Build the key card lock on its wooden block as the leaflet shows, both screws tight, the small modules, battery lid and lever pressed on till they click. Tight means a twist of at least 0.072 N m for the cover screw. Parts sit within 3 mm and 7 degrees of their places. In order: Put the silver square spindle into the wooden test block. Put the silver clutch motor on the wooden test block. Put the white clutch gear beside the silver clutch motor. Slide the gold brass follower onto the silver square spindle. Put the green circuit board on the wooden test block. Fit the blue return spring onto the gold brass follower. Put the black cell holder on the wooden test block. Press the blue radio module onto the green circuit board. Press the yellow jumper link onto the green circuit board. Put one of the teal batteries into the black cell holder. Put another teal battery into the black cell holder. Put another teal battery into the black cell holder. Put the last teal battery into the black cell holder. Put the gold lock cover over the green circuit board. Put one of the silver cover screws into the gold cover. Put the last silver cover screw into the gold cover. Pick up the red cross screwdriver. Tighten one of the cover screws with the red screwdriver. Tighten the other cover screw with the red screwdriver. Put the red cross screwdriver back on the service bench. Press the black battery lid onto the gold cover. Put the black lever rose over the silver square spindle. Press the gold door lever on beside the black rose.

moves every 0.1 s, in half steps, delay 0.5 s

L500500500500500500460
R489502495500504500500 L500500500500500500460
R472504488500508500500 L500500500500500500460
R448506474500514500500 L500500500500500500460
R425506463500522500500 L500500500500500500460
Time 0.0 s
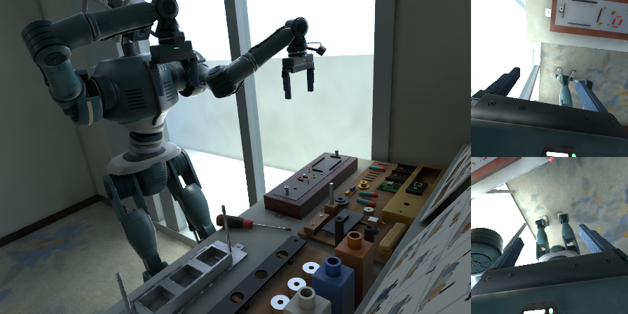C522 R452544494500600500424500434110e388501457 L546567544500600499425500434110e482545522

R412508459500526500500e406512474 L500500500500500500460
R410508457500528500500e400516479 L498500500500500500464
R410510457500528500500e399522485
R410510457500528502500e398528489 L500500500
R408510458500528502500e399534495
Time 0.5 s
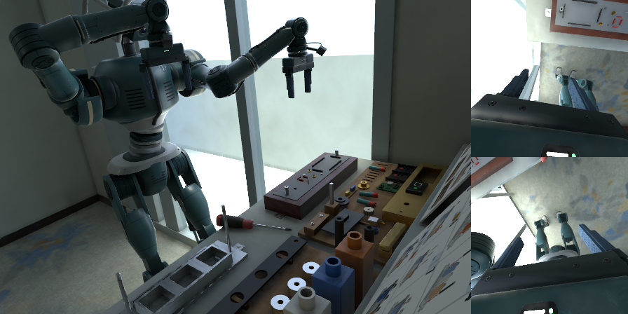C522 R444545491500600500419500441110e382502454 L546567544500600499425500434074e482545522

R407510456500526502500e399542501
R409508455500526500500e400548509
R409508455500528500500e403552517
R414508459500526502500
R421508464500524502500
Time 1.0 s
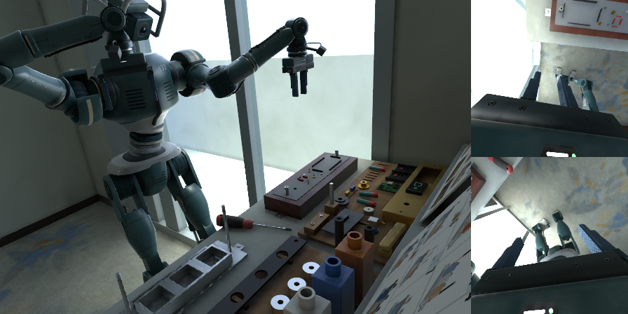C522 R422547480500600500408500462110e355508449 L546567544500600499425500434034e482545522

R440506470498518502500
R459504479498512502500
R478502487500508500500
R491500495
hold
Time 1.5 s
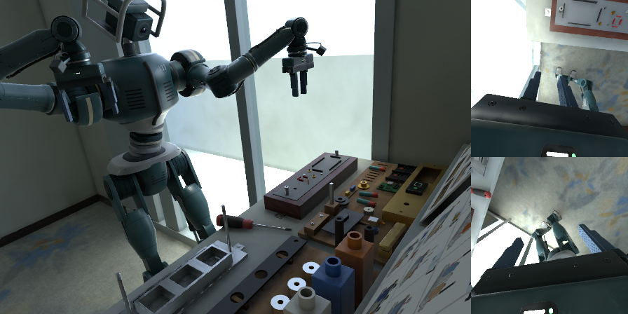C522 R395550468501600501401501488110e328521453 L546567544500600499425500434034e482545522

hold
hold
B503499501
B510496502
B519492504
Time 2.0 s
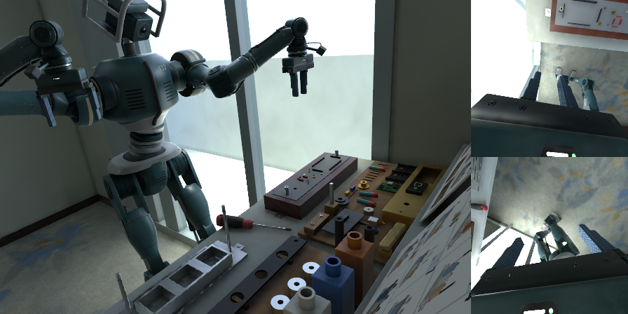C522 R387551464501600501400501497110e319529456 L546567544500600499425500434034e482545522

B529488506
B538485508
B546482509
B552479510
B557478512
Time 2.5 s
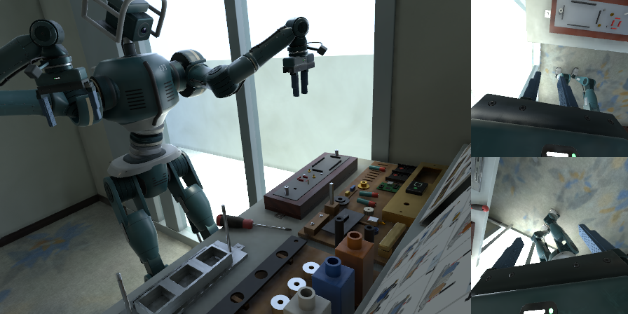C522 R388551462501600500400501496110e320528454 L547567543500600499425500434034e483545520

B561477513
B562476513
B562475512
B561476512
B558477512
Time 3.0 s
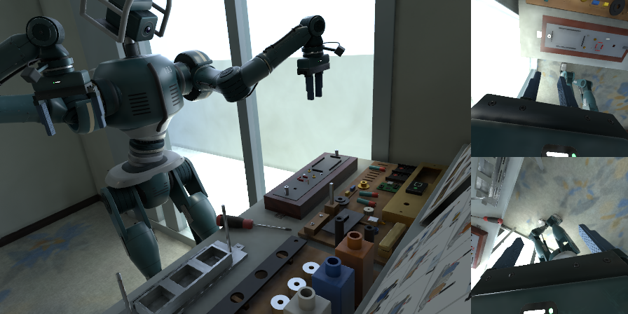C522 R400551438500600500400500493110e331528430 L556567523500600499427500431034e492545501

B553479511
B547482510
B540485508
B531487507
B522491505
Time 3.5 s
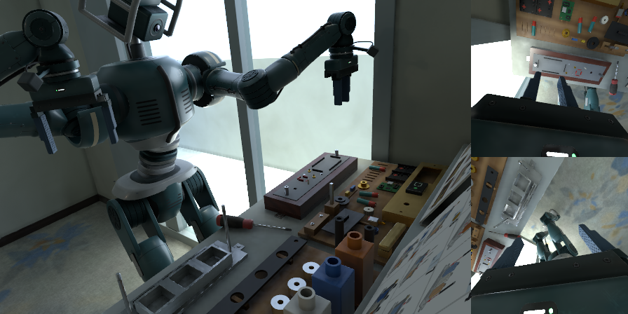C522 R419551404500600501401500488110e351528393 L571567497500600499431500428034e507545472

B513495503
hold
hold
hold
hold
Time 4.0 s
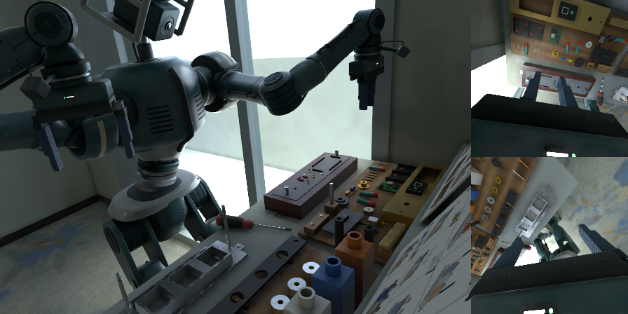C522 R433551382500600501401500485110e366528367 L581567480500600500433500426034e519545451

hold
hold
hold
hold
L504498499500500498500
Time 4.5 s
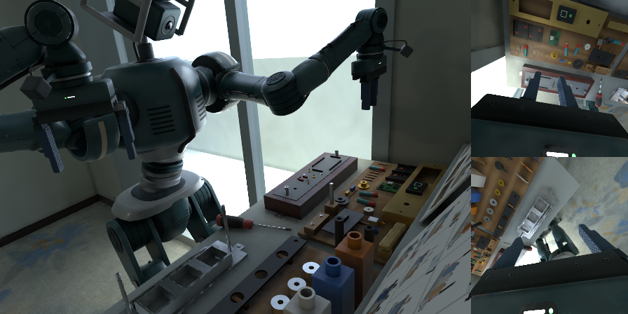C522 R434551380500600500401500485110e368528364 L582567479500600499433500425034e521545449

L516492498501500492500
L536478495499502480500
Re498500500 L555464491498504468500e509500505
L573446484499504458500e511504509
L586428477497504450500e515502510
Re504502499 L594406465494506440500e513500508
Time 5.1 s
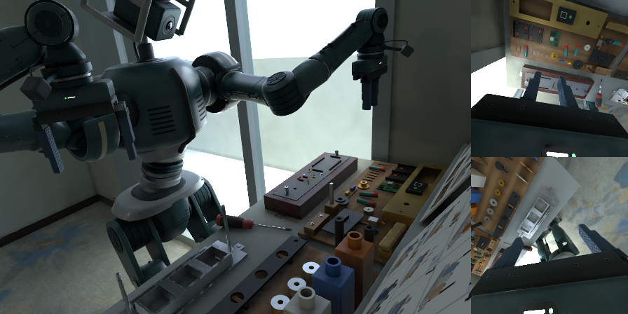C522 R434551380500600500401500485110e368528363 L583567478502600499433501425034e521545448

Re502502500 L597384453491510433500e513502510
L593358439488512427500e515500510
Re502504498 L579340425484514423500e516502512
Re504502497 L559324408482518422500e516502512
Re500502498 L534320393478524424500e516502512
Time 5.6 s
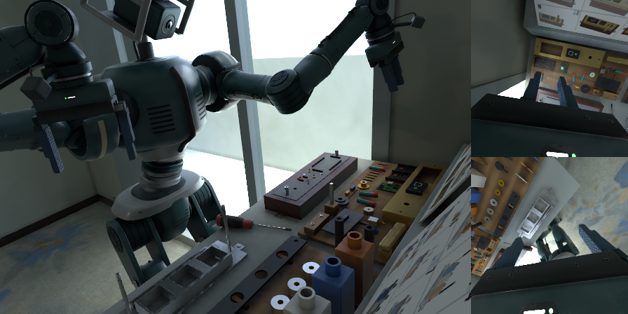C522 R434551380500600500401500485110e368528364 L601553474537593497435523427034e524544450

Re498502500 L507326382475528429500e518506514
Re500500500 L479334374473532435500e516506514
L457352371472538441500e516504514
L441374373473540449500e516506514
Re496496503 L432400378474540459500e516508514
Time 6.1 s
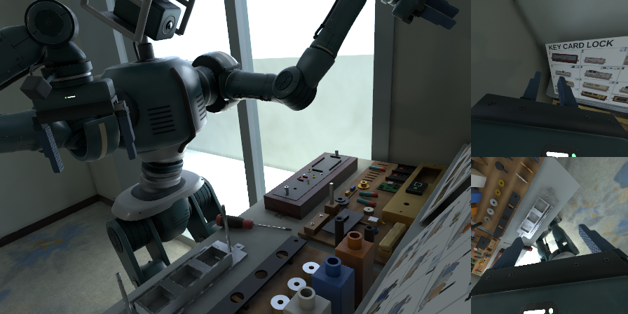C522 R434551380500600500401500485110e368529363 L621511454586547479453553429034e528544453

L427422389476540469500e516506516
L427444403479540477500e514504512
L435462418482536482500e512508513
L445474433484530488500e509504509
L455484449489524493500e507504509
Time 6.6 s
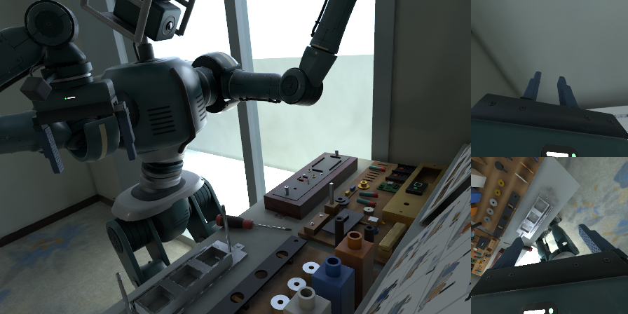C522 R434551380500600500401500485110e368529363 L612471421584491447461558429034e533544457

L467492464491518495500e507504507
L479496479496512497500
hold
L498498498
hold
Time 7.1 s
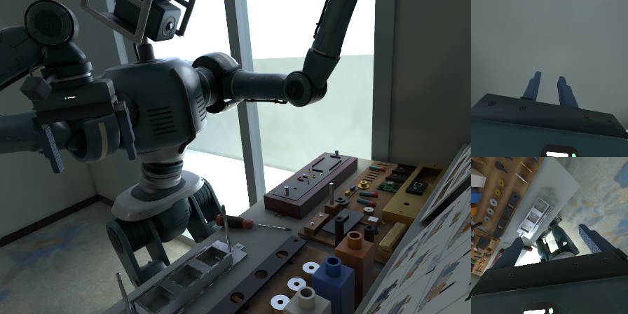C522 R434551380500600500401500485110e368529363 L594459398561467427449554433034e536545460

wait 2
L498500498498502500500
L493500491496506501500
L483498480496510499500e505502505
L472498467494516499500e507500507
L462500457490522501500e505502505
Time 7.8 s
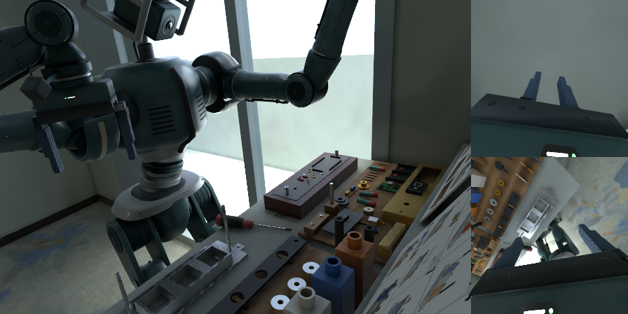C522 R434551380500600500401500485110e368528363 L591458394555464424445553435034e537545461

L453506448488528504500e509502509
L448514442487534506500e512506513
L450518442483538510500e510508513
L452528444482540516500e514504512
L461536447483538524500e514506518
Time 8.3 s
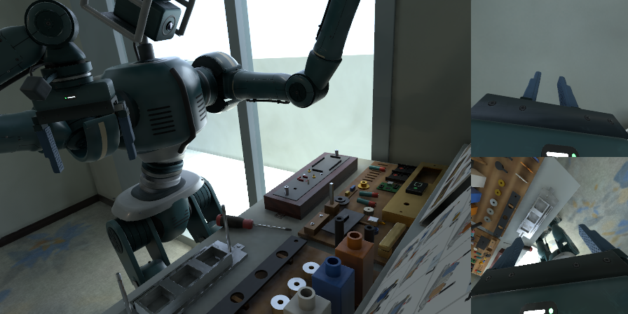C522 R434551380500600500401500485110e368529363 L586458389547461421439550439034e538546461

L475546451484538530500e513508519
L490554457482534535500e512508515
L509562464481530541500e513510521
L527568474482524547500e514510518
L544572484484518548500e513510519
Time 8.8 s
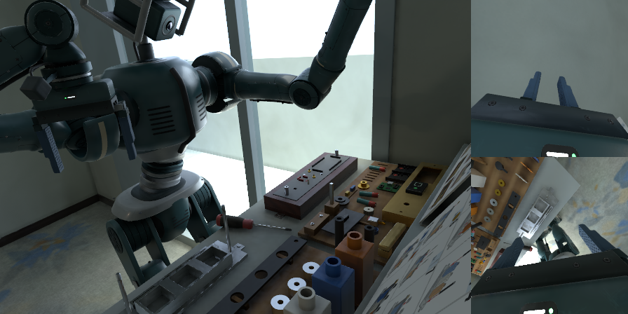C522 R434551380500600500401500485110e368528363 L572463373524452415417535457034e540547464

L555576491484512548500e513510519
L564576498486506546500e512504517
L571576507486500544500e510508515
L572572513487496542500e508508515
L569566515489494536500e506506511
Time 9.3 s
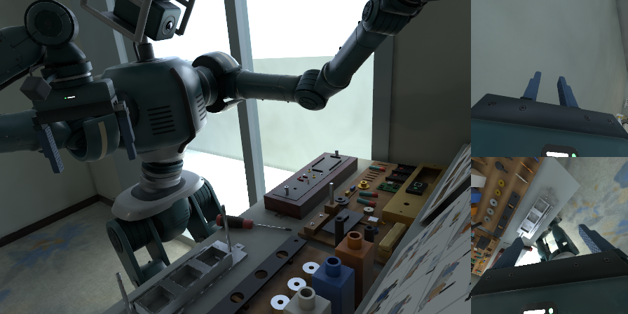C522 R434551380500600500401500485110e368528363 L574479363520446418402494480034e543549468

L559558517492494529500e505506509
L546546516493494523500e505504507
L534532514494494515500e503500508
L519518508497496508500
hold
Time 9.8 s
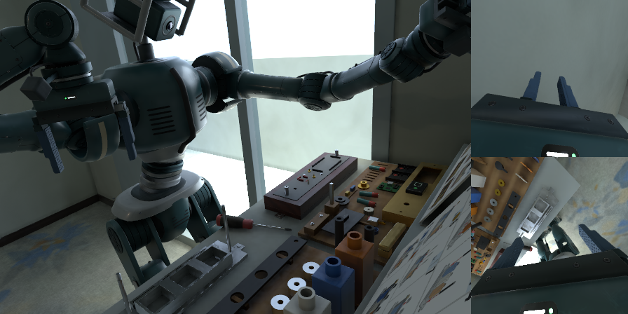C522 R434551380500600500401500485110e368529363 L590498364538448424411456487034e546552473

hold
hold
L498500498
L489496493502506498500
L474492485506514497500
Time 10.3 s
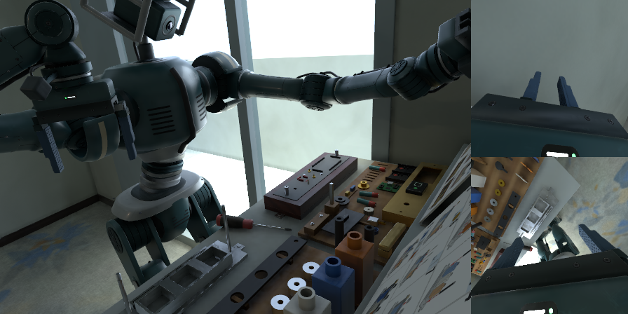C522 R434551380500600500401500485110e368528363 L602509367551452429422439486034e547552475

L459490479510522497500e509484511
L442492473514528496500e512476517
L426496471520534497500e513478522
L412508471528540498500e515474524
L402526477536544499500
L395548487544544500500e519466536
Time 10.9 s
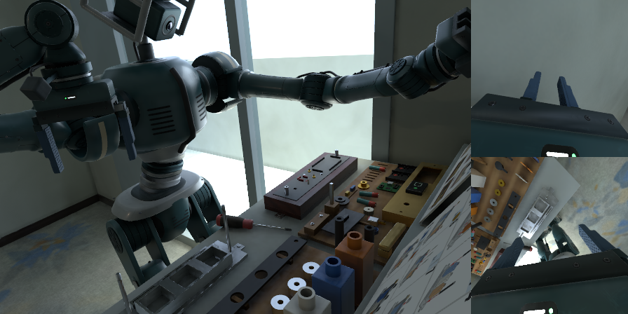C522 R434551380500600500401500485110e368528363 L599508366547453425421440488034e547552475

L393570502553542503500e517462538
L400592521561536504500e516460542
L413614542570530507500e512462547
L426628566576522508500e512464543
L441636592580514508500e510466545
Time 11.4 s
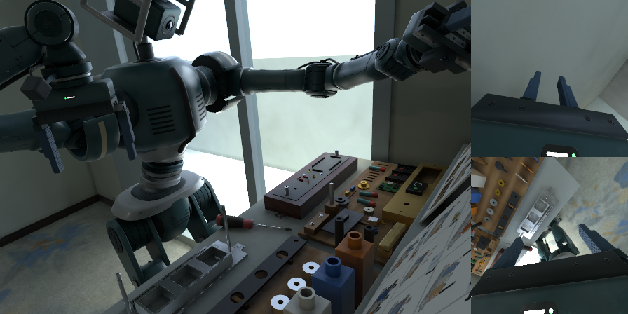C522 R434551380500600500401500485110e368528363 L578510359518471406418443502034e551545481

L459636616582506507500e507462552
L473632635583498505500e504468548
L485616647579492504500e502470546
L494600654575488500500
L500582653570484499500
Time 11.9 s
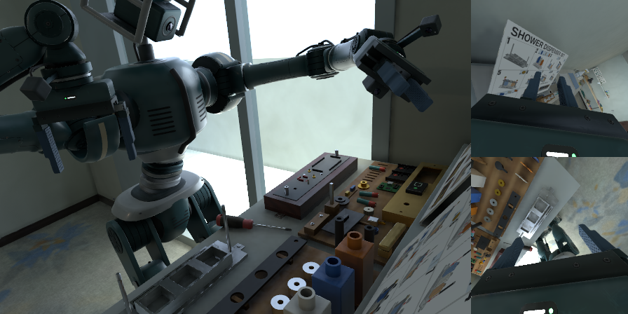C522 R434551380500600501401500485110e368529363 L555533365490522403421440495034e555535493

L503566645564482498500
L505548632556482495500
L505534614548484494500
L504522594538488495500
L503514570528490496500e496488515
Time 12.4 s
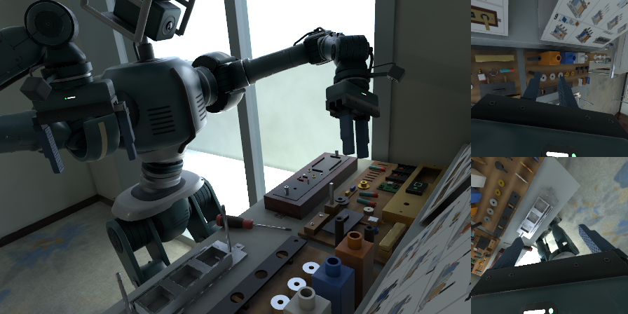C522 R434551380500600501401500485110e368529363 L547570404489585448424459449034e557526507

L502506544518494498500
L501502520510498499500
hold
hold
L496520503
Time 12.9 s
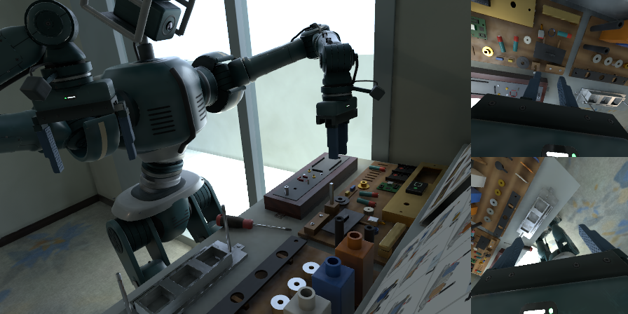C522 R434551380500600500401500485110e368529363 L549582437498600491433492426034e556524516

L493542507500498500500
L493562511
L491572511
L493558509
L497536504
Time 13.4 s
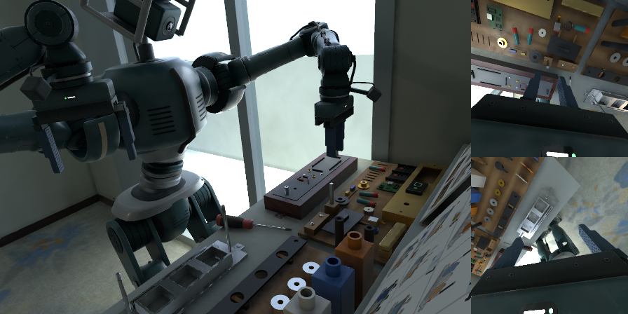C522 R434551380500600500401500485110e368529363 L549583443500600500436500423034e556522517

L498518502
Le500496498
L500502500
hold
hold
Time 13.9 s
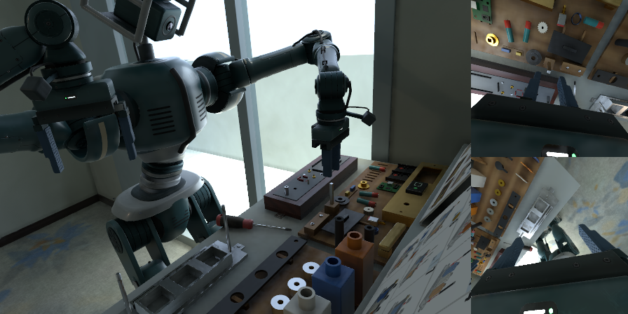C522 R434551380500600500401500485110e368529363 L547597445500600500436500423034e558529518

hold
hold
L500510500500498498500
L500522500
L500532500
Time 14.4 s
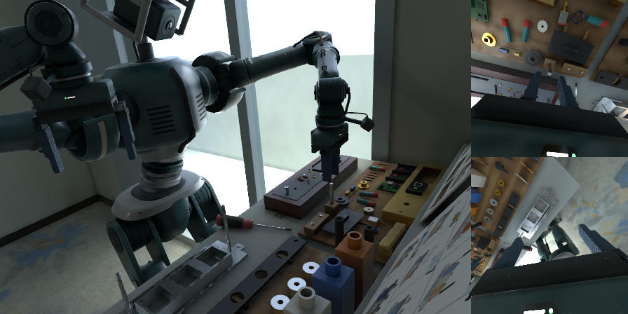C522 R434551380500600500401500485110e368528363 L547601446500600500436500423034e558529518

L502534500
L502528500500500498500
L502520500
L500510500
L500504500
hold
L500500500500500500466
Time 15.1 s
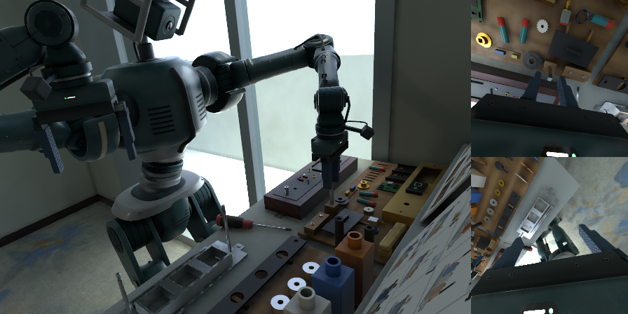C522 R434551380500600500401500485110e368528363 L547607446500600500437500422034e558531517

hold
hold
hold
hold
hold
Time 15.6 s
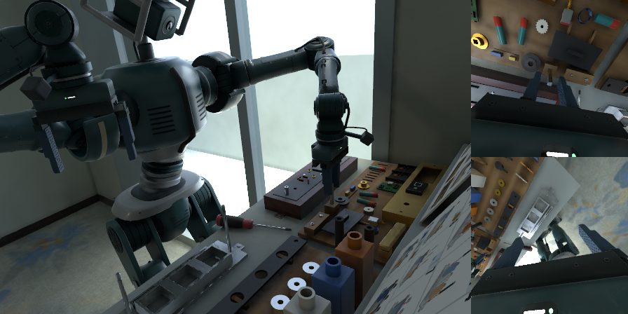C522 R434551380500600500401500485110e368528363 L548610445501600500437501422034e558533516

L500498500
L500486500
L500470500
L496458503
L491454509e496478515
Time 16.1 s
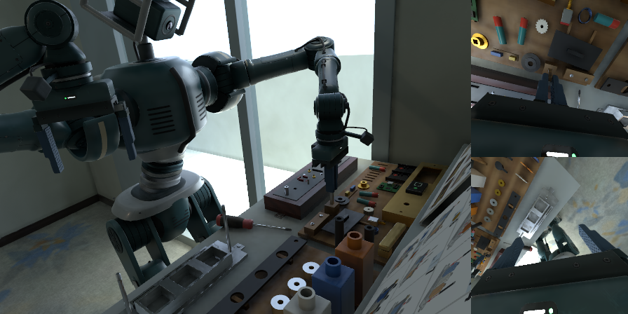C522 R434551380500600500401500485110e368528363 L548610445501600500437501422007e558533516

L473460528e494478531
L454468546500504500500e494486545
L442478562500506502500e491492556
L436486567500506502500e489492554
L440498562e490500546
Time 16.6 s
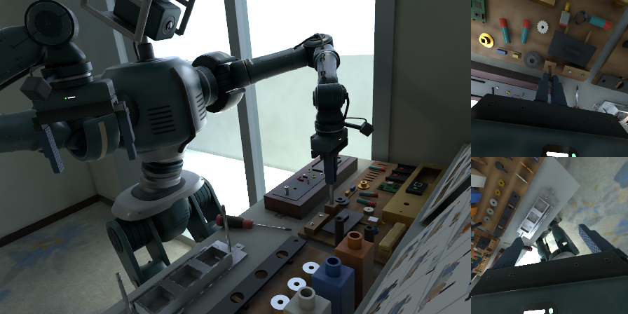C522 R434551380500600500401500485110e368528363 L547603446502600500437501422007e558531517

L450504553502504500500e493506535
L466512535
L482516518
L493514507500500502500
hold
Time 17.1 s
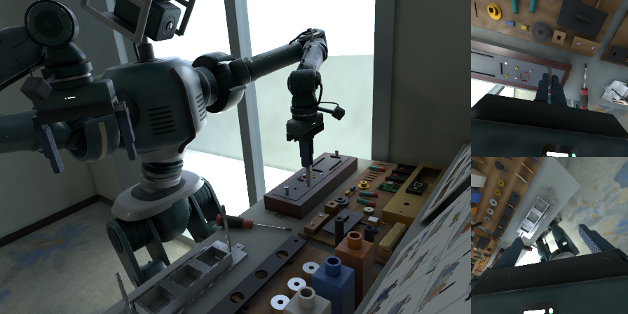C522 R434551380500600501401500485110e368529363 L535596459501600499434500425007e556527529

hold
L500500500
hold
hold
hold
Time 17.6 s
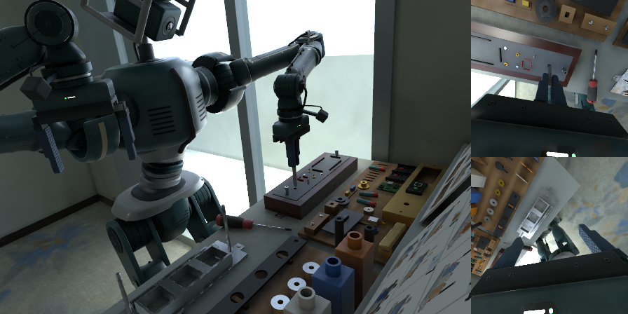C522 R434551380500600500401500485110e368529363 L527599467501600500433500426007e555529535

L500502500
L498506502
L498510502
L500510500
L500510500
L500510500
L500510500
L500510500
L500510500
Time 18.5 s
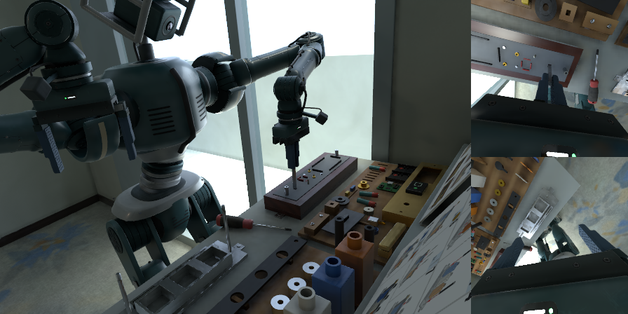C522 R434551380500600500401500485110e368529363 L527601467501600500433500426007e555530535

L500510502
L500510502
L500510500
L500510500
L500510500
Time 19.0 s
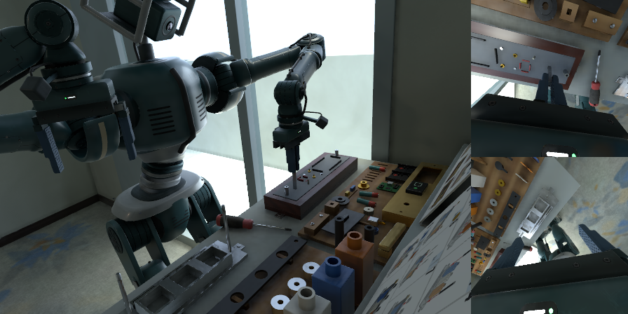C522 R434551380500600500401500485110e368529363 L527604467501600500433500426007e556531534

L500510500
L500510500
L500510500
L498510500
L498508500
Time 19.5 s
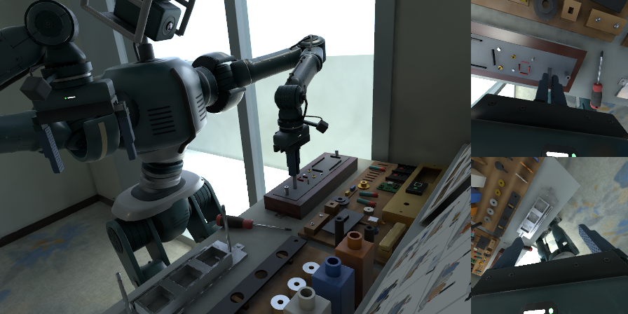C522 R434551380500600500401500485110e368529363 L527606467501600500433500426007e556532534

hold
hold
L500502500500500500510
L500502500500500500508
hold
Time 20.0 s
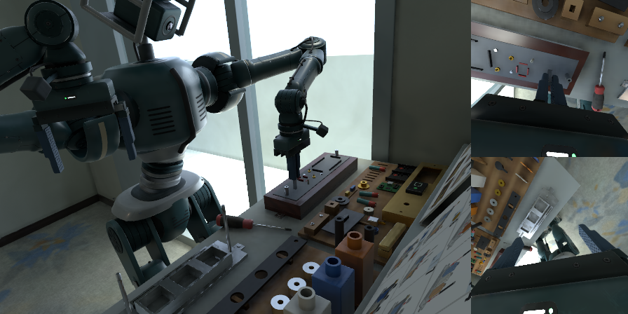C522 R434551380500600500401500485110e368529363 L527609467501600500433500426007e556533533

hold
L500492500
L500476500
L509466493
L523466479
L539482461e505486475
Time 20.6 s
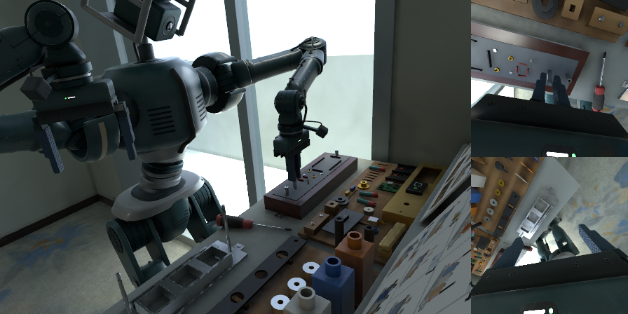C522 R434551380500600500401500485110e368529363 L527610467501600499433500426015e556533533

L557500444500498500500e509492459
L568516437500496500514e510500450
L570522432500496500500e509504444
L572524432500496500500e506506441
L572524432500496500500
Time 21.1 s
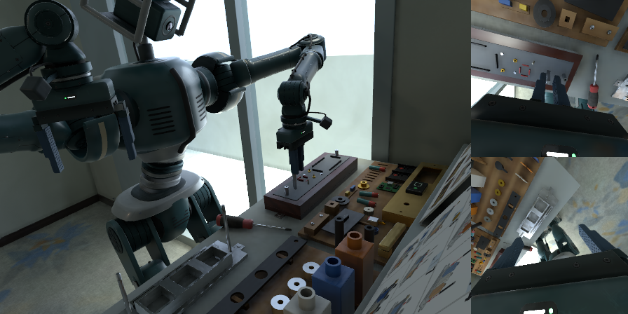C522 R434551380500600500401500485110e368529363 L530603464501600499433500426015e556531533

L572526432498496498500
L570526434498494498500
L563528441
L554530449
L539530463500498498500e496520454
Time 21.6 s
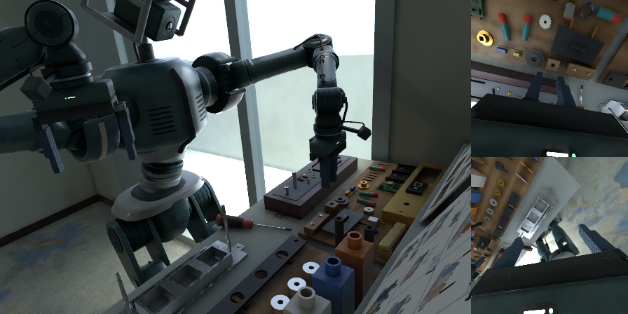C522 R434551380500600500401500485110e368529363 L549607446500600500436500423029e558531519

L523528479e496512472
L511520491e498510486
L506512497e499506494
hold
hold
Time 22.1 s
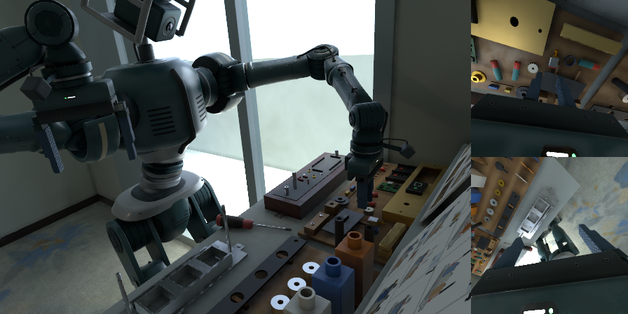C522 R434551380500600500401500485110e368529363 L565615430500600500438500421029e558537503

hold
L500500500
hold
hold
L500512500500502500500
L500524500
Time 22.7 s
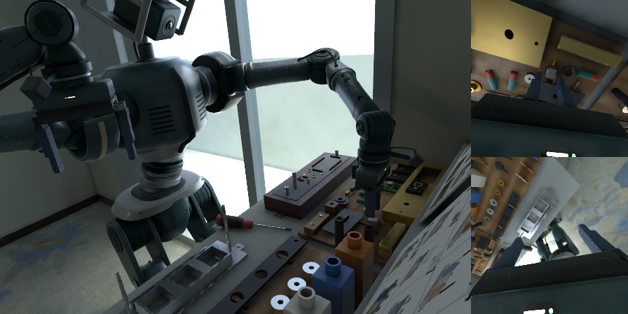C522 R434551380500600500401500485110e368528363 L567618428501600500439501421029e557539499

L500528500500502502500
L500522500
L500512498498502500500
hold
L498502500500500500500
hold
L500500500500500500480
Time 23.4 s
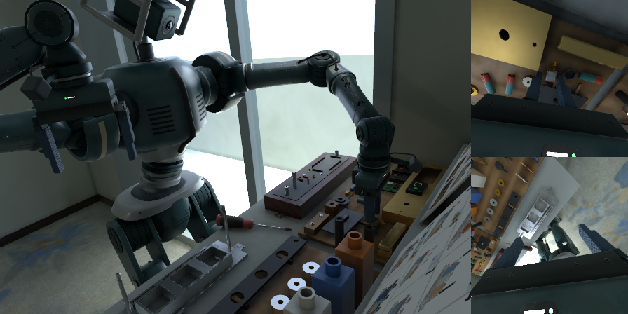C522 R434551380500600500401500485110e368528363 L567622428501600500438500422029e557542498

hold
hold
hold
hold
hold
L499490504
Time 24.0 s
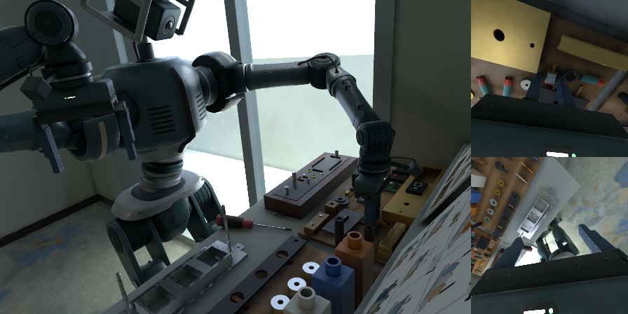C522 R434551380500600500401500485110e368528363 L567624428500600499437500422028e557543498

L495474509
L483464526
L467464553e507470554
L455470572502502500500e505470572
L448474581e502478578
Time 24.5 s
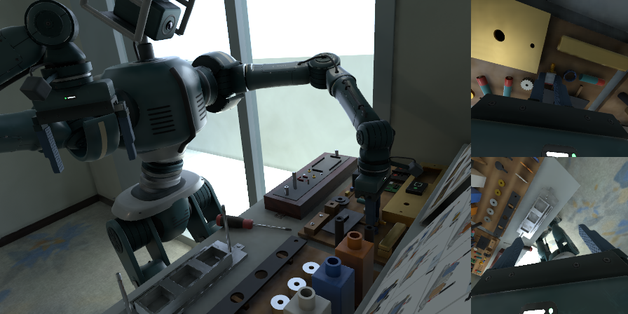C522 R434551380500600500401500485110e368528363 L567624428500600499437500422019e557543498

L446478584502504502500e497480585
L446478584
L446478584
L447478586500502500500
L447478586
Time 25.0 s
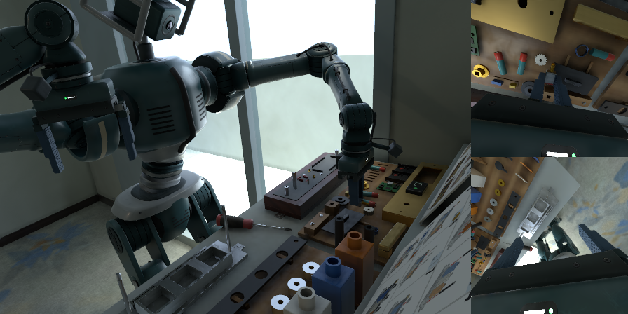C522 R434551380500600500401500485110e368528363 L560615441501600499436500423019e559536510

L446478584502504502500e472500582
L449488575
L458506564
L471522544
L487528522
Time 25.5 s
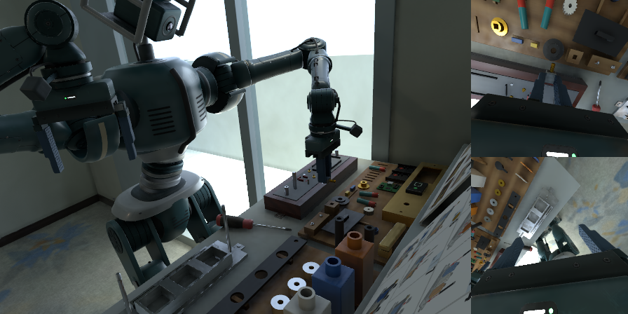C522 R434551380500600501401500485110e368529363 L545609464501600499434500424019e556534533

L497522508
L500512502500502500500
hold
hold
hold
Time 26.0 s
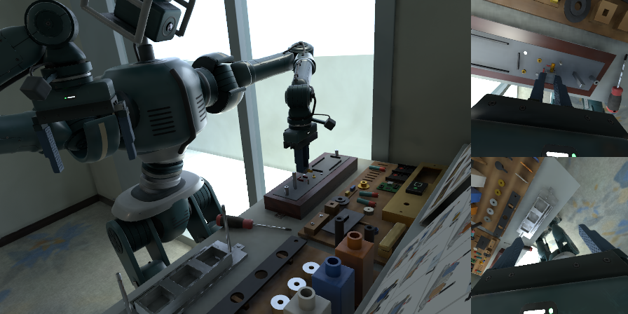C522 R434551380500600500401500485110e368529363 L535609480501600499433500425019e550537551

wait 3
L500502500
L500506500
L500510500
L500512500
L500510500
L500510500
L500508500
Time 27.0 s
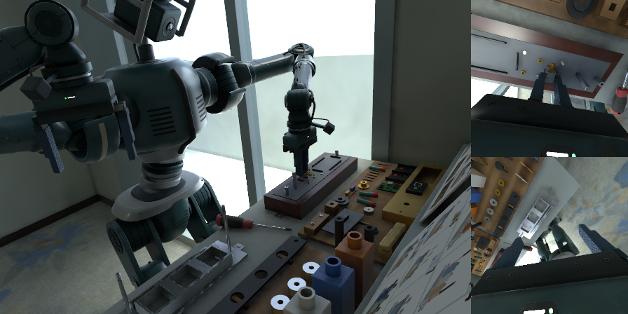C522 R434551380500600500401500485110e368529363 L535612481501600500433500426019e550538552

hold
hold
L500502500500500500510
L500502500500500500508
hold
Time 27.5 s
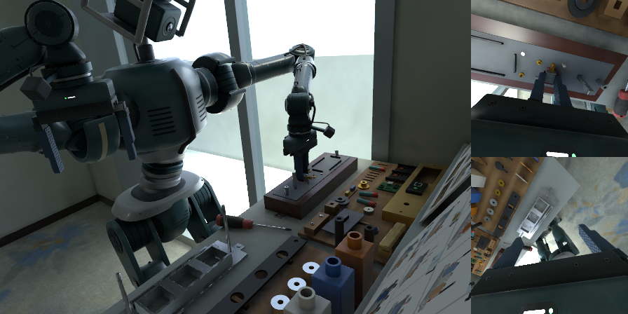C522 R434551380500600500401500485110e368529363 L535615481501600500433500426019e550539551

hold
L502492498
L503478494
L516472482500504500500
L532480464500510500500
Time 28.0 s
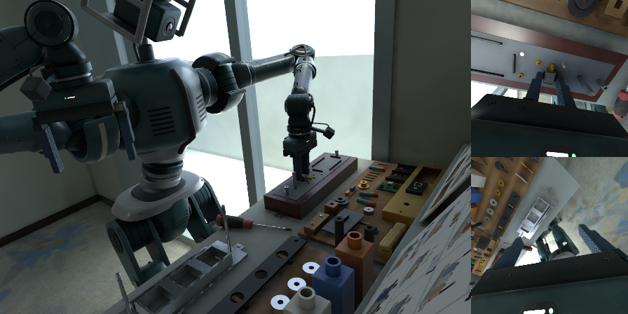C522 R434551380500600500401500485110e368529363 L535616480501600500433500426027e550539551

L544492450500526500507e522480451
L549502441500548500500e523480445
L554508436500558498500e522488439
L560512432500556498500e521496429
L563512429500552500500e519496427
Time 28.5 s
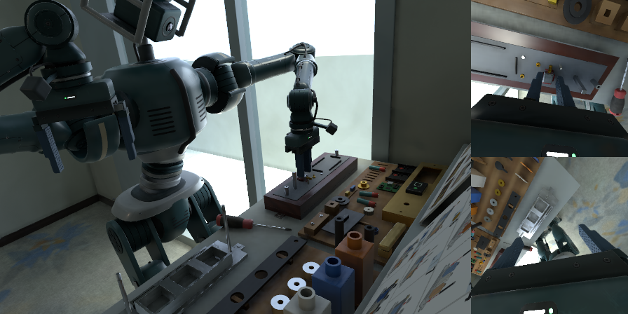C522 R434551380500600500401500485110e368529363 L537612478501600500431500427027e551538550

L563514427498550500500e514502425
L560514432498554500500e511508430
L553514441500560498500e506508441
L546516450500550498500
L539520457500528498500
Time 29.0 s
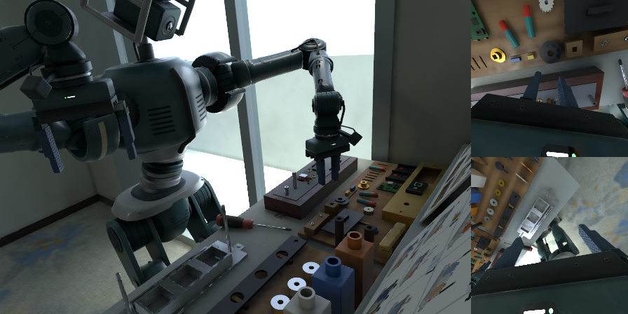C522 R434551380500600500401500485110e368528363 L551613461501600500407501464034e556534533

L530520466
L517522480500502500500
L509516491
L505508495
L502504498498500498500
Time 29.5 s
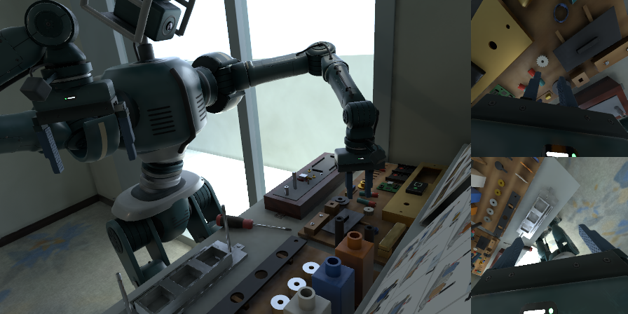C522 R434551380500600500401500485110e368529363 L566617444501600500401501511034e559536515

L500502500
hold
hold
hold
hold
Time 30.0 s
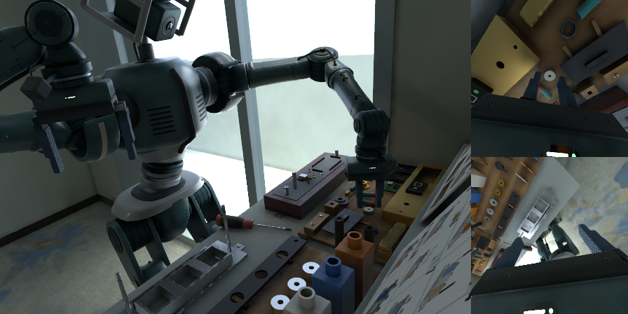C522 R434551380500600500401500485110e368529363 L569621439501600500401501513034e559539509

L500508500
L500516500
L498518500502500502500
L500514500
L500508500
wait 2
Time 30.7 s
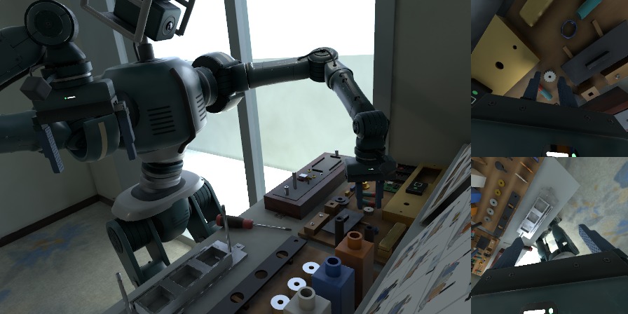C522 R434551380500600500401500485110e368529363 L569622440501600499401501513034e559540509

L500500500500502500478
hold
L500500500500500500500
hold
L498498500
L493484507
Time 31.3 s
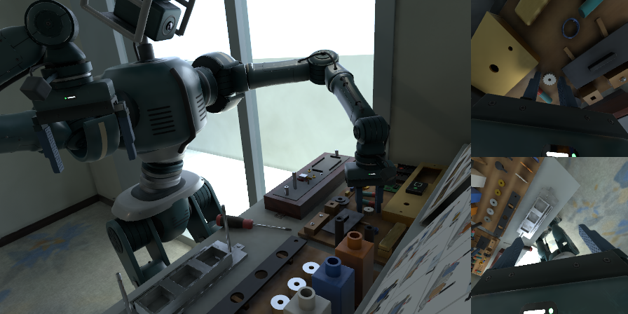C522 R434551380500600500401500485110e368529363 L569625440500600500401500513034e559542508

L484468516e501478522
L466460535e500468542
L446460553
L434464565
L430466570
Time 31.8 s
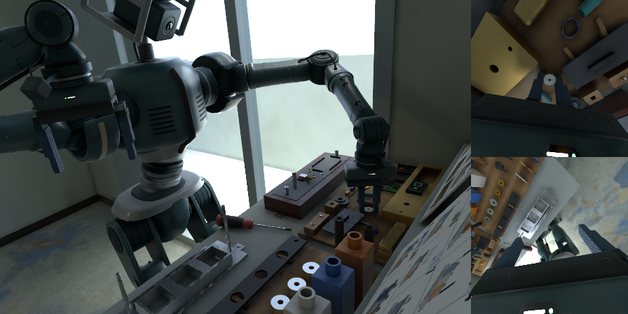C522 R434551380500600500401500485110e368529363 L569625440500600500401500513023e559542508

L429470572
L429472572e483488573
L434478565
L443488556
L461502539
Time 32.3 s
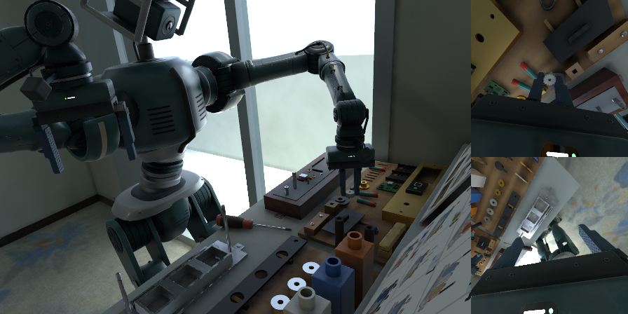C522 R434551380500600501401500485110e368528363 L558615451501600500401501513023e558535521

L477512523
L489512509
L496506503500498500500
hold
hold
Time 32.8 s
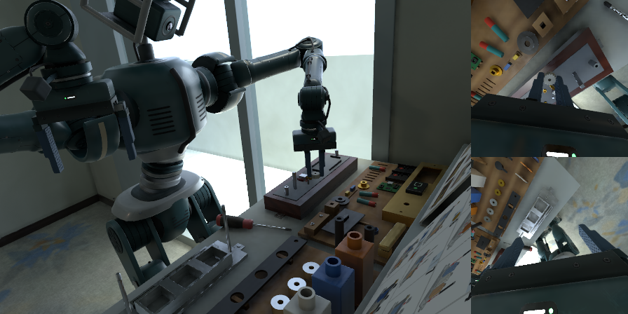C522 R434551380500600501401500485110e368529363 L540609469501600500401501513023e554534540

hold
hold
hold
L500502502
L502506502500502500500
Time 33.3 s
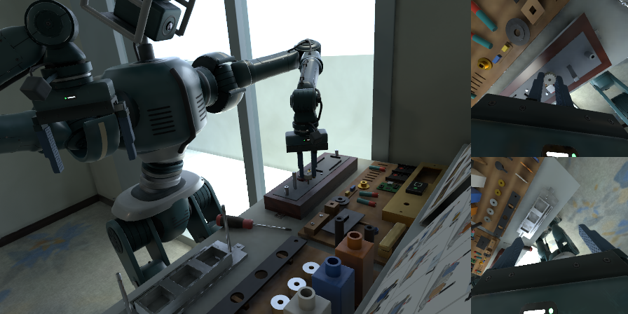C522 R434551380500600500401500485110e368529363 L537611472501600500401501513023e554535542

L500510502
L500512500
L500512500
L500510500
L500510500
L500510500
L500510500
L500510500
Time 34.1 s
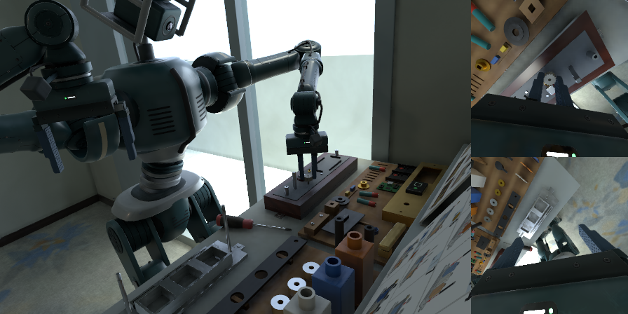C522 R434551380500600500401500485110e368529363 L537613472501600500401501513023e554536542

L500508500
hold
L500502500
hold
hold
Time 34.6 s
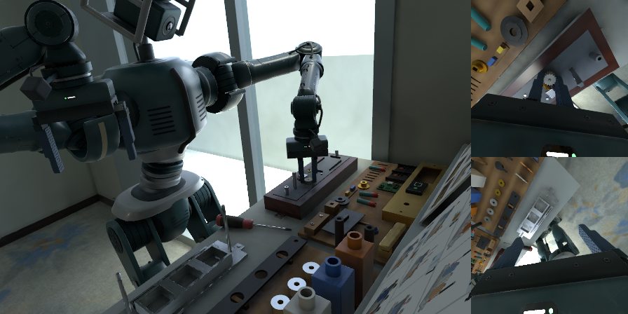C522 R434551380500600500401500485110e368529363 L537616472501600500401501513023e554537541

L500502500500500500510
L500502500500500500508
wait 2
L502490502
L506472501
L524468501498490500500
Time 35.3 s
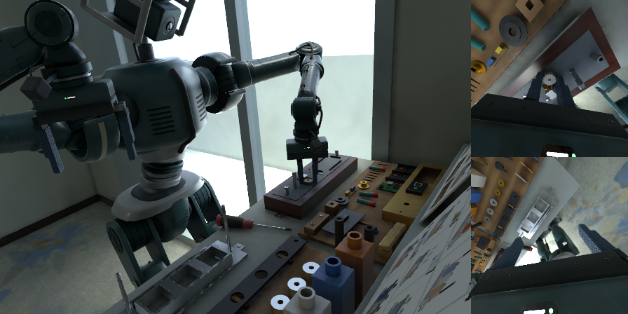C522 R434551380500600500401500485110e368529363 L537616472501600500401501513031e554537541

L553482503500472500500e492492519
L579498506500458500500e494496515
L596508506500452500500e497500508
L602512507500450500500
L604514507500448500500
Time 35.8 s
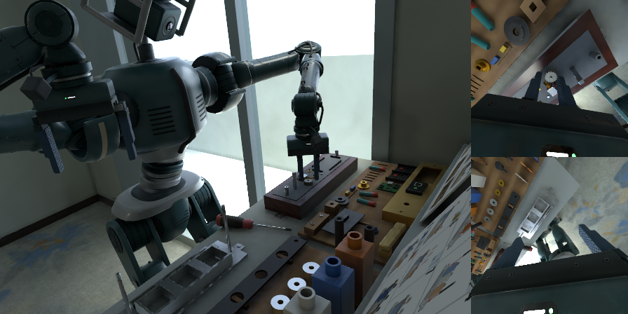C522 R434551380500600500401500485110e368529363 L539613472501600500401501513031e554537542

L596516506500452498500
L577520506500458498500
L555522505500470498500
L531524502
L512520500500496500500
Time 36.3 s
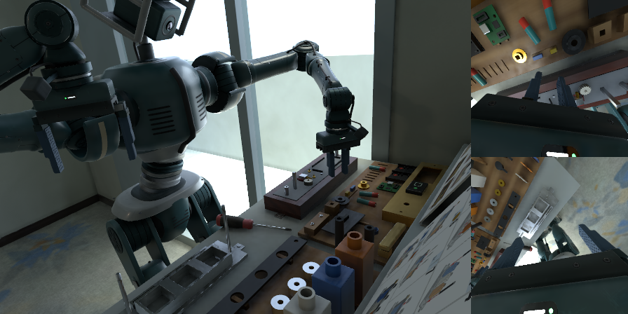C522 R434551380500600500401500485110e368529363 L562613473500600499404500471031e553536545

L504512499
hold
hold
hold
hold
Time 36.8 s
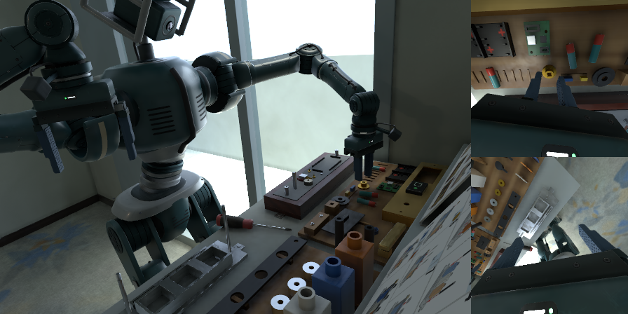C522 R434551380500600500401500485110e368529363 L578619474501600499416500446031e554538541

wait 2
L500510500
L500520500500502500500
L500522500
L500518500
hold
L500504500
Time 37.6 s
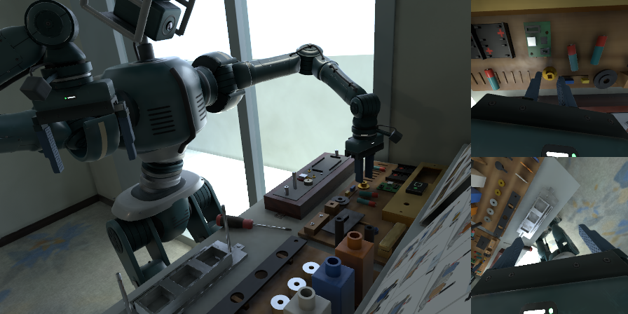C522 R434551380500600500401500485110e368529363 L578620474501600499416500446031e555539541

hold
L500500500502500500477
hold
hold
hold
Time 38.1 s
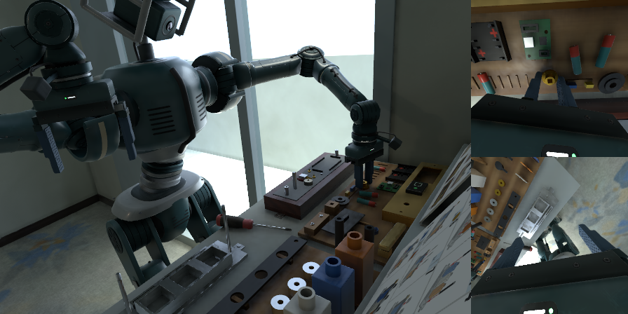C522 R434551380500600500401500485110e368529363 L578624474500600500415500447031e555540540

hold
hold
L498490498
L492472499e497486506
L471460496e494482515
L442454491500502500500e492482517
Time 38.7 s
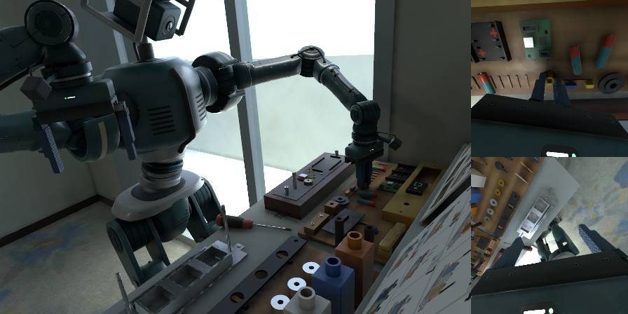C522 R434551380500600500401500485110e368529363 L578624474501600500415501447017e555540539

L422454488500504500500
L412458487500504500500
L407458486500504502500
L405460486500504502500
L405460484
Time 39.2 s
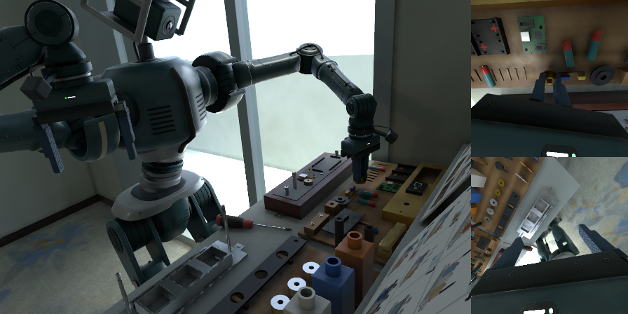C522 R434551380500600500401500485110e368528363 L575619474501600500415501447017e555538541

L405460484500504502500e505478477
L411464485500504502500e507474473
L418470487500504502500e508478469
L436486490e506482467
L463506495500502500500e505492475
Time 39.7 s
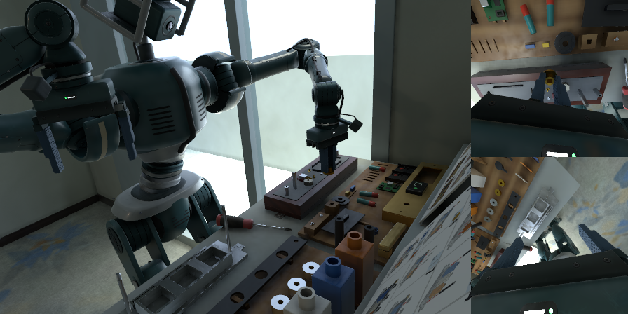C522 R434551380500600500401500485110e368529363 L549607470501600500413501450017e553535544

L483514496e504502487
L494510499
hold
hold
hold
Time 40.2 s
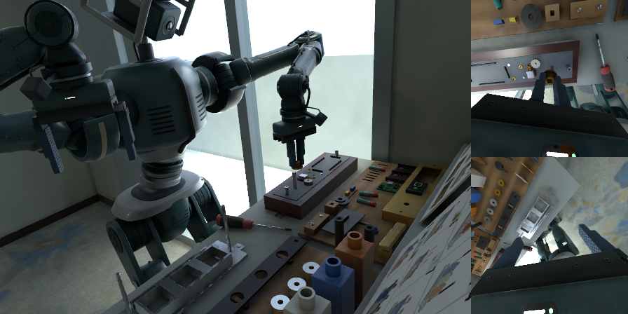C522 R434551380500600500401500485110e368529363 L528600467501600500412501453017e555529536

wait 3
L500502500
L500506502
L498510502
L498510502
L500510500
L500510500
L500512500
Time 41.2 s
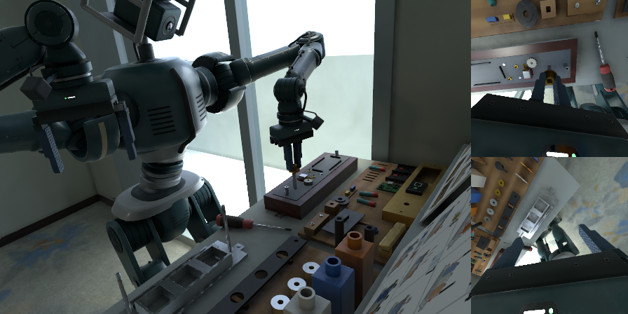C522 R434551380500600500401500485110e368529363 L527602467501600500412501453017e555529534

L500512500
L500510500
L500510500
L500512500
L500512500
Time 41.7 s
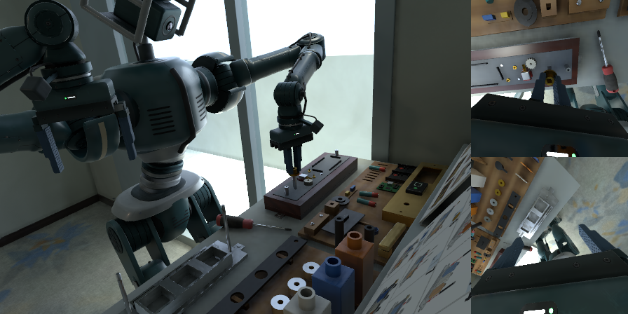C522 R434551380500600500401500485110e368529363 L527604468501600500412501453017e556530534

L500510500
L500510500
L500510500
L500510500
L500512500
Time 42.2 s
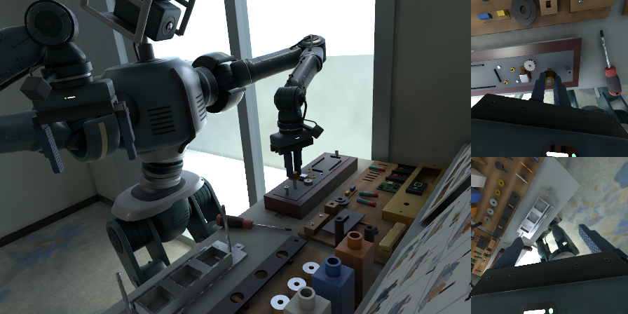C522 R434551380500600500401500485110e368529363 L527608468501600500412501453017e556532533

L500512500
L500510500
L500510500
L500512500
L500512500
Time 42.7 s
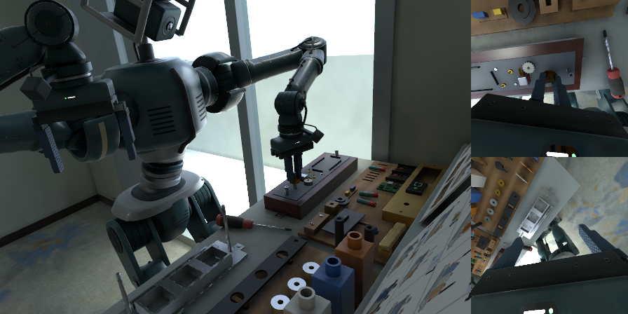C522 R434551380500600500401500485110e368529363 L527611467501600500412501453017e556533533

L500510500
L500510500
L500508500
hold
hold
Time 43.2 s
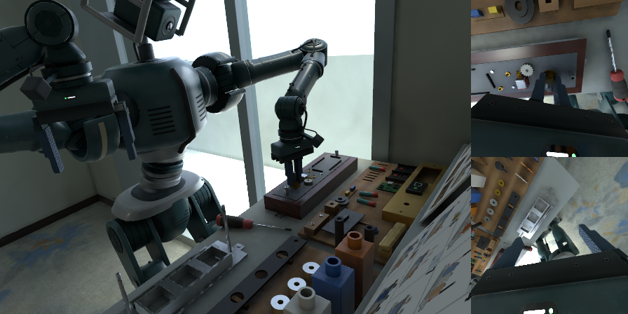C522 R434551380500600500401500485110e368529363 L527614467501600500412501453017e557535532

L500500500
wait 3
L500500500500500500510
L500500500500500500508
hold
hold
L500494500
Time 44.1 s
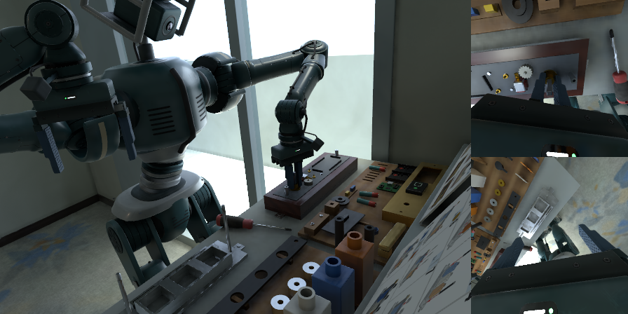C522 R434551380500600500401500485110e368529363 L527616467501600500412501453017e557536531

L500480500
L500460500
L500440500
L510432501500498502500
L534444502500496502500
L561468502500492500503
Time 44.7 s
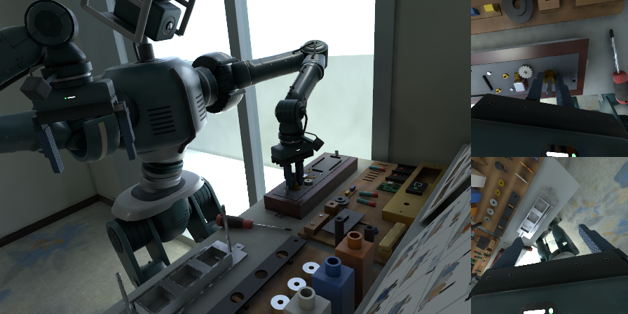C522 R434551380500600500401500485110e368529363 L527615467501600500412501453025e557535531

L583498501500488500500
L593518502500486500500e494506519
L597526503500486500500
L597524503500486498500
L597526503500484498500
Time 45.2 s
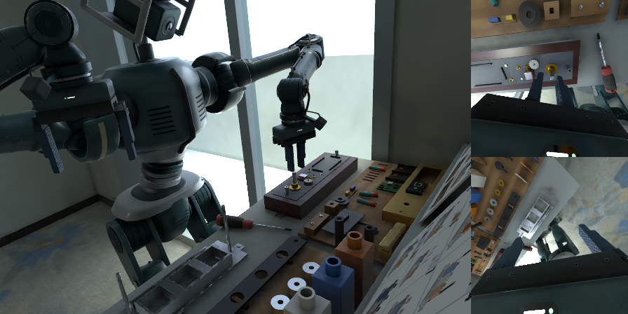C522 R434551380500600500401501485110e368529363 L530601468500600500412500452025e555531537

L597526501500484498500
L597526501502486498500
L595526502500486498500
L595526502500486498500e510506470
L591526502500488498500e511506464
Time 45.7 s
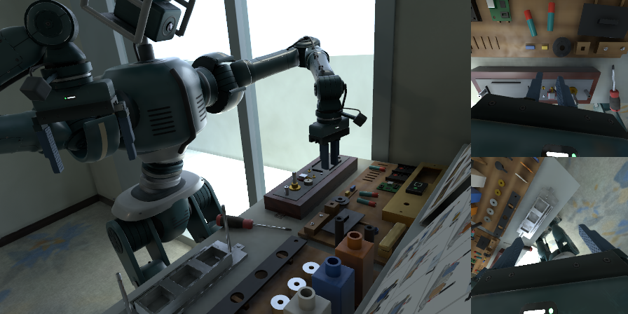C522 R434551380500600500401500485110e368529363 L555604468500600499419500441028e554533542

L579530502500488498500e510510466
L559532502500490500500
L534528500
L514522498
L504512497500500498500
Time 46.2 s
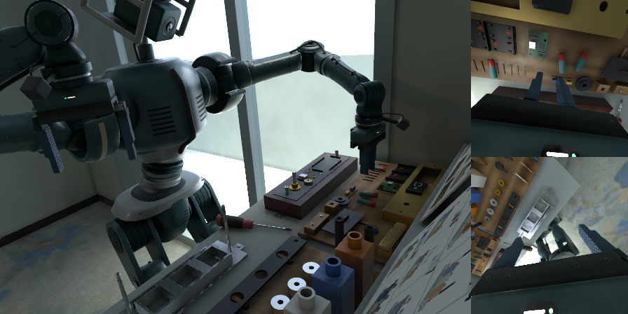C522 R434551380500600500401501485110e368529363 L581611468500600500428500430028e556536536

L502504500
hold
hold
hold
hold
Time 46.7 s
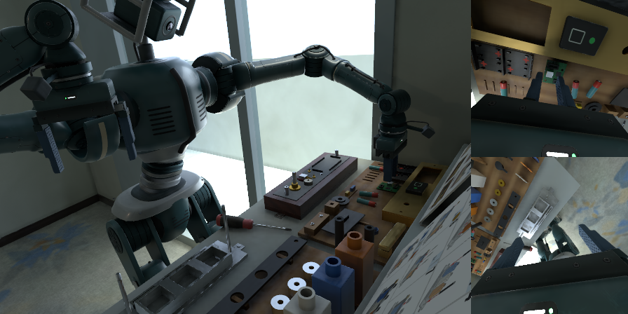C522 R434551380500600500401500485110e368529363 L594618469500600500433500426028e558539529

hold
L500510498
L500518498
L500518500
L502514500
L500510498
hold
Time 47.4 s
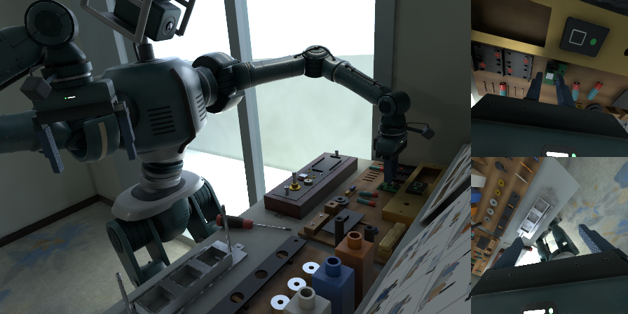C522 R434551380500600500401500485110e368529363 L595619468501600500433500426028e558540529

hold
L500500500500500500479
hold
hold
hold
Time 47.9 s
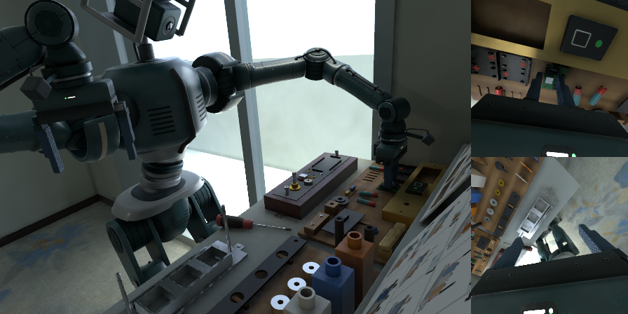C522 R434551380500600500401500485110e368529363 L595623468501600500433500426028e558541528

L498498502
L492484503
L481470509
L456466516
L433468525e483480557
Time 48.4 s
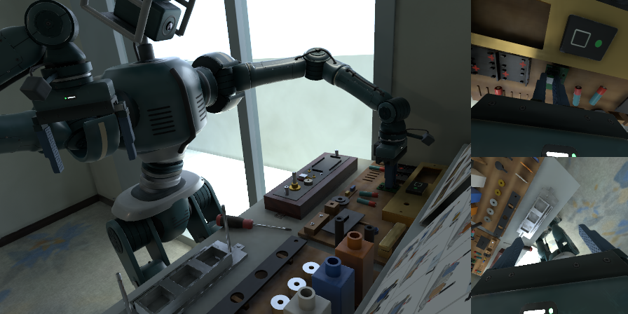C522 R434551380500600500401500485110e368529363 L595623468501600500433500426013e558541528

L417472531e480486561
L410478534e476494564
L408480536
L408480536
L408482534
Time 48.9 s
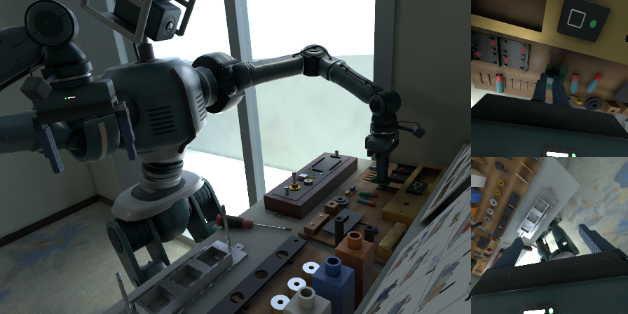C522 R434551380500600500401500485110e368529363 L588617471501600500433500426013e557539533

L410486534
L419492531
L433498525
L454508518
L475514509
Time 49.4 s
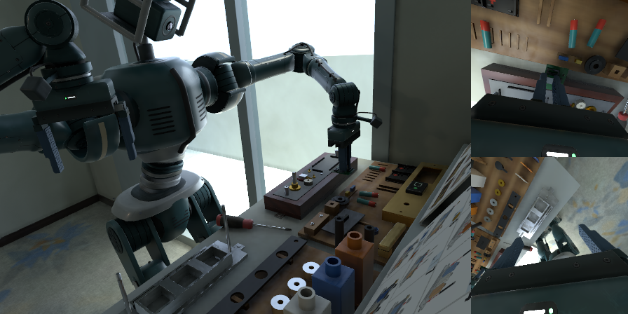C522 R434551380500600500401500485110e368529363 L564611480502600499433500426013e550538551

L488512504
hold
hold
hold
hold
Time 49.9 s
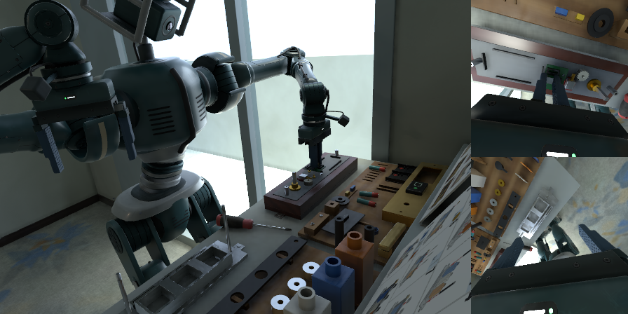C522 R434551380500600500401500485110e368529363 L546611487501600499433500426013e544541561

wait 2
L500504502
L500506502
L502508502
L502508500
L500508498
L498510500
L498510500
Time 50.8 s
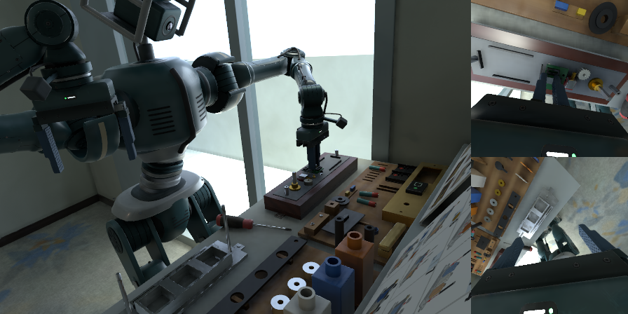C522 R434551380500600500401500485110e368529363 L545612488501600499433500426013e544542561

L500508500
L500506500
hold
hold
L500500500
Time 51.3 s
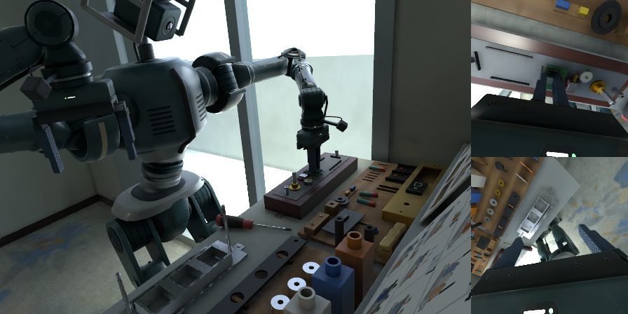C522 R434551380500600500401500485110e368529363 L545614488501600500433500426013e544542561

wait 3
L500500500500500500510
L500500500500500500508
L500502500
hold
L500496498
L501480494
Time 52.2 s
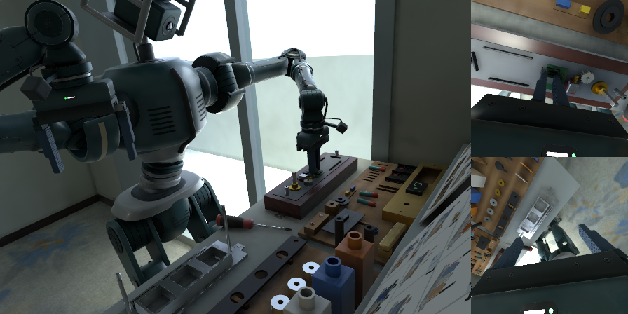C522 R434551380500600500401500485110e368529363 L545615488501600499433500426013e544542561

L505472479500502502500
L514478454500508502500
L521488429500518500518
L525500412500532500500
L526506406500540498500
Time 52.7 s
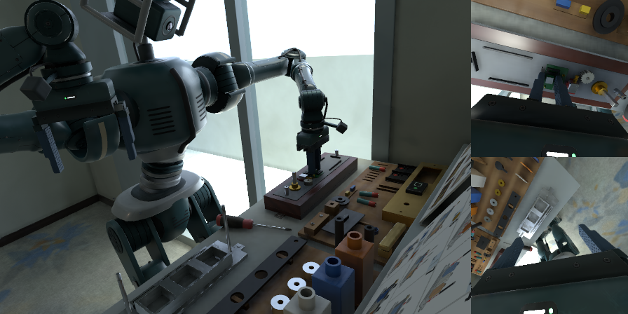C522 R434551380500600500401500485110e368529363 L545615488501600499433500426021e544542561

L526510406500538498500e535484397
L528510404498532498500e525486402
L528510404498530500500
L528510406500532500500
L528510406500532498500
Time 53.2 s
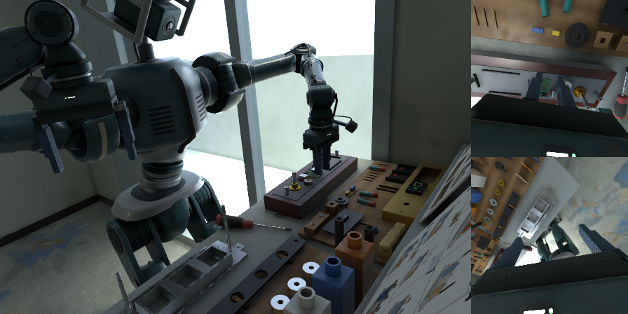C522 R434551380500600500401500485110e368529363 L549611473500600500423500436033e552538546

L528512406498534498500
L527514410498540500500
L525516416500540500500e489516413
L521518429500526498500e486514423
L517520445498510498500e487514445
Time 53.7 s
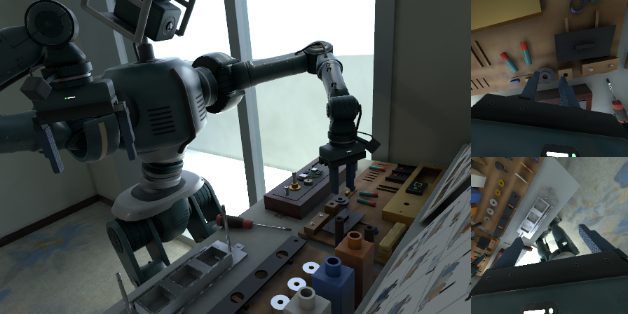C522 R434551380500600500401500485110e368529363 L556613447500600500407501464039e559536519

L512522468e492518469
L506520485e496516482
L503510494
L502504498
hold
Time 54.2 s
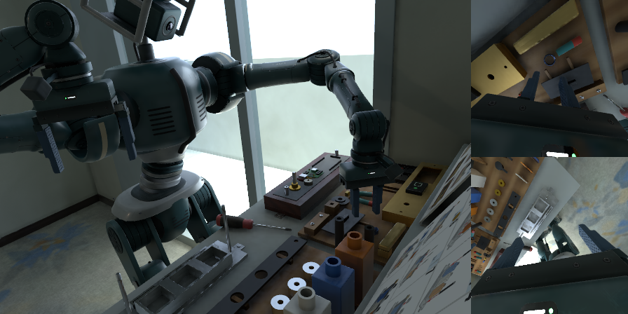C522 R434551380500600500401500485110e368529363 L563617423501600500400501495039e556541495

hold
hold
hold
hold
L500508500
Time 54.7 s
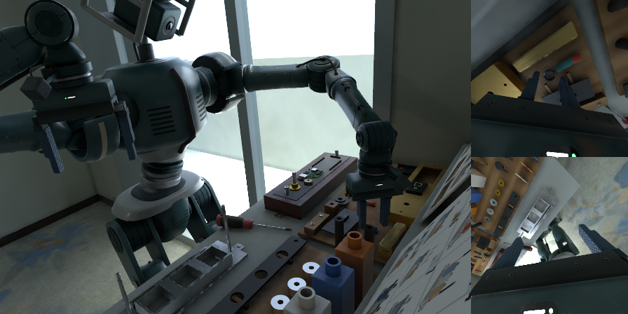C522 R434551380500600500401500485110e368529363 L564621418501600499400501495039e555544490

L500516500502502500500
L500518500
L500514500
L500508500
L500504500500500500474
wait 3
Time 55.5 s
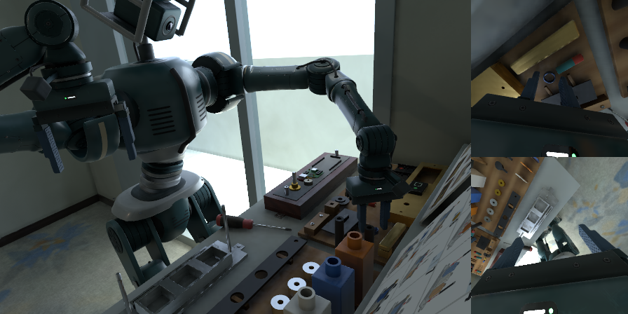C522 R434551380500600500401500485110e368529363 L564624419501600500400501496039e555545489

hold
hold
L500496500
L493480509
L484464520500498500500
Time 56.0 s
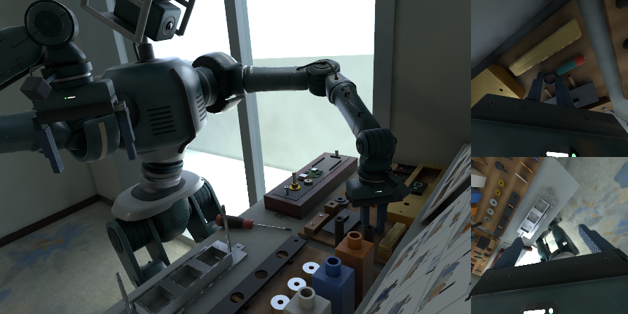C522 R434551380500600500401500485110e368529363 L564625419501600500400501496024e555546489

L469456540500488500500
L455454558500476500500e514460561
L445456572500470502500e512458573
L438458579500468502500e508466578
L436462583500468502500e502470578
L436460581500470502500e497472573
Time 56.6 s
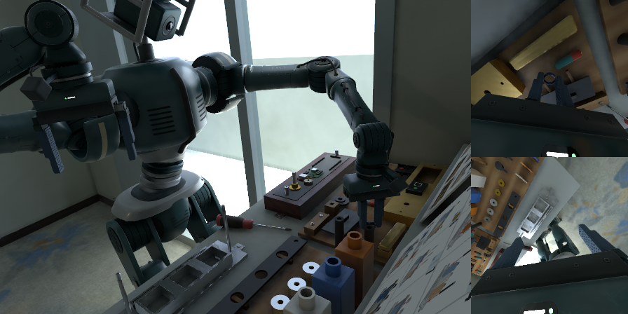C522 R434551380500600500401500485110e368529363 L563621421501600500400501496024e556543492

L434462581502470502500
L436462581502468502500
L440466578502464502500
L443474574502464502500
L453494561500478502500
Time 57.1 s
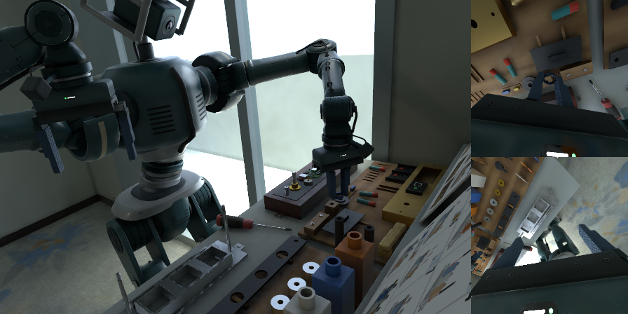C522 R434551380500600501401500485110e368529363 L550610438502600499404501473024e558533512

L466514545500492502500
L481534525
L493544507e503512490
L498542500
L502532500
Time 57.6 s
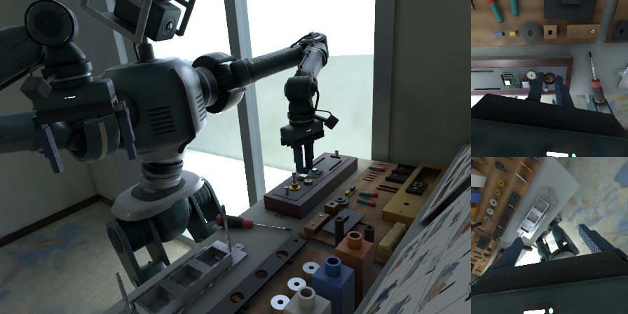C522 R434551380500600500401500485110e368529363 L532600461501600499418501442024e556530531

L500520500
L500508500
L500502500
hold
hold
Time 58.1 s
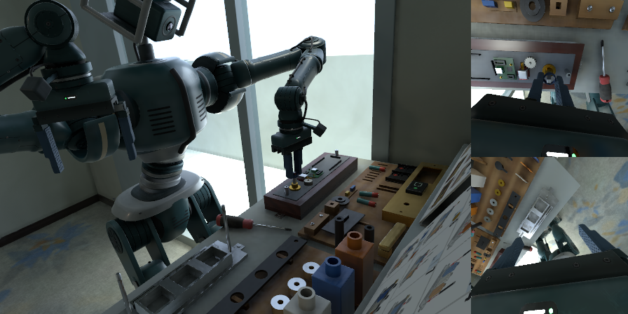C522 R434551380500600501401500485110e368529363 L527608467500600499420500440024e556533534

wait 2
L500502500
L498506502502500500500
L498510502
L500510500
L500510500
L500512500
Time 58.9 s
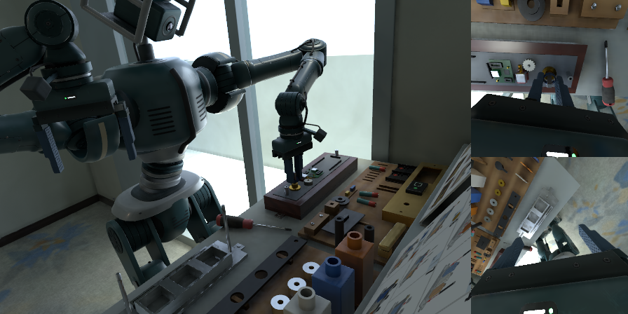C522 R434551380500600500401500485110e368529363 L527611467500600499420500440024e556535533

L500512500
L500510500
L500508500
hold
hold
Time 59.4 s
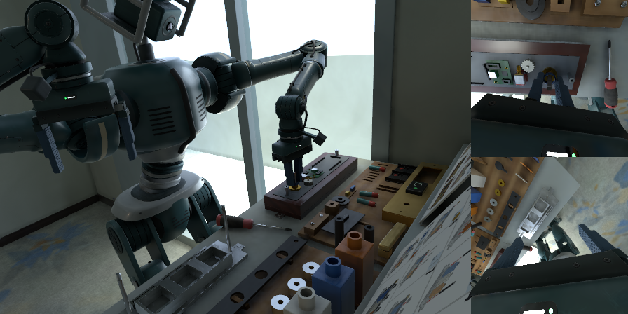C522 R434551380500600500401500485110e368529363 L527613467501600500420501440024e557536532

L500500500500500500510
L500500500500500500508
hold
hold
L500498500
L500482500
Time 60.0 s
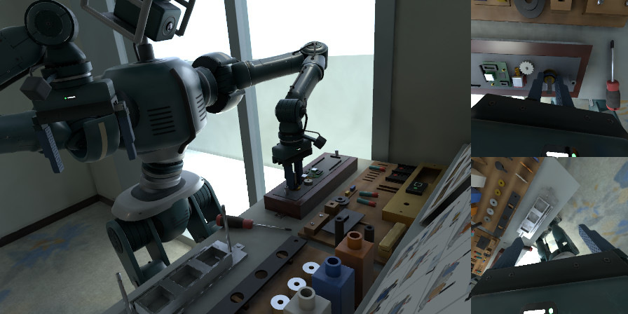C522 R434551380500600500401500485110e368529363 L527615467501600500420501440024e557537532

L504462501
L517444504
L531436508
L554452513500496500500e484482544
L575474518500494500509
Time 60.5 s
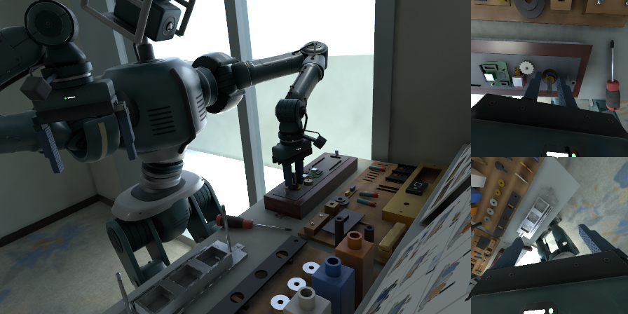C522 R434551380500600500401500485110e368529363 L527615468500600500420501440032e557537532

L590498523500494500500
L596514524500494500500
L598522523502492500500
L596522522502492498500
L596522522500494498500
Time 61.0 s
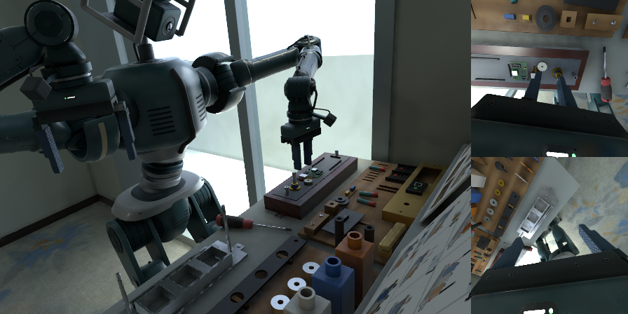C522 R434551380500600500401501485110e368529363 L536601470501600500421500438032e554532540

L596522524500494498500
L596522524500494498500e503500494
L596522522500494498500
L598520522500494498500
L596522524500494500500
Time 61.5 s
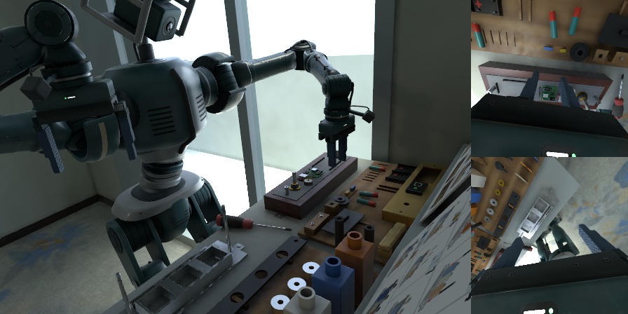C522 R434551380500600500401501485110e368529363 L559605475500600500425500434041e551536548

L594522522500492498500
L587524519500492498500
L577526516500494498500
L562528514
L539526509
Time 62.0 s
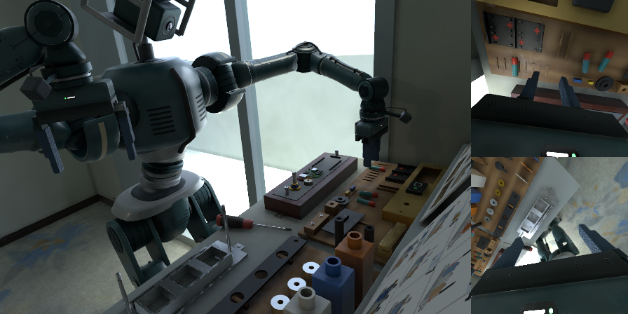C522 R434551380500600500401501485110e368529363 L588611482500600500429500429041e553537546

L521522503e505502479
L510514501e503500490
hold
L500502500
L500502500
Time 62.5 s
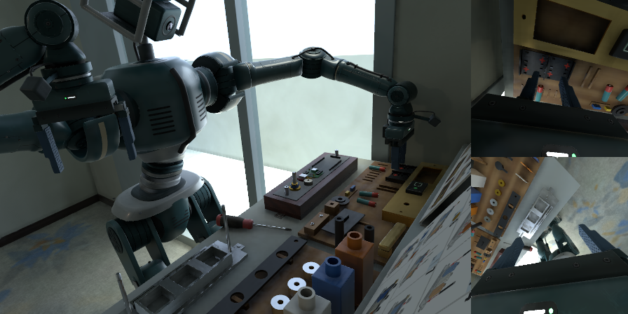C522 R434551380500600500401500485110e368529363 L608617486500600500433500426041e556541536

hold
hold
hold
L500510500
L500518500
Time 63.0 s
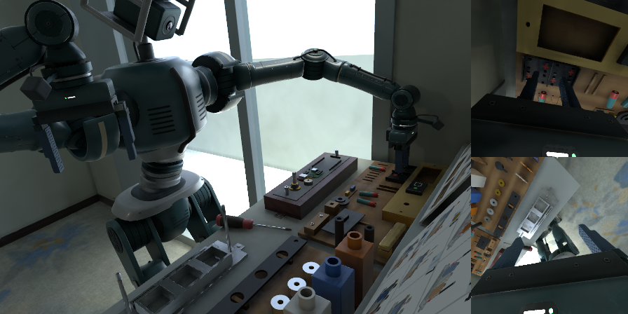C522 R434551380500600500401500485110e368528363 L611620486501600500433500426041e557542534

L502522498
L502518498
L500510500
hold
hold
L500500500498500502474
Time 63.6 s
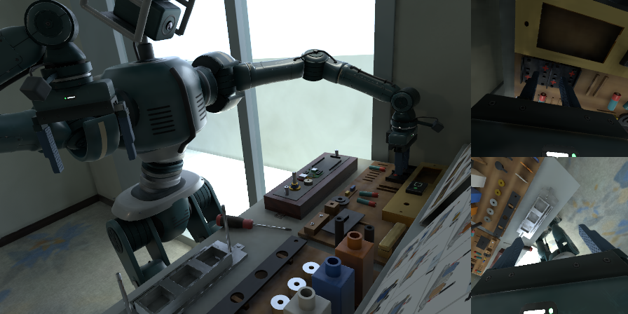C522 R434551380500600500401500485110e368528363 L611623486501600500433500426041e557543533

hold
L500500500500500500500
hold
hold
hold
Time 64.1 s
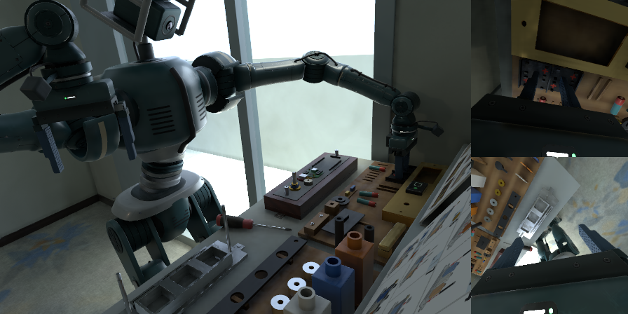C522 R434551380500600500401500485110e368528363 L611625486501600500433500426041e557544532

L500498500
L500482500
L498462500
L482444504
L463440509
L436454518e476474564
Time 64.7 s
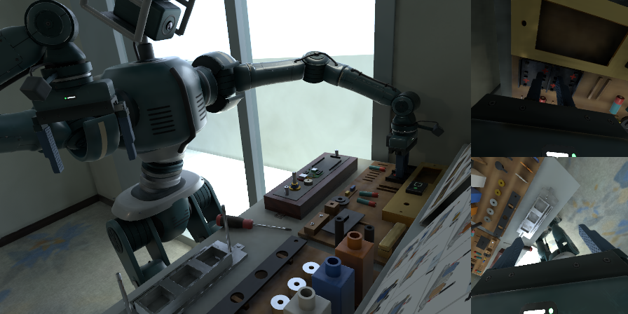C522 R434551380500600500401500485110e368528363 L611625486500600499433500426026e557544532

L415474525
L405484529
L403486529
L403486529
L403486529
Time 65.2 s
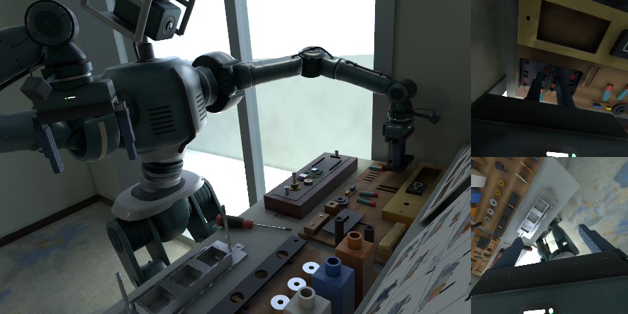C522 R434551380500600500401500485110e368528363 L607614487501600499433500426026e555540539

L403488529
L407490526
L420506523
L438522518
L465530511
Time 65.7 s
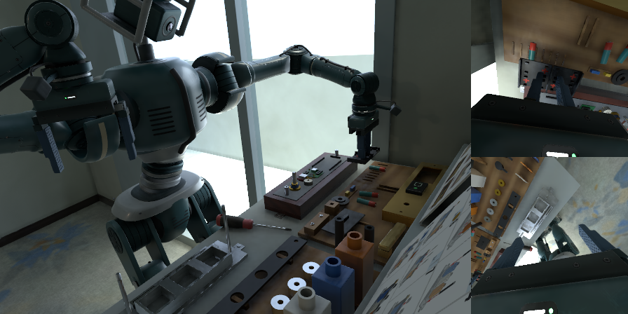C522 R434551380500600500401500485110e368529363 L582609495501600499433500426026e545541560

L487528506
L496518501
hold
L500502500
hold
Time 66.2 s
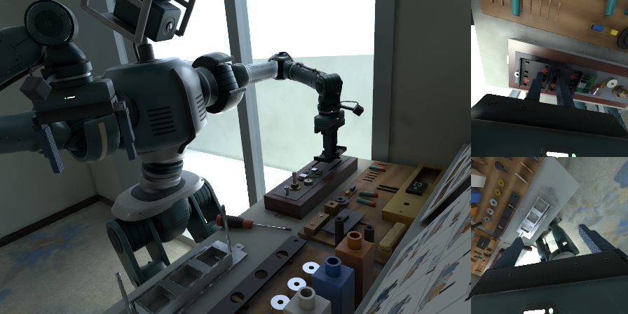C522 R434551380500600500401500485110e368529363 L561608501501600499433500426026e534546572

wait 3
L502500500
L502504500500500498500
L500510500
L500512500
L500510500500498500500
L500510500
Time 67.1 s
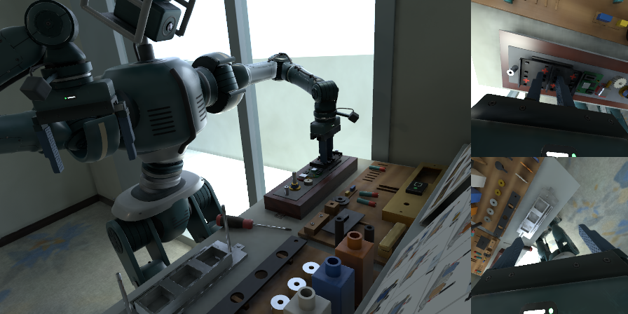C522 R434551380500600500401500485110e368529363 L558613502501600499433500426026e533546573

L500510500
hold
hold
L500502500500500498510
L500502500500500498508
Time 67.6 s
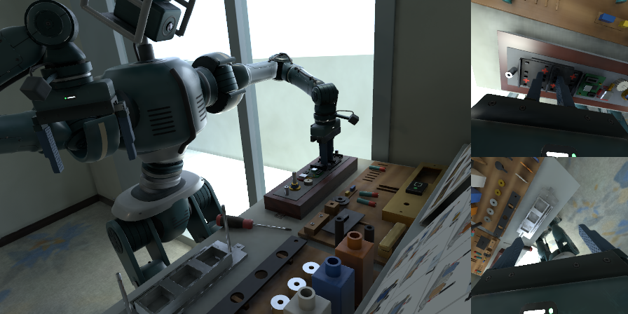C522 R434551380500600500401500485110e368529363 L558615502501600499433500425026e534546573

hold
hold
L500498500
L502484498
L505470489500502500500
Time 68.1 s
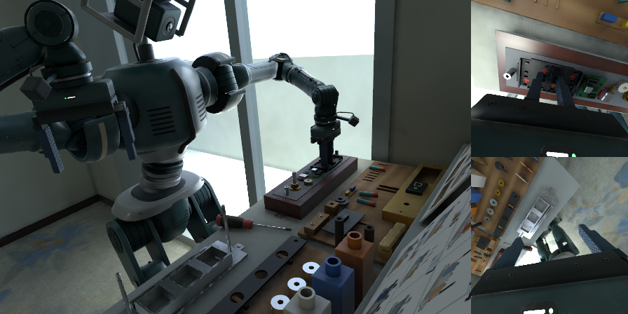C522 R434551380500600500401500485110e368529363 L558616502501600499434500425030e534546572

L508472471500514500500
L514482456500530500500
L515492458502550500500
L511498464502564500486
L509500464500572500500e526482466
L511502462500574500500e527478460
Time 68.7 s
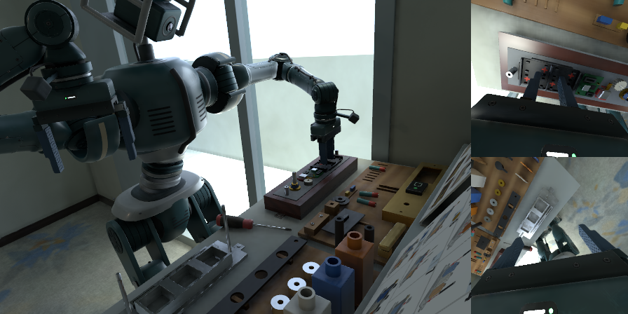C522 R434551380500600500401500485110e368529363 L559613501502600499433500426034e534546572

L514502456500574500500
L516504454500574500500
L514506456500574500500
L511506462500574500500
L510506468500574500500
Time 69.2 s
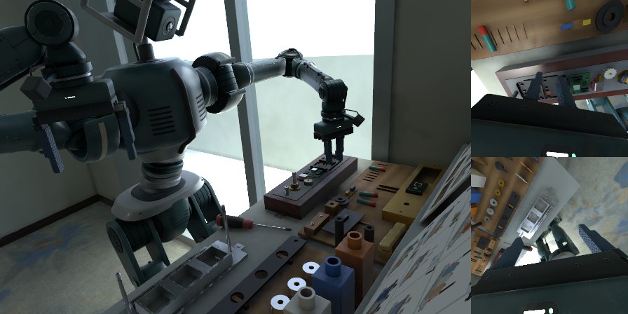C522 R434551380500600500401500485110e368528363 L562611491501600499406501465025e543542563

L510510470502568500500e516488468
L512518466502546500500
L513526460500524500500
L508530471500510500500
L504526485
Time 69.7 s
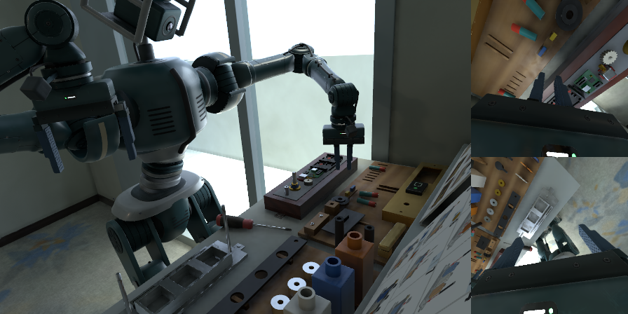C522 R434551380500600500401500485110e368529363 L565612480501600499404501528020e550538551

L501516494
L502508498
hold
hold
hold
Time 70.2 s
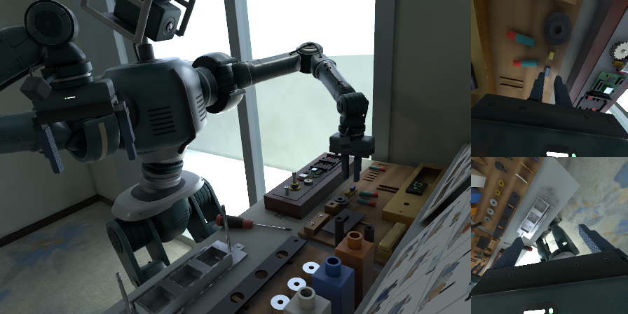C522 R434551380500600500401500485110e368529363 L568618470500600501425500566020e555538539

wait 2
L498508500498500500500
L498514500
L500516500
L500512500
L500508500500502500500
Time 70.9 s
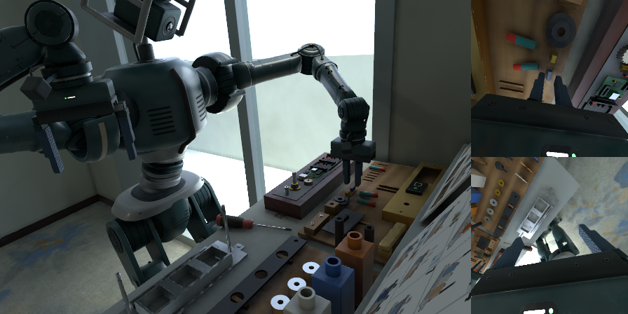C522 R434551380500600500401500485110e368529363 L568620469501600500425500566020e555538538

hold
hold
L500500500500500500480
hold
hold
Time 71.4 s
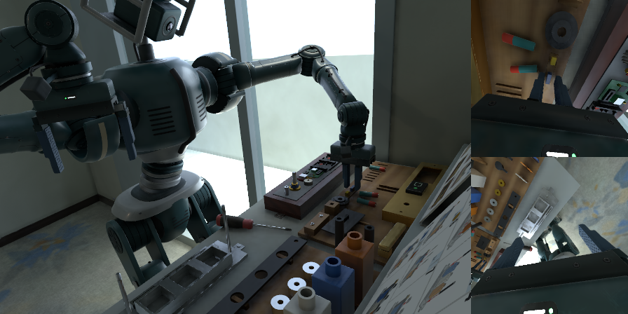C522 R434551380500600500401500485110e368529363 L568623469501600500425501566020e556539538

hold
hold
hold
L498498502
L496484503
L491470507
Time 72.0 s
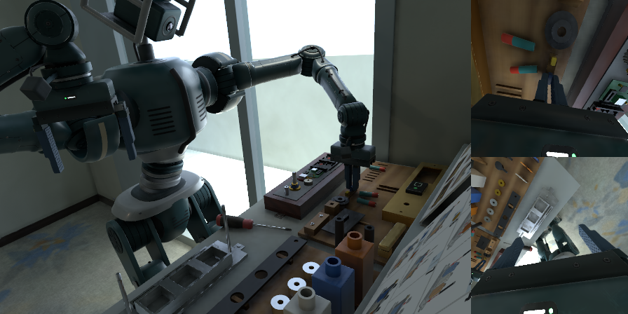C522 R434551380500600500401500485110e368529363 L568623469501600499426501567008e556540538

L474458519
L458454530
L445454540
L437460545
L439474542
L446486537
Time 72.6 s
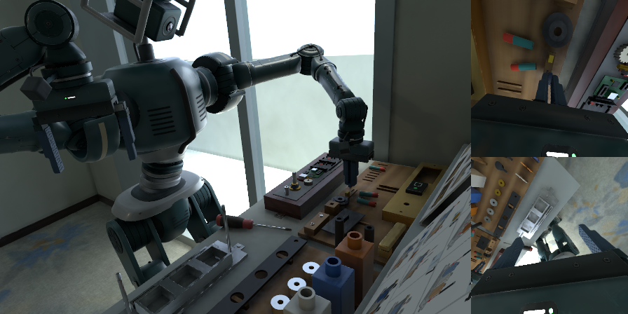C522 R434551380500600500401500485110e368529363 L567619471501600499426501567007e555539539

L465500525
L482508514
L493510505
hold
L498502500
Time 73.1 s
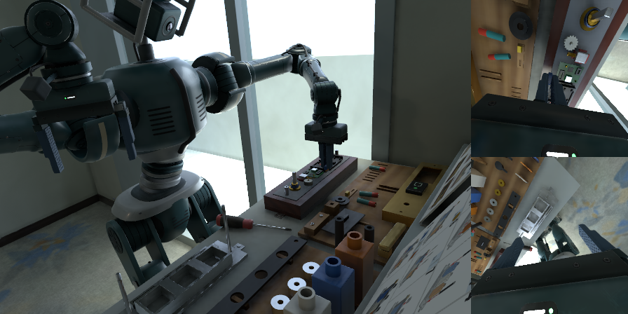C522 R434551380500600500401500485110e368529363 L552609482501600499426501567007e548539554

hold
hold
hold
hold
L500502502
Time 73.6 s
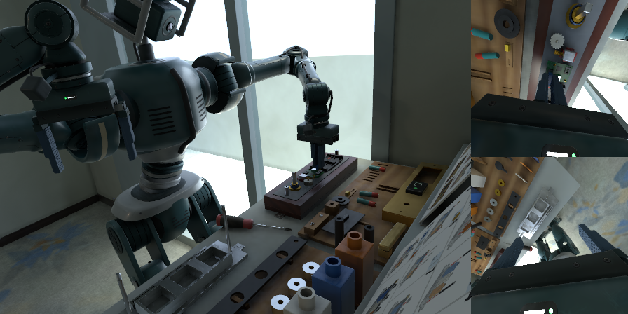C522 R434551380500600500401500485110e368529363 L548610484501600499426501567007e546541558

L502508502e500494500
L502512502
L502510500500500498500
L500510500
L500512500
L500512500
L500516500
L500518500
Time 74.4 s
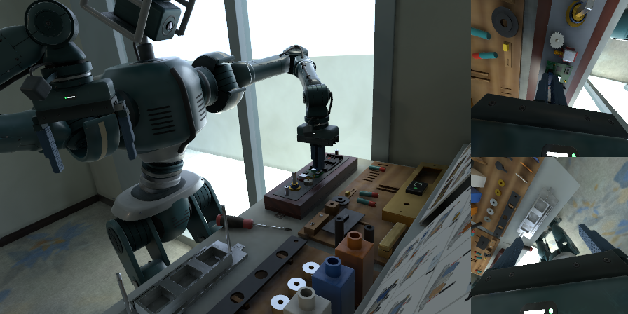C522 R434551380500600500401500485110e368528363 L548612485501600499426501567007e546540558

hold
hold
L500508500500500502510
L500500500500500502508
L501486496
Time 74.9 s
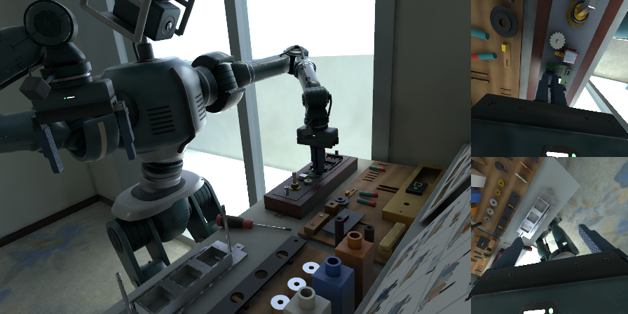C522 R434551380501600500401501485110e368529363 L548613485502600499426502567007e546540558

L508472487
L525478462
L541494440500500500507
L549510427e538480422
L549522429e534484419
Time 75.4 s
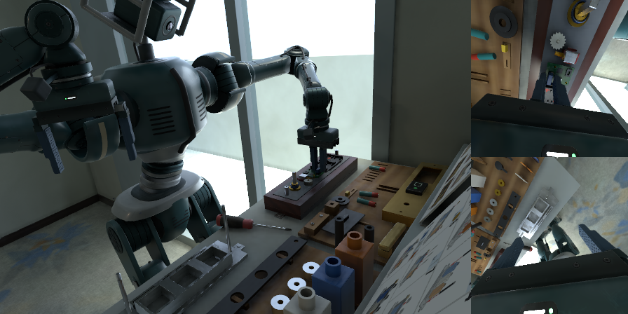C522 R434551380500600501401500485110e368529363 L548613484501600500426501567015e547540557

L539532442
L529540456
L517536476
L509526491
L504514497
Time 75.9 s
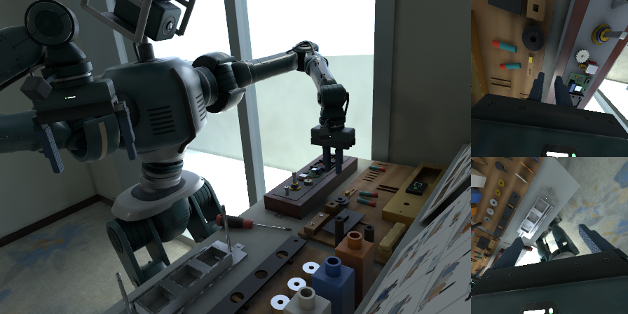C522 R434551380500600500401500485110e368529363 L557611471501600500426501567022e553537545

L500506500
L500502500
hold
hold
hold
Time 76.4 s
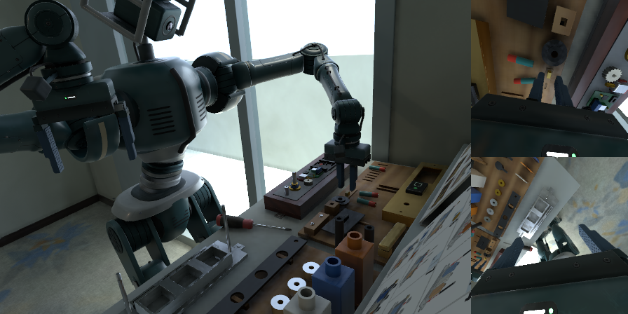C522 R434551380500600500401500485110e368529363 L562619463501600500426501567022e557538533

hold
L500510498
L500518498
L500520500
L500516500
L500510500
hold
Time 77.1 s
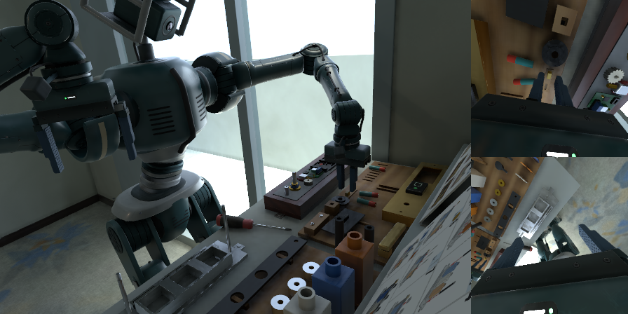C522 R434551380500600500401500485110e368529363 L563620463501600500426501567022e557538533

hold
L500500500500500500478
hold
hold
hold
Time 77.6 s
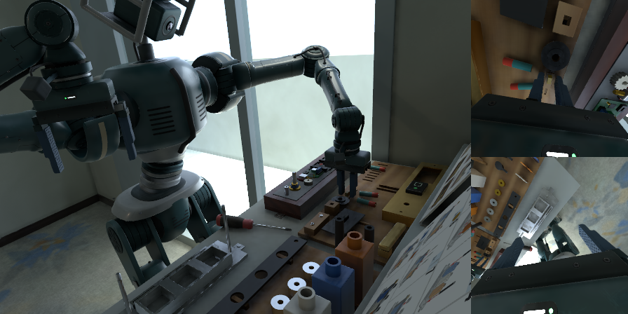C522 R434551380500600500401500485110e368529363 L563624462501600500426501567022e557540531

L500498500
L500482500
L497464504
L480450519
L464446535500500502500e484478548
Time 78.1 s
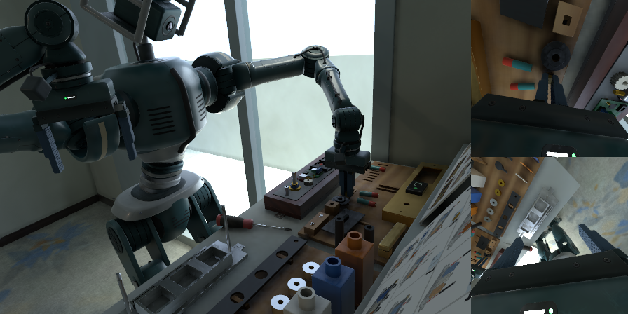C522 R434551380500600500401500485110e368529363 L563624462501600500426501567007e557540531

L450452551
L437464561
L434470565
L436474565
L443490558502500500500
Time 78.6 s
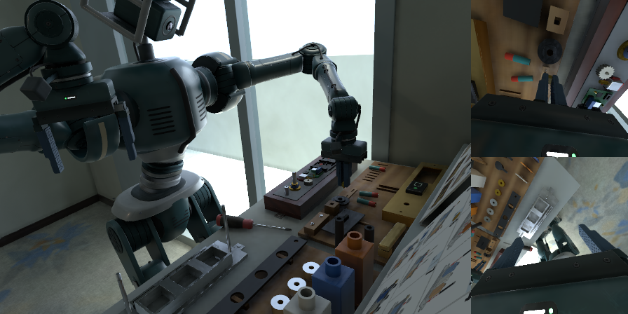C522 R434551380500600500401500485110e368529363 L560616465501600499426501567007e556538535

L454508546
L471522528
L489526511
L498518502
hold
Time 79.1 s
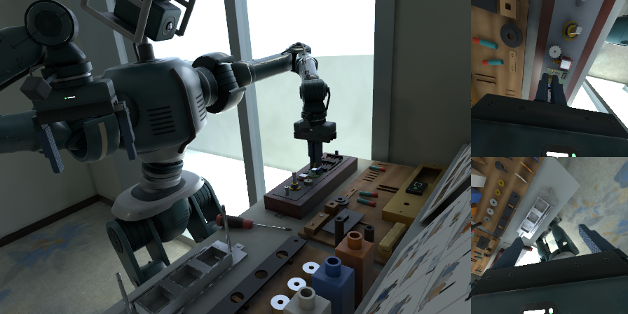C522 R434551380500600501401500485110e368529363 L544607482501600499426501567007e548538554

hold
L500500500
hold
hold
hold
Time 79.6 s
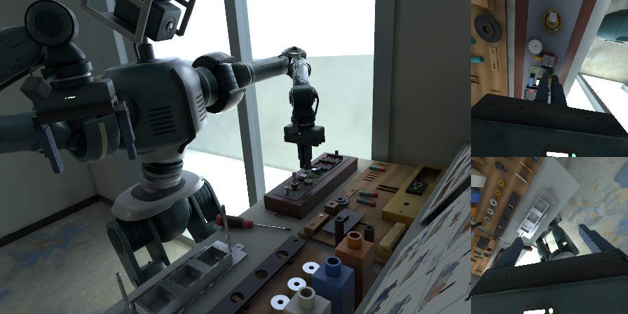C522 R434551380500600500401500485110e368529363 L539611487501600500426501567007e545541560

L500502500
L500506500498498500500
L500510500
L500510502
L500510500
L500510500
L500510500
L500514500
L500516500
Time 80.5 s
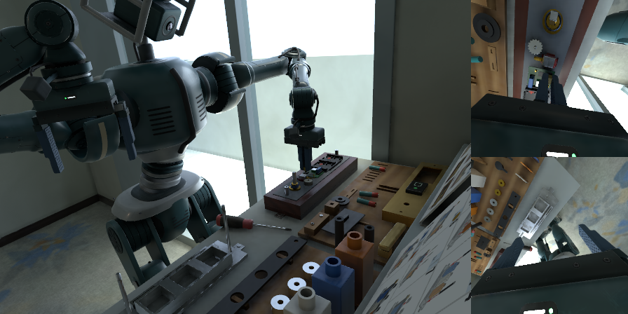C522 R434551380500600500401500485110e368529363 L539613487501600499425501566007e545542560

L500516500
hold
hold
L500508500500500502510
L500500500500500502508
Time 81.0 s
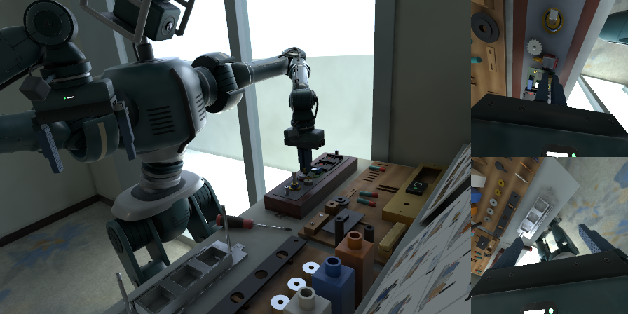C522 R434551380501600500401501485110e368529363 L539614487501600499425502566007e545542560

L501484494
L504466485
L512472456
L520486425500500498508
L524500404e551468395
L527506396e544472387
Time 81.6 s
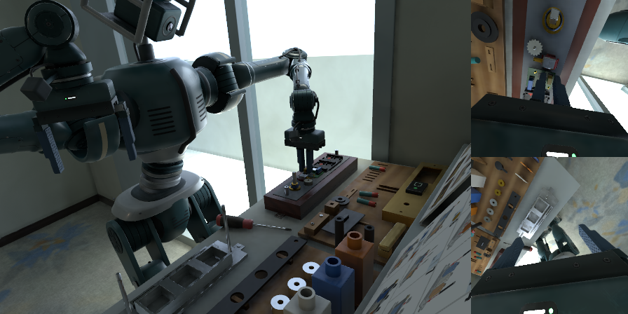C522 R434551380500600501401500485110e368529363 L539614487500600500425501566015e545542560

L529508395e534486387
L527510396e524496390
L527514396e515496395
L529514395
L529512395
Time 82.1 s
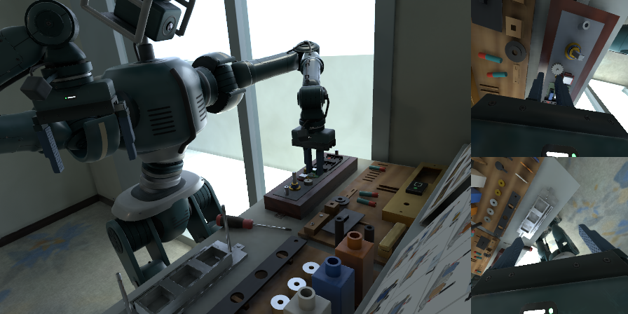C522 R434551380500600500401500485110e368529363 L543609469501600500425501566023e553537544

L529512395
L529512397
L527514402
L523518414e477518418
L521522429
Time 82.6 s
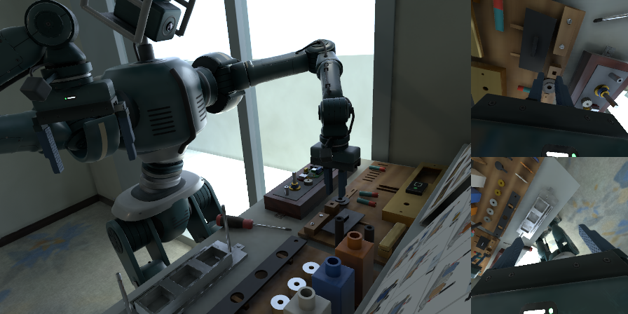C522 R434551380500600500401500485110e368529363 L550612440501600500425501566023e559535514

L516524452
L509524475
L507514491
L504506497500502500500
hold
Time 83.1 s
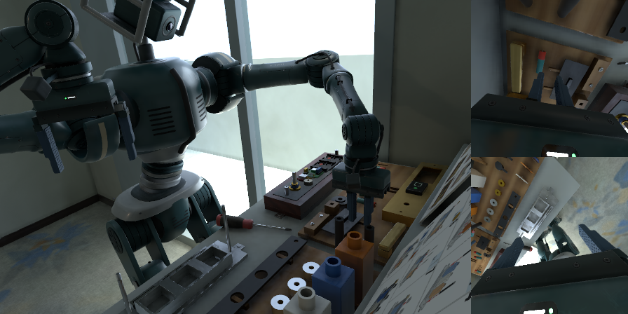C522 R434551380500600500401500485110e368529363 L556616414501600500425501566023e554540488

L500502500500500500500
hold
hold
hold
L500508500
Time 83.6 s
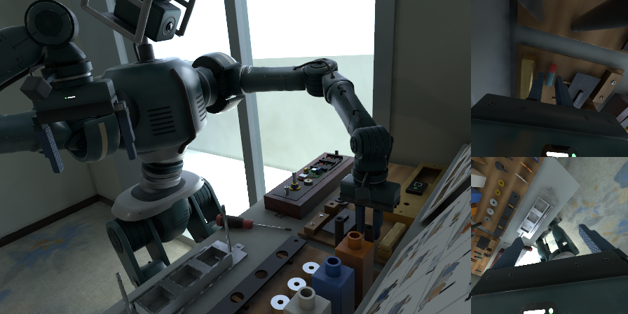C522 R434551380500600500401500485110e368529363 L558620409501600500426501567023e551544481

L500518500
L500522500
L500518502500502500500
hold
L500504500
L500502500500500500483
hold
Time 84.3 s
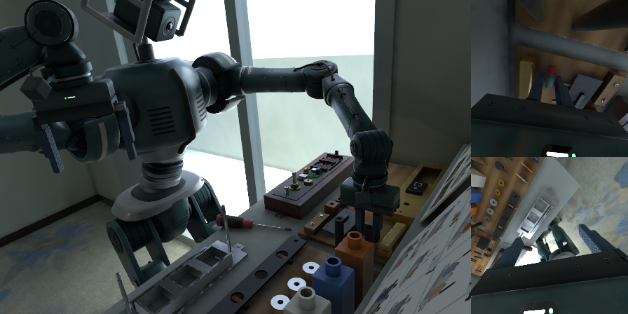C522 R434551380500600500401500485110e368529363 L558623409501600500426501567023e551545480

hold
hold
L500496500
L499482506
L498468518
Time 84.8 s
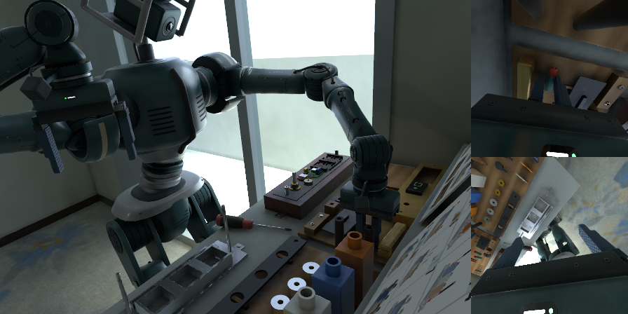C522 R434551380500600500401500485110e368529363 L558625409501600500426501568014e551547480

Re498500500 L498468547e521468550
L498474575e526466575
L498480593e526470593
L497484599
L497484599
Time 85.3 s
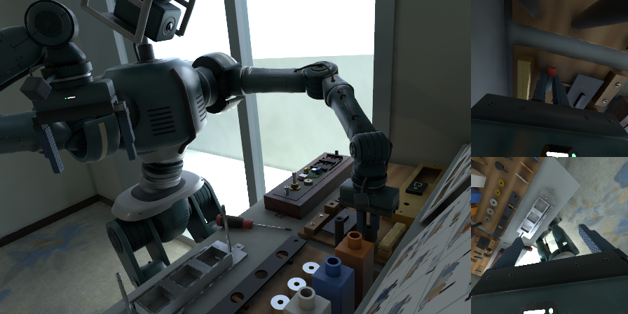C522 R434551380500600500401500485110e368529363 L558622410501600500426501567013e551546481

L497488599
L497486599
L497486601
L497486601e487492601
L497486599
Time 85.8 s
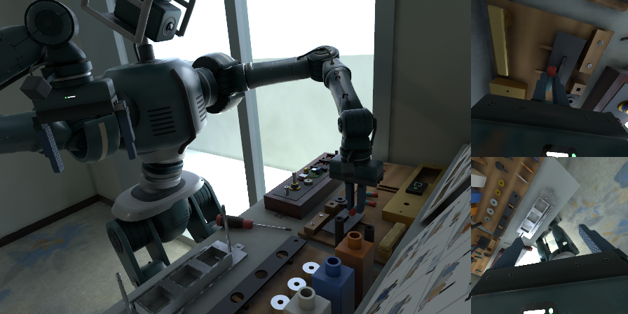C522 R434551380500600500401500485110e368529363 L558616432501600499426502567013e558538501

L497486599
L495486600
L497486599
L497488597
L497492587
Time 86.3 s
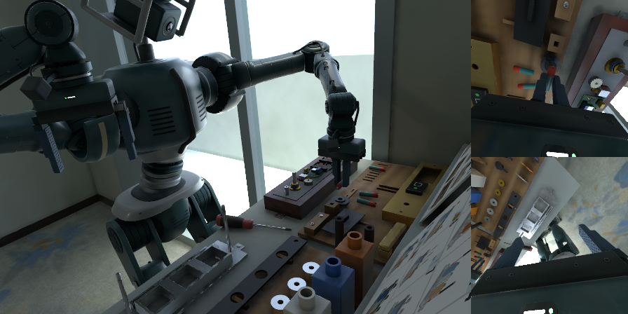C522 R434551380500600500401501485110e368529363 L557612459501600499426501567013e557536529

L498500575502498500500
L498512549
L499518522
L501514508
hold
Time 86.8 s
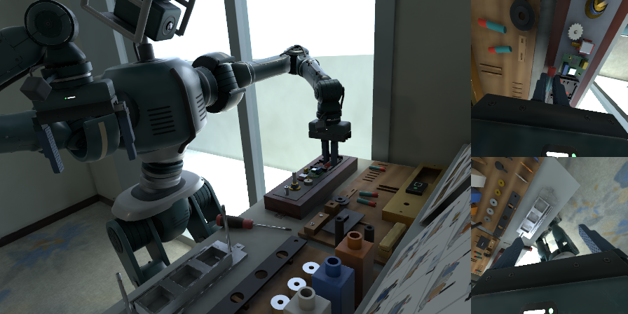C522 R434551380500600501401500485110e368529363 L556609486501600499426501567013e547540557

L500502500
hold
hold
L500500500
hold
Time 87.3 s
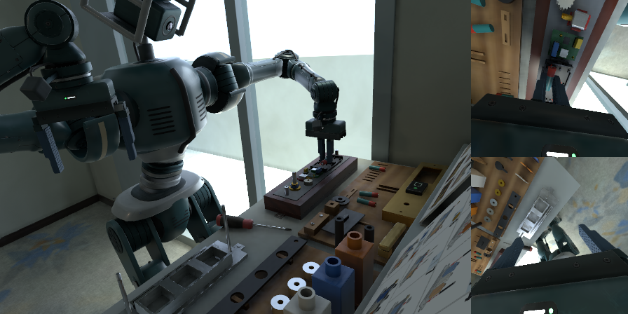C522 R434551380500600501401500485110e368529363 L556611495501600500426501567013e539544567

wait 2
L502502502498502502500
L502506502
L502510502
L502510500
L500510500
L500512500
L500510500
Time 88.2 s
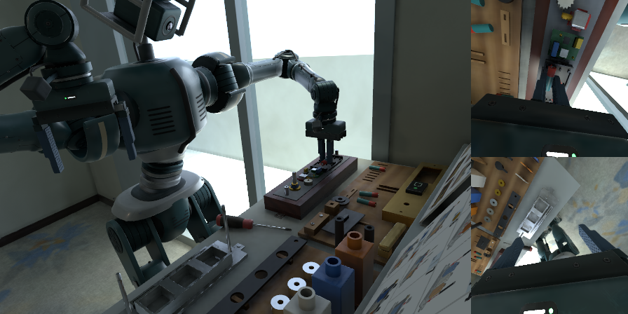C522 R434551380500600500401500485110e368529363 L556612495501600499426501567013e539544567

L500508500
hold
hold
L500500500
hold
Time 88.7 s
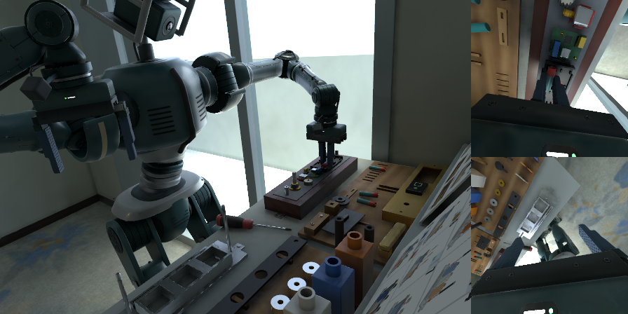C522 R434551380500600500401500485110e368529363 L557615495500600499426501567013e539544567

hold
hold
L500500500500500500510
L500502500500500500505
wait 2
L500496500
L501480496
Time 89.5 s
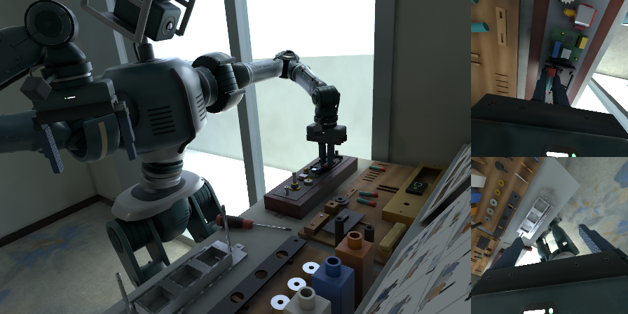C522 R434551380500600500401500485110e368529363 L557615495500600499426501567013e539544567

L504470483500498500500
L511476462500490500500
L518490449500474500510
L518498451500450500500
L516502454500434500500
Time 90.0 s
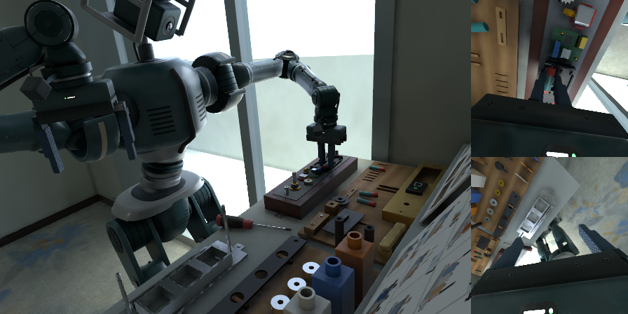C522 R434551380500600500401500485110e368529363 L557615495500600499426501567018e539544567

L519506445500428500500
L522510435500426500500e537486431
L525512426500426500500e536484423
L527510426500426500500e531486425
L523512432500428500500
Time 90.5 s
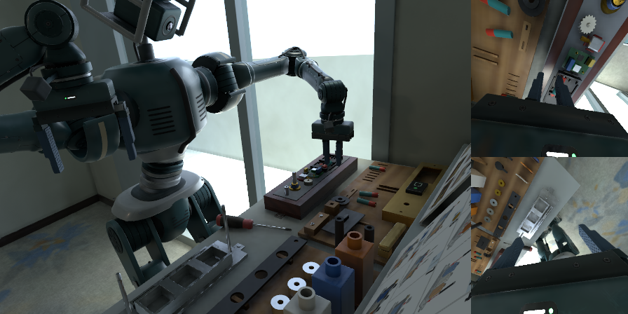C522 R434551380500600500401500485110e368529363 L560611486501600499414501551028e546541559

L520512439500428498500
L516510452500428498500
L515510458500438500500
L515516458498460500500
L515520458498480500500
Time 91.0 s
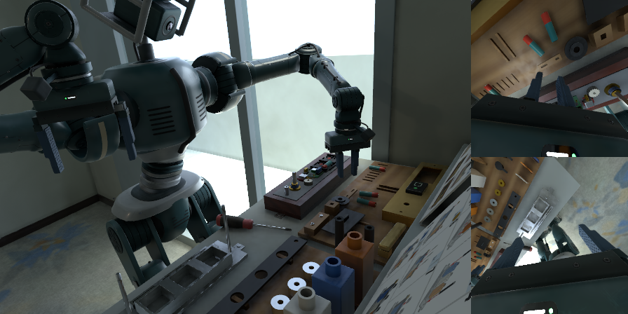C522 R434551380500600500401500485110e368529363 L566613468500600500401500484028e555538540

L510522470
L506520483500498498500
hold
L502504498
hold
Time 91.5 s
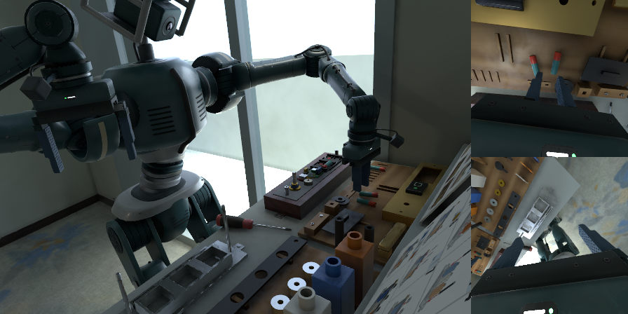C522 R434551380500600500401500485110e368529363 L570616454501600500426500433028e558539525

hold
hold
hold
hold
L500510500500502500500e500496498
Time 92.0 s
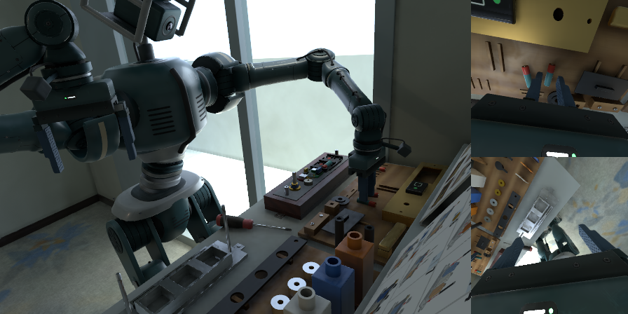C522 R434551380500600500401500485110e368529363 L572620450501600500428501430028e559541520

L500518500
L500520500500502502500
L500516500
L500510500
L500504500500500500478
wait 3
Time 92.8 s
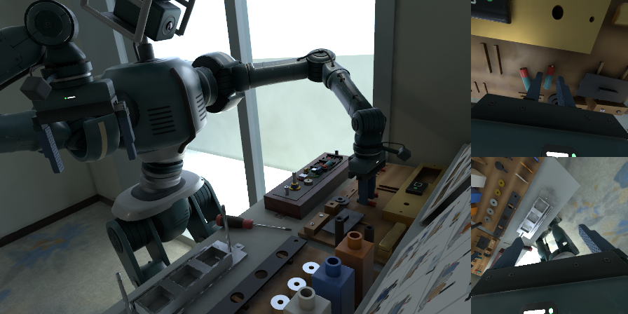C522 R434551380500600500401500485110e368528363 L572623450501600500427500431028e559542519

L500496502
L499484508
L496472519500502500500
L495468537500512500500
L493472551500526500500
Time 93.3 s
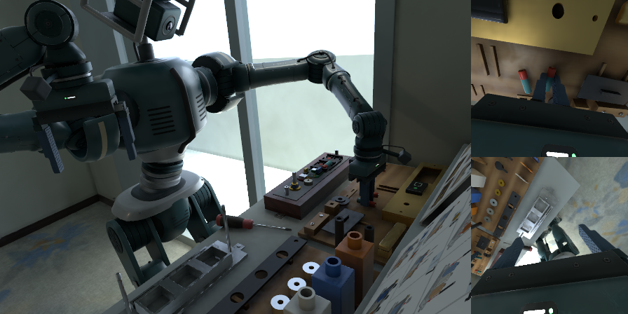C522 R434551380500600500401500485110e368528363 L572625449500600500427500432013e559543518

L493478555500546500500
L493484555500562500500
L492484566500568500500e481490567
L490482580500568500500
L489480588502570500500
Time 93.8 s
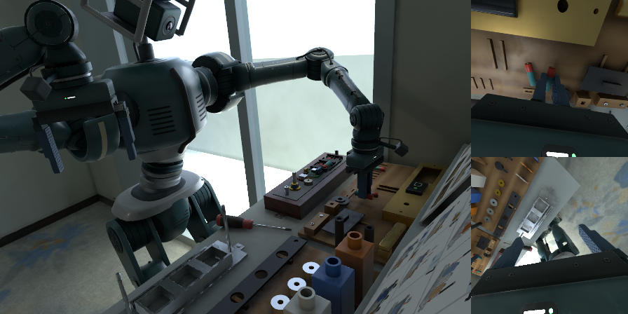C522 R434551380500600501401500485110e368528363 L571620454500600500425500434013e559540524

L488480590502570500500
L489482586500570500500
L490484580500570500500
L492486566502568500500
L493492553502564500500
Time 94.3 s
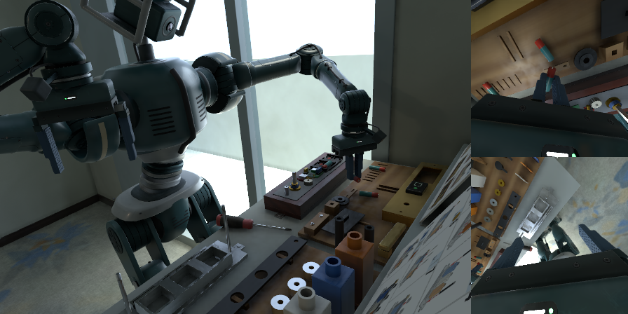C522 R434551380500600501401500485110e368529363 L569614472501600499401501483013e554539543

L493498551502548500500
L493502551502528500500
L495508539500512500500
L497514523
L499510510
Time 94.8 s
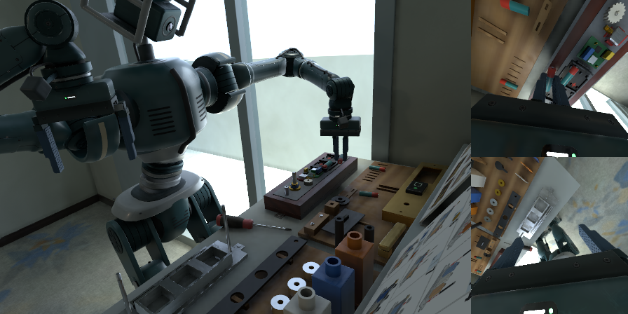C522 R434551380500600500401500485110e368529363 L567610494501600499412501547013e542543564

L501504504
hold
hold
hold
hold
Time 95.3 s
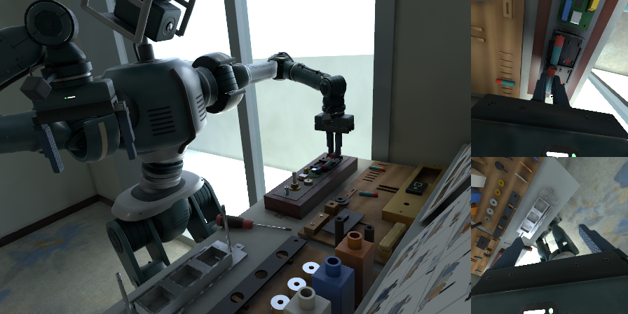C522 R434551380500600500401500485110e368529363 L565611505501600499426501567013e534546573

hold
L500502500
L500506500
L500508500500500502500
L502510500
L500510500
L500510500
L500508500
L500508500
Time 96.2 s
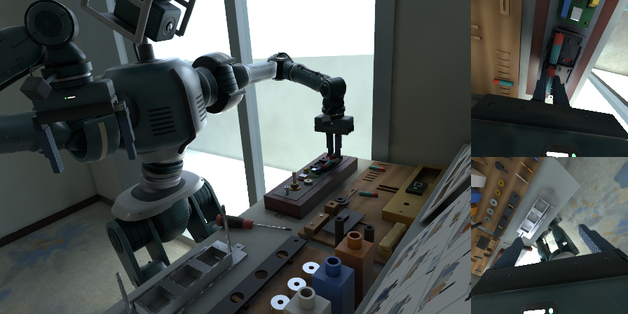C522 R434551380500600500401500485110e368529363 L565612505501600499426501567013e533546573

L500508500
hold
hold
hold
L500500500
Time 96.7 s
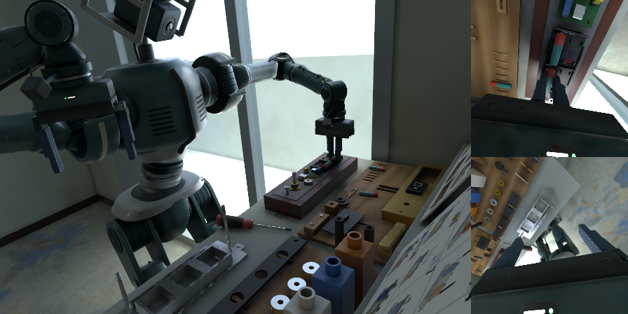C522 R434551380500600500401500485110e368529363 L565615505500600499426500567013e534546572

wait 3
L500500500500500500510
L500502500500500500505
hold
hold
L500494500
L504478499
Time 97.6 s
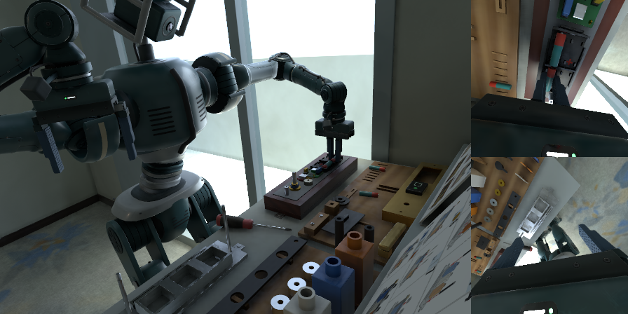C522 R434551380500600500401500485110e368529363 L565615505500600499426501567013e534546572

L512468498500492500500
L526476495500470500500
L537490493500448500510
L545502492500434500500
L549508492500426500500
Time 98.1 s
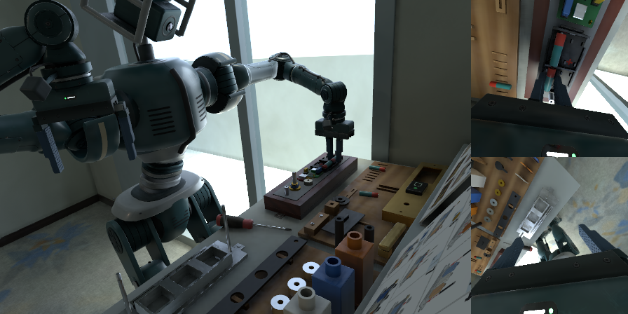C522 R434551380500600500401500485110e368529363 L565615505500600499426500567018e534546572

L551512489500422500500
L553512491502422500500
L555512491502422500500
L555514489500422498500
L551514491500422498500e522492467
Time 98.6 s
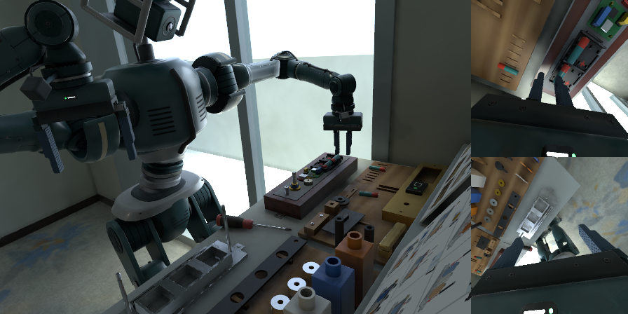C522 R434551380500600500401500485110e368529363 L573611504500600499407501538027e537545569

L546512494500428500500e518490467
L537514493500438500500
L529518494500454498500
L520524497500478498500
L514524498
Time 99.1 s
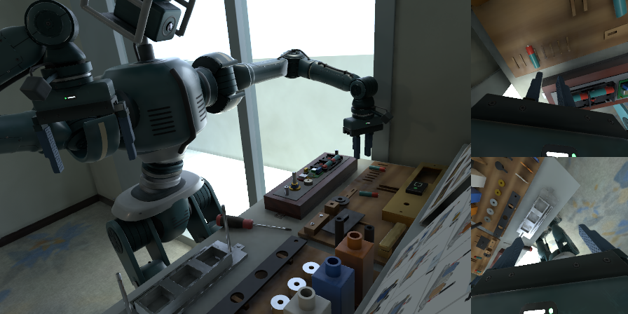C522 R434551380500600500401500485110e368529363 L588614501500600500406500466028e544544561

L506514499500500500500
L502504500
hold
hold
hold
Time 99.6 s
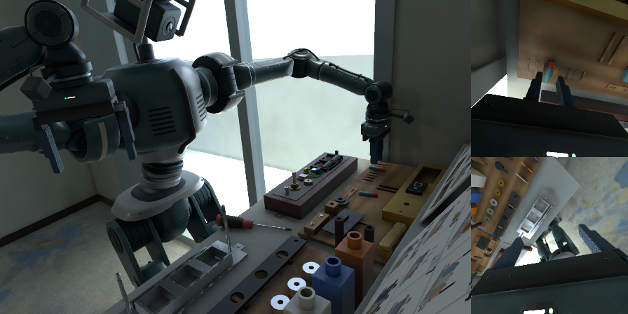C522 R434551380500600500401500485110e368529363 L597618499500600500433500426028e549543553

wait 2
L500510498
L500520498
L500522500
L500516500
L500508500
L500504500500500500478
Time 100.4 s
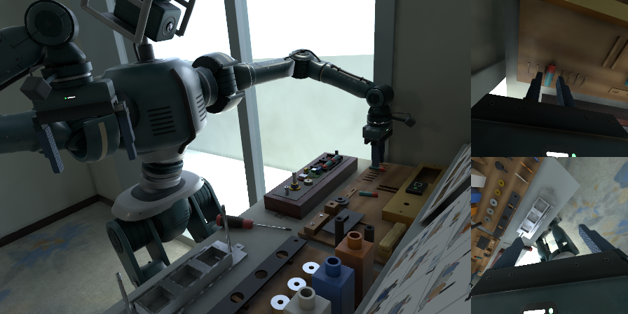C522 R434551380500600500401500485110e368529363 L598621499501600500433500425028e550543552

hold
hold
hold
hold
hold
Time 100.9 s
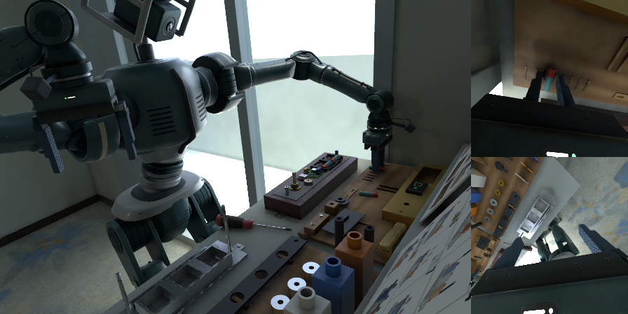C522 R434551380500600500401500485110e368529363 L598625499501600500433500425028e550544551

L498498500
L494482501
L486464502500498500500
L473456508500490500500
L459458513500476500500
L457468512500454500500
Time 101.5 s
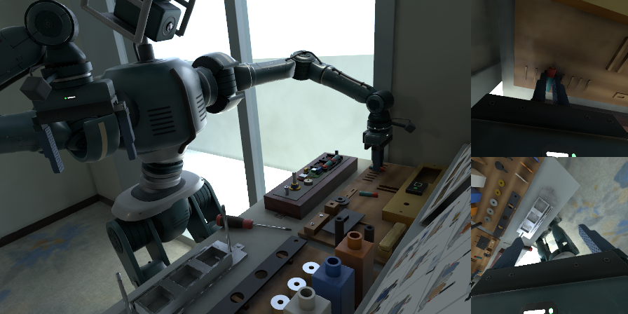C522 R434551380500600500401500485110e368529363 L598625499501600500433500425013e550544551

L461478511500436500500
L461482511500428502500
L455482512500428502500
L447480513500428500500
L442480516500426500500
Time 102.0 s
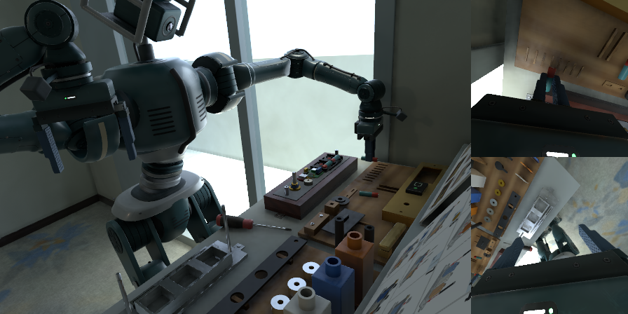C522 R434551380500600500401500485110e368529363 L591616501501600499444500417013e546543558

L446482515500426500500
L451488514500426502500
L459492511498428502500
L463496509498432500500
Re498500500 L459502511500448500500e476514519
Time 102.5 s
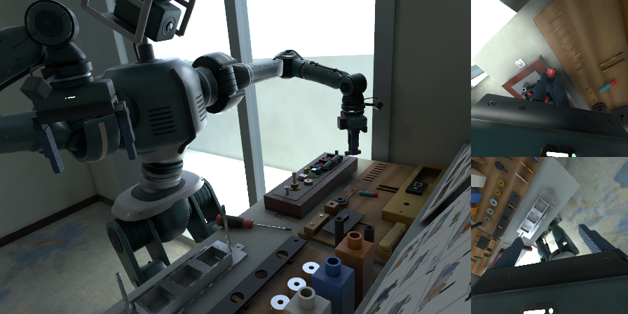C522 R434551380500600500401500485110e368529363 L578610504502600500508500400013e540544567

L455508514500468502500
L469516508500484500500
L482522504
L494516501
hold
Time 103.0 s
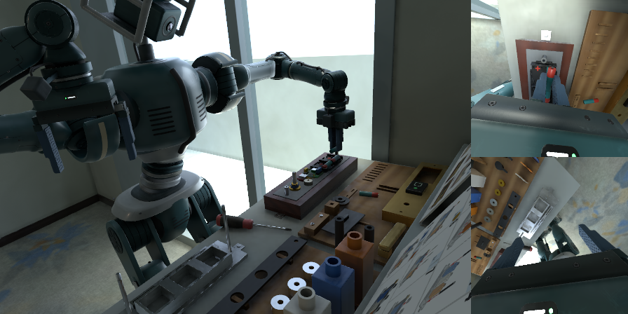C522 R434551380500600500401500485110e368529363 L566608508501600500567499426013e532546574

L500502500
hold
hold
L500500500
hold
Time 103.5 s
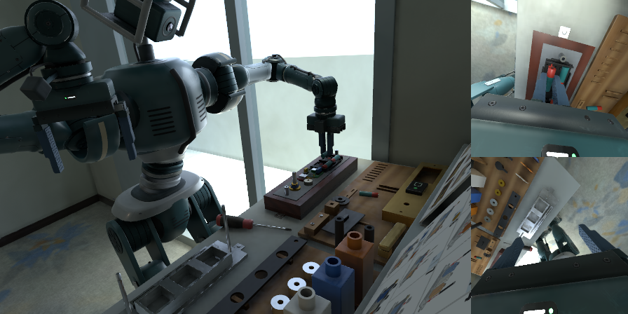C522 R434551380500600500401500485110e368529363 L560612510501600500574499433013e528548577

hold
L500502500
L500504502500500502500
L502506502
L502508500
L500510500
L500510502
L500510502
L500510500
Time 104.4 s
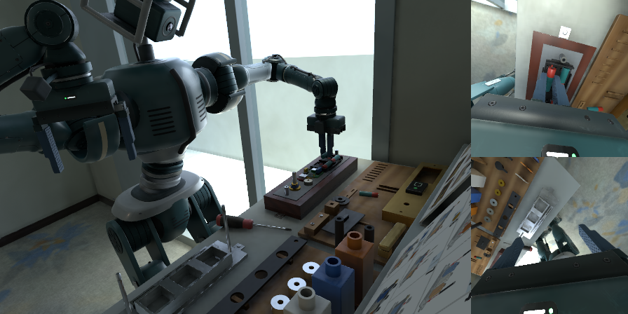C522 R434551380500600500401500485110e368529363 L560612510500600500574500433013e528548577

L500508500
hold
hold
L500502500500500500510
L500502500500500500505
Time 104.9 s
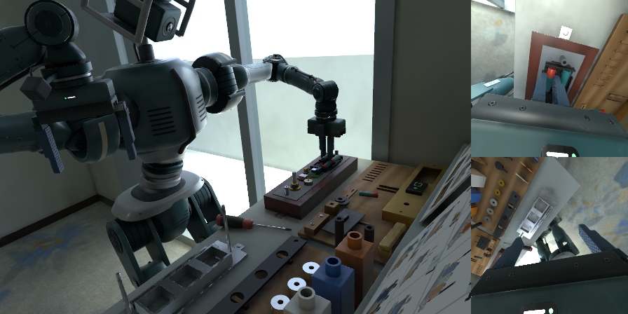C522 R434551380500600500401500485110e368529363 L560615510500600500574500433013e528547577

L498500500
L501484496
L504468487500502500500
L512470466500512500500
L519484445500526500510
L524494434500548500500
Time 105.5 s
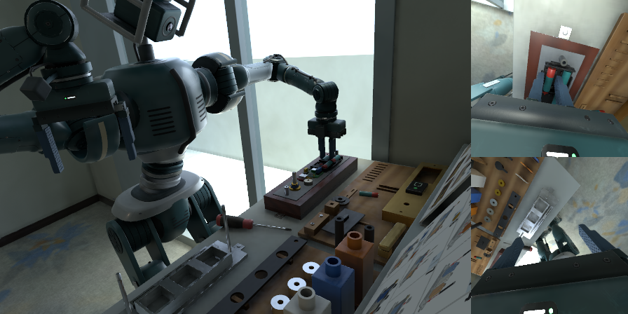C522 R434551380500600500401500485110e368529363 L560616510501600500574500433021e529547577

L523500432500568500500
L528504420500576500500e559480428
L532508405500576500500e565472409
L533508399498578500500
L532508405498578498500
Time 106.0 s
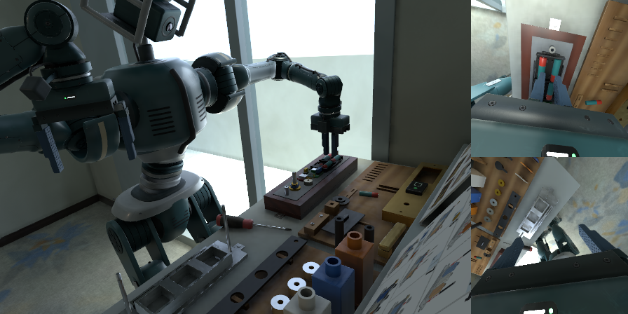C522 R434551380500600500401501485110e368529364 L562610505501600500570500429018e534546572

L526510422498576498500
L520512439500572500500
L519522447500548500500
L518530451498520500500
L512532466498506500500
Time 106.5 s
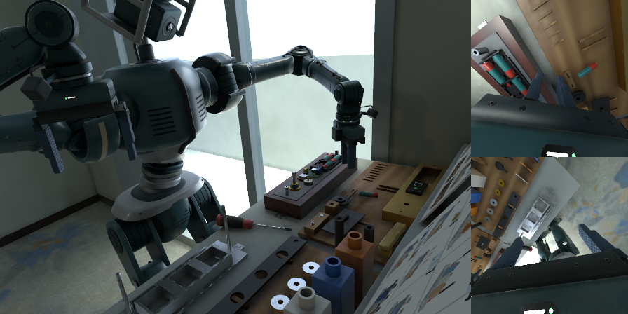C522 R434551380500600500401500485110e368529364 L570611480500600500505500400028e551540550

L506528483
L503518494500500498500
hold
L500502500
hold
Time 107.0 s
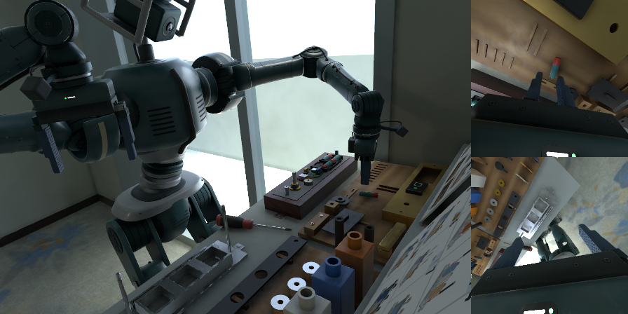C522 R434551380500600500401500485110e368529363 L576616462500600500456500410028e557541532

hold
hold
hold
L500510500e501498494
L500518502500502500500e501500494
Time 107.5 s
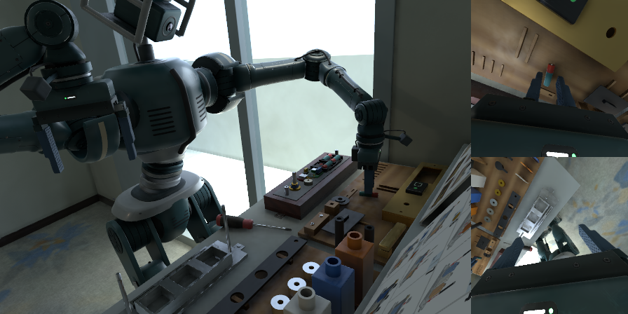C522 R434551380500600500401500485110e368529363 L577620460501600500455500411028e558543529

L500520500
L500516500
L500510500
L500504500500502500478
hold
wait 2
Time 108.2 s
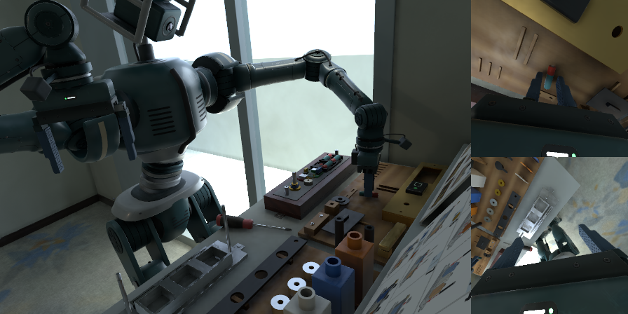C522 R434551380500600500401500485110e368529364 L577623460501600500454500411028e558543528

hold
hold
L500496502
L495482509
L488468518500496500500
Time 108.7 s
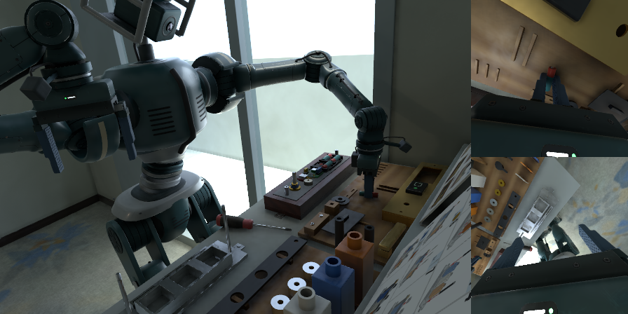C522 R434551380500600500401500485110e368528364 L577625460501600500453500412014e558543528

L480464531500484500500
L473468540500470502500
L468474547500450502500
L466476551500434500500
L459474560502426500500
L453472571502424500500
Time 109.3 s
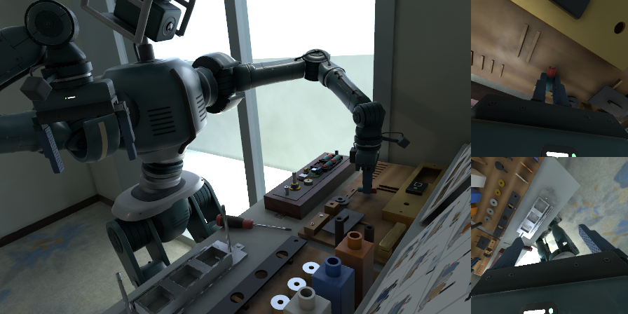C522 R434551380500600500401500485110e368528363 L576621462501600500454500411013e557542531

L451472573500426500500
L453474571500426502500
L461482558500426502500
L468490547502430502500
L469500544502450502500
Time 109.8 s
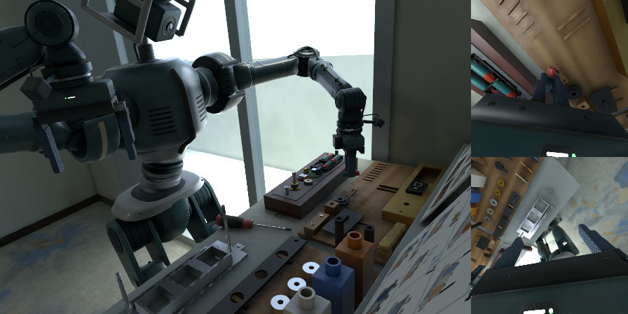C522 R434551380500600501401500485110e368529363 L567614475501600500502500400013e552541547

L471506542500472500500
L480516531
L490522515
L497518504
hold
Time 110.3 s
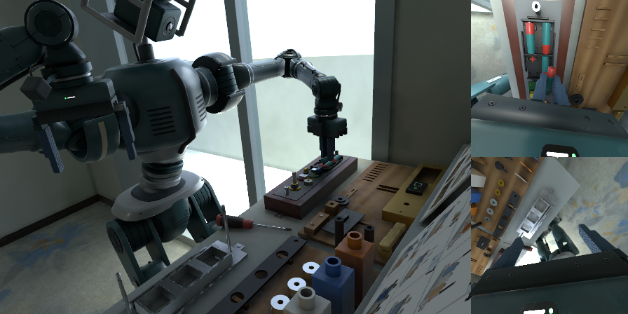C522 R434551380500600500401500485110e368529364 L556608491501600500560499420013e540544566

L500502502
hold
hold
hold
hold
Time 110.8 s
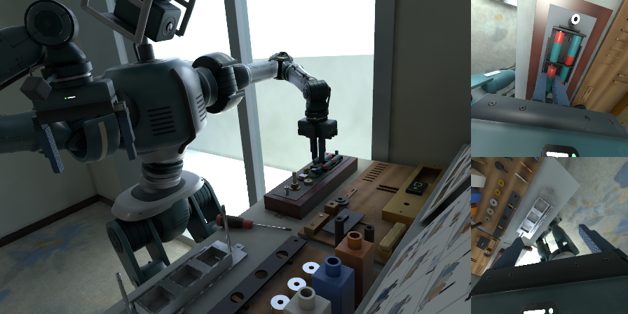C522 R434551380500600500401500485110e368529364 L551612499501600500574499433013e535545572

L500500500500498500500
L500504500
L500508498502498500500
L500508498
L500508500
L500510500
L500510500
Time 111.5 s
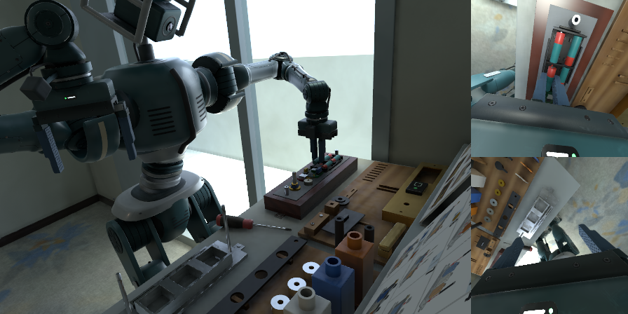C522 R434551380500600500401500485110e368528364 L551612500501600500574499433013e534546572

L500510500
L500508500
hold
hold
L500502500500500500510
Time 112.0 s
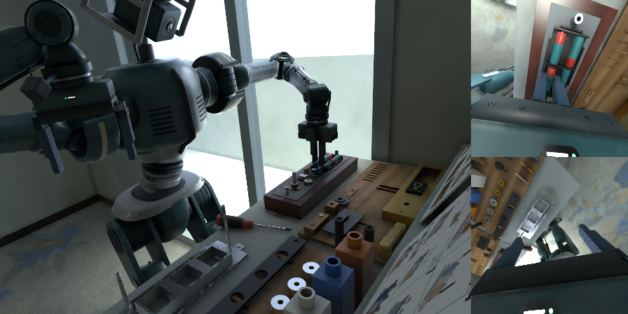C522 R434551380500600500401500485110e368528363 L551614499501600501575500434013e535545571

L500502500500500500505
hold
hold
hold
hold
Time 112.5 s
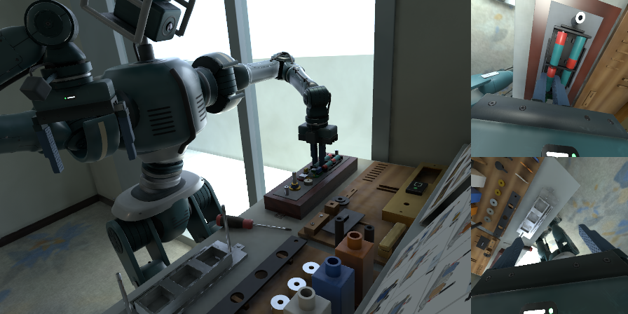C522 R434551380500600500401500485110e368528364 L551616499501600501575500434013e536545571

hold
hold
L502500500
L504486497
L509472493
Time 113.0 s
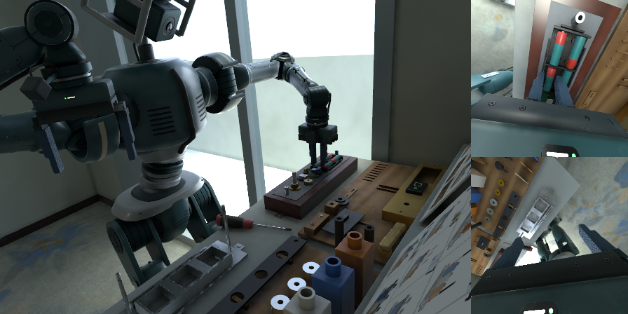C522 R434551380500600500401500485110e368529364 L551616499501600501575500434019e536546571

L527468476
L551476459498500500536
Re502500500 L567486445e551478441
L575494438
L579498437
L577502438
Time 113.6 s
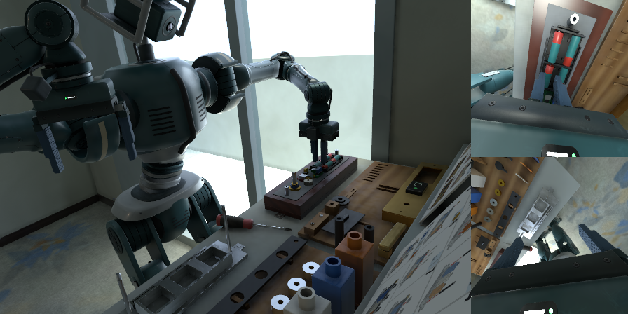C522 R434551380500600500401500485110e368529363 L552612498501600501575500434018e536545571

L579502437500502498500
L579502437
L577502438e530490417
L577502438e525494414
L577502438e521502411
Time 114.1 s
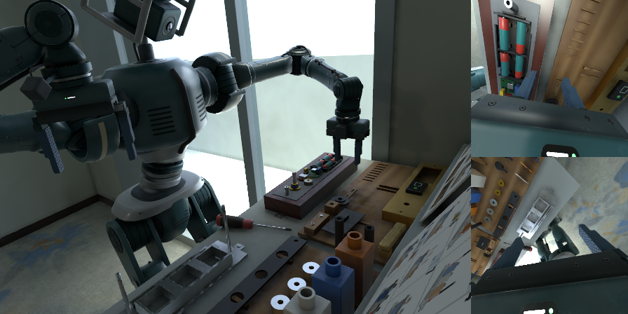C522 R434551380500600500401500485110e368529363 L569609484500600501575500434050e548540555

L575506440498500500500e514508409
L566510449
L553516459
L535520473
L518522486500502498500
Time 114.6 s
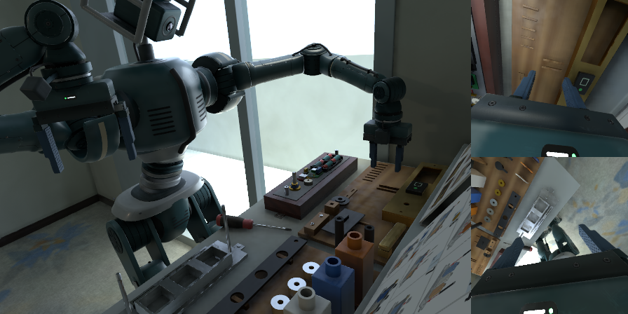C522 R434551380500600500401500485110e368529363 L592609465500600501575500433054e557538532

L509514495
L504506497
hold
hold
hold
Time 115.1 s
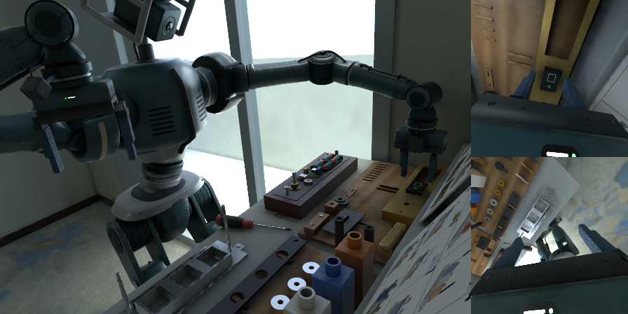C522 R434551380500600500401500485110e368529363 L606613454500600500574500433054e559542510

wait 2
L500510502
L500518502
L500520502
L500516500
hold
L500504498
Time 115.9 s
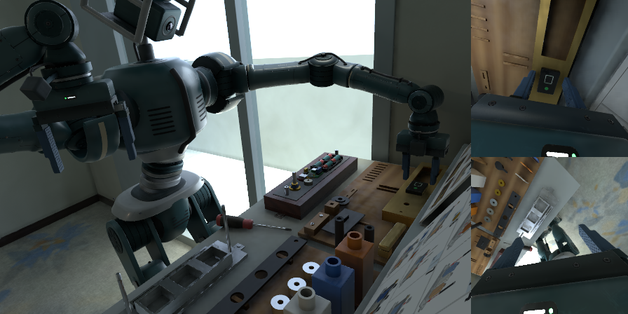C522 R434551380500600500401500485110e368529363 L607614453501600500574500433054e559544509

L500500500498498500474
L500500500
L500500500500500500500
L500500500
L500498500
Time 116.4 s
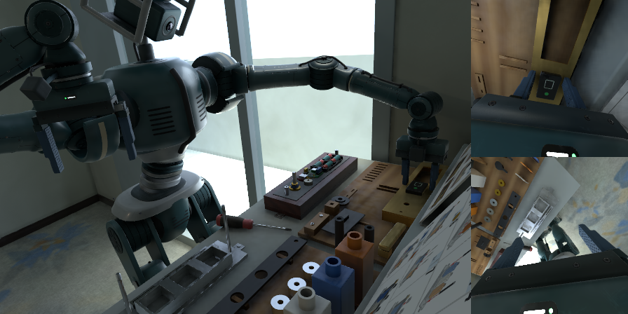C522 R434551380500600500401500485110e368529363 L607618453501600500574500433054e559546508

L498484500
L494466503
L473452512
L447450525e500462564
L428454538e496464579
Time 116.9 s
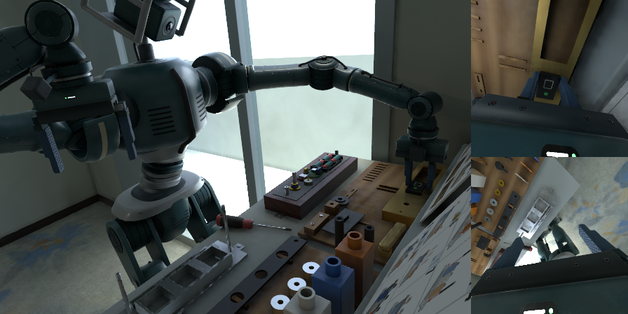C522 R434551380500600500401500485110e368529363 L607618453500600499575499433040e559546509

L417460541e489474586
L411466544e485480583
L409468544500500502500
L409468544
L409468544
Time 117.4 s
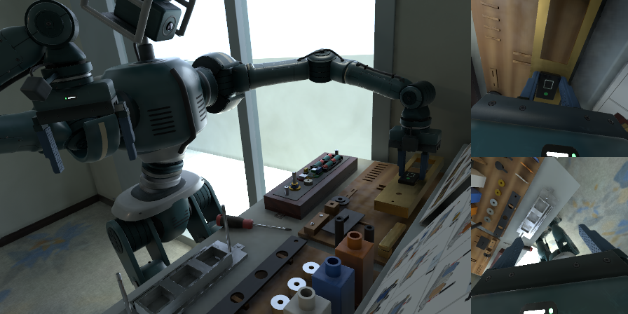C522 R434551380500600501401500485110e368529363 L601610456501600500574499433040e559540517

L409468544
L409468544
L411470544
L413474542
L420482539
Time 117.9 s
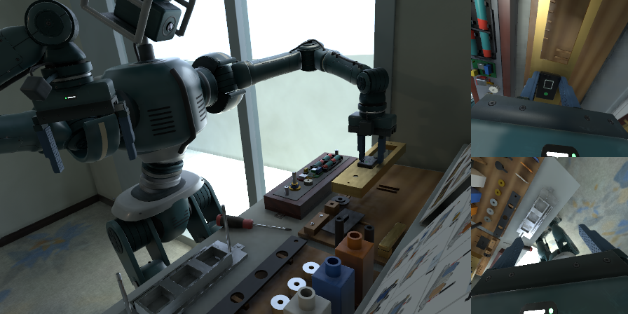C522 R434551380500600500401500485110e368529363 L578601468501600500574499433040e555536539

L432494533
L454516522
L477534511
L492536503
L498528500500502502500
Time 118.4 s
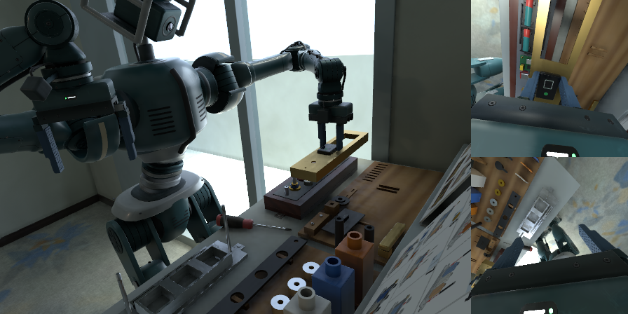C522 R434551380500600501401500485110e368529363 L554594480501600499574499433040e547538556

L500514500
L500504500
hold
hold
hold
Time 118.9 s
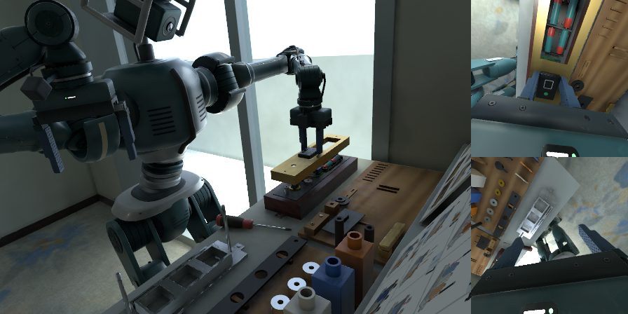C522 R434551380500600500401500485110e368529363 L544599486501600500574499433040e544541561

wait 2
L500498500500498500500
L500500502500498498500
L500504502
L498506502
L498508500
L500508500
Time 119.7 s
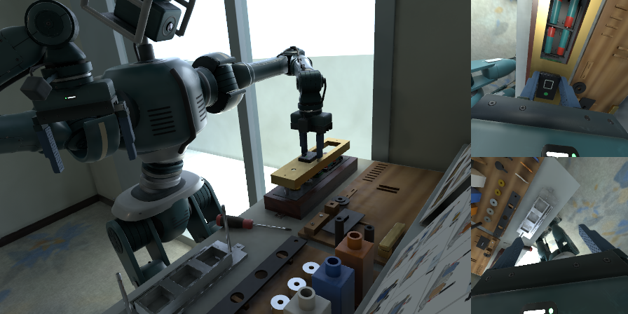C522 R434551380500600500401500485110e368529363 L544602486500600500574500433040e544541561

L500508500
L500508500
L500508500
L500506500
L500506500
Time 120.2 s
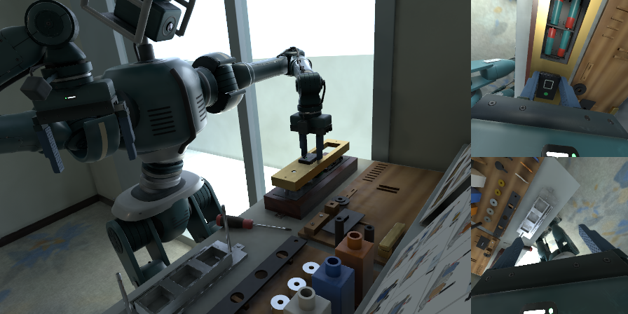C522 R434551380500600500401500485110e368529363 L544603486501600500574499433040e544542561

L500508498e500494498
L500508498
L500506500
L498508500
L498508500
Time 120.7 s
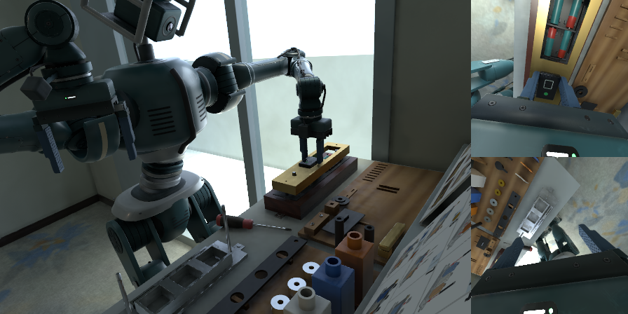C522 R434551380500600500401500485110e368529363 L544606486501600500574499433040e544542561

L500504500
L500500500
hold
hold
L500502500500500500510
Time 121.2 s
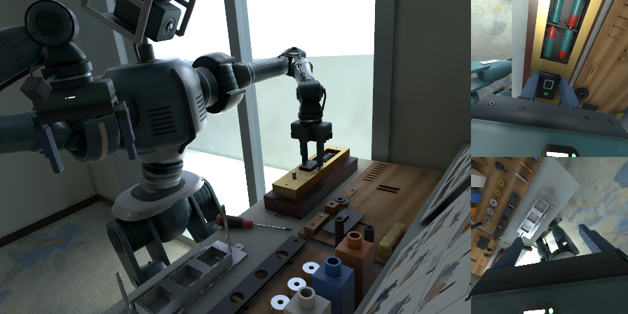C522 R434551380500600500401500485110e368529363 L544609486501600500574499433040e545542560

L500502500500500500507
hold
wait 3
L500490498
L499474494
L494470472500504500500
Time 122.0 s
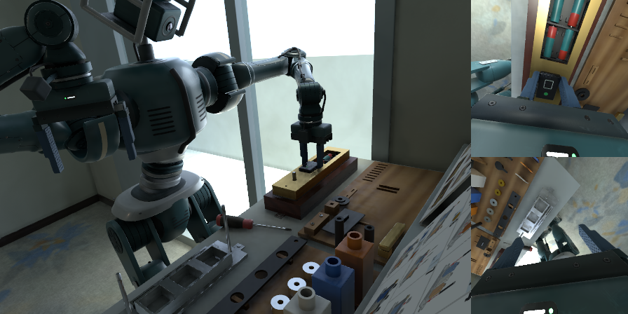C522 R434551380500600500401500485110e368529363 L544610486501600499574499433044e545542560

L486478439500512500500
L483488414502520500500
L481498400500528500500e549468385
L478504396498530500476
L478506396498528500500
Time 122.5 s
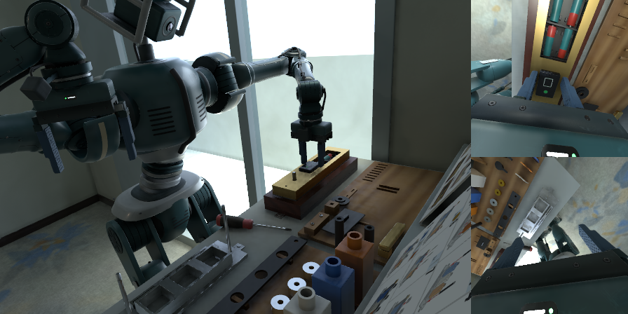C522 R434551380500600500401500485110e368529363 L544607485501600499574499433047e545541560

L478508396500528500500
L480510396500528500500
L481512400498530500500e500498393
L482518410498532500500
L484530423498526498500
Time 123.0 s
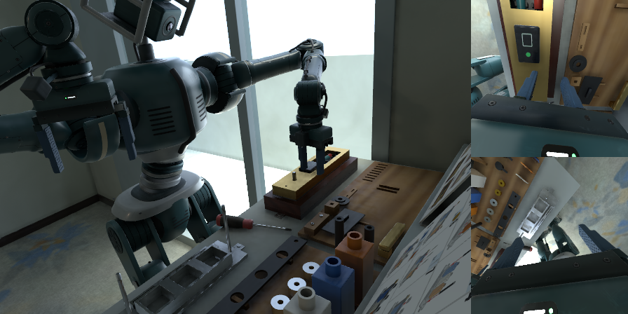C522 R434551380500600500401500485110e368529363 L539605463501600500560499420044e556535535

L488544441
L495546462
L498540482
L499526494
L500512500
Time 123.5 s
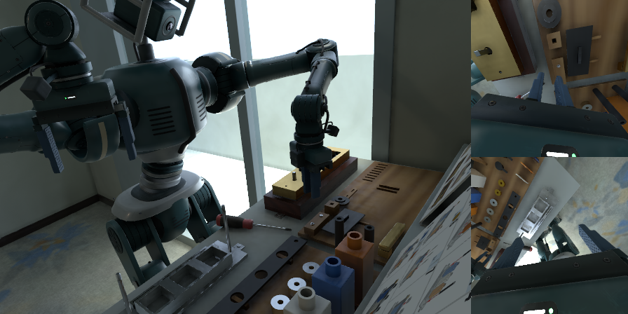C522 R434551380500600500401500485110e368529363 L533608436501600500535500406023e558534504

L500504500
hold
hold
hold
hold
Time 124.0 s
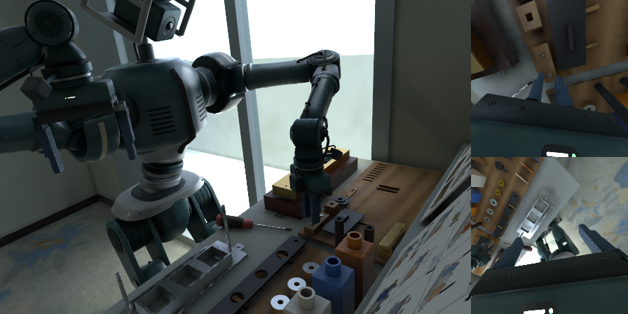C522 R434551380500600500401500485110e368529363 L531618427501600499531499405023e556540493

hold
L502510500
L502520502502502502500
L500516502
L500506500500500500477
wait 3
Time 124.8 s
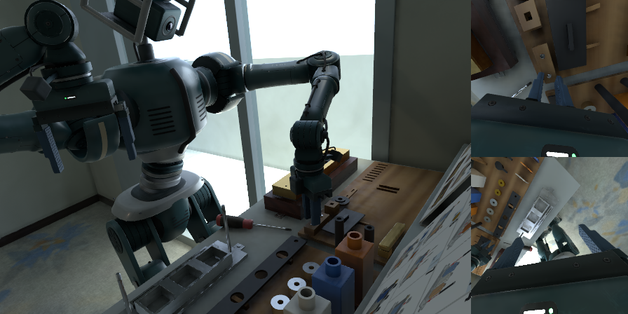C522 R434551380500600500401500485110e368529363 L531619426501600499531498405023e556541493

hold
hold
L500498500
L500486500
L503470504
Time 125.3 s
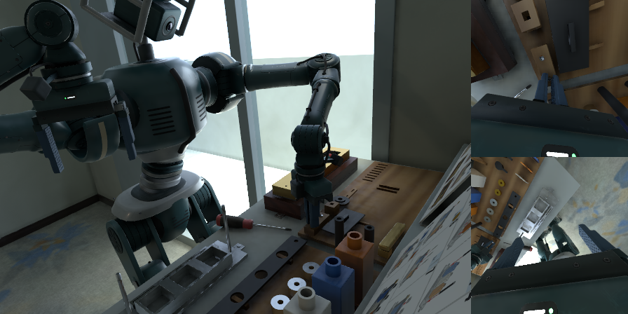C522 R434551380500600500401500485110e368529363 L531621427501600500530499405008e556542493

L511460525e506472529
L520460548500496500500e509468553
L526470563500476500500
L531478571502458500500
L535482580502454500500
L536484588500458500500
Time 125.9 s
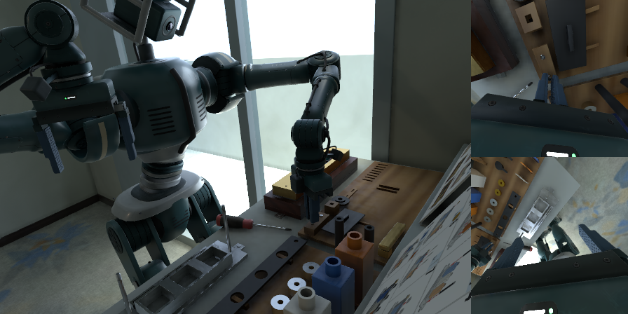C522 R434551380500600501401500485110e368529363 L531617428501600500530499405008e556541494

L538486592500460500500
L538486594502460500500e485498601
L538484592502460500500e477498602
L540484592500462500500
L538486592500462500500
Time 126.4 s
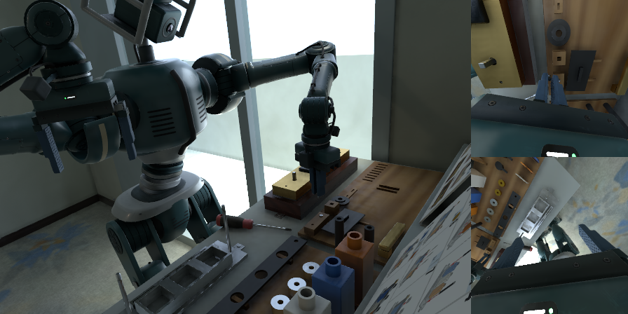C522 R434551380500600500401501485110e368529363 L540610446501600500556499417008e559536514

L538484592502462500500
L538484592502462500500
L540484592500462500500
L540484592500462500500
L538486590502460500500
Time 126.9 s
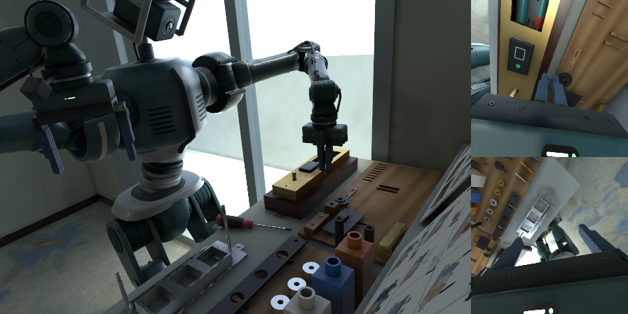C522 R434551380500600501401500485110e368529363 L551606472501600499582499444008e554537543

L535490580502454500500
L529496571502450500500
L527506565502468500500e461522529
L524518557
L517524536500498500500
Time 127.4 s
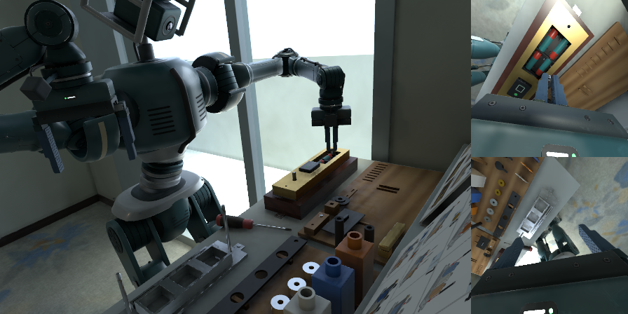C522 R434551380500600501401501485110e368529363 L561601497501600499597499477008e540543567

L506524517
L503516506
hold
hold
hold
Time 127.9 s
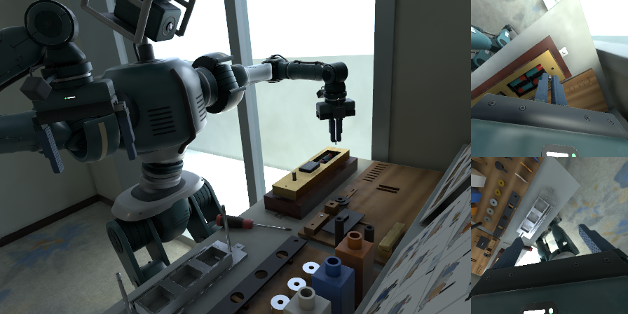C522 R434551380500600500401500485110e368529363 L569603514501600500600499505008e528548577

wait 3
L500502500
L500506500500502500500
L500508500
L500510500
L500510500498500500500
L500510500
L500510500
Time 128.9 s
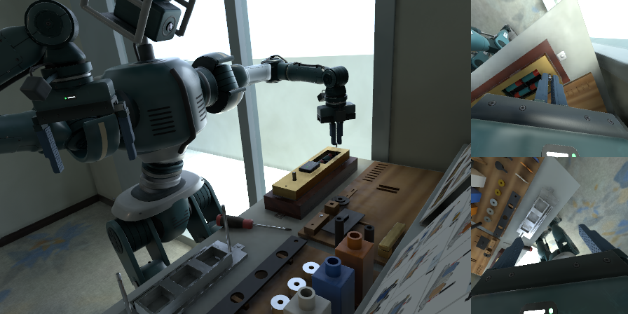C522 R434551380500600500401500485110e368529363 L570606515501600500600499505008e527549578

L500508500
L500506500
hold
hold
hold
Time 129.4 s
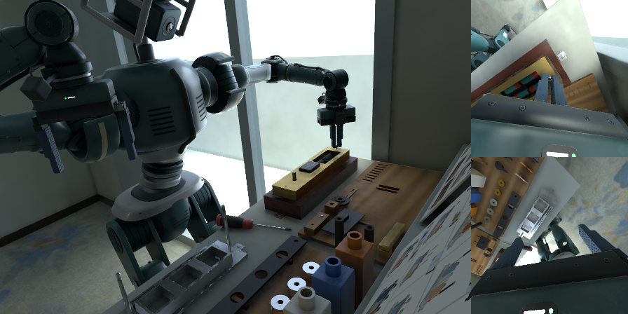C522 R434551380500600500401500485110e368529363 L570608515501600499600499504008e527549578

L500502500500548500500
L500502500500596498500
L500502500500614498500e500502498
L500502500500614500500
L500502500502614500500
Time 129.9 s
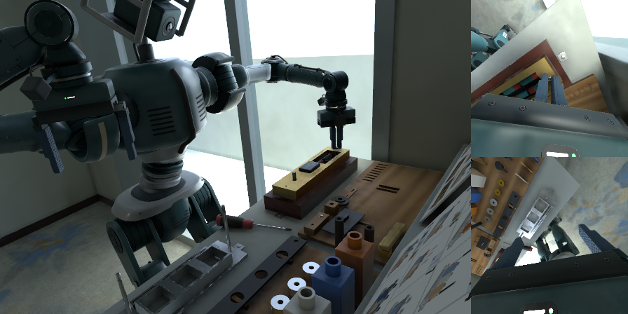C522 R434551380500600500401500485110e368529363 L570609515501600499600499504008e527549578

L500502500502614500500
L500502500500614500500e498504500
L500502500500614500500
L500502500502614500500
L500502500502614500500
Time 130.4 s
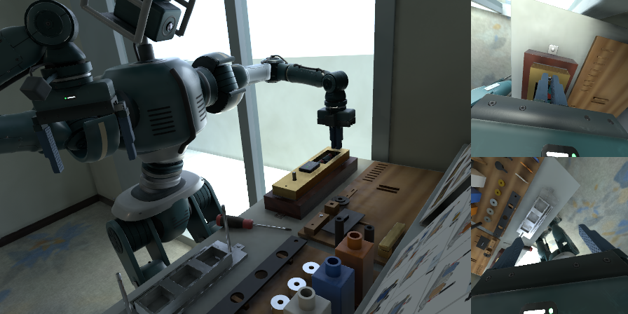C522 R434551380500600500401500485110e368529363 L570609515501600499566499425008e527549578

L500502500500614500500e500504498
L500502500500614500500
L500502500500614500500
L500502500502614500500
L500502500502614500500
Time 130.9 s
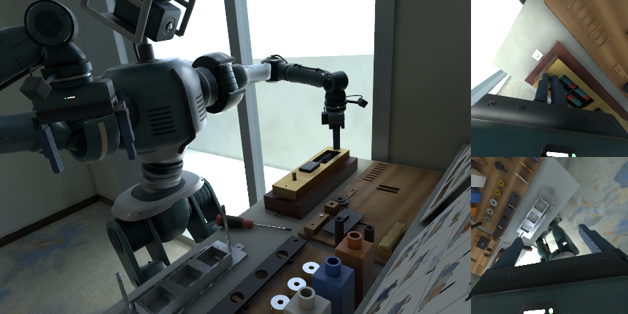C522 R434551380500600500401500485110e368529363 L570610515501600500466500406008e527548578

L500502500500616500500e500504498
L500502500500614500500
L500502500500614500500
L500502500500614500500
L500502500500614500500
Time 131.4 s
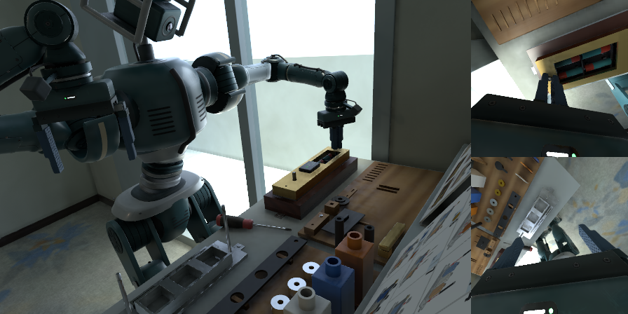C522 R434551380500600500401500485110e368529363 L570610515501600499403501474008e527548578

L500502500500614500500e498504500
L500502500500614498500
L500502500500614498500
L500502500500614500500
L500502500500614500500
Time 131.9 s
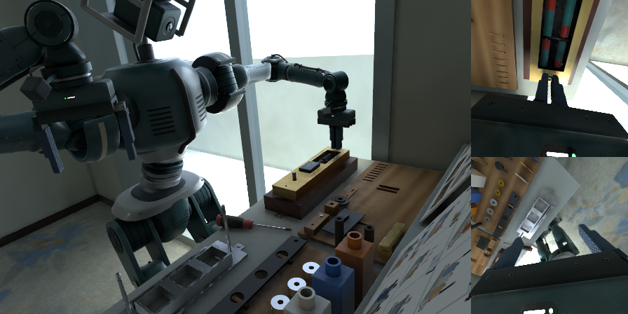C522 R434551380500600500401500485110e368529363 L570610515501600500439501580008e528548578

L500502500500606500500e498502500
L500502500500568500500
hold
hold
hold
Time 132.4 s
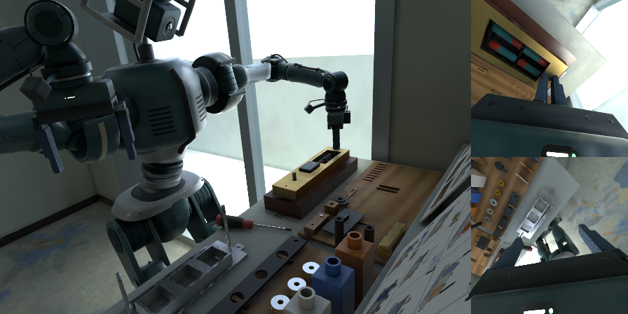C522 R434551380500600500401500485110e368529363 L570610515501600499531500595008e527548578

L500502500500500500510
L500502500500500500508
hold
hold
L497490494500494500500
L494476485500484500500
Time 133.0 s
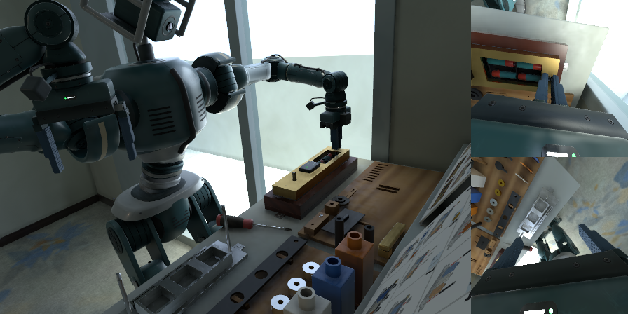C522 R434551380500600500401500485110e368529363 L570610515501600499574500567008e527548578

L490472469500474500500
L484482454500466500500
L481492448500454500507
L482496452500438500500
L481498450500428500500
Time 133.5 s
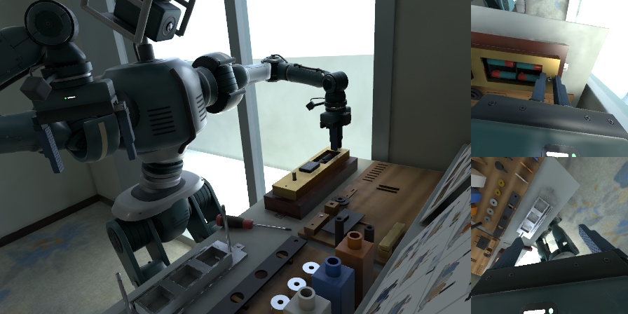C522 R434551380500600500401500485110e368529363 L569609515501600499573500568016e527548578

L476500437500424500500
L472504425500424500500
L469504419500422498500e551480439
L469502417500422498500e550476433
L467502418498424500500e547478427
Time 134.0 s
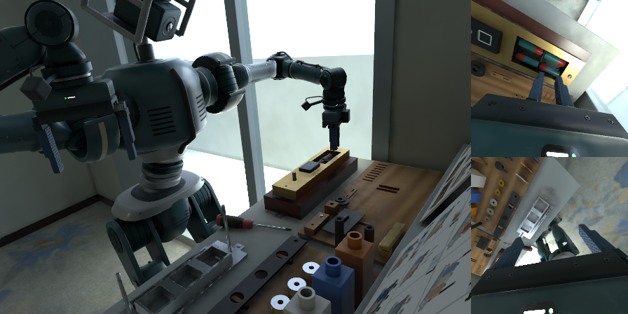C522 R434551380500600500401500485110e368529363 L565605504501600500542500591023e534545573

L469502417498424500500e542482424
L469504417498422500500e539486416
L469504415498422500500e535486413
L469504415498424500500
L469504417498424500500
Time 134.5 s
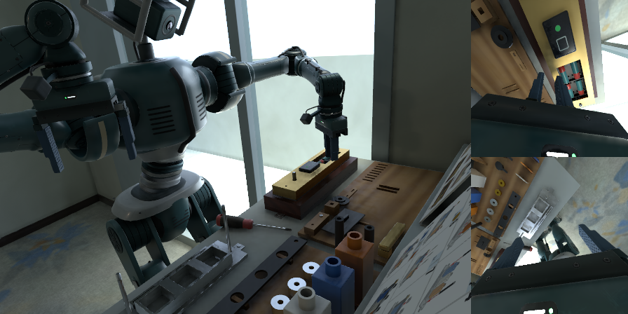C522 R434551380500600500401500485110e368528363 L557605484502600500472500596023e546541558

L469502419498422500500
L471504429498422502500e510496420
L476506441498424500500e503492433
L484510454498432500500e501500449
L487510459498444500500
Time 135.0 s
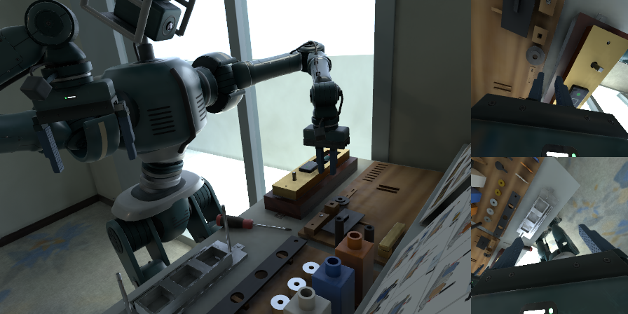C522 R434551380500600500401500485110e368529363 L549606461502600500416502554023e556537534

L485522460498462500500
L482540458
L487544465500496500500
L493538481
L497526494
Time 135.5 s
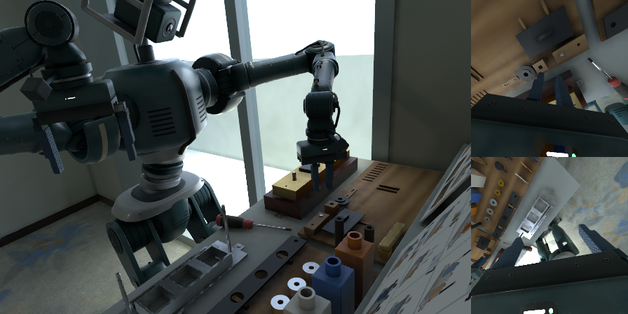C522 R434551380500600500401500485110e368529363 L541608444501600500401501487023e559536514

L500512500
L500504500
hold
hold
hold
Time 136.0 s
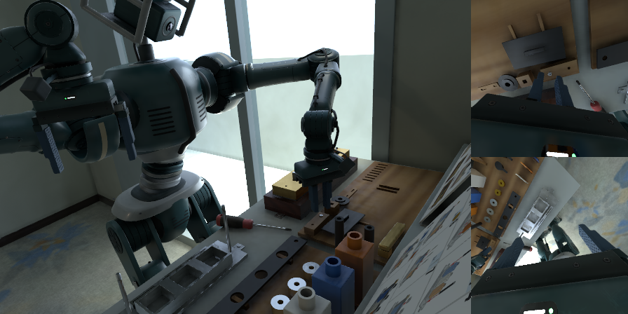C522 R434551380500600500401500485110e368529363 L538617434501600500405501470023e558541503

hold
hold
L500512500
L500520500500502502500
L500516500
L500506500500500500477
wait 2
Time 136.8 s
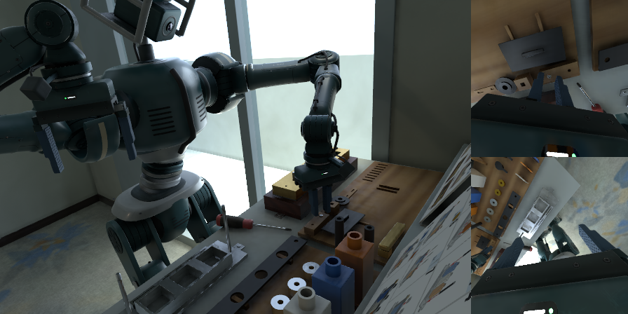C522 R434551380500600500401500485110e368529363 L538618434501600500405501470023e558541503

hold
hold
hold
L500498500
L498484500
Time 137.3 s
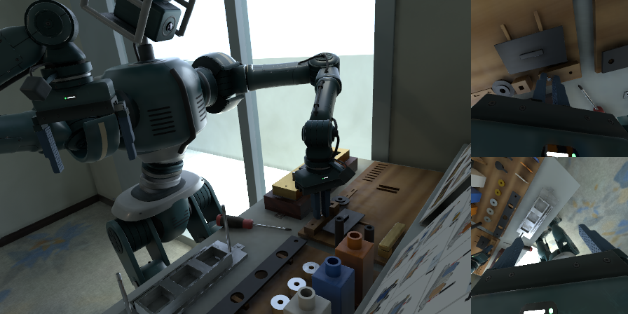C522 R434551380500600500401500485110e368529363 L538621434501600500405501470009e558543503

L497466504e501478510
L488454518498496500500e500468518
L478452529500488500500e502474528
L480466529502464500500e501484524
L485478522500440500500e501486520
L486486520500428500500
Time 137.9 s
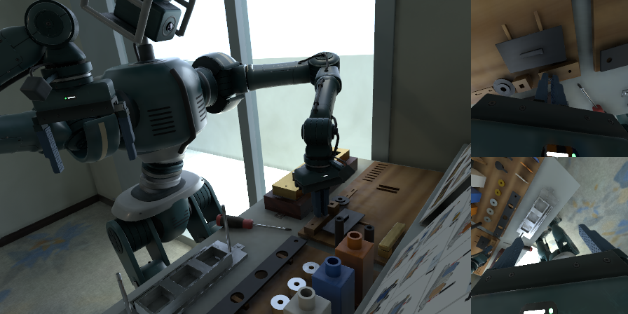C522 R434551380500600500401500485110e368529363 L538619434501600500405500470008e558543503

L484484520500426500500
L483482524500424500500
L479482527500424500500
L478484531500426500500e499488522
L478484531500426502500e496486519
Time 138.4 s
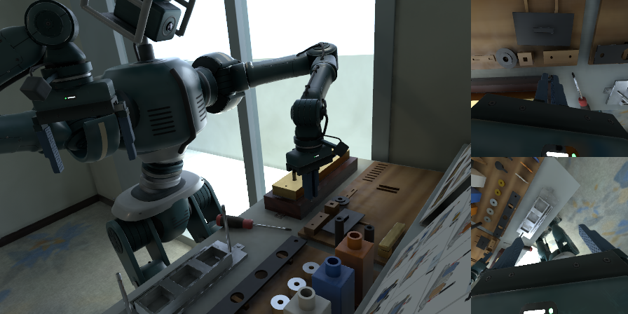C522 R434551380500600500401500485110e368529363 L533610440501600499415500447008e558536509

L479484527500424502500
L483488524500424500500
L487492522500426500500
L486494520500430500500
L481498525500444500500
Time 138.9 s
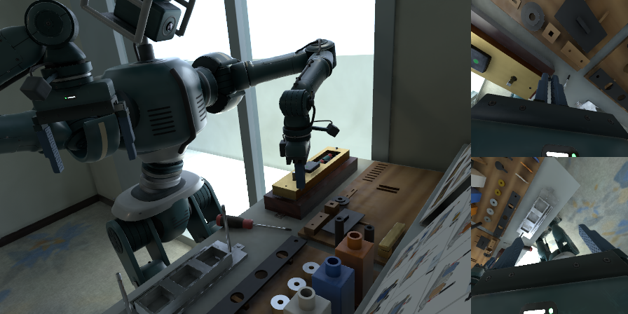C522 R434551380500600500401500485110e368529363 L528605448502600499477499403008e559534514

L478502529500462500500e498496516
L483512524500482500500
L490520513
L495516505
L498508502
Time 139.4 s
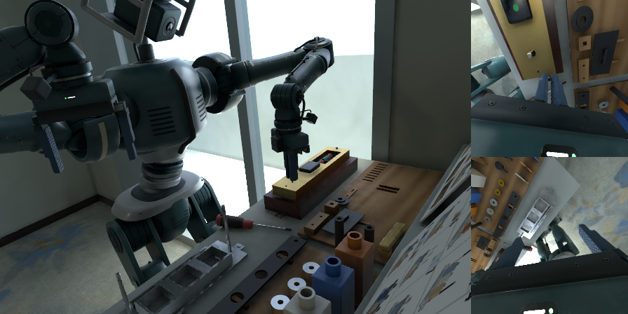C522 R434551380500600500401500485110e368529363 L523603455501600499543499410008e558533519

hold
hold
hold
hold
hold
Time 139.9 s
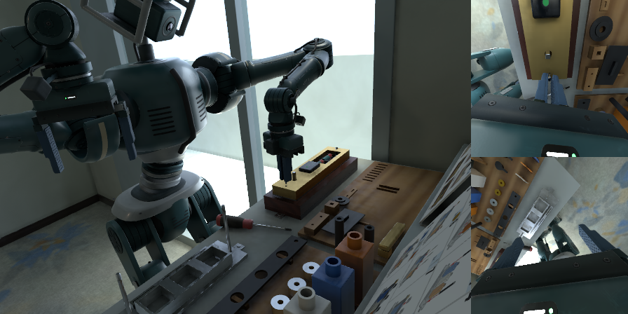C522 R434551380500600500401500485110e368529363 L520606459501600499554498416008e558534522

L500502500
L500506500
L500508500
L500508500
L500510500
L500510500
L500508500
L500508500
L500506500
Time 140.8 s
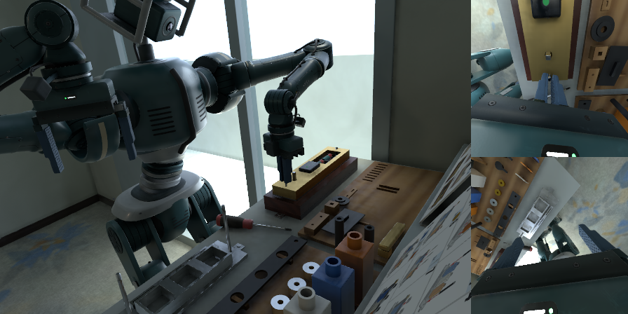C522 R434551380500600500401500485110e368529363 L520607459501600499553499415008e558535522

hold
hold
L500502500500544502500
L500502500502590502500e499494496
L500502500500606500500
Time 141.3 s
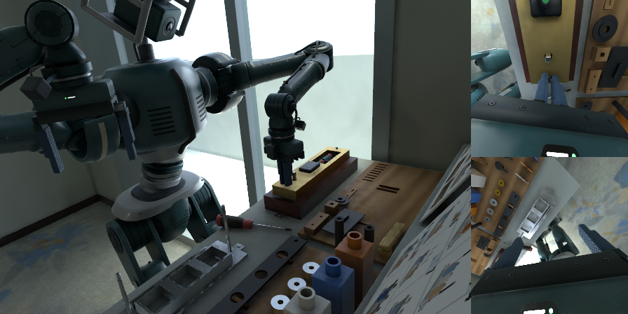C522 R434551380500600500401500485110e368529363 L520609459501600499553499415008e558536521

L500502500500608500500
L500502500500608500500e500492498
L500502500500608500500
L500502502500610500500
L500502502500610500500
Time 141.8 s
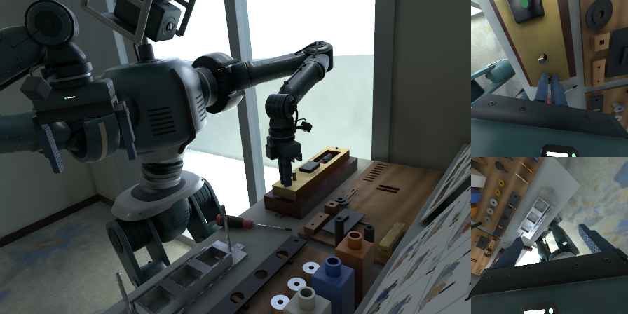C522 R434551380500600500401500485110e368529363 L520609459501600500524499403008e558536521

L500502502502608500500e499494496
L500502502502608498500
L500502502500608498500
L502502502500608500500e497494496
L502502502502608500500
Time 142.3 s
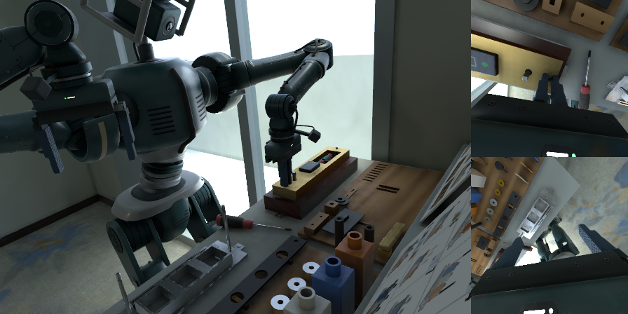C522 R434551380500600500401500485110e368529363 L520610459501600499430500429008e558535521

L502502502502608500500
L502502500502608500500
L502502502500608498500e497494494
L502502500500608498500
L504502499500608500500
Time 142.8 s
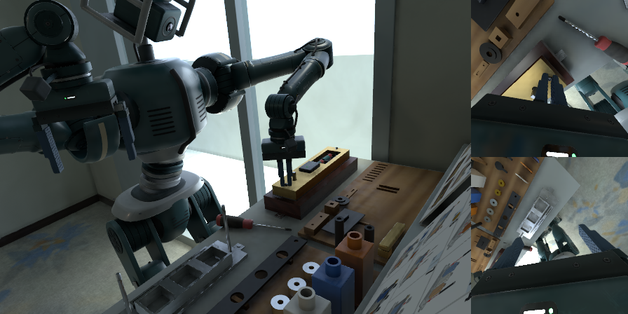C522 R434551380500600500401500485110e368529363 L520610459501600499401501513008e558533521

L502502500500608500500e500496498
L502502500500608498500
L502502500500608498500
L502502500500608500500
L502502498500608500500e497494492
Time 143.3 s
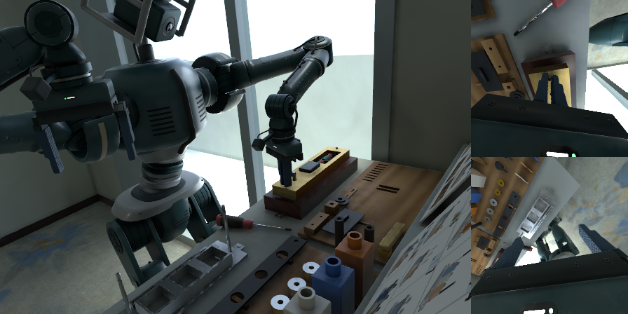C522 R434551380500600500401501485110e368529363 L520610459501600499468501595008e558532520

L502502498500608500500
L502502498500608500500
L502502498500608498500e499496496
L500502498500608498500
L500502498500602500500
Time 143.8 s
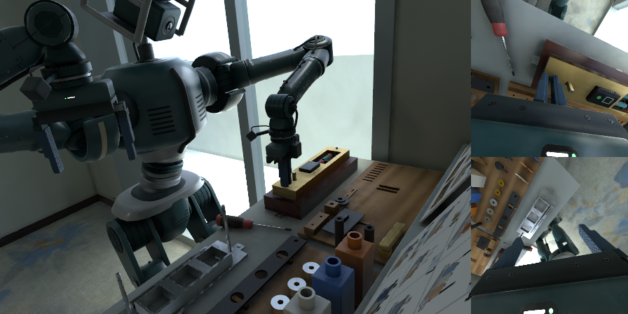C522 R434551380500600500401500485110e368528363 L520610459501600499564500577008e558532520

L500502498500564500500
hold
hold
hold
L500500500500500500500
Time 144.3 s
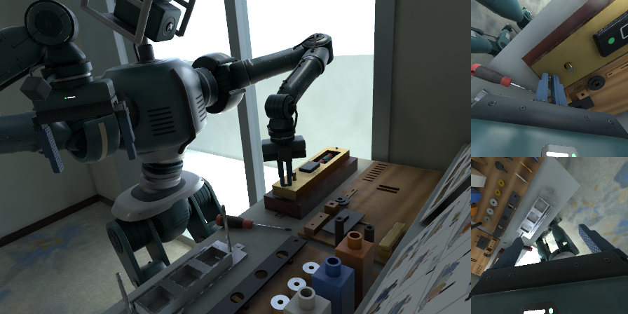C522 R434551380500600500401500485110e368529363 L520610459501600500600499496008e558530519

hold
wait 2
L500500500500500500510
L500500500500500500508
hold
hold
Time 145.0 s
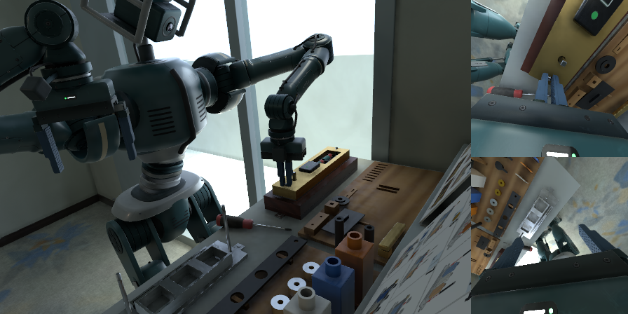C522 R434551380500600500401500485110e368529363 L520610459502600500591498458008e558531519

L500494500
L500480498
L500468498498500502500
L500468500
L500474500
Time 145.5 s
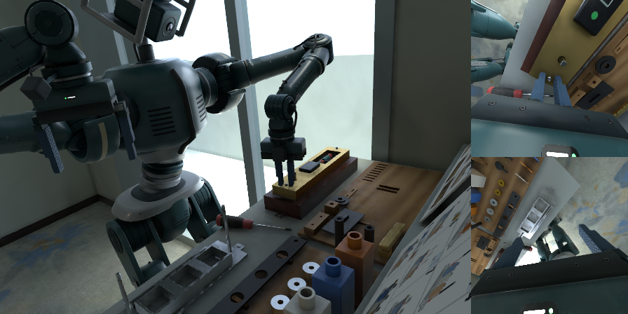C522 R434551380500600500401500485110e368529363 L520610460502600500591498458018e558531519

hold
hold
L500500500
hold
B498501500
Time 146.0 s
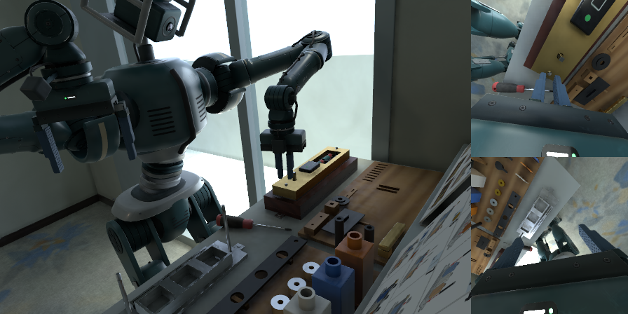C522 R434551380500600500401500485110e368529363 L520603459501600499591499458016e557529521

B491503500
B479507500
B466511500
B455515500
B447517500
B442518501
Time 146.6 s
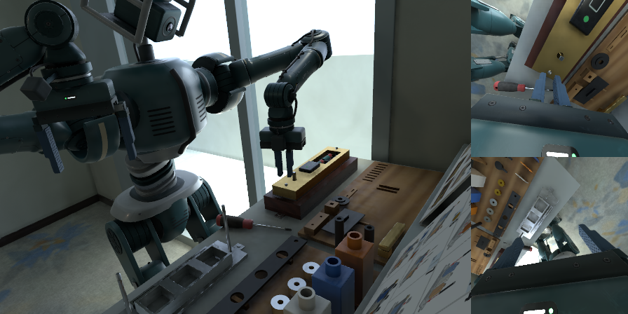C522 R434551380500600501401500485110e368529364 L520603460501600499591499458016e557528522

B441519501
L500500500 B443519500
B447518500
B454515500
B464512500
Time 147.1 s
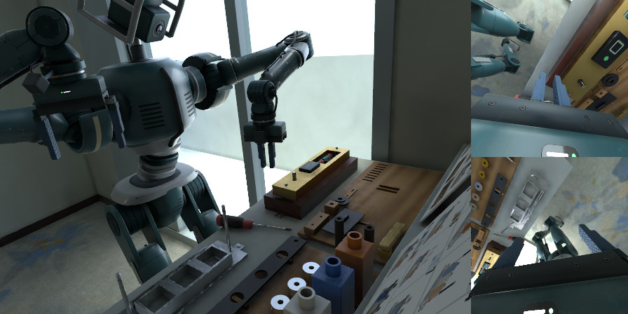C522 R422551401500600501401500485110e358529381 L508603480501600499591499458016e547528539

B475508500
B487504500
hold
hold
hold
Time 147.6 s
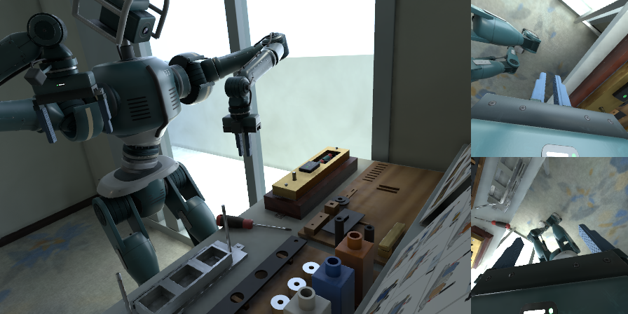C522 R407551428501600500401501485110e342529408 L493602507501600499591499459016e531528567

hold
hold
hold
L501500496
L512496482497500492500
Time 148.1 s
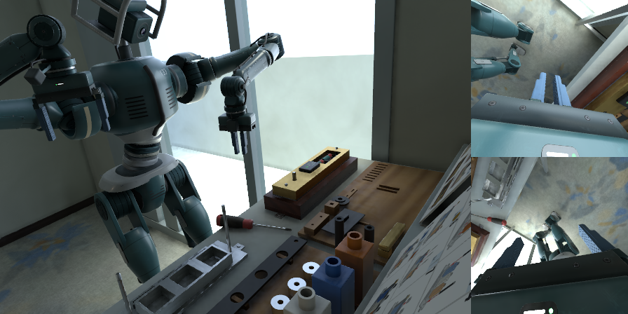C522 R405551431500600500401500485110e338529415 L491603511501600499591499459016e527528573

L525494460492498483540
L540502432485496476500
L547512411478494471500
L543520398472494469500
L534522393468492470500e494510420
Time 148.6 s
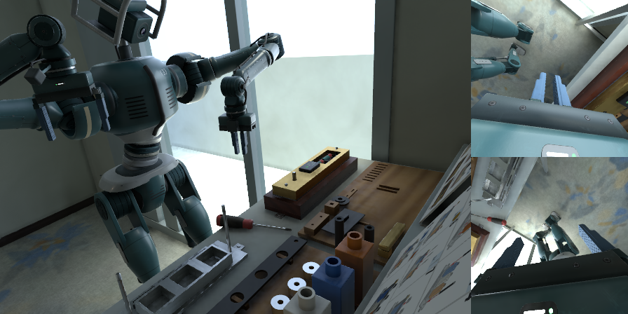C522 R404551431500600500401500485110e338529415 L491602510501600499591498459016e527528573

L524520390464490472500
L514516389460488475500
L504514389457486479500
L497512387451482482500
L487508389446478485500
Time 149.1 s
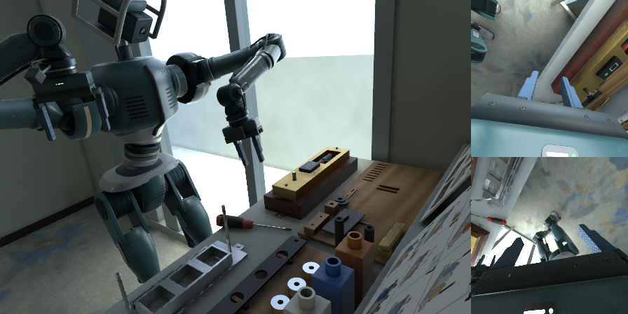C522 R404551432500600500401500485110e338529415 L501605488526595481589469466049e527528559

L478504392440474488500
L471498405436470490500
L470496423435468494500
L469494446437464498500
L467494464437460500500
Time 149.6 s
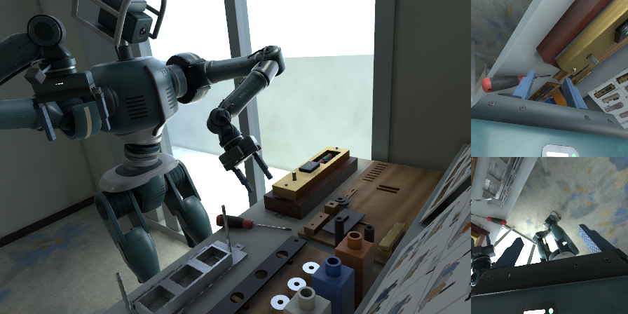C522 R404551432500600500401500485110e339529415 L503609458548574453583444496056e523536537

L466496484439458500500
L468500502445460499500
L475500511462470499500
L483500512476480499500
L489502511484486498500
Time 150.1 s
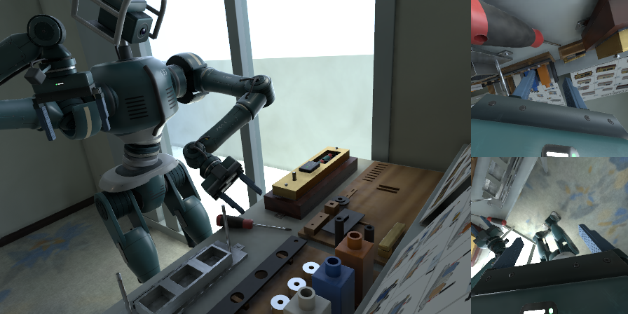C522 R405551432500600500401500485110e339529415 L495608437568538438573455552056e511556518

L489502511488488500500
L489502511488488500500
L478502505486490500500e475548509
L478504505486490502500e461608543
L492512519486484498500e449624559
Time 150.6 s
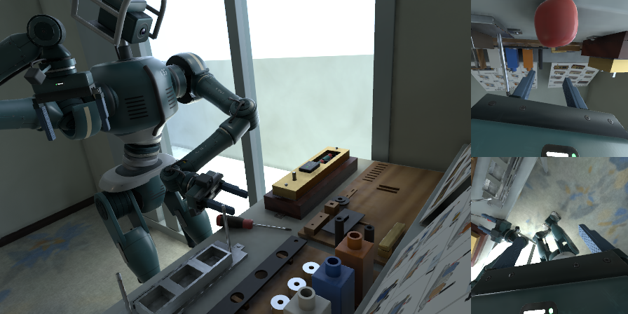C522 R404551432500600500401500485110e339529415 L488607438585516449553481583056e497571509

L500530530483476494500e441592542
L495536523483482494500e449556523
L497534508e466536519
L504526501498498498500e480526517
Le489516511
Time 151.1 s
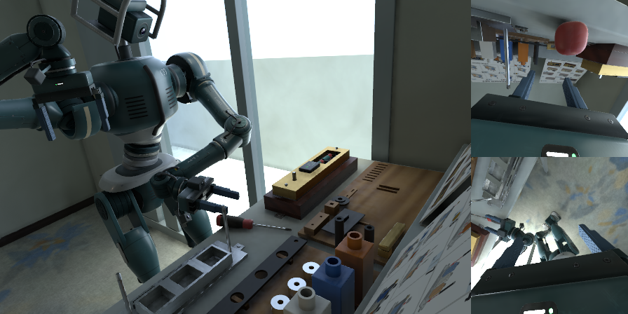C522 R404551431500600500401501485110e338529415 L484608440590512457544493590056e490584512

L500504498
Le493508509
hold
hold
L502500500
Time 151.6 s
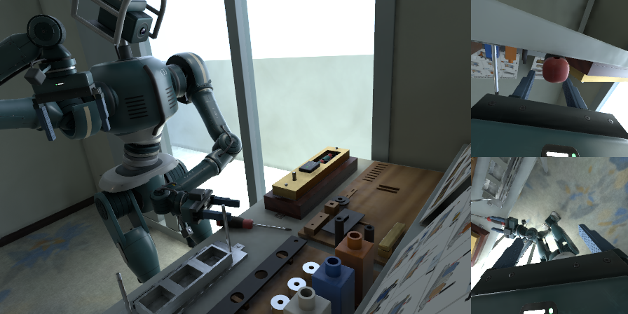C522 R404551432500600500401500485110e338529415 L484616444594505467533500594056e479600520

hold
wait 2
L508512497e493510509
L514524496e486518514
L516532496e487514512
L516530496
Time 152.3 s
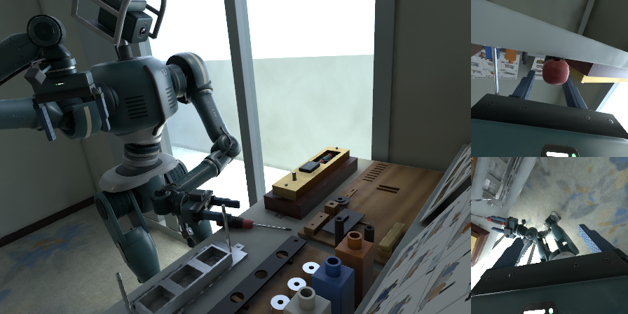C522 R404551431500600500401500485110e338529415 L484616444594505466534500594056e477602522

L512528496
L508522497
L502514498502500500500
L500506500502500500460
L498502500500500500460
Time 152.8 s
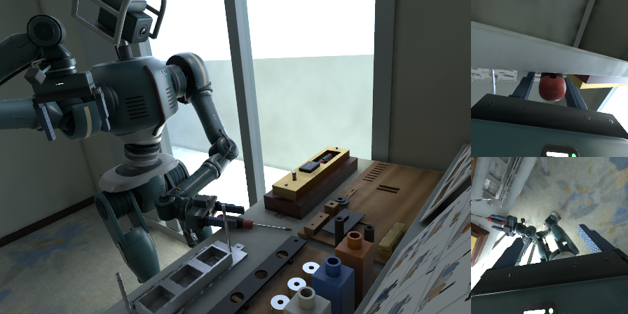C522 R404551432500600500401500485110e338529415 L487621443594505467533500594056e475604523

L500500500500500500460
L500500500500500500460
L500500500500500500463
hold
L500500500
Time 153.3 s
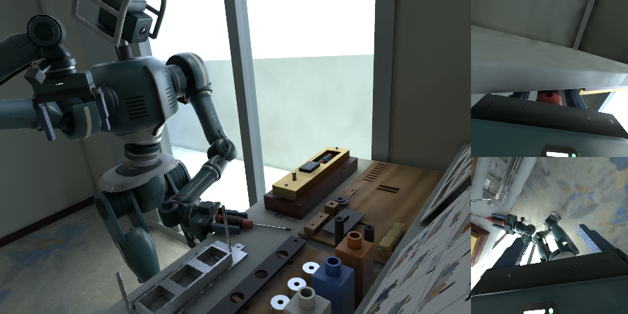C522 R404551431500600500401500485110e338529415 L489625442594505467533500594051e474605524

Le517484488
Le529466472
Le530458466
Le526456466
L502498500e520456465
Le514454466
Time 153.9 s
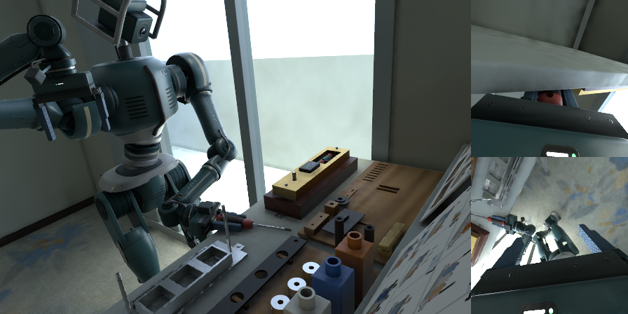C522 R404551432500600500401500485110e338529415 L489625442594505467533500594033e474605524

Le509454464
Le506454465
Le499452464
L500494500e498454468
L500480500e503464479
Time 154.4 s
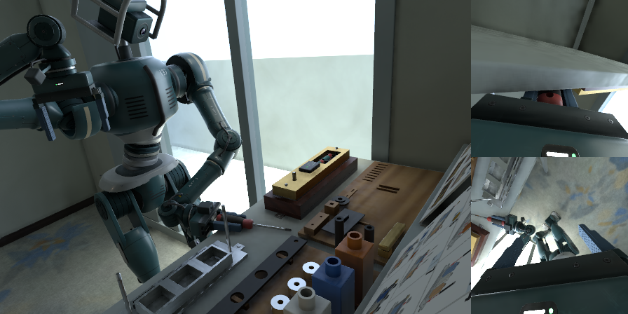C522 R404551431500600500401500485110e338529415 L489625442594505466534499594033e480594515

L502464498496500503500
L511456492483498512500
L518450486469496522500
L529442478452492535500
L537436471437488545500
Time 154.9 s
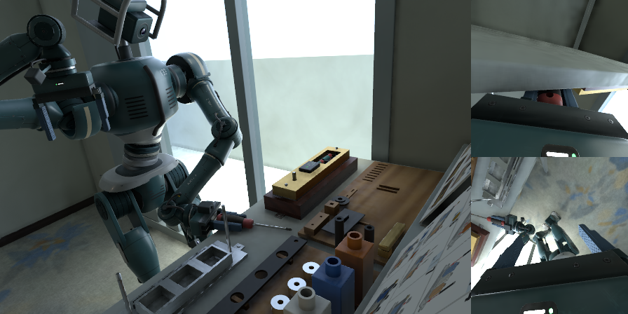C522 R404551431500600500401500485110e338529415 L489625442594505466534499594033e481582506

L541434472432484549500
L539436475432480551500
L536440479432474549500e526490517
L534442481434470549500
L532444484436468549500
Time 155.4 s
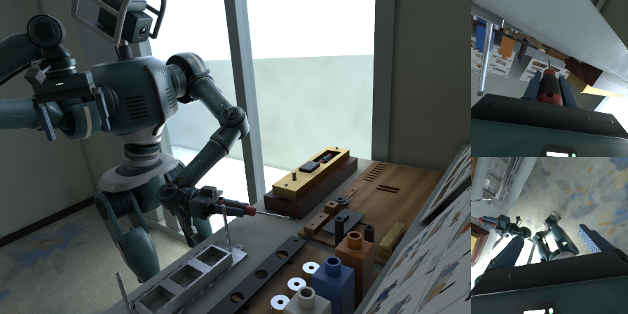C522 R404551431500600500401500485110e338529415 L492613440593514467529526592033e489575506

L533448490438464548500
L531450492439460546500
L529452494441456546500
L526456499445452545500
L526460501447450545500
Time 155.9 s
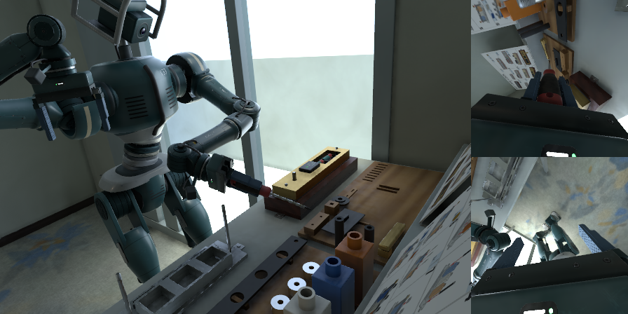C522 R404551431500600500401501485110e338529415 L502595433587538470485580558033e498572511

L525462505449446543500
L523464507451442543500
L522466511455440542500e490488485
L520470514459438540500
L518474518463434539500
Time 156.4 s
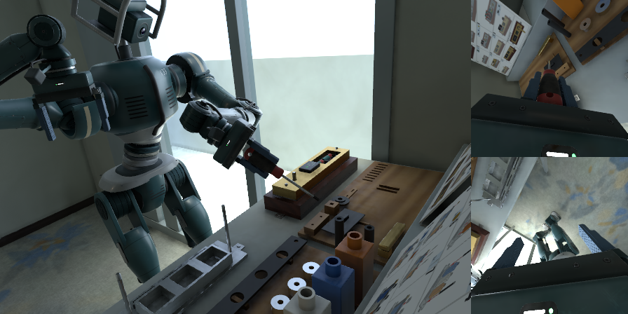C522 R404551431500600500401500485110e338529415 L511582431575561473436576494033e498573511

L514476518464434537500e529456504
L513480522468432536500e566428526
L516482530471426538500e567426536
L513486535475424538500e550438530
L509490535478424535500e540452531
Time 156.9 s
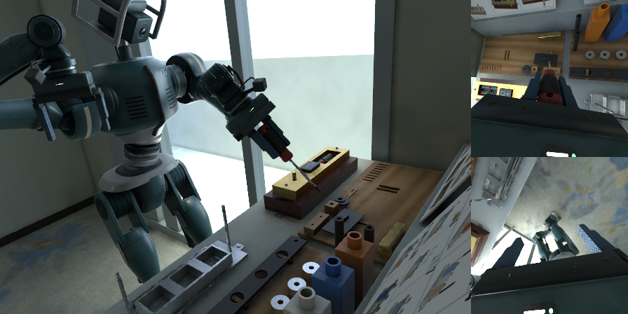C522 R404551431500600500401500485110e338529415 L517573433558578479434530431033e494571507

L505494538482422535500e537458534
L503496542484420532500e535466536
L502500546488418532500e533472538
L500502548492418529500e532478542
L497506551498418529500e530480542
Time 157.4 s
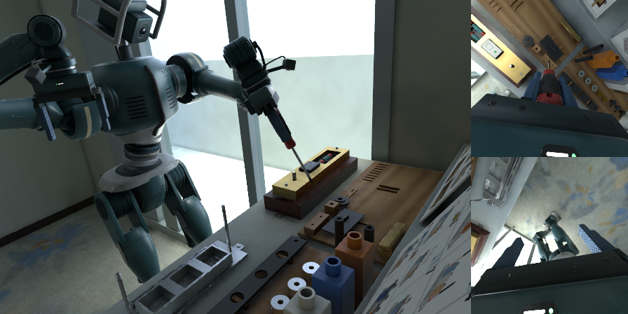C522 R405551432500600500401500485110e338529415 L521568440539591486490490401033e506556512

L495510551501422526500e528484543
L495516541503438520500e523490539
L496522529502458514500e519496534
L498526514501478506500e513494524
L501524504e508494517
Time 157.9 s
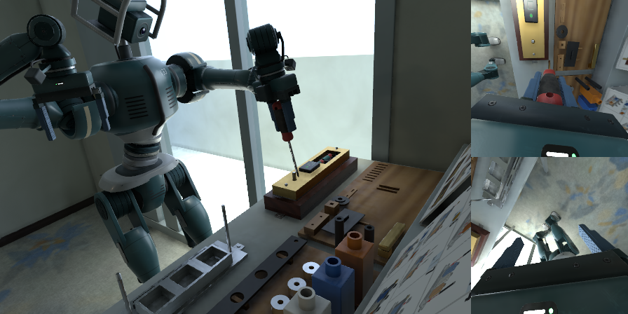C522 R404551432500600500401500485110e338529415 L522567452516598494564485424033e515548522

L500516500e505494509
Le501492506
hold
Re500502500 L500500500e503488504
L500502500500500502500
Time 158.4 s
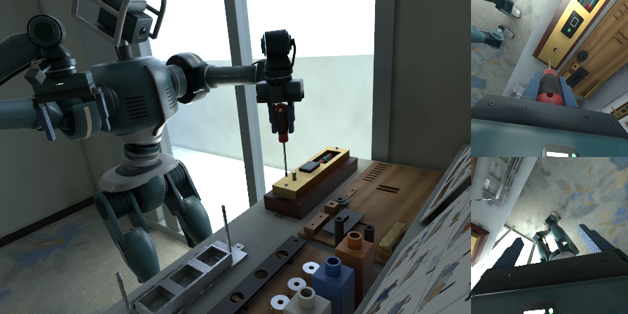C522 R404551432500600500401500485110e338529415 L521573461502600500593498464033e521545532

L500498500
hold
hold
L497500496500496498500
L497500494500494498500e498488498
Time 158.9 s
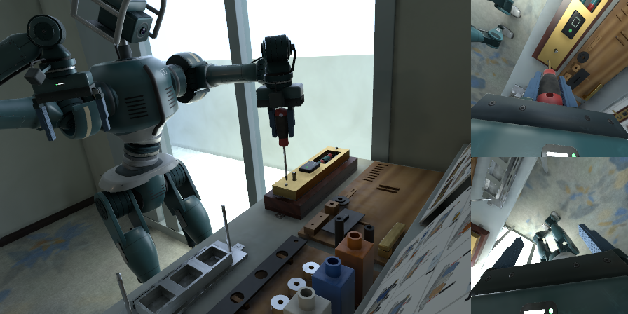C522 R404551432500600500401500485110e338529415 L521575461502600500593498464033e522543533

Re500500500 L495498493500494500500e498482498
L497496492498494500500e500484498
L497504496498496500500
L500514500
L502512500
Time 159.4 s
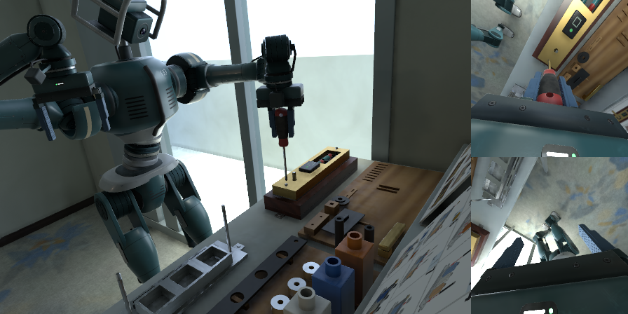C522 R404551432500600500401500485110e338529415 L521575461502600499594498466033e522542533

L500508500
L500506500
L498504500500500500500
hold
hold
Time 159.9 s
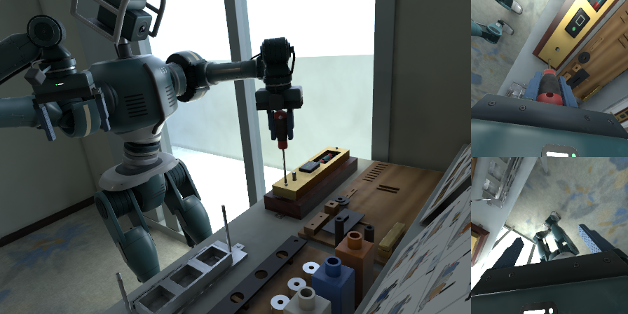C522 R404551432500600500401500485110e338528415 L520576460501600499595498469033e522540533

L500504500500548500500
L500504498502596500500
L500504498502612500500
L500504502500614500500e502494502
L500504502500616500500
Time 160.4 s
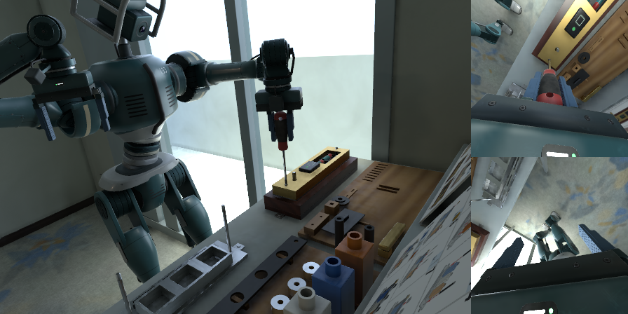C522 R404551432500600500401500485110e338528415 L520577460502600499595498469033e522541533

L500504498502616500500
L500504498502614500500
L500504498502614500500
L500504502500616500500e502494502
L500504502500616500500
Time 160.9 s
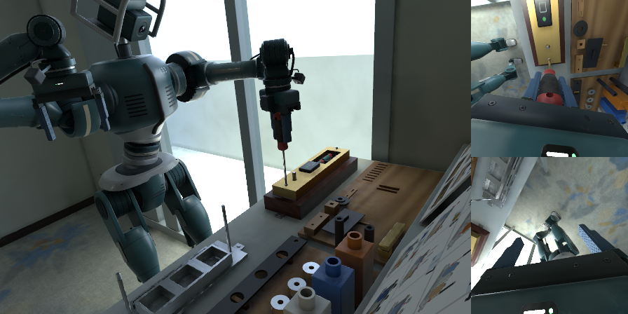C522 R404551431500600500401501485110e338528415 L520577460502600499547498412033e522540533

L500502498502614500500
L502502498502614500500
L500502498502614500500
L498502502500614498500
L498502502500614498500e501494504
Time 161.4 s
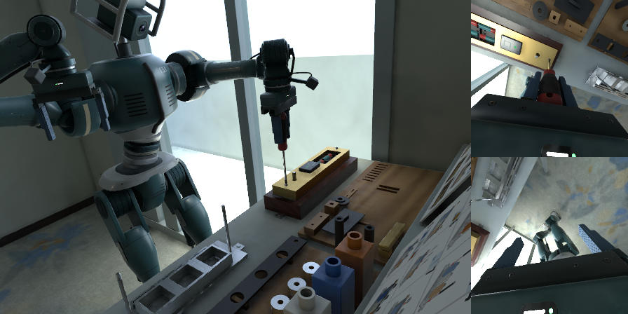C522 R404551431500600500401500485110e338528415 L520577460502600498436500423033e522540533

L502502502500614500500
L502502500502614500500
L500502500502614498500
L500502502500614498500e502494498
L502502500500614500500
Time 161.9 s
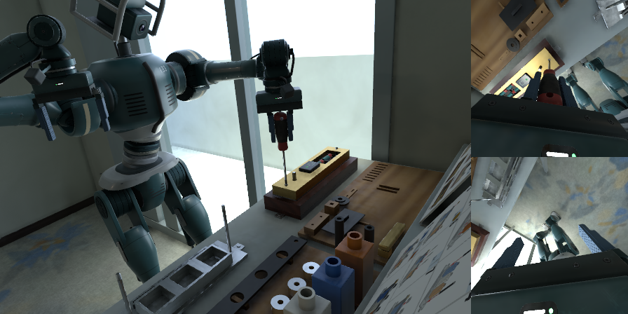C522 R404551432500600500401500485110e338527415 L520577460502600499400502509033e522540533

L502502498502612500500
L500502498502606498500
L498502500500568498500
hold
hold
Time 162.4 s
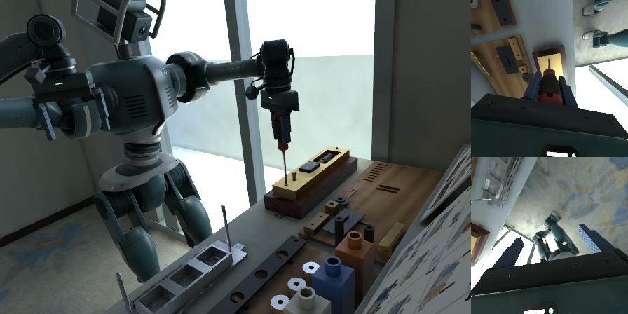C522 R404551432500600500401500485110e338528415 L520577460501600499470502596033e522539534

hold
L500492500
L500484500500492500500
L502484500500452502500e498486498
L502494498500410502500e498490502
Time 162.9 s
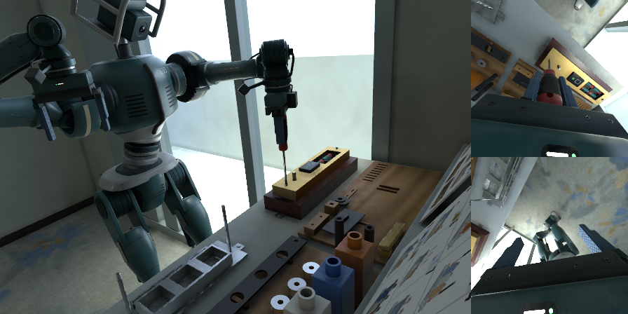C522 R404551432500600500401500485110e338528415 L520577460502600499531500595033e522539533

L500498500498390500500
L500498500500388500500
L498500500500386500500
L498500498500386500500
L500500498500386500500e498498502
Re498498500 L502498502498386502500
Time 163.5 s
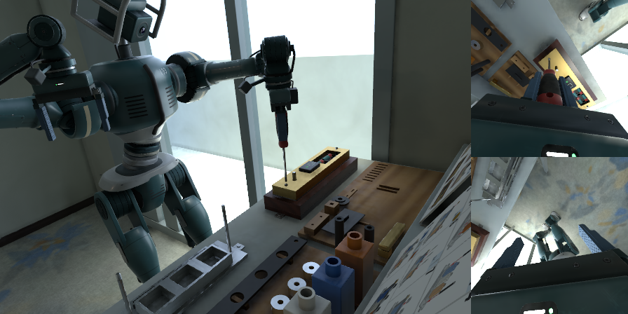C522 R404551432500600500401500485110e338528415 L520575460501600499496501600033e522538533

L502498502498386502500
L498500500500386500500
L498502500500386500500
L500498500498388500500
L502500502498386502500
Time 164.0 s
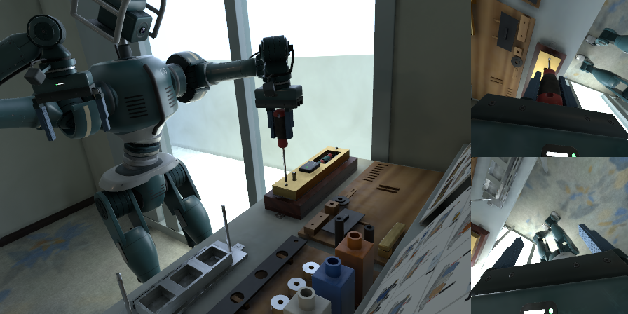C522 R404551432500600500401500485110e338529415 L520575460502600499411502545033e521538533

L502500500500386502500
L500500498500386502500e498496498
L498500498500386500500
L500500500500386500500
L500500502498386500500
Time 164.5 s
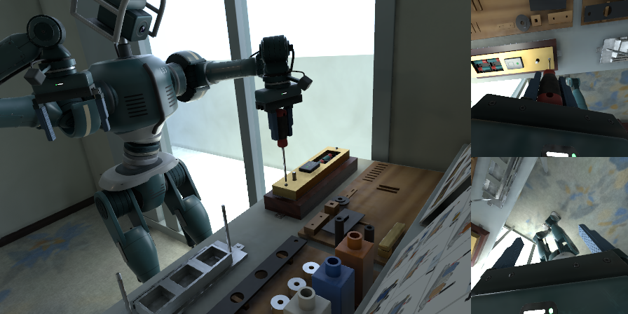C522 R404551431500600501401500485110e338528415 L520575460502600499412501453033e522538533

L500504502498386500500
L500502500500386500500
L500502500500388502500e500496500
L500504498500394500500
L500508500500434500500
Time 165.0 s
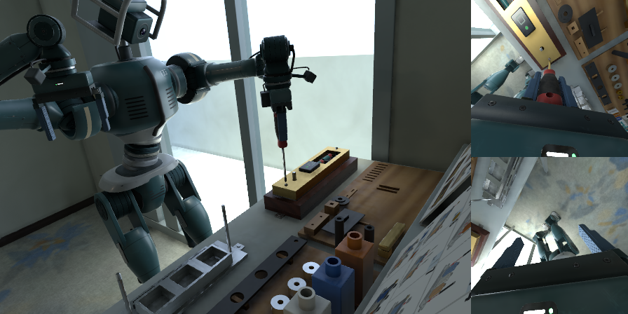C522 R404551431500600500401500485110e339529415 L520575460502600499510499401033e521538533

L500514500500484500500
L502510500500544500500
L500504500500590500500
L500504500500610500500
L500504502500616500500e502496502
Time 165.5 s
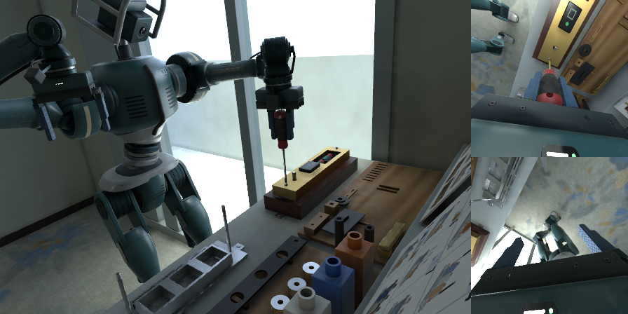C522 R404551431500600500401500485110e338528415 L520576460502600499591498459033e522539533

L500504502500616500500
L500504498502616500500
L500504498502614500500
L500504500502614500500e500494498
L500504502500616500500
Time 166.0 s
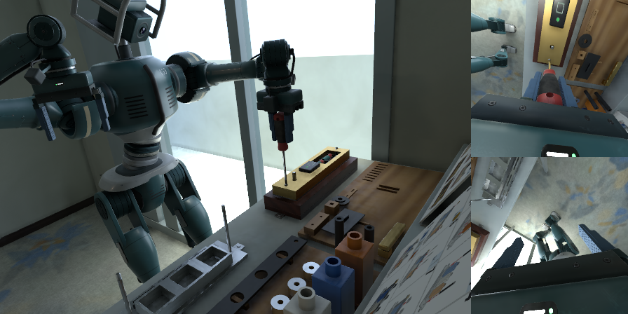C522 R404551432500600500401500485110e338529415 L520577460502600499572498431033e522540533

L500504502500616500500
L498504500502614498500
L498504500502614498500
L502504500502614500500e498496500
Re502502500 L502504500502614500500
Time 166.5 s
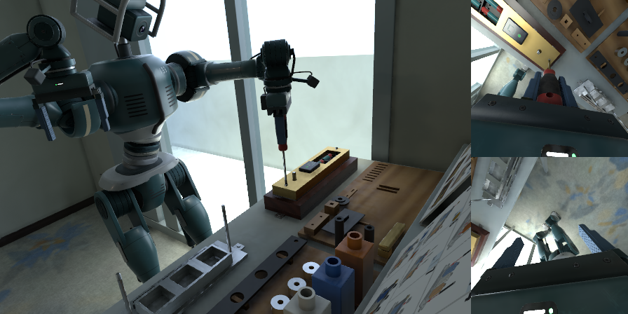C522 R404551431500600500401500485110e338528415 L520577460502600499474499403033e522539533

L498504500502614498500
L498504500502614498500
L502504500502614500500
L502504500502614500500
L502504502500614500500
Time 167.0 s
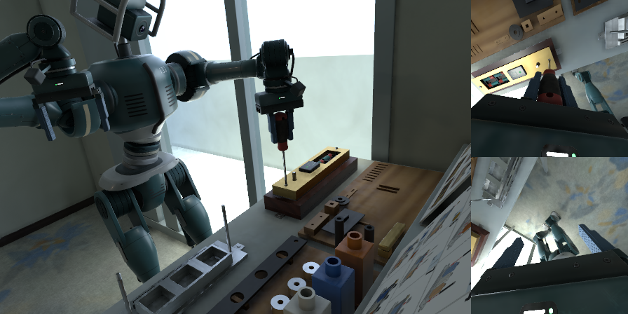C522 R404551432500600500401501485110e338528415 L520577460501600499401501487033e522539534

L502504502500614500500
L502504498502614500500e498498502
L500504498502606498500
L498504500500566498500
L500504500500524500500
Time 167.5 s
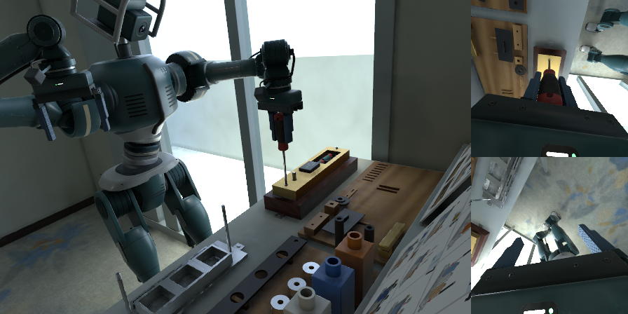C522 R404551432500600500401500485110e338528415 L520577460502600499442502581033e522539533

hold
hold
L500494500
L500484500500490500500
L500482500500452500500
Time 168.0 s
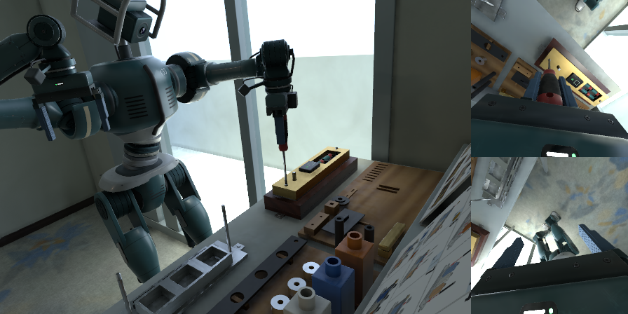C522 R404551432500600500401501485110e338529415 L520577460502600499530500595033e522539534

L498492502498410500500e502492500
L500500500498390500500e502496502
L500500498500386500500
L500500498500386502500
L502498500498386502500e500498502
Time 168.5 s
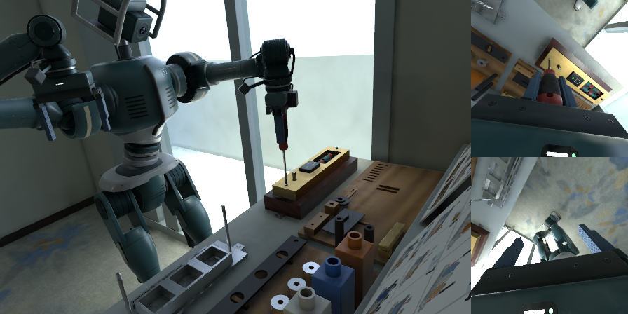C522 R405551431500600500401500485110e338529415 L520576460502600499529500596033e522538533

L500500502498386500500
L498498500500386500500
L500498500500386502500
L502500498500386502500e498498502
L500500500500386500500
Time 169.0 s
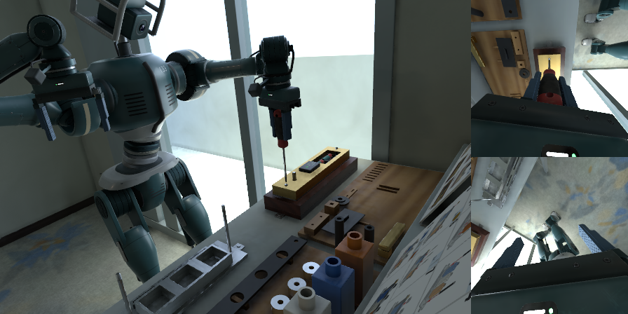C522 R404551431500600500401500485110e338527415 L520575460502600499438502578033e522538533

L500498500500386500500
L498498500498386500500
L498500502498386500500
L500502500500386500500e500498502
L502502498500386502500
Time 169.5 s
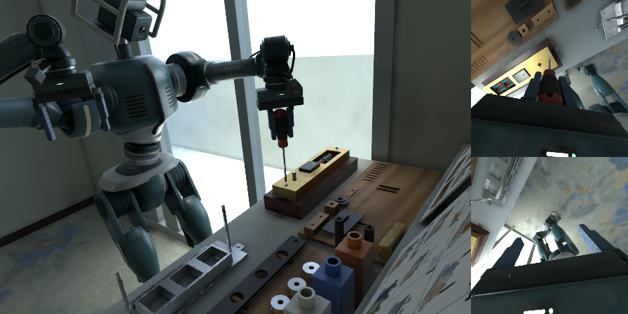C522 R404551432500600500401500485110e338528415 L520575460501600499402501483033e522538533

L500500500498388500500
L500502502498386500500
L500502502498386500500e502498502
L502502500500386502500
L502502498500386502500
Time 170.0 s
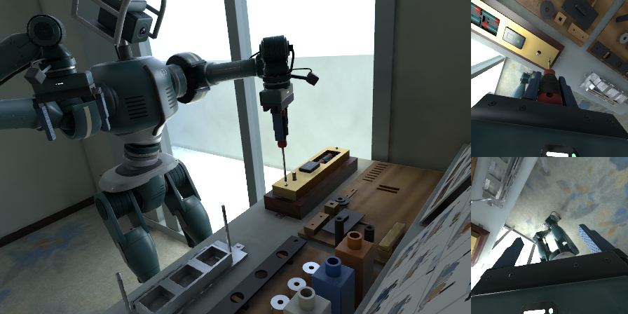C522 R404551432500600500401500485110e338529415 L520575460502600499468500405033e522538533

L498506498500394500500
L500510500500434500500
L500512500500484500500e501500508
L500508500500544500500
L498504502500590498500
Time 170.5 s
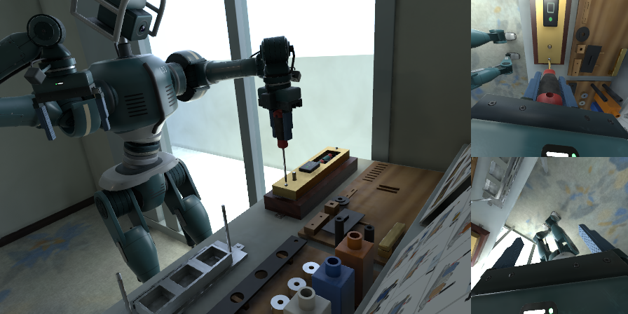C522 R404551431500600500401500485110e338528415 L520575460502600499568498426033e522538533

L500504502500612500500
L500504500502616500500e500498500
L500504500502616500500
L500504498502616500500
L500504500502614500500
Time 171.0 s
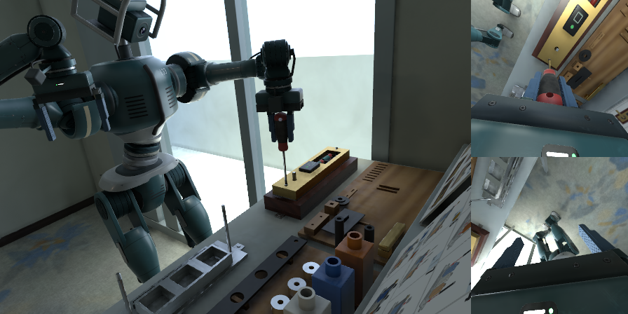C522 R404551432500600500401500485110e338529415 L520577460502600499590498456033e522539533

L502504502500614500500e502496502
Re500498500 L500504502500616500500
L498504500502614498500
L500504500502614498500e500496498
L502504500502614500500
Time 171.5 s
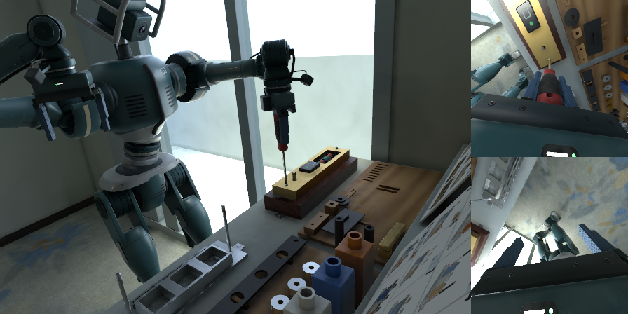C522 R404551432500600500401500485110e338528415 L520577460502600499505499400033e522539533

L500504500502614500500
L498504500502614498500
L502504498502614500500
L502504500502614500500
L502504502500614500500e501498504
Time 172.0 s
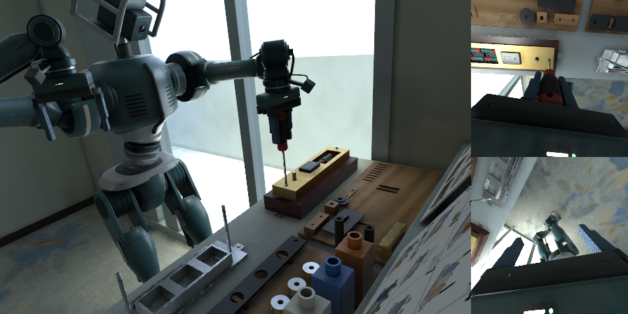C522 R404551431500600500401501485110e338528415 L520577460502600499415501448033e522539534

L498504502500614498500
L500504502500614498500
L502504498502614500500e500496498
L502504500502614500500
L500504502500606498500
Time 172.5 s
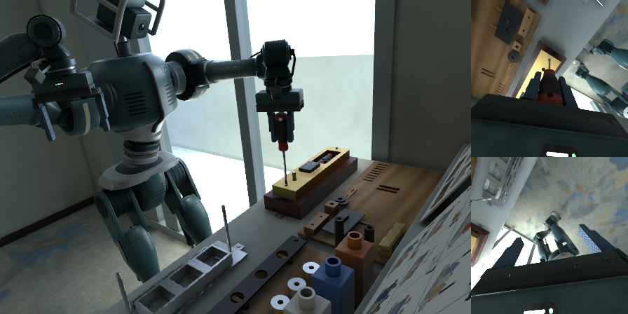C522 R404551432500600500401500485110e338527415 L520577460501600499413502550033e522539533

L502504500500566500500
L500504500500524500500
hold
hold
L502494500
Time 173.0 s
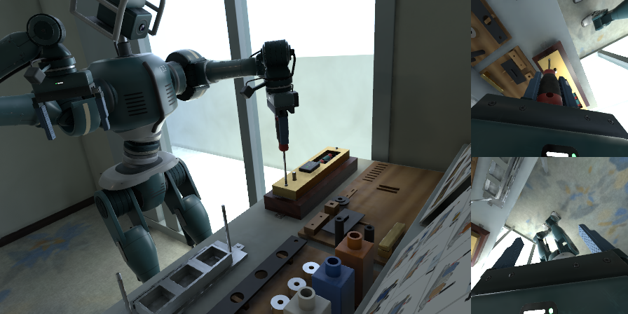C522 R404551432500600500401501485110e338527415 L520577460501600499502501600033e522538534

L502484500500490502500
L500482500500452500500
L498490500500410500500
L498498498500390500500
L502500500500386502500e499496496
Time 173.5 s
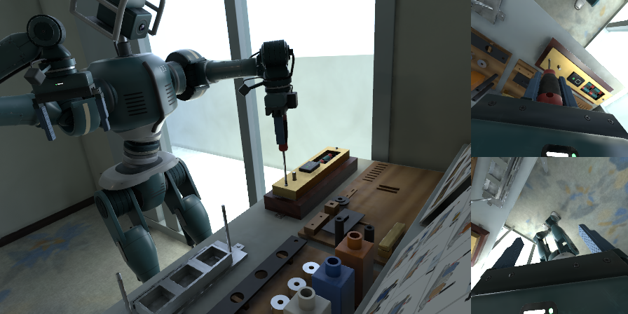C522 R404551432500600500401500485110e338527415 L520577460502600498532501595033e522539534

L502500500500386502500
L500500500500386500500
L498500500500386500500
L498498502498388500500e502496502
Re502504500 L498500500500386500500
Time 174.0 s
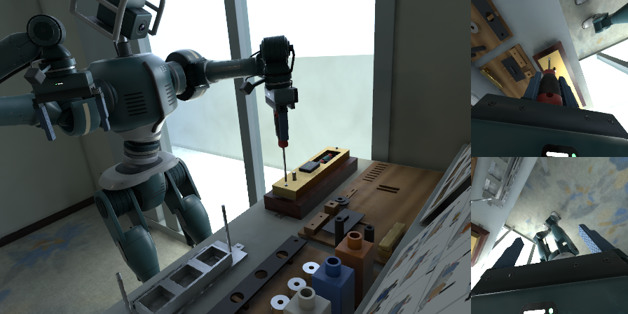C522 R404551432500600500401500485110e338527415 L520575460502600499476502597033e522538533

L502500500500386502500
L500500500498386502500e500502502
L500498500498386500500
L500498500500386500500
L500498498500386502500
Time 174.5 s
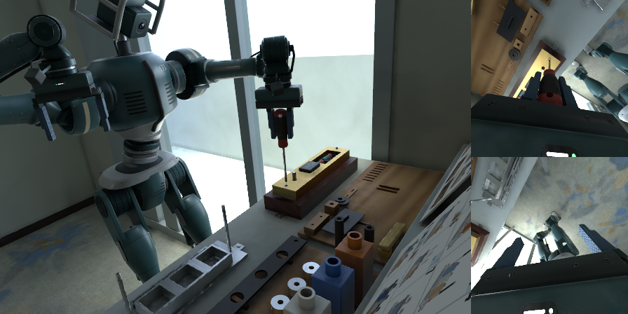C522 R404551431500600500401500485110e337527415 L520575460502600499403502526033e522538533

L498502498500386500500e500500500
L500502500500386500500
L500502502498388500500
L500504502498386500500
L500502498500386500500e500502500
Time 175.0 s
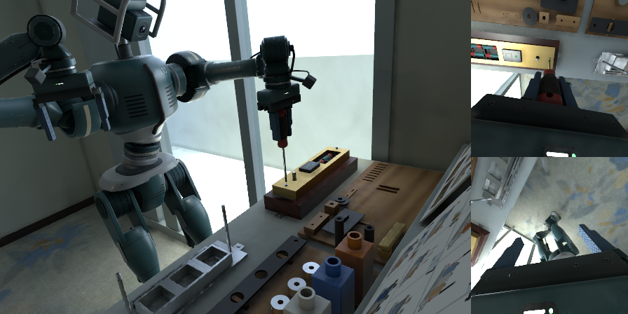C522 R404551432500600500401500485110e338528415 L520575460502600499432500427033e522539533

Re500500500 L500500498500386502500
L498502500498386500500e502502500
L500504502498394500500
L502506500500434500500
L500514500500476500500
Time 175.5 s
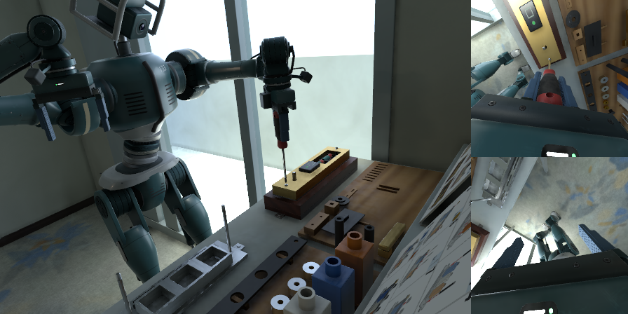C522 R404551432500600500401500485110e338527415 L520576460502600499531498405033e522540533

L500510500500496500500
hold
hold
hold
L500504498502548500500
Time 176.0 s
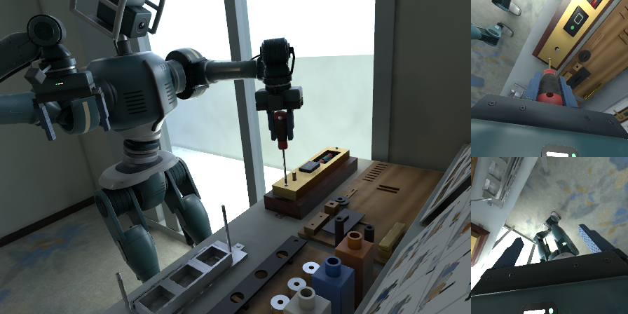C522 R404551432500600500401500485110e337527415 L520577460502600499594498467033e522541533

L500504498502596500500
L500504502500614500500
L500504502500616500500e503498506
L500504500502616500500
L500504500502616500500
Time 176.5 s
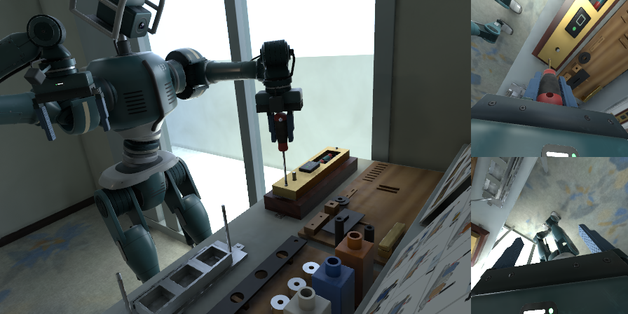C522 R404551432500600500401500485110e337527415 L520577460502600499595498469033e522542533

L500504500502616500500e502494502
L500504500502616500500
L500504500502616500500
L500504500502616500500
L502504502500616500500e503496504
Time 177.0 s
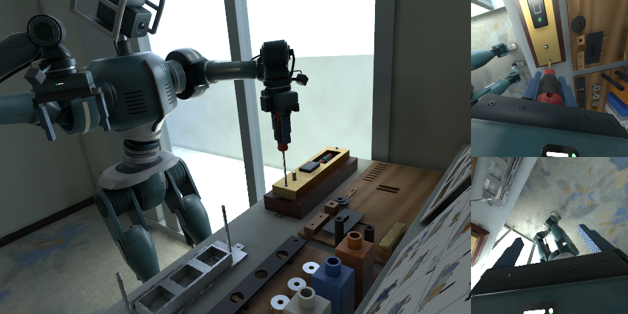C522 R404551432500600500401500485110e337527415 L520577460502600499527498404033e522541533

L502504502500616500500
L498504500502616498500
L500504500502614498500
Re500502500 L502504500502614500500e500494502
L502504500502614500500
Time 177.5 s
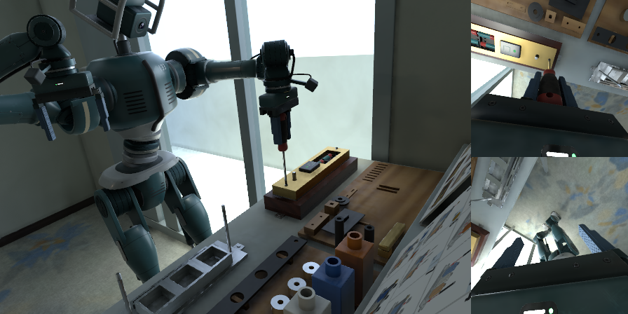C522 R404551432500600500401500485110e337527415 L520577460502600499429501430033e522540533

L500504502500616498500
L500504502500616498500
L502504498502614500500
Re500502500 L502504498502614500500e500494498
L500504502500614498500
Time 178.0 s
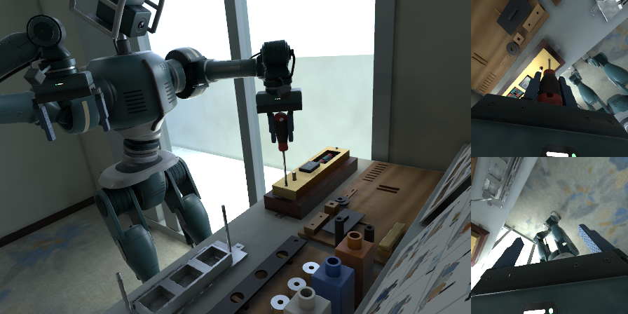C522 R404551432500600500401501485110e337526415 L520577460502600499402502519033e522539534

L498504500500608498500
L502504500500568500500
hold
L500504500500504500500
hold
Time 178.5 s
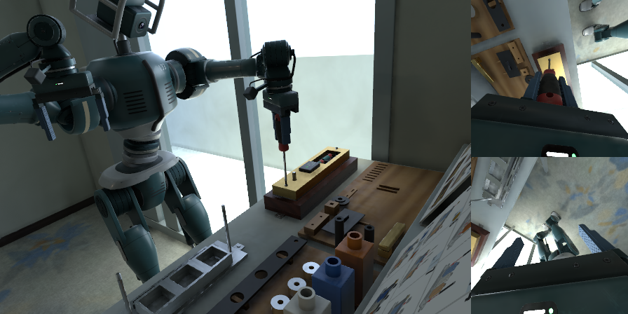C522 R404551432500600500401501485110e337527415 L520577460501600499480501598033e522539533

L500502500
L500494500
L500484500500492500500
L500484500500456500500
L500492500500416500500e500490498
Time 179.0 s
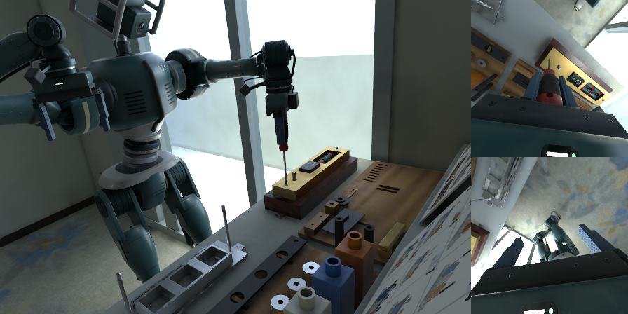C522 R404551432500600500401500485110e337527415 L520577460501600499531501595033e522539534

Re500500500 L500498500500400500500
L500500500500396500500e500496500
Re502504500 L500502500500396502500
L498498500498396500500
L498502502498396500500e502502502
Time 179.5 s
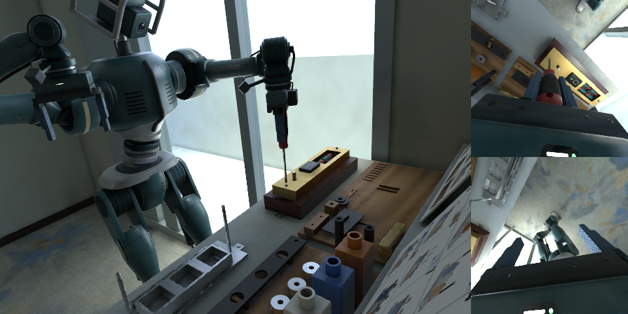C522 R404551432500600500401500485110e337527415 L520575460502600499518501598033e522538534

Re498498500 L500496502498396500500
L502500500500396502500e498500500
L502502500500396502500
L499498496500396500500
L496502501498396500500
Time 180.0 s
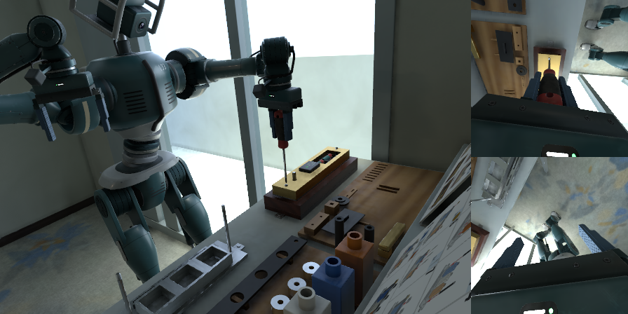C522 R404551432500600501401500485110e337527415 L520576460502600499429502571033e522538533

L498504502498396500500e502502502
L502502500500396502500
L502502498500396502500
L498504498500402500500
L500508500500438500500e503504504
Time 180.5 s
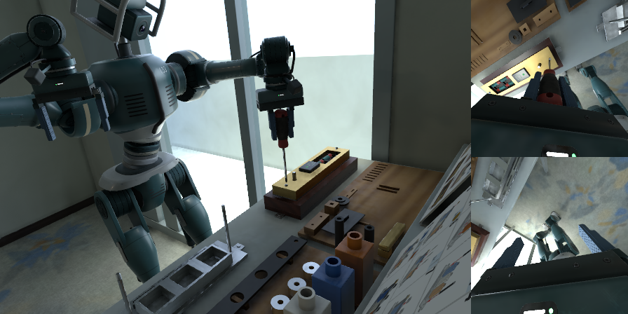C522 R405551431500600500401500485110e338527415 L520575460502600499402502481033e522538533

L500514500e503504506
Le503500506
L500504502500500500500
hold
hold
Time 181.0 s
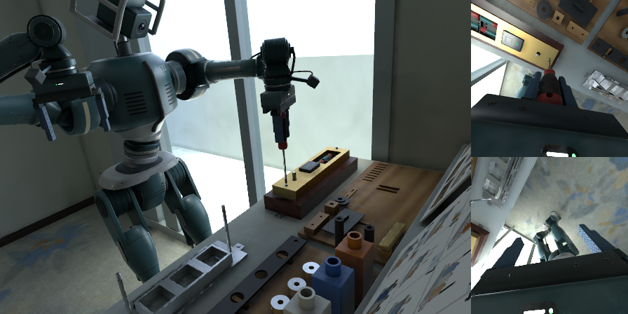C522 R404551431500600501401500485110e337527415 L520576460502600499460500408033e522540533

L500504502500538500500
L500504500502574500500
L500504500502588500500
Re500502500 L500504500502588500500e500494502
L502504502500588500500
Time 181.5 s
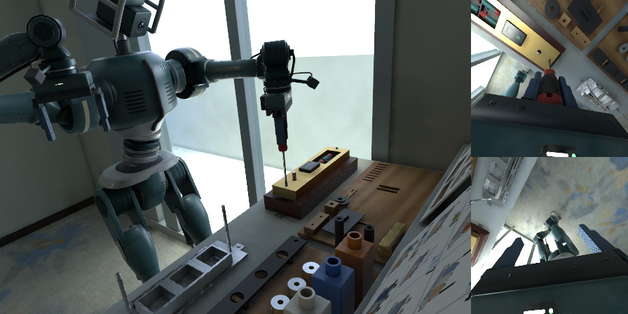C522 R404551432500600500401500485110e337526415 L520577460502600499469499405033e522540534

L502504500502590500500
L498504500502590498500
L500504502500590498500
L502504502500590500500
L502504500502588500500e500496500
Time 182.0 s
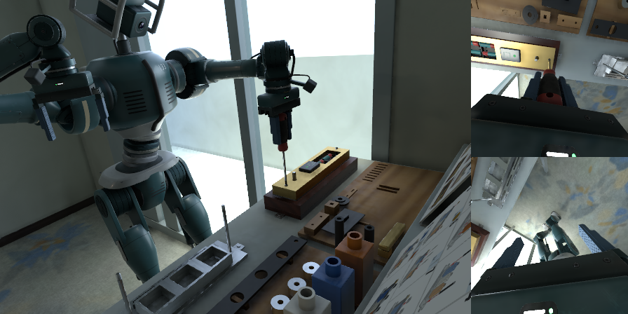C522 R404551432500600500401501485110e337526415 L520578460502600499421501438033e522539534

Re502504498 L502504500502588500500
L498504500502590498500
L500504502500590498500e502498502
L502504498502590500500
L502504500502588500500
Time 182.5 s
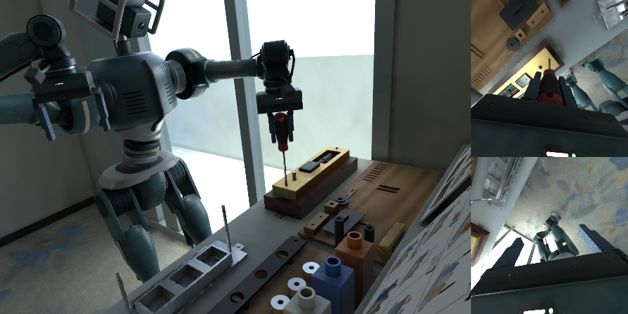C522 R404551432500600500401501485110e337526415 L520578460502600498400502508033e522540534

L500500500500500500500
hold
R502498500
hold
hold
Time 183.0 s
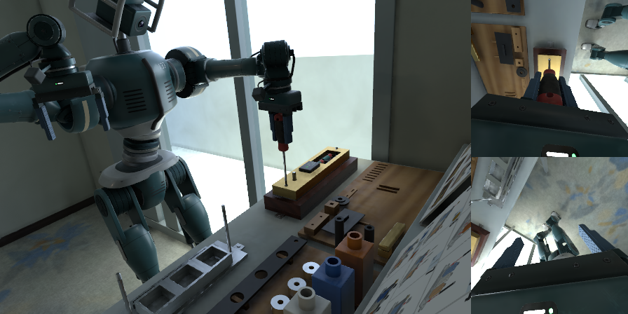C522 R404551432501600500401501485110e337526415 L520578460501600499445502584033e522539534

L500500500500504500500
L500504500500520500500
L502508500500536500500
L502508500500544500500
L502508500500544500500
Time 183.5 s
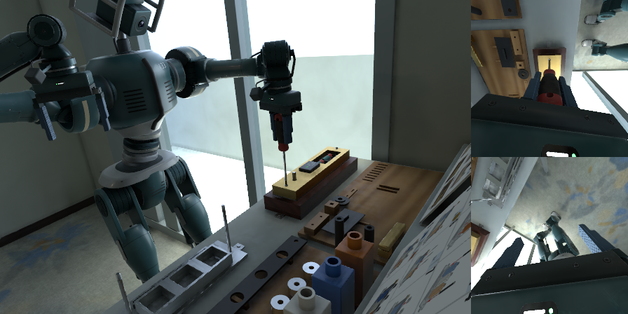C522 R405551431500600500401500485110e337526415 L520578460501600499445502584033e522539534

L502508500500528500500
Le502498502
L502508500500504500500
hold
hold
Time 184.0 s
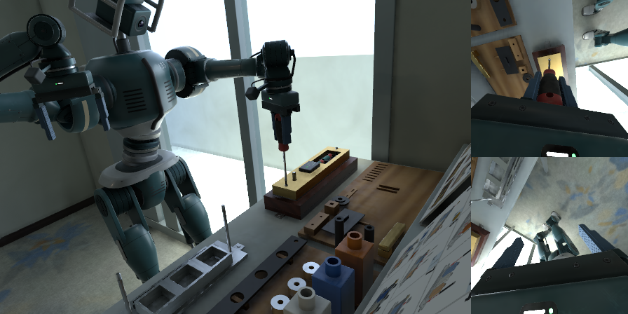C522 R404551432501600500401501485110e337526415 L520578460501600499465502594033e522539534

L500486500
L503464504
L512440517500500498500
L524428531500490498500e507450523
L524466527502456500500e507462523
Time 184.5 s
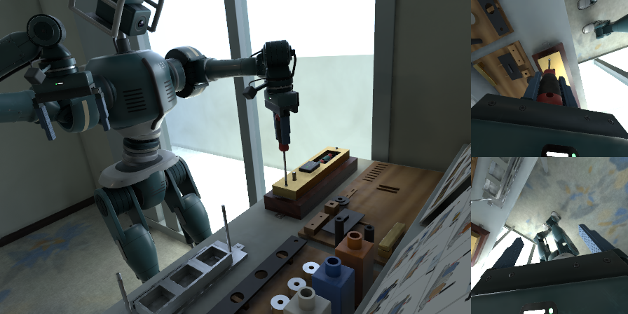C522 R404551432500600500401501485110e337526415 L520578460501600499477501597033e522539534

L519490520500424500500e505480520
Re500502500 L515498522500408498500e507494521
L524498527502404500500e508500527
L531498534500404500500
L534504542500404500500
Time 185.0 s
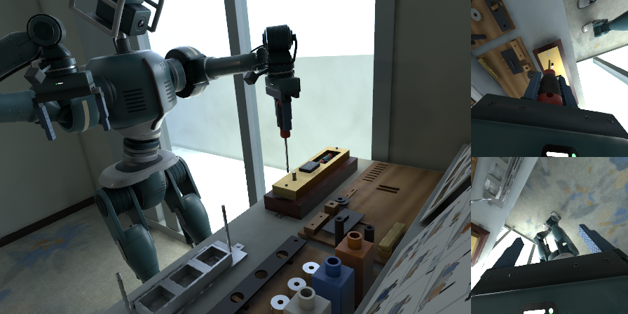C522 R404551432501600500401501485110e337526415 L523568463502600499474502597033e523533536

L534500542500406500500
L533500540502404500500
L533502540502404500500e507500535
L534502542500404498500e507498539
L534500542500404498500e506500533
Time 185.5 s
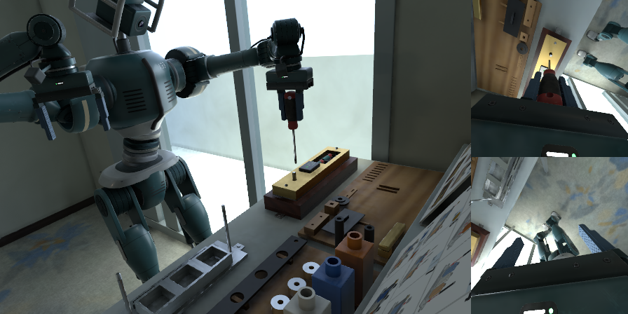C522 R405551432500600500401501485110e337526415 L529567470502600500412502547033e525530543

L533500540500404500500e504500532
L533500540500404500500e504498530
L536500542500404500500
L534502542500404498500
L531502540500404498500
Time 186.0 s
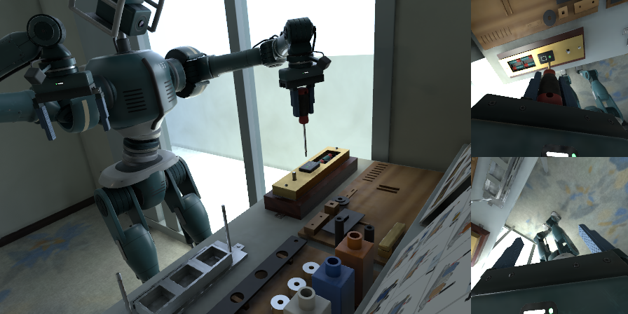C522 R405551431500600500401500485110e337526415 L539567482502600501409503459033e528531553

L531500540500404498500
L535500540500404500500e500498528
L535502540500406500500e499496526
L533502540500406498500e499498526
L534502542500404498500
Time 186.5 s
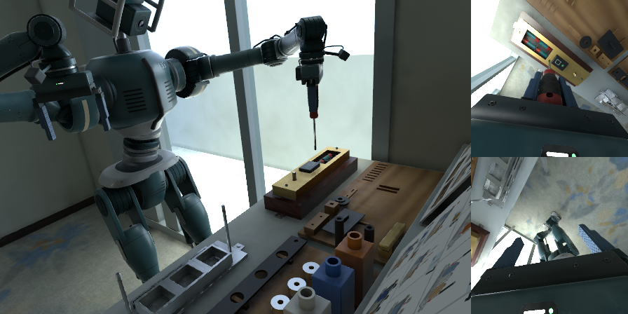C522 R405551431500600500401500485110e337526415 L548567493501600502476502403033e529532562

L532500542498404498500
L529500537498404498500
L524502527500406498500
L519502520500410500500
L516504516500420500500e496496515
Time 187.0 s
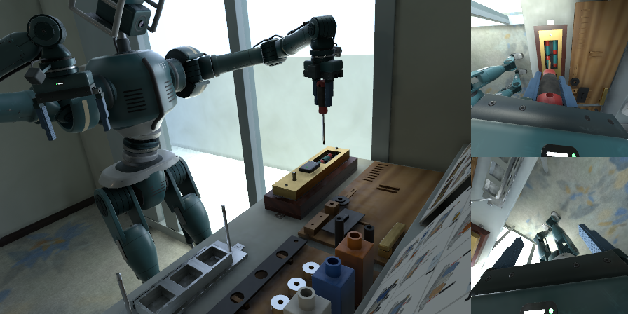C522 R405551431500600500401500485110e337526415 L558568503500600502561501421033e529532570

L517510522500448498500
L519518526500478498500
L515526520500494500500
L509526511
L504516503500500500500
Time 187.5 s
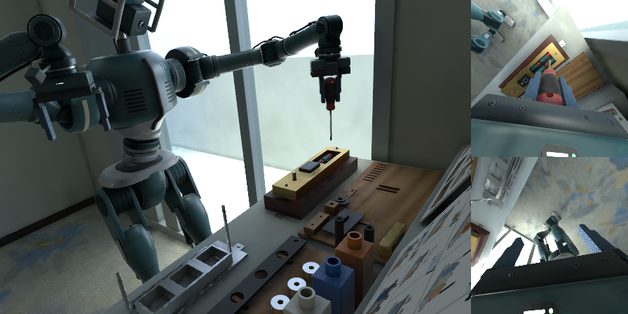C522 R405551431500600500401500485110e337526415 L565568512501600500600499497033e529534575

L500506502
L500502500
hold
hold
hold
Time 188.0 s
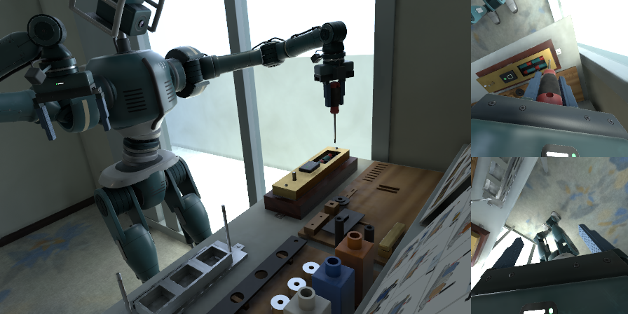C522 R405551431500600500401500485110e337526415 L569574517501600500598499522033e528535579

hold
L499500496500496500500
L501502494500492500500
L503502494500490500500
L503502496498492500500
L502506498498496500500
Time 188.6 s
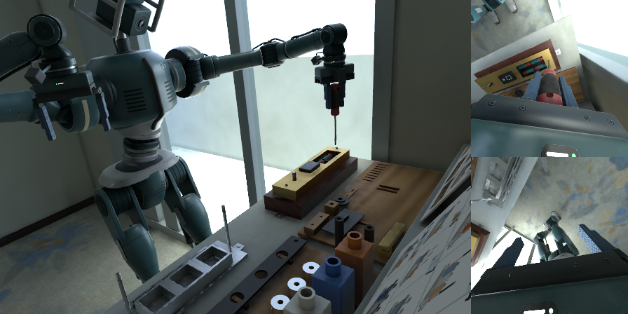C522 R405551431500600500401500485110e337526415 L569575517501600500598499522033e528535579

L500510500
L500512500
L500510500
L500508500
R500500500
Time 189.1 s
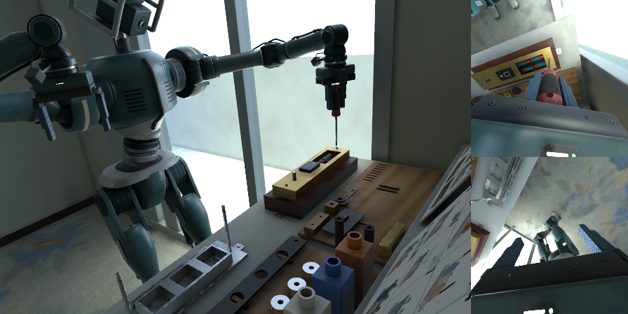C522 R405551431500600500401500485110e337526415 L570575516501600499596500528033e528535578

hold
hold
L500508500500546500500
L500508500500594500500
L500508500500614500500
L500508500500616500500e500498500
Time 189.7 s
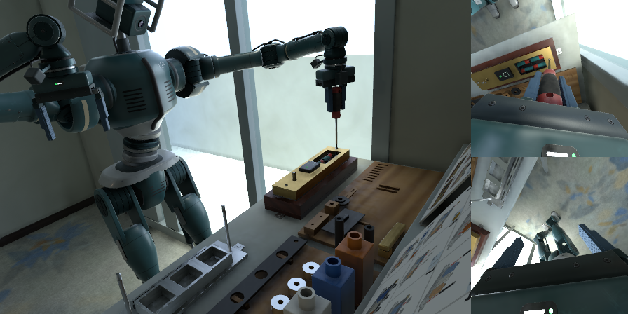C522 R404551431500600500401501485110e337526415 L570577516501600499596499528033e528536578

L500508500500616500500e502496498
L500508500500614500500
L500508500500614500500
L500506502500616500500
L500506502500616500500e502496498
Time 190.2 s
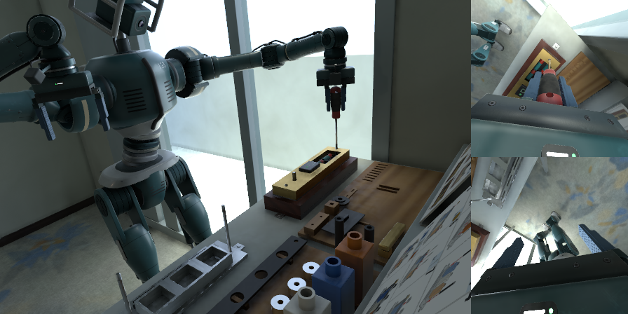C522 R404551432500600500401501485110e337526415 L570577516501600499593499464033e529537578

L500506502500614500500
L500506502500614500500
L500506498502616500500
L500506498502616500500e500498498
L500506502500614500500
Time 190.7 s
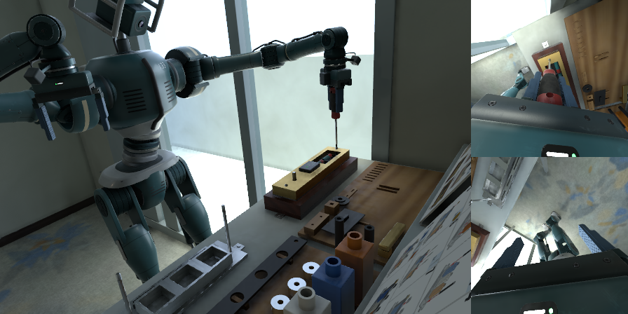C522 R404551431500600500401501485110e337526415 L570577516501600499513499401033e528537578

L500506502500614500500
L500506502500616500500
L502506502500616500500e500498500
L502506502500616500500
L500506498502614500500
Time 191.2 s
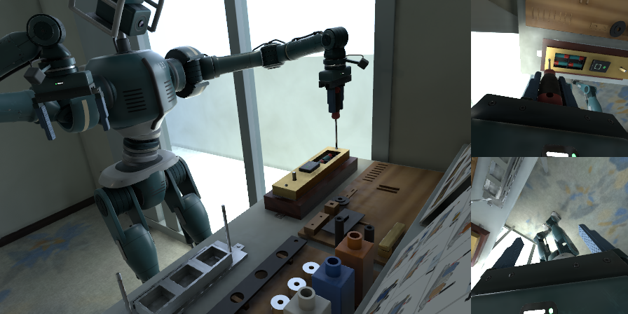C522 R404551431500600500401501485110e337526415 L570577516501600500426500433033e529536578

L498506498502614498500
L502506500500616500500e498500502
L501506504498608500500
L500506500500568500500
hold
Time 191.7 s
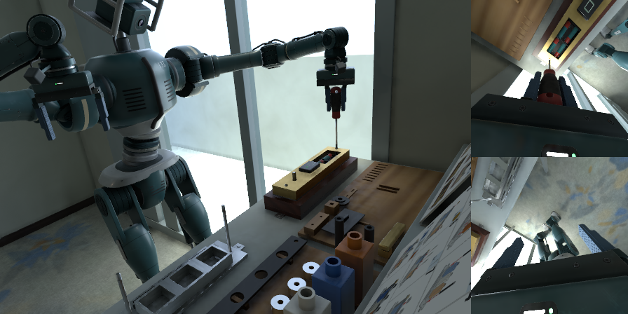C522 R404551431500600500401501485110e337525415 L570577516500600499406501533033e528536578

hold
hold
L500494502
L500484500500494500500
L500484500500454500500
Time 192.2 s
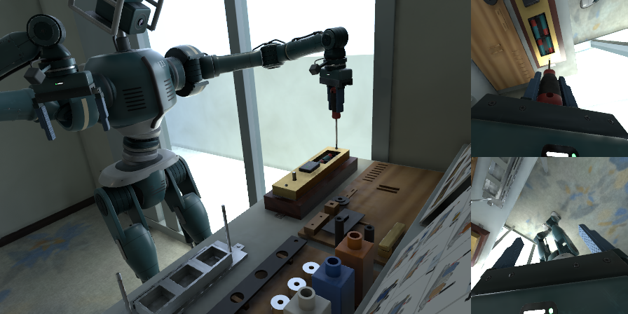C522 R404551432500600500401501485110e337525415 L570577516501600499471501596033e528536578

L502492500500410502500
L500498502500390502500
L498500502500386500500
L498500502500386500500e500496502
L500500502500386502500
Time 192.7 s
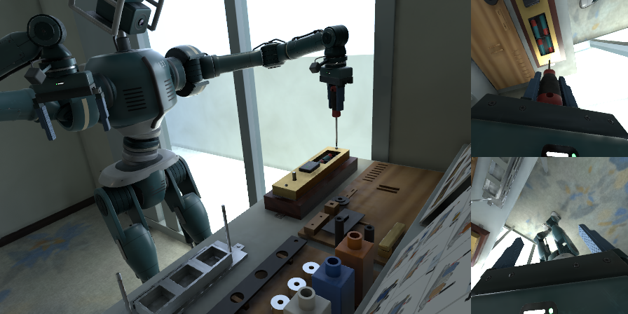C522 R405551431500600500401500485110e337525415 L570575516501600499465501594033e529536578

L500498500500386502500
L500500500500388502500
L498500498502388500500e498496502
L498500498502386500500
L498498498500386500500
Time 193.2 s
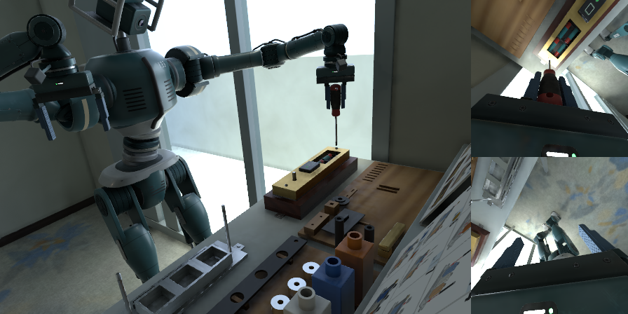C522 R405551432500600500401500485110e337525415 L570575516501600499404501529033e529536578

L500500500500386502500
L502500500500386502500
L500500498500386500500e498498502
L498500500500386500500
L498500500500386500500
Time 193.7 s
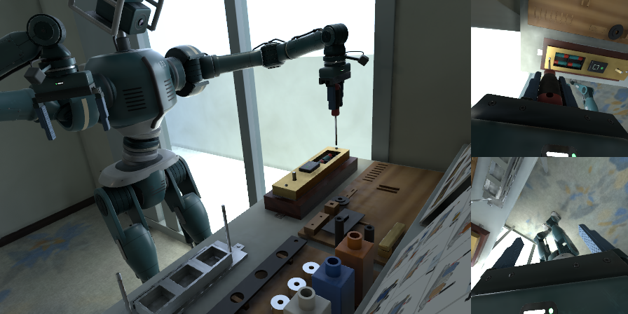C522 R404551431500600500401500485110e337525415 L570575516501600500437500423033e529536577

L500502500500386500500
L500502498500386500500
L502502500500386502500e500496498
L502502500500388502500
L500502500500386500500
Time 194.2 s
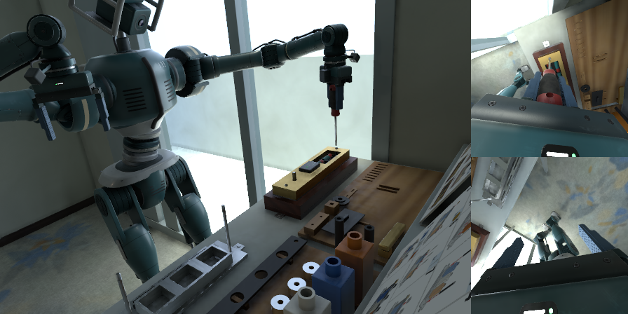C522 R404551431500600500401500485110e337525415 L569575516500600499537499407033e529536577

L500504500500394500500
L500510500500434500500
L500514500500484500500
L500510500500544500500
L500508500500590500500
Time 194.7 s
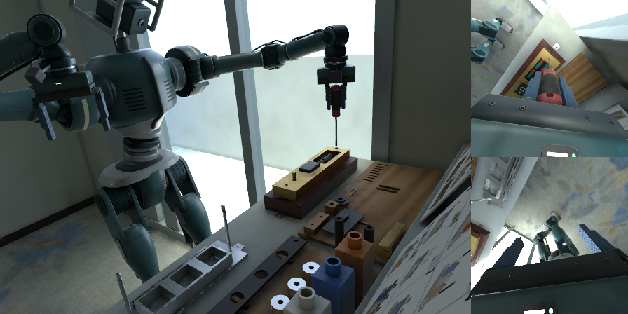C522 R405551431500600500401500485110e337525415 L570575516500600499597500478033e529537577

L500508500500610500500
L500508502500616500500
L500508502500616500500
L500508502500616500500
L500508498502616500500
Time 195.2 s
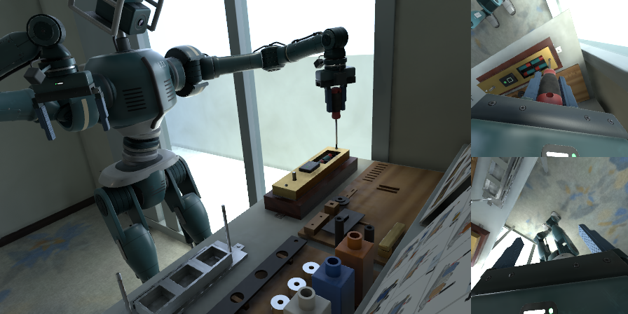C522 R404551432500600500401501485110e337525415 L570577516501600499600499505033e529538577

L500508498502616500500
L500508500500616500500
L501508504498616500500
L500508500500616500500
L500508500500616500500
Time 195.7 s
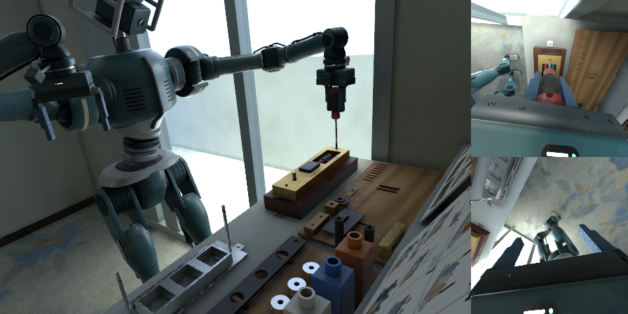C522 R404551432500600500401501485110e337525415 L570577516501600499553499415033e529539577

L500508500500616500500
L500508500500616500500
L500508500500618500500
L502508500500618502500
L502508500500616502500
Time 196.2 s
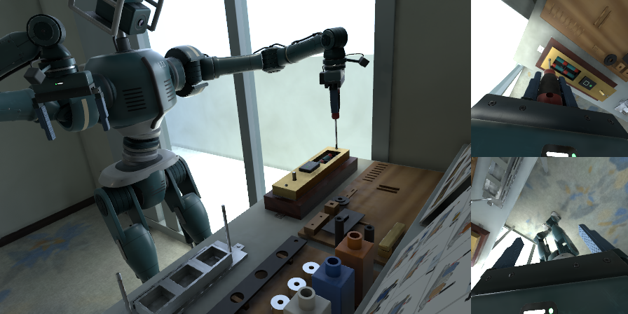C522 R404551432500600500401501485110e337525415 L570577516501600499451500413033e529540577

L500508500500616500500
L500508500500616500500
L500508500500616500500
L500508500500616500500
L500508500500608500500
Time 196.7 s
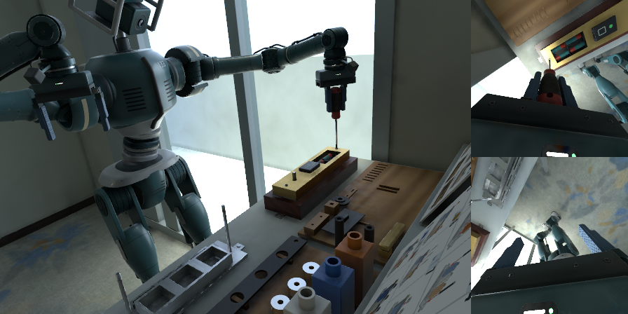C522 R404551431500600500401501485110e337525415 L570577516501600499400501501033e529540577

L498508500500568500500
L500508500500526502500
hold
hold
L500494500
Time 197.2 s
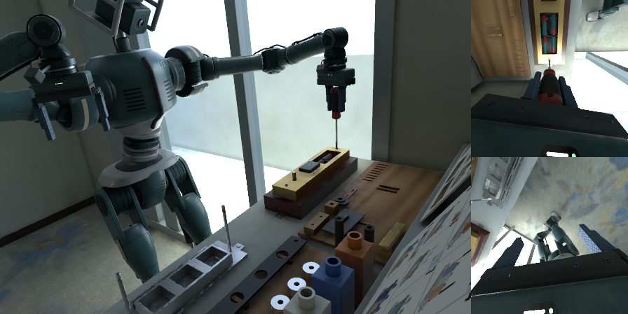C522 R404551431500600500401501485110e337525415 L570577516501600499452501588033e529541577

L500484498502494500500
L500484502500454500500
L498492500500410500500
L500498502500390502500
L500500502500388502500
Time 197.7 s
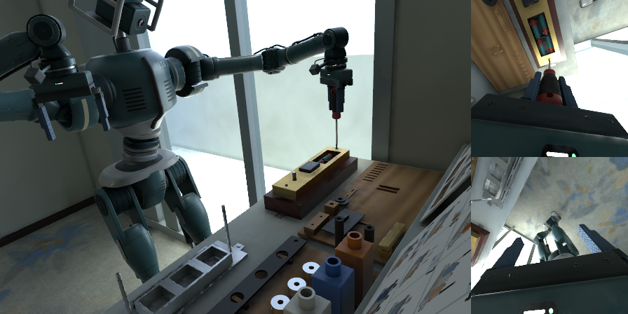C522 R404551431500600500401501485110e337525415 L570577516501600499471501596033e529541577

L500500500502386502500e498498502
L496500499502386500500
L496498501500386500500
L498498500500386500500
L500500500500386502500
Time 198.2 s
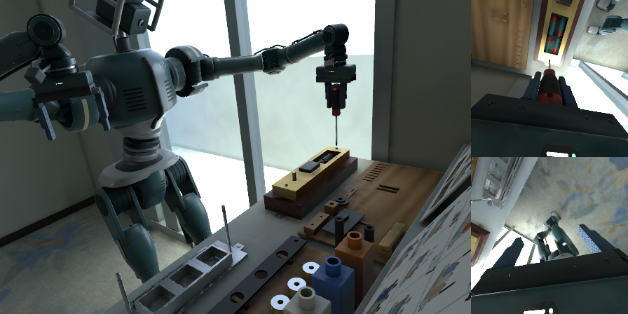C522 R405551431500600500401500485110e337525415 L570575516500600499418501558033e529541576

L500502498500388502500
L498500498500386500500e500502500
L498498500500386500500
L498500500500386500500
L500502500500386502500e500500498
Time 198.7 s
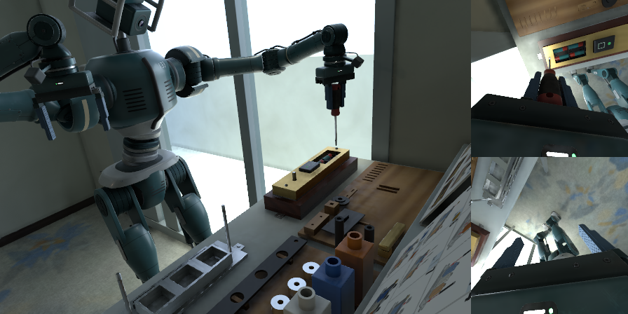C522 R405551432500600500401500485110e337526415 L570575516501600499410500456033e529541576

Re500500500 L502500498500386502500
L500500498500386500500e501502496
L499502496502386500500
L502500498500386500500
L502504500500386502500
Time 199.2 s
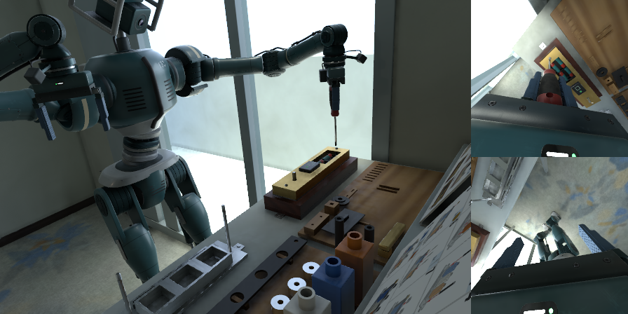C522 R404551432500600500401500485110e337525415 L569575516501600499496499400033e529543576

L500502500500386500500e500502500
L500502498502386500500
L502504502500394500500
L500510500500434500500
L500516500500484500500
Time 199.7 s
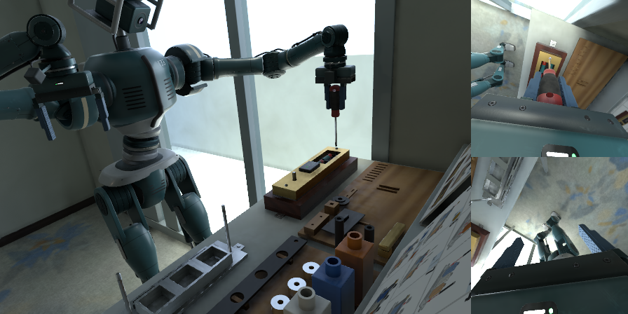C522 R404551431500600500401500485110e337525415 L569575516500600499586499448033e529544575

L500512500500544500500
L498508500500590500500
L498508500500612500500e501492506
Re504508499 L500508500500616502500e501490506
L500508500500616502500
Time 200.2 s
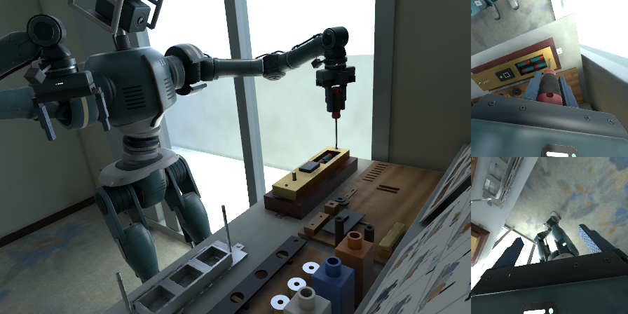C522 R404551432500600500401500485110e336525415 L570577516501600499596499528033e528546574

L500508500500616502500
L498508502500616500500
L499508504498616500500
L500508500500616502500
L502508502500616502500e500492502
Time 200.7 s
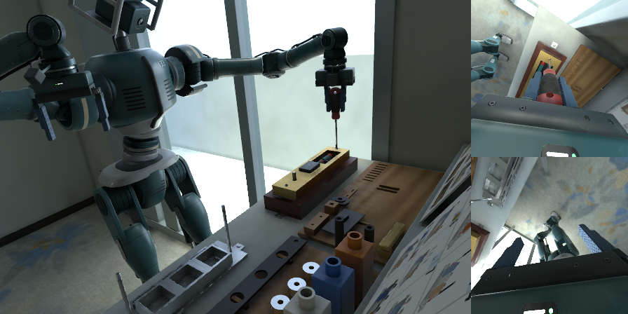C522 R404551432500600500401501485110e337525415 L570577516501600499584499445033e529544575

L502508500500618502500e501492504
Re500500500 L500508500500616500500e501496504
L500508500500616500500e500500500
L500508500500616500500e498496502
Re500502500 L500508500500616500500e500500502
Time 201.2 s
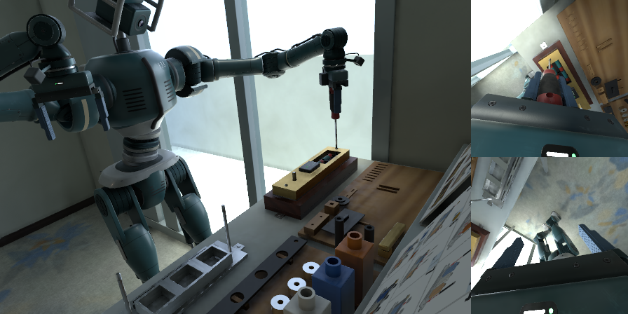C522 R404551432500600500401501485110e337525415 L569577516501600499503499400033e529544576

L500508500500616500500e500500502
L502508500500616502500
L502508500500616502500
L500508500500616500500
L500508500500616500500e500496502
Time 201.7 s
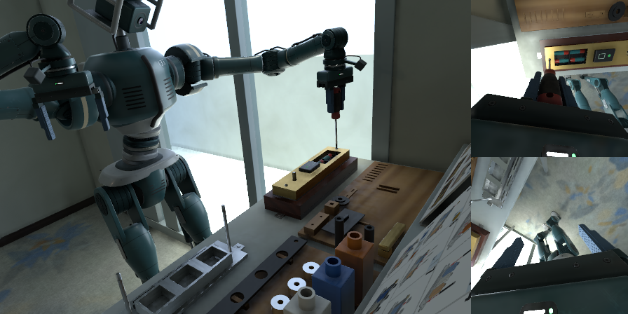C522 R404550432500600500401501485110e336524415 L570577516501600499409501459033e529542577

L500508500500616500500e500494502
L500508500500608500500e500496502
L502508500500568502500
L502508500500526502500
hold
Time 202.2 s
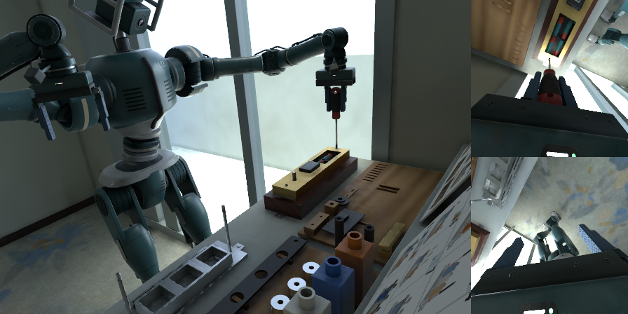C522 R404551431500600500401501485110e337525415 L570577516501600499421501561033e529542576

hold
L500494500
L500484500500494500500
L500484502500454500500
L498492502500410500500
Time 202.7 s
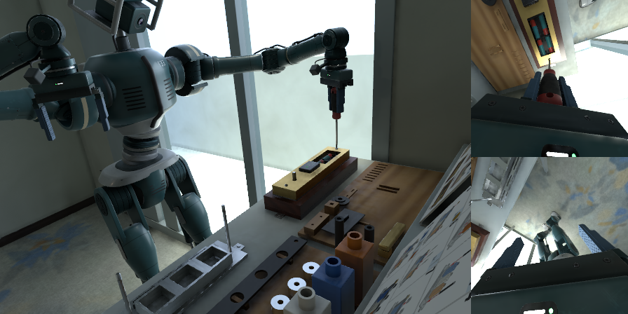C522 R404551431500600501401501485110e337525415 L570577516501600499471501596033e529541576

L500498502500390502500
L500500502500386502500e500500500
Re502504500 L496500501500386500500
L496500499502386500500e500502500
L500498502500386502500
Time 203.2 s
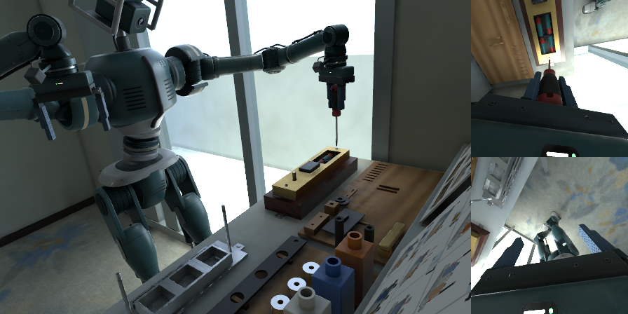C522 R404551431500600500401500485110e337525415 L570575516501600499449501586033e529540576

L502496498500386502500
L498502500500386502500
L496500501500388500500
L498500502500386500500e501498504
L500500498502386502500
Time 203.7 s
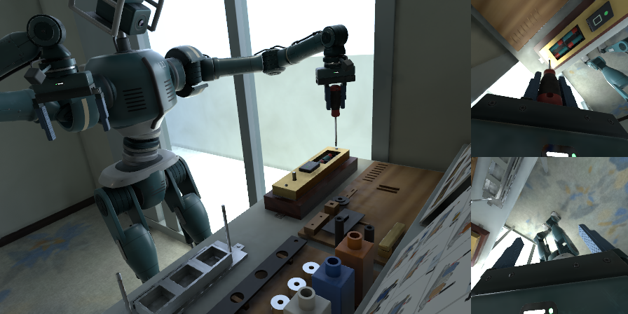C522 R404551431500600500401500485110e337525415 L570575516501600500400501497033e529541576

L500500498500386502500
L497500496500386500500
L500500498502386500500
L500500498500386500500e500500498
Re500502500 L500502498500386500500
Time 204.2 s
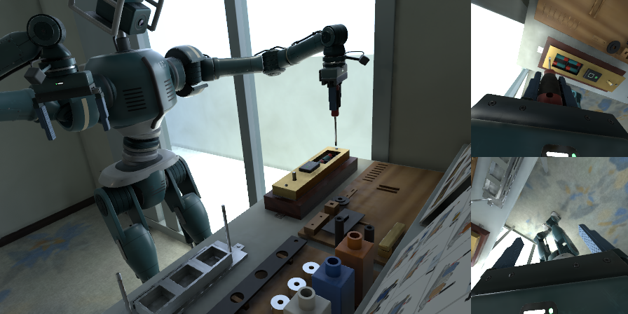C522 R404551432500600500401500485110e337525415 L569575516500600499455500411033e529542576

L500502500500386500500e502502498
L502502500500386502500
L504498497500386500500
L500504500500386500500
L500504500500394500500e500504500
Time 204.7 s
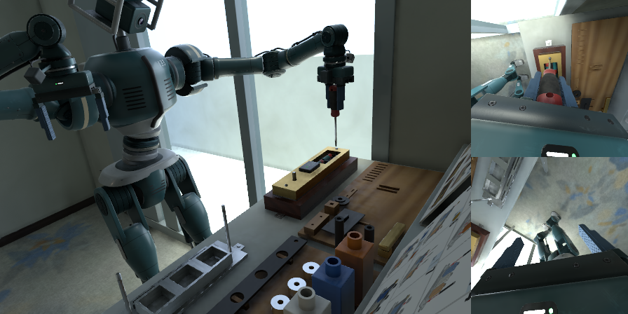C522 R404551431500600501401500485110e337525415 L569575516500600499547499412033e529543575

L500512502500434500500
L500516502500476500500
L500512500
hold
hold
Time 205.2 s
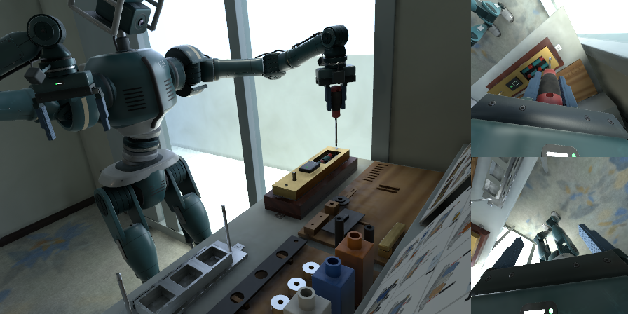C522 R404551431500600500401500485110e337525415 L570576515501600499600499499033e529545574

hold
L500508498500548502500
L500508498500596502500
L498508500500614500500
L498508500500616500500e501494506
L498508500500618500500e501492506
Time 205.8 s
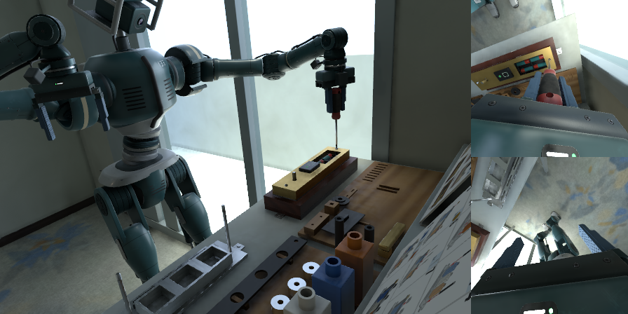C522 R404551431500600500401501485110e336525415 L570577516501600499596499529033e528546575

L500508500500616502500e501496504
L500508500500616502500e500494502
L500508500500616502500
L501508504498616500500
L501508504498616500500
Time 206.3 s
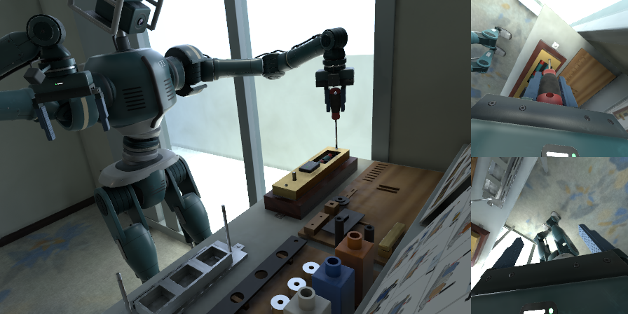C522 R404551432500600500401501485110e337525415 L569577516502600499589498454033e529545575

L500508502500618500500
L500508498502618500500
L500508498502616500500
L502508500500616502500e500492500
L502508500500616502500
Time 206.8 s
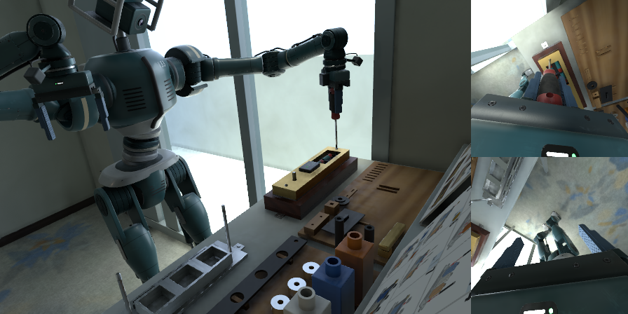C522 R404551432500600500401501485110e337525415 L569577516501600499503499400033e529543576

L500508500500616500500
L500508500500616500500
L500508500500616500500
L500508500500618500500
L500508500500618500500e500494500
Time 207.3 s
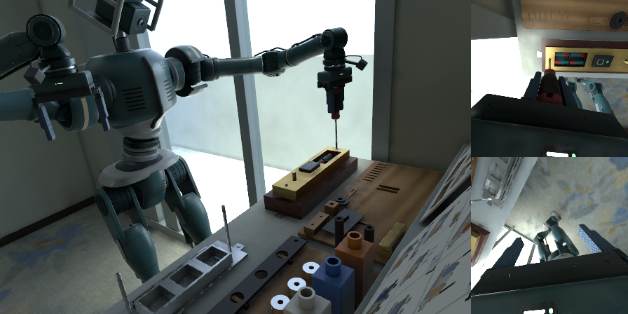C522 R404551431500600500401501485110e337525415 L570577516501600499414501450033e529542576

Re502506498 L502508500500616502500e500494500
L502508498500608502500e502496498
Re504508499 L500508500500568500500
L498508500500526500500
hold
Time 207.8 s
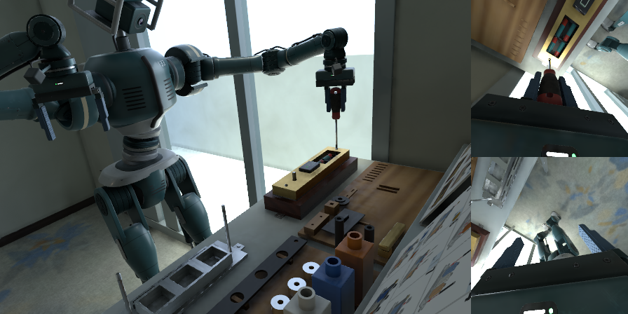C522 R404551432500600500401501485110e336525415 L570577516501600499415502552033e529542577

hold
L502494500
L502484500500494502500
L502482500500458502500
L498492498502418500500
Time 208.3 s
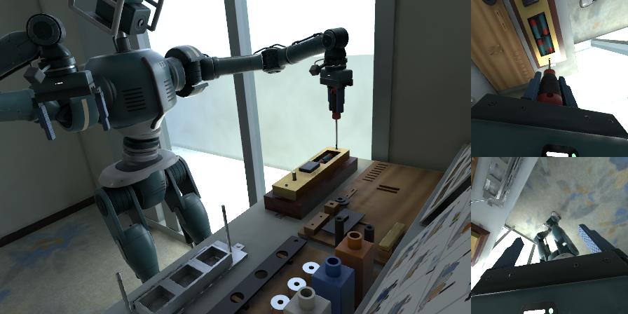C522 R404550431501600500401501485110e337525415 L570578516501600499471501596033e529540577

L498498500502400500500
L498500502500396500500
L500500502500396502500
L500500502500396502500
L496500501500396500500
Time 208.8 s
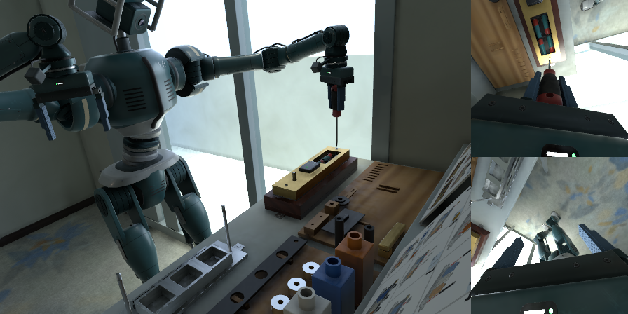C522 R405551431500600500401500485110e337525415 L570575516500600499459501591033e529539576

L496500501500396500500
L498500500500396500500e500498502
L500500500500396502500
L500500500500396502500
L496502499500394500500
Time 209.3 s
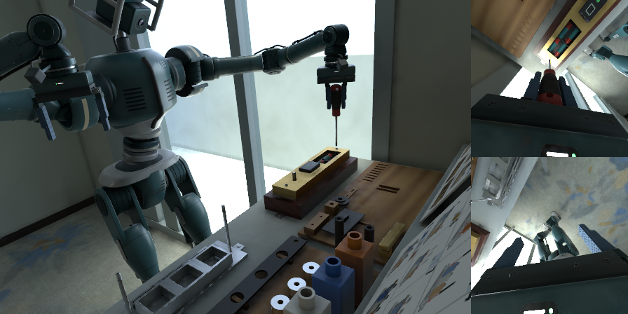C522 R404551431500600500401500485110e337525415 L570575516500600499402500518033e529541576

L497502496502394500500
L502502500500396502500e500500498
L502502498500396502500
L500504500500402500500
L498512498500440500500
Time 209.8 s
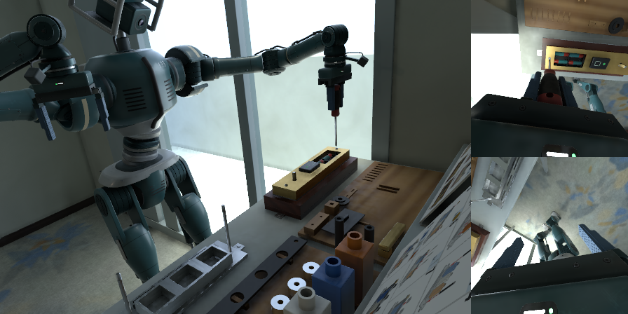C522 R404551431500600500401500485110e337525415 L570575516500600499430500428033e529542576

L500516500500480500500
L500512500
L498508500500500500500
hold
hold
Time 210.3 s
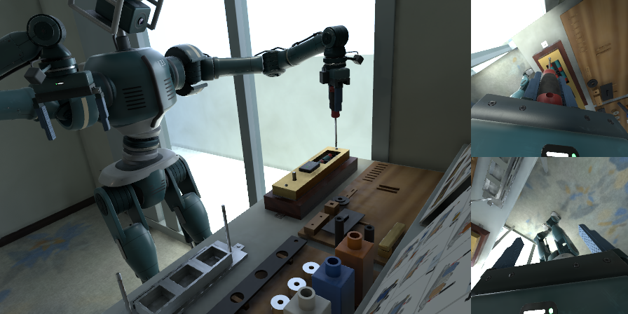C522 R404551432500600500401500485110e337525415 L569576516500600499519499402033e529543576

L500508500500536502500
L502508500500574502500
L502508500500588502500
L500508500500590500500e501494504
L500508500500590500500
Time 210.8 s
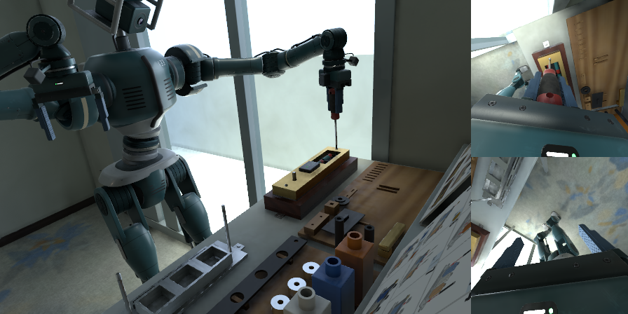C522 R404551431500600500401501485110e337525415 L569577516501600499529499404033e528544576

L500508500500590500500
L500508500500588500500
L504508501498588502500
L504508499498590502500
L500508498500590500500
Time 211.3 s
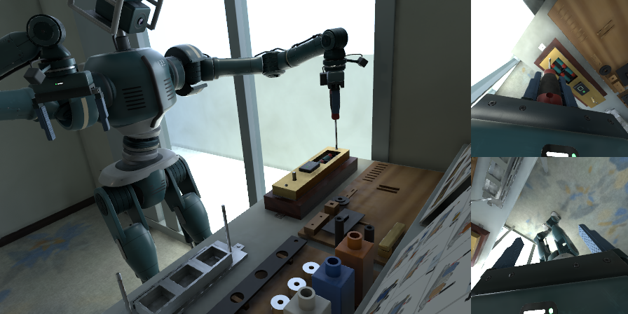C522 R404551432500600500401501485110e337525415 L569577516501600500471500404033e529543576

L500508498500590500500e500494502
L500508498500590500500
L500508498500590500500
L500500500500470500500
hold
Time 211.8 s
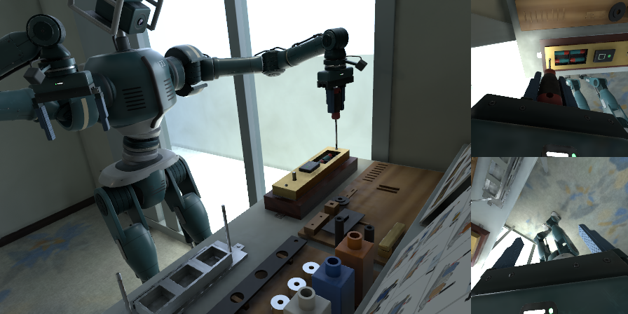C522 R404551432501600500401501485110e337525415 L570578516500600499410500456033e529543576

hold
L500500500500498500500
hold
L500502500500508500500
L500506500500526500500
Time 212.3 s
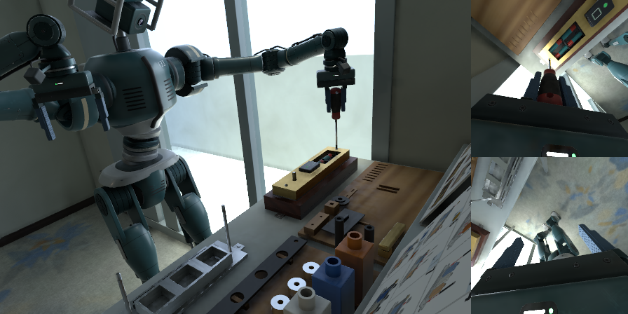C522 R404551431500600500401500485110e337525415 L570578516501600500400501504033e529542577

L502508502500542500500
L502508502500546500500
L502508502500538500500
L500508502500522500500
hold
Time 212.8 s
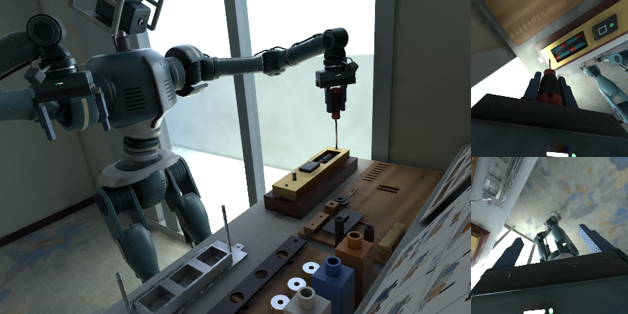C522 R404551431500600500401500485110e337525415 L570578516501600500400501493033e529542577

hold
L502488500
L501466496
L491442475499508494500
L475428451496514486500
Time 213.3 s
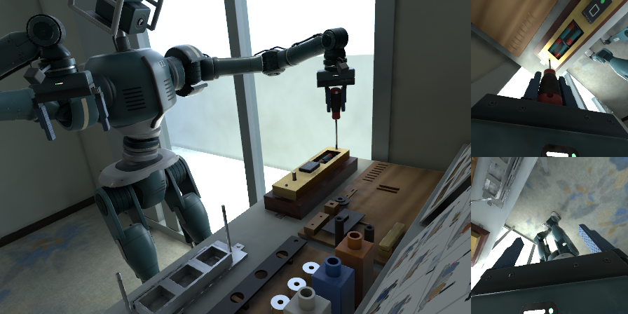C522 R404551431500600500401501485110e337525415 L570578516501600499403501524033e529542577

L468460424498518484500
L464484408495522480500
L459494402495524478500
L453494403495524476500
L451496406495526474500
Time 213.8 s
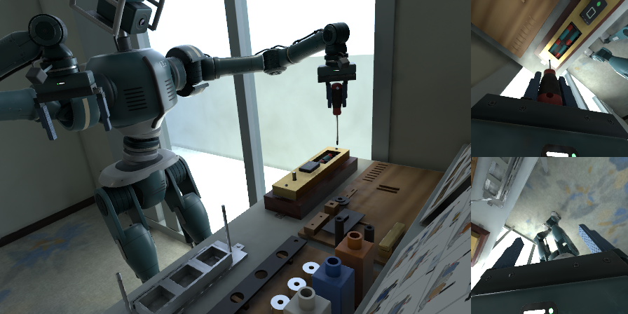C522 R405551432500600500401500485110e337525415 L570571514502600498404503527033e529540575

L451500406497526474500
L450506408498528472500
L446508410500528470500
L444510413502528469500
L442514415504528467500
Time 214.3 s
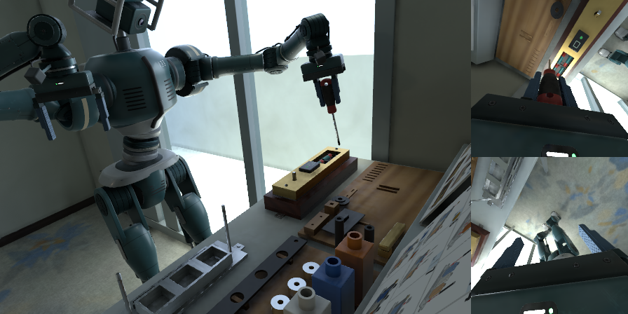C522 R404551432500600500401500485110e337525415 L559565491520598493414522545033e529539562

L441520419506530465500
L438526423507530463500
L434532426511528460500e473482431
L433538434513528458500
L432544446514528456500
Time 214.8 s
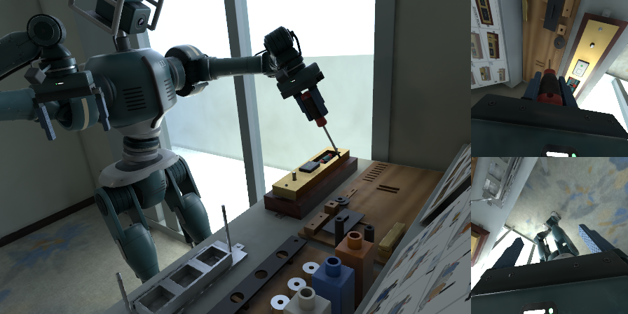C522 R404551431500600500401500485110e337525415 L544567466543589484437543565033e527540547

L429554453516526456500
L433558462518524455500
L434562472520522455500
L433570483522518453500
L434574492524516452500
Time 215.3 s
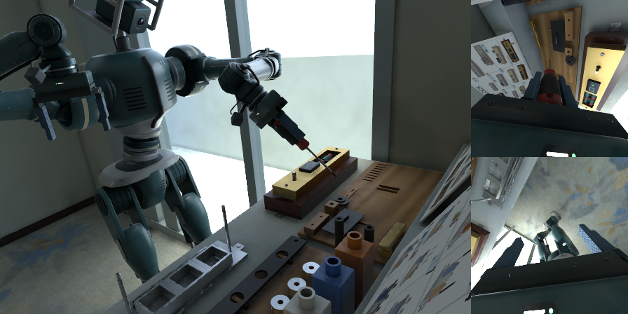C522 R404551431500600500401500485110e337525415 L527574445567570475475553581033e519538528

L440574504524514454500
L443576511523510457500
L444576519523508459500
L449576525521506461500e434586490
L459566524516504470500e449592509
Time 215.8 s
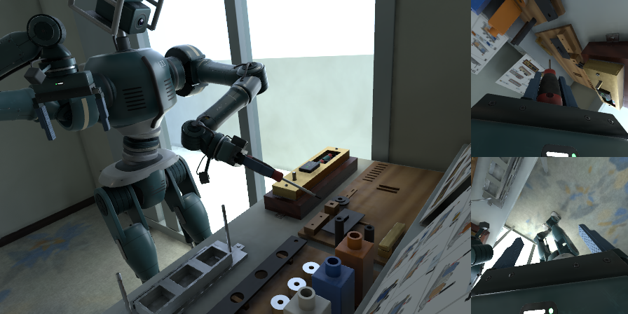C522 R404551431500600500401500485110e337525415 L508591436586541469514539591033e504546510

L470560520511502478500e458580518
L485550510507500489500e470562520
L494540503e478548519
L500530500502500500500e488530516
L502520502e493520511
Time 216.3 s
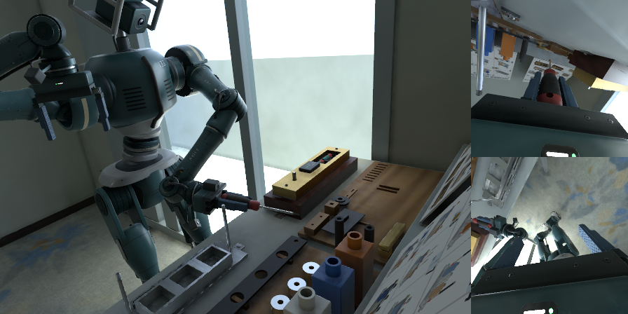C522 R404551431500600500401500485110e337525415 L493612440594510466533509594033e485563501

hold
L500502500
hold
hold
L500502500500500500517
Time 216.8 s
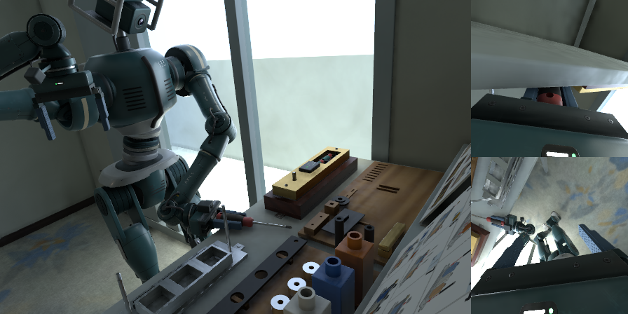C522 R404551431500600500401500485110e337525415 L489625442594502466534500594033e477579506

hold
hold
L500500500
L498490500
L492472503e517496504
L489454506500502502500e532494510
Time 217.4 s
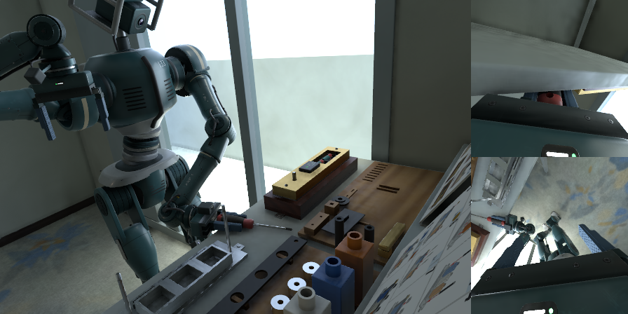C522 R404551432500600500401500485110e337525415 L489626442594502466534500594037e477580507

L487442506501508504500e543500523
L495438505499518510500e563510546
L509446507497532521500e589500565
L519450508494544529500e608476573
L530452516496544543500
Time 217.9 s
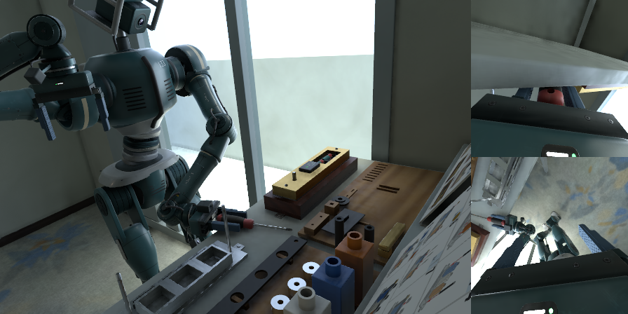C522 R404551431500600500401500485110e337525415 L488623443594502466534500594050e478580507

L540456527504536558500
L547462538509518569500
L550472546514500573500
L551480550517482570500
L551486550518466564500
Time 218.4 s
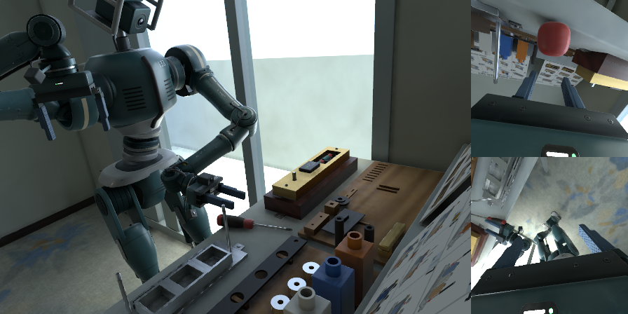C522 R404551431500600501401501485110e337525415 L488608445582516445554508584050e499578520

L547492548520454558500e517472522
L544496547519448554500e513472510
L542498545519442550500
L538500543518440548500
L536498542516438546500
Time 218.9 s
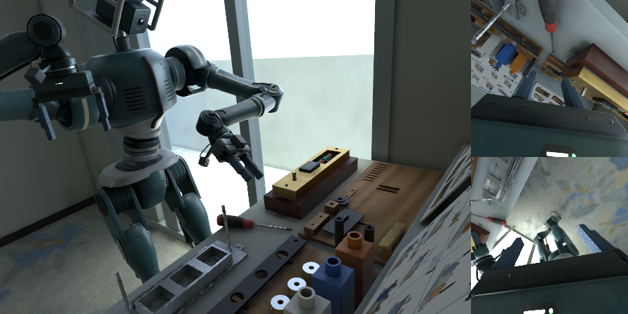C522 R404551432500600500401501485110e337525415 L501599455551562441549535580050e521567545

L535498540516438542500
L531498536515442538500e507482505
L526498531515446534500e509476507
L521496523509458525500e507480505
L514498514506474517500e503488506
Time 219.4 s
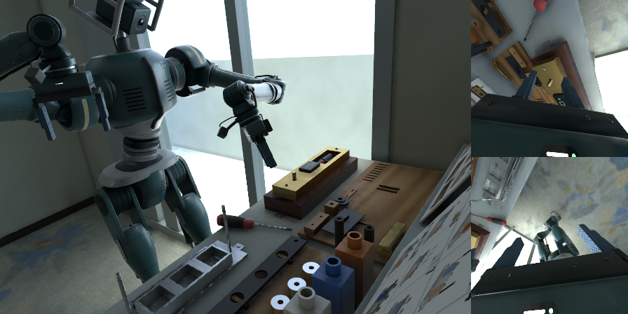C522 R404551431500600500401500485110e337525415 L513597467532592476486530594050e523562549

L507498507503486510500
hold
hold
hold
B502499500
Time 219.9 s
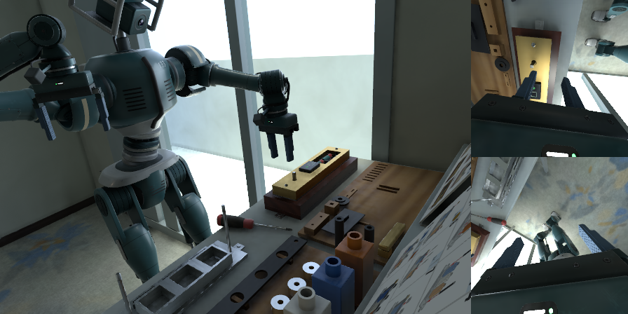C522 R405551431500600500401500485110e337525415 L521596476505600498435505575050e525559551

B510497500
B522493500
B535488501
B545484501
L502502498 B552482501
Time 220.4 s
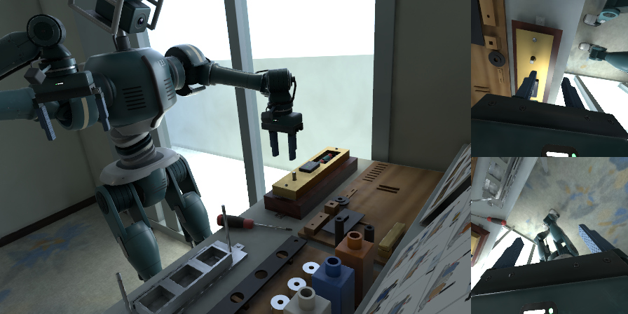C522 R404551431500600500401500485110e337525415 L522596477501600499430501571050e525558551

B557480500
B558480500
B556481501
B551483501
B543485501
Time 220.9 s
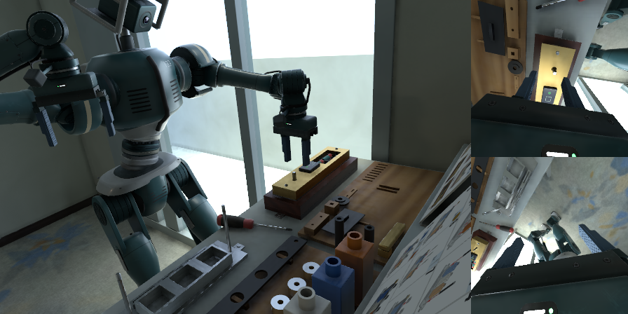C522 R413551416501600500401501484110e344525402 L531596462501600499430501571050e532558538

B533489500
B521493500
hold
hold
hold
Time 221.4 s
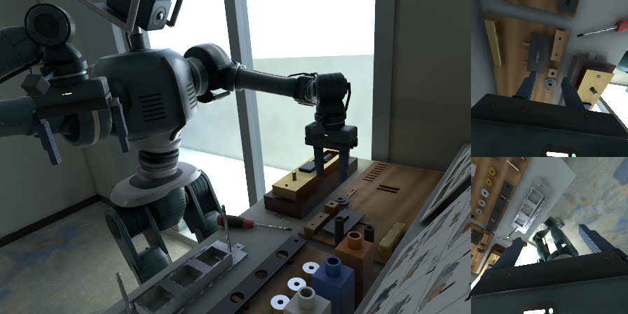C522 R429551388500600501401500484110e360525374 L547596435501600500430501571050e548558511

hold
hold
hold
hold
L500514500
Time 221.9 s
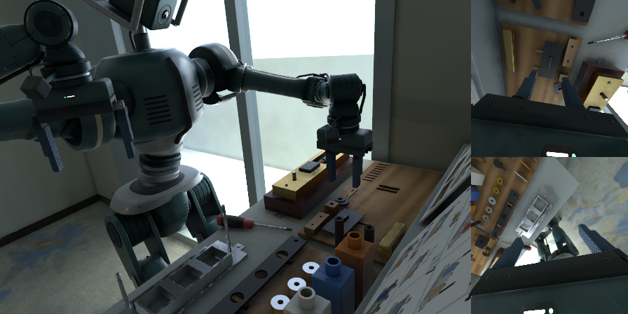C522 R433551382500600500401500484110e365525365 L550596428501600499430501571050e553558502

L500534500
L498556502
L498570502500500500472
L498572500
L498562500
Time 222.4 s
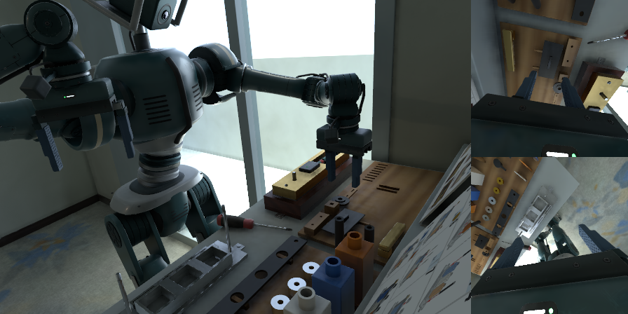C522 R433551382500600500401500484110e365525365 L550596428501600499430501571050e553558502

L500544500
L500526500
L500512500
L500504500
L500502500
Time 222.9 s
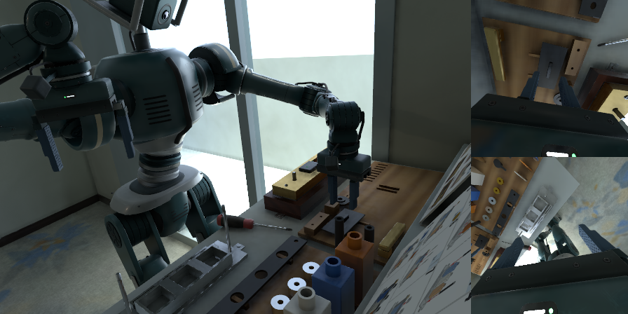C522 R433551382500600500401500484110e365525365 L550613428501600500430501571035e551564503

hold
hold
hold
hold
L500508500500502500500
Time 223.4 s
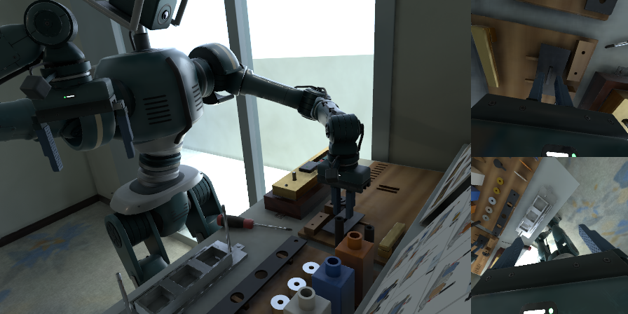C522 R433551382500600500401500484110e365525365 L550618428501600499430501571022e550567504

L500518500
L500520500
L500516500500500498500
L500510500
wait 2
L500500500500500500478
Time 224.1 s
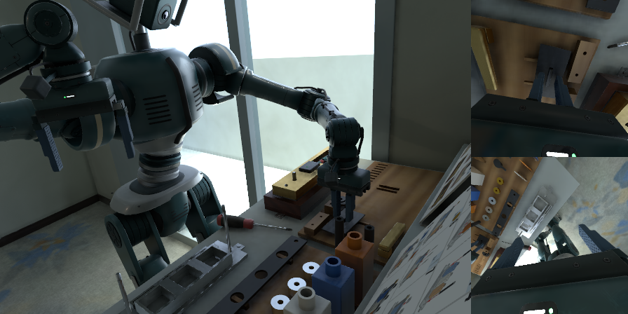C522 R433551382500600500401500484110e365525365 L550620428501600499430501572022e550568504

hold
hold
hold
hold
hold
L500496500
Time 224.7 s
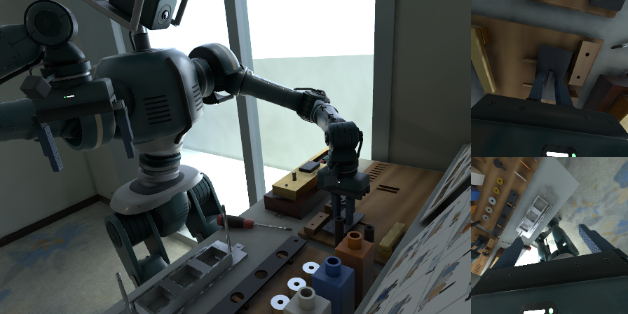C522 R433551382500600500401500484110e365525365 L550622428502600499430502572022e549569504

L501480504
L501458510
L504446532
L505444556
L508454580
L508468596502498502500
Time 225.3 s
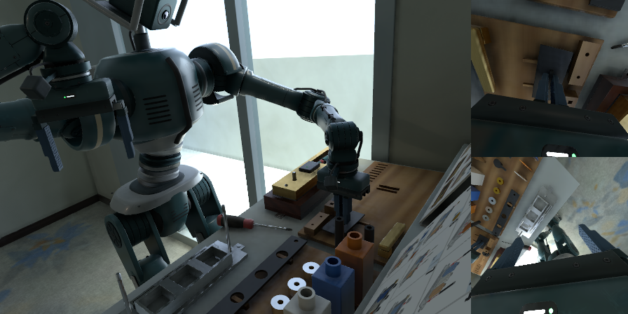C522 R433551382500600500401500484110e365525365 L550622428501600499430502572007e549569504

L510480604502496502500
L510484606500496502500
L510486608500496502500e486464609
L510486608
L510486608502498500500
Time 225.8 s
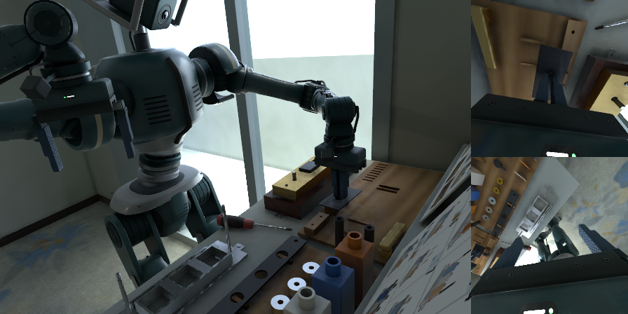C522 R433551382500600501401500484110e365525365 L551609440502600499430502572007e552564515

L512486605500496500500
L512486603500496502500
L509490600500496502500
L507502588
L508516574
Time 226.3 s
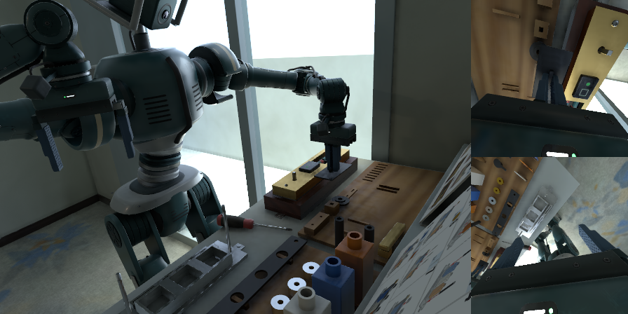C522 R433551382500600501401501484110e365525365 L554605466501600499428502569007e550556544

L504524548502500500500
L503524522
L501518506
hold
L500502500
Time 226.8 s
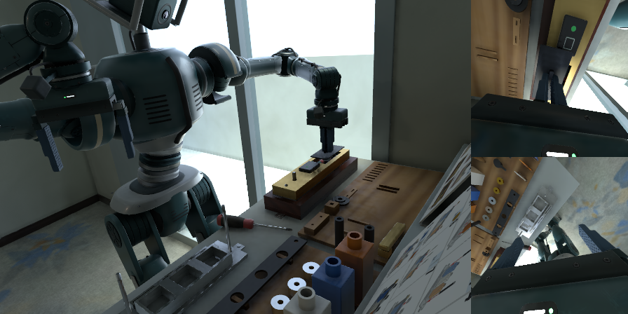C522 R433551382500600501401501484110e365525365 L557602496501600499426501567007e538541568

hold
hold
hold
hold
L500502500
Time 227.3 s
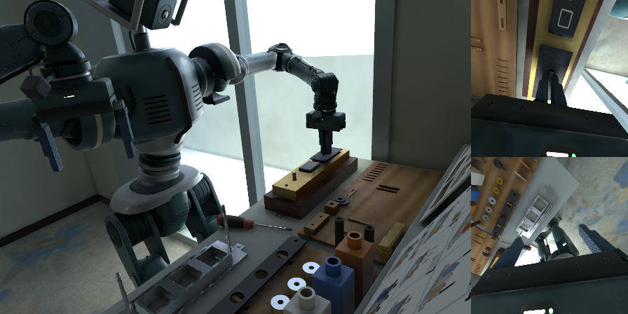C522 R433551382500600500401500484110e365525365 L558607502501600500426501567007e534538572

L500506500
L500510500
L500512500
L500510500
L500512500
L500516500
L500522500
L500522500
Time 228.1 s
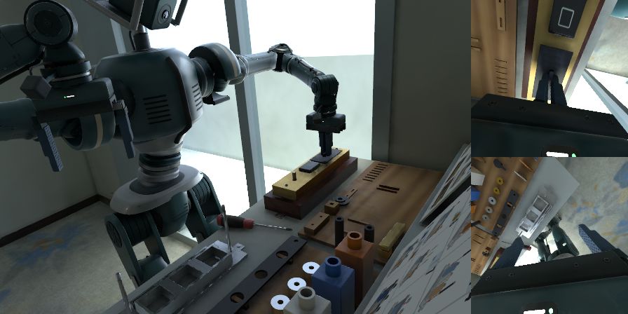C522 R433551382500600500401500484110e365525365 L558609502501600500426501567007e534538572

hold
hold
L500514500
L500508500
L500502500
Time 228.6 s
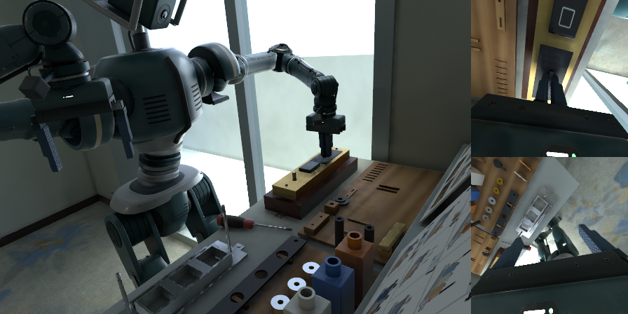C522 R432551382501600500401501484110e365525365 L558609502501600500426501567007e535538572

L500498500
L500496500
hold
hold
L500500500
hold
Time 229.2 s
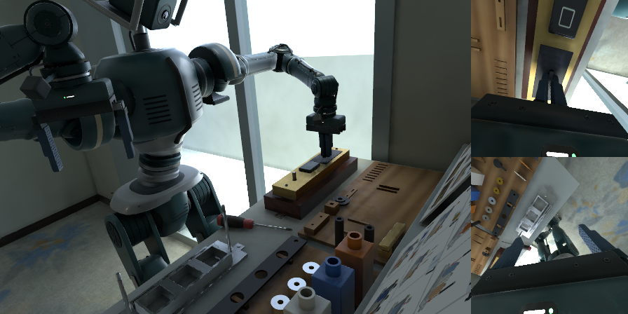C522 R433551382500600500401500484110e365525365 L558609502501600500426501567007e535538572

hold
hold
L500500500500500500510
L500500500500500500508
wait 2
L500494500
L500478498
L498466486500498500500
L497470458500494500500
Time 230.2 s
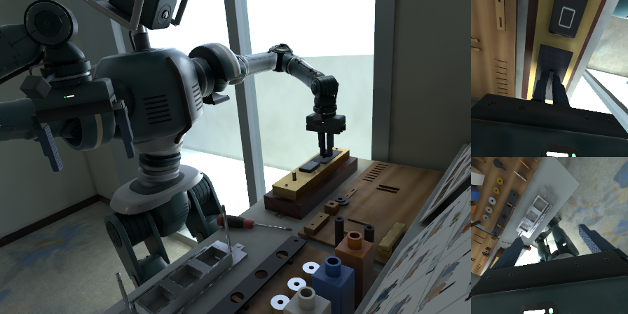C522 R433551382500600500401500484110e365525365 L558609502501600500426501567015e535538572

L497480432500486500540
L499492413500472500540
L495500404500462502540
L495504402500464500539
L493508404500466500500
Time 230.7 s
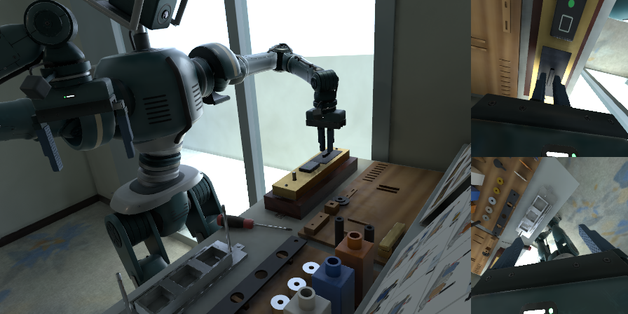C522 R433551382500600500401500484110e365525365 L558605501501600500425501567015e535538572

L494514406500464500500
L495522414500466500500
L497534430500476500500
L497546448500488500500
L498554466
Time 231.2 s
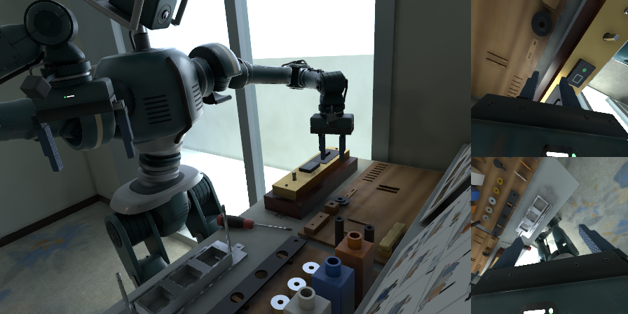C522 R433551382500600500401500484110e365525365 L557603475501600500410501543046e547553553

L499554480
L499542492
L500526498
L500514500
hold
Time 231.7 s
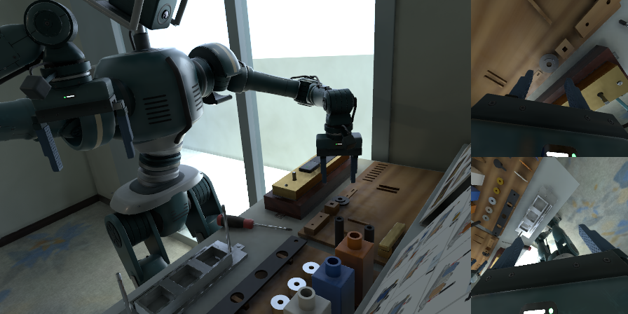C522 R433551382500600500401500484110e365525365 L555612456500600500402500522063e551564532

hold
L500500500500498500500
hold
hold
hold
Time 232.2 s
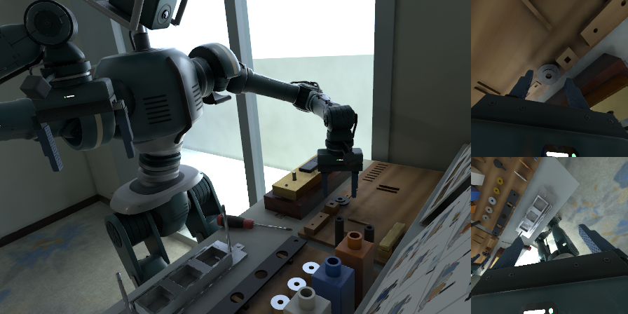C522 R433551382500600500401500484110e365525365 L555620454500600500403500522063e550568529

L502508500e502496502
L502516500500500498500
L502518500
L500516498
L500510500
hold
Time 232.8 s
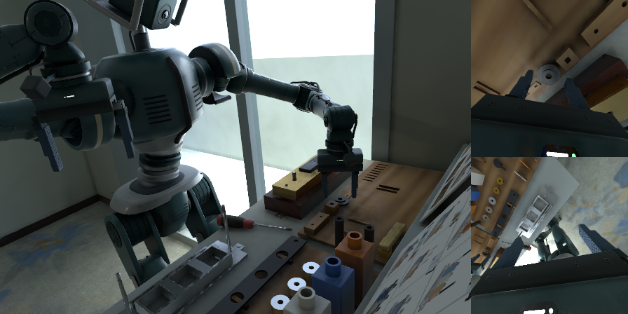C522 R433551382500600500401500484110e365525365 L555620454500600500402500521063e550568529

hold
L500500500500500500473
hold
hold
hold
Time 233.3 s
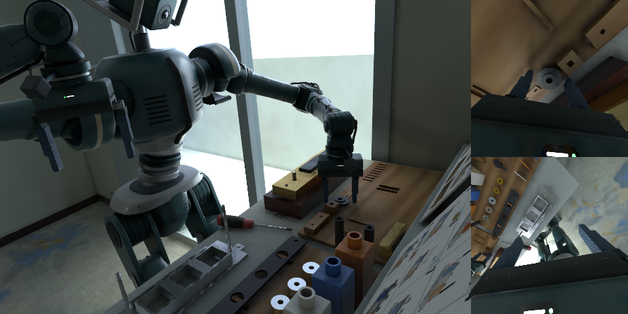C522 R433551382500600500401500484110e365525365 L556624454501600500402501522063e550568529

hold
hold
L500496500
L500480500
L498462500
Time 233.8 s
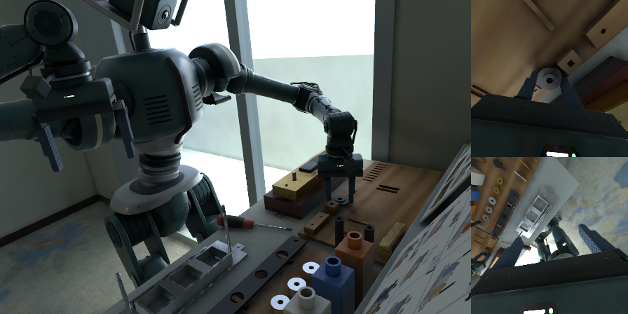C522 R433551382500600500401500484110e365525365 L556624454501600500402501522046e550568529

L489442506
L479428511
L460430517
L443440524
L427454532
L418468537
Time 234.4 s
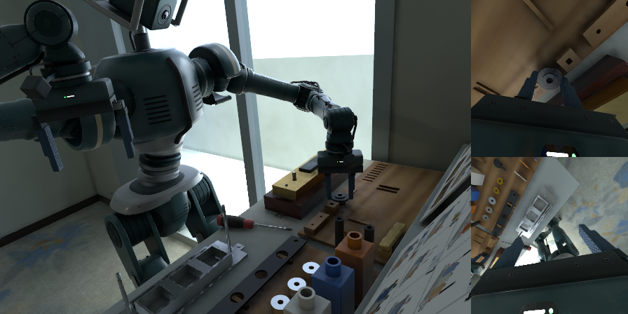C522 R433551382500600500401500484110e365525365 L555620454501600500402501522045e550567529

L420484535
L429494529
L452506520
L473514512
L489512506
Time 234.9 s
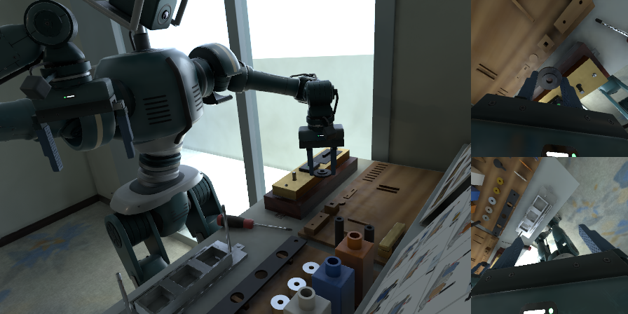C522 R433551382500600501401500484110e365525365 L543603460502600499402502521045e551562534

hold
L500502500
hold
hold
hold
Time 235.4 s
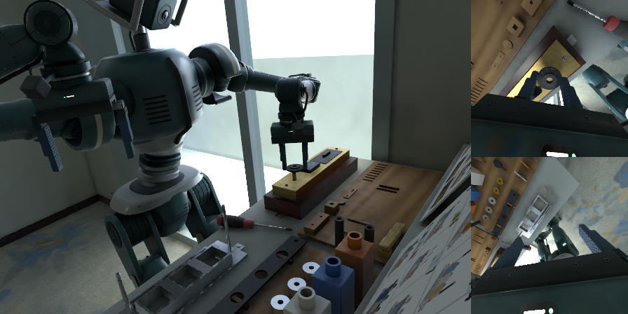C522 R433551382500600500401500484110e365525365 L528602467501600500402502521045e550563537

hold
L500502500
L500504500
L500508500502500500500
L500510500
L500510500
L500510500
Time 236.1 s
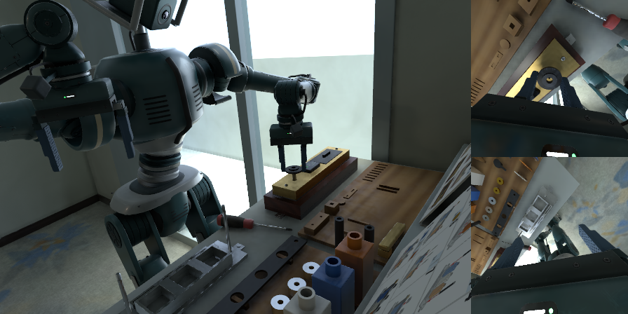C522 R433551382500600500401500484110e365525365 L527603467501600500402501521045e550563537

L500510500
L500510500
L500510500
L500510500
L500510500
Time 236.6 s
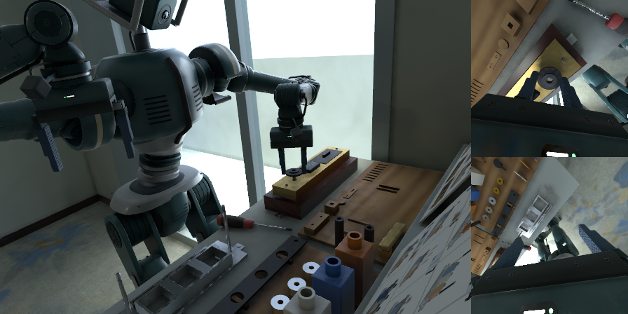C522 R433551382500600500401500484110e365525365 L527605467501600501402501521045e550564537

L500510500
L500510500
L500510500
L500508500
hold
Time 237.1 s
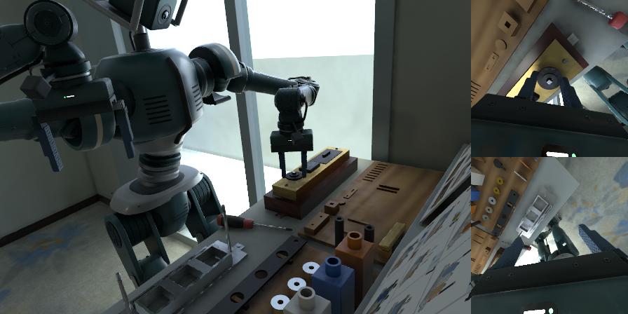C522 R433551382500600500401500484110e365525365 L527608467501600501402501521045e549565538

hold
L500500500
hold
hold
hold
L500500500500500500510
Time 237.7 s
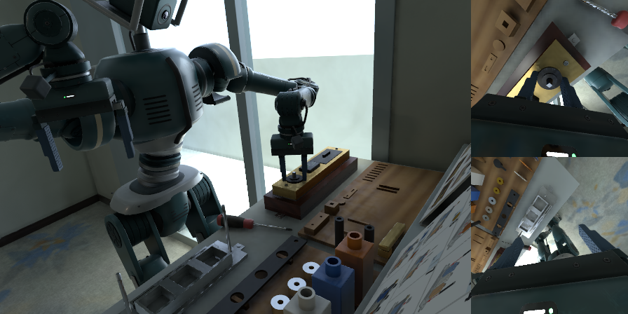C522 R433551382500600500401500484110e365525365 L527610467501600501402501521045e549565538

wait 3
L500494498
L503480494
L511470478500504502500
L526478452498508502500
L539492428498514502500
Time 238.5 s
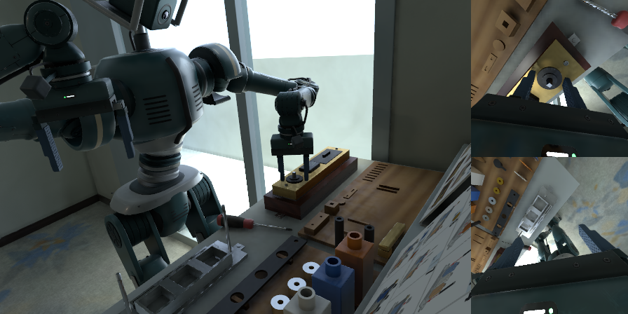C522 R433551382500600500401500484110e365525365 L527610467501600501402501521055e549565538

L547502415498520500500
L551508411496522501479
L551512411496522501500
L551514409496520501500
L552514406496520501500
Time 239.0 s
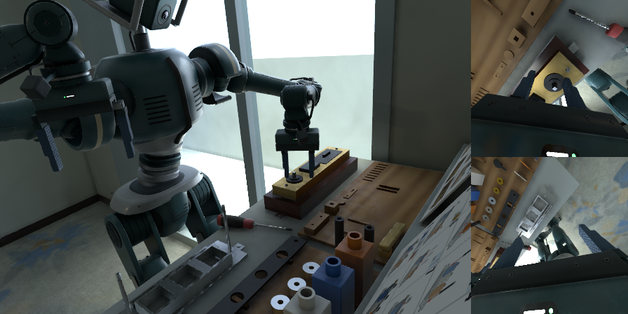C522 R433551382500600500401500484110e365525365 L531605460500600500403500526055e550565533

L553512408496520501500
L553512408496520501500
L551514409494522501500
L551516411494524499500
L548518417494524499500
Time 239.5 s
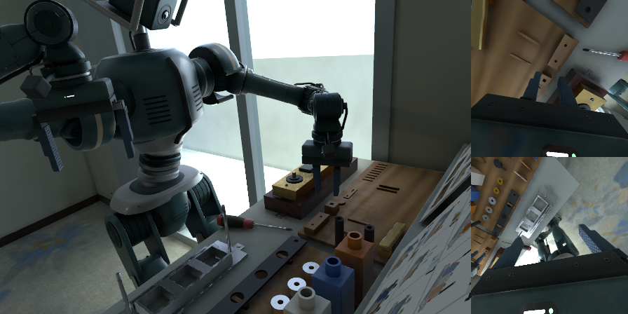C522 R433551382500600500401500484110e365525365 L544608435498600498410499544034e551567512

L541520426494516501500
L533524441496508499500
L522524465
L512522482500502498500
L507512493
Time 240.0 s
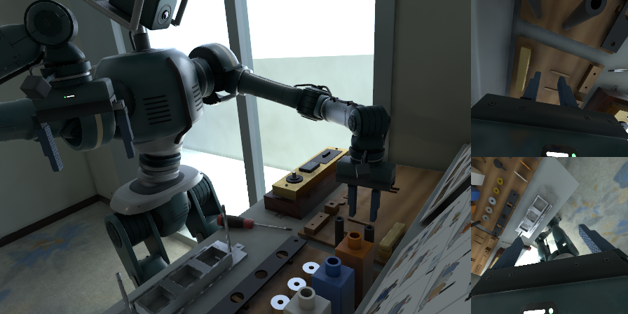C522 R433551382500600500401500484110e365525365 L558611411496600496421499562034e547563489

hold
hold
L500502500
hold
hold
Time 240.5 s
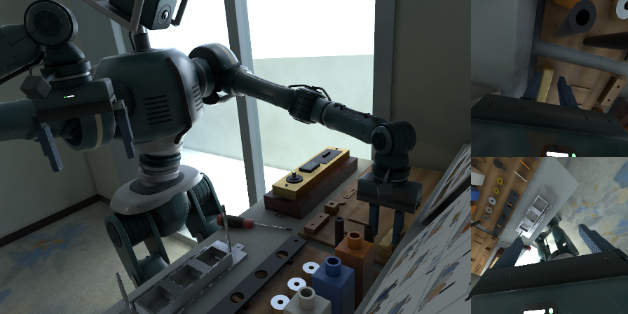C522 R433551382500600500401500484110e365525365 L564617400495600495426500567034e539560473

hold
L500508500
L502518498498500500500
L502520498
L502516498
L500510500
L500504500500500498476
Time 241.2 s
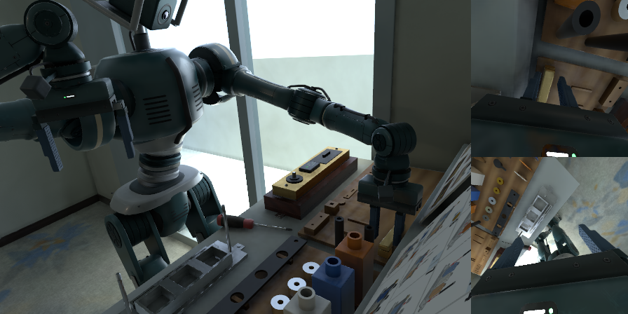C522 R433551382500600500401500484110e365525365 L564617399496600494426500567034e539560472

hold
L500500500
hold
hold
hold
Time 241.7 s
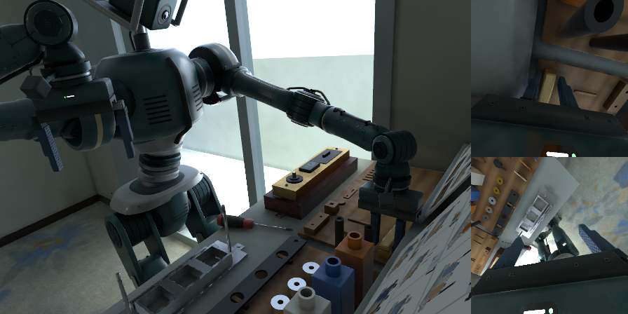C522 R433551382500600500401500484110e365525365 L564621399495600494426501567034e538562472

L500498500
L500484500
L499466504
L487452524e531490540
L474454546500496502500
L467464559502470502500
L466474561503442504500
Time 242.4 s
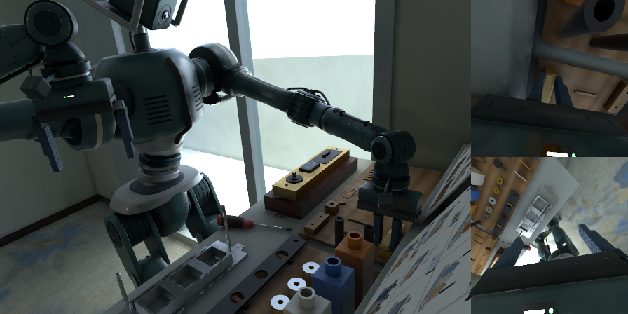C522 R433551382500600500401500484110e365525365 L564621399496600494426501567021e538562472

L459476572504434503500
L453476585504436503500
L447474592504436503500
L448474594504436503500
L448474594506438503500e508502578
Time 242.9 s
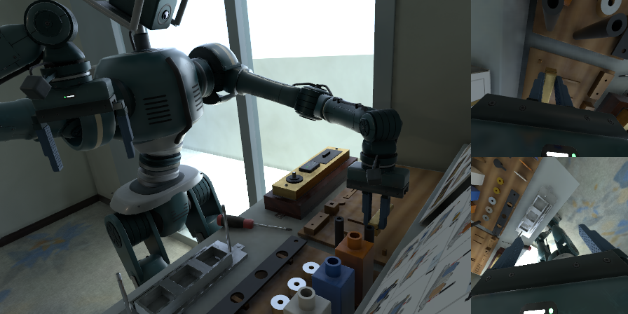C522 R433551382500600500401500484110e365525365 L560611407497600493420502560021e546562485

L448474594506440503500e512482577
L448474594506440501500e514468577
L449474591506438501500e510466573
L453478585506432501500e502474562
L457482574506432503500e501470554
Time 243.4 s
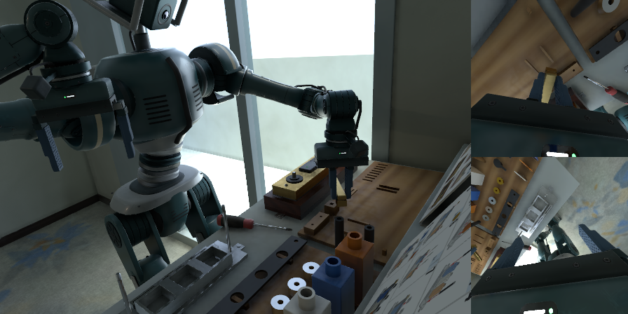C522 R433551382500600501401500484110e365525365 L547604430499600493400499503021e550567507

L462488565504448503500e500474548
L469494556504466501500e496484543
L477506541
L485512524
L493512511500498500500
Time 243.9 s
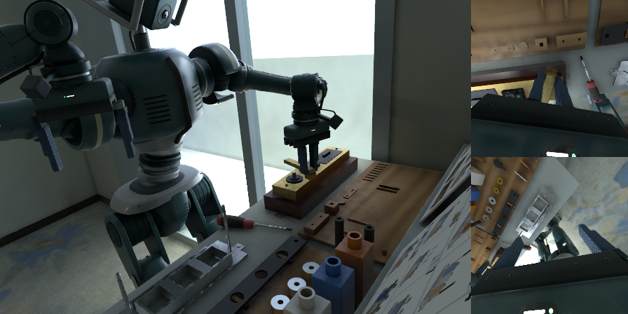C522 R433551382500600500401501484110e365525365 L534598454501600497415499447021e553561527

L499504504500498500500
hold
hold
L500500500
hold
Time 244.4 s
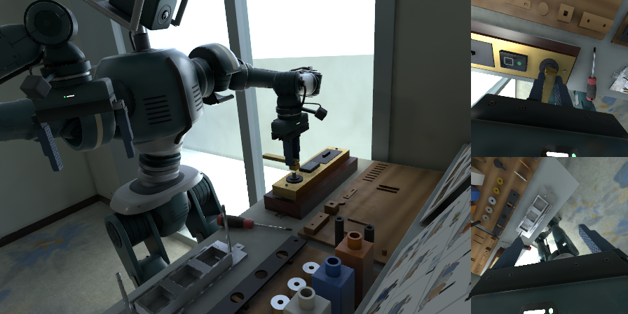C522 R433551382500600500401500484110e365525365 L526598468501600499432500426021e552557537

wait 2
L500502500
L500506498
L500510498
L500510500
L500510502
L500512502
L500512500
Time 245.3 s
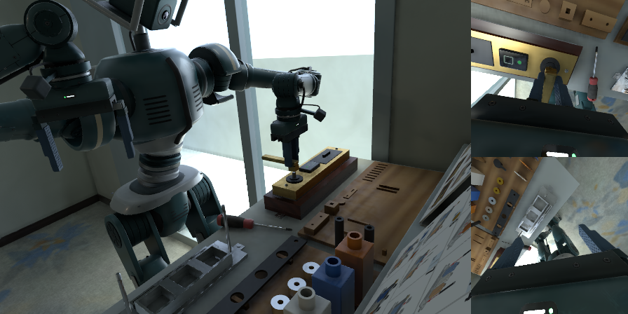C522 R433551382500600500401500484110e365525365 L526599468501600499433500426021e552557538

L500510498
L500510498
L500510500
L500510500
L500516500
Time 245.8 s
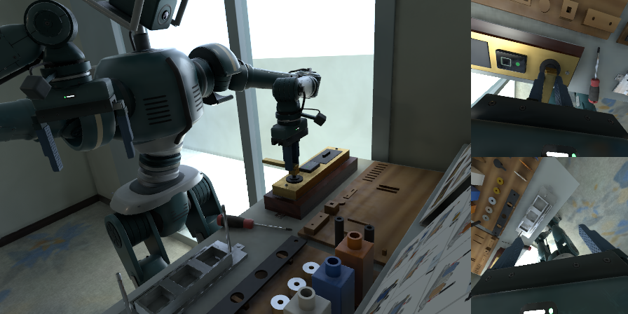C522 R433551382500600500401500484110e365525365 L526602468501600499433500426021e551558538

L500518500
hold
hold
L500510500
L500504500
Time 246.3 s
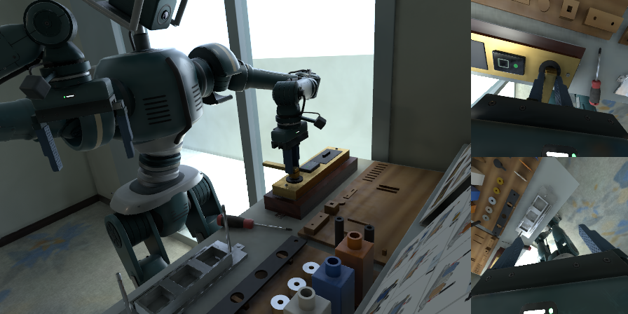C522 R433551382500600500401501484110e365525365 L526604468501600499433500426021e551559538

L500500500
L500496500
hold
hold
hold
L500500500500500500500
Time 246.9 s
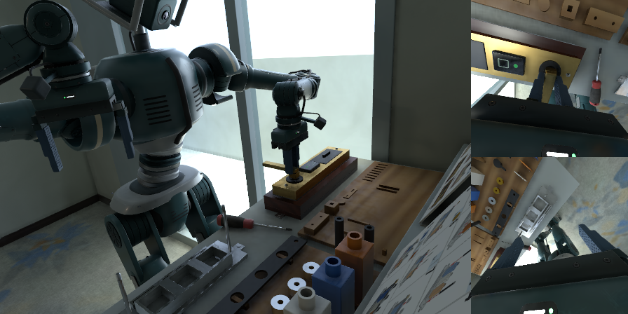C522 R433551382500600500401500484110e365525365 L526604468501600499433500426021e551559538

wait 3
L500500500500500500510
L500500500500500500508
hold
hold
L500494500
L500478500
L502464498
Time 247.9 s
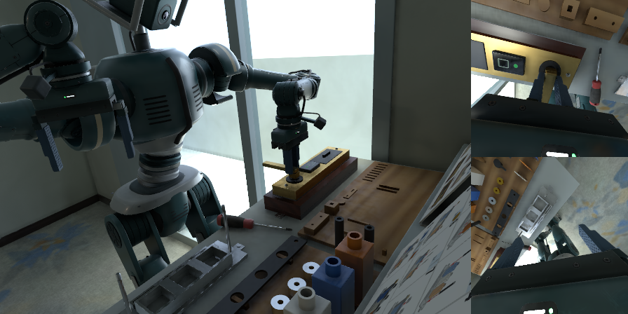C522 R433551382500600500401500484110e365525365 L526604468501600499433500426025e551559538

L505454493
L511448489500500502540
L521440479e515470474
L527436472e518452471
L527440472e515444474
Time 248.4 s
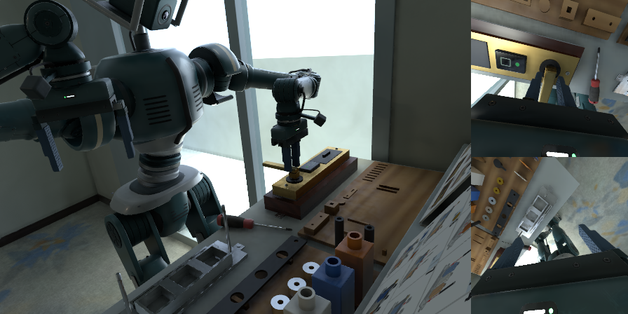C522 R433551382500600500401500484110e365525365 L526602468501600499433500426029e551559538

L523450477e510448481
L516466486
L509480491e503478492
hold
hold
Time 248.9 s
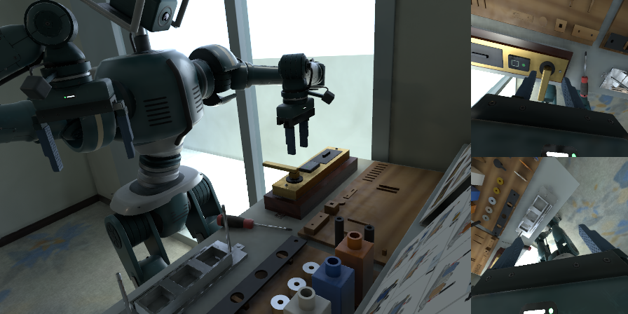C522 R433551382500600500401500484110e365525365 L531585463501600499433500426055e555551533

hold
hold
hold
hold
hold
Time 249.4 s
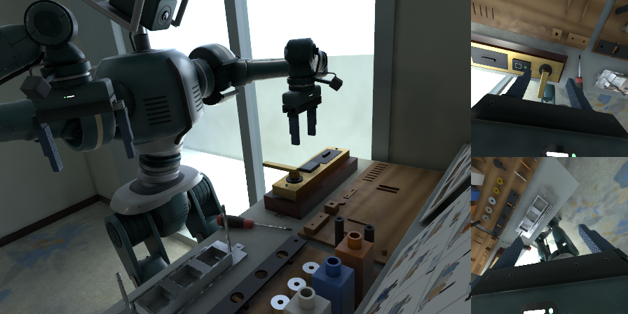C522 R433551382500600500401500484110e365525365 L534578460500600500433500426069e556542529

hold
hold
hold
hold
hold
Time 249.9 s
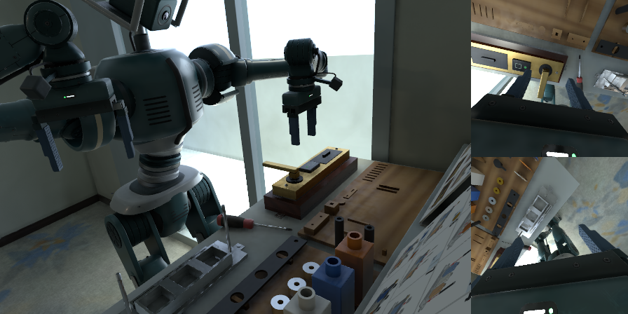C522 R433551382500600500401500484110e365525365 L534579460500600499433500426069e556543529

hold
hold
hold
hold
hold
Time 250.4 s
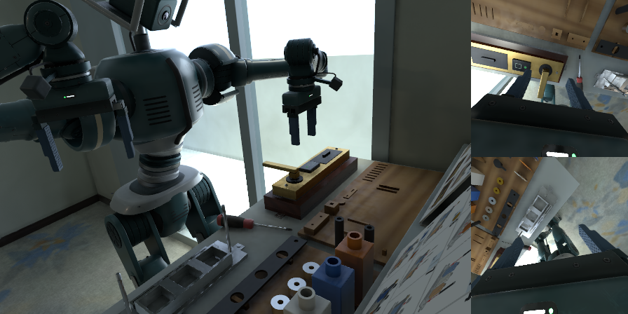C522 R433551382500600500401500484110e365525365 L534579460500600499433500426069e556543529

done
